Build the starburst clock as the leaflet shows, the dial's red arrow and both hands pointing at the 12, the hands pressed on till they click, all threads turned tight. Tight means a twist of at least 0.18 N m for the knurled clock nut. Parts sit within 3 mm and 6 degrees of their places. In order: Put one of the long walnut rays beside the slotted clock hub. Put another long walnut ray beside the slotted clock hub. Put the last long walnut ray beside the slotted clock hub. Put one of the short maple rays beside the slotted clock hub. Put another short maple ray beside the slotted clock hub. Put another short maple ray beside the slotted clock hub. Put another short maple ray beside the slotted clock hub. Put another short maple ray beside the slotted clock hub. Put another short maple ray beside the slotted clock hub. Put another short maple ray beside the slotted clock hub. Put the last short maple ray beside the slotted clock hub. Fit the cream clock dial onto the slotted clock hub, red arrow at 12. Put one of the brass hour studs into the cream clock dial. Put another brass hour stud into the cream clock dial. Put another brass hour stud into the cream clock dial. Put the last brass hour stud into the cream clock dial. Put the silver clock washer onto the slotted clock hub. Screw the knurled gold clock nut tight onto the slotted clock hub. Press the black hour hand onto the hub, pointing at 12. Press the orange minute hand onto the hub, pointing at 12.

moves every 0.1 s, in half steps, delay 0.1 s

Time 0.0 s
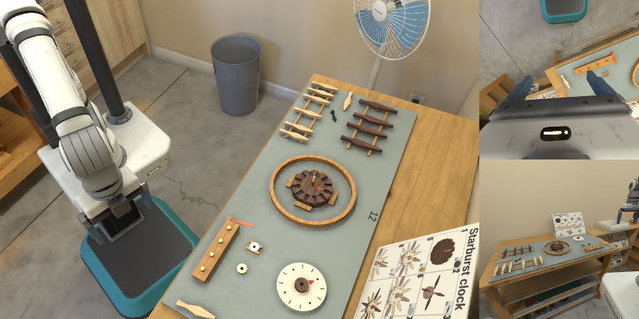C551 R435676349500600500574500567110e391582424

hold
B500500502
B500500506
B500500513
B500500523
B500500531
R501500502 B500500540
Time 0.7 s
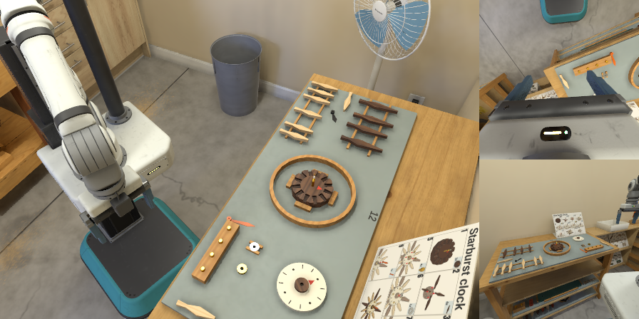C551 R437676351500600500572500569110e391582424

B500500548
B501501556
R503500501 B501501564
B501501571
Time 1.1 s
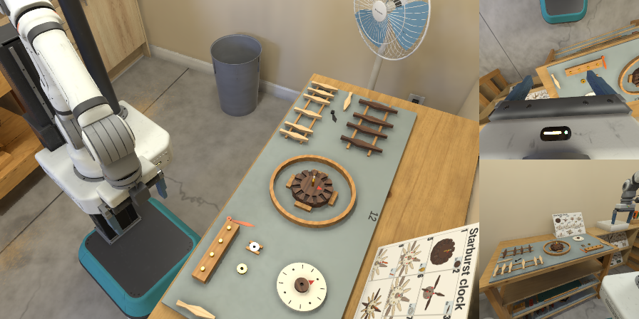C551 R446676357500600500565500576110e393582426

B500502579
B501503586
B501503593
B500503600
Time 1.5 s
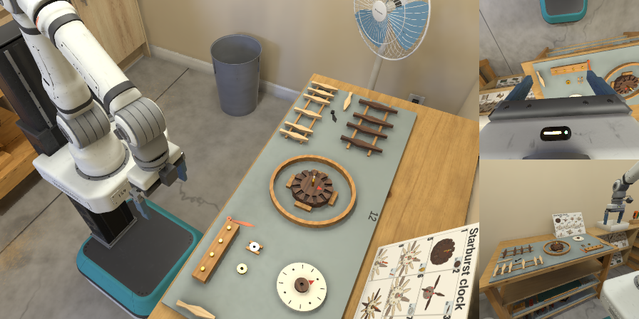C551 R459676369500600500552500585110e395582428

B500504604
B501506609
R505500502500498500500 B500506613
R500500500 B498505616
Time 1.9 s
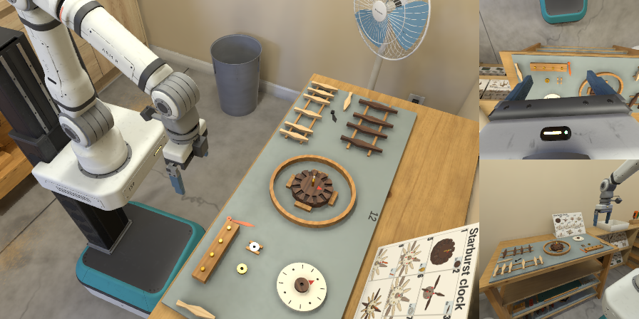C551 R473677388500600500533500594110e397582431

R493498499 B501509617
B502510613
B497504607
B499507610
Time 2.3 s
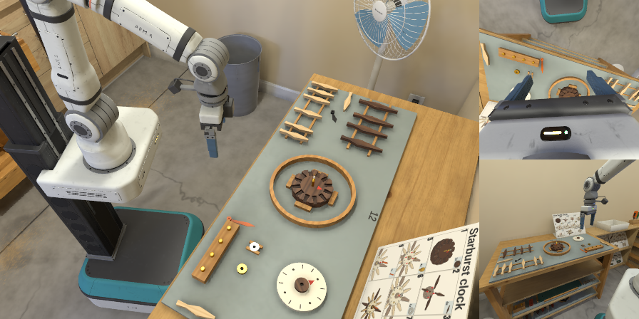C551 R485677416500600500505500600110e399582437

B502512605
B499508604
B499507608
B503514599
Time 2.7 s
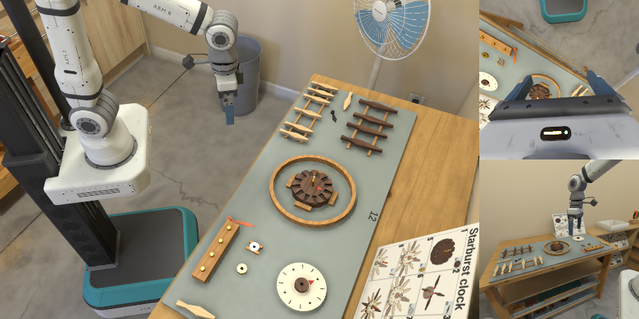C551 R486676442501600500478500598110e399582443

R511506521 B502511594
B500508595
B504513589
B503513580
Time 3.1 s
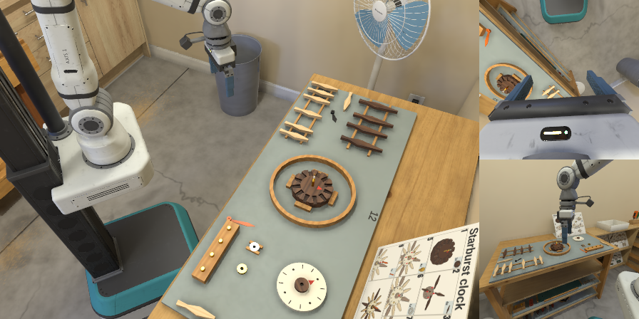C551 R482676466501600501457499590110e399582447

B501508576
B502511577
B502514569
B499510565
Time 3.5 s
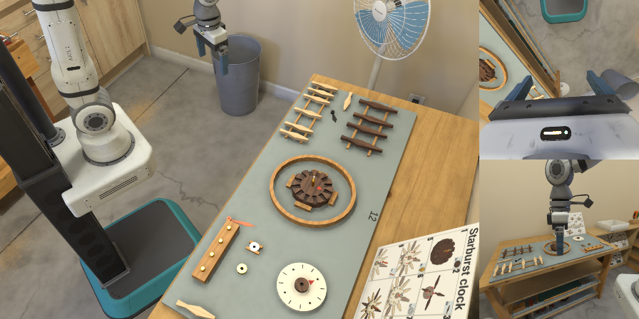C551 R474676494501600500437500578110e397582454

R501496482 B499512565
B499514556
B498513552
B497513550
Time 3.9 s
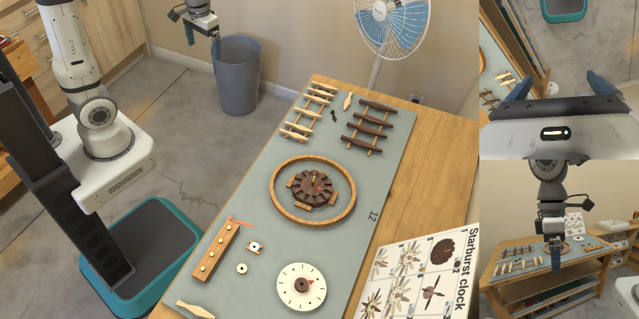C551 R467676507500600500427500569110e396582456

R500498496500502500500 B498515541
B497514535
B496514529
B496515523
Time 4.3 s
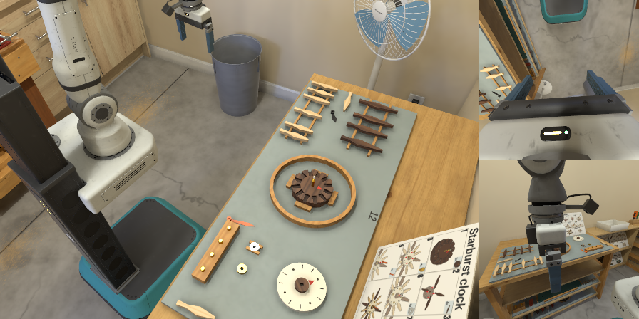C551 R461676515500600500421500561110e395582458

hold
R502500499 B497516510
B499516501
B501516491
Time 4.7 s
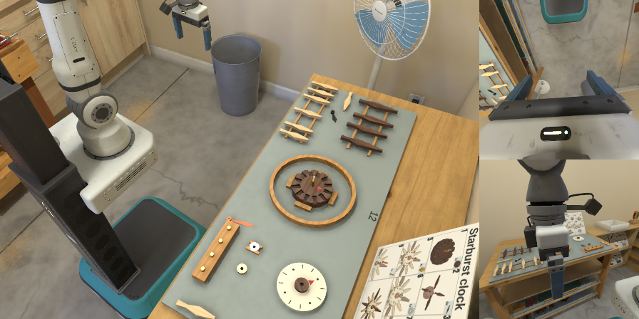C551 R459676517500600500419500559110e395582459

B503516478
B506516464
B508515448
B509515434
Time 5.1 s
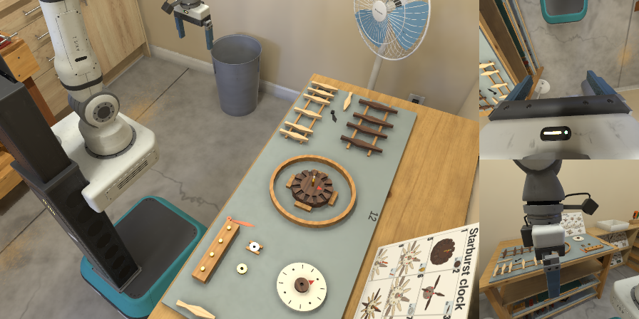C551 R461676517500600500420500560110e397582460

R501500497 B511514422
B513513412
B514512400
B515512389
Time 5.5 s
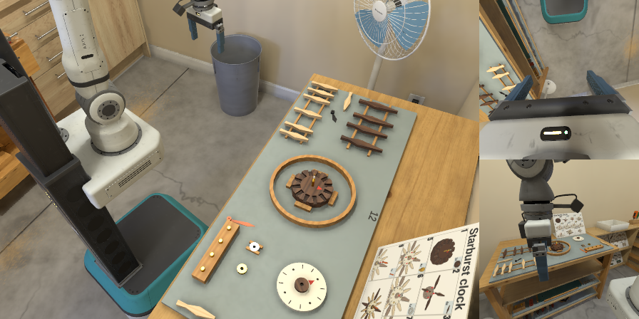C551 R474676511500600500428500569110e403582463

R499500498 B517510379
R501500497500502500500 B519508371
B518508362
B517506360
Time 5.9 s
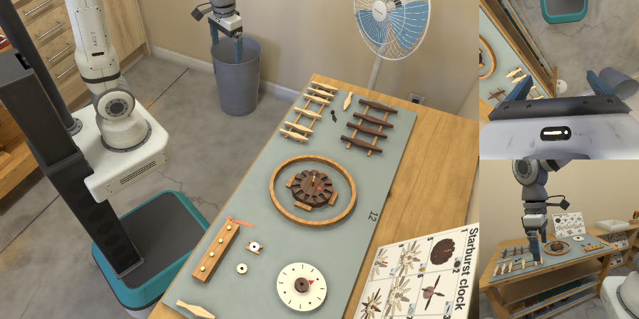C551 R492677498500600500444500583110e412582465

B520501363
R509504496 B521499362
B517503365
B520496372
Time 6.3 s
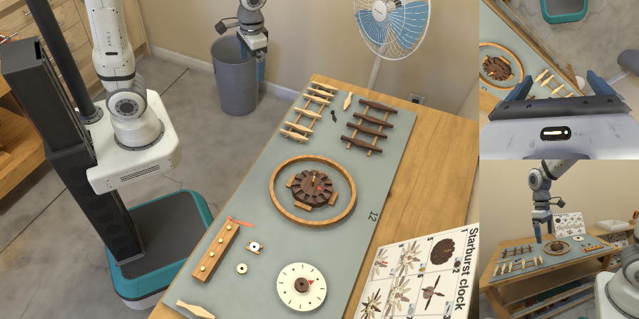C551 R508677473500600500470500595110e422582464

B524490384
B522495390
B522495391
B525488405
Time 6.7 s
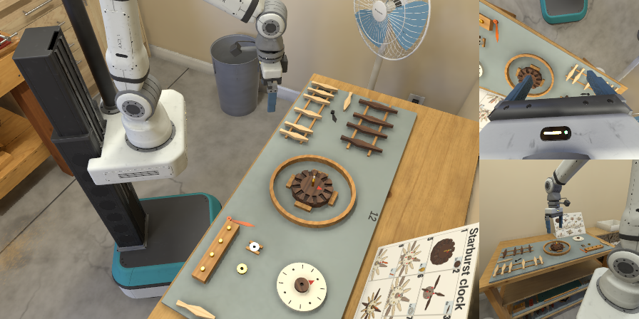C551 R515676445500600500498500600110e432582458

R515508483 B522491412
B520493416
R493492514 B521488431
B518488440
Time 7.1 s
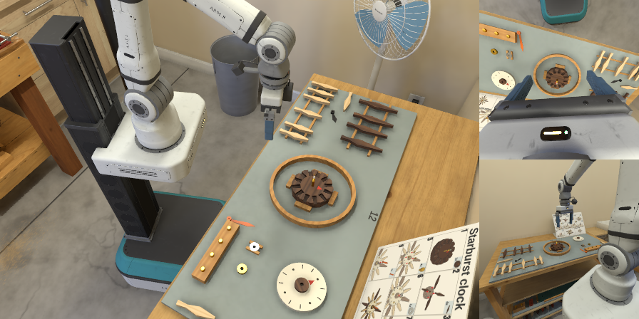C551 R518675418501600499524501597110e441582452

R502502499500498500500 B513490444
B513486451
B512484460
B507486461
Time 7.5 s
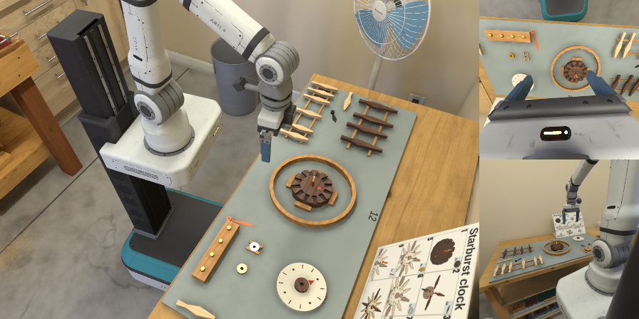C551 R518676398500600500538500592110e447582447

B506484464
B505483472
B503483475
R500498504 B501483481
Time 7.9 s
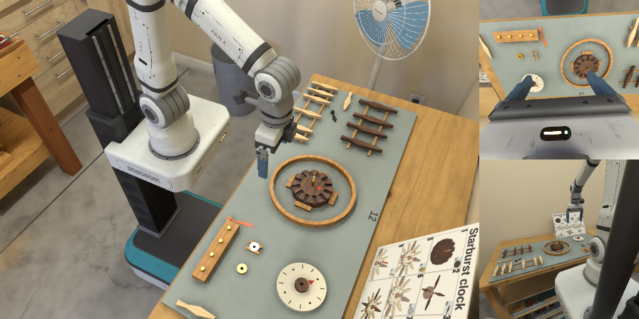C551 R516677389500600500546500589110e449582445

R500498504
hold
hold
hold
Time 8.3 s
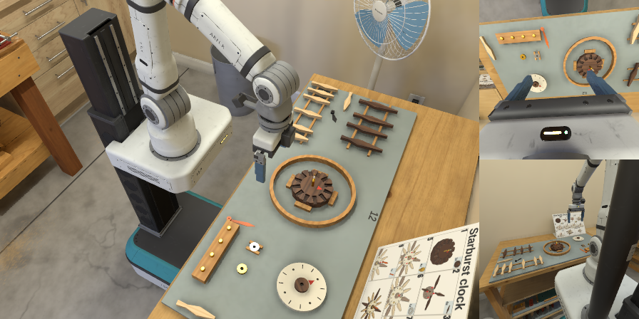C551 R516676389500600500548500588110e449582445

hold
hold
hold
R508494510500500500460 B500500500
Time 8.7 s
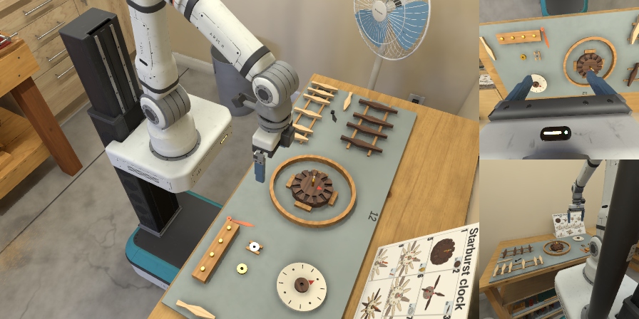C551 R515676389500600499548500588110e449582445

R522488521500500500460
R546488544500500500460
R568492565500500500460
R582496583500500500460
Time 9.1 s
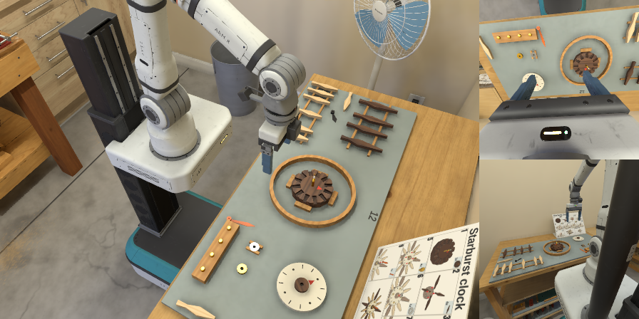C551 R522674396500600499548500588086e451582445

R590496588500500500460
R594498591502500499465
R594500591
R594500591
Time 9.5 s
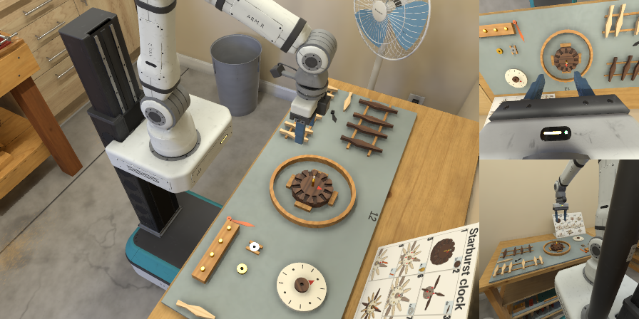C551 R542674415500600499548501588050e461583444

R594500591
R595500593
R595500593
R594502591
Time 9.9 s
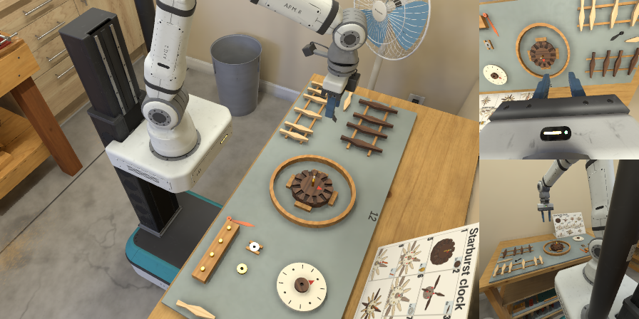C551 R562674434500600499548501588038e476587447

R594506591502502499500
R591518590
R590536586
R580562578
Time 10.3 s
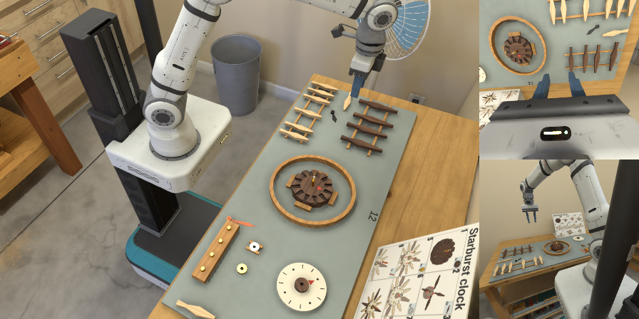C551 R582676454500600500549500587038e494596452

R571584566
R556602553
R543616541
R529624529
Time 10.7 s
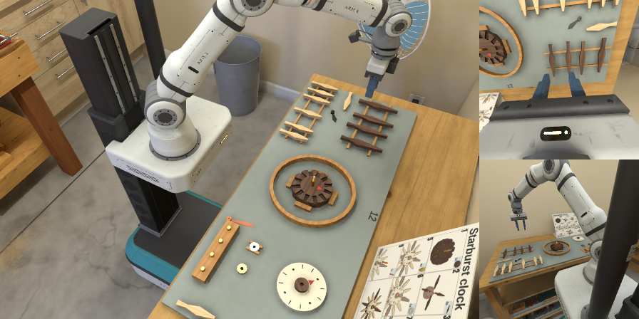C551 R596695467500600500549500587038e510608458

R520626518
R513616510
R507600506
R501572502
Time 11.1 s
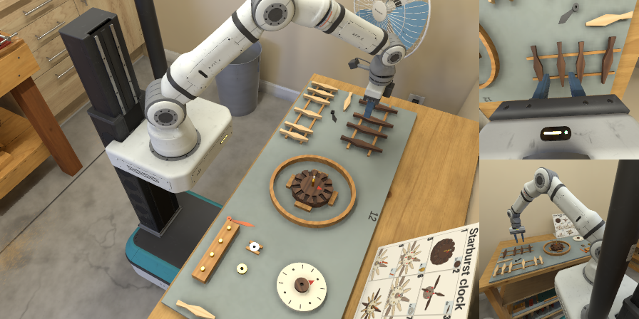C551 R600721471500600500549500587038e520619461

R500548500
R500526500
R500512500
hold
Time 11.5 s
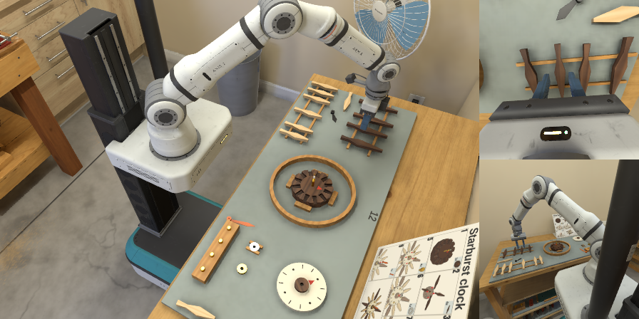C551 R600730471500600500549500587038e522622461

hold
hold
R501506502
R499516503
R499524503
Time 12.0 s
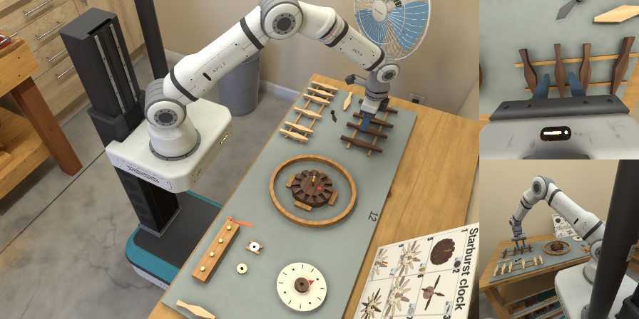C551 R600732471500600500549500587038e522622461

R500528500
R500520500
R500512500
hold
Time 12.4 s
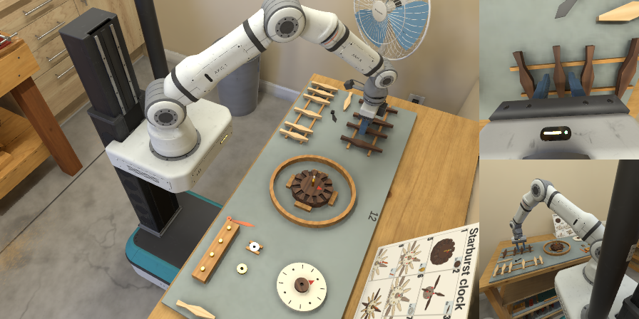C551 R600736472500600500549500587038e524625461

hold
hold
R500498500500500500463
hold
R500500500
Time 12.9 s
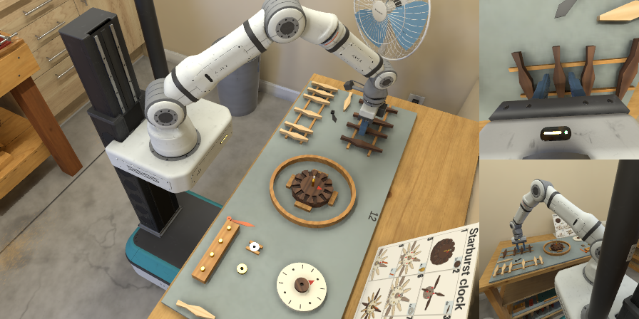C551 R600737472500600500549500587032e524625461

hold
hold
hold
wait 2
R499484498
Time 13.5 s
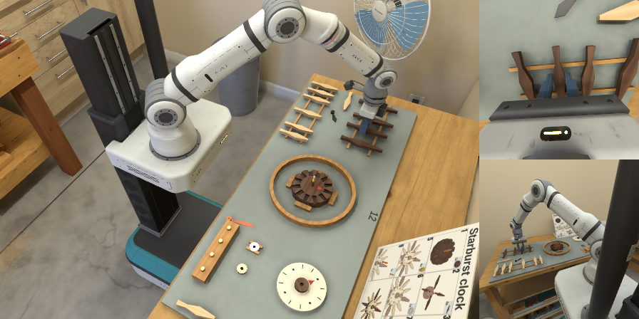C551 R600737472500600500549500587024e524625461

R497464497
R489432489500506500500
R481408475500514500500
R463404452500526500500
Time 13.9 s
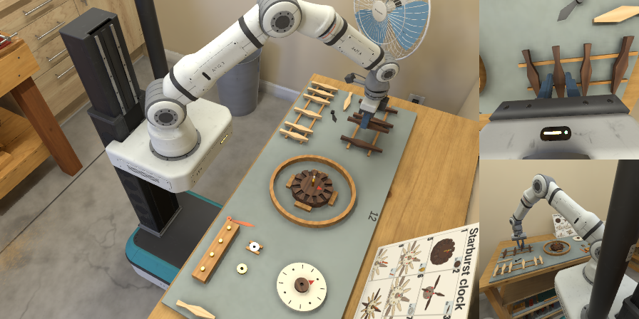C551 R598724469500600500553499585024e518617459

R446414432498538501500
R432436413498548501500
R425458403500554500500
R421480398501556502500
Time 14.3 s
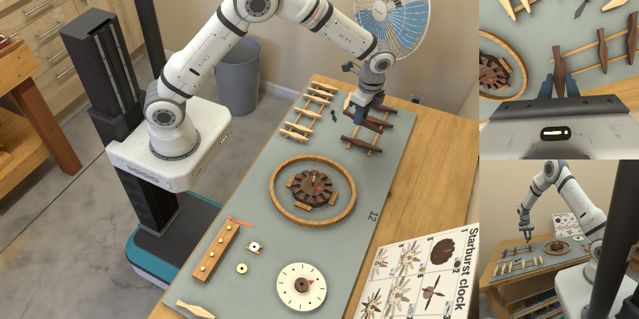C551 R587710454501600500575499566024e507606453

R421492396499558503500
R420498395498558501500
R420498395500558500500
R418500395500558500500
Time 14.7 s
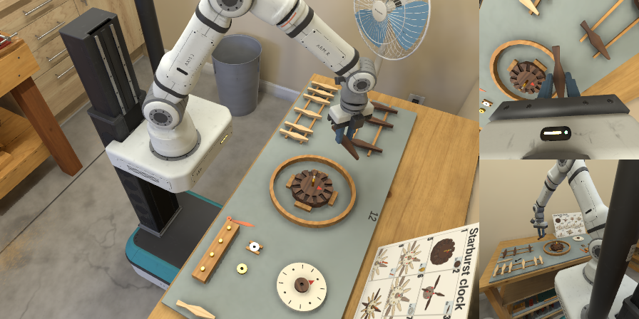C551 R567708429501600501597499524024e492595442

R421502396498558501500
R421508396498558501500
R421518396499558503500
R425534401498556501500
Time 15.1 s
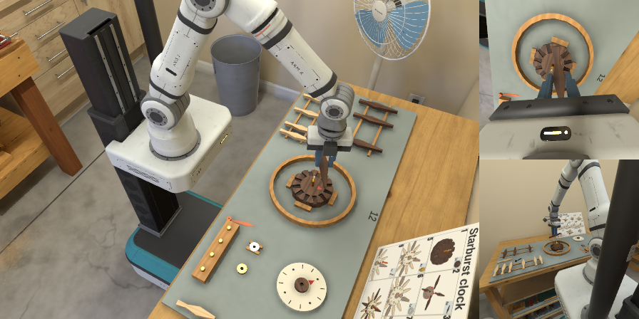C551 R550710407501600500598499480024e483592434

R432552409498550501500
R448570431498538501500
R466578454498524501500
R484566476498512501500
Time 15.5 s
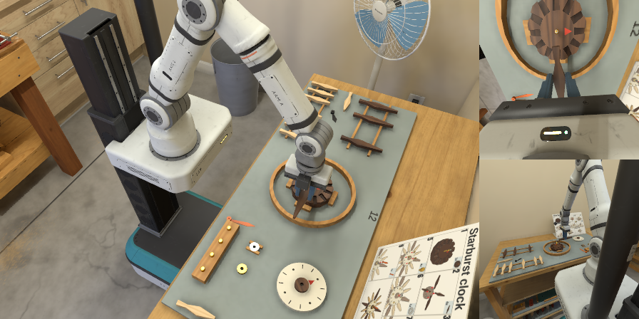C551 R538724391500600500588500453024e485595424

R494546492
R499526498500502500500
R500512500
hold
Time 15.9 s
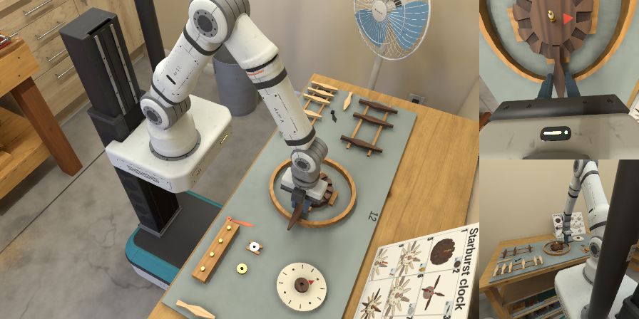C551 R537730390500600500587500450024e489598421

hold
R500500500
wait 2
R500504500
R499506498
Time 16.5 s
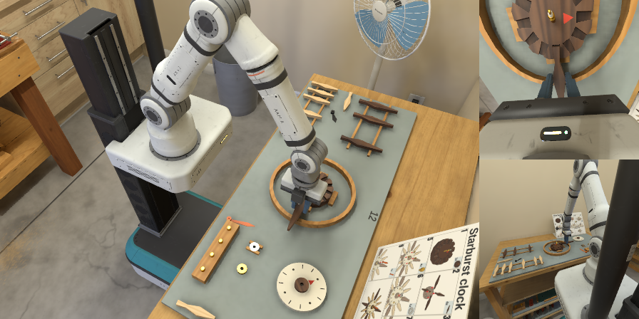C551 R537731390500600500587500451024e489598421

R499508498
R500506500
R503506501
R503506501
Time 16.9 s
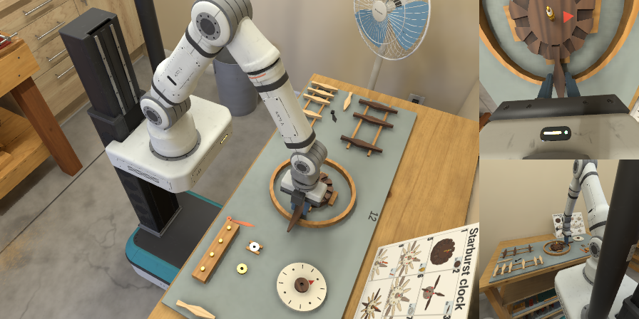C551 R537733390500600500587500451024e490599420

R502506499
R500508500
hold
R498500501
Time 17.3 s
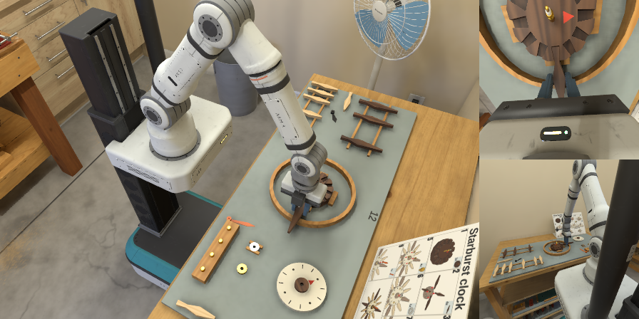C551 R537734390500600500587499451024e491599420

hold
hold
R500500500500500500510
hold
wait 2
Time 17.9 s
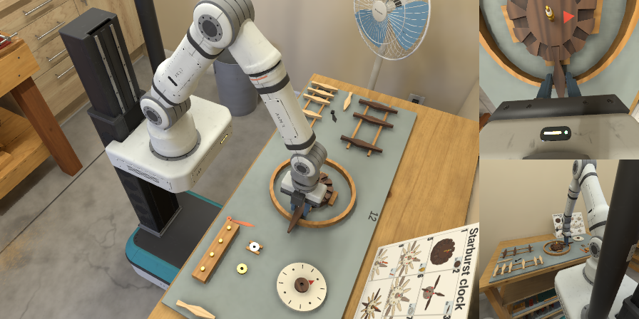C551 R537734390500600500587500451034e491599420

hold
hold
R500484500
R502466504500498500500
R510442513500492500500
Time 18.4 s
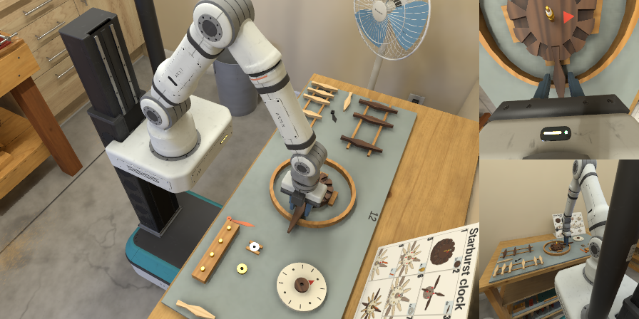C551 R537732390500600500587500451034e489598421

R521424526500482500503
R542424550500464500500
R560438573502450499500
R573460587500442500500
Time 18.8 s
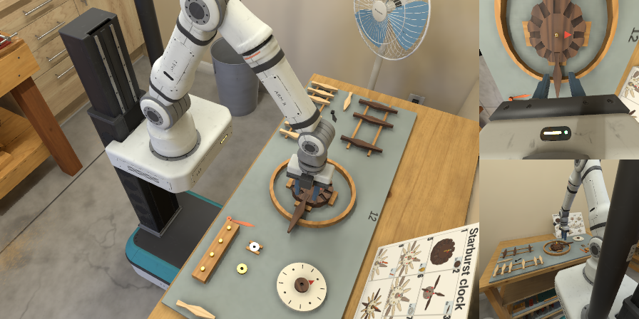C551 R544717398501600500595499469037e484593430

R577476592500438500500
R578488595501434502500
R578496595503434501500
R580502595502434499500
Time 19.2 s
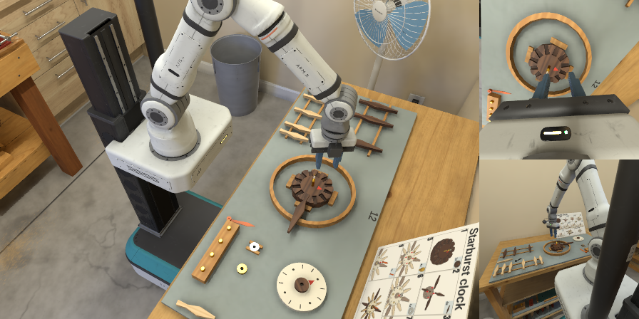C551 R561712418500600499599500516037e491595438

R578504595502434499500
R578508595502436499500
R578516593502436499500
R576530590500438500500
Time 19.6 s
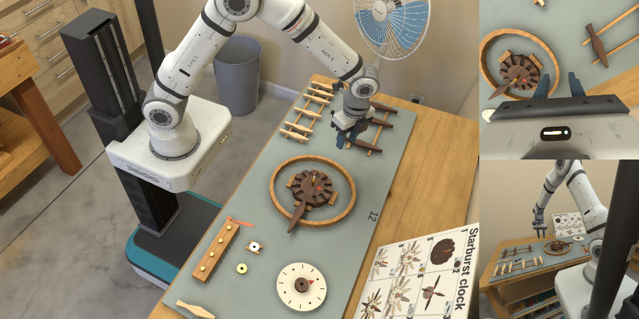C551 R578713439500600500580500560037e503602446

R571546583500442500500
R554560562501456497500
R533564538501472497500
R516552517
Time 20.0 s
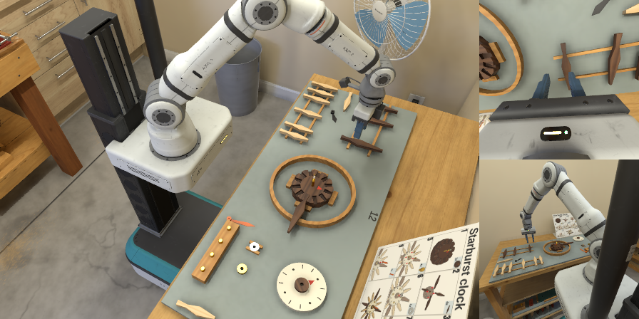C551 R591724455500600500552500586037e515613453

R505538507502496499500
R501522502
R499510498
hold
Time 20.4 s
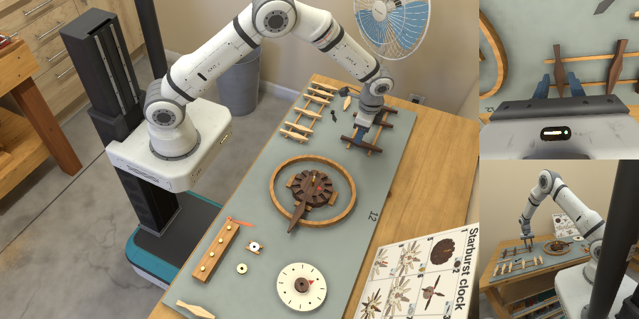C551 R592731456500600500548500588037e518616453

R500500500
hold
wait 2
R499506498
R499514498
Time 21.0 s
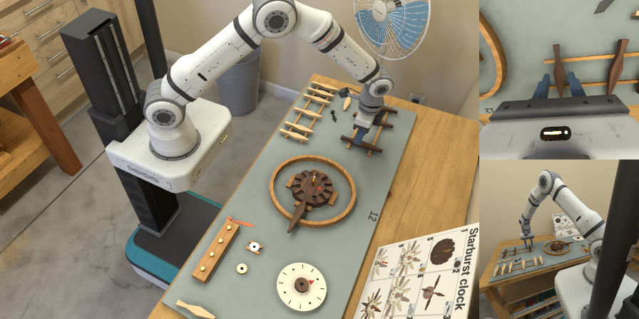C551 R593731456500600500549499587037e518616453

R500524500
R498526501
R498520501
R500510500
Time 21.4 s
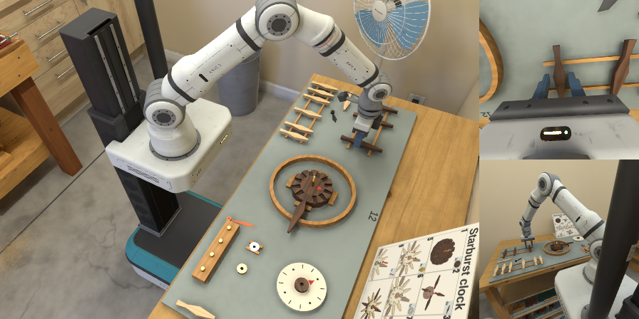C551 R592736456500600500549500587037e520618453

hold
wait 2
R500500500500500500463
hold
hold
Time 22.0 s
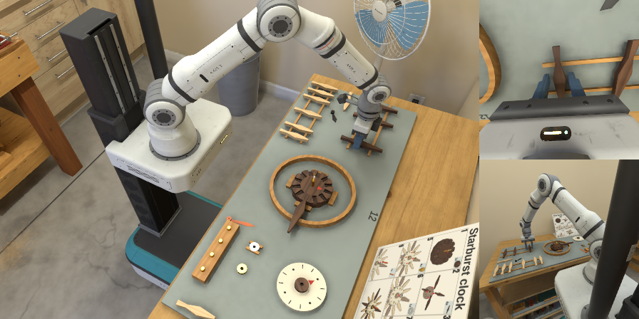C551 R592737456500600500549500587037e520619453

hold
hold
hold
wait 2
R497486499
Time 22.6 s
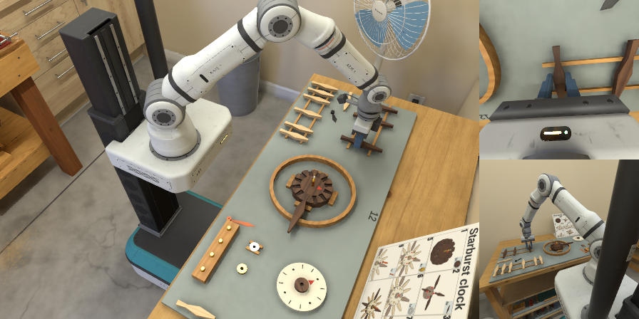C551 R592737456500600500549500587024e520619453

R494470492
R485458463
R474456433
R464466409
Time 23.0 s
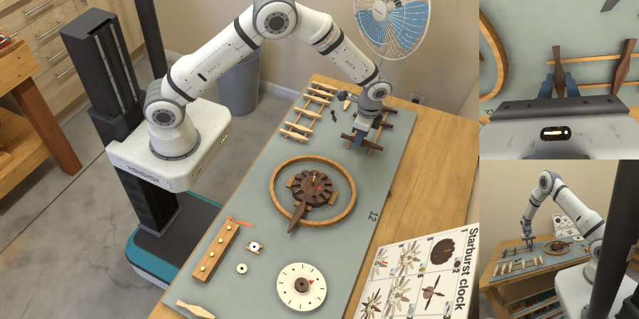C551 R590730451501600500548499587024e515613449

R458480394
R455490386
R455496385
R455500386
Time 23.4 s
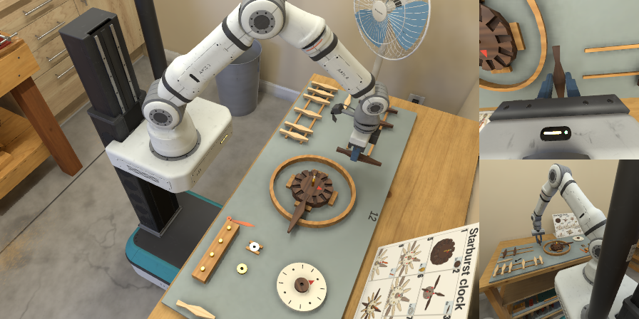C551 R581726428501600501549499587024e509608438

R457504390
R462508403
R470510422
R480514447
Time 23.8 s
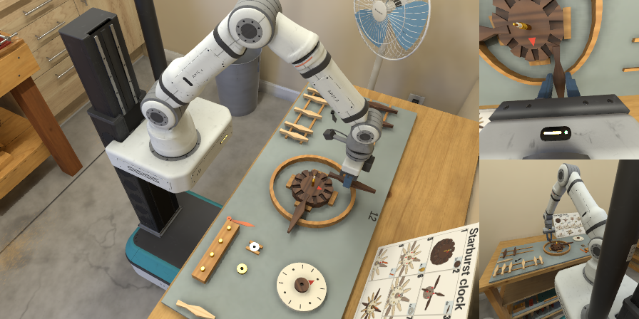C551 R572728405501600501549499587024e505607427

R488516470
R495514489
R499508498
hold
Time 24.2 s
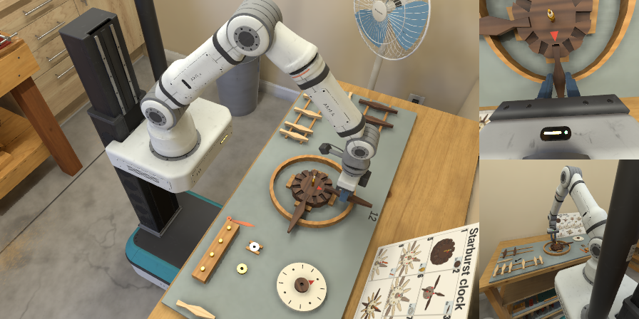C551 R570731400500600500549500587024e506609425

hold
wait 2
R500504500
R500506500
R499508498
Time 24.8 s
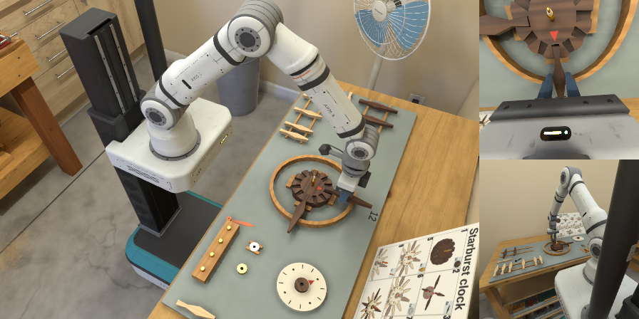C551 R570732400500600500549500587024e507609425

R497506499
R497506499
R498506501
R498508501
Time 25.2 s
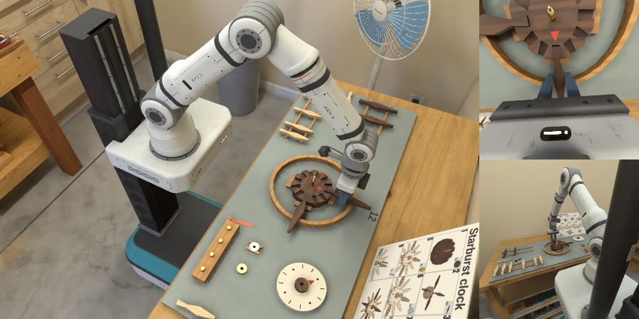C551 R570733400500600500549500587024e507609425

R498508501
hold
R501500502
hold
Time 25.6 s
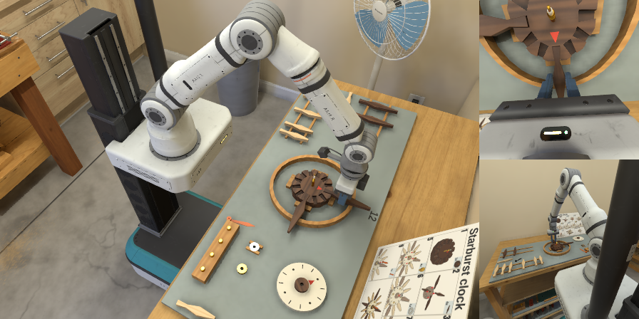C551 R570734400500600500549500587024e507610424

hold
R500500500500500500510
hold
hold
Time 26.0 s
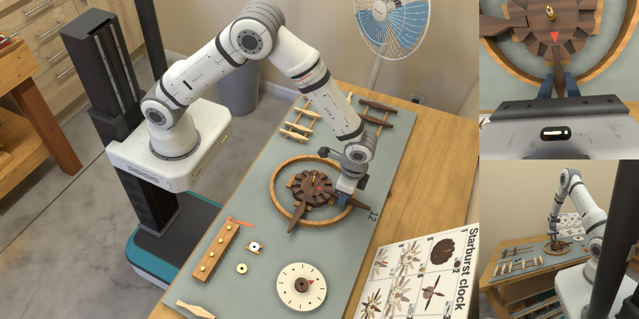C551 R570734400500600500548500588034e507610425

hold
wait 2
R500484500
R502466506
R514450533
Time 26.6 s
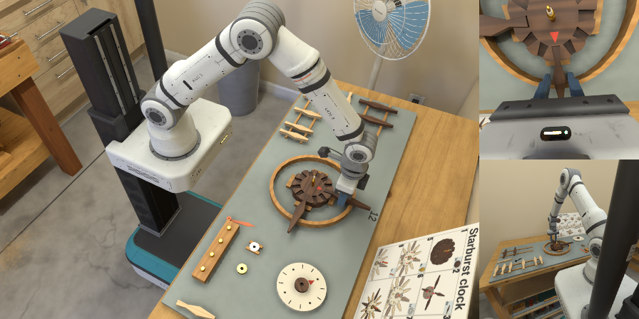C551 R570732400500600500548500587034e506608425

R527446567500500500503
R542458595
R550474611
R555488618
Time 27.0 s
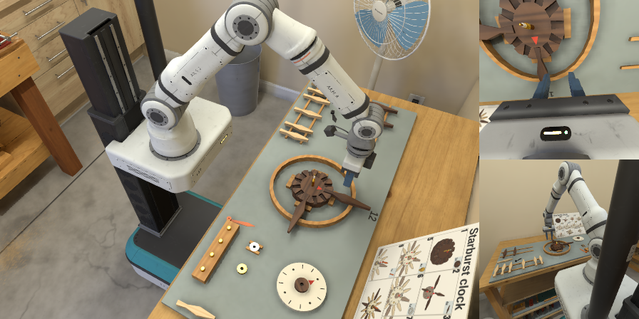C551 R577722416500600500548500587037e506606436

R554494620
R554496620
R554498620
R554502620
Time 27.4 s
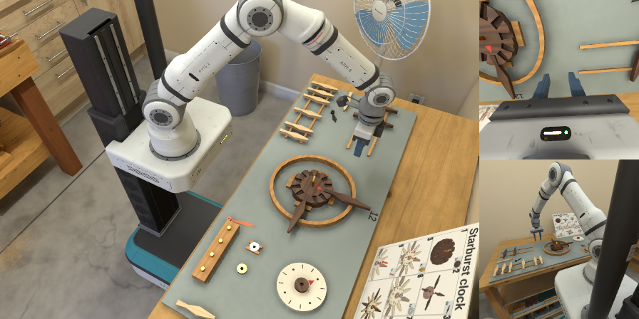C551 R589721442500600500549500587037e513610448

R553504619
R553506619
R553512617
R547522604
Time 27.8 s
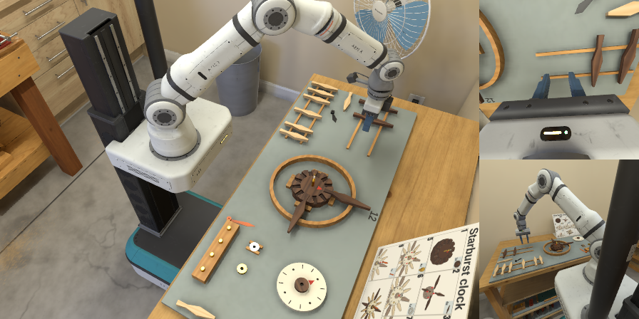C551 R601722468500600500548500587037e520620460

R540532585
R524536553
R511534526
R503522507
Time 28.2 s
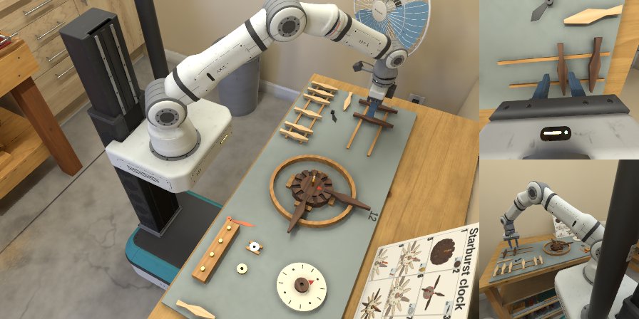C551 R608729483500600500548500587037e526629467

R503510501
hold
R499500498
hold
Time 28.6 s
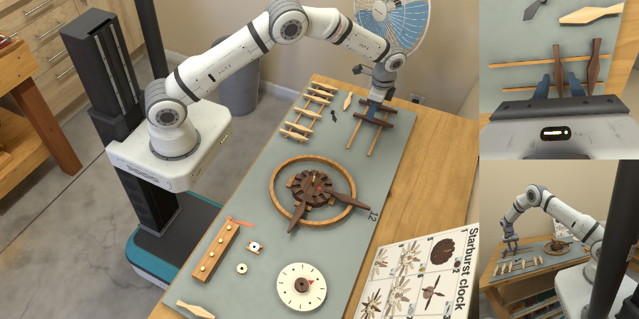C551 R608731484500600500548500587037e526630467

hold
hold
R499506498
R499514498
R499524498
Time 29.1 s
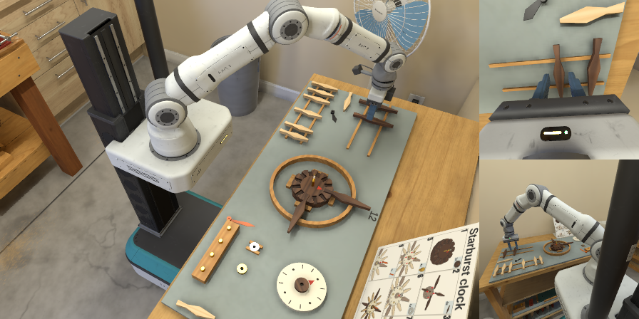C551 R608732484500600500548500587037e527630467

R500526500
R500520500
R498510501
R498504501
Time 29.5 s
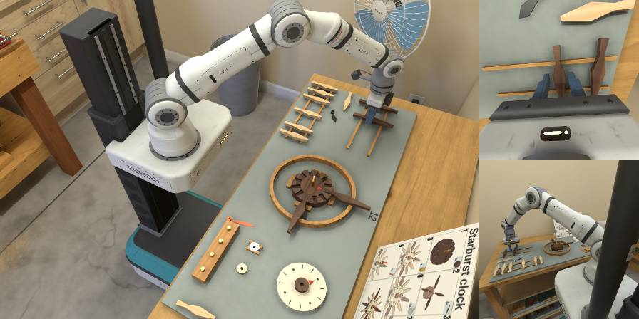C551 R608737483500600500548500587037e528632467

hold
hold
R500500500500500500463
hold
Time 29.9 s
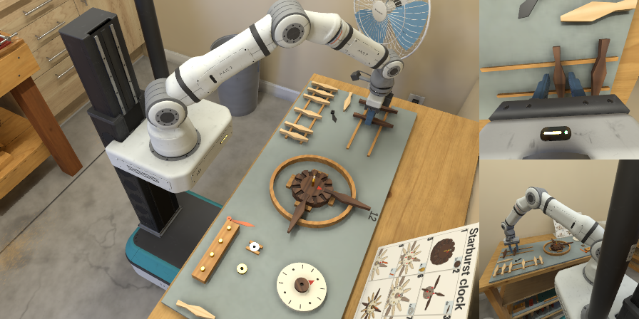C551 R608737484500600500548500587034e528632467

hold
hold
hold
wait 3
R497486499
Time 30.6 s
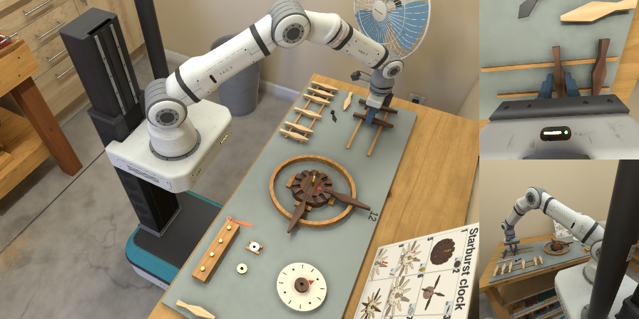C551 R608737484500600500548500587024e528632467

R492472492500494500500
R473460470500474500500
R453456448500454500500
R434464430500440500500
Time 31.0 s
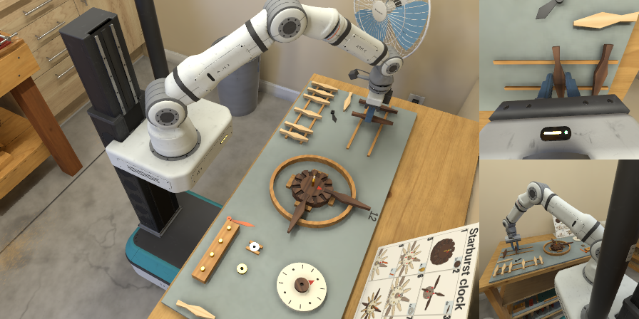C551 R602730478501600500532499595024e523623464

R426478420498430501500
R423488417498426501500
R422494415499426503500
R420498416499426503500
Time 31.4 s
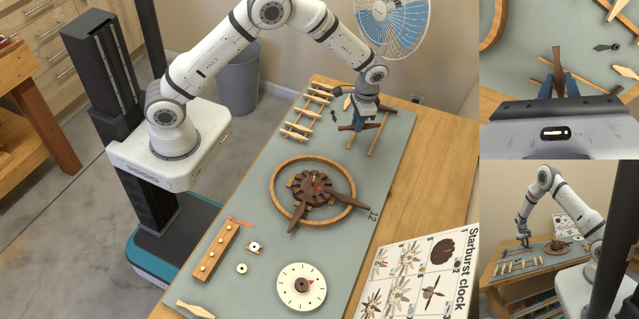C551 R586726460501600500479500598024e512610455

R423500417500426500500
R423502417500426500500
R425504418498428501500
R433508428498438501500
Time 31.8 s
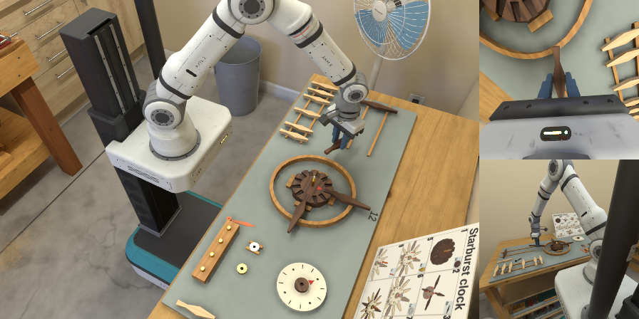C551 R569727442501600500431501572024e503602446

R446510442499448503500
R464512461499464503500
R480514478500480500500
R490514491500492500500
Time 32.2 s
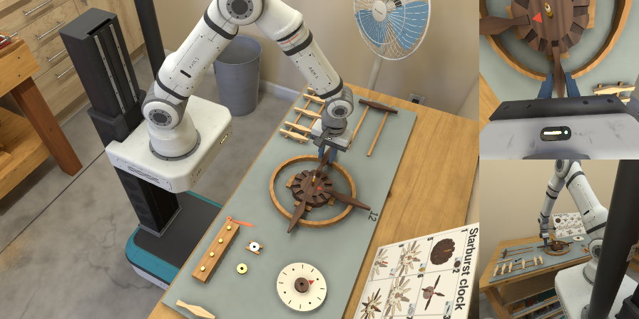C551 R561730433500600500413500550024e500600442

R497508497
hold
hold
hold
R503504501
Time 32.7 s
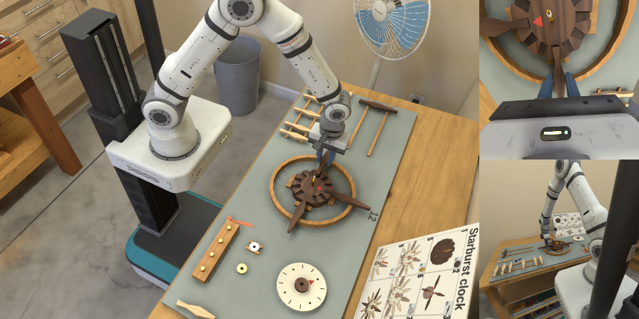C551 R560731433500600500413500549024e501601442

R503508501
R502508499
R502506499499498498500
R502506499
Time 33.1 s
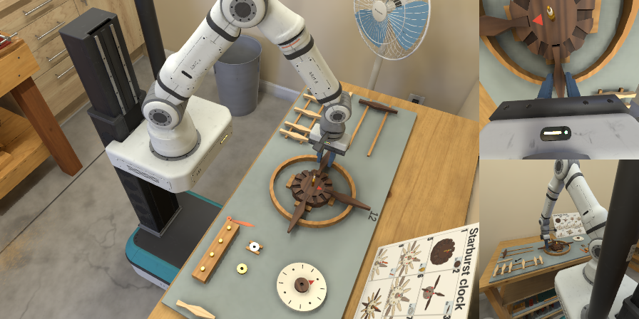C551 R561732432501600500413501549024e502601441

R500508500500500500500
R499508498
R499508498
hold
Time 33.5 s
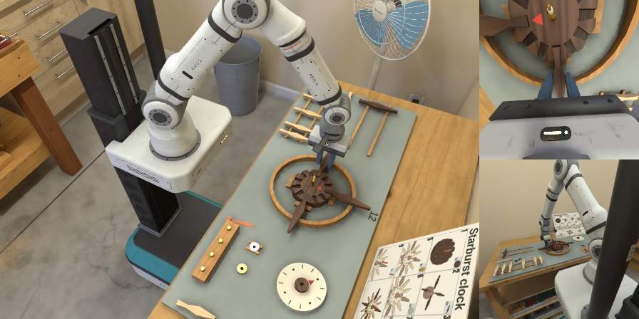C551 R561734432500600500413501549024e503602441

R498502501
hold
hold
R498502501500500500510
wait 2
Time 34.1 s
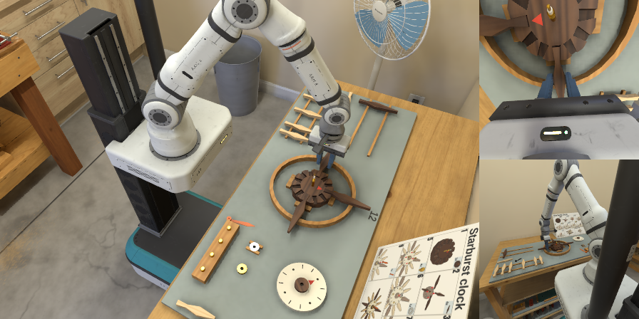C551 R561734432501600500413501549028e503602441

R500500500
hold
hold
R500484500
R503466503500496500500
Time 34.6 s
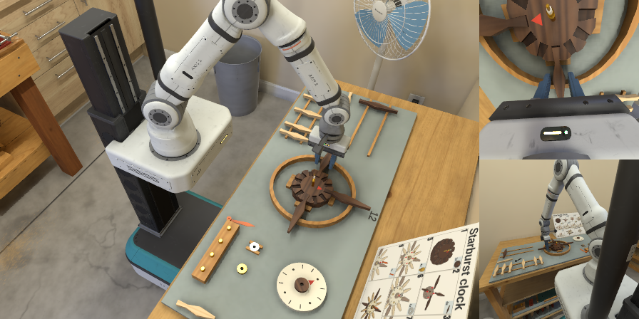C551 R561734432501600500413501549034e502602441

R520452527500482500500
R542446554500466500503
R563458578498450501500
R575474592500440500500
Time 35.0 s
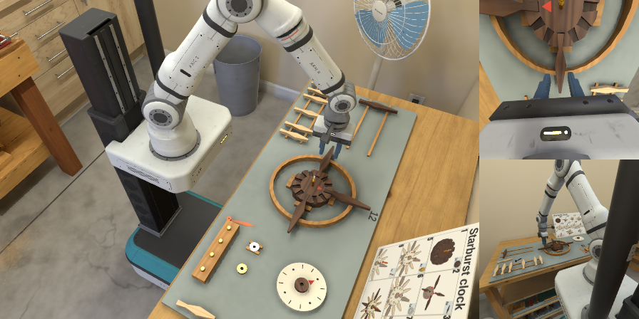C551 R567724440501600499405501532037e500600447

R580488599501436502500
R580494599500434500500
R580498599502434499500
R581498601502436499500
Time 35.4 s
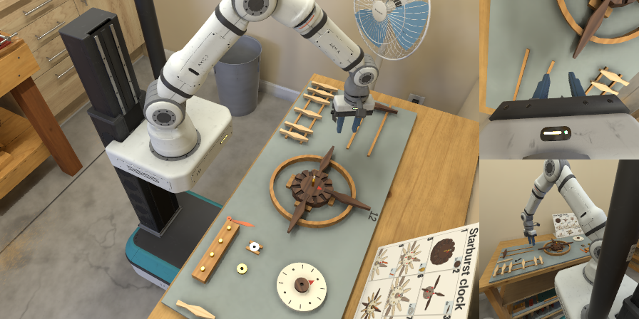C551 R584721461500600499401500484037e510608457

R581502601502436499500
R581504601502434499500
R580508599502434499500
R576514596502436499500
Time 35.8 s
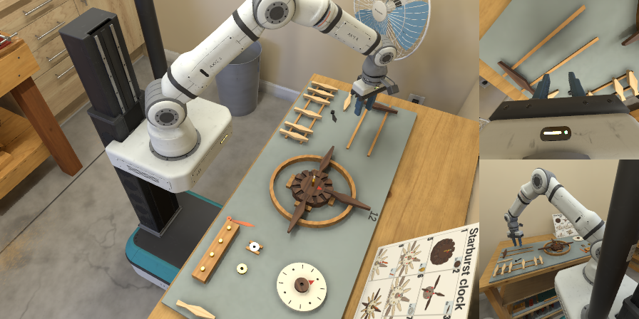C551 R602721483500600500421500439037e521623468

R567524585499444498500
R556532568499456498500
R535534542502474499500
R517532519502488499500
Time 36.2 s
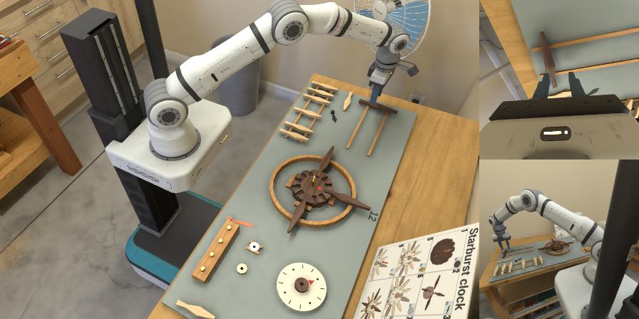C551 R615727500500600499449499414037e530640476

R506520504
R503512501
hold
hold
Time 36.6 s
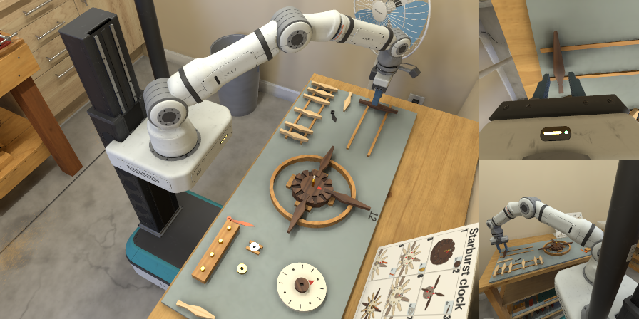C551 R616731501500600500452500413037e531643477

hold
R499506498
R498514496
R499524498500502500500
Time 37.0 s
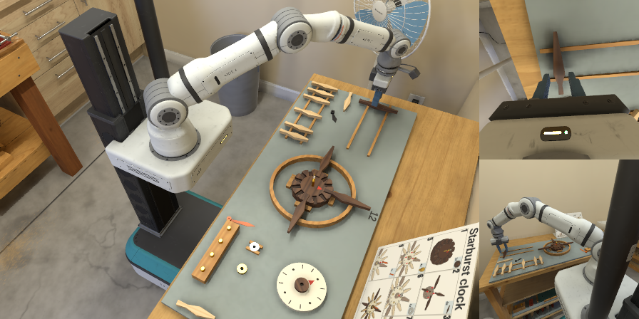C551 R616733501500600500451500413037e531643476

R502526499
R500520500
R500510500
hold
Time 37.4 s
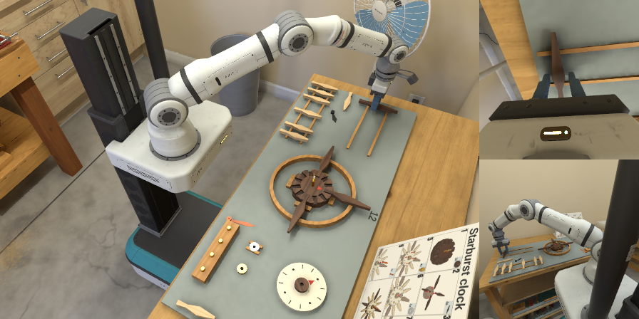C551 R616737501500600500451500413037e532645477

hold
hold
R500500500500500500463
hold
hold
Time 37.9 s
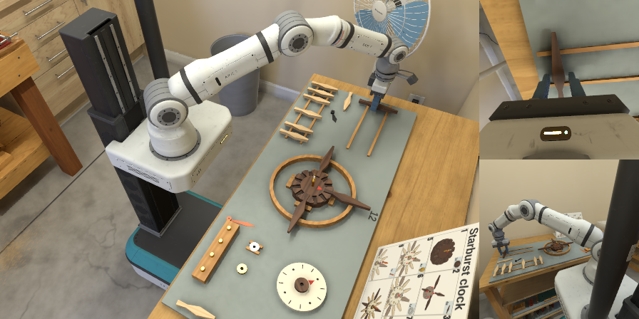C551 R616737501500600500451500413031e532646477

hold
hold
hold
R497484497500502500500
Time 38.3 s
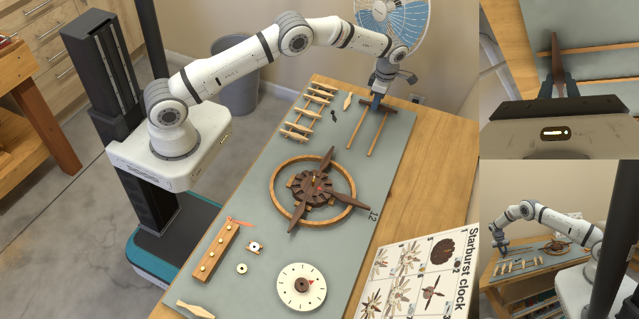C551 R616737501500600500451500413024e532646477

R491468493500508500500
R472454475502528499500
R449452456500550500500
R433460443500566500500
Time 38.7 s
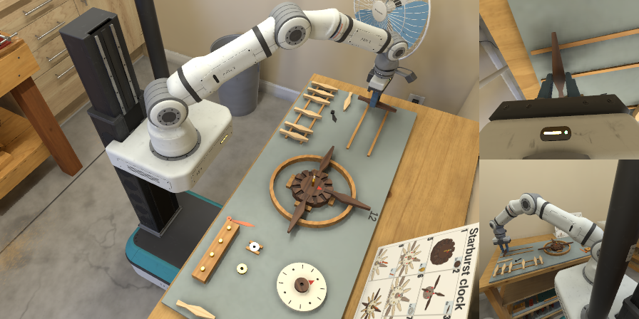C551 R611729496501600500434501425024e527633473

R426474435498574501500
R425486434499576503500
R425492434501576502500
R424496432500578500500
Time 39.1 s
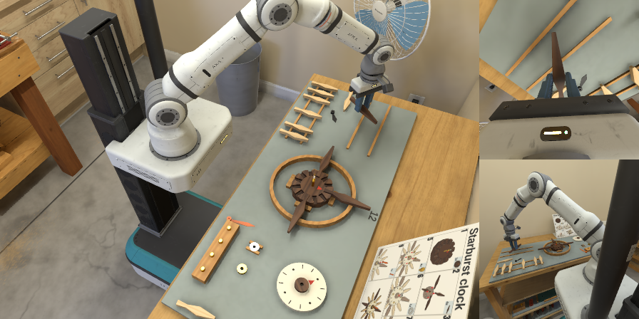C551 R595725482501600500404501472024e517616466

R422498433498578501500
R423500434499576503500
R425500434501576502500
R425500434500578500500
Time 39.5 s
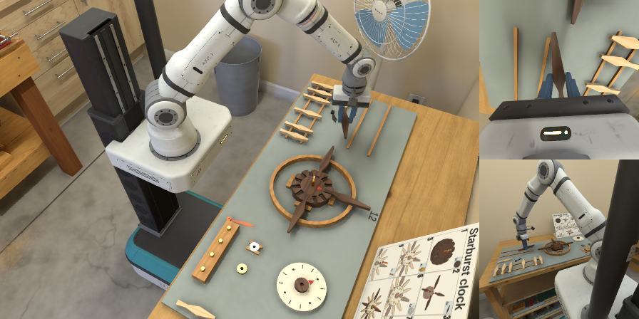C551 R578725467501600500404501530024e507606458

R425498434498578501500
R425498434498576501500
R425500434500576500500
R424500432501578502500
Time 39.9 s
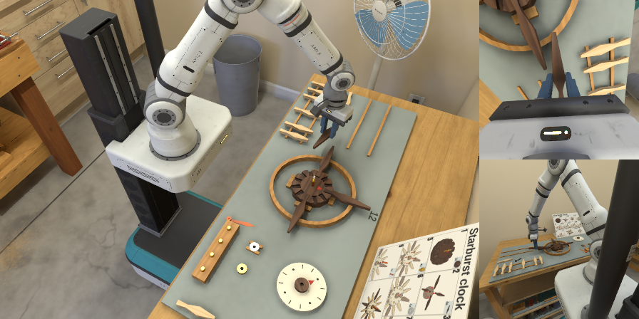C551 R562725453501600500437501577024e497598452

R424500432501578502500
R425500434498576501500
R425500434498576501500
R425504434500578500500
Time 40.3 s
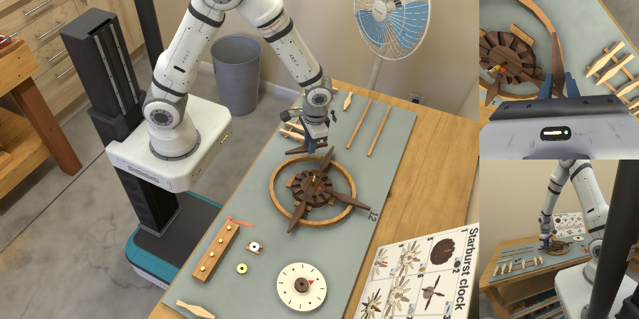C551 R545725438501600500490500599024e488593445

R425508434500576500500
R433510441499568503500
R443514452499556503500
R463520468498538501500
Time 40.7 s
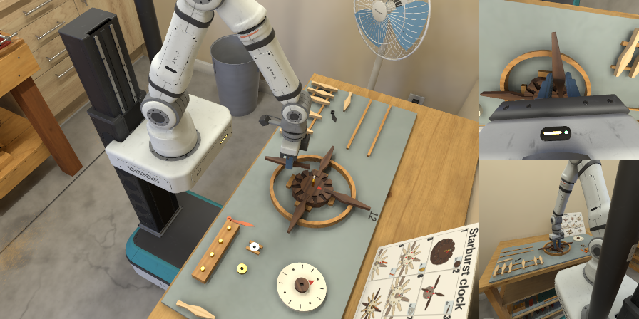C551 R530727426500600500540500592024e482590439

R479520481500522500500
R490516491500510500500
R497510497
hold
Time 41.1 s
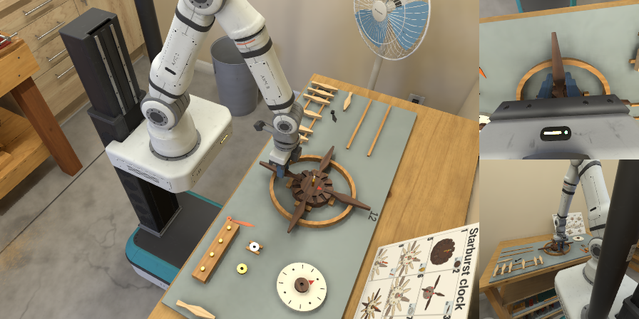C551 R527731423500600500549500587024e483591437

hold
hold
R502502499
R502506499500502500500
R501508502
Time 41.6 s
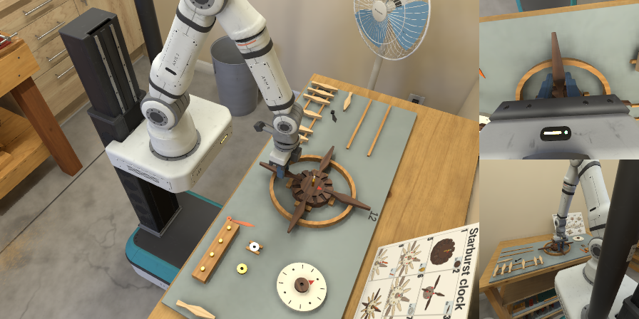C551 R528732423500600500550500587024e484592437

R501508502
R501506502
R503506501
R502508499
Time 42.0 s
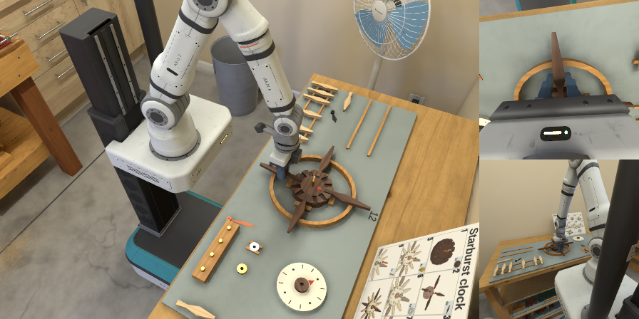C551 R528733423500600500550500587024e486592437

R500508500
hold
R499502498
hold
hold
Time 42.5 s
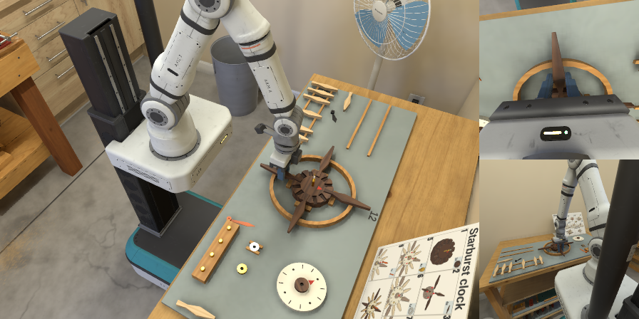C551 R528734423500600500550500587024e486593436

hold
R500502500500500500510
hold
hold
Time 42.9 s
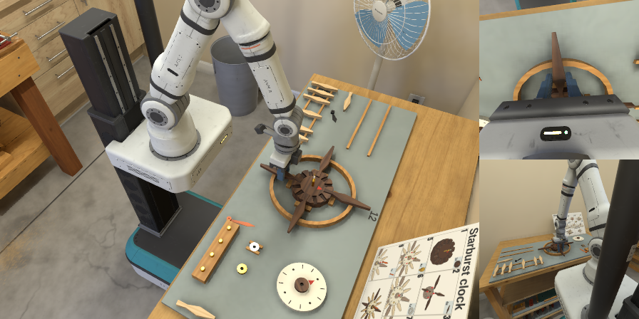C551 R528734423500600500550500587034e486593436

hold
hold
hold
R500484500
R502468504
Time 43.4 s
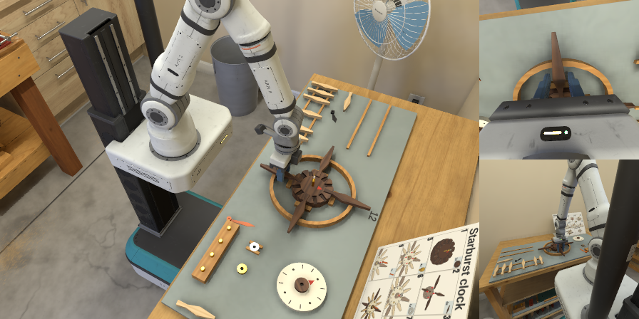C551 R528733423500600500550500587034e485592437

R508452525
R518444553500500500496
R530454583
R536474604500498500500
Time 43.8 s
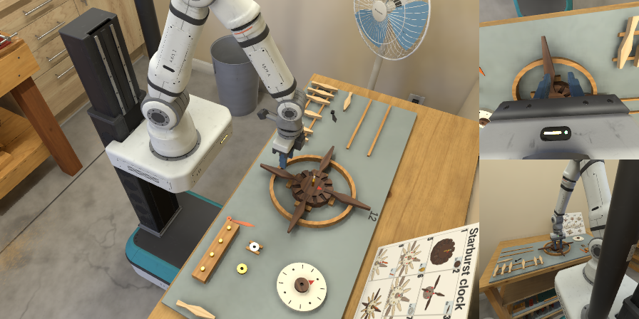C551 R532723434501600500550500587030e478588444

R540490613
R542498617
R542506617
R539514611
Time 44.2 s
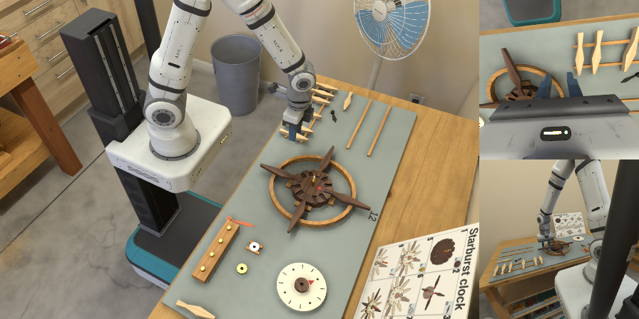C551 R541722458501600499549500587030e482590454

R533526595501498502500
R525536572
R515538541
R507532517
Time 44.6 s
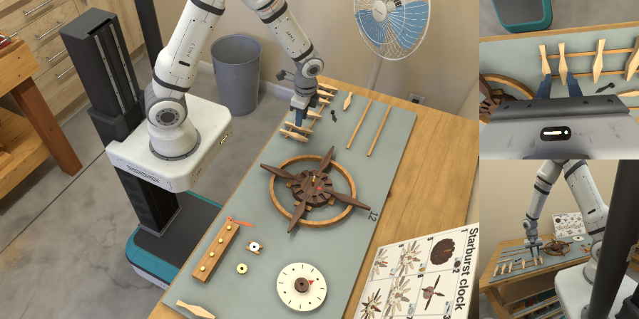C551 R547728474500600499549501587030e491595462

R502520504
R501510502
R500504500
hold
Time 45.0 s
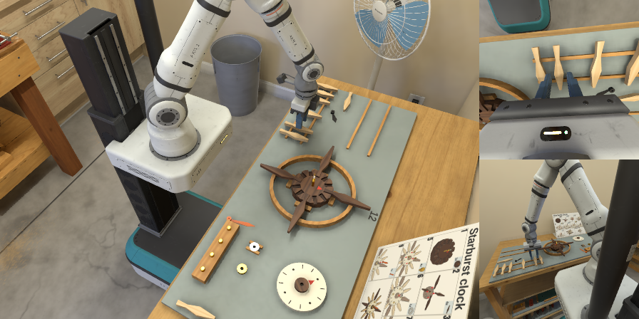C551 R547731475500600500549500587030e494597463

hold
R500508500
R500516500
R500524500
R500526500
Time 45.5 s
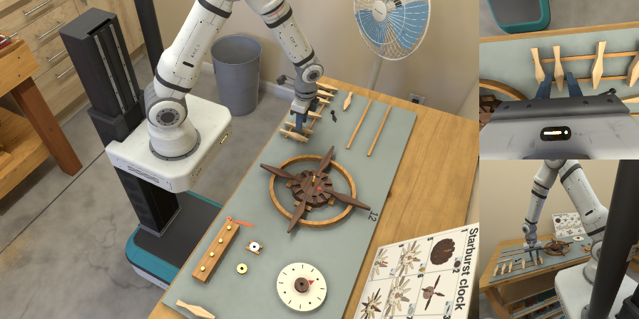C551 R547733475500600500549500587030e496598463

R499520498
R500510500
hold
R500500500
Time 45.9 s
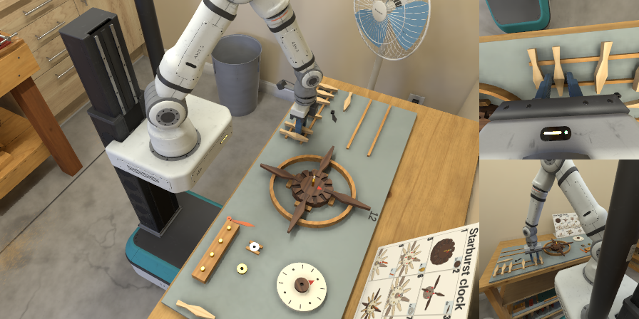C551 R547737475500600500549500587030e498599463

hold
hold
R500500500502500499470
hold
hold
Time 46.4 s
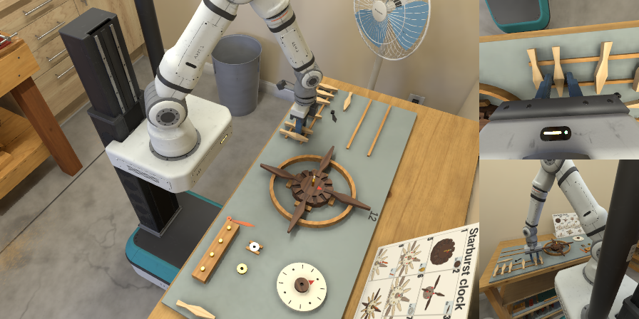C551 R547737475500600500549500587030e498599463

hold
hold
hold
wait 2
R501482497
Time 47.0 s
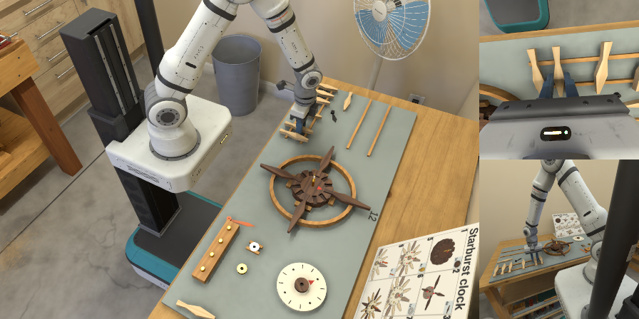C551 R547737475500600500549500587021e498599463

R504464490500494500500
R517452458500474500500
R534450425500454500500
R549462398500440500500
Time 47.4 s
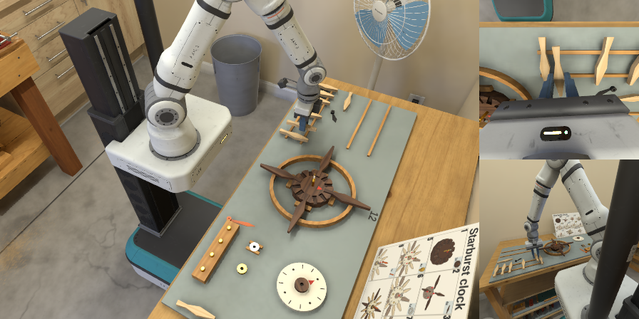C551 R551728466500600501532499595021e493596457

R553478383498432501500
R555494378498426501500
R555502378498426501500
R552510385498432501500
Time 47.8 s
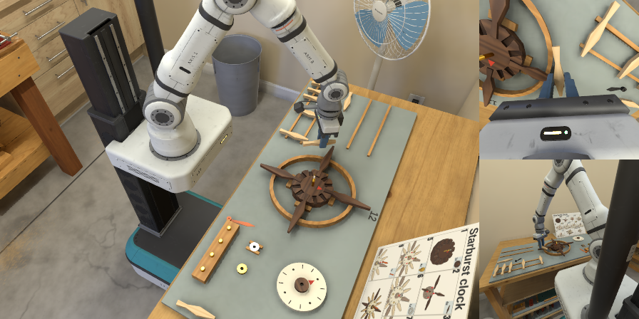C551 R561725443500600501486499599021e496597449

R544516402497442499500
R531522433499460498500
R517524463499476498500
R507520484
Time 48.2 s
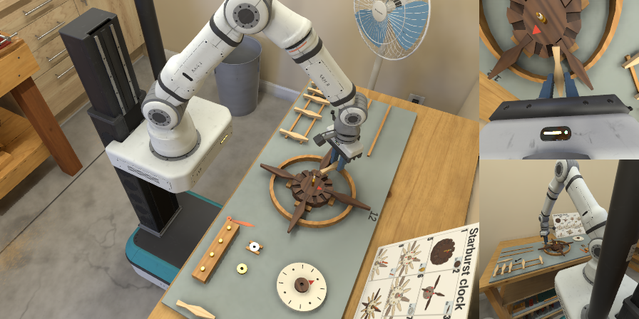C551 R569729425500600500450500586021e505604438

R503512497
hold
R500502500
hold
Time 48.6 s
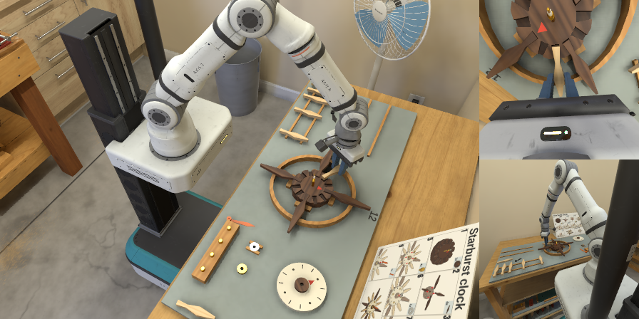C551 R570731424500600500449500586021e506605437

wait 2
R500502500
R500506500
R500508500
R500506500
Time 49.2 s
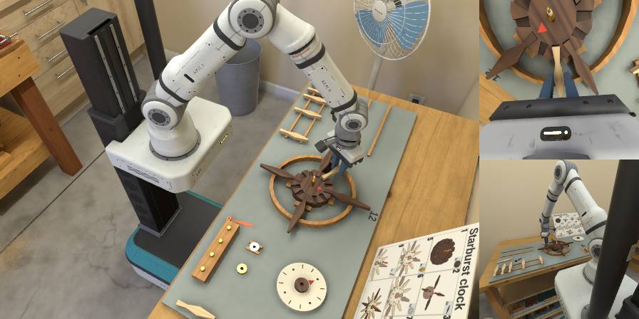C551 R570732424500600500449500586021e506606437

R499506498
R499508498
R499510498
R498506501
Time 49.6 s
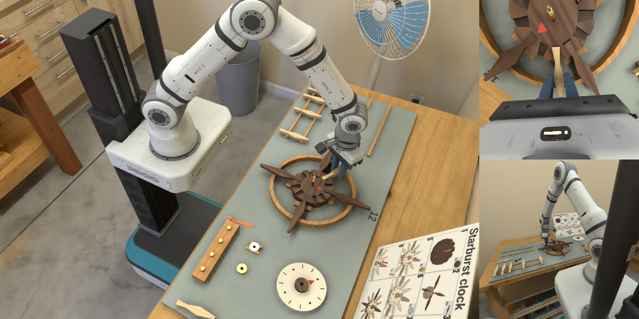C551 R570733424500600500449500586021e507606437

R498502501
hold
R500500500
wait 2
R500500500501500502510
hold
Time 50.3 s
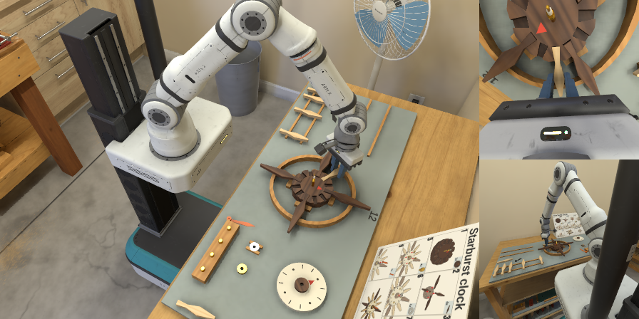C551 R569734424500600500449500586021e507607437

R500500500500500500500
hold
hold
hold
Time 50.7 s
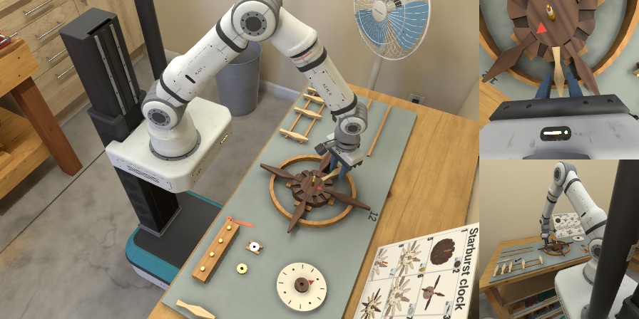C551 R569734424500600500449500586031e508607437

R500484500
R500468506
R509454533500494500500
R519450566500486500503
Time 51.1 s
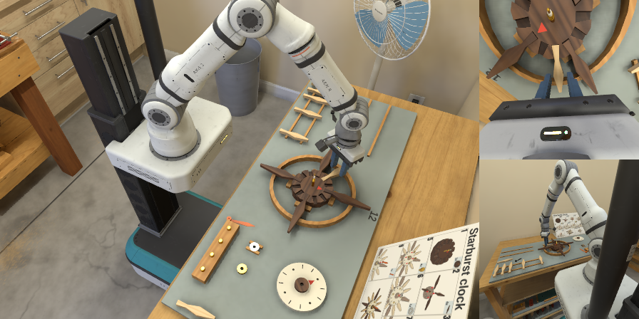C551 R570728426500600500447500585031e505604439

R527460597500480500500
R529476613500476500500
R533490621500474500500
R533496623500474500500
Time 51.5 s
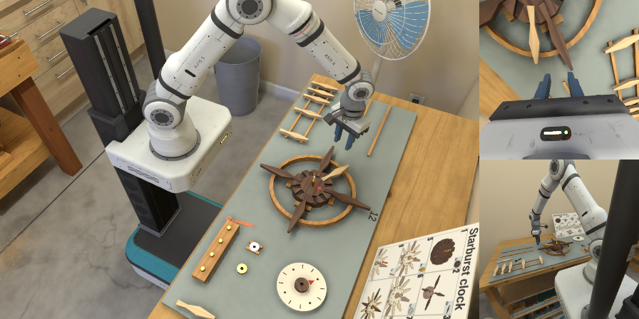C551 R577722450500600499434500575034e505604450

R533498623500474500500
R536500624502474499500
R533502623502474499500
R533504623502474499500
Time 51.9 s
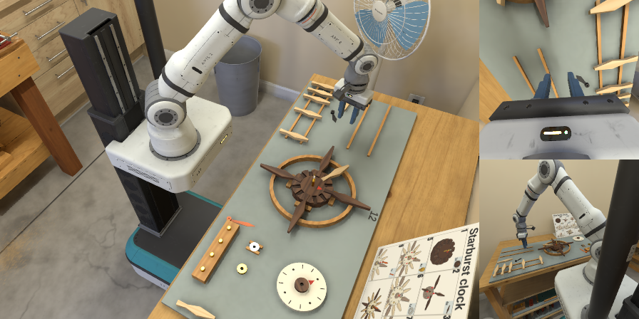C551 R583722473500600499422500563034e509607460

R533510623502474499500
R534516618502476499500
R529526603502480499500
R522536580502484499500
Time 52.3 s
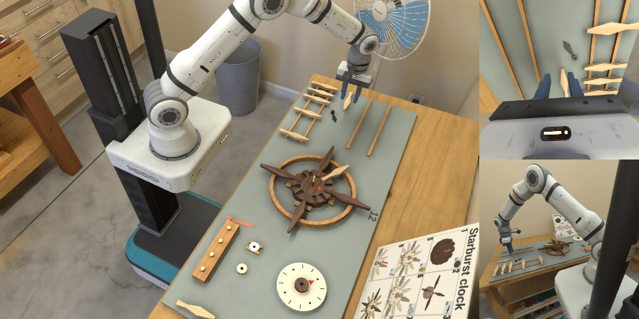C551 R591726501500600500411500546034e516618476

R514538549500490500500
R507532521500494500500
R502520504
R500510500
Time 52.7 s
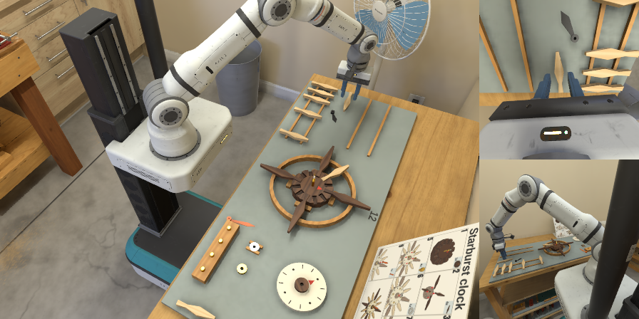C551 R593732508500600499409500541034e519624480

hold
R500502500
hold
hold
R500506500
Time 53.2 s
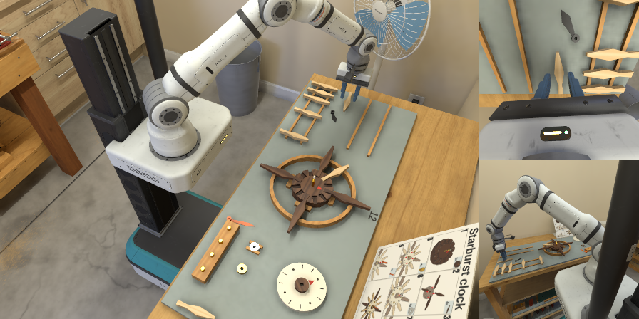C551 R593733508500600500409500541034e519625480

R499514498
R499522498500502500500
R500526500
R500520500
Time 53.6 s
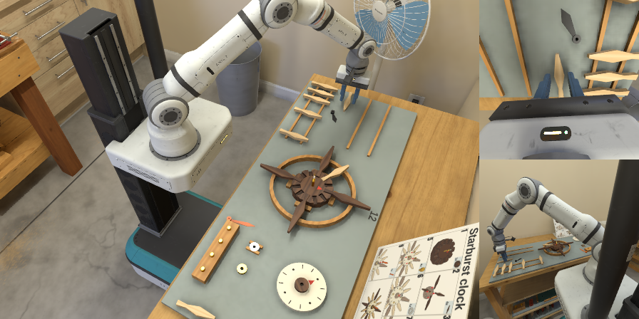C551 R593737508500600500409500541034e521627480

R500510500
hold
hold
R500500500500500500466
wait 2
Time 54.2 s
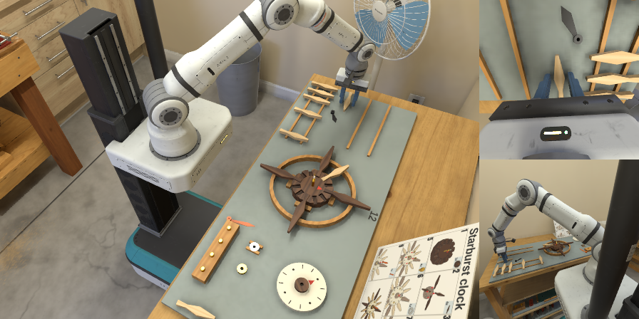C551 R593739508500600500409500541034e521627481

hold
hold
hold
hold
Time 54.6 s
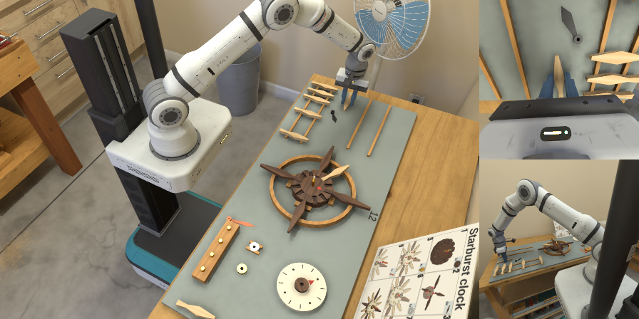C551 R593739508500600500409500541021e521627481

hold
R497486499
R493470494500506500500
R478450472500524500500
R461442447500544500500
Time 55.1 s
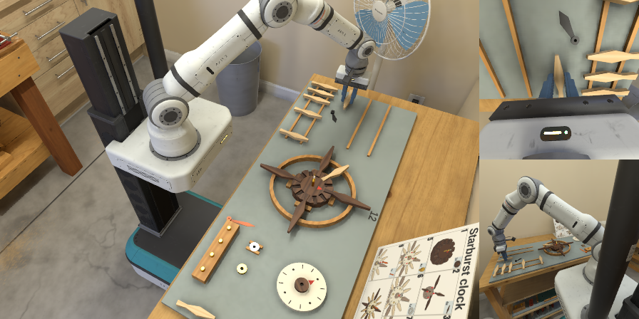C551 R591733505500600500413500548021e518622479

R445452425500560500500
R436468414500570500500
R434482408500576500500
R431490407500576500500
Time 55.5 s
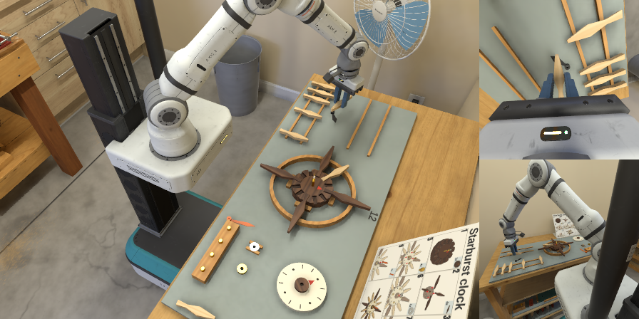C551 R578725488501600500447500585021e508608468

R431496407499576503500
R432498409499576503500
R432500409500576500500
R432500409500576500500
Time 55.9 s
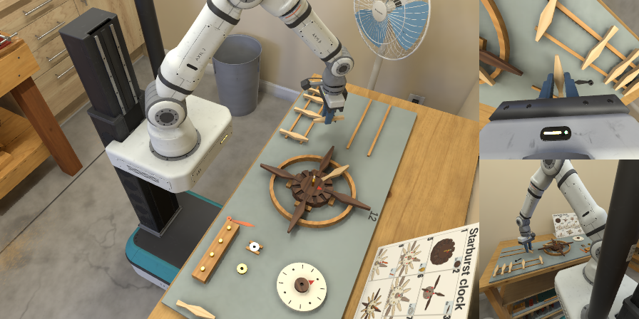C551 R563725468501600501501499600021e498599458

R432500409499576503500
R432502409499576503500
R431504407498576501500
R432506409500574500500
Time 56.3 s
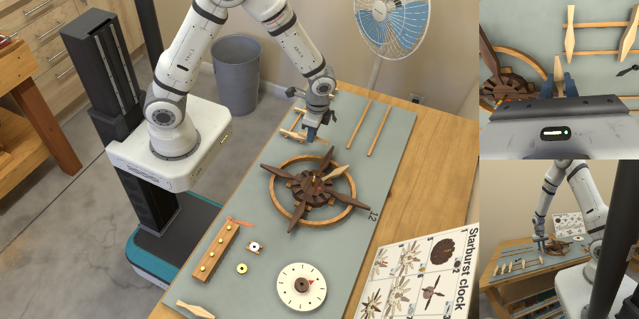C551 R548725448500600501556499583021e490594449

R441510420500566500500
R452514436498554501500
R469518457498536501500
R481520475498520501500
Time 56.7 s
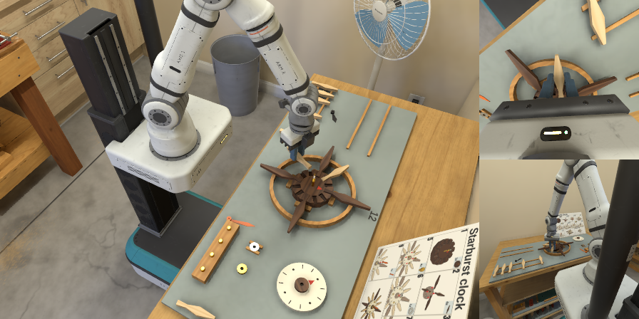C551 R538728434501600501583499556021e486592443

R493516488
R498510496500502500500
hold
hold
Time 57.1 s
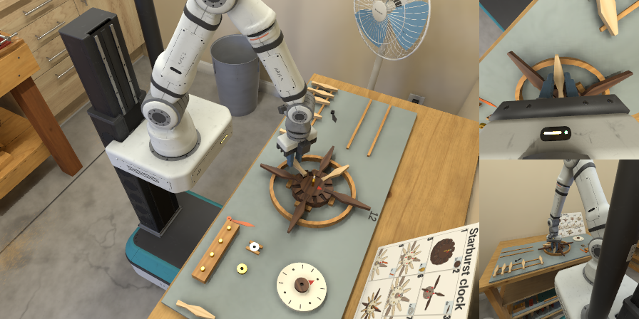C551 R537731432500600501586499551021e488593441

hold
R500504500
R500508500
R500508500
R498506501
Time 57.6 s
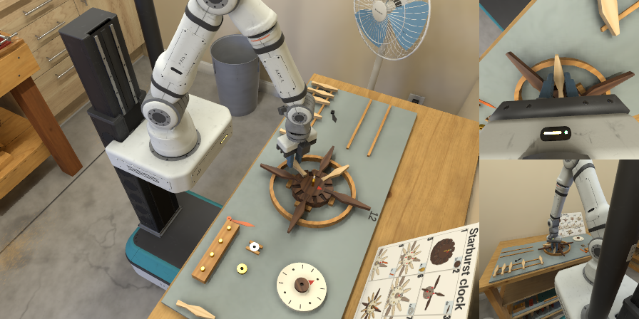C551 R537732432500600501586499551021e489594441

R497506499
R499506498
R499506498
R499508498
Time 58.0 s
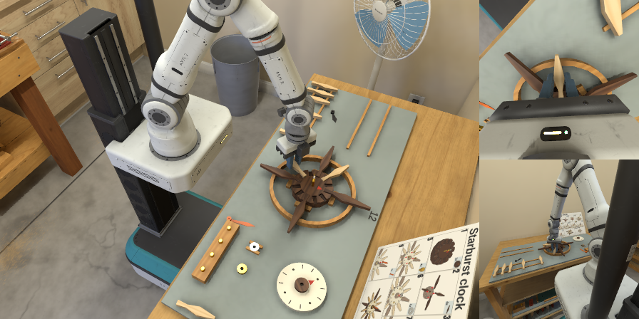C551 R537733432501600501586499551021e490594441

R500504500
hold
R500500500
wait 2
R500500500500500500510
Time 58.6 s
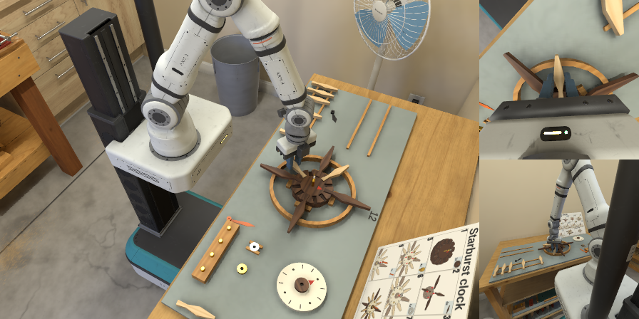C551 R537734432501600501586499551021e490594441

hold
hold
hold
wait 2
R500484500
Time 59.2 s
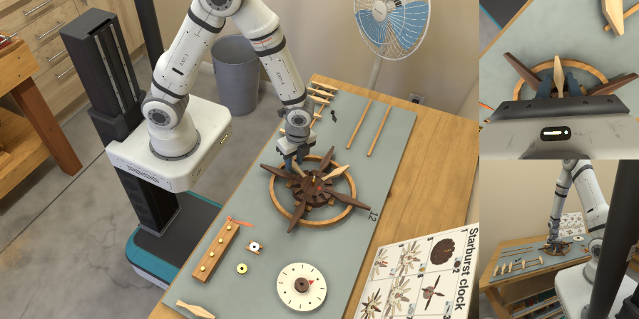C551 R537734432500600500586499551031e490594441

R500468506500498500500
R504456535500484500500
R509456570500468500503
R516470602500454500500
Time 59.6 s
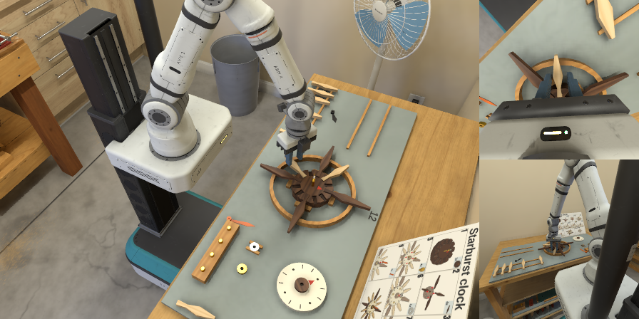C551 R537727437501600500582499558031e484591446

R518490616500448500500
R515508611500452500500
R512520592500460500500
R507528558500474500500
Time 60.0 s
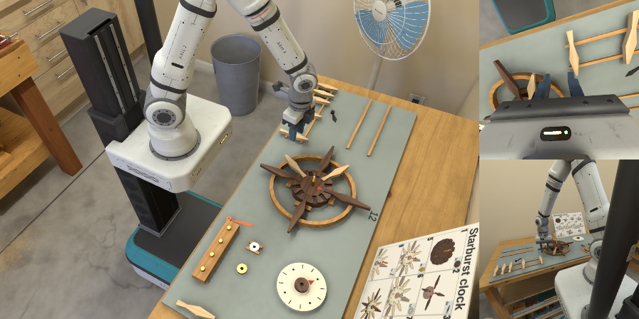C551 R541725460501600499557500582034e486592456

R504530526503486501500
R503522507
R501512502
R498504501
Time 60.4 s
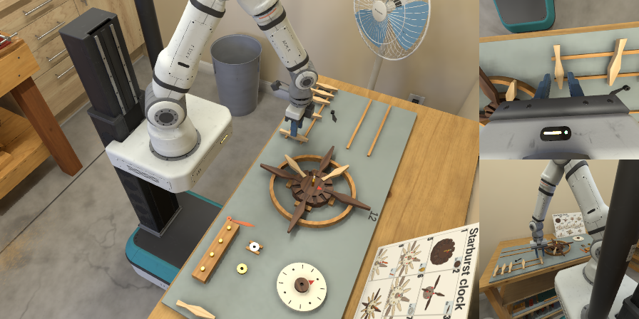C551 R542731466500600500548500587034e491594458

hold
hold
hold
R500506500
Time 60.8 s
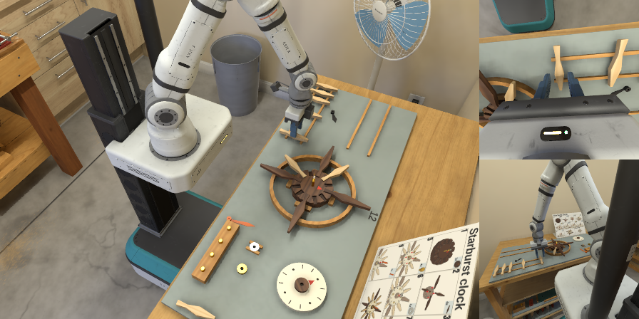C551 R542731466500600500549500587034e491594458

R500516500
R500524500
R500526500
R500520500499500498500
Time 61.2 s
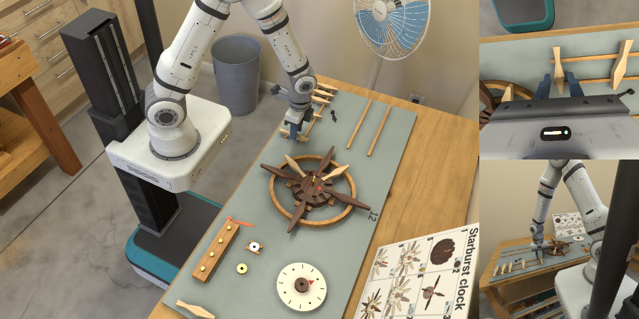C551 R542735466500600500549500587034e494596458

R500510500
R500504500
hold
hold
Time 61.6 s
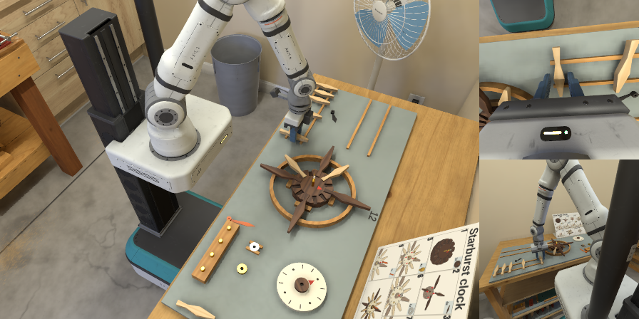C551 R542737466501600500549499587034e496597459

hold
R500498500500500500466
hold
hold
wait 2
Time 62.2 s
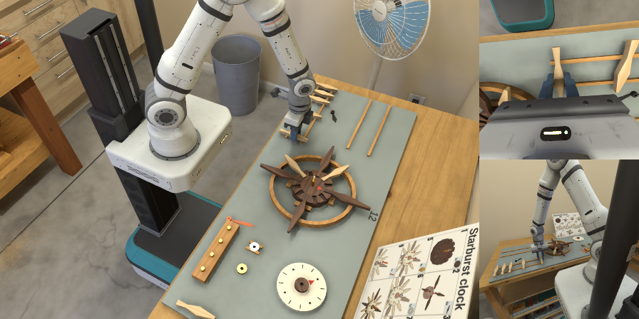C551 R542737466501600500549500587021e495597459

hold
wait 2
R500484500
R500462496
R502430484500504500500
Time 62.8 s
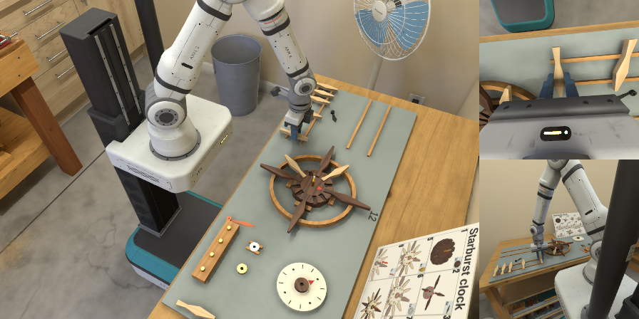C551 R542733465501600500549499587021e492595458

R509406468500508500500
R516404439500512500500
R522418411499518503500
R530440388499522503500
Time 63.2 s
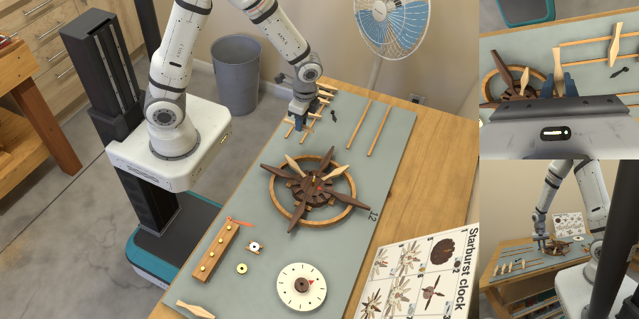C551 R545714453501600500556499583021e479589451

R534462378498524501500
R534482371498526501500
R535496369498526501500
R535506369499526498500
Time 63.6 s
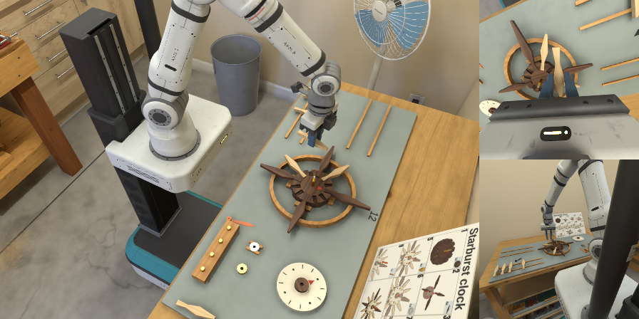C551 R552708426500600501571500571021e482590442

R533518370497526499500
R532536374498526501500
R532554383498524501500
R525572408497518499500
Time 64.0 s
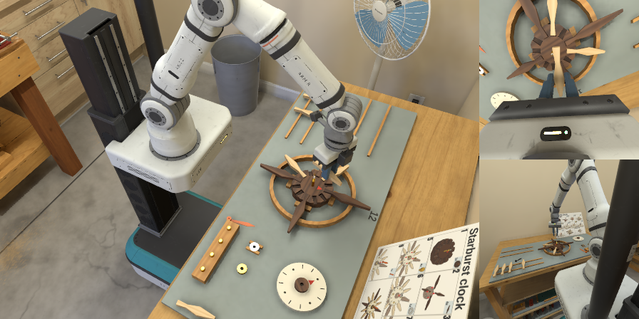C551 R559715399500600500583500556021e492597428

R516580439499512498500
R507570469
R504552488
R499530498
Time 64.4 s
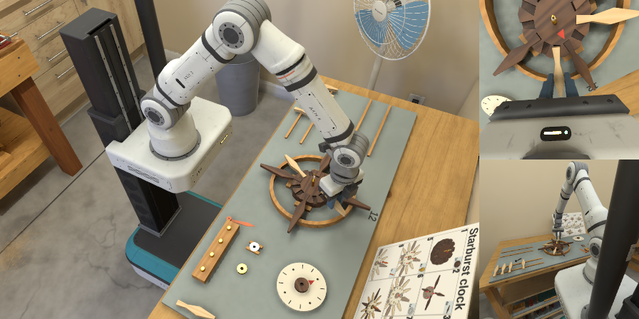C551 R561729391501600500586499552021e500605421

R500514500
hold
hold
hold
R498504501498502501500
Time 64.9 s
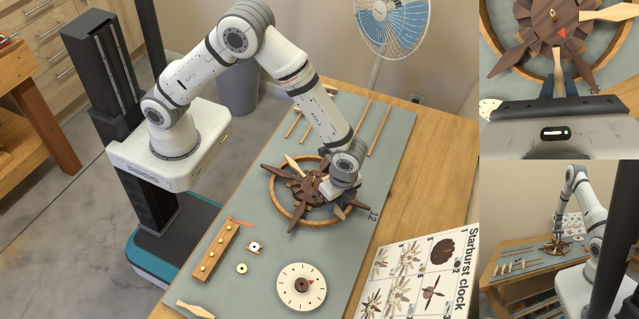C551 R561731391501600500585499552021e501606421

R498508501
R501508502
R503506501
R503506501
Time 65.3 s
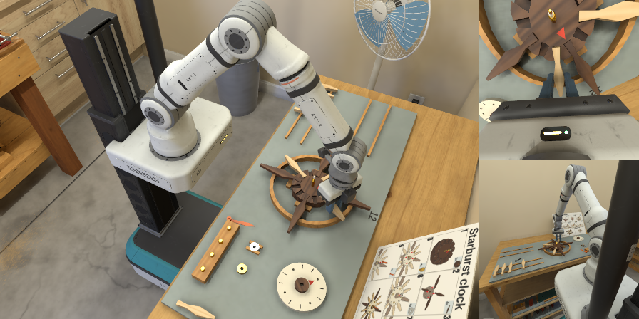C551 R561733391500600499586500551021e502607420

R501506502
R499506503
R498508501
hold
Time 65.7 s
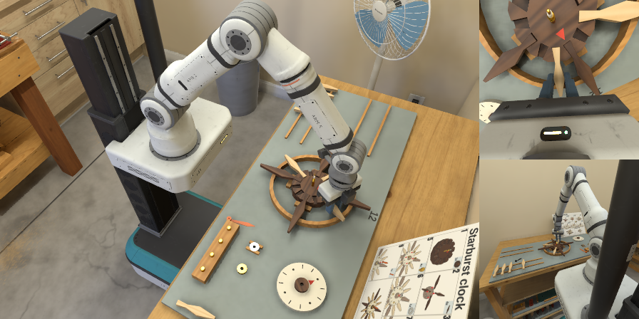C551 R561734391501600499586500551021e503608420

hold
R500500500
hold
hold
R500500500500500500510
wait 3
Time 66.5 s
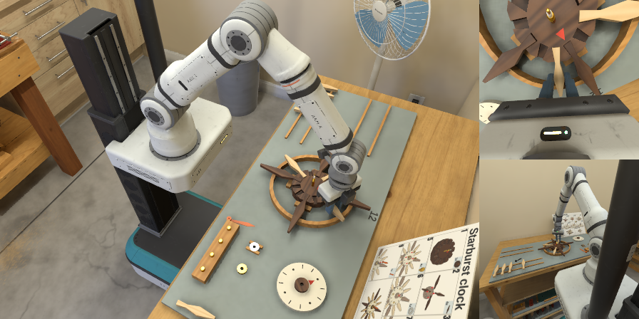C551 R561734391500600499586500551029e503608420

hold
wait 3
R500484500
R500464504
R498438527500496500500
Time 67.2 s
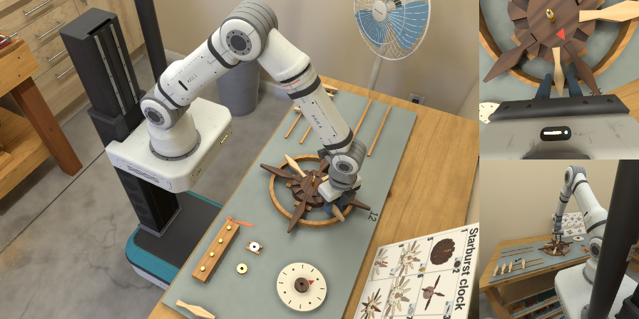C551 R561732391500600499586500551031e501606421

R496422554500492500503
R495432588500486500500
R493454615500482500500
R494474628500482500500
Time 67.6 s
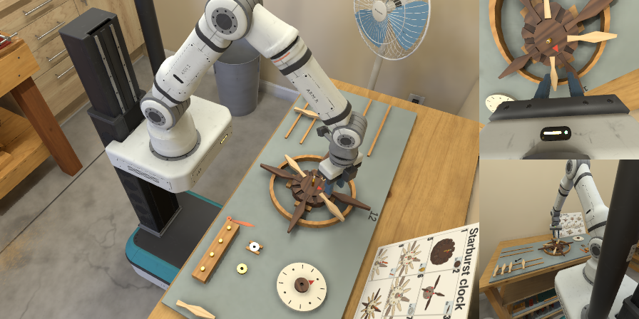C551 R560718406501600499582500558034e493597433

R494486632503482501500
R492494633503480501500
R493498635501480502500
R493500635500480500500
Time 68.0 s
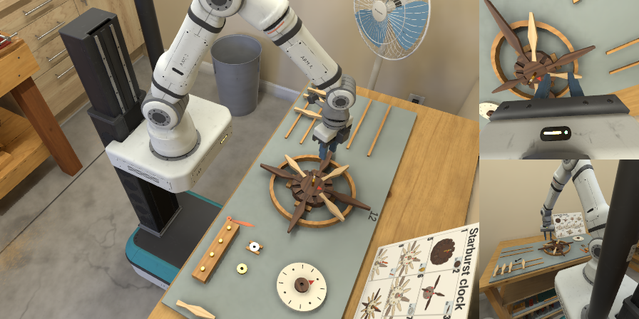C551 R559715434500600499573500569034e490594445

R495502634502480499500
R495504634503480501500
R495508634503480501500
R494518632502480499500
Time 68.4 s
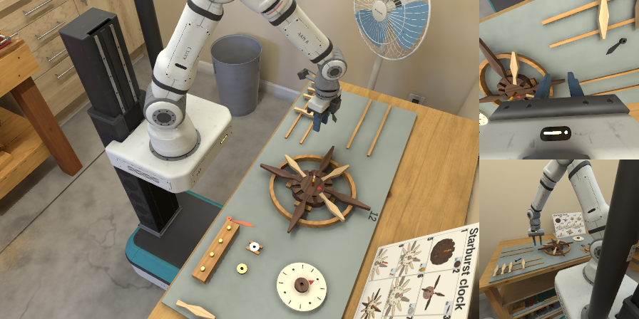C551 R558715463500600499562500579034e489594457

R494528628502480499500
R495544608500484500500
R498558583501488502500
R498556548503492501500
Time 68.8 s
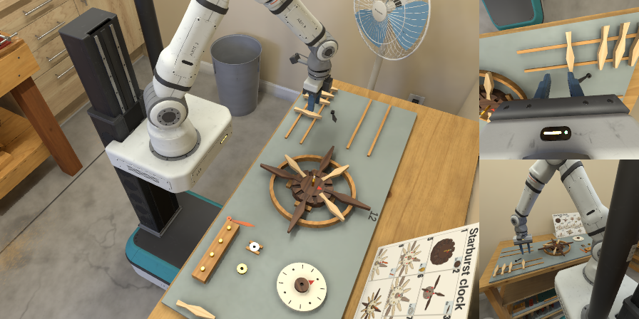C551 R557722488500600499551501586034e495599469

R499544520
R500526504
R501514502
hold
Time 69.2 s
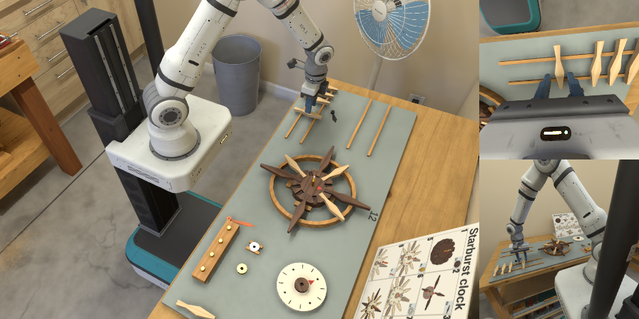C551 R557731493500600500549500587034e499602471

hold
hold
R500508500
R500516500
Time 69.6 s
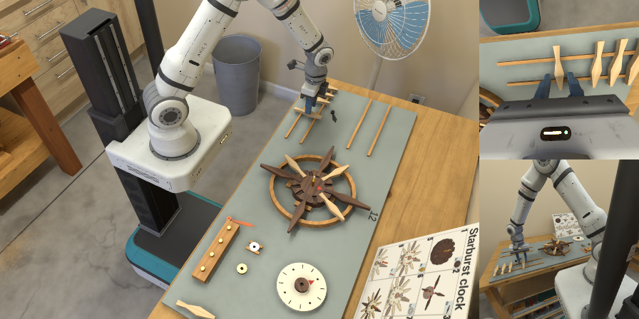C551 R557732493500600500549500587034e499602472

R502524499
R502524499
R499518498
R498510501
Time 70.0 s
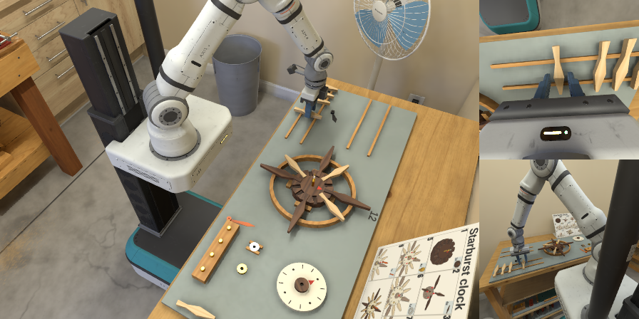C551 R557736493500600500549500587034e502604472

R500504500
hold
hold
hold
R498500501500500500466
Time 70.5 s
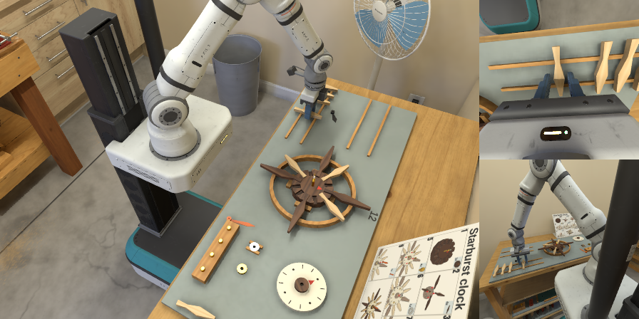C551 R557737493500600500549500587034e503605473

hold
hold
hold
hold
hold
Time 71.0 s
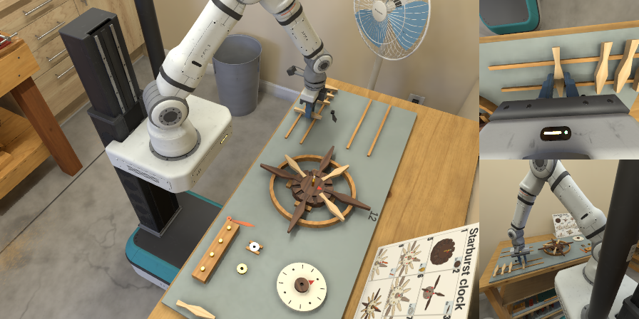C551 R557737493500600500549500587021e502605473

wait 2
R501484497
R504466488500498500500
R510454455500492500500
R515452420500484500500
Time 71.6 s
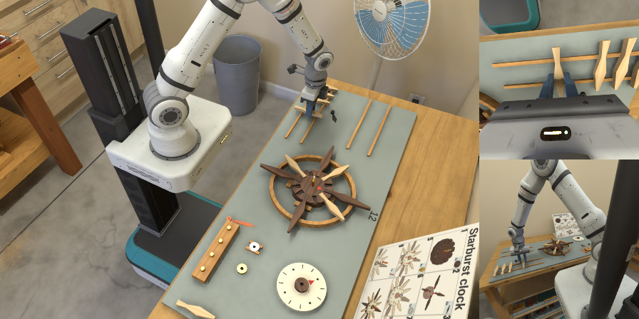C551 R557732490500600500548500588021e499602469

R522462391500480500500
R525476377500478500500
R527488372498476501500
R526494370498476501500
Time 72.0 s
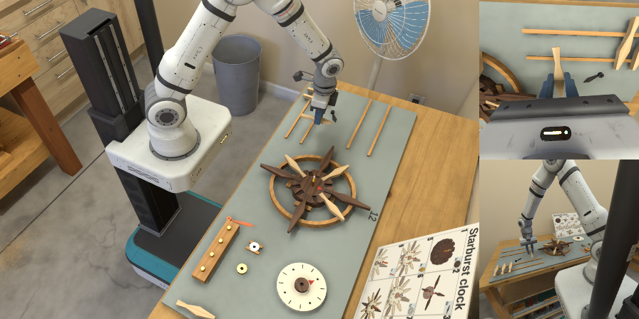C551 R562725467500600501534499594021e498599456

R526498368497476499500
R528502367497476499500
R528504369498476501500
R527508372500476500500
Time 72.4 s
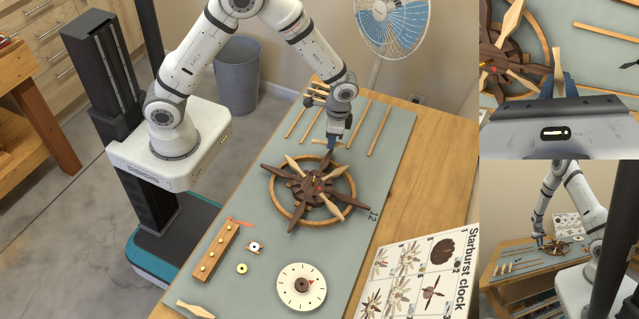C551 R567725438500600500516500599021e502601443

R525512383499478498500
R520516401497480499500
R513520432498486501500
R508522462
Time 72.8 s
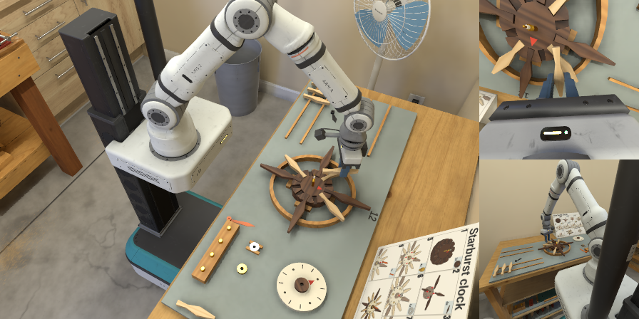C551 R572728415500600500501500600021e506606432

R504518483498498501500
R503510497
hold
hold
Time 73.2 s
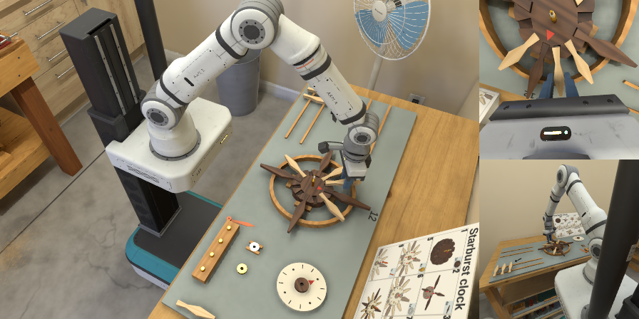C551 R573731411500600500499500600021e508608431

hold
R500504500
R500508500
R501508502
R499506503
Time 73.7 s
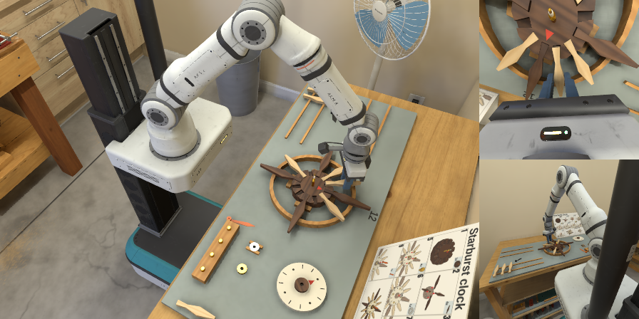C551 R573732411500600500499500600021e508609431

R499506503
R499506503
R499508503
R498508501
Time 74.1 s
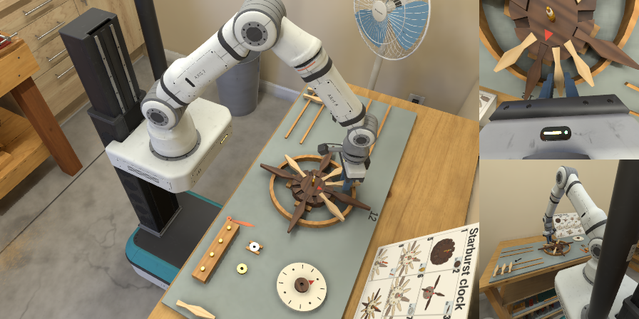C551 R573734412500600499499501600021e509609431

hold
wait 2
R499500498500500500510
hold
hold
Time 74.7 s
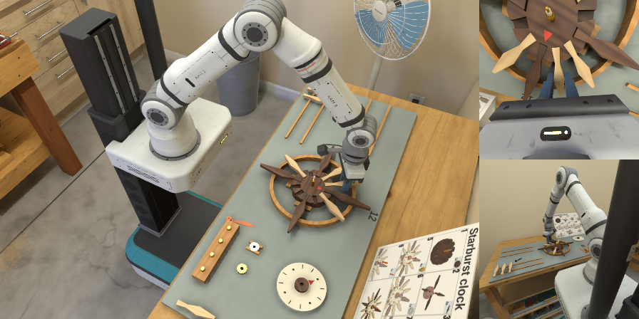C551 R573734412500600500499500600021e509609431

hold
hold
hold
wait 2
R500484500
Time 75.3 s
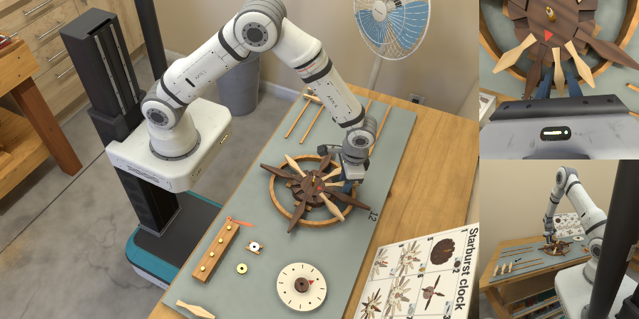C551 R573734412500600500499500600031e509610431

R500468506
R501452534500504500500
R500446567500508500500
R502456599500512500500
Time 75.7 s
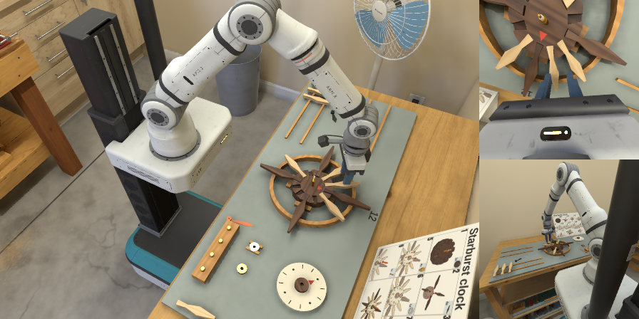C551 R573725419500600499502501600031e505605436

R501472618500516500500
R504486626500516500500
R505494628502516499500
R503498628502516499500
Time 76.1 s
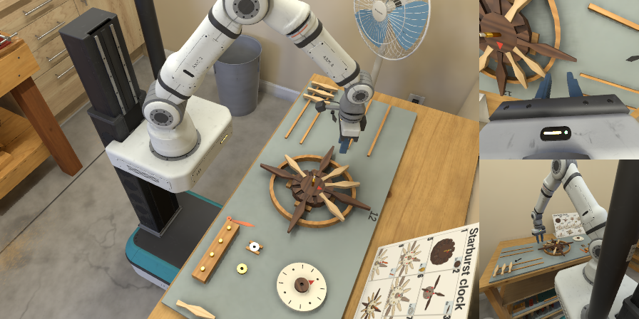C551 R574721446500600499514501599031e503602448

R503500628502516499500
R504500630502518499500
R503500628500518500500
R503500628500516500500
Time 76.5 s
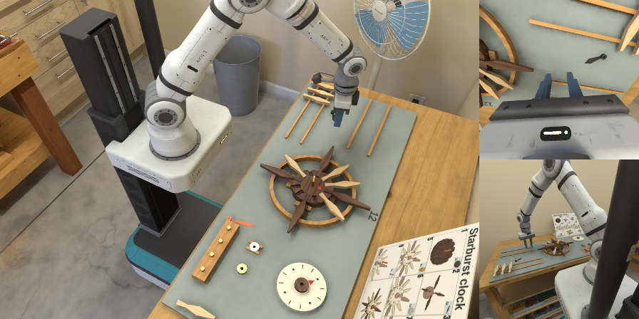C551 R575721474501600499526501596031e503603461

R503502628502516499500
R505502628502516499500
R505502628502516499500
R503508628502516499500
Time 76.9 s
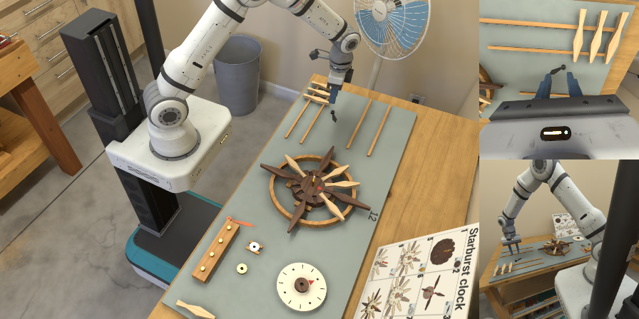C551 R576721502501600499538500593031e505607475

R504514624502516499500
R504524609502514499500
R504530587502512499500
R502534553
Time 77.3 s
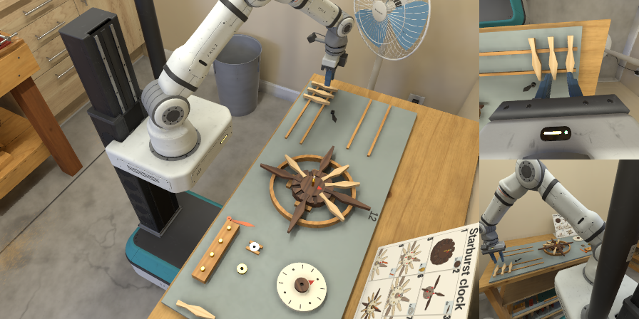C551 R576726525501600500548500588031e508615487

R502532525501502502500
R500522506
R500512500
hold
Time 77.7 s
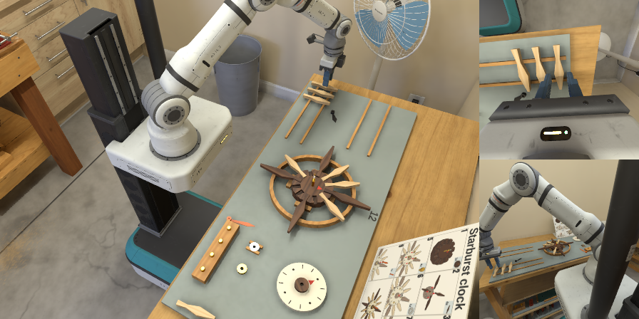C551 R577731529500600500549500587031e510619490

hold
hold
R500506500
R499514498
R499524498
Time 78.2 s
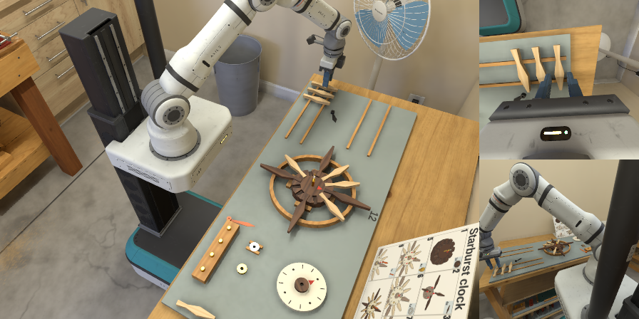C551 R576732528500600500549500587031e511620490

R500526500
R500520500
R500510500
hold
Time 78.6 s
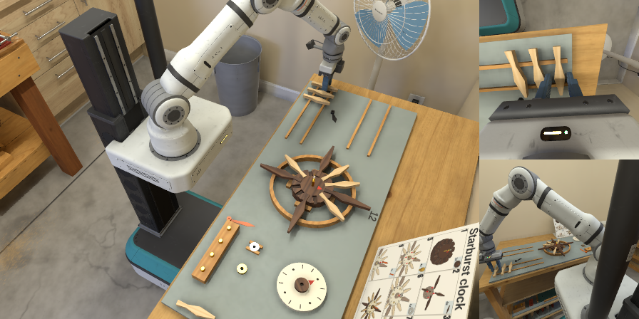C551 R577737528500600500549500587031e512622491

hold
hold
R500500500499500498469
hold
hold
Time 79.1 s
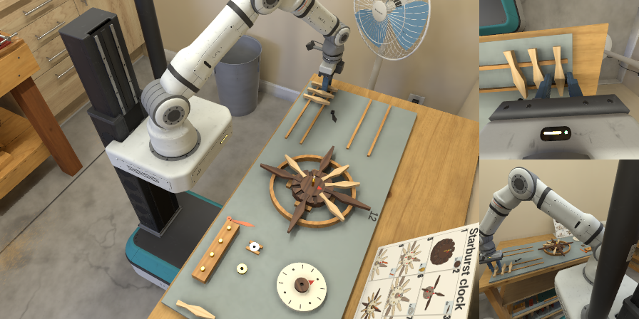C551 R577737528501600500549500587031e512622491

hold
hold
hold
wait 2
R498484496500498500500
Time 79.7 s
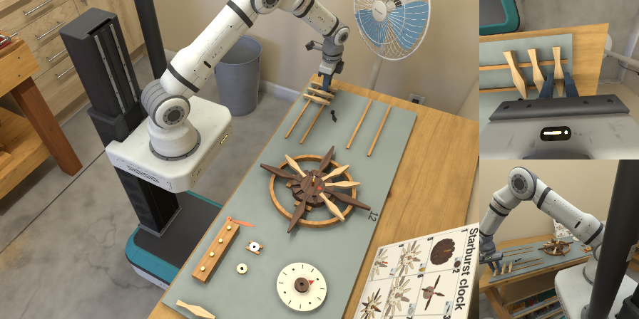C551 R577737528501600500549500587021e512622491

R494468485500490500500
R485458452500468500500
R476458417501446502500
R468468390501432502500
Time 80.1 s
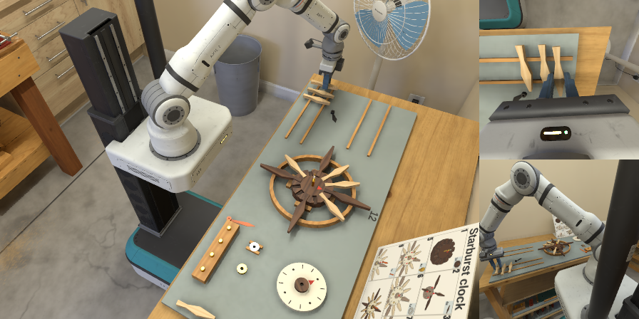C551 R574731521501600500533500594021e507613484

R464480381500424500500
R462490377500420500500
R462494375498418501500
R462498375498418501500
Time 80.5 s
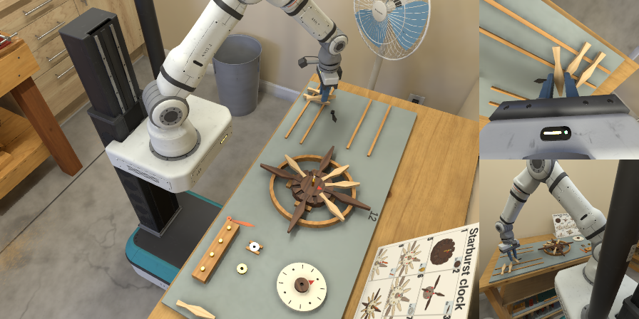C551 R567727496501600501477499597021e501603470

R462500377498418501500
R464500376498418501500
R464500376498420501500
R464502376499420498500
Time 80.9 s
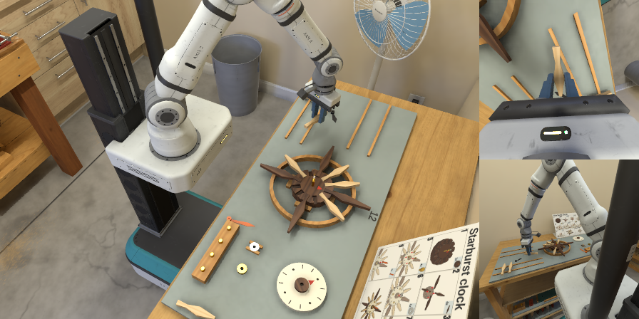C551 R558726469501600501425500566021e496597457

R462504377499420498500
R464506387498426501500
R470510402498436501500
R480516430498454501500
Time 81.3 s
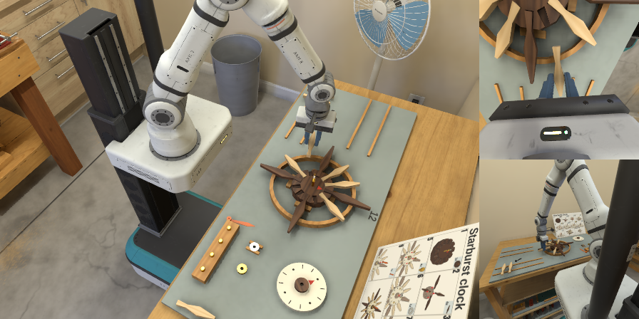C551 R551727444501600501401500516021e493595446

R489518457498472501500
R497514482498486501500
R500508494
hold
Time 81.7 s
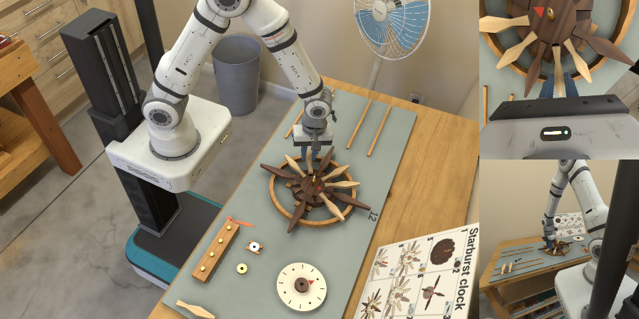C551 R548731436500600501400500497021e494596443

hold
hold
R501504502
R501508502
R500508500
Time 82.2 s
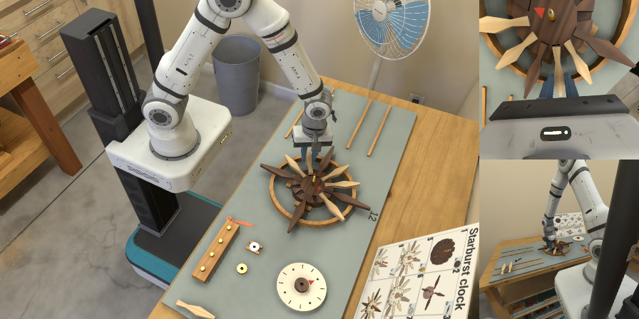C551 R548732436500600500400500497021e495597443

R502506499
R502506499
R502508499
R499508498
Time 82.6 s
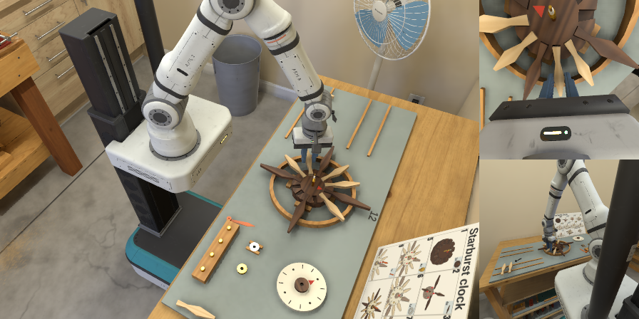C551 R549733436500600500400500497021e496598443

R499506498
hold
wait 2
R500500500500500500510
hold
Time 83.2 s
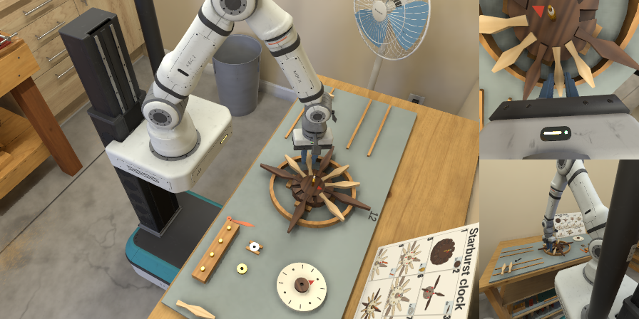C551 R549734435500600500400500497021e497598443

hold
hold
hold
hold
R498486501
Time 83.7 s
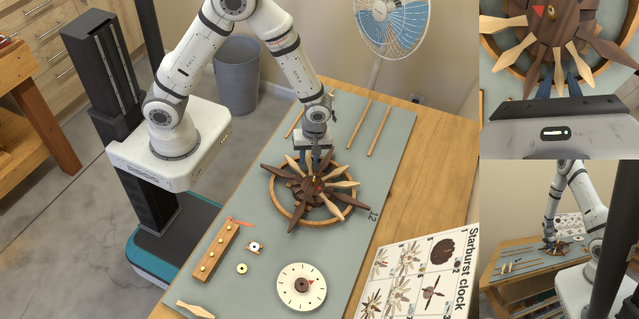C551 R549734435500600500400500497031e497598443

R500468504500498500500
R509452531499490498500
R517446562500478500500
R526456593500466500500
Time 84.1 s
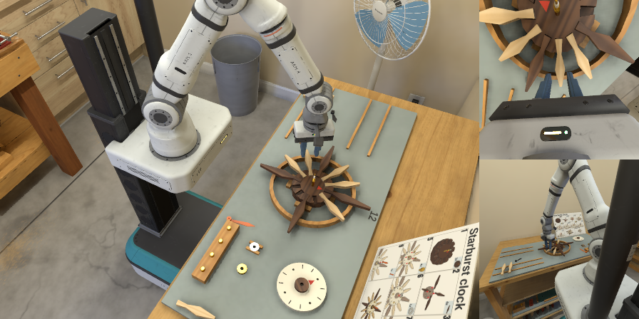C551 R550725442500600500401500489031e491594447

R529474613500460500500
R533486623500458500500
R533494623500456500500
R533498623502456499500
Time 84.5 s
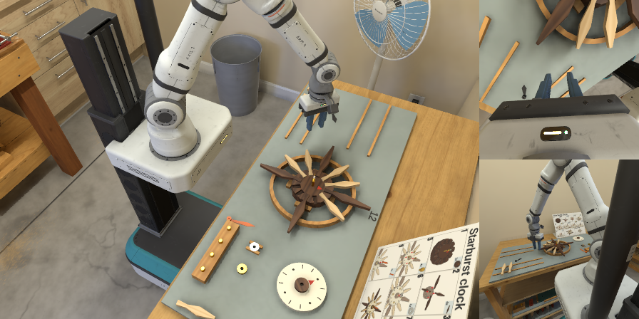C551 R557721467500600499409500459031e492595458

R533500623502456499500
R532502625501458502500
R534504624500458500500
R533510623502456499500
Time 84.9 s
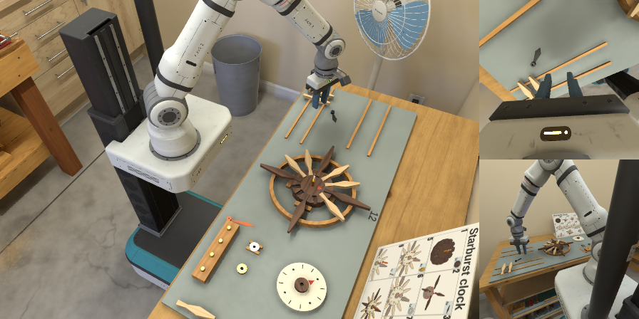C551 R564721494500600499426500432031e498601471

R532516619502456499500
R528524605502464499500
R524532583502472499500
R514534550502482499500
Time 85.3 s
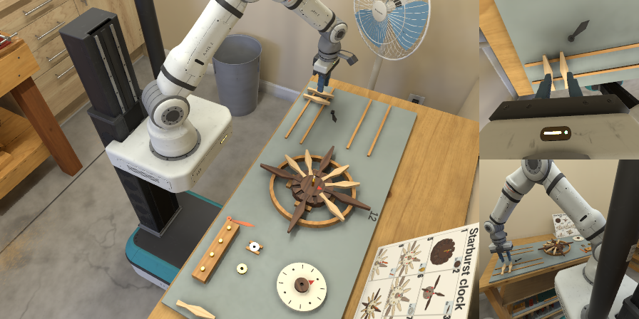C551 R570726517500600500448500415031e505610483

R507532521502490499500
R502522506
R501512502500500500500
R500504500
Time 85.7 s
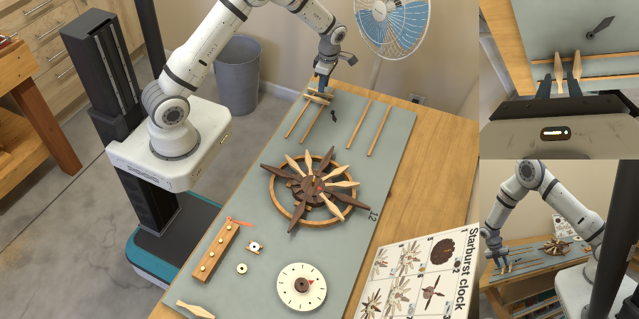C551 R571731520500600500451500413031e507614485

hold
hold
hold
R502506499
R502514499
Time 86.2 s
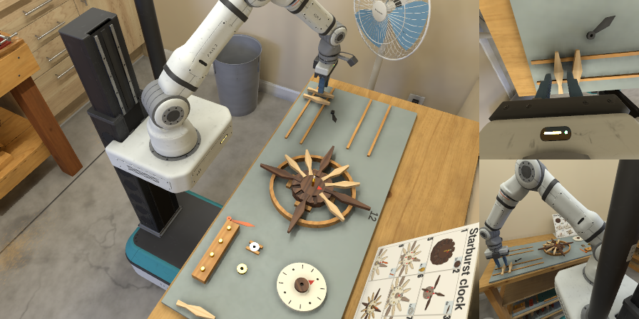C551 R571731520501600500451500413031e507614485

R500524500
R500528500
R500520500
R500510500
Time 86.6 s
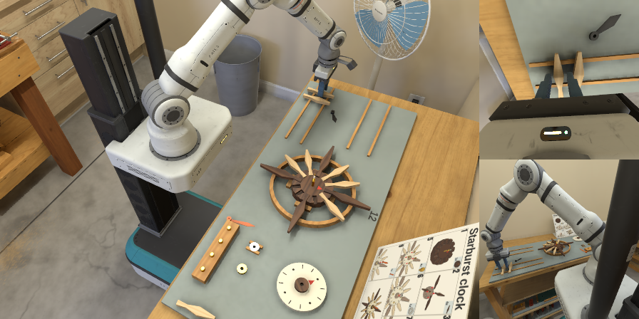C551 R571736520500600500451500413031e509616486

hold
hold
hold
R500500500500500500469
hold
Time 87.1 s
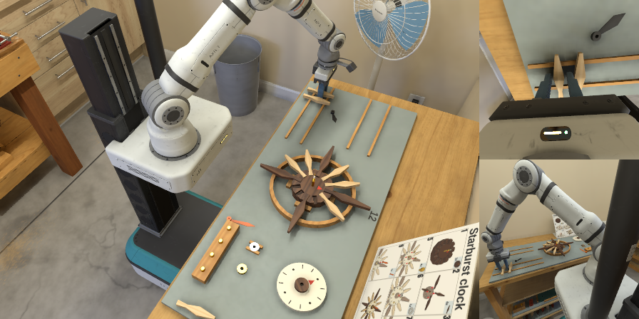C551 R571737520500600500451500413031e509617486

hold
hold
hold
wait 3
R498484496500502500500
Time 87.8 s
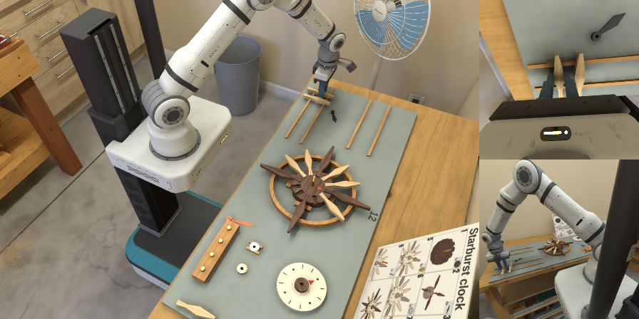C551 R571737520500600500451500413021e509617486

R495466487500508500500
R481454460500528500500
R468452429500550500500
R460462402500566500500
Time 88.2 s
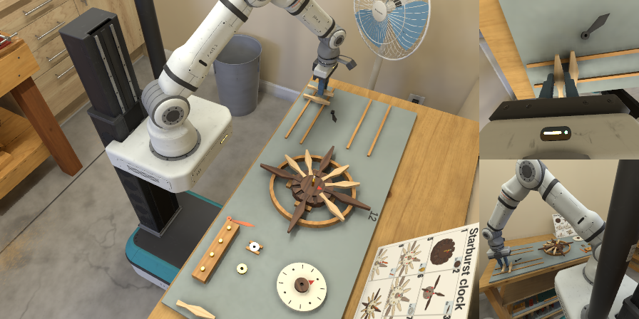C551 R569730514501600500439500421021e504609480

R454476389500576500500
R451488386500578500500
R451492386499578503500
R451496386499580503500
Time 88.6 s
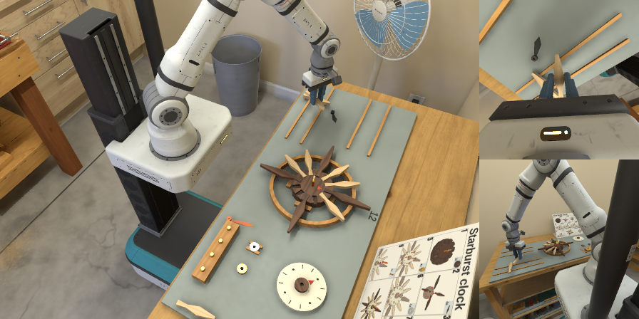C551 R559725490501600501406501465021e496599467

R453500385498580501500
R453500385498578501500
R451500386498578501500
R451500386498580501500
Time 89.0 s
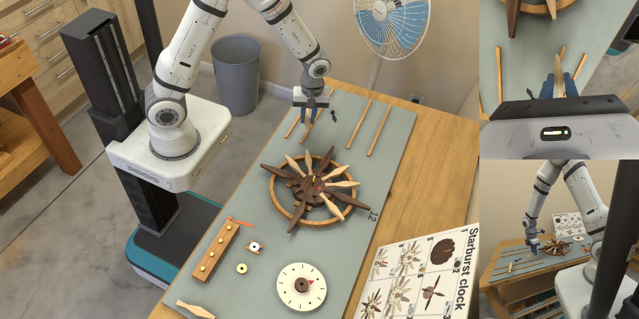C551 R548725465500600501403500524021e489593456

R452500384500580500500
R452500384500578500500
R453502385498578501500
R453504385498580501500
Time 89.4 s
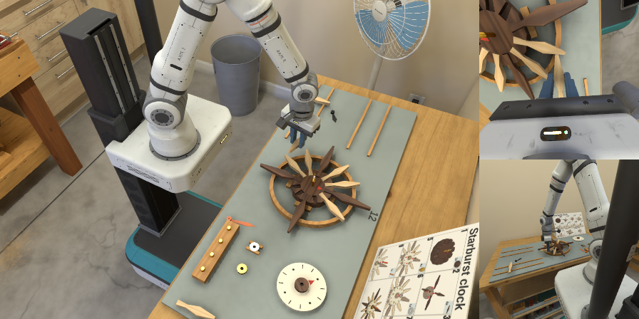C551 R538725440501600501433500574021e482590445

R453506387498578501500
R457510396498570501500
R463516411498560501500
R477520438498542501500
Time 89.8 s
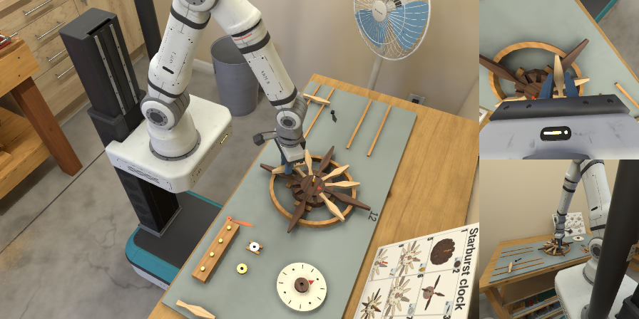C551 R528727418501600501482500598021e480590435

R487522464498524501500
R496518484
R498510496
R500504500
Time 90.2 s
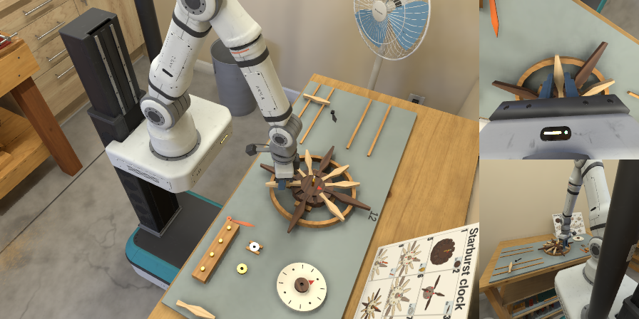C551 R525731411501600500498500600021e482592431

hold
hold
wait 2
R500502500
R500506500500502500500
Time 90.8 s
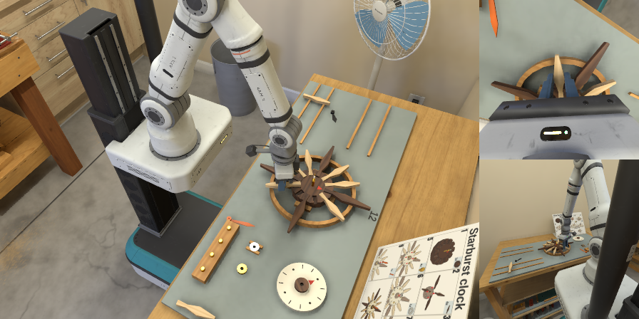C551 R525731411501600500498500600021e482592431

R500508500
R499506503
R499506503
R501506502
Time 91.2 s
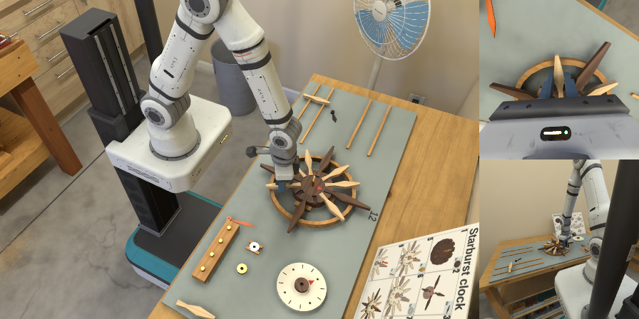C551 R525733411501600500499500600021e484593431

R503508501
R502508499
hold
R499500498
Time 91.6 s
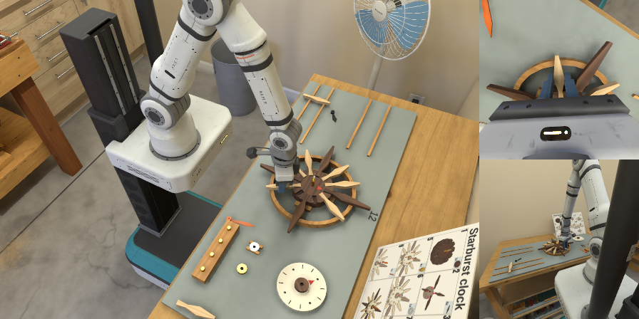C551 R525734411501600500499500600021e485593430

hold
R500500500
hold
hold
R500500500500500500510
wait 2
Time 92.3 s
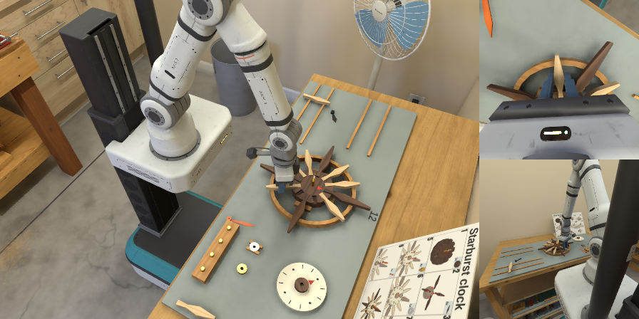C551 R525734411501600500499500600021e485593430

hold
hold
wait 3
R500484500
R502466506
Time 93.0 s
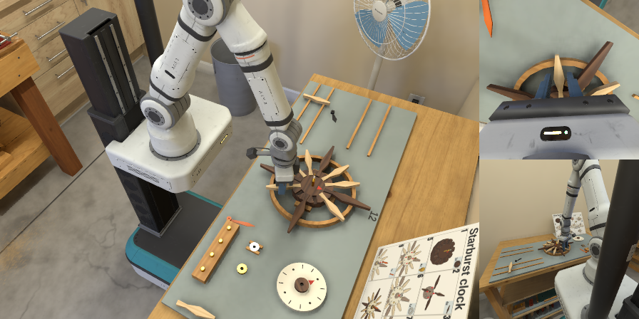C551 R525734411501600500499500600031e484593431

R512450534500504500500
R527446567500510500503
R540456598500516500500
R547474615503518501500
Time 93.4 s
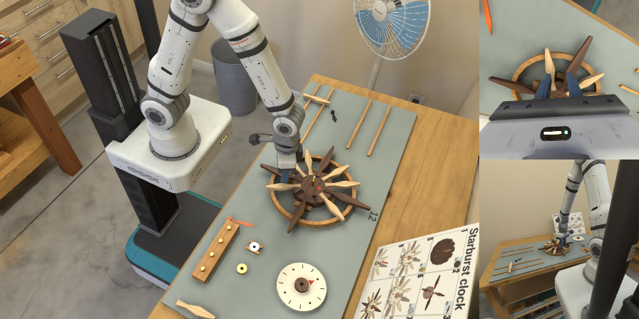C551 R530723421501600499504501600034e478589440

R550488622503518501500
R550496622500518500500
R551498624500518500500
R551500624502520499500
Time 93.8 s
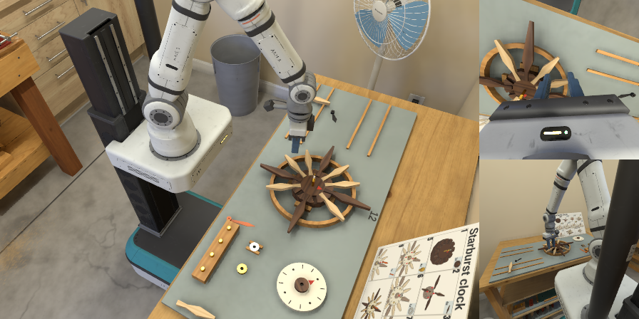C551 R540721447500600499517501599034e482590451

R551502624502520499500
R551502624502518499500
R552502626502518499500
R551502624502520499500
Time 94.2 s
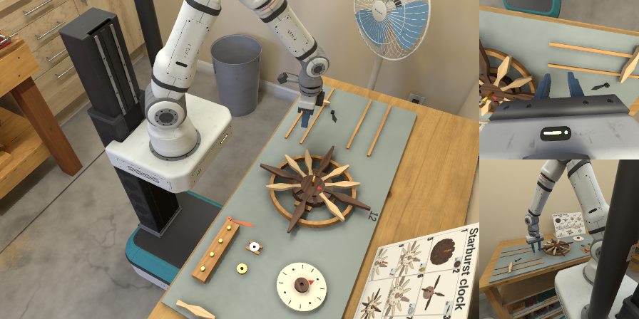C551 R551721474500600499531501595034e490594462

R551508624502520499500
R550514622502518499500
R545524609502516499500
R537532591502514499500
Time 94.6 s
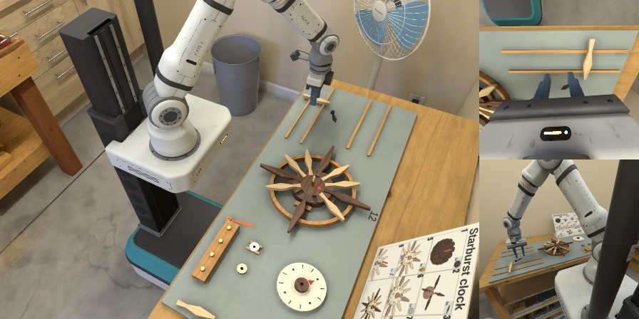C551 R562723500500600499544500590034e499603475

R525536557
R513536527502504499500
R506526508
R501514502
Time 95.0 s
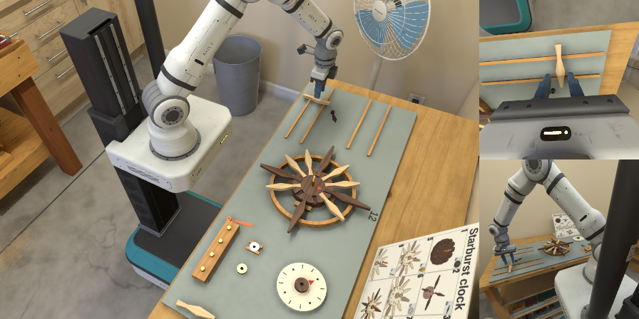C551 R566730510500600500549500587034e504609480

hold
hold
hold
R500506500
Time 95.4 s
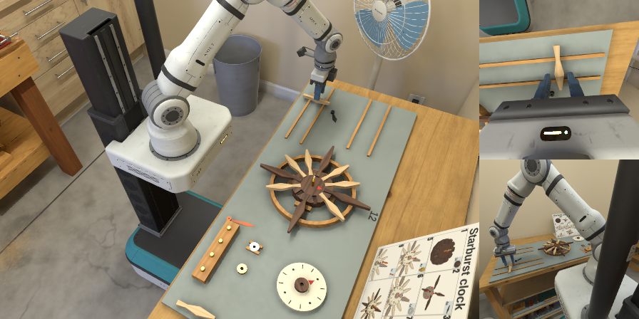C551 R567731511501600500549499587034e504609480

R499514498
R499524498
R500526500
R500520500
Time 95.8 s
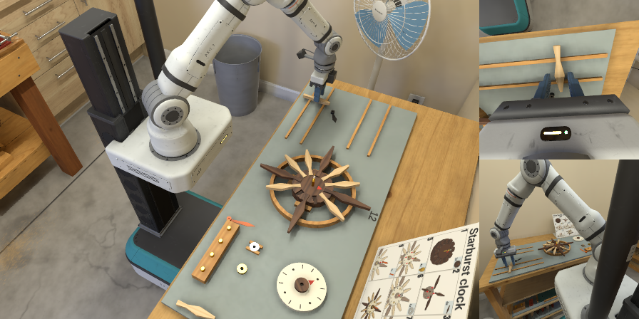C551 R567735510501600500549499587034e506611481

R500510500
hold
R500502500
hold
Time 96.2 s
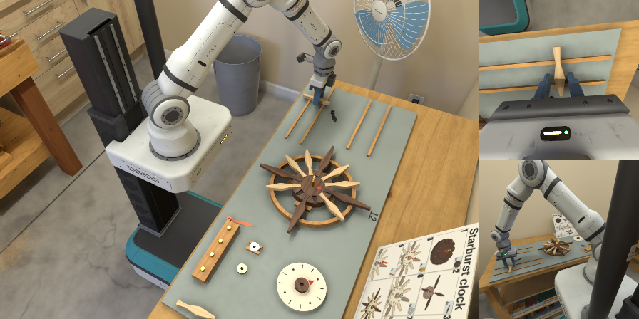C551 R567737510501600500549499587034e507612482

hold
R500498500500500500466
hold
hold
R500500500
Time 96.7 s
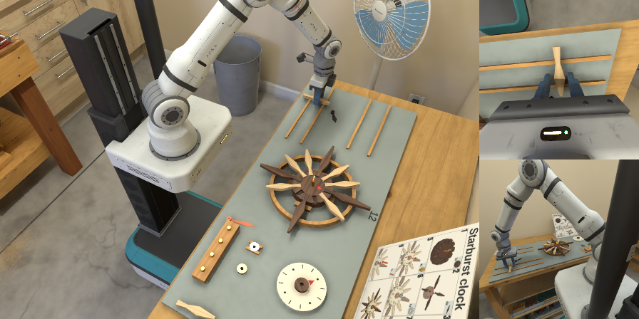C551 R567737510501600500549499587027e507612482

hold
hold
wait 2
R499486498
R496470491500506500500
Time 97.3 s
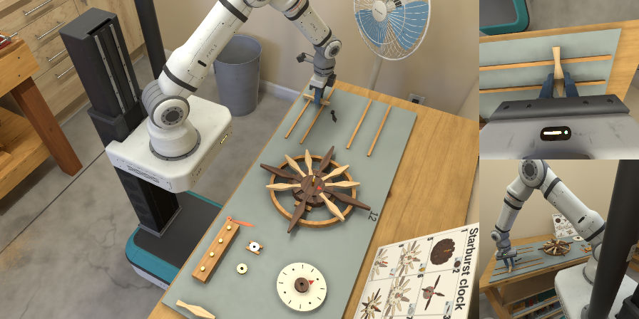C551 R567737510501600500549499587021e507611481

R486456460500520500500
R475452430500536500500
R468460403500552500500
R462474388498560501500
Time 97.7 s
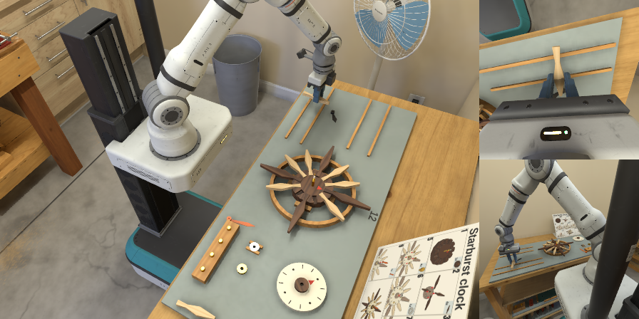C551 R563728500501600501565499576021e499602472

R460486382498564501500
R459492380500564500500
R459498379500564500500
R459500379498564501500
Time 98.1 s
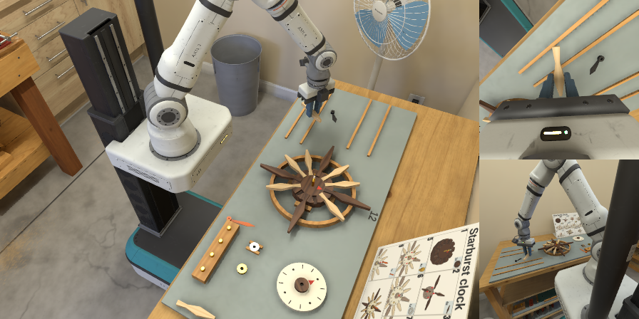C551 R554725474501600501593499537021e492595459

R459500380498564501500
R459500380498564501500
R459500380498566501500
R459500379498566501500
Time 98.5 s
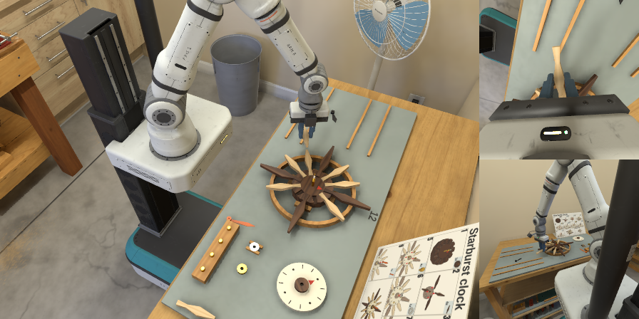C551 R545725448501600500599499490021e487592448

R460500378498564501500
R460500378498564501500
R461504380498564501500
R460508382498562501500
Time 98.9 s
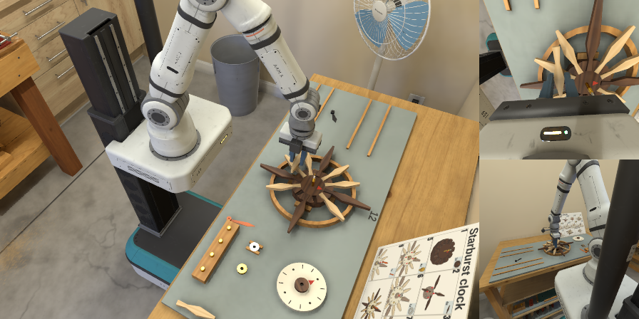C551 R536725422501600500583500444021e483591436

R465512395498556501500
R473514414498546501500
R481520443498530501500
R491522467497516499500
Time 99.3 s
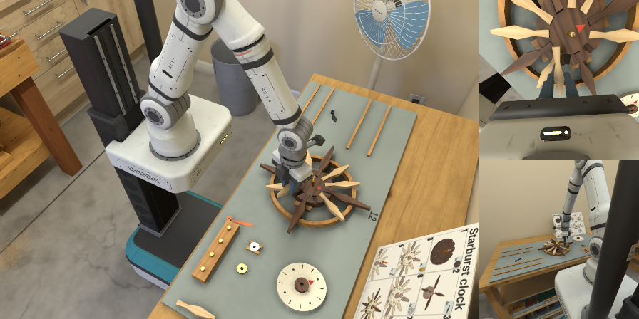C551 R529728401500600500556500417021e482593427

R498516486
R500508496500502500500
R500502500
hold
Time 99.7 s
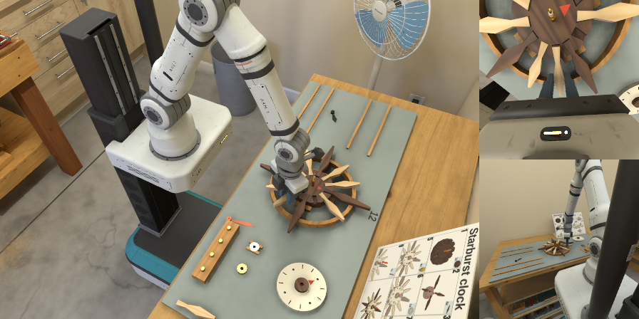C551 R528731399501600500552499414021e484594425

hold
R500504500
R500508500
R500508500
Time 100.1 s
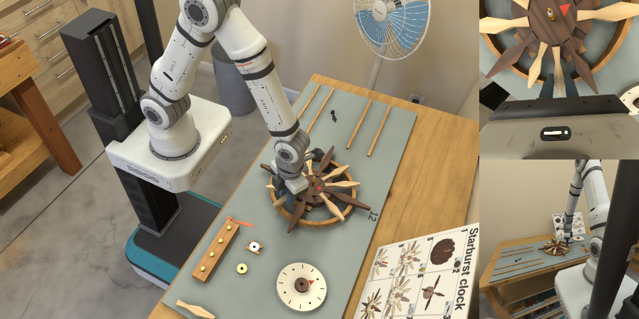C551 R528732399501600500552499414021e484594425

R499506503
R499506503
R501508502
R501508502
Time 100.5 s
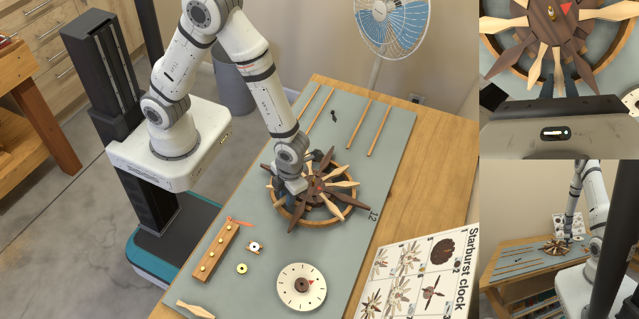C551 R528733399501600500552499414021e486595425

R503508501
hold
R500500500
hold
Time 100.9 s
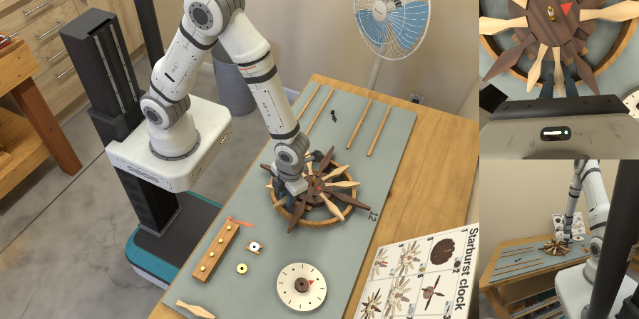C551 R528734399501600500552499414021e486595424

hold
R500500500500500500510
hold
hold
hold
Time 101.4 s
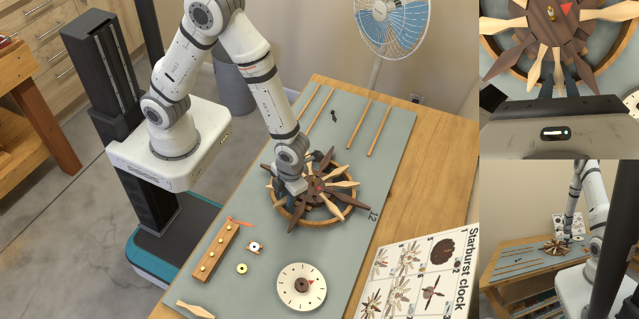C551 R528734399501600500552499414031e486596424

hold
hold
R500484500
R496468495500496500500
R477454471500476500500
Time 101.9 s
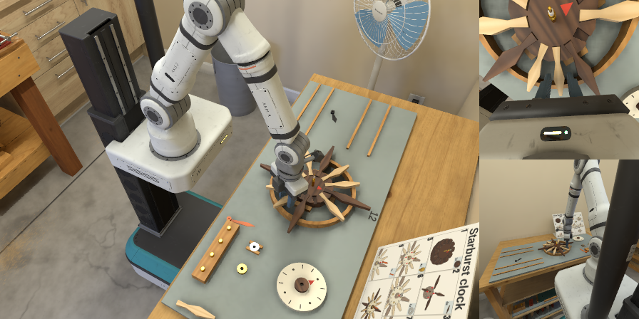C551 R529732399501600500552499415031e484594426

R457452442500454500503
R439462421500438500500
R431478412500426500500
R429490406498422501500
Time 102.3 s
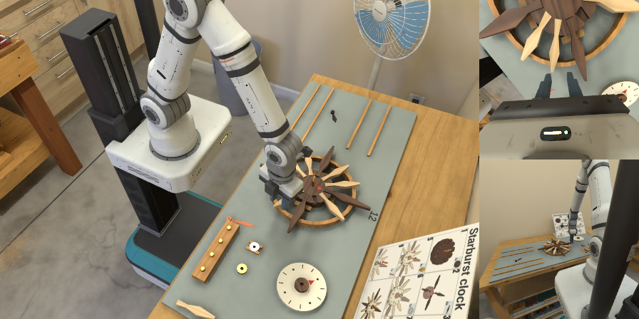C551 R518723386501600500579499439034e473590422

R428496404499422503500
R426498405499422503500
R425500403498420501500
R425500403498420501500
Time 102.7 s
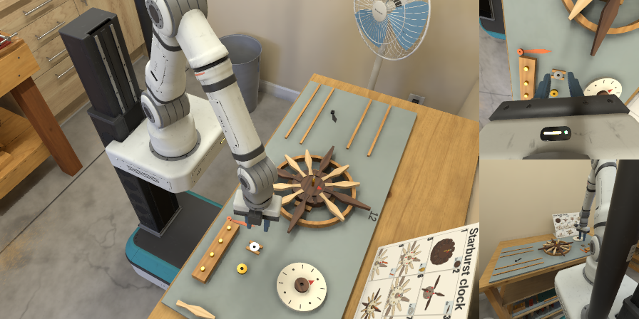C551 R503722365501600500600499493034e467592413

R426502405499422503500
R426504405499422503500
R426506405499422503500
R425510403498422501500
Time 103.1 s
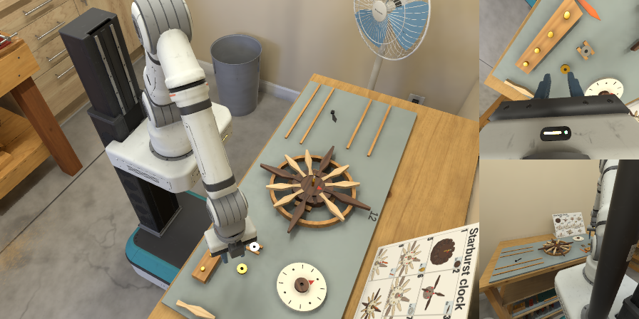C551 R486722345501600500587499550034e461596402

R429516406500422500500
R437528416498430501500
R448536431498444501500
R467538457499464503500
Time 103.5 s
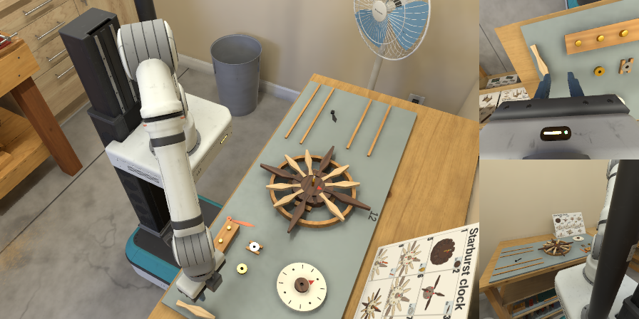C551 R472726326501600500549500587034e456603390

R485536480499484503500
R496524495498494501500
R497512499
R500504500
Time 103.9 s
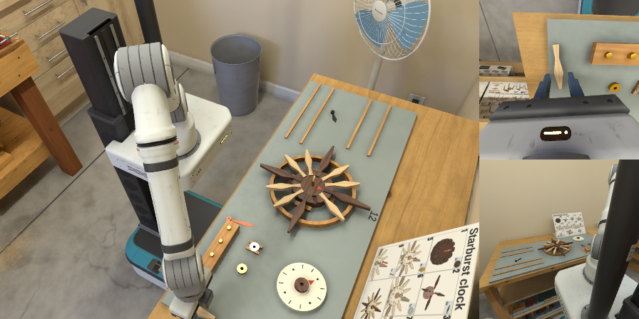C551 R469733322500600500538500593034e455606385

hold
hold
hold
R500506500
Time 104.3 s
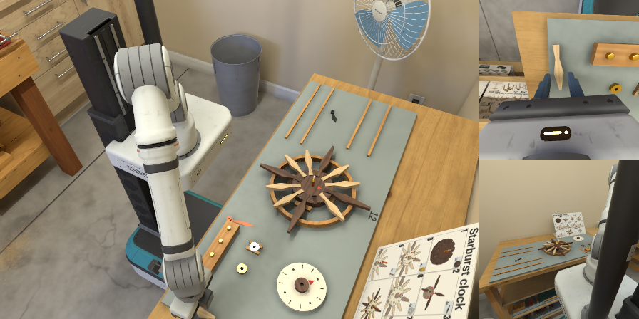C551 R469733322500600499538501593034e456607385

R500516500
R500524500
R500526500
R500520500
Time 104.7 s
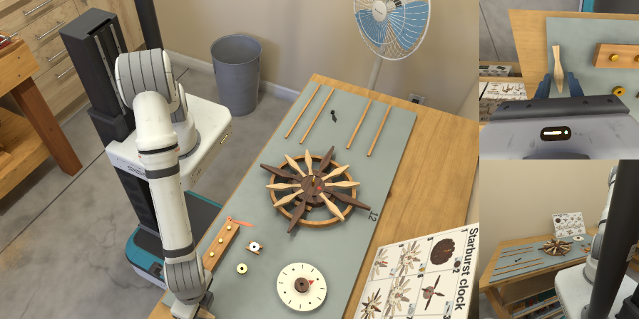C551 R469738322500600499538500593034e456609383

R500510500
hold
hold
R500500500500502500466
hold
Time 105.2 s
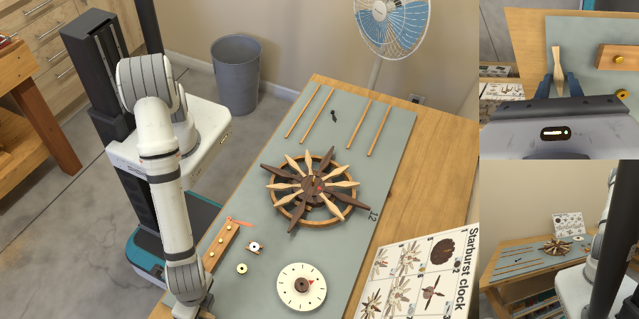C551 R469739322500600499538500592034e456610382

hold
hold
hold
hold
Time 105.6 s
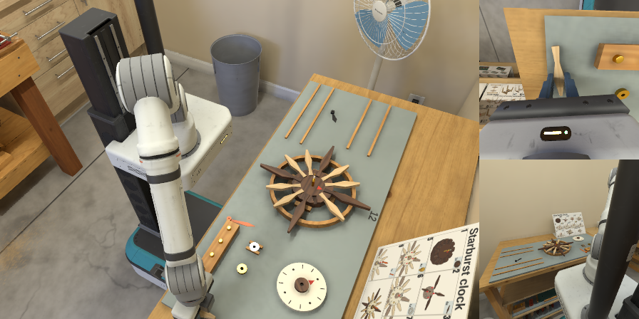C551 R469739322500600499539500592021e456610382

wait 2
R501486502
R507468506500502500500
R527450523500512500500
R552444543500522500500
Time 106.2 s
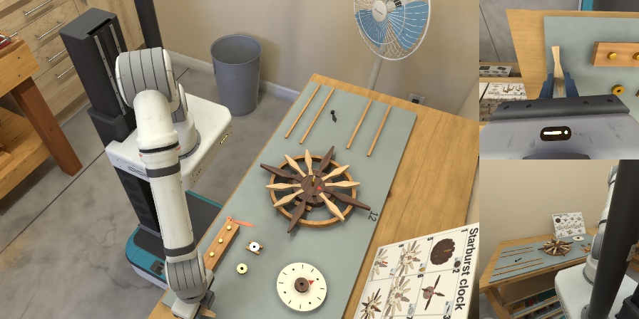C551 R471733324500600499542500591021e457606387

R577452561500530500500
R591468573502536499500
R596482580502540499500
R598492581502542499500
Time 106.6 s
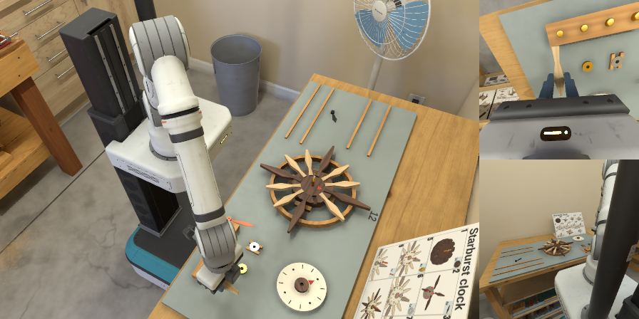C551 R487725337500600499561501579021e462600396

R600496580500542500500
R600500580500542500500
R598500581501542497500
R598500581501542497500
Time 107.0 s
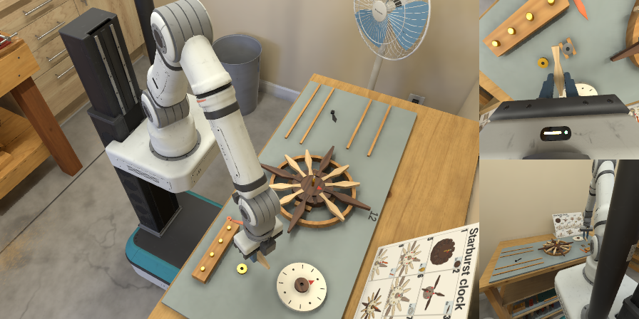C551 R511725356500600499585501553021e474597407

R600500580502542499500
R600502580502540499500
R600504580499540498500
R597508579499540498500
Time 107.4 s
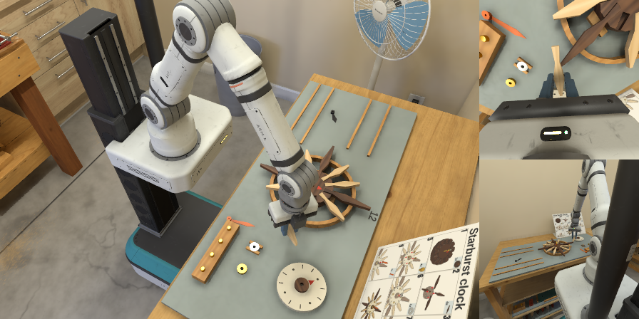C551 R533725373500600499597500525021e484598415

R587512570502536499500
R573516556502530499500
R548520537501520497500
R526522522499512498500
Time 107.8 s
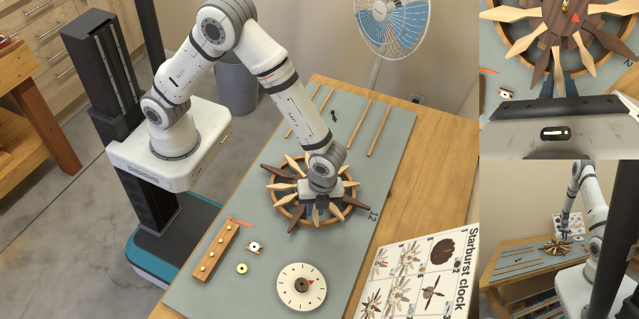C551 R548728386500600500600500503021e493601419

R510516509
R503510503
hold
hold
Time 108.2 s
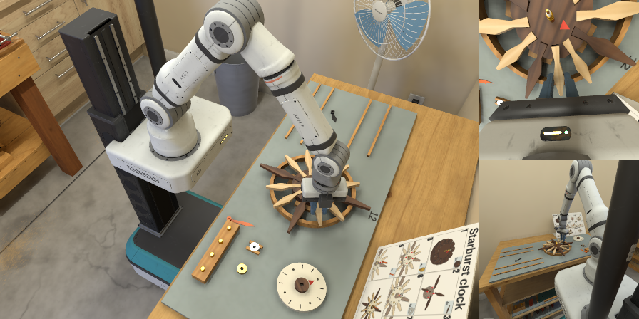C551 R550731387500600499600500501021e495603419

hold
R499504498
R499508498
R500508500
R498506501
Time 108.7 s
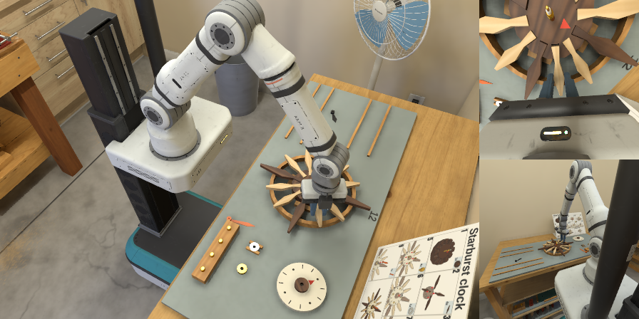C551 R550732387500600499600500501021e496603419

R496506502
R498508501
R499508503
R501508502
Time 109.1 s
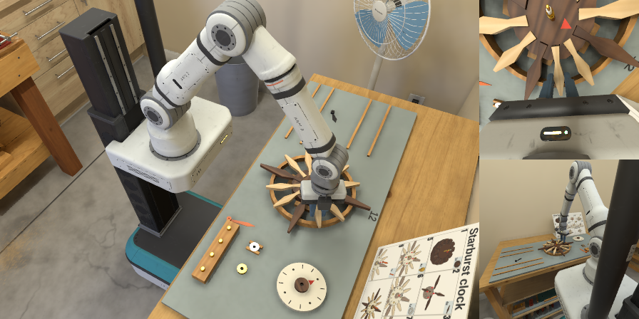C551 R549734387500600499600500501021e497604418

hold
R500500500
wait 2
R500500500502500499510
hold
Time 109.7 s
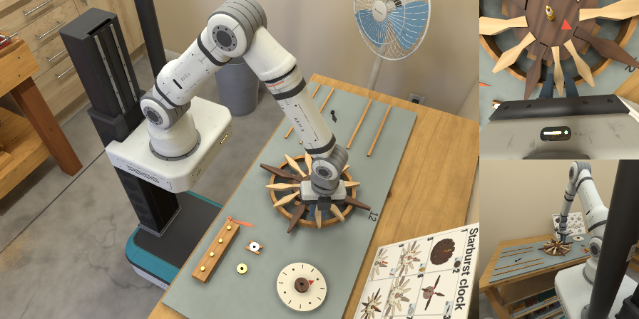C551 R549734387500600500600500501021e497604418

hold
hold
hold
hold
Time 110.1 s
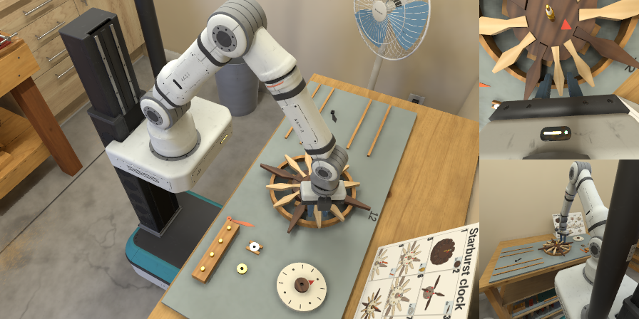C551 R549734387501600500600499501031e497604418

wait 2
R500486500
R498470496
R492454475
R484446450500502500516
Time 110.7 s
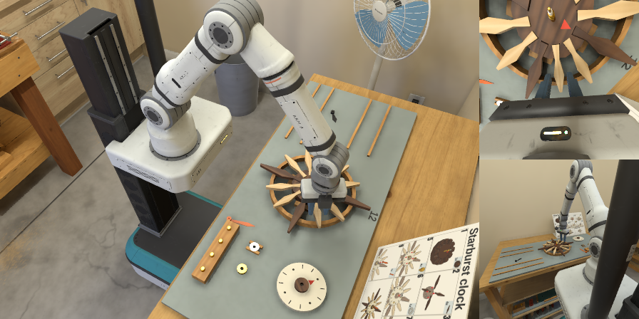C551 R549728385501600500600499501031e494602419

R475456419
R469472398500502500500
R464488387
R463498385498502501500
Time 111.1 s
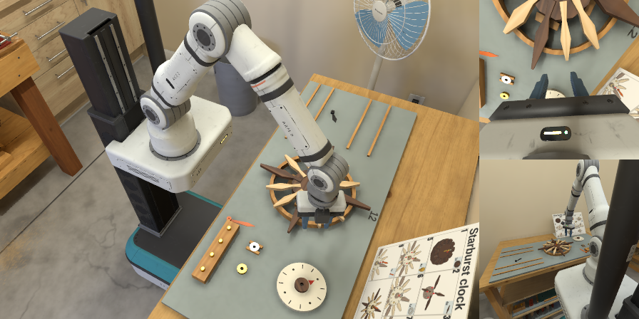C551 R542721365501600500600499499047e488602411

R464506387
R466512391500502500500
R471522408500502500500
R478530431498502501500
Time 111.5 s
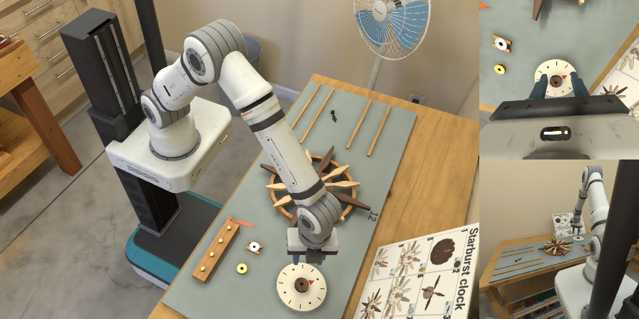C551 R535723344501600501600499498047e487606401

R488532461
R496530484
R498518496
R500510500
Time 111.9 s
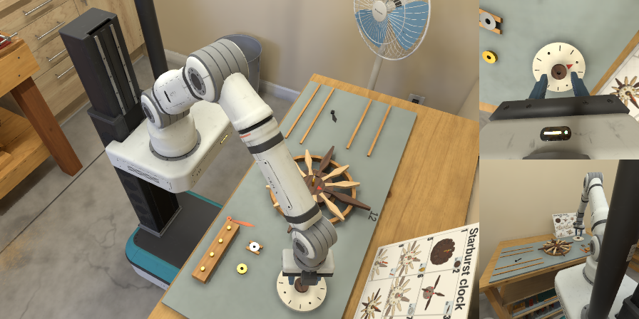C551 R533730337500600500600500497047e488613394

hold
hold
hold
R498506501
R499514503
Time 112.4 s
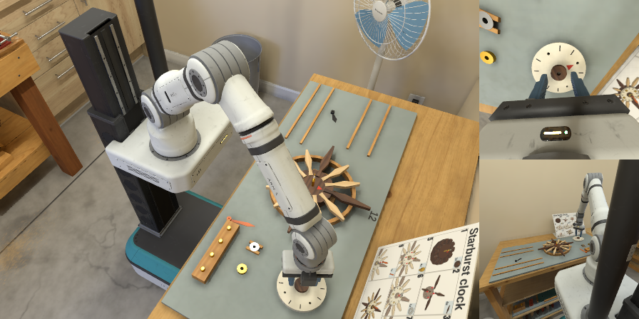C551 R533731337501600500600499497047e488613393

R501520502
R500522500
R500518500
R500510500
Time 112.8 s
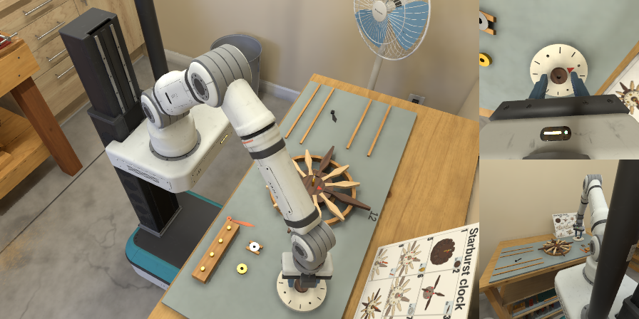C551 R533735337500600500600500497047e489615392

hold
hold
R500500500500500500460
R500500500500500500460
R500500500500500500460
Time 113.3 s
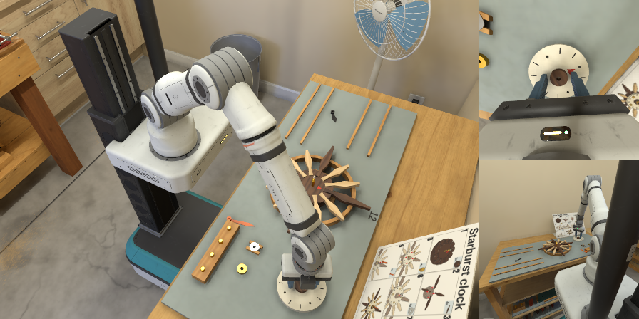C551 R533736337500600500600500497044e489615392

R500498500500500500460
R498498501500500500465
hold
hold
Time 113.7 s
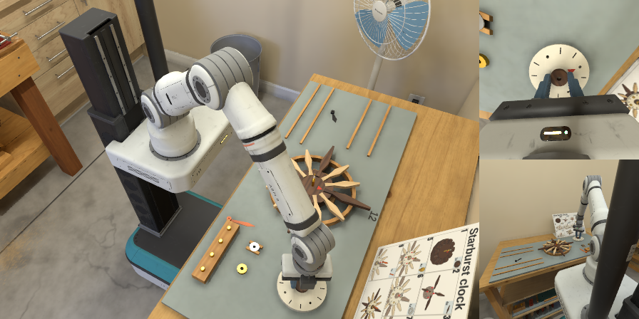C551 R533736337500600500600500497033e489615392

hold
R500486500
R501468502500502500500
R503440512500504500500
R506418526500508500500
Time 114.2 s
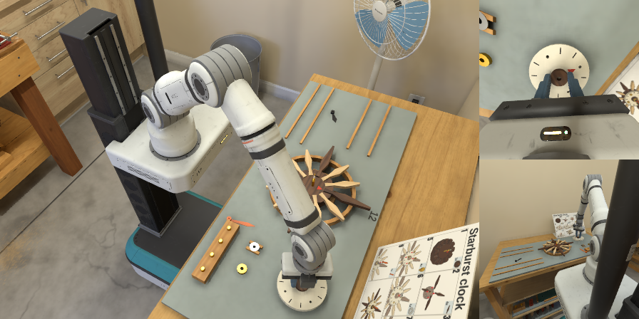C551 R533731337500600500600500496033e487612395

R511410552500518500500
R515418578500526500500
R519438598500532500500
R522456610502536499500
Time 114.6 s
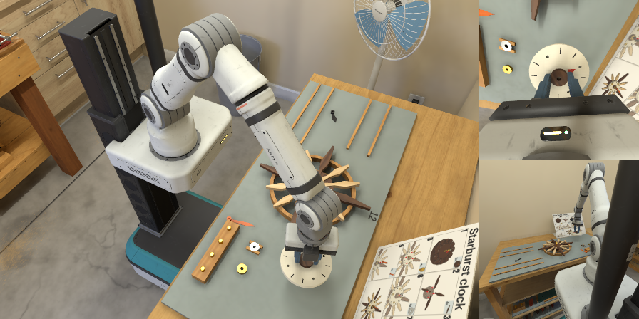C551 R536713350501600499598499481033e483600409

R525476617502538499500
R524488620503540501500
R524496620503540501500
R525500619500540500500
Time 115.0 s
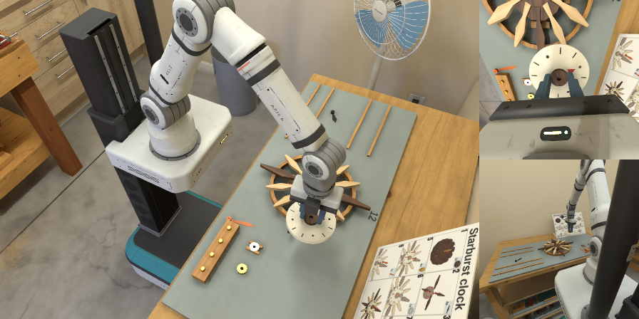C551 R541709376500600500589499454033e481594422

R525502619500540500500
R525504617502538499500
R520508602501534497500
R516512582502528499500
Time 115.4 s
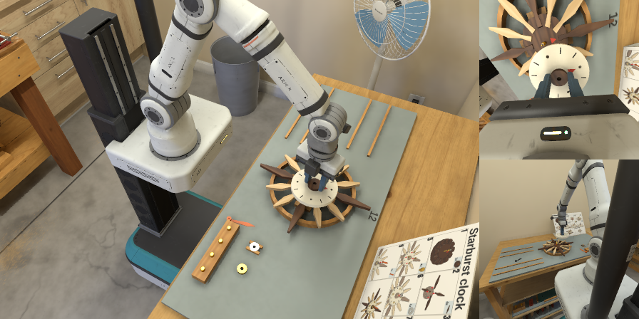C551 R547709401501600499572499430033e481591433

R511514554502518499500
R508514529500510500500
R503512512
R500508504
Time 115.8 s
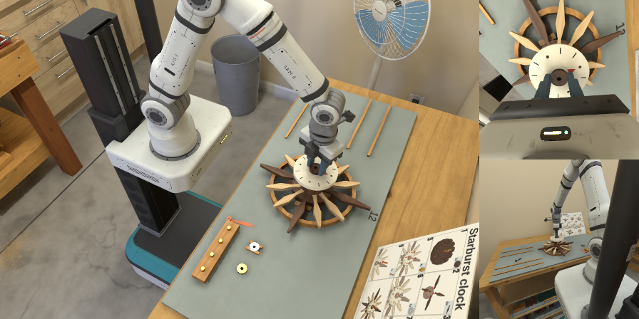C551 R549712411501600499563499422033e483591435

hold
R500500500
hold
hold
R500508500
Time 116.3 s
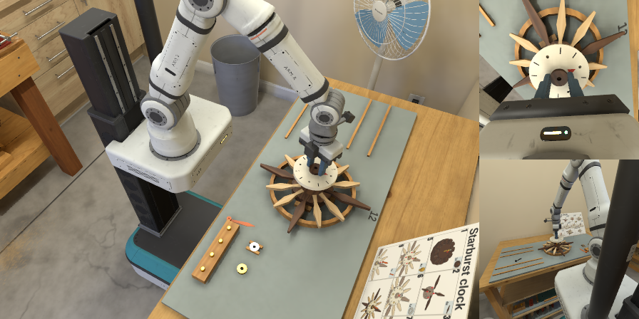C551 R549713411501600499563499422033e484592435

R500518500
R500526500
R500530500
R500524500
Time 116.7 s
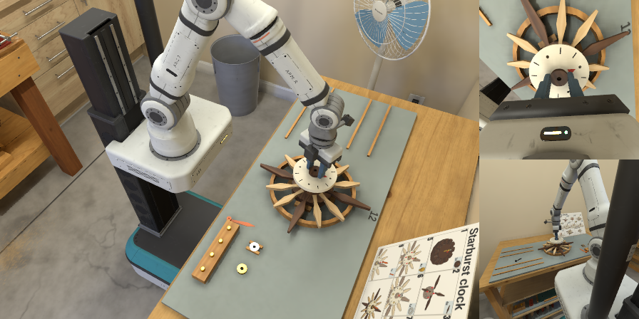C551 R549718411501600500563499422033e487593434

R500512500
R500502500
R498500501
hold
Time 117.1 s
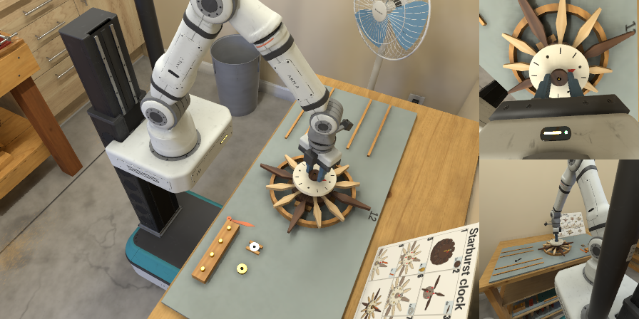C551 R549720411501600499563499422033e488594434

hold
R500508500
R500518500
R500528500
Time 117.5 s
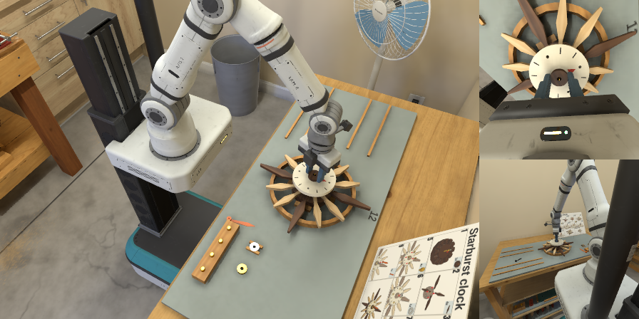C551 R549722411501600499563499422033e489595433

R500532500
R500526500
R500514500
hold
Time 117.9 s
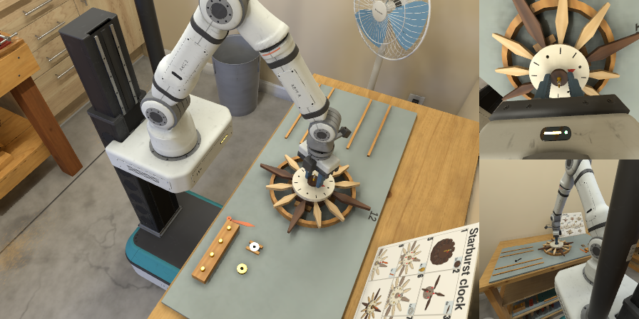C551 R549728411501600500563499422033e493597432

hold
R500500500
hold
R500500500500500500511
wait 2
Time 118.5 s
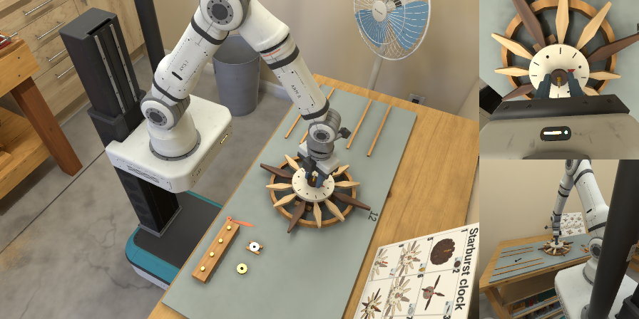C551 R549728411501600500563500422034e493597432

hold
hold
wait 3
R500486500
R494470496
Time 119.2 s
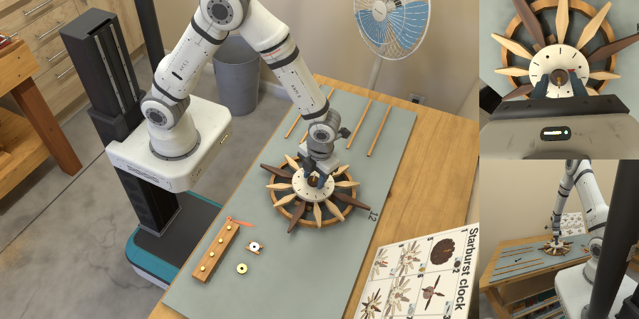C551 R549728411501600500563499422044e492597432

R467460483
R438460465500498500479
R413468452500494500500
R399480444500494500500
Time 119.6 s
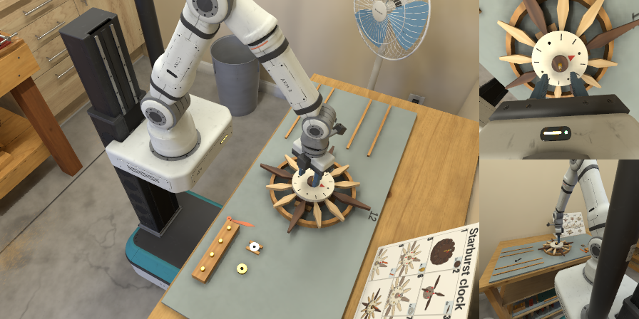C551 R540720406501600500564499423039e480591432

R393490440500494500500
R391496439500494500500
R391502439501494502500
R391504439499494503500
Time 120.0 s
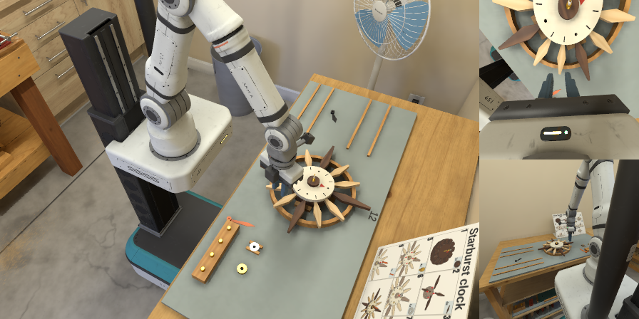C551 R517718394502600500567499426023e467587430

R392510438499494503500
R396518441499494503500
R412530450499494503500
R432536461498496501500
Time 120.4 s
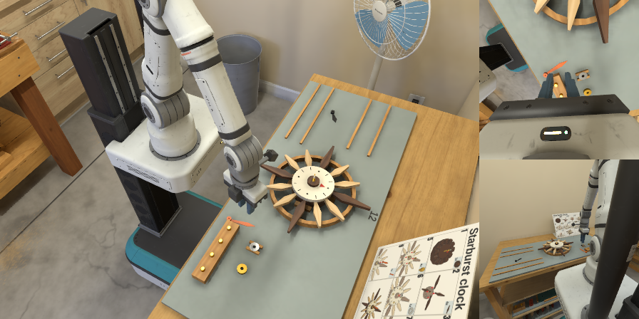C551 R494721381501600500571499429023e461587424

R460538477
R483532490
R497522497
R499510498
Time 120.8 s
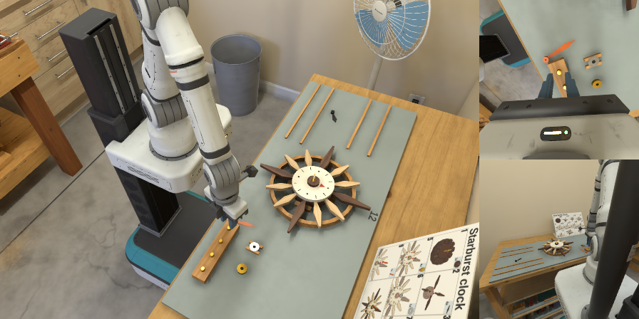C551 R487728377501600500571499430023e462589418

hold
R500502500
hold
hold
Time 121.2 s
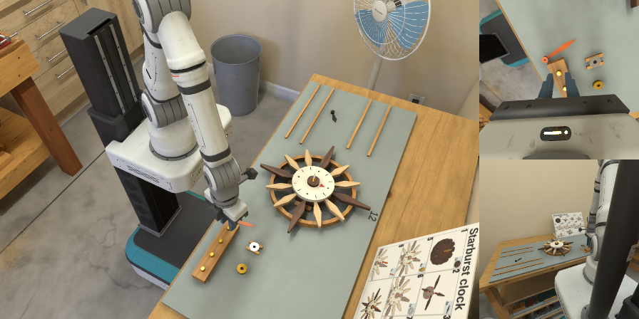C551 R487729377501600500571499430023e462589417

hold
R500506500
R500512500
R500520500
R500522500
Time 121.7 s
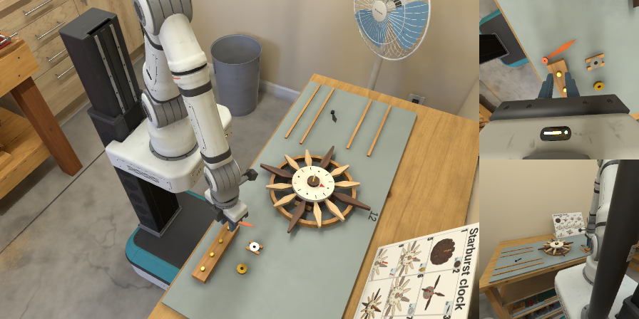C551 R487731377501600500571499430023e464590415

R500516500
R500508500
hold
hold
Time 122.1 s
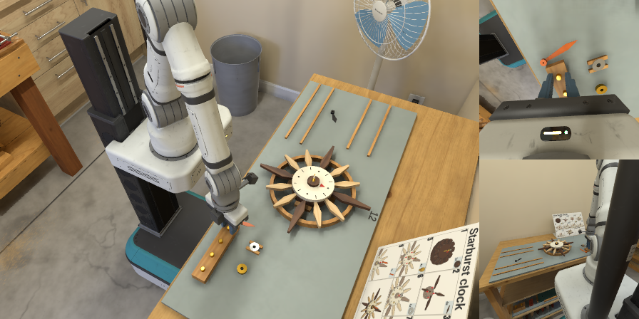C551 R487734377501600500571499430023e465592413

R500500500
hold
R500500500500498500477
hold
hold
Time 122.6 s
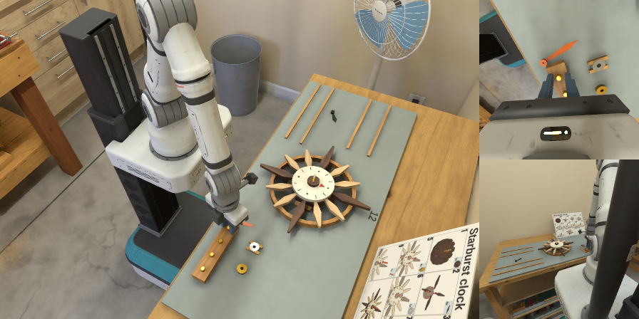C551 R487734377501600500572499431017e465592413

hold
hold
hold
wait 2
R500484500
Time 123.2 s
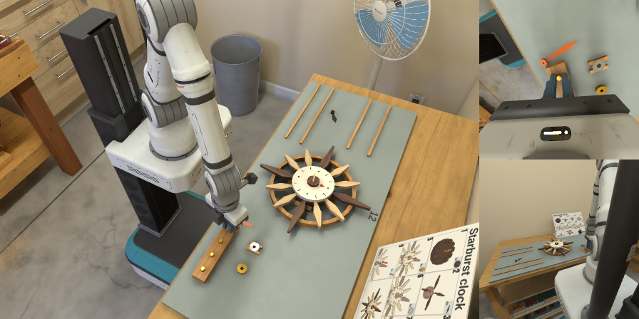C551 R487734377501600500572499431010e465592413

R504466505
R526450522
R554444541
R579454560
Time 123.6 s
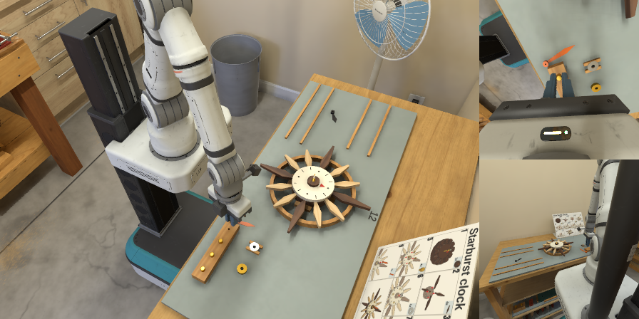C551 R493724381501600499572499431010e462587423

R595472573
R603488581
R605496582
R605500582
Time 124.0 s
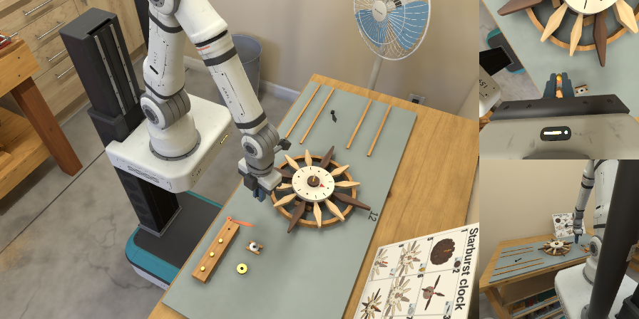C551 R514720398500600499572499431010e469587431

R604502578
R594504571
R580508562
R555510544
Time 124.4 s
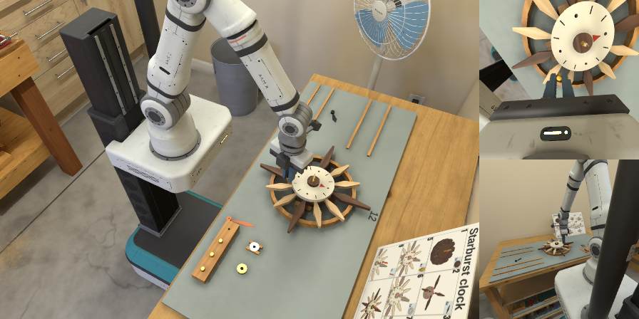C551 R534721413500600499572499431010e479590436

R535512527
R515510511
R506508504
hold
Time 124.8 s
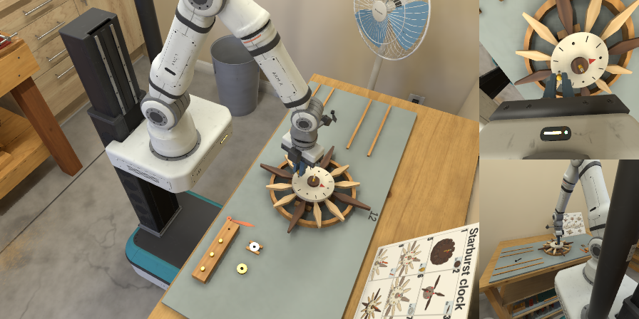C551 R539723417501600500572499431010e483591436

hold
hold
R500506500
R500512500
R500518500
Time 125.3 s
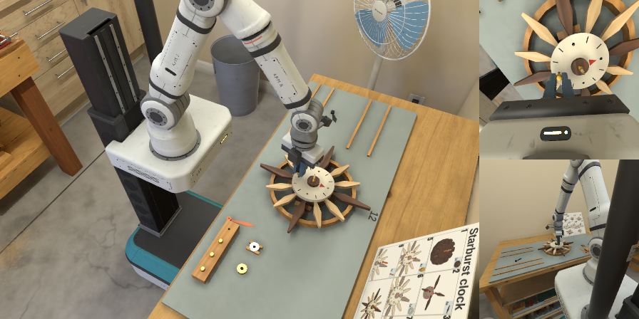C551 R539725417501600500572499431010e484592436

R500520500
R500516500
R500508500
hold
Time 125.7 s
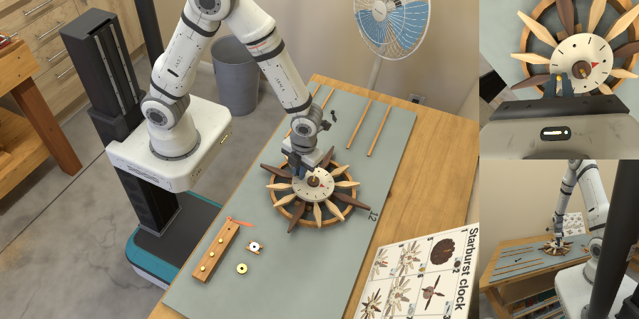C551 R539728417501600500572499431010e487593435

hold
R500502500500502500510
hold
R500500500500500500500
hold
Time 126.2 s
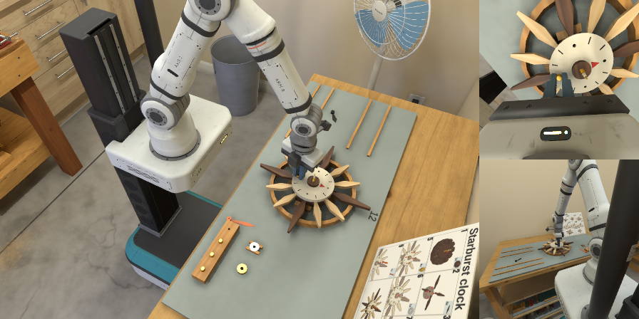C551 R539728417501600500571499430016e487593435

hold
hold
R500500500
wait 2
R498484501
R493470494
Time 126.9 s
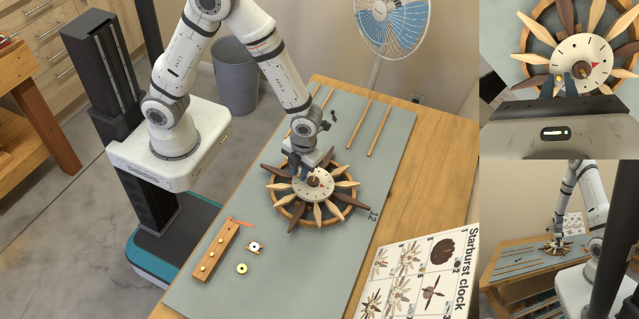C551 R539728417501600500572499430020e486593435

R470460474
R442460448500500500503
R419468430
R407480422
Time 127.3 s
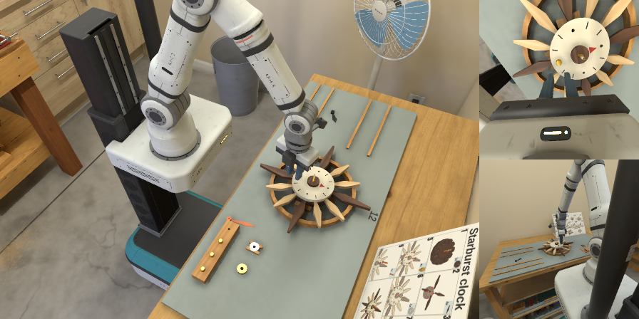C551 R530719409501600500572499430020e474588434

R403492417
R402498415
R402500415
R404502414
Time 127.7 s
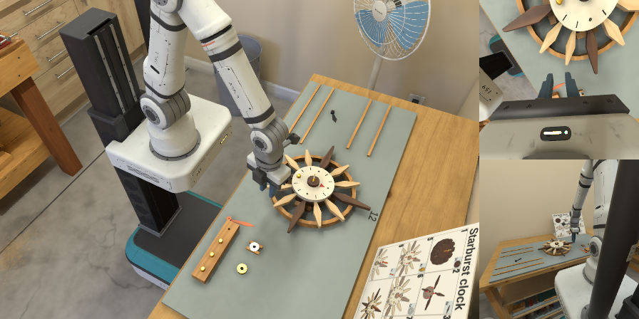C551 R509718391502600500572499430023e464586430

R402510415
R405518416
R417528426
R433536441499500503500
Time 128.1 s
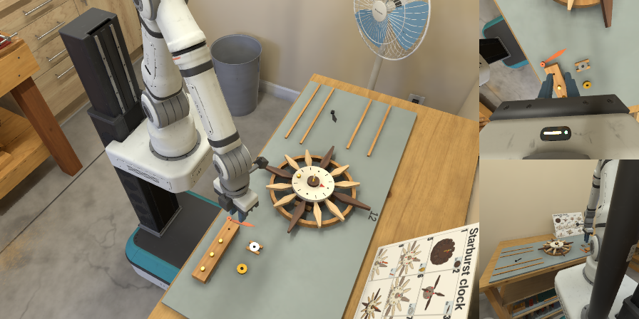C551 R489720373502600500572499430023e459588420

R460538465
R482534483
R496522495
R499512498
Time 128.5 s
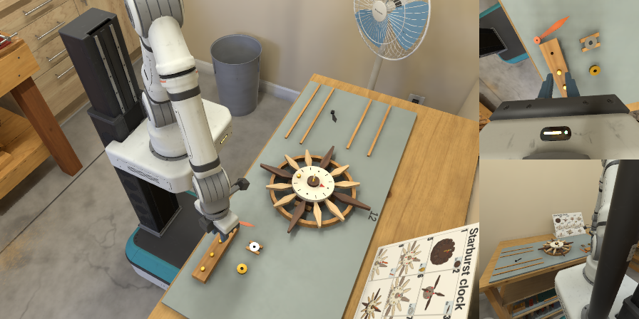C551 R481728367501600500572500430023e460591413

hold
hold
hold
R500506500
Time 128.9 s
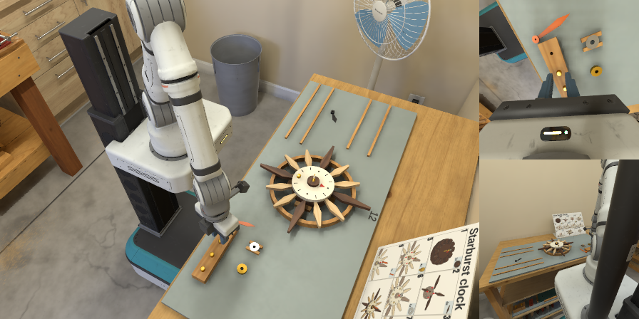C551 R481729367500600500572500430023e460591412

R500514500
R500520500
R500522500
R500518500
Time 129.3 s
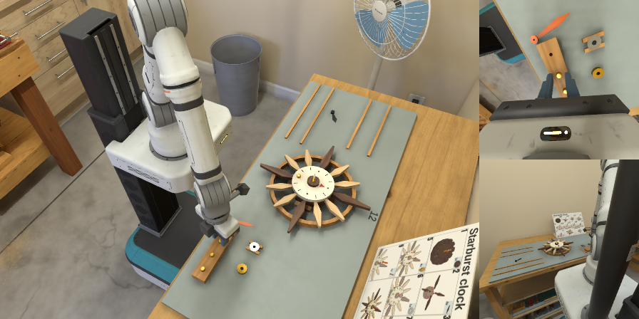C551 R481733367500600500572500430023e462593409

R500510500
hold
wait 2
R500500500500500500477
hold
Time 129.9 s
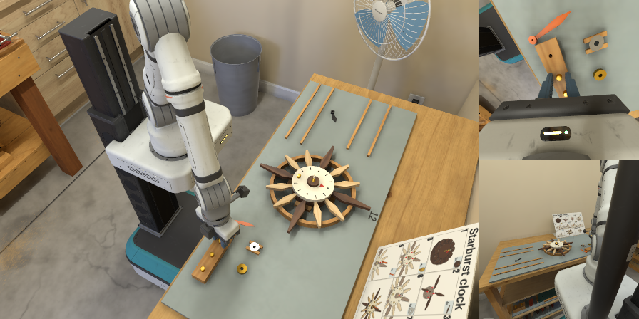C551 R481734367500600500572499430023e462593408

hold
hold
hold
hold
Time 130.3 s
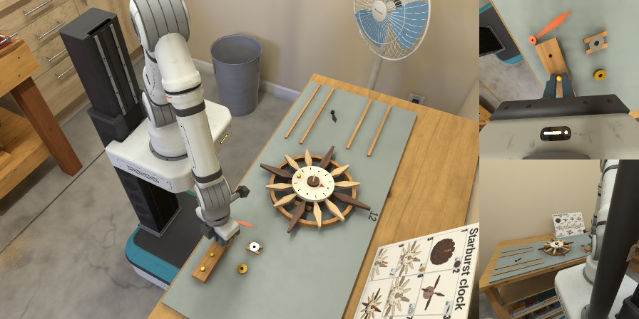C551 R481734367500600500572500430010e462593408

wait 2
R500486500
R503470503
R523454514
R550446527
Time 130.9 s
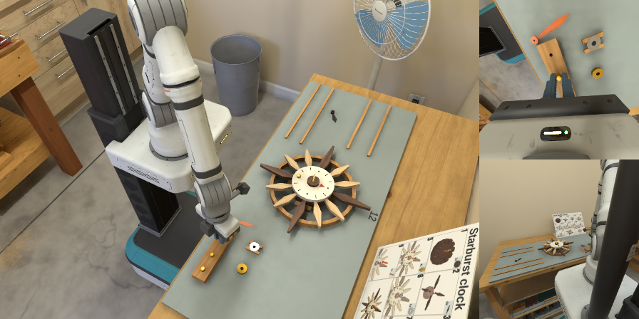C551 R483728368500600500572499430010e461591413

R578454541
R595470552
R603486557
R607494560
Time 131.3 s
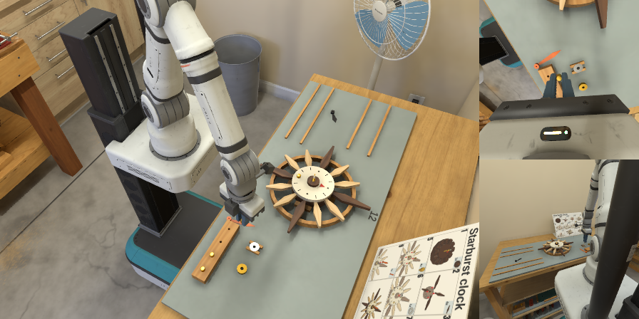C551 R502721378500600499572500430010e466588423

R607498560
R607500560
R606502558
R603504557
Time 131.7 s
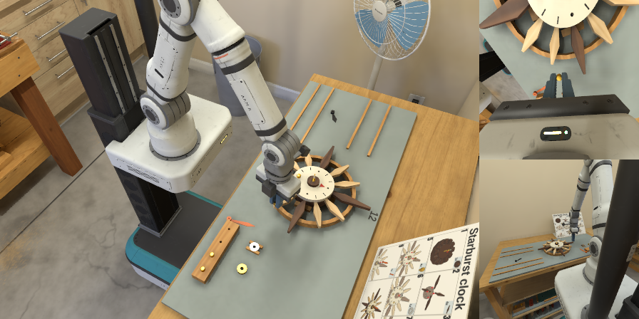C551 R525721391500600499572500430010e476591426

R592504551
R575506540
R550510527
R528512516
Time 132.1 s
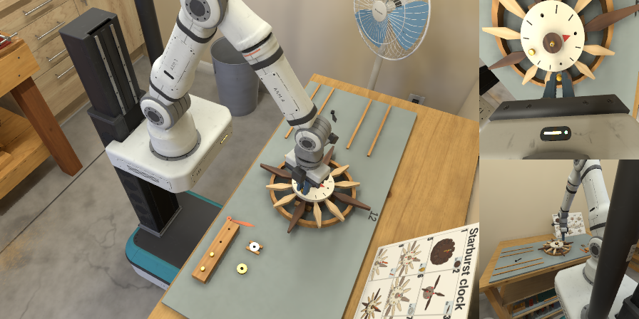C551 R541722400500600500572500430010e484593428

R514510507
R504506500
hold
hold
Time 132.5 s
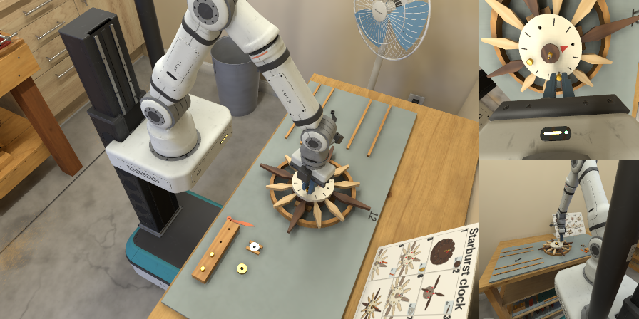C551 R543724401501600500572500430010e487595428

R498500501
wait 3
R500506500
R500512500
R500516500
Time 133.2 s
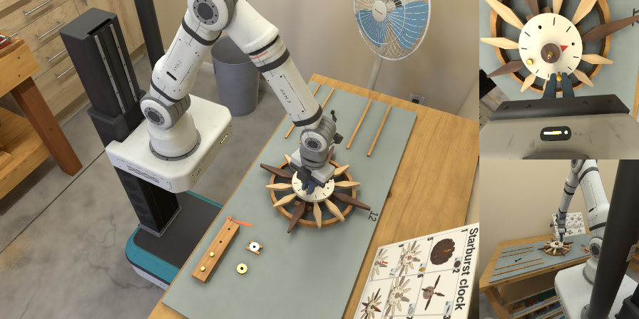C551 R543725401501600500572500430010e488596428

R500518500
R500516500
R500508500
hold
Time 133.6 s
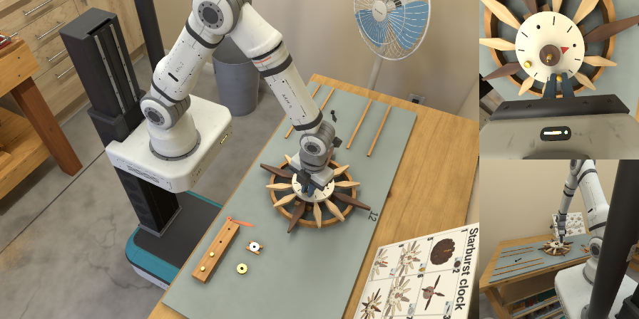C551 R543728401501600500572500430010e490597427

hold
R500500500500500500510
hold
hold
hold
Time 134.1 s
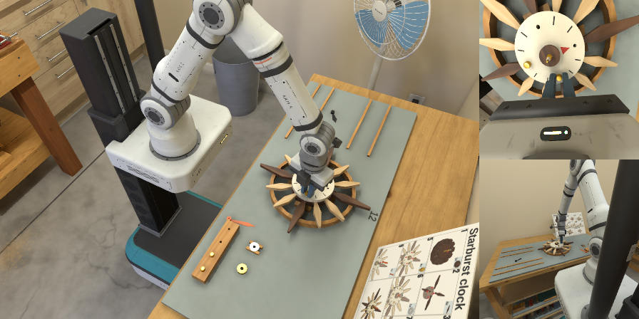C551 R543728401501600500572500430020e490597427

hold
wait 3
R497484499
R491468495500500500503
R462458477500496500500
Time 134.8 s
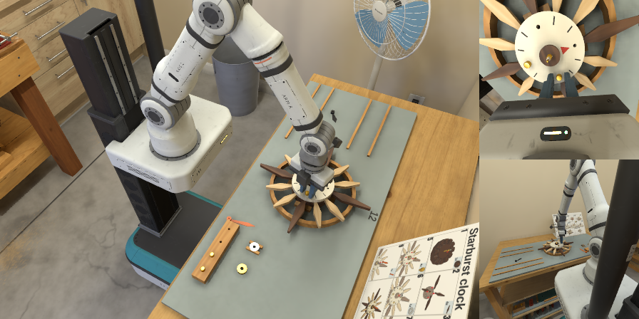C551 R543726401501600500572499430020e488595428

R432458455500492500500
R405470438500490500500
R393482429500488500500
R388492427500486500500
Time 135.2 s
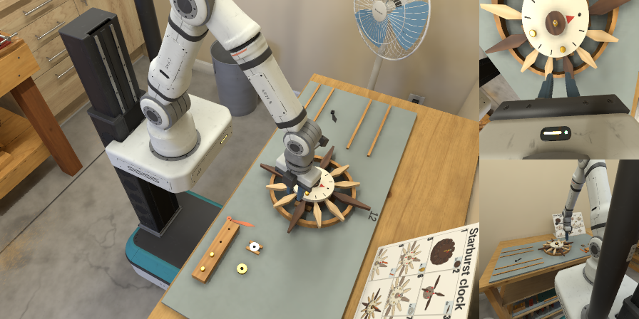C551 R527718390501600500576499435023e474590426

R388496427499486503500
R388500427499488503500
R388504427499488503500
R387508425498488501500
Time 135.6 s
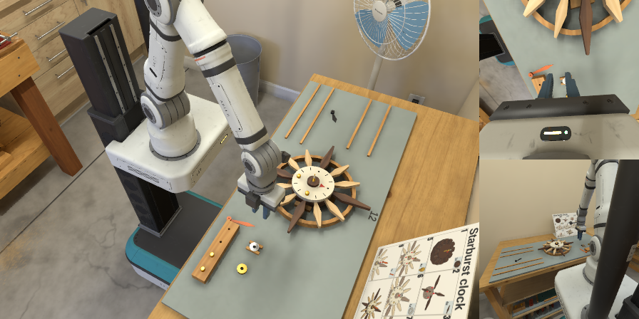C551 R503718375501600500582499442023e463588422

R390514428498488501500
R402526436501488502500
R420536447501490502500
R449540465499494503500
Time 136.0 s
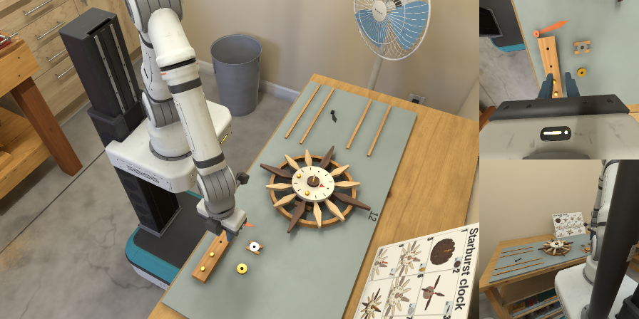C551 R481722360501600501586499450023e457590412

R476538484
R493526494
R499514498
hold
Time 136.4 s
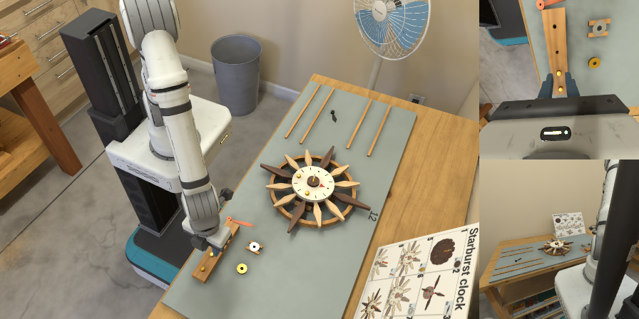C551 R476729357500600500587500451023e458593407

hold
hold
R500506500
R500514500
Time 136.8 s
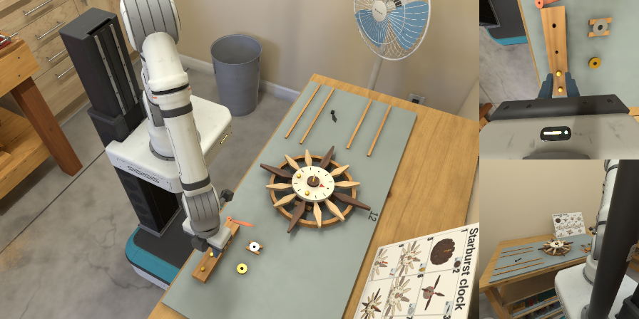C551 R476729357500600500587500451023e458593406

R500520500
R500522500
R500516500
R500510500
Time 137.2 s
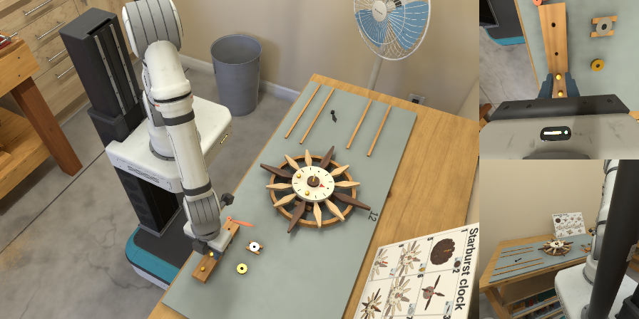C551 R476733357500600500587500451023e459595403

hold
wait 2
R498498501500500500477
hold
R500500500
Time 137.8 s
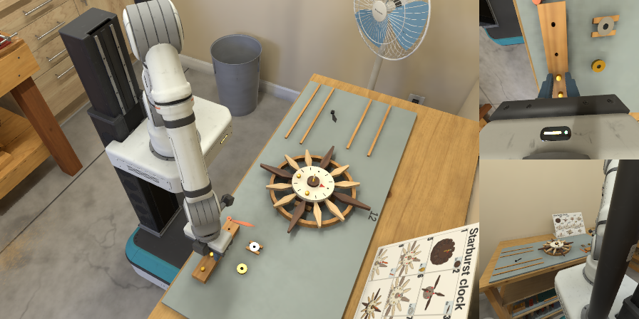C551 R476734357500600500587500451021e459595403

hold
hold
hold
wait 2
R500484500
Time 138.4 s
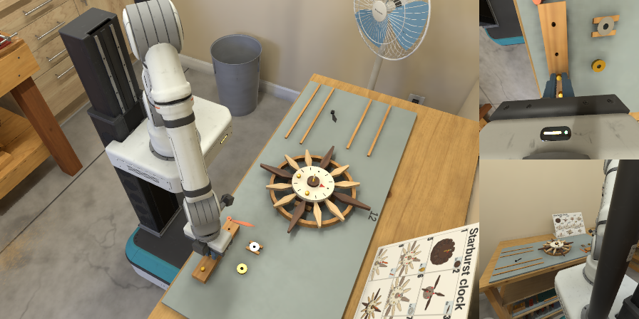C551 R476734357500600500587500451010e459595403

R503462501
R513432512
R530412526
R557416550
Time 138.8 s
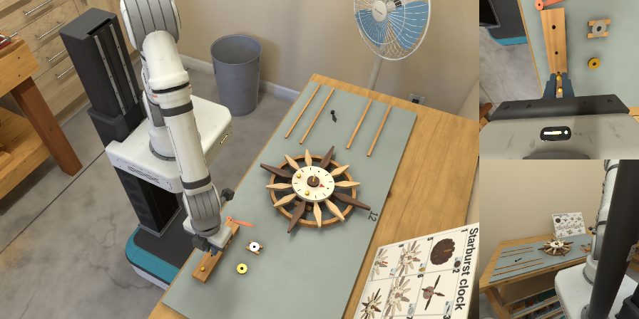C551 R478723359500600500587500451010e457589415

R582434568
R597460577
R602478584
R605490587
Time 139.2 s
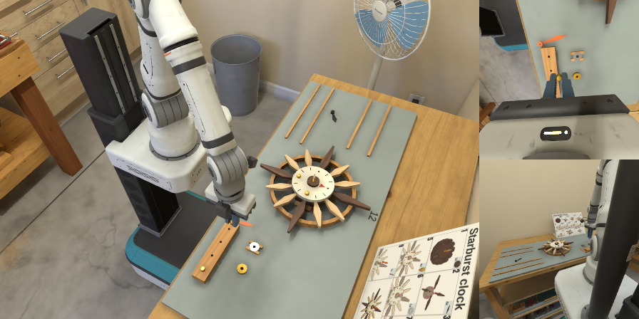C551 R496711373500600499587500451010e459585428

R605496587
R605500587
R605502587
R605502587
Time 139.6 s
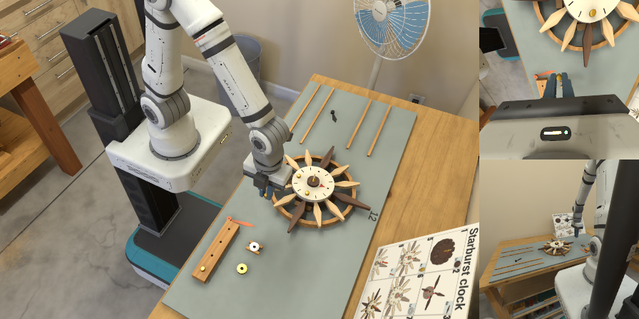C551 R518710392500600500587500451010e466586433

R607506586
R607512586
R602522584
R589536574
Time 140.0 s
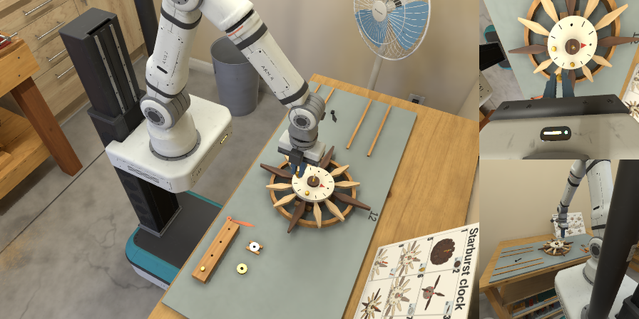C551 R541711410500600500587500451010e479590437

R572548559
R545550536
R522542517
R506528504
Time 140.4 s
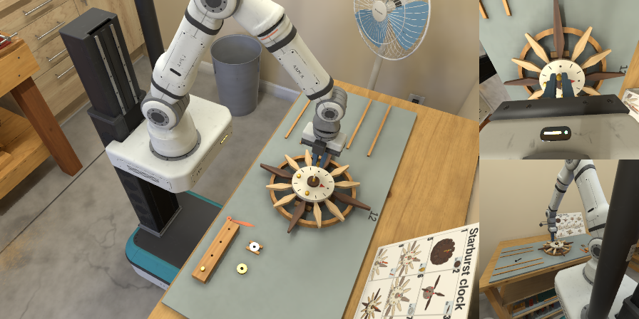C551 R554721421500600500587500451010e491595438

R503514501
R500504500
hold
hold
R500506500
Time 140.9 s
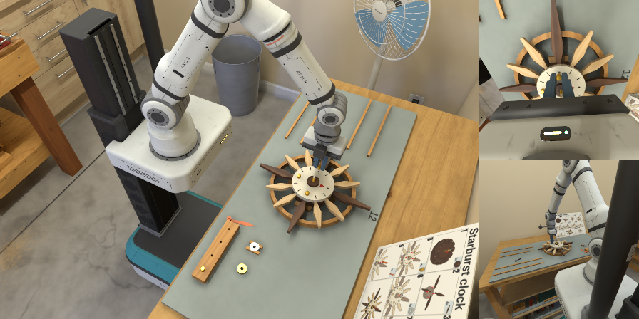C551 R554723421501600500587500451010e493596437

R500514500
R499520498
R499520498
R498514501
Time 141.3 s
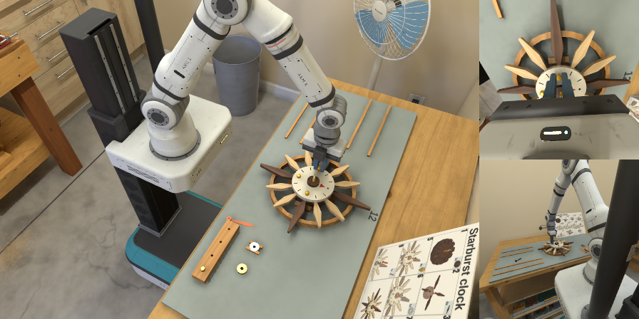C551 R554727421500600500587500451010e495598437

R500506500
R500502500
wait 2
R500502500500500500510
hold
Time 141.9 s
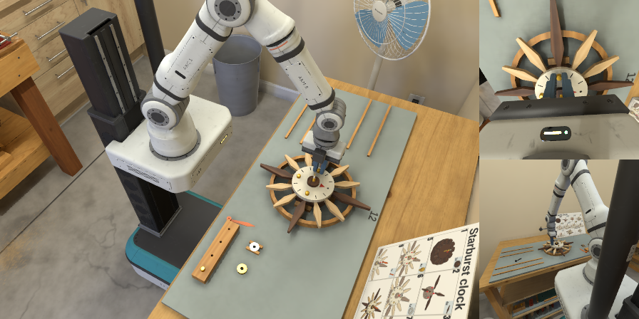C551 R554728421500600500587500451010e495598437

hold
hold
hold
hold
hold
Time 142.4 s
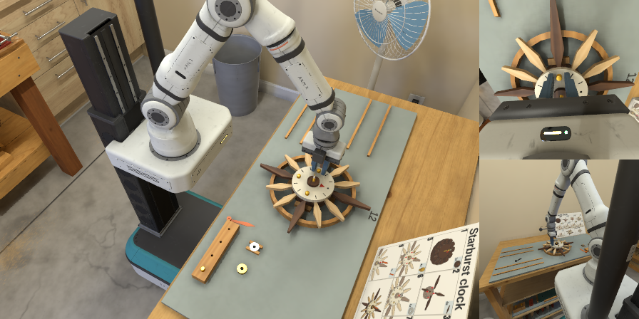C551 R554728421500600500587500451020e496598436

hold
R500484500
R496466495500500500503
R476444479
R454434461
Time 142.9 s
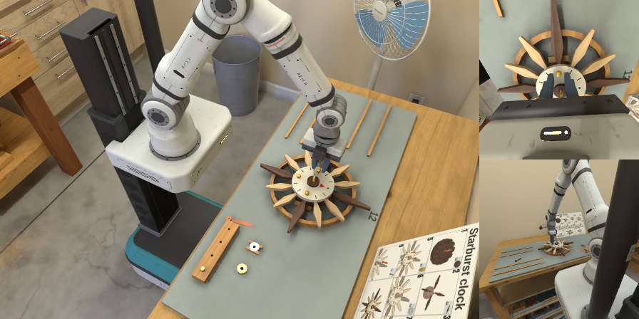C551 R552721420500600500587500451023e490595437

R432444439
R415462425
R405480416
R401490413
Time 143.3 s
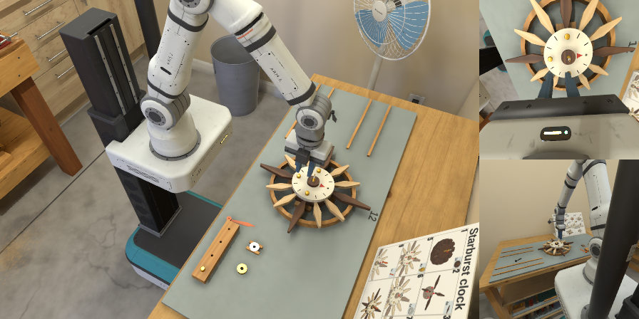C551 R538712407501600501587499451023e478589435

R404496414
R404498414
R401500413
R401500413
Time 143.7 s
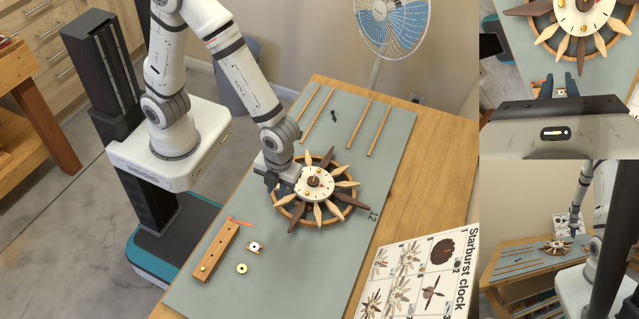C551 R514712386501600501587499451023e465586430

R403500412
R403502412
R401506413
R403510412
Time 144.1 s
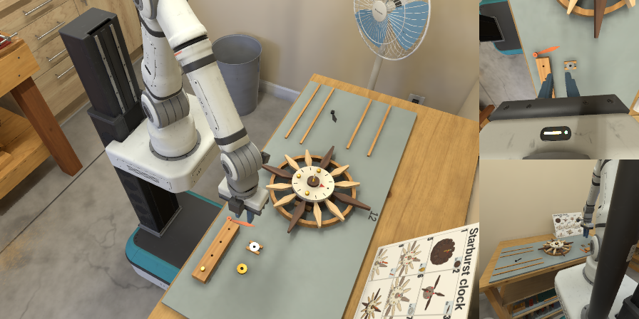C551 R493712367501600501587499451023e459587423

R404522414
R408536419
R427550433
R447560450
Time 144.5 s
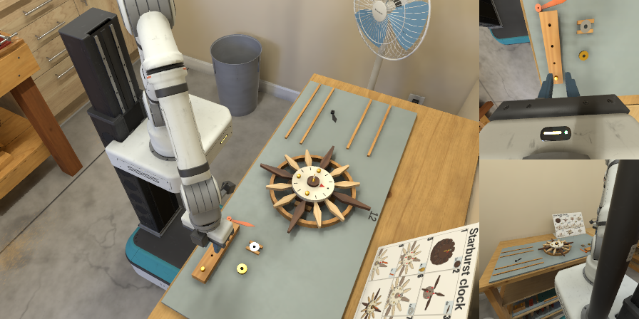C551 R474719351501600501587500451023e455591410

R471556473
R489544489
R497526497
R499512498
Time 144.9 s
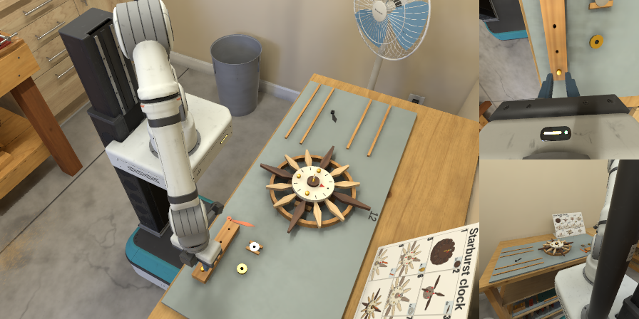C551 R470728347500600500587500451023e455595402

R500504500
hold
hold
hold
R500506500
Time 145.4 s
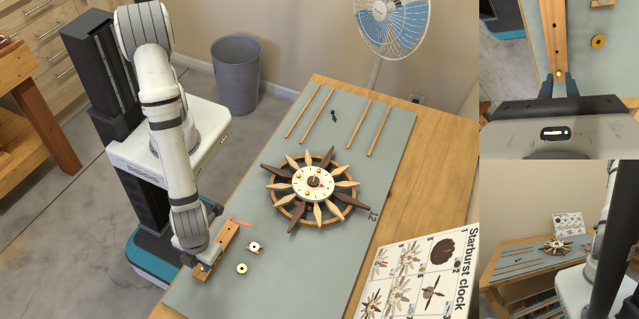C551 R470729347500600500587500451023e455595401

R500512500
R500520500
R501522502
R501518502
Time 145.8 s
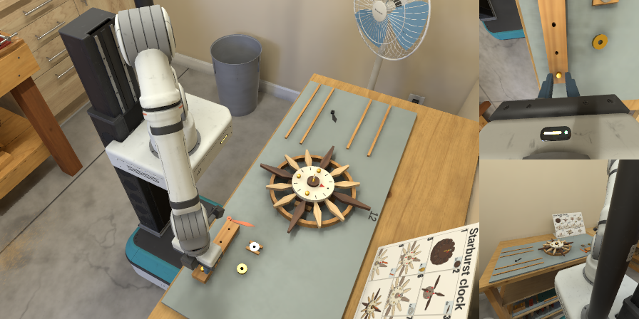C551 R470733347500600500587500451023e456597399

R500510500
hold
hold
hold
R500500500499500498477
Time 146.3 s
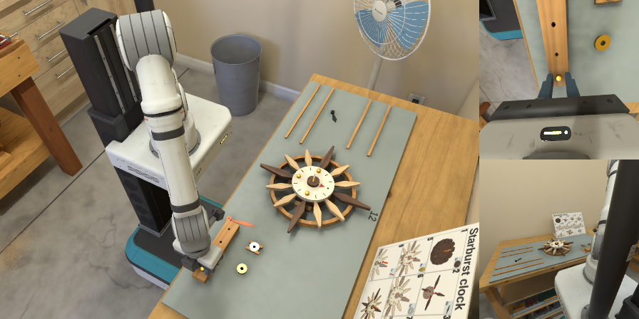C551 R470734347500600500587500451023e457598398

hold
hold
hold
hold
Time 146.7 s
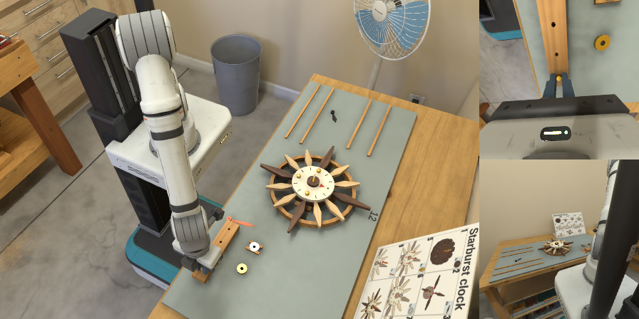C551 R470734347501600500587499451010e456598398

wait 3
R500484500
R505466502
R527446517
R554440536
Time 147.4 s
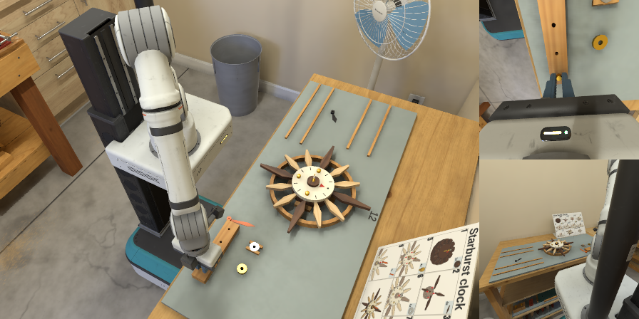C551 R471729348501600499587499451010e456594403

R581450555
R598468565
R604484569
R608492572
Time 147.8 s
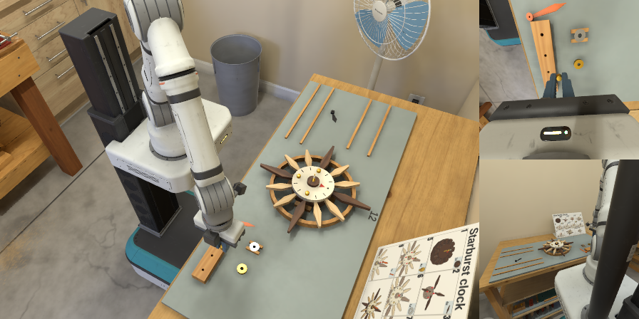C551 R489720360500600499587499451010e462590415

R610496572
R610500572
R610502572
R610500573
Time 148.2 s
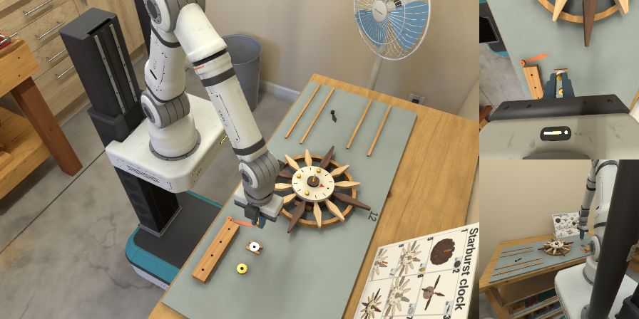C551 R513719375500600499587499451010e472590421

R610500573
R608502572
R610504572
R607506571
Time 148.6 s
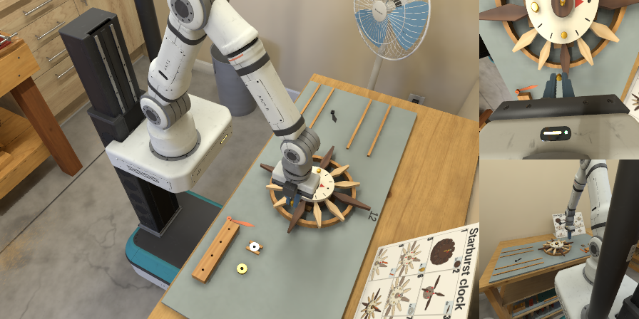C551 R536719391501600499587499451010e483593426

R598508564
R582512553
R556516537
R535518522
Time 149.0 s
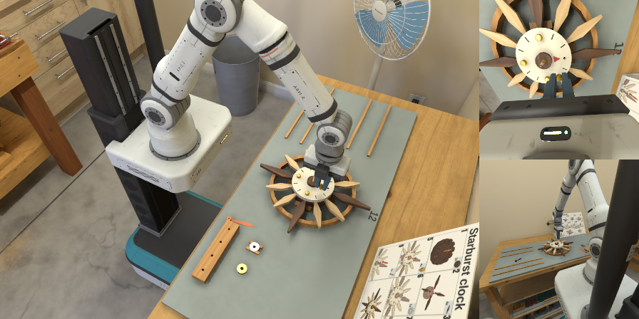C551 R556721404501600500587499451010e494598430

R515514509
R505508502
hold
hold
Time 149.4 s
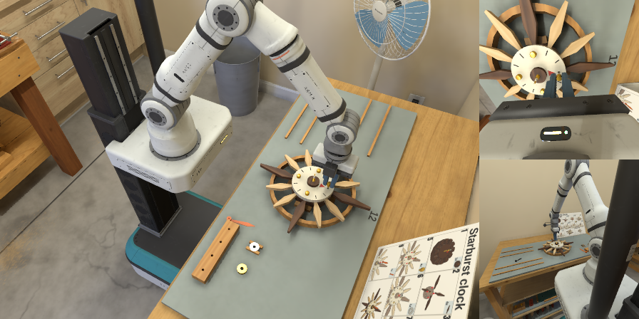C551 R559724406501600500587499451010e496600430

hold
R500506500
R500512500
R501518502
R498518501
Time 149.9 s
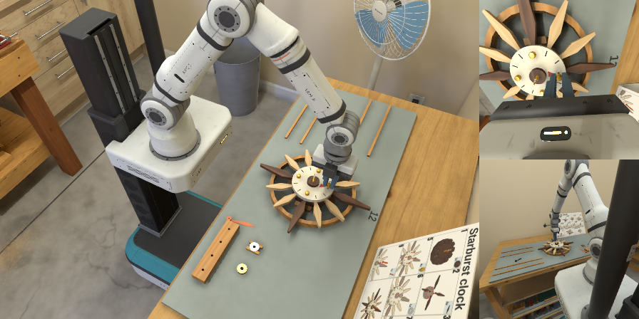C551 R559725406501600500587499451010e497601429

R500514500
R500508500
hold
hold
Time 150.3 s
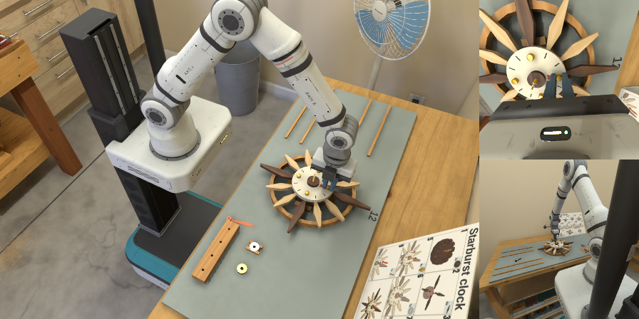C551 R559728406501600500587499451010e498601429

R500500500500500500510
hold
hold
hold
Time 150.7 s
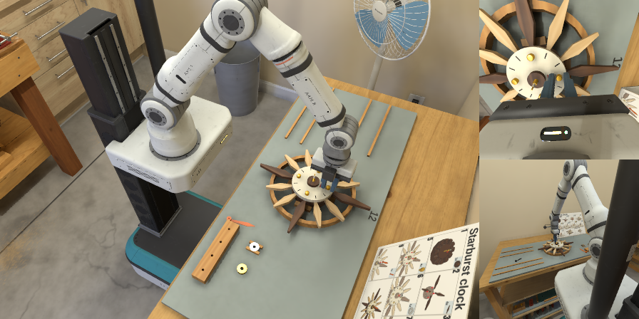C551 R559728406501600500587499451020e498601429

hold
hold
R497484499
R491468493
R459466469
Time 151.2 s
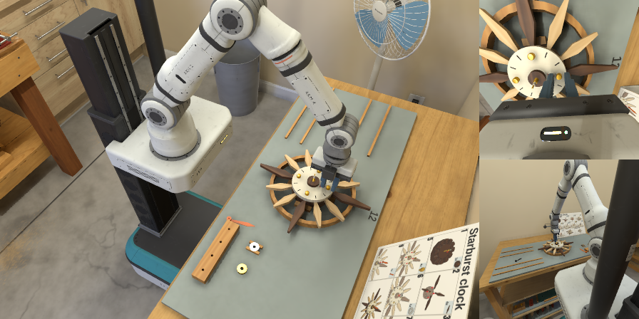C551 R558725405501600500587499451020e496600429

R424476443500500500513
R402486426
R394492421
R393498419499498503500
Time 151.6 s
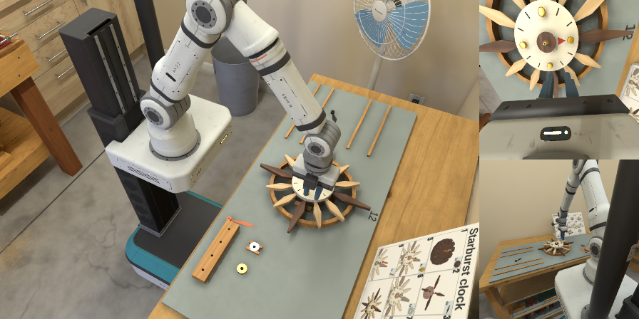C551 R539721391502600500587499451030e484594424

R392502417
R392508417
R393516419
R406530429
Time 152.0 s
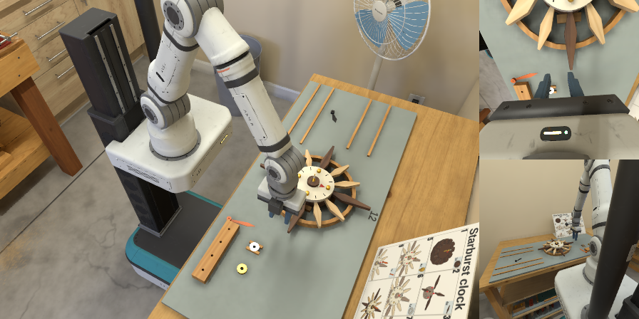C551 R516723373501600500588499452033e474593417

R424542441
R452546463
R478540483
R494526496
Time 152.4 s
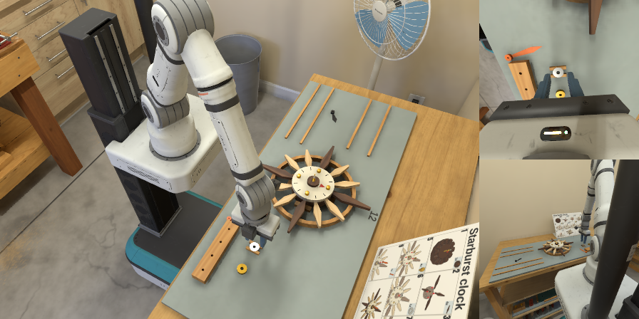C551 R504732364501600500588499452033e473596408

R500514500
R500506500500500500500
hold
hold
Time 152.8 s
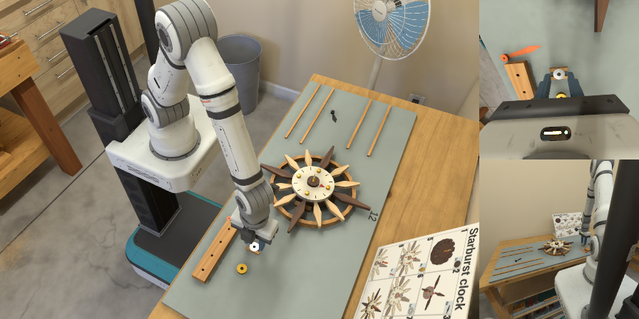C551 R504734364500600500588500452033e474597407

hold
R500504500
R499510498
R497516499
R498518501
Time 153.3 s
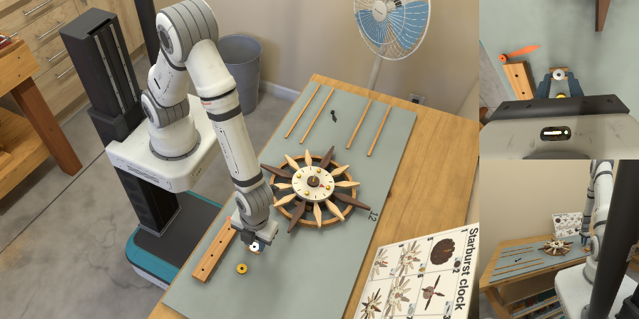C551 R504736364500600500588499452033e475598405

R500514500
R500508500
R500502500
hold
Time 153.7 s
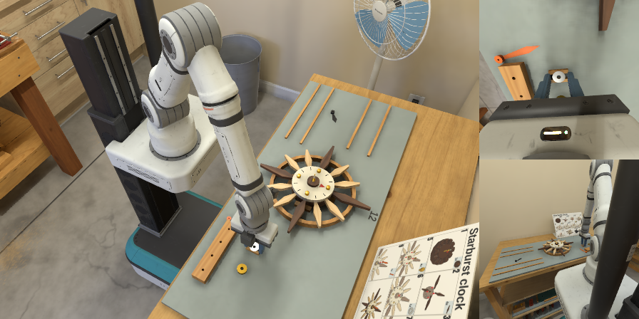C551 R504738364500600500588499452033e475599404

hold
R500500500500500500467
hold
hold
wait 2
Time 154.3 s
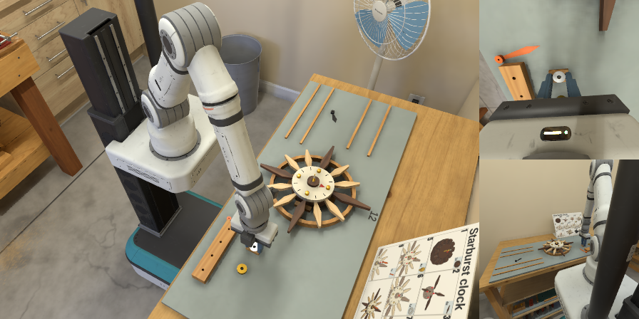C551 R504738364500600500588499452025e475599404

hold
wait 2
R500488500
R501470502500498500500
R508440510500492500500
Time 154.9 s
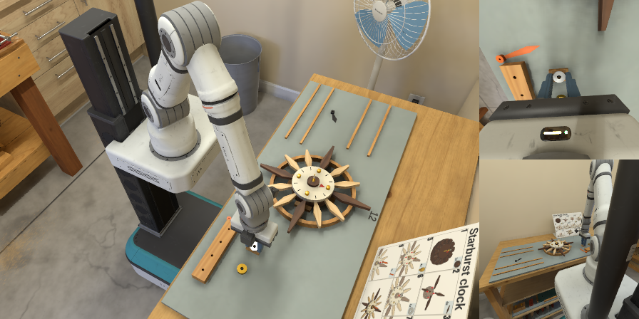C551 R504735364500600500588499452025e474598406

R520420522500484500500
R542418543500470500500
R560430562500454500500
R573450576502444499500
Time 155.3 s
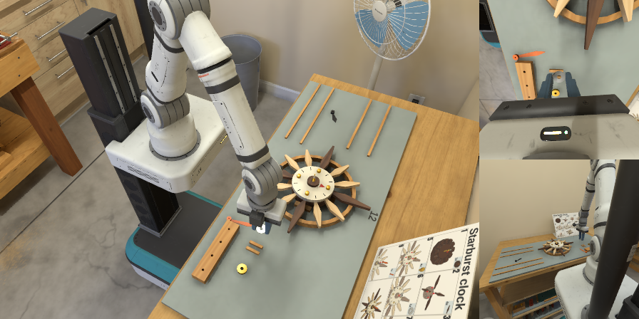C551 R513718373501600499596499473025e470590420

R578470585503438501500
R584488589502436499500
R585498590502434499500
R584502589502434499500
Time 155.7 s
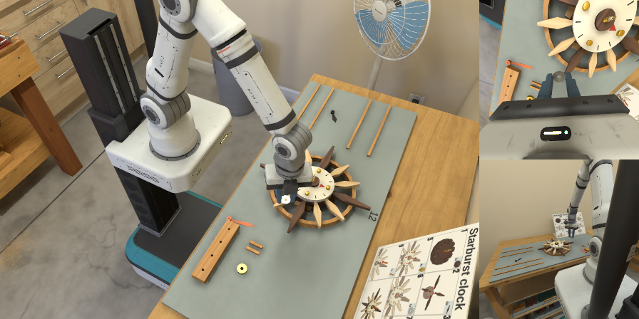C551 R530714391500600499598500519025e475590429

R582504588502436499500
R573506576502444499500
R558508563500454500500
R539510542500470500500
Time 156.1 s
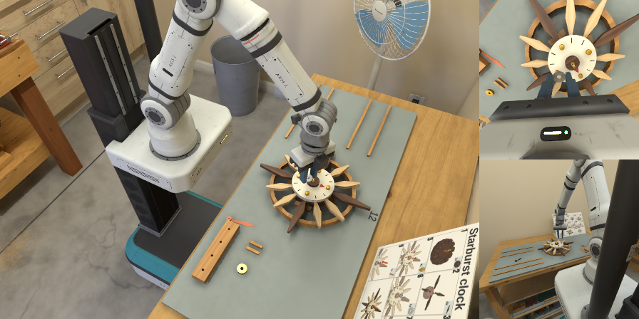C551 R546715408500600500582500558025e483592434

R523512525502482499500
R511510511
R503506503
R500504500
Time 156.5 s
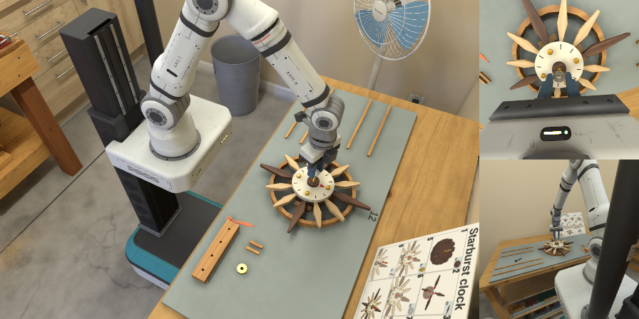C551 R549717411500600500577500564025e486593434

hold
hold
hold
R500508500
R500518500
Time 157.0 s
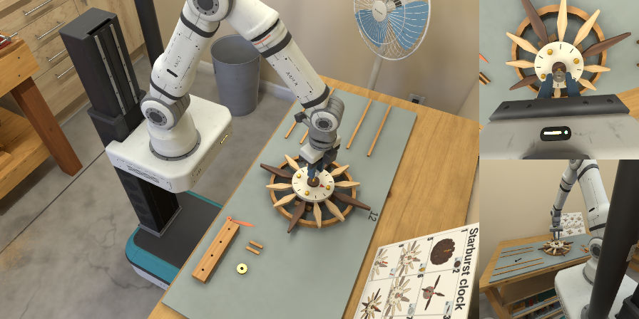C551 R549717411500600500577499564025e487593434

R500526500
R500528500
R500522500
R500514500
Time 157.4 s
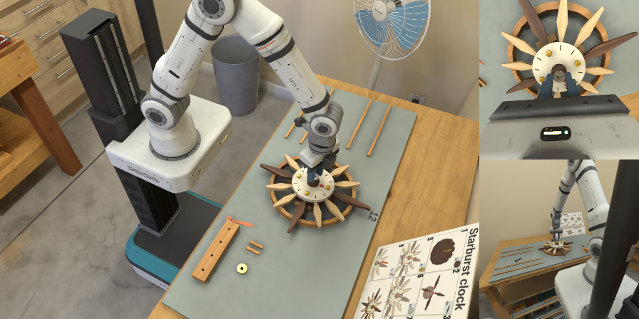C551 R549723411500600500577500564025e490595433

hold
hold
hold
R500504500
R500508500
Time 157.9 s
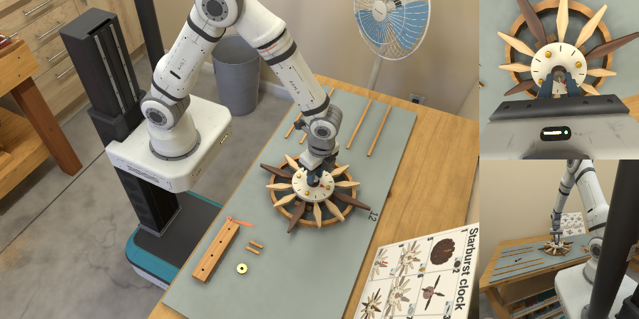C551 R549724411500600500577499564025e491596432

R500510500
hold
hold
hold
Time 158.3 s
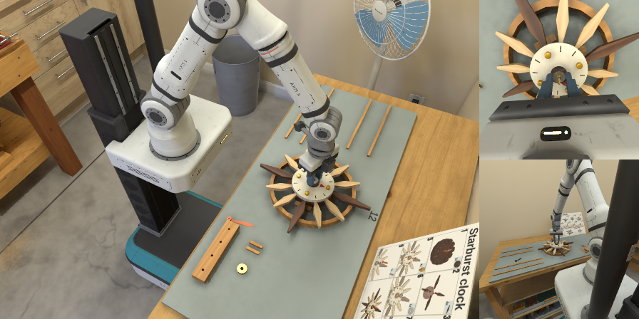C551 R549726411500600500577500564025e492596432

R500500500500498500510
R500500500500498500509
hold
hold
hold
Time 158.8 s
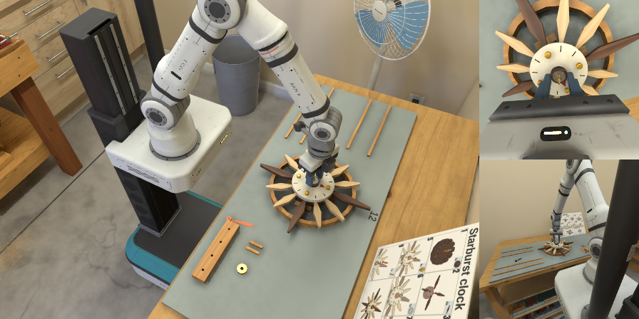C551 R549726411500600500576500565034e492596432

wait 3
R497486499
R497468497500498500503
R485444485500488500500
R471428467500474500500
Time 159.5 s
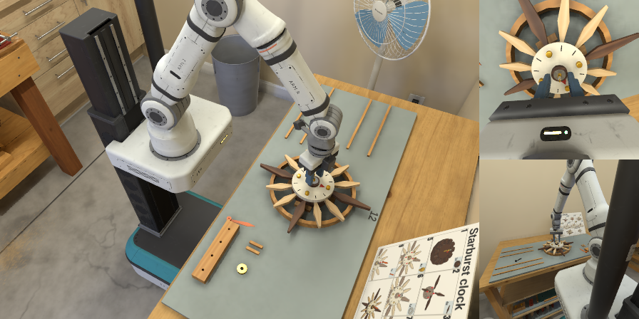C551 R549721411500600500575500566034e487594433

R452432442500456500500
R436446423500442500500
R425466412500434500500
R421480409498428501500
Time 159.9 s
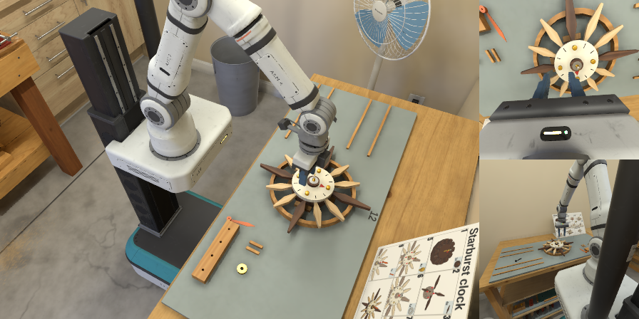C551 R537708397501600501548499588037e473588431

R421490407498426501500
R420498405498426501500
R419504404498428501500
R420510405499428503500
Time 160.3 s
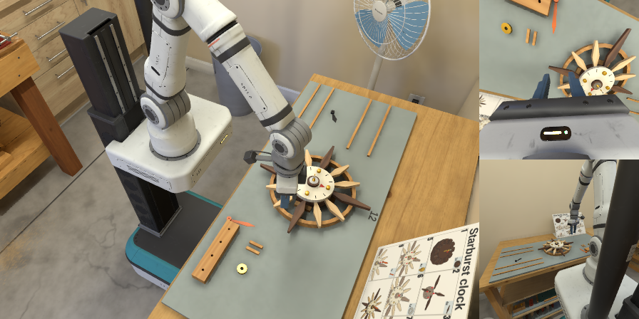C551 R520706377501600500495500600037e467588426

R421524409499428503500
R425540412498430501500
R432560420498438501500
R444578432498450501500
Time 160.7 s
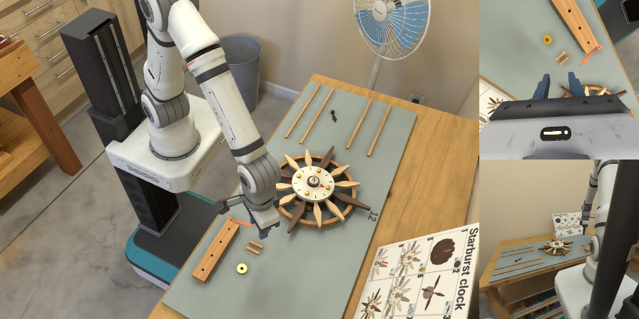C551 R503712358501600500446500584037e465591414

R464586454498466501500
R479582476498480501500
R492562490
R497542497
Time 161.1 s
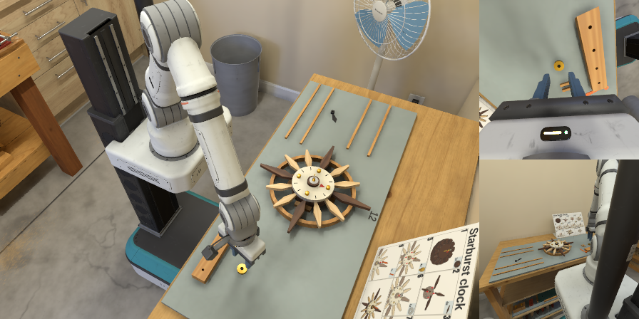C551 R496729349500600500428500570037e468599401

R500522500500500500500
R500510500
R500504500
hold
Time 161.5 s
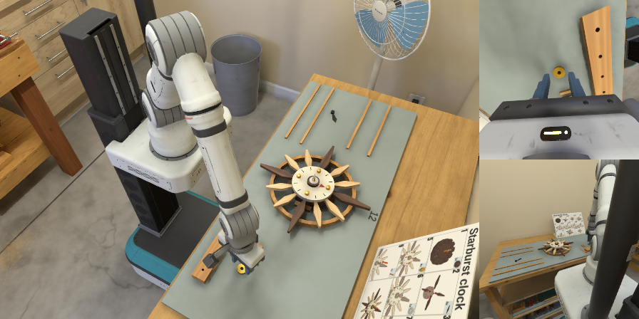C551 R496734349500600500428500569037e469600399

hold
hold
R499506498
R497512499
R497520499
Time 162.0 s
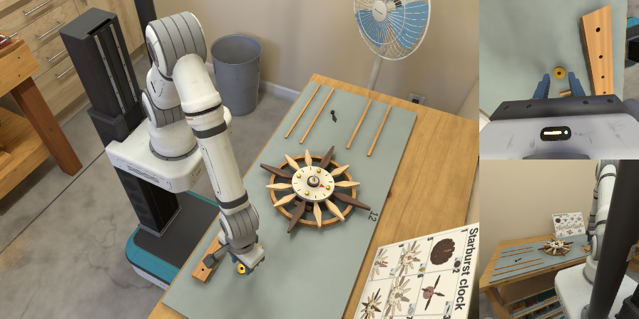C551 R496735349500600500428500570037e470601398

R498522501
R500518500
R500510500
hold
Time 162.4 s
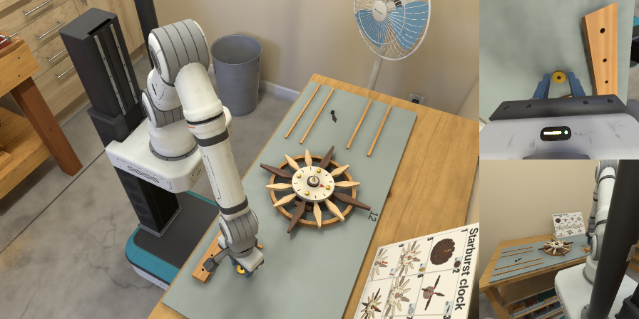C551 R495739349500600500428500570037e471603396

hold
hold
R500500500500500500463
hold
hold
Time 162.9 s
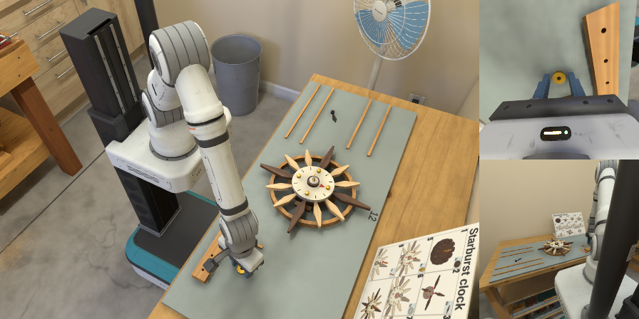C551 R495739349500600500428500570028e471603396

hold
hold
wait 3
R500484500
R503464501500498500500
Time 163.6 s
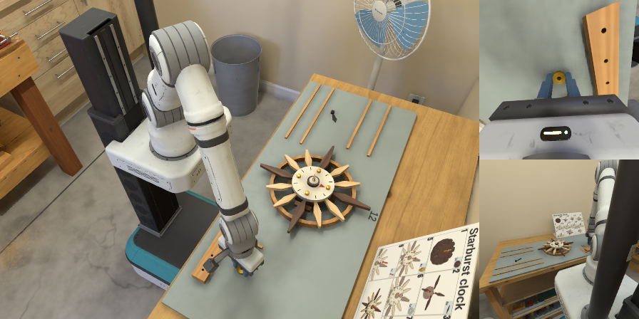C551 R495739349500600500428500570025e471602396

R510436513500490500500
R521416526500480500500
R540414549500462500500
R559426571500444500500
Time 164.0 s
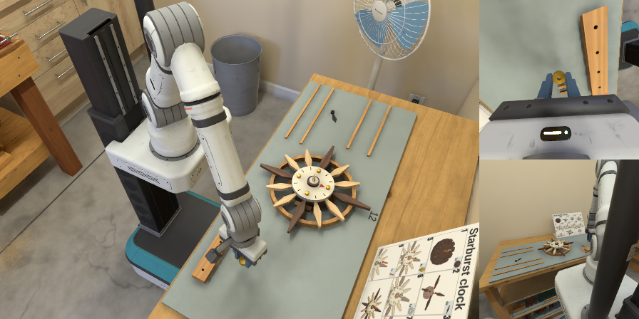C551 R499724353500600499421501561025e468594409

R572448585500432500500
R577466592502426499500
R580482595502424499500
R583494596502422499500
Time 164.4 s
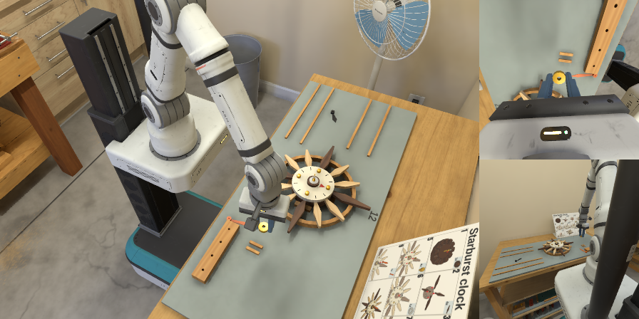C551 R514714371500600499401500514025e470590422

R583500596502422499500
R581502596502422499500
R581502596500422500500
R579502593500424500500
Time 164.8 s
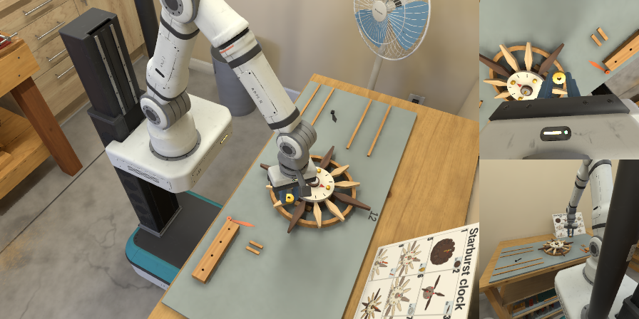C551 R532713392500600499409500458025e477590430

R573504582502434499500
R561508570502444499500
R542510550502460499500
R526512531502476499500
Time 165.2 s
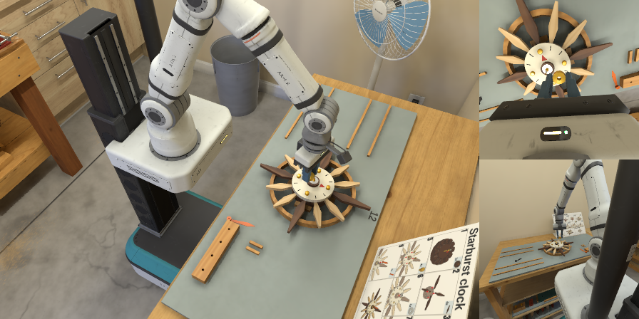C551 R547714409500600499438499422025e484592435

R512510513502488499500
R505508502
hold
hold
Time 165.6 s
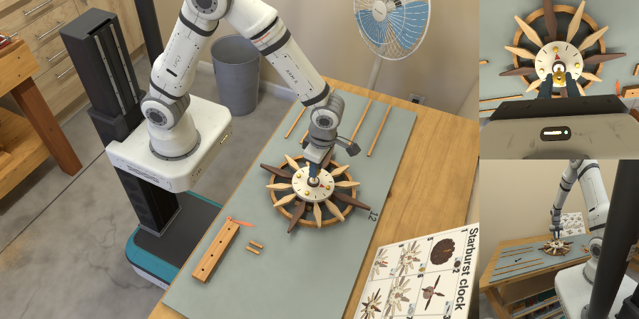C551 R549716411500600500444500417025e485593435

hold
R500506500
R500512500
R500520500
R498526501
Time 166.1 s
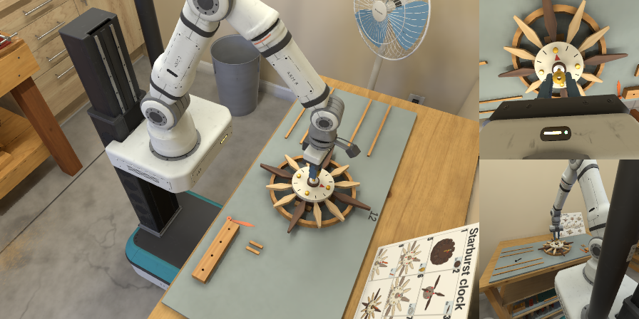C551 R549718411500600500444500417025e487594434

R498528501
R500524500
R500516500
R500508500
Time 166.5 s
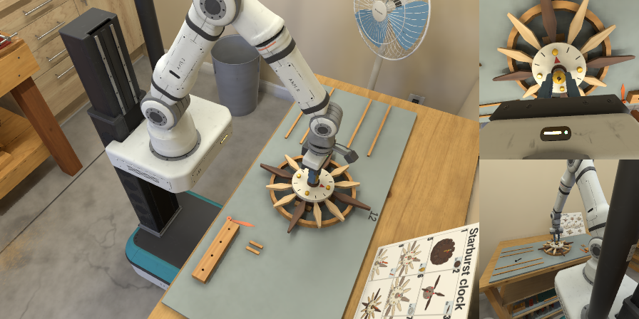C551 R549724411500600500444500417025e490596433

hold
hold
R500502500500528500500
R500502500500558500500
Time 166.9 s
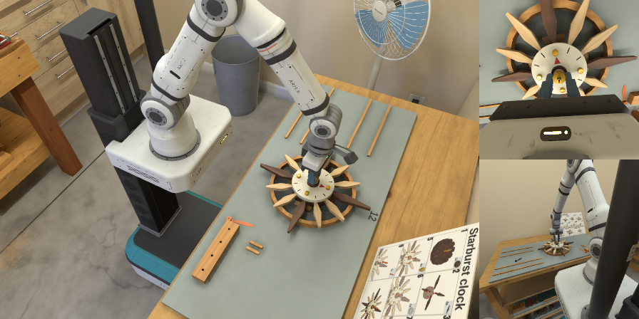C551 R549724411500600500442500418025e490596433

R500502500500584500500
R500502500500600500500
R500502500500608500500
R500502500500612500500
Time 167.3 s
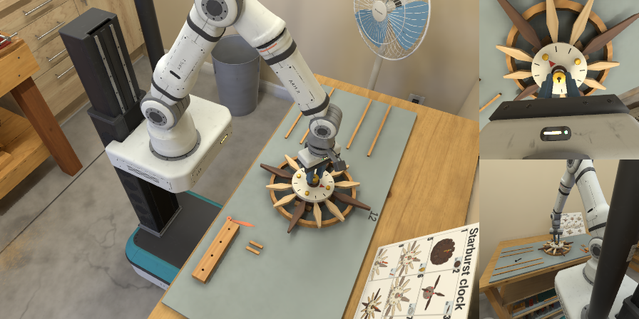C551 R549724411500600500405500470024e490596433

R500502500500612500500
R500502500500610500500
R500502500500610500500
R500502500500612500500
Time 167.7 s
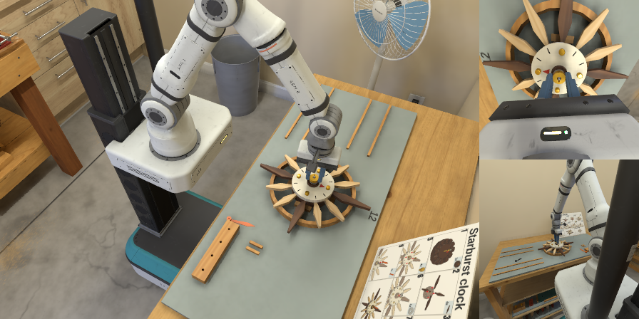C551 R549724411500600500413500549024e490596433

R500502500500612500500
R500502500500612500500
R500502500500612500500
R500502500500610500500
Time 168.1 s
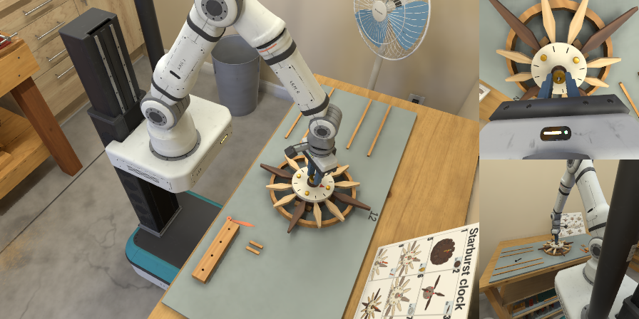C551 R549724411501600500477500597024e490596433

R500502500500610500500
R500502500500612500500
R500502500500612500500
R500502500500610500500
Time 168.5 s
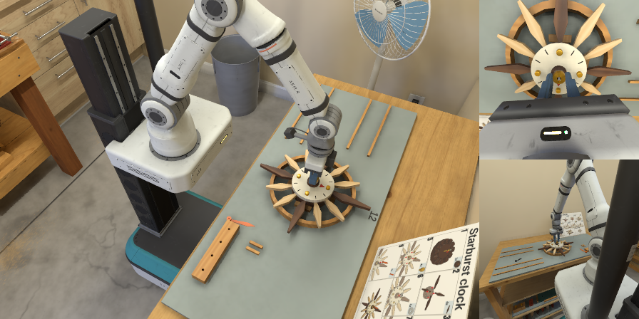C551 R549724411501600500556500583024e490596433

R500502500500610500500
R500502500500612500500
R500502500500612500500
R500502500500610500500
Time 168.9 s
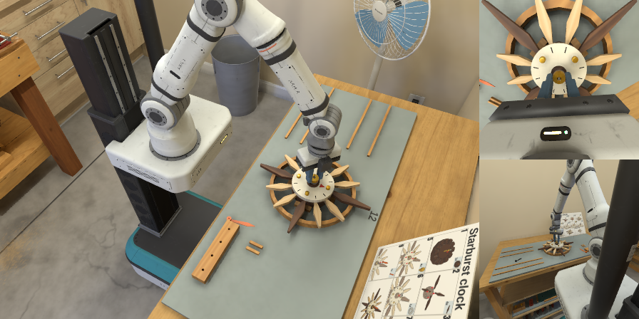C551 R549724411501600500599499515024e490596433

R500502500500610500500
R499502498500612500500
R500502500500612500500
R500502500500612500500
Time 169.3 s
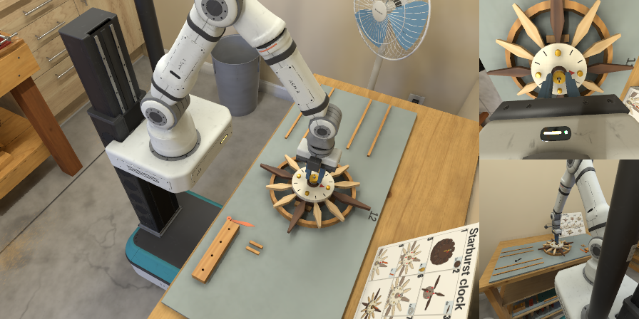C551 R549724411501600500579499438024e490596433

R500502500500610500500
R500502500500608500500
R500502500500594500500
R500502500500572500500
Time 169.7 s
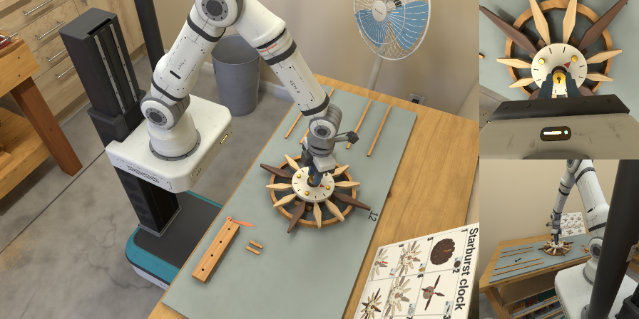C551 R549724411500600500511500401024e490596433

R500502500500540500500
hold
R500502500500504500500
hold
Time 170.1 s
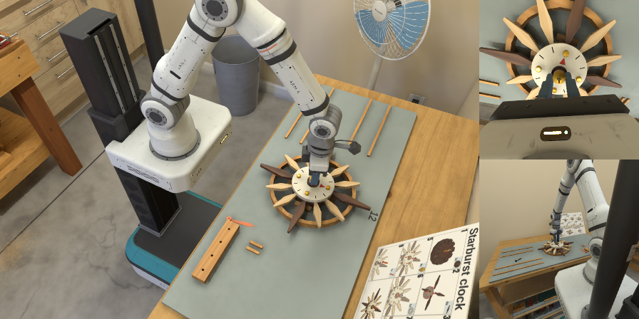C551 R549724411500600500486500401024e490596433

hold
R500502500500500500510
R500502500500500500508
hold
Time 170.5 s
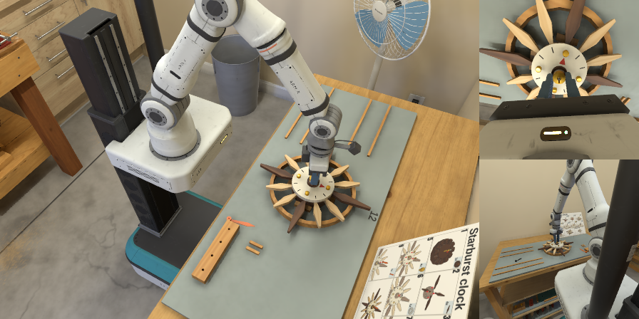C551 R549724411500600500485500401031e491596433

hold
R498500501500496500500
R498498501500472500500
R500498500500444500500
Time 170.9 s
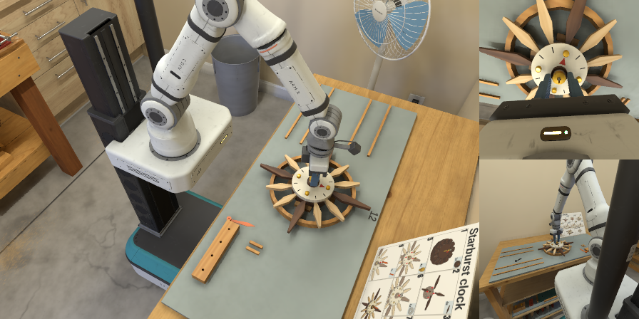C551 R549725411500600500494500400032e491596433

R500498500500416500500
R500498500500398500500
R500498500500390500500
R500500500500390500500
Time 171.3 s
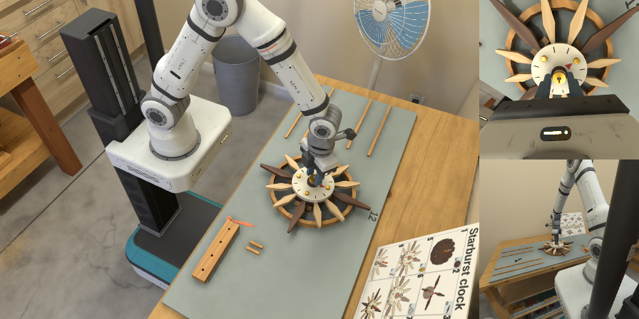C551 R549724411501600500560499420032e490596433

R500500500500390500500
R500500500500388500500
R500500500500388500500
R499500498500390500500
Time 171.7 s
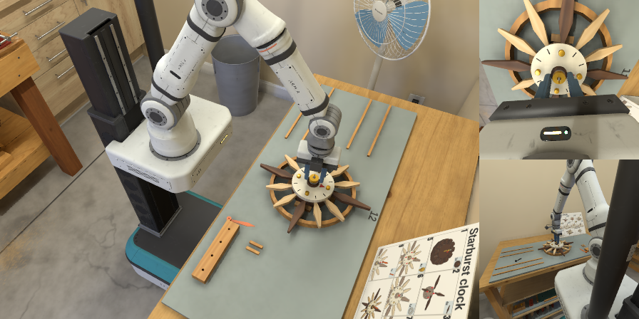C551 R549724411501600500600499491032e490596433

R499500498500390500500
R500500500500388500500
R500500500500388500500
R500500500500390500500
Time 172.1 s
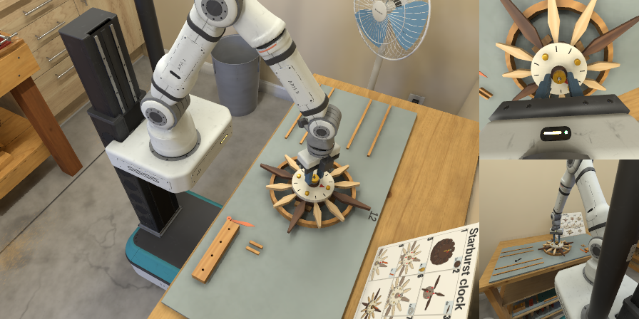C551 R549724411501600500574499567032e490596433

R500498500500390500500
R500498500501388502500
R500500500500388500500
R500500500500388500500
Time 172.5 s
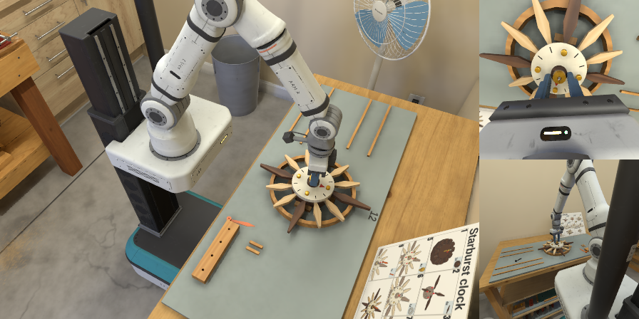C551 R549724411501600501500499600032e490596432

R498500501500390500500
R498500501500390500500
R500500500500388500500
R500500500500388500500
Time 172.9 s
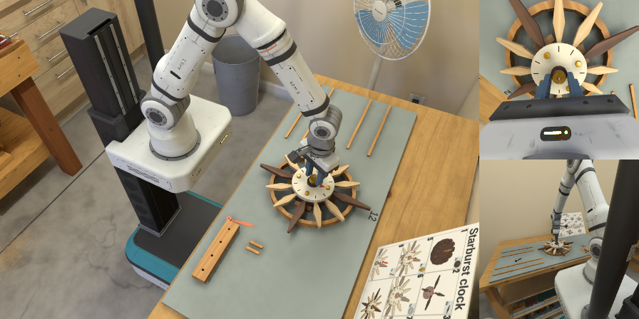C551 R549724411500600500426500567032e491596433

R500500500500390500500
R500500500500390500500
R500498500499388498500
R500498500499392498500
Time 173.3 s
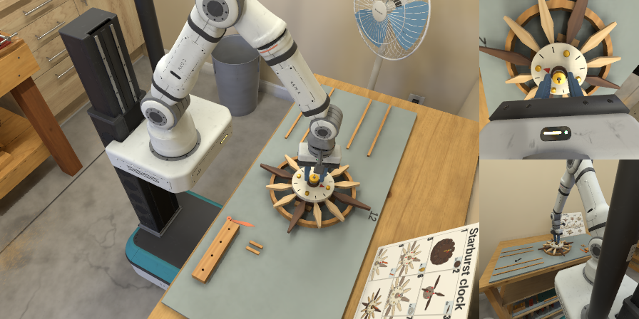C551 R549724411500600500400500490032e491596433

R500500500500408500500
R500500500500428500468
R500500500500458500500
hold
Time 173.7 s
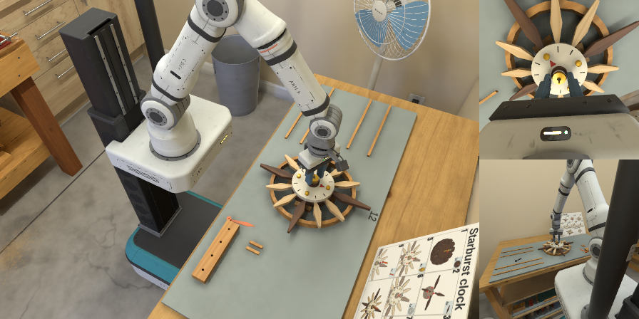C551 R549724411500600500419500441027e490596433

hold
hold
hold
hold
R500500500500528500500
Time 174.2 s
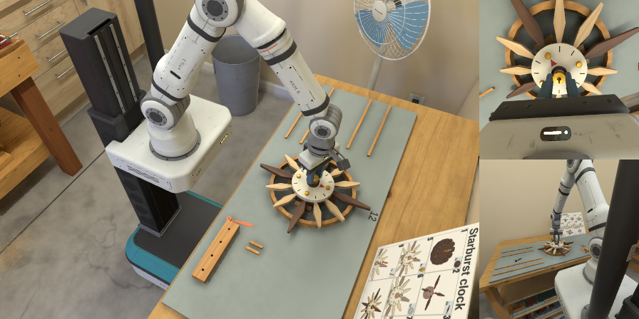C551 R549724411500600500420500440024e490596433

R500500500500558500500
R500500500500584500500
R500500500500602500500
R501500502500610500500
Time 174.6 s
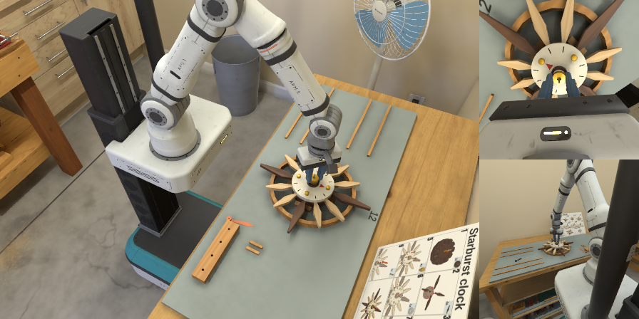C551 R549724411500600500400500495024e491596433

R501500502500612500500
R501500502500612500500
R501500502500612500500
R500500500500610500500
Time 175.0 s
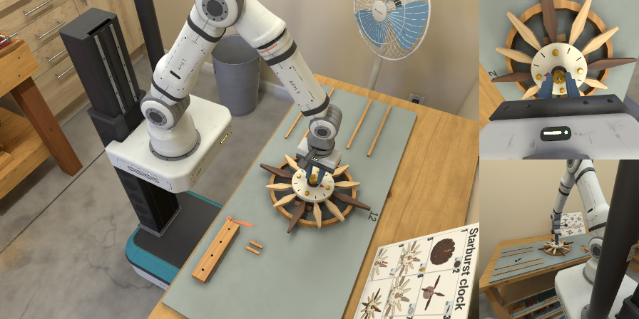C551 R549724411500600500429500571024e491596433

R500500500500610500500
R500500500500612500500
R500500500500612500500
R502500499500612500500
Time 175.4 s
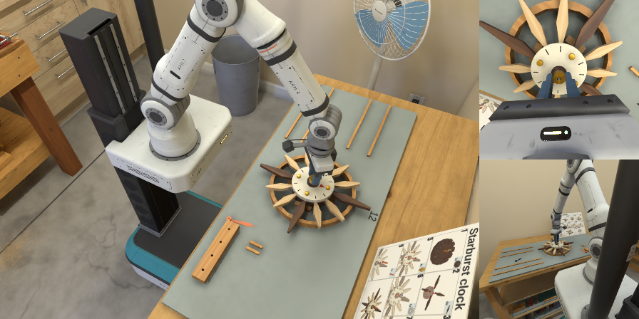C551 R549724411500600500504500600024e490596433

R502500499500610500500
R502500499500610500500
R500500500500612500500
R500500500500612500500
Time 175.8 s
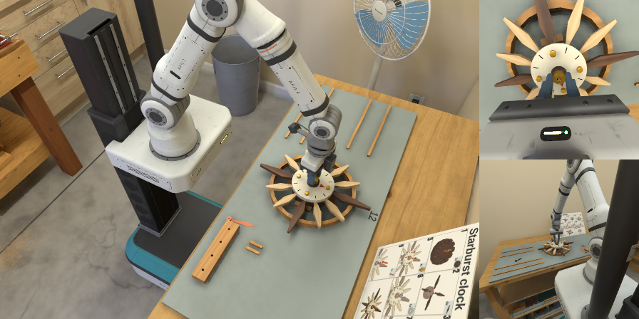C551 R549724411501600500577499564024e490596433

R500500500500612500500
R499500498500612500500
R499500498500610500500
R499500498500610500500
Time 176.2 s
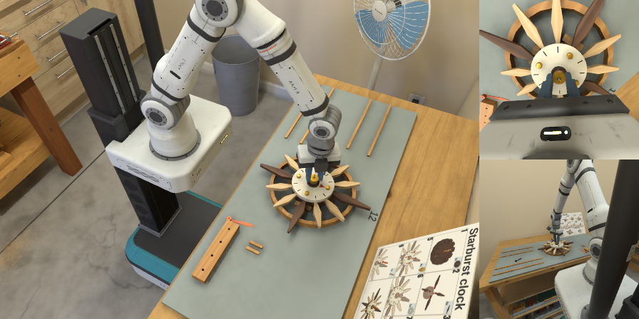C551 R549724411501600500599499486024e490596433

R499500498500612500500
R499500498500612500500
R500500500500612500500
R500500500500610500500
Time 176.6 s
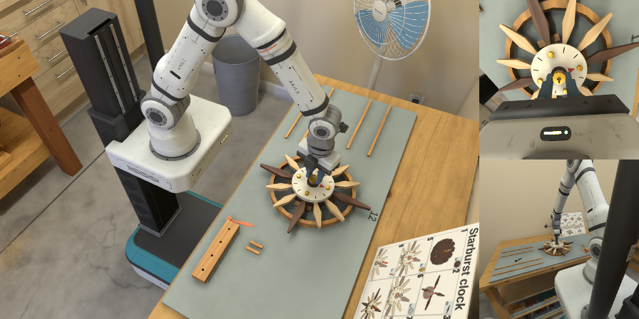C551 R549724411501600500556499417024e490596433

R498500501500608500500
R498500501500594500500
R498500501500572500500
R498500501500540500500
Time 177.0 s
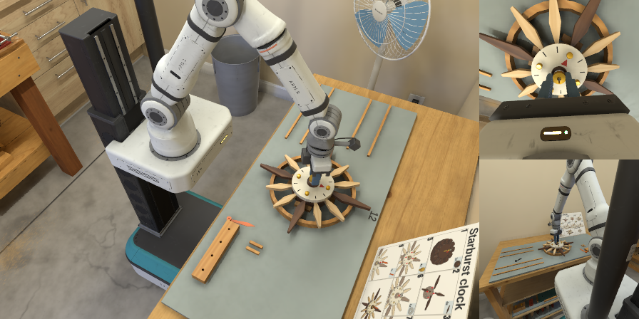C551 R549724411501600500491500400024e490596433

hold
hold
R498500501500500500510
R498500501500500500508
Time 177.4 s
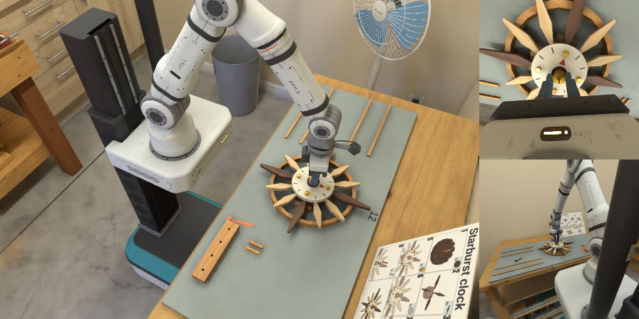C551 R549725411501600500485500401028e490596433

hold
hold
R500500500500496500500
R500500500500472500500
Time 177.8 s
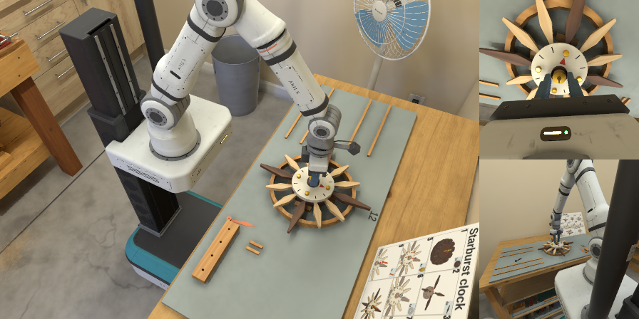C551 R549725411501600500486500401032e490596433

R500500500500444500500
R500500500500416500500
R500498500500398500500
R500498500500392500500
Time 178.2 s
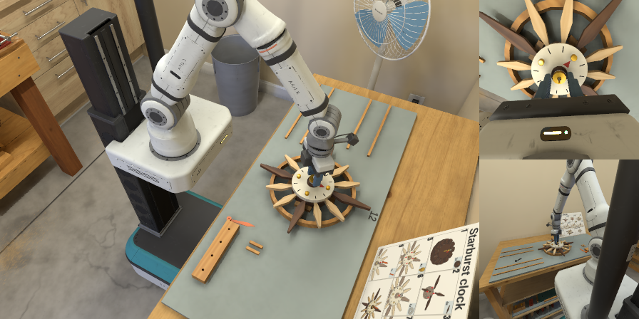C551 R549725411501600500542499409032e490596433

R500500500500390500500
R500500500500388500500
R500500500500388500500
R500500500500390500500
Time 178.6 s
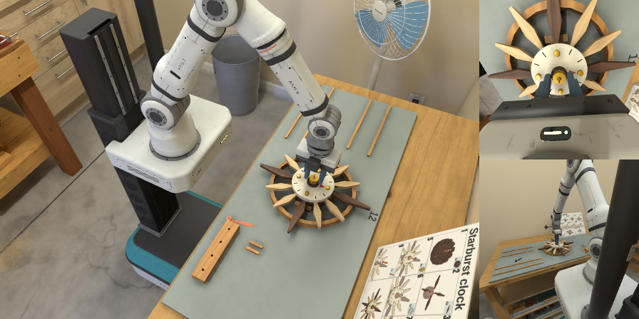C551 R549725411501600500596499470032e490596433

R500500500500390500500
R500500500500388500500
R500498500500388500500
R500498500500388500500
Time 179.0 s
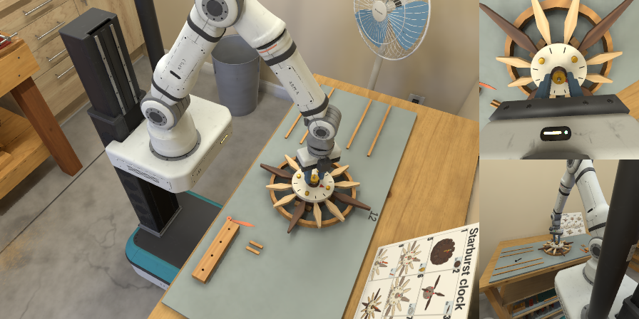C551 R549725411501600500586499551032e490596433

R500500500500390500500
R500500500500390500500
R500500500500388500500
R500500500498388501500
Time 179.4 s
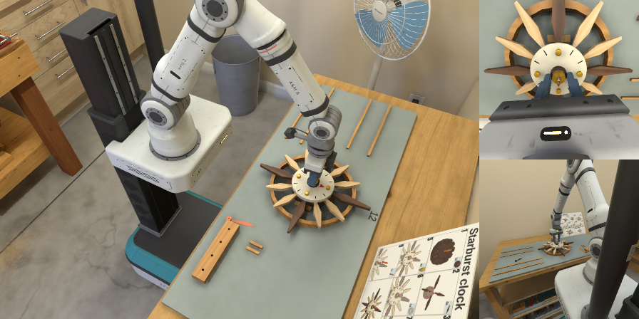C551 R549725411501600501521499598032e491596432

R500500500498388501500
R500500500500390500500
R500500500500390500500
R498500501500388500500
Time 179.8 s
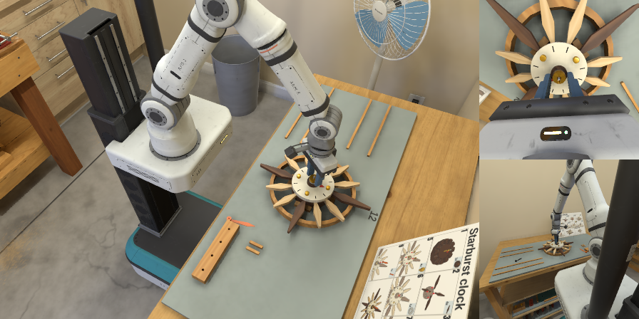C551 R549725411500600500442500581032e491596433

R498500501500388500500
R500498500500390500500
R500498500500390500500
R500500500500388500500
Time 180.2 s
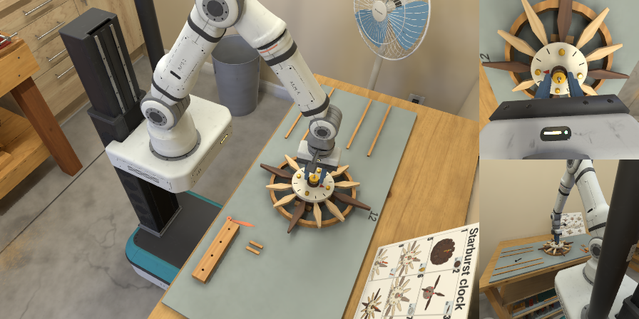C551 R549724411500600500401500511032e491596433

R500500500500392500500
R500500500500408500500
R500500500500428500468
R500500500500458500500
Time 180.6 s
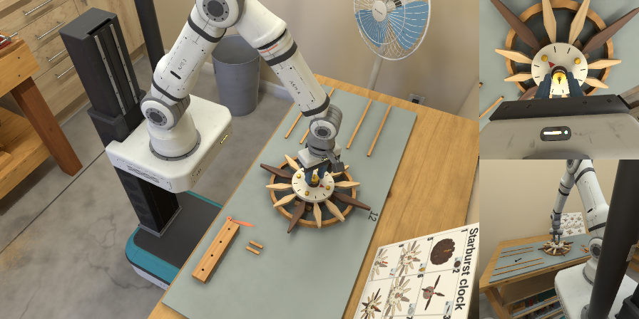C551 R549725411500600500416500446032e491596433

hold
hold
hold
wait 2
R500500500500528500500
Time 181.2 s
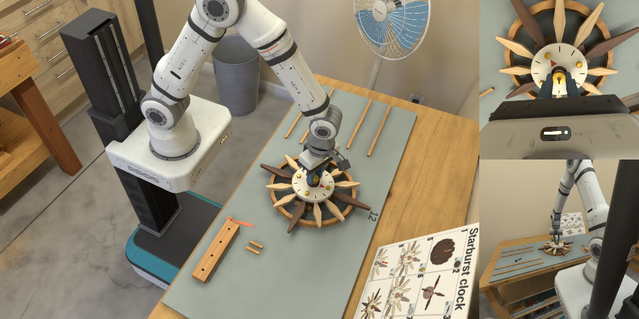C551 R549725411500600500420500440024e491596433

R500500500500560500500
R500500500500584500500
R500500500500602500500
R500500500500610500500
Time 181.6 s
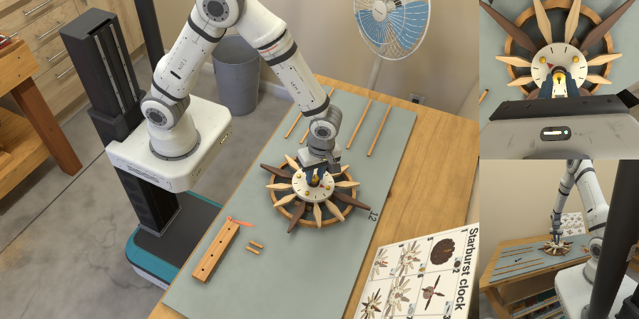C551 R549725411500600500401500484024e491596433

R500500500500610500500
R500500500500610500500
R500500500500612500500
R500500500500612500500
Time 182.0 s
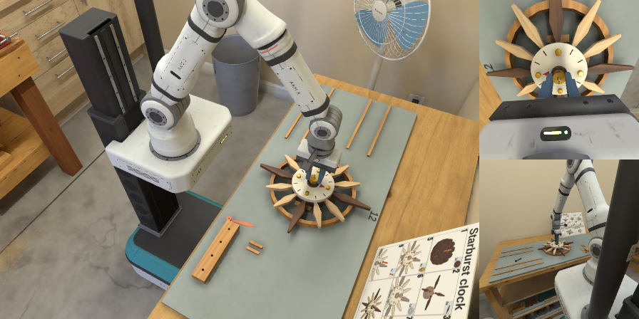C551 R549725411500600500422500562024e491596432

R500500500500612500500
R500500500500612500500
R500500500500610500500
R500500500500610500500
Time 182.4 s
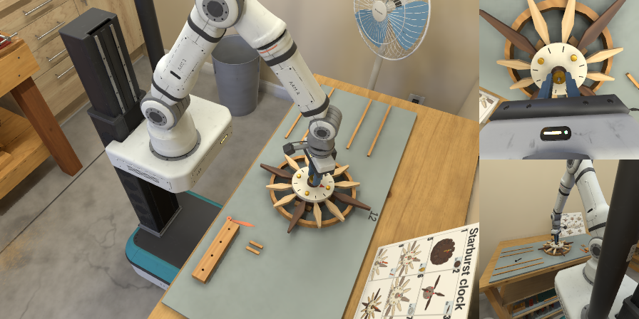C551 R549725411501600500494500600024e491596432

R500500500500612500500
R500500500500612500500
R500500500500612500500
R500500500500610500500
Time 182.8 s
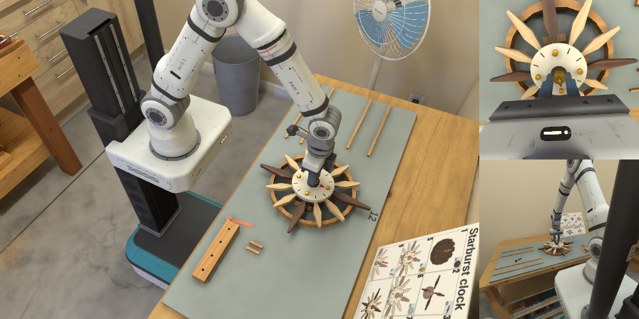C551 R549725411501600500570499572024e491596433

R500500500500610500500
R500500500500612500500
R500500500500612500500
R500500500500612500500
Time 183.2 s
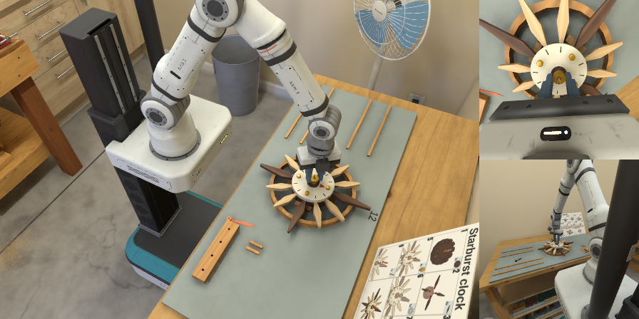C551 R549725411501600500600499497024e491596433

R500500500500612500500
R500500500500610500500
R500500500500610500500
R500500500500612500500
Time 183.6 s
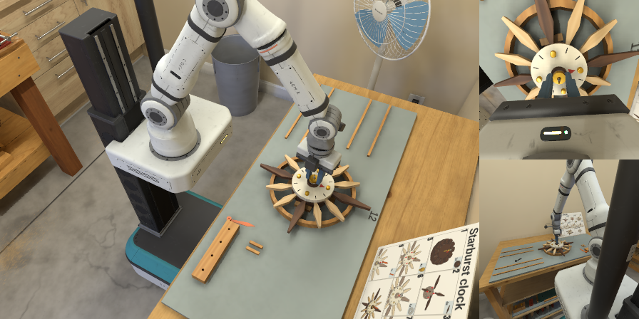C551 R549725411501600499565499424024e491596433

R500500500500608500500
R500500500500592500500
R498500501500572500500
R498500501500542500500
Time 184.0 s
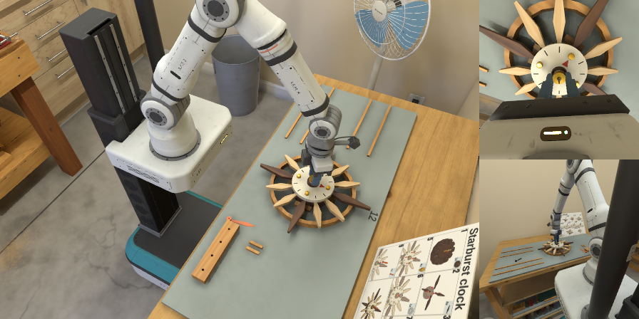C551 R549725411500600499497499400024e491596433

hold
hold
hold
R500500500500500500510
R500500500500500500508
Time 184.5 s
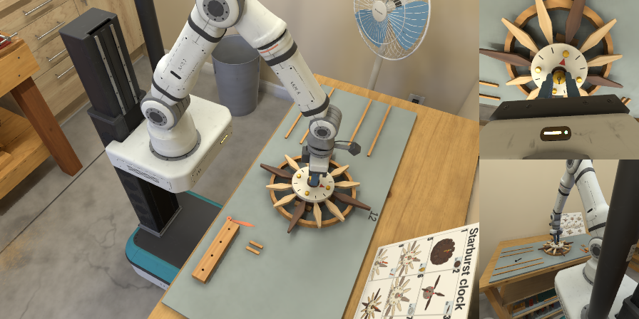C551 R549725411500600499485499401024e491596433

hold
hold
hold
hold
R500500500500484500500
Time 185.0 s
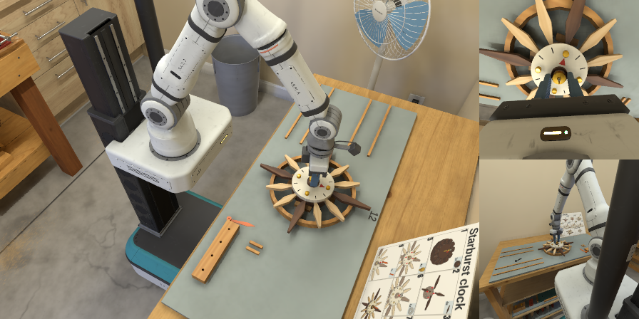C551 R549725411500600499485499401032e491596433

R500500500500458500500
R498498501500430500500
R498498501500406500500
R500500500500394500500
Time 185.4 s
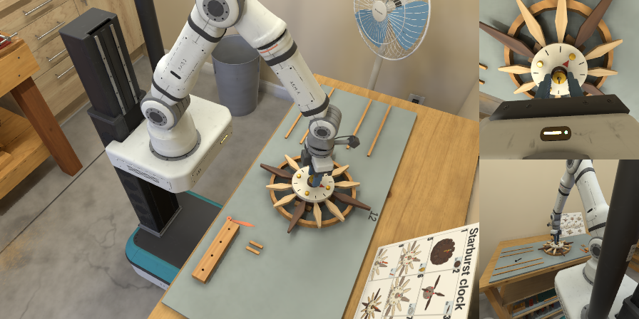C551 R549725411501600499533499406032e491596433

R502500499500390500500
R500500500500388500500
R500500500500388500500
R500500500500390500500
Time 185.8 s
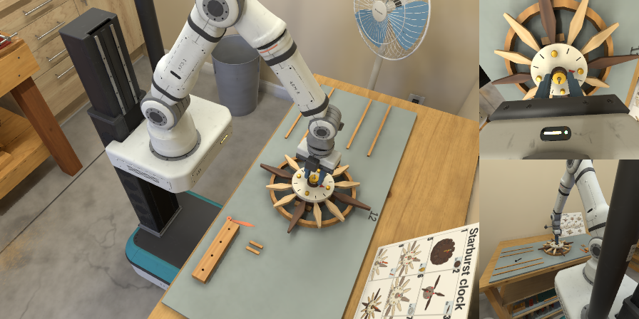C551 R549725411501600499592499461032e491596433

R500500500500390500500
R500498500500388500500
R500498500501388502500
R500500500501390502500
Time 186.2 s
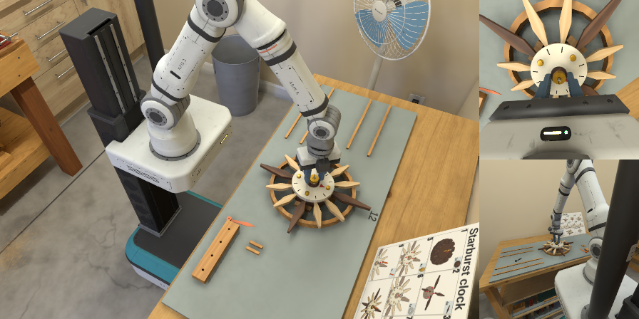C551 R549725411501600500595499532032e491596433

R500500500500390500500
R500500500500388500500
R500500500500388500500
R500500500500390500500
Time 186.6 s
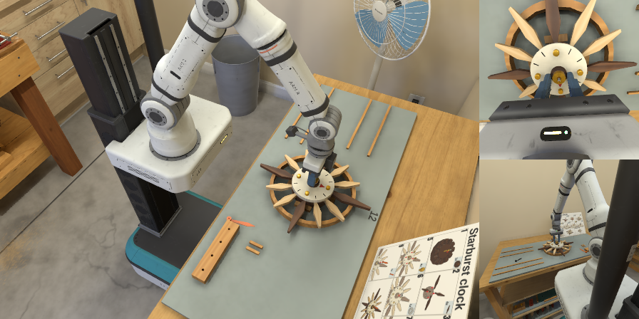C551 R549725411501600500530500595032e491596432

R498500501500390500500
R498498501500388500500
R500500500500388500500
R500500500500388500500
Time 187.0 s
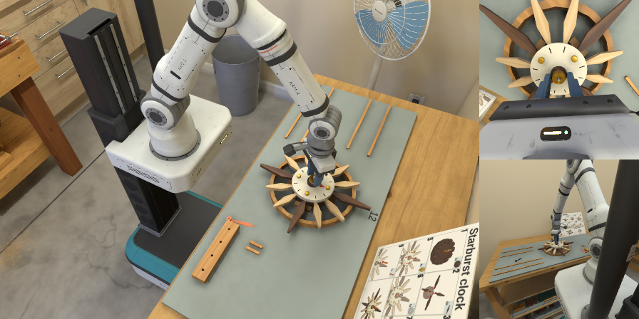C551 R549725411501600500450500587032e491596432

R500500500500390500500
R500498500500390500500
R500500500500388500500
R500500500500388500500
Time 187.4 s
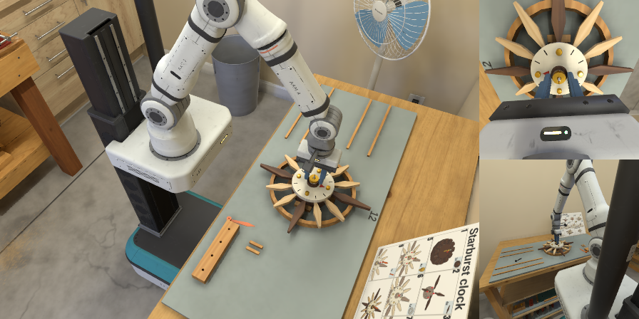C551 R549725411500600500402500521032e491596432

R500500500500390500500
R498500501500400500500
R498500501500416500500
R500498500500444500468
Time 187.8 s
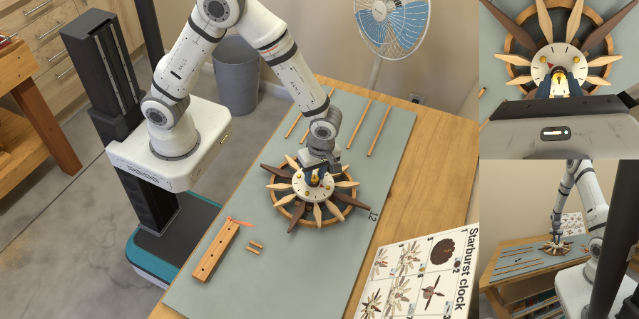C551 R549725411500600500413500450032e491596433

R500498500499474498500
R500500500
R500500500500500500500
hold
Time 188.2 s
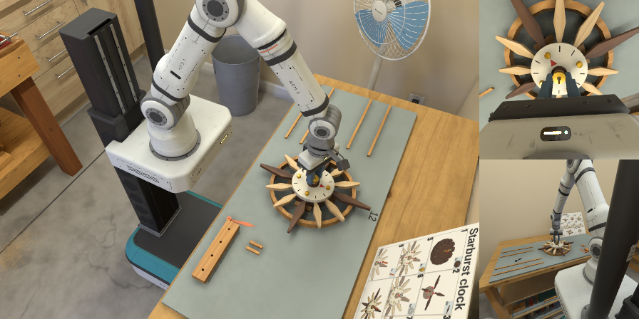C551 R549725411500600500420500440024e491596433

hold
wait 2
R500500500500528500500
R500500500500558500500
R500500500500584500500
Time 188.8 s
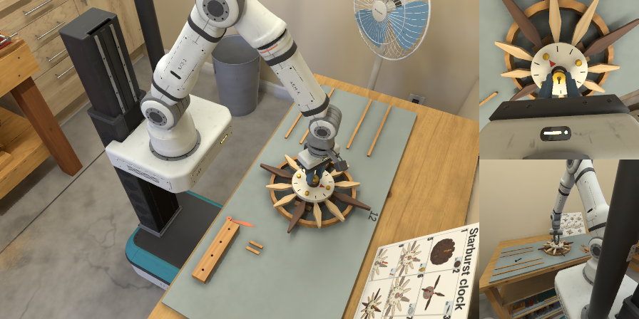C551 R549725411500600500409500458024e491596433

R500500500500602500500
R500500500500610500500
R500500500500612500500
R500500500500612500500
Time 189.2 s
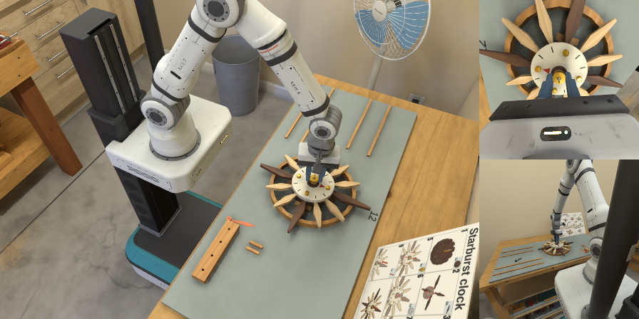C551 R549725411500600500407500536024e491596433

R499500498500612500500
R499500498500610500500
R499500498500610500500
R500500500500612500500
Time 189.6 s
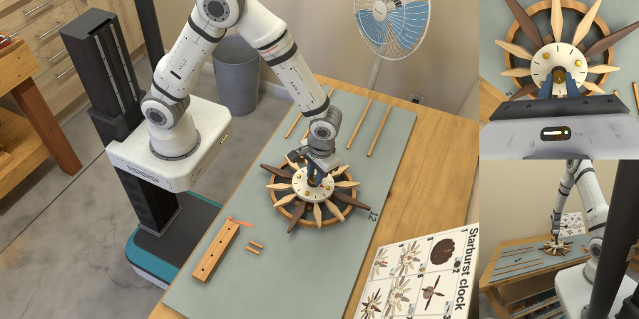C551 R549725411500600500463500593024e491596432

R500500500500612500500
R498500501500612500500
R498500501500612500500
R498500501500610500500
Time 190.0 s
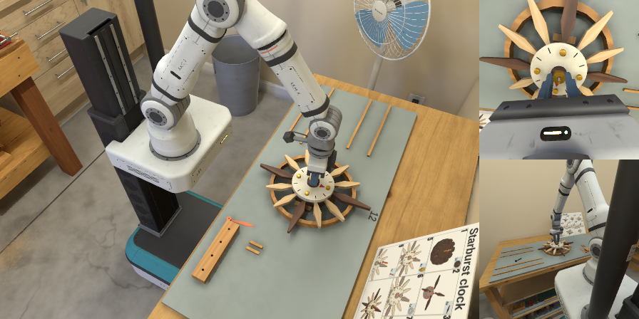C551 R549725411501600500545500589024e491596432

R498500501500610500500
R498500501500612500500
R498500501500612500500
R498500501500610500500
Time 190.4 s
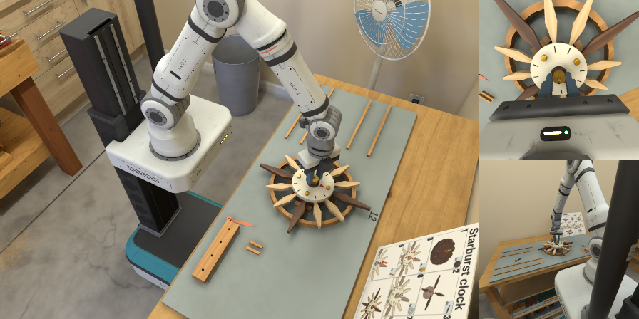C551 R549725411501600500593499537024e491596432

R498500501500610500500
R498500501500612500500
R500500500500612500500
R500500500500612500500
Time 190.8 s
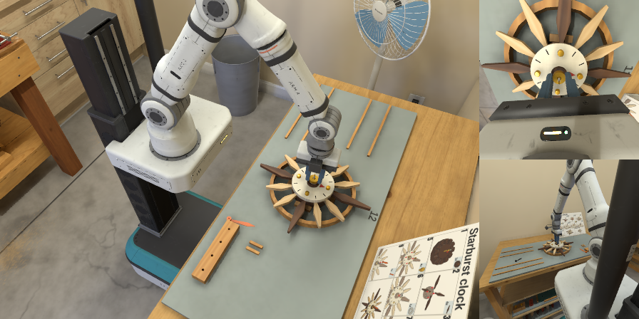C551 R549725411501600500585499447024e491596432

R500500500500612500500
R500500500500610500500
R500500500500608500500
R500500500500594500500
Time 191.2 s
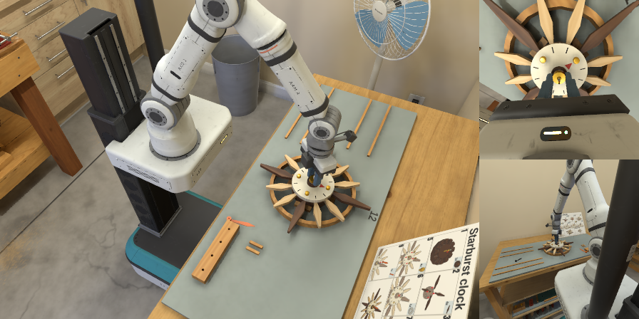C551 R549725411501600500519499402024e491596433

R500500500500572500500
R500500500500540500500
hold
hold
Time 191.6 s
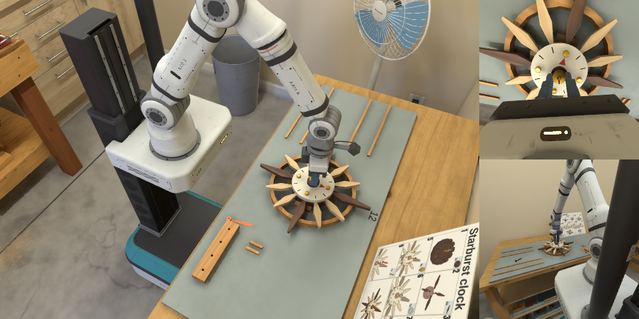C551 R549725411501600500485500401024e491596433

hold
R500500500500500500510
R500500500500500500508
hold
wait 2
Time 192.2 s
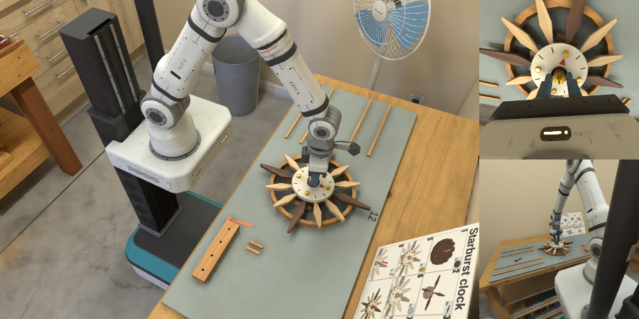C551 R549725411501600500485500401032e491596433

hold
R500500500500486500500
R500500500500458500500
R500500500500430500500
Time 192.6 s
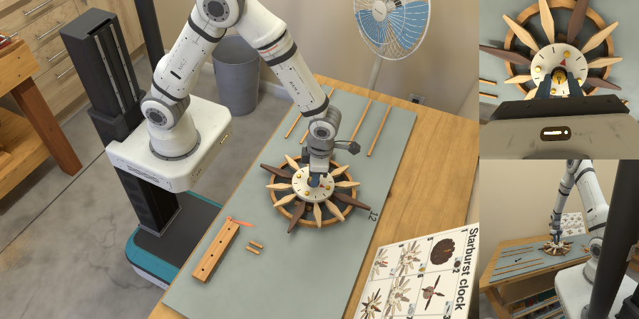C551 R549725411501600500499500400032e491596433

R500500500500406500500
R500500500500394500500
R500500500500390500500
R500500500500388500500
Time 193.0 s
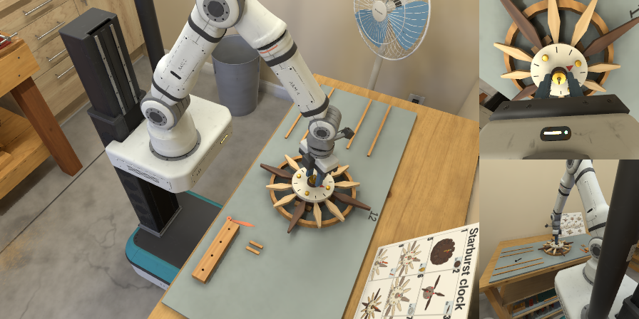C551 R549725411501600500568499427032e491596433

R500500500500388500500
R498500501500390500500
R498498501500390500500
R500498500500388500500
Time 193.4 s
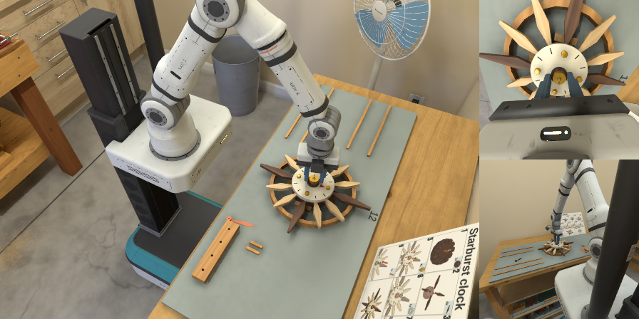C551 R549725411501600500600499501032e491596433

R502500499500388500500
R500500500500390500500
R500500500500390500500
R500500500500388500500
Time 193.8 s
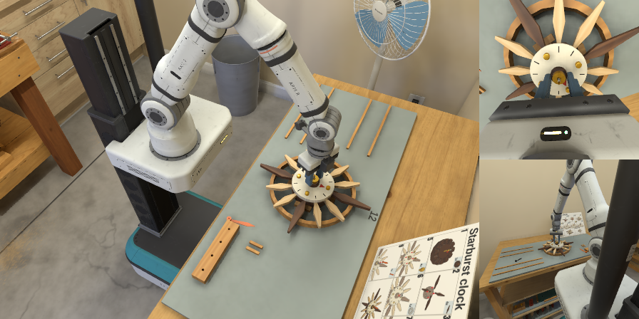C551 R549725411501600500567499574032e491596432

R500500500500388500500
R500500500498388501500
R500498500498390501500
R500500500500390500500
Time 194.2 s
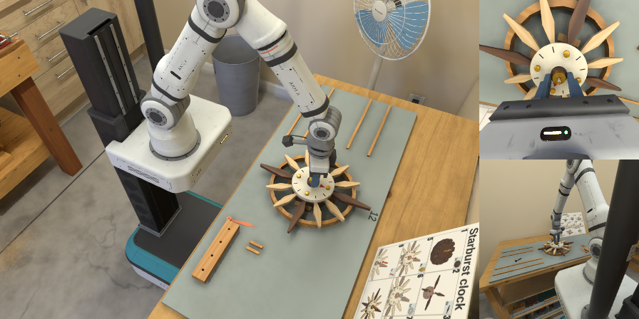C551 R549725411501600500490500599032e491596432

R500500500500388500500
R498500501500388500500
R498498501500390500500
R500500500500390500500
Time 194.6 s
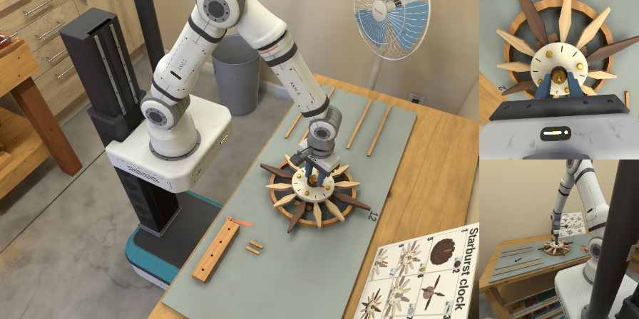C551 R549725411500600500419500559032e491596432

R500500500500388500500
R500500500500388500500
R500500500500390500500
R500500500500400500500
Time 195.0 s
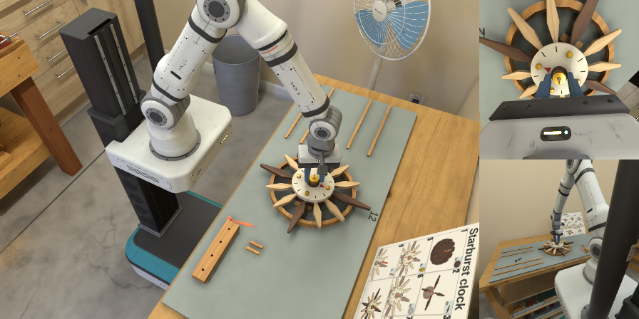C551 R549725411500600500402500480032e491596432

R500500500500416500500
R498498501500442500468
R498498501500474500500
hold
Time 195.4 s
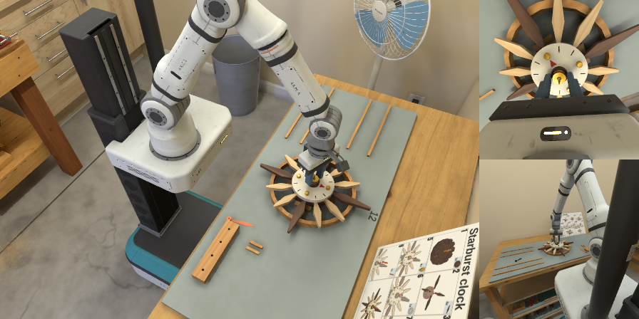C551 R549725411500600500420500440025e491596433

hold
hold
hold
R500500500500530500500
R500500500500562500500
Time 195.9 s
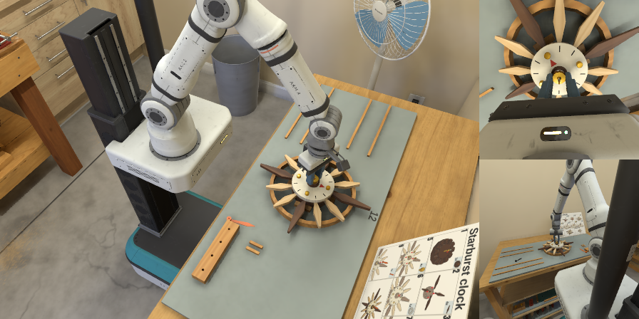C551 R549725411500600500415500447024e491596433

R500500500500588500500
R500500500500604500500
R500500500500612500500
R500500500500616500500
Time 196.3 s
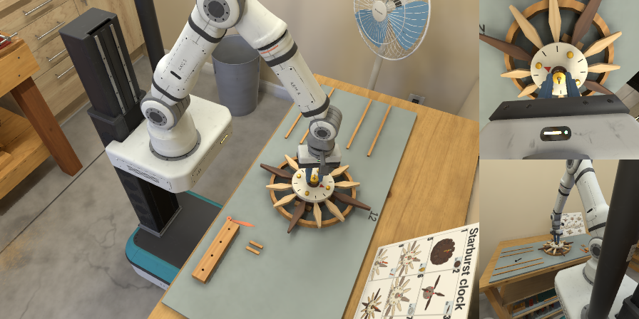C551 R549725411500600500402500518024e491596432

R500500500500616500500
R500500500500614500500
R500500500500614500500
R500500500500616500500
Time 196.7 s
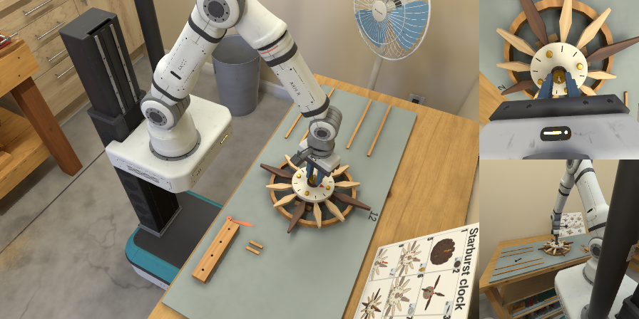C551 R549725411501600500450500586024e491596432

R500500500500616500500
R500500500500616500500
R498500501500616500500
R498500501500616500500
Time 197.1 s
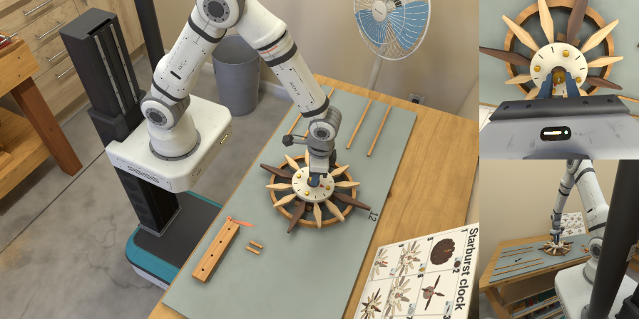C551 R549725411501600500533500594024e491596432

R498500501500614500500
R498500501500614500500
R500502500500616500500
R500502500500614500500
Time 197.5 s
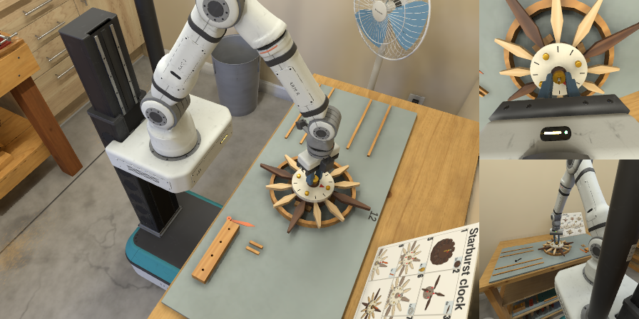C551 R549725411501600500593499537024e491596432

R500502500500598500500
R500502500500576500500
R500500500500546500500
hold
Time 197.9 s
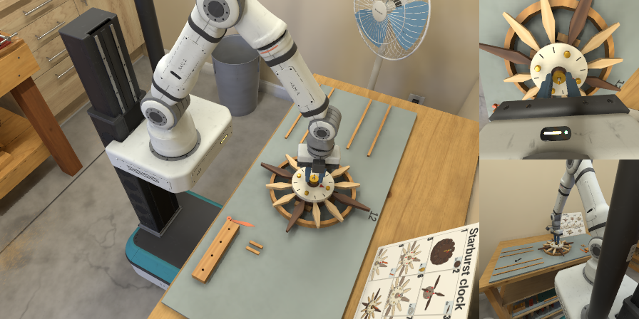C551 R549725411501600499599499483026e491596433

hold
R500500500
R500500500500502500510
R500500500500502500509
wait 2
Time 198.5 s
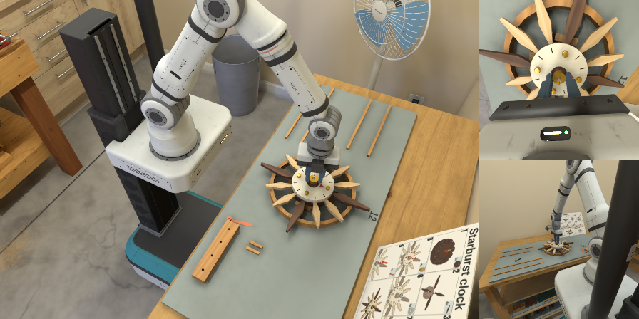C551 R549725411501600500598499481032e491596432

hold
hold
R501486502500498500500
R502472506500494500500
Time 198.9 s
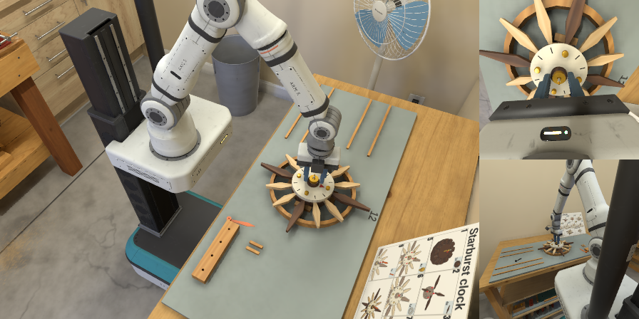C551 R549725411500600500598499481035e491596433

R509470527500472500500
R517480551500448500490
R523488566500434500500
R523492573502428499500
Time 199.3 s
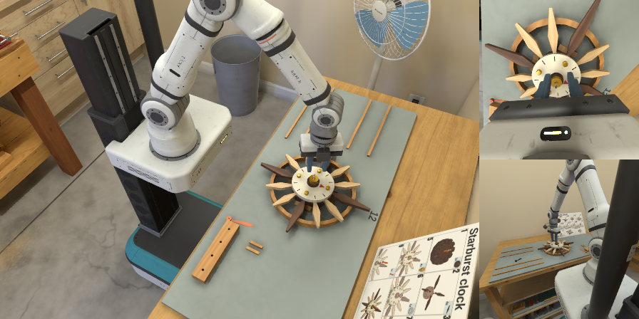C551 R552720421501600499599499514025e489594438

R524494574502424499500
R526498574500424500500
R526500574500424500500
R524500574501424502500
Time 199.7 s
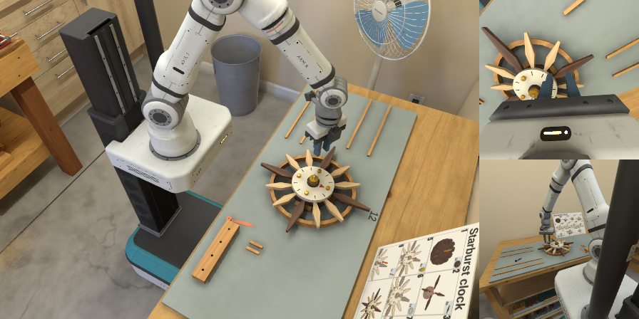C551 R558719437501600500575500566025e491595445

R524498574501426502500
R525500576502426499500
R526500574502424499500
R526500574500424500500
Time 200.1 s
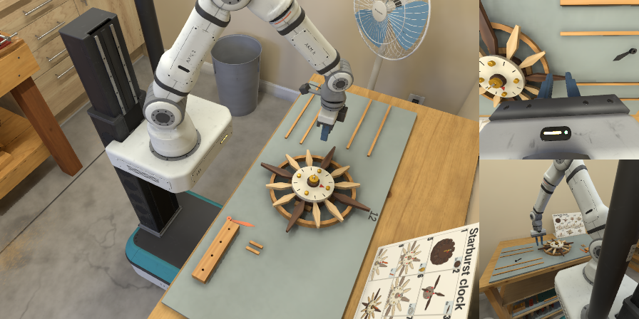C551 R563719453500600500528500596025e495596452

R524500574500424500500
R524500574500424500500
R524500574500424500500
R524502574500424500500
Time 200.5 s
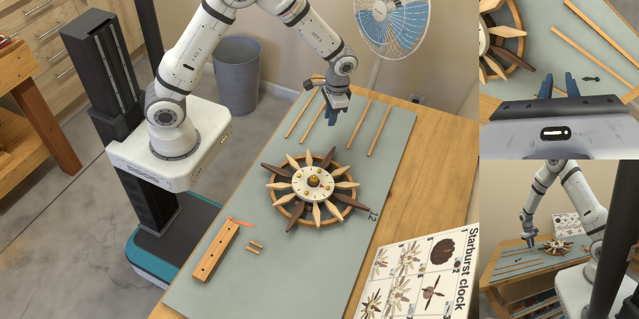C551 R569719469500600499471501596025e499599459

R526504574502426499500
R526508574503426501500
R524516574500424500500
R523526573500426500500
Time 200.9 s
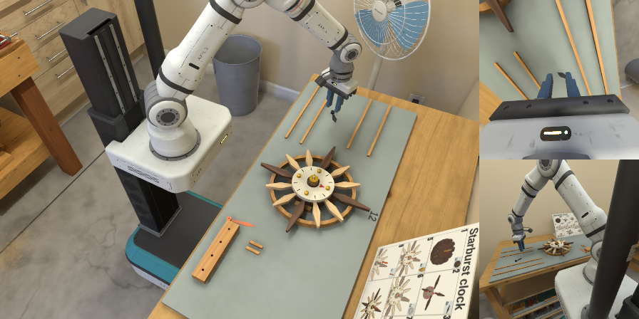C551 R574721486500600500424500565025e504604467

R519540561500436500500
R515552548502450499500
R510548528502472499500
R505536511500490500500
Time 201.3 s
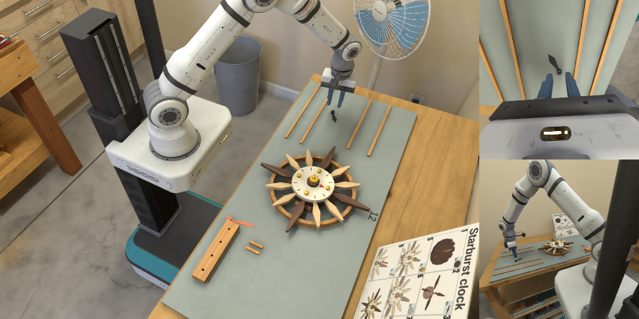C551 R578731496500600500406500533025e510612473

R501522502
R500512500
hold
R499500498
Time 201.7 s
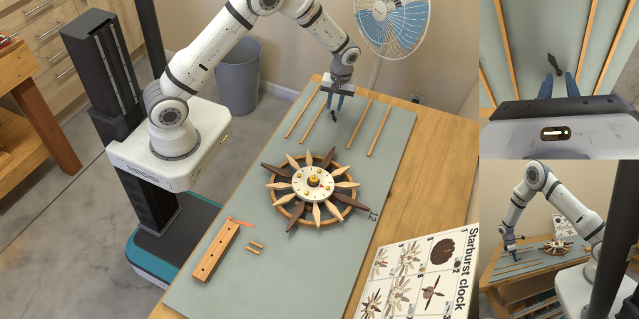C551 R578734497500600500405500532025e512614474

hold
hold
R500504500
R500512500
R500520500
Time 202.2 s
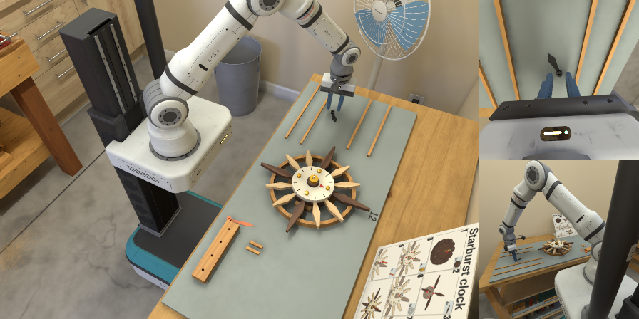C551 R578735496500600500405500532025e512614474

R499522498
R500516500
R500508500
hold
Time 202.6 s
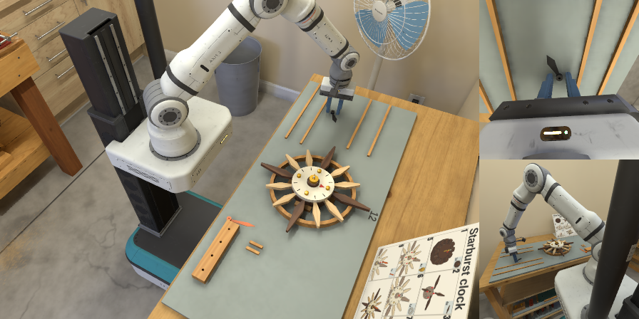C551 R578739496500600500405500532025e514616475

hold
hold
R500500500502498499475
hold
R500498500500500500500
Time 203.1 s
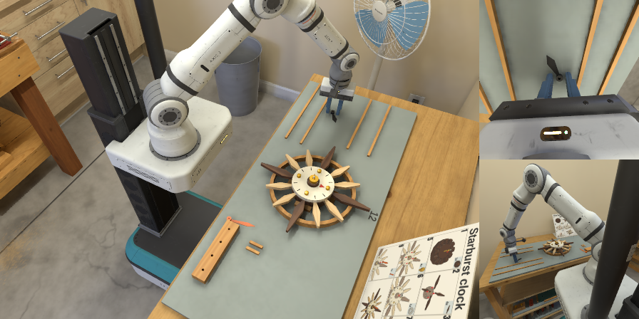C551 R578739496500600500405500531020e514616475

hold
hold
hold
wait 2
R499484498
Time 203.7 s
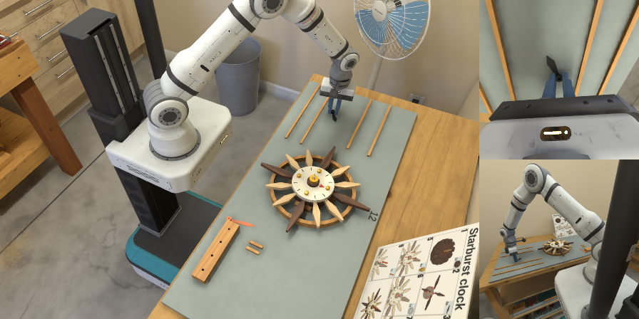C551 R578739496500600500405500532012e514616475

R498462496
R492432482500494500500
R487412462500488500500
R476412432500478500500
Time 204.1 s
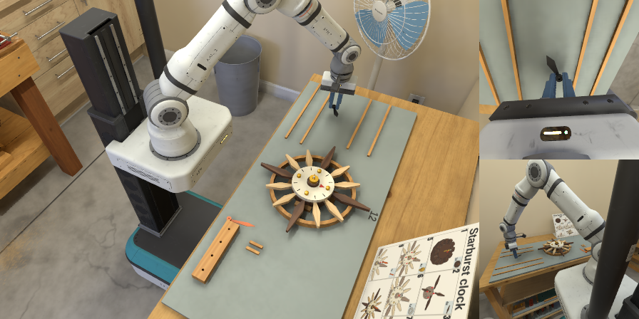C551 R577726492501600500404501527012e507608471

R467428403498468501500
R462452386498462501500
R459470379499460503500
R457486375499458503500
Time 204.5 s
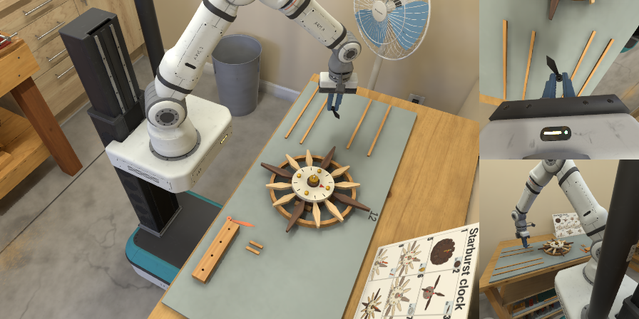C551 R569714469501600500400501501012e496597458

R458496372500458500500
R457500370500458500500
R456500371498458501500
R458502372498458501500
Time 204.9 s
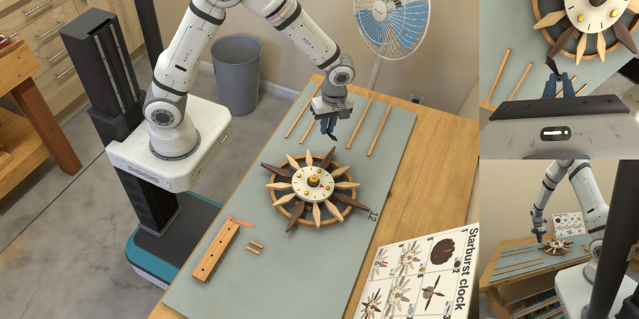C551 R559713441500600500405501470012e489593447

R459504374498460501500
R461504384498462501500
R468506401497466499500
R477510429497476499500
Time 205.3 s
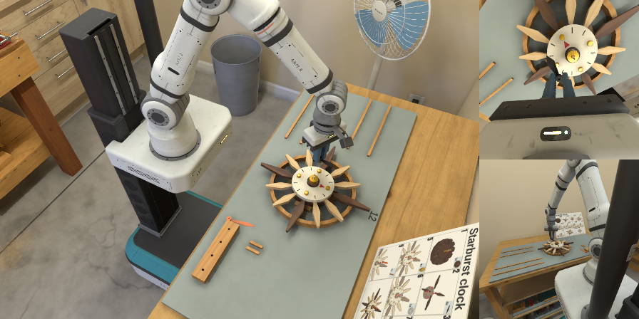C551 R551714417501600500417501445012e485592437

R486512456498486501500
R493510479
R498508494500498500500
R500504500
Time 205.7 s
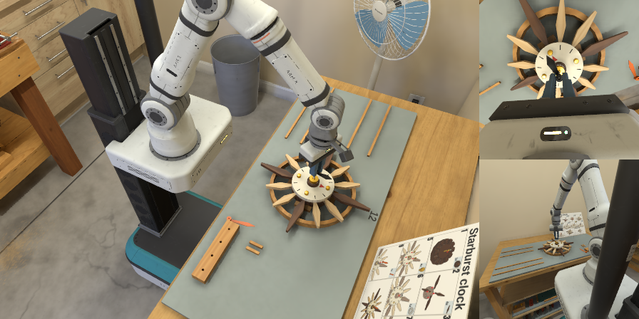C551 R549716411500600499420500439012e486593434

hold
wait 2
R500506500
R500512500
R500518500
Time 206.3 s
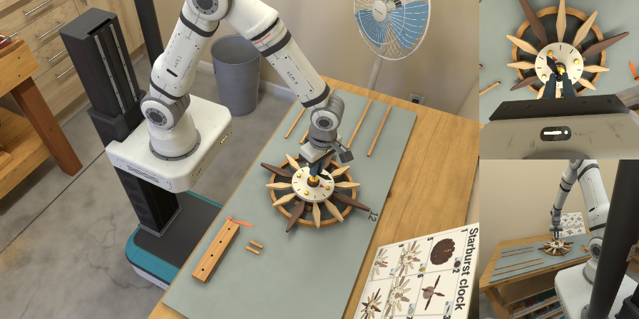C551 R549717411501600499420500439012e487593434

R498520501
R500516500
R500508500
hold
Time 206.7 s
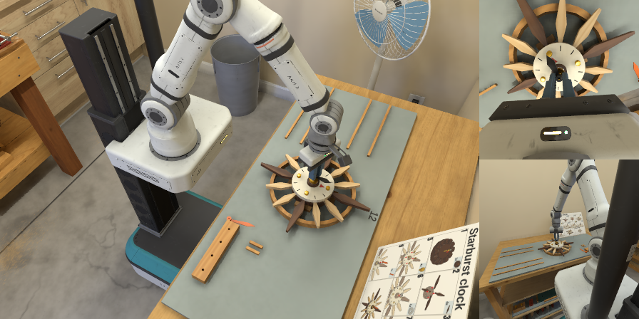C551 R549721411500600500420500439012e489594433

R500502500
hold
hold
R500502500
R500506500
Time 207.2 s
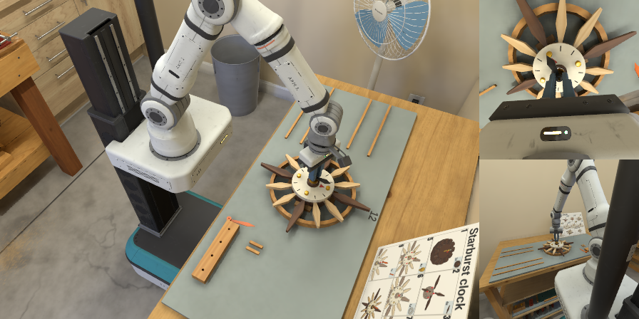C551 R549722411501600500420500439012e489595433

R500508500
R500508500
R500512500
R500514500
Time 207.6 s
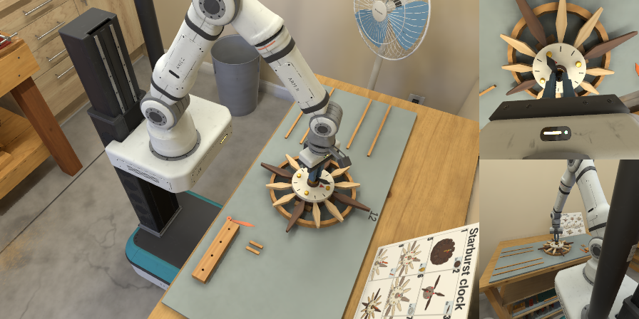C551 R549722411501600499420500439012e489595433

R500516500
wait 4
R499512498
R499508498
R499504498
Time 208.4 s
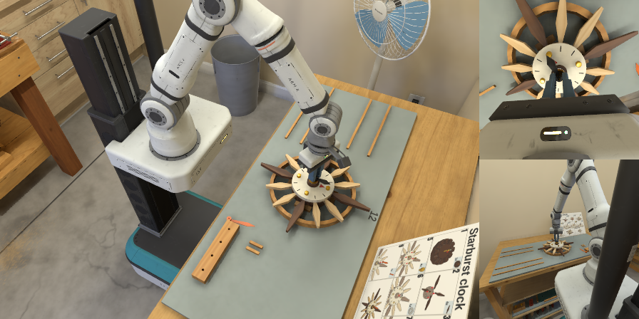C551 R549722411501600500420500439012e489595433

R499500498
R499498498
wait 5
R499500498500500500510
hold
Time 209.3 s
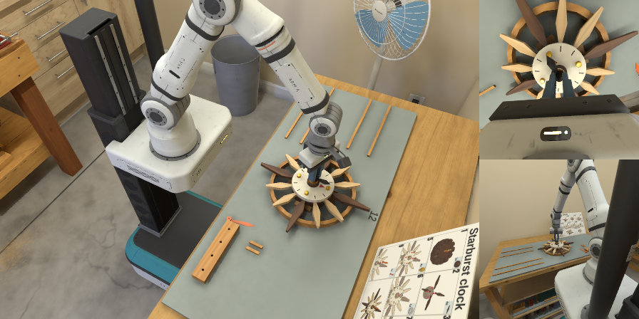C551 R549722411501600500420500439012e489595433

hold
hold
hold
R500500500
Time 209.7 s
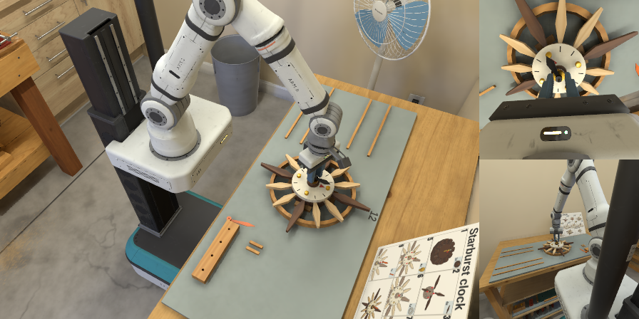C551 R549722411501600500420500439022e489595433

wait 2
R500486500
R493470499500502500500
R464462487500510500500
R431462474500518500503
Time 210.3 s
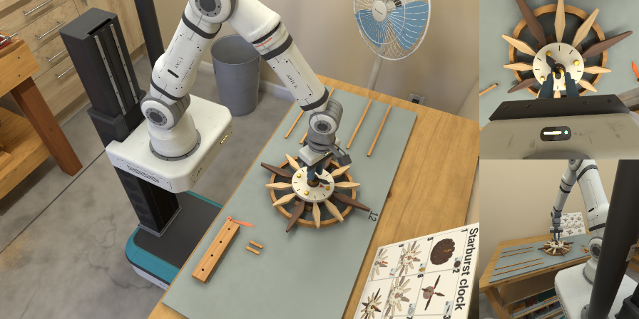C551 R546717410501600500419500442022e484592434

R405472464500524500500
R390484459500528500500
R385492457500530500500
R382498456499530503500
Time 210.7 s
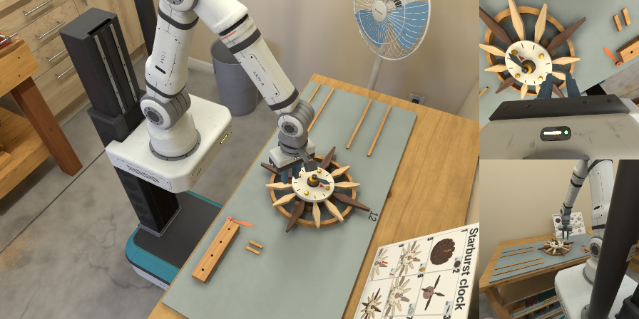C551 R524713401501600500409501459025e468586435

R382504456499530503500
R384514455501530502500
R387528458500528500500
R397544460498526501500
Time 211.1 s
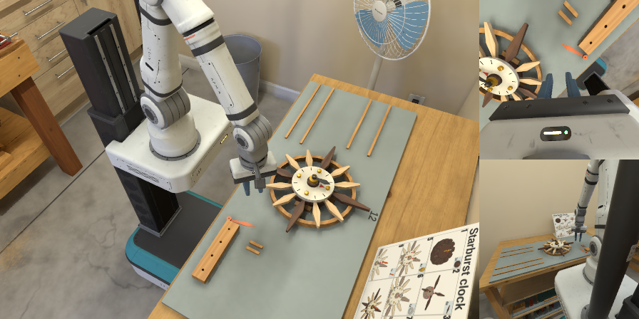C551 R499716392501600500402501480025e458584434

R423560471499520503500
R451566481499512503500
R476556488499506503500
R490540496
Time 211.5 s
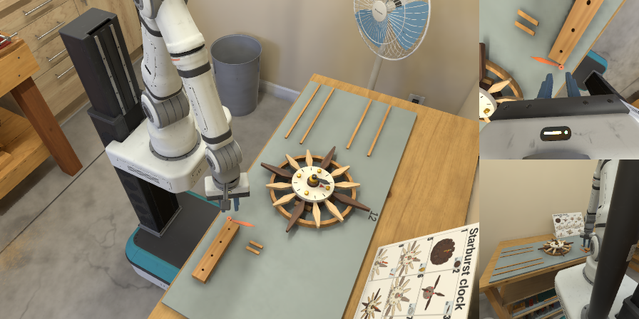C551 R487729387501600500400500491025e461587423

R496524500
R500510500
R500502500
hold
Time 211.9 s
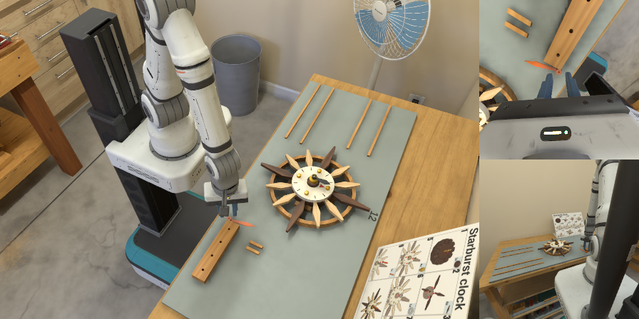C551 R486732387500600499400500491025e463589420

hold
R500508500
R502518499
R502526499
R500530500
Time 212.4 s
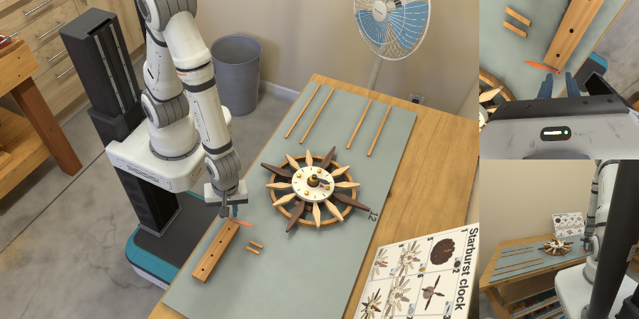C551 R486735387500600499400500491025e466590417

R500522500
R500512500
hold
hold
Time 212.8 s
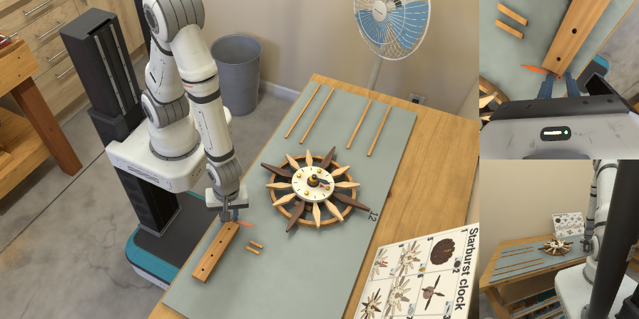C551 R486739387500600499400500491025e468592414

hold
R500500500500500500475
hold
hold
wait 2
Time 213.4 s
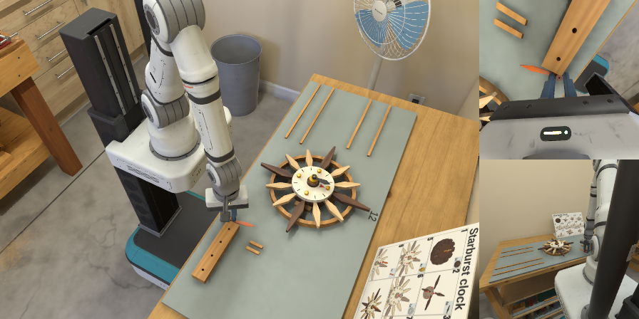C551 R486739387500600499400500491013e468592413

hold
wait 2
R500484500
R500466500
R508436503
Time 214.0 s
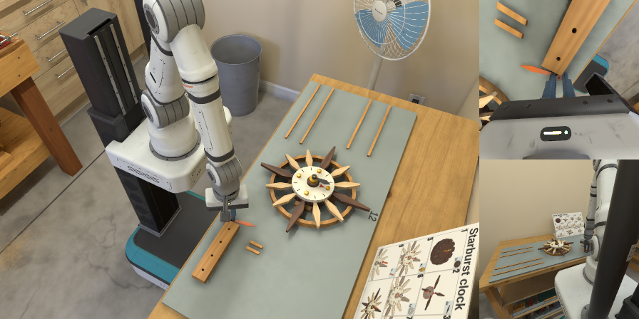C551 R486738387500600499400500491012e467592415

R521414509500502500500
R550412521500506500500
R580426532502510499500
R605448539502512499500
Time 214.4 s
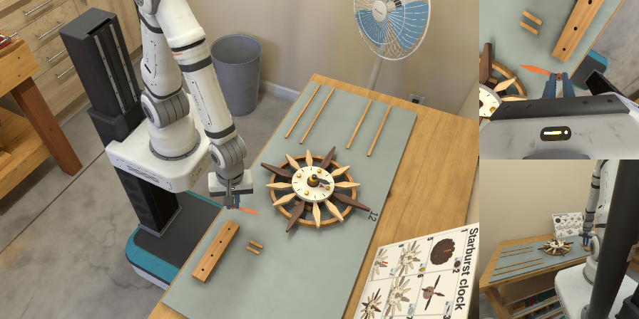C551 R494719390500600499400500494012e458584433

R613468544502512499500
R617486547502512499500
R621498547502514499500
R621502547502514499500
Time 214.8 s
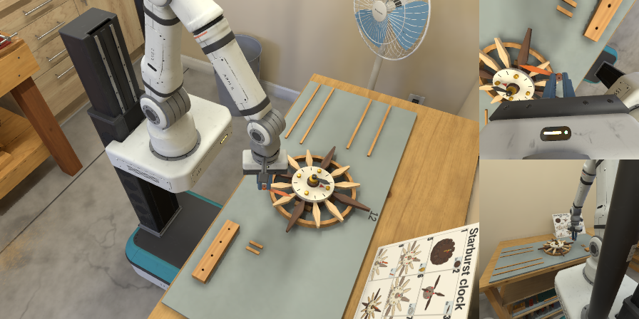C551 R518713399500600499400500503012e468586435

R619504546502512499500
R606506543500512500500
R588508535500510500500
R562510524501506497500
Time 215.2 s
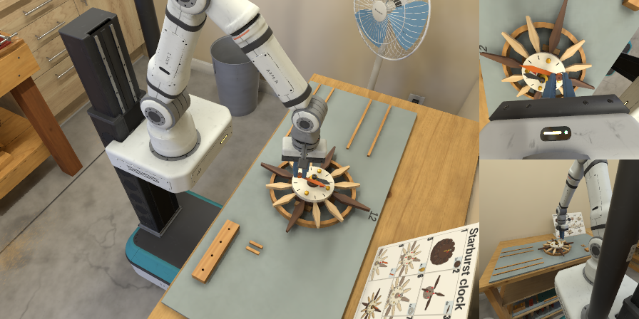C551 R542714409499600499401499512012e481591435

R537512515501504497500
R516512507
R505508502
hold
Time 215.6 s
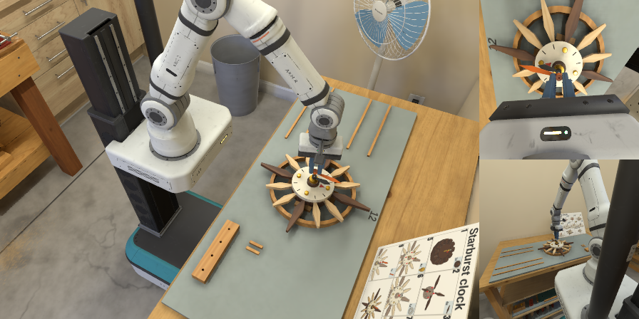C551 R549716411500600500401500515012e485593435

hold
hold
R500508500
R498514501
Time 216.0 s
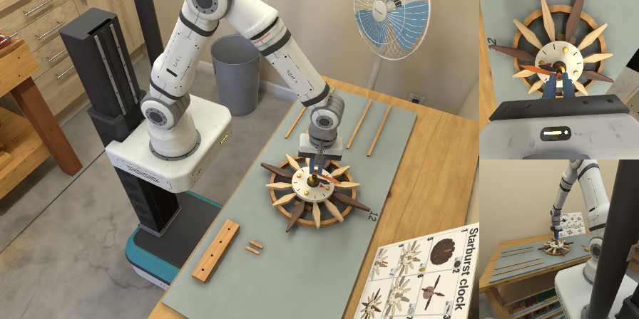C551 R549717411500600500401500515012e486593434

R500512500
R500508500
hold
R500502500500498500500
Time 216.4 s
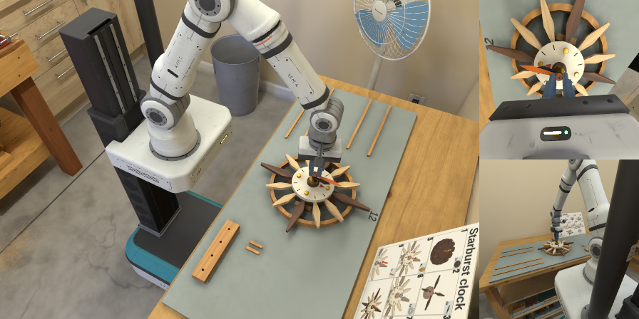C551 R549719411500600500401500515012e487594434

hold
hold
R500502500
R500504500
R500508500
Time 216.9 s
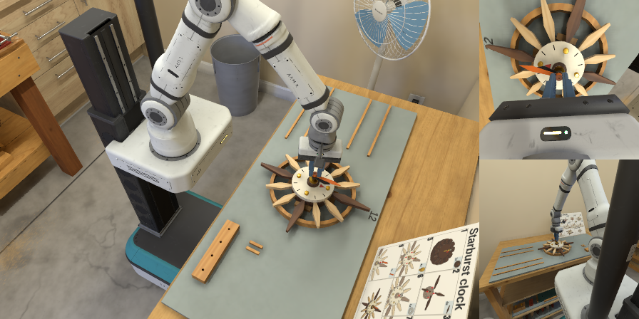C551 R549719411500600500401500514012e487594434

R500508500
R500512500
R500514500
R500516500
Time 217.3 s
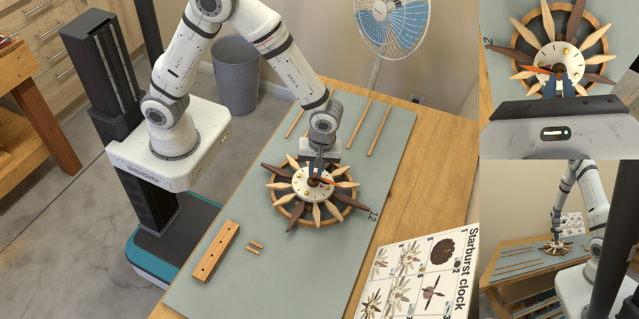C551 R549720412500600500401500514012e488594434

R500516500
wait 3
R500512500
R500506500
R500502500
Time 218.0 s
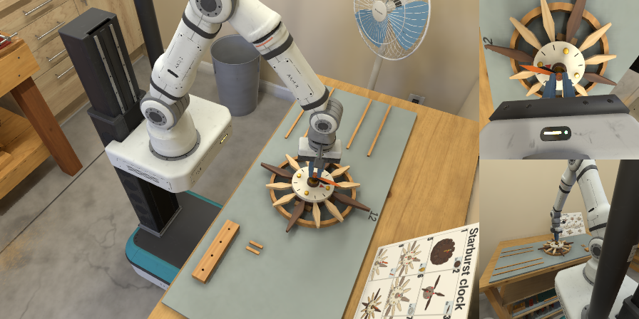C551 R549720412500600500401500514012e488594434

R500498500
hold
R500496500
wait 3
R500498500
R500500500500500500510
hold
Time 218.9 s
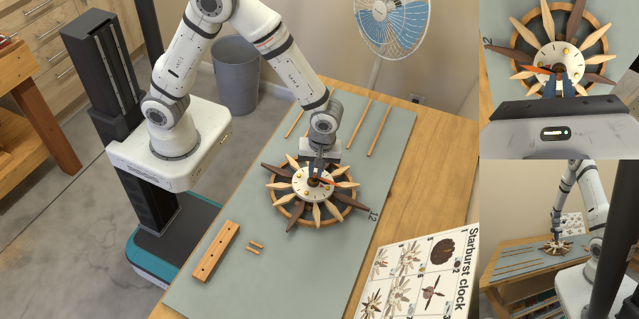C551 R549720412500600500401500514012e488594434

hold
hold
hold
hold
R498486501
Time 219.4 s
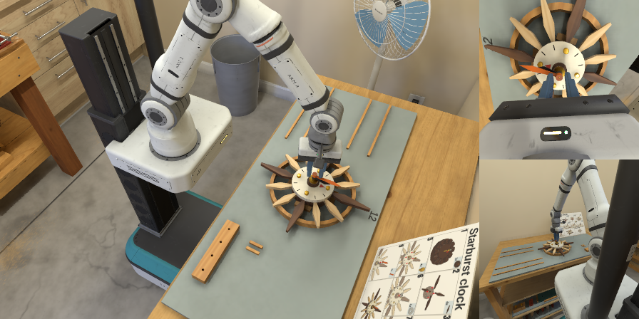C551 R549720412500600500401500514022e488594434

R498468501500500500538
R494438502
R490414506
R477398512
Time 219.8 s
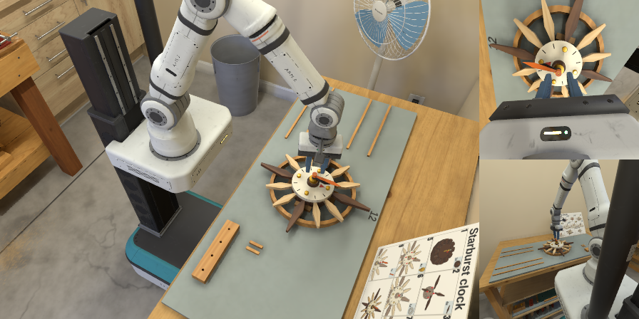C551 R548710412500600500401500514039e479590437

R465394519
R454404525
R449424528
R455448523
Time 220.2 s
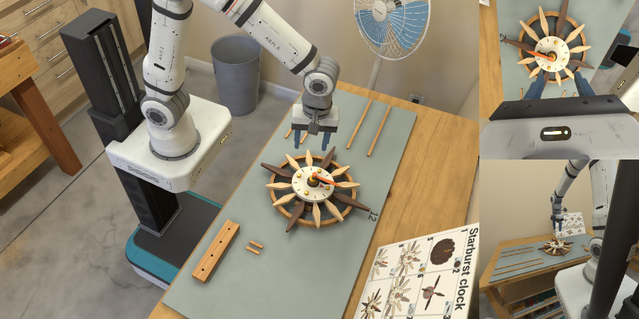C551 R540689416501600499401501514060e461584444

R468468517
R481484512
R488492507501500502500
hold
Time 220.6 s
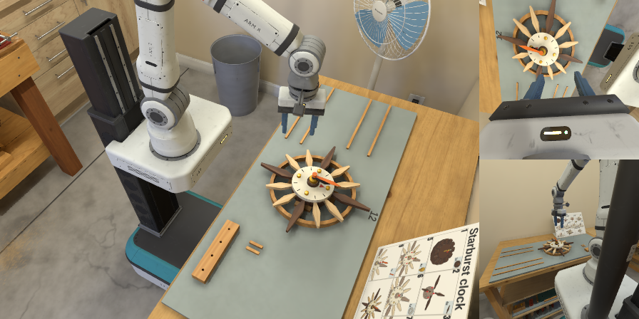C551 R534682420500600500401500514060e454582447

hold
hold
hold
hold
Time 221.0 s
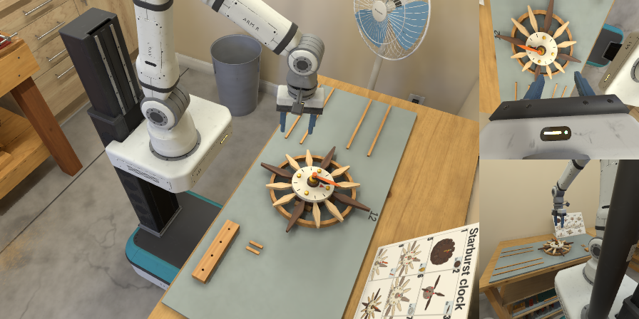C551 R534682420500600500401500514060e454582447

hold
hold
hold
hold
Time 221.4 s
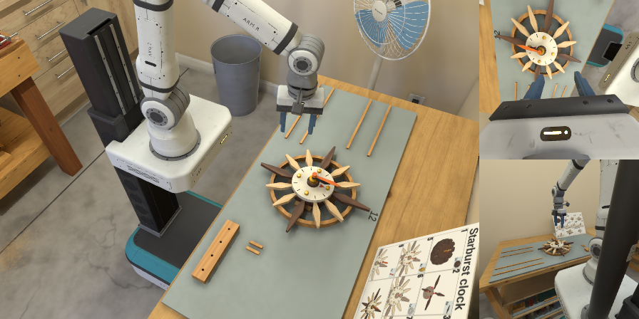C551 R534682420500600500401500514060e454582447

hold
hold
hold
hold
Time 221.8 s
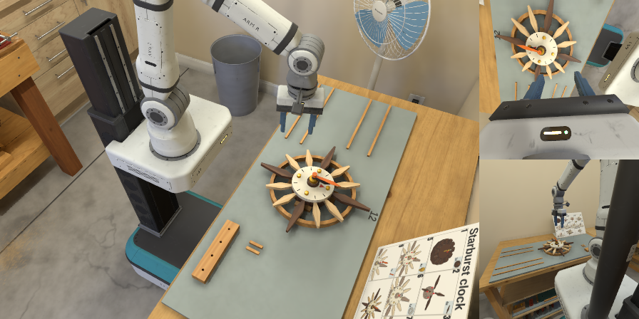C551 R534682420500600500401500514060e454582447

done
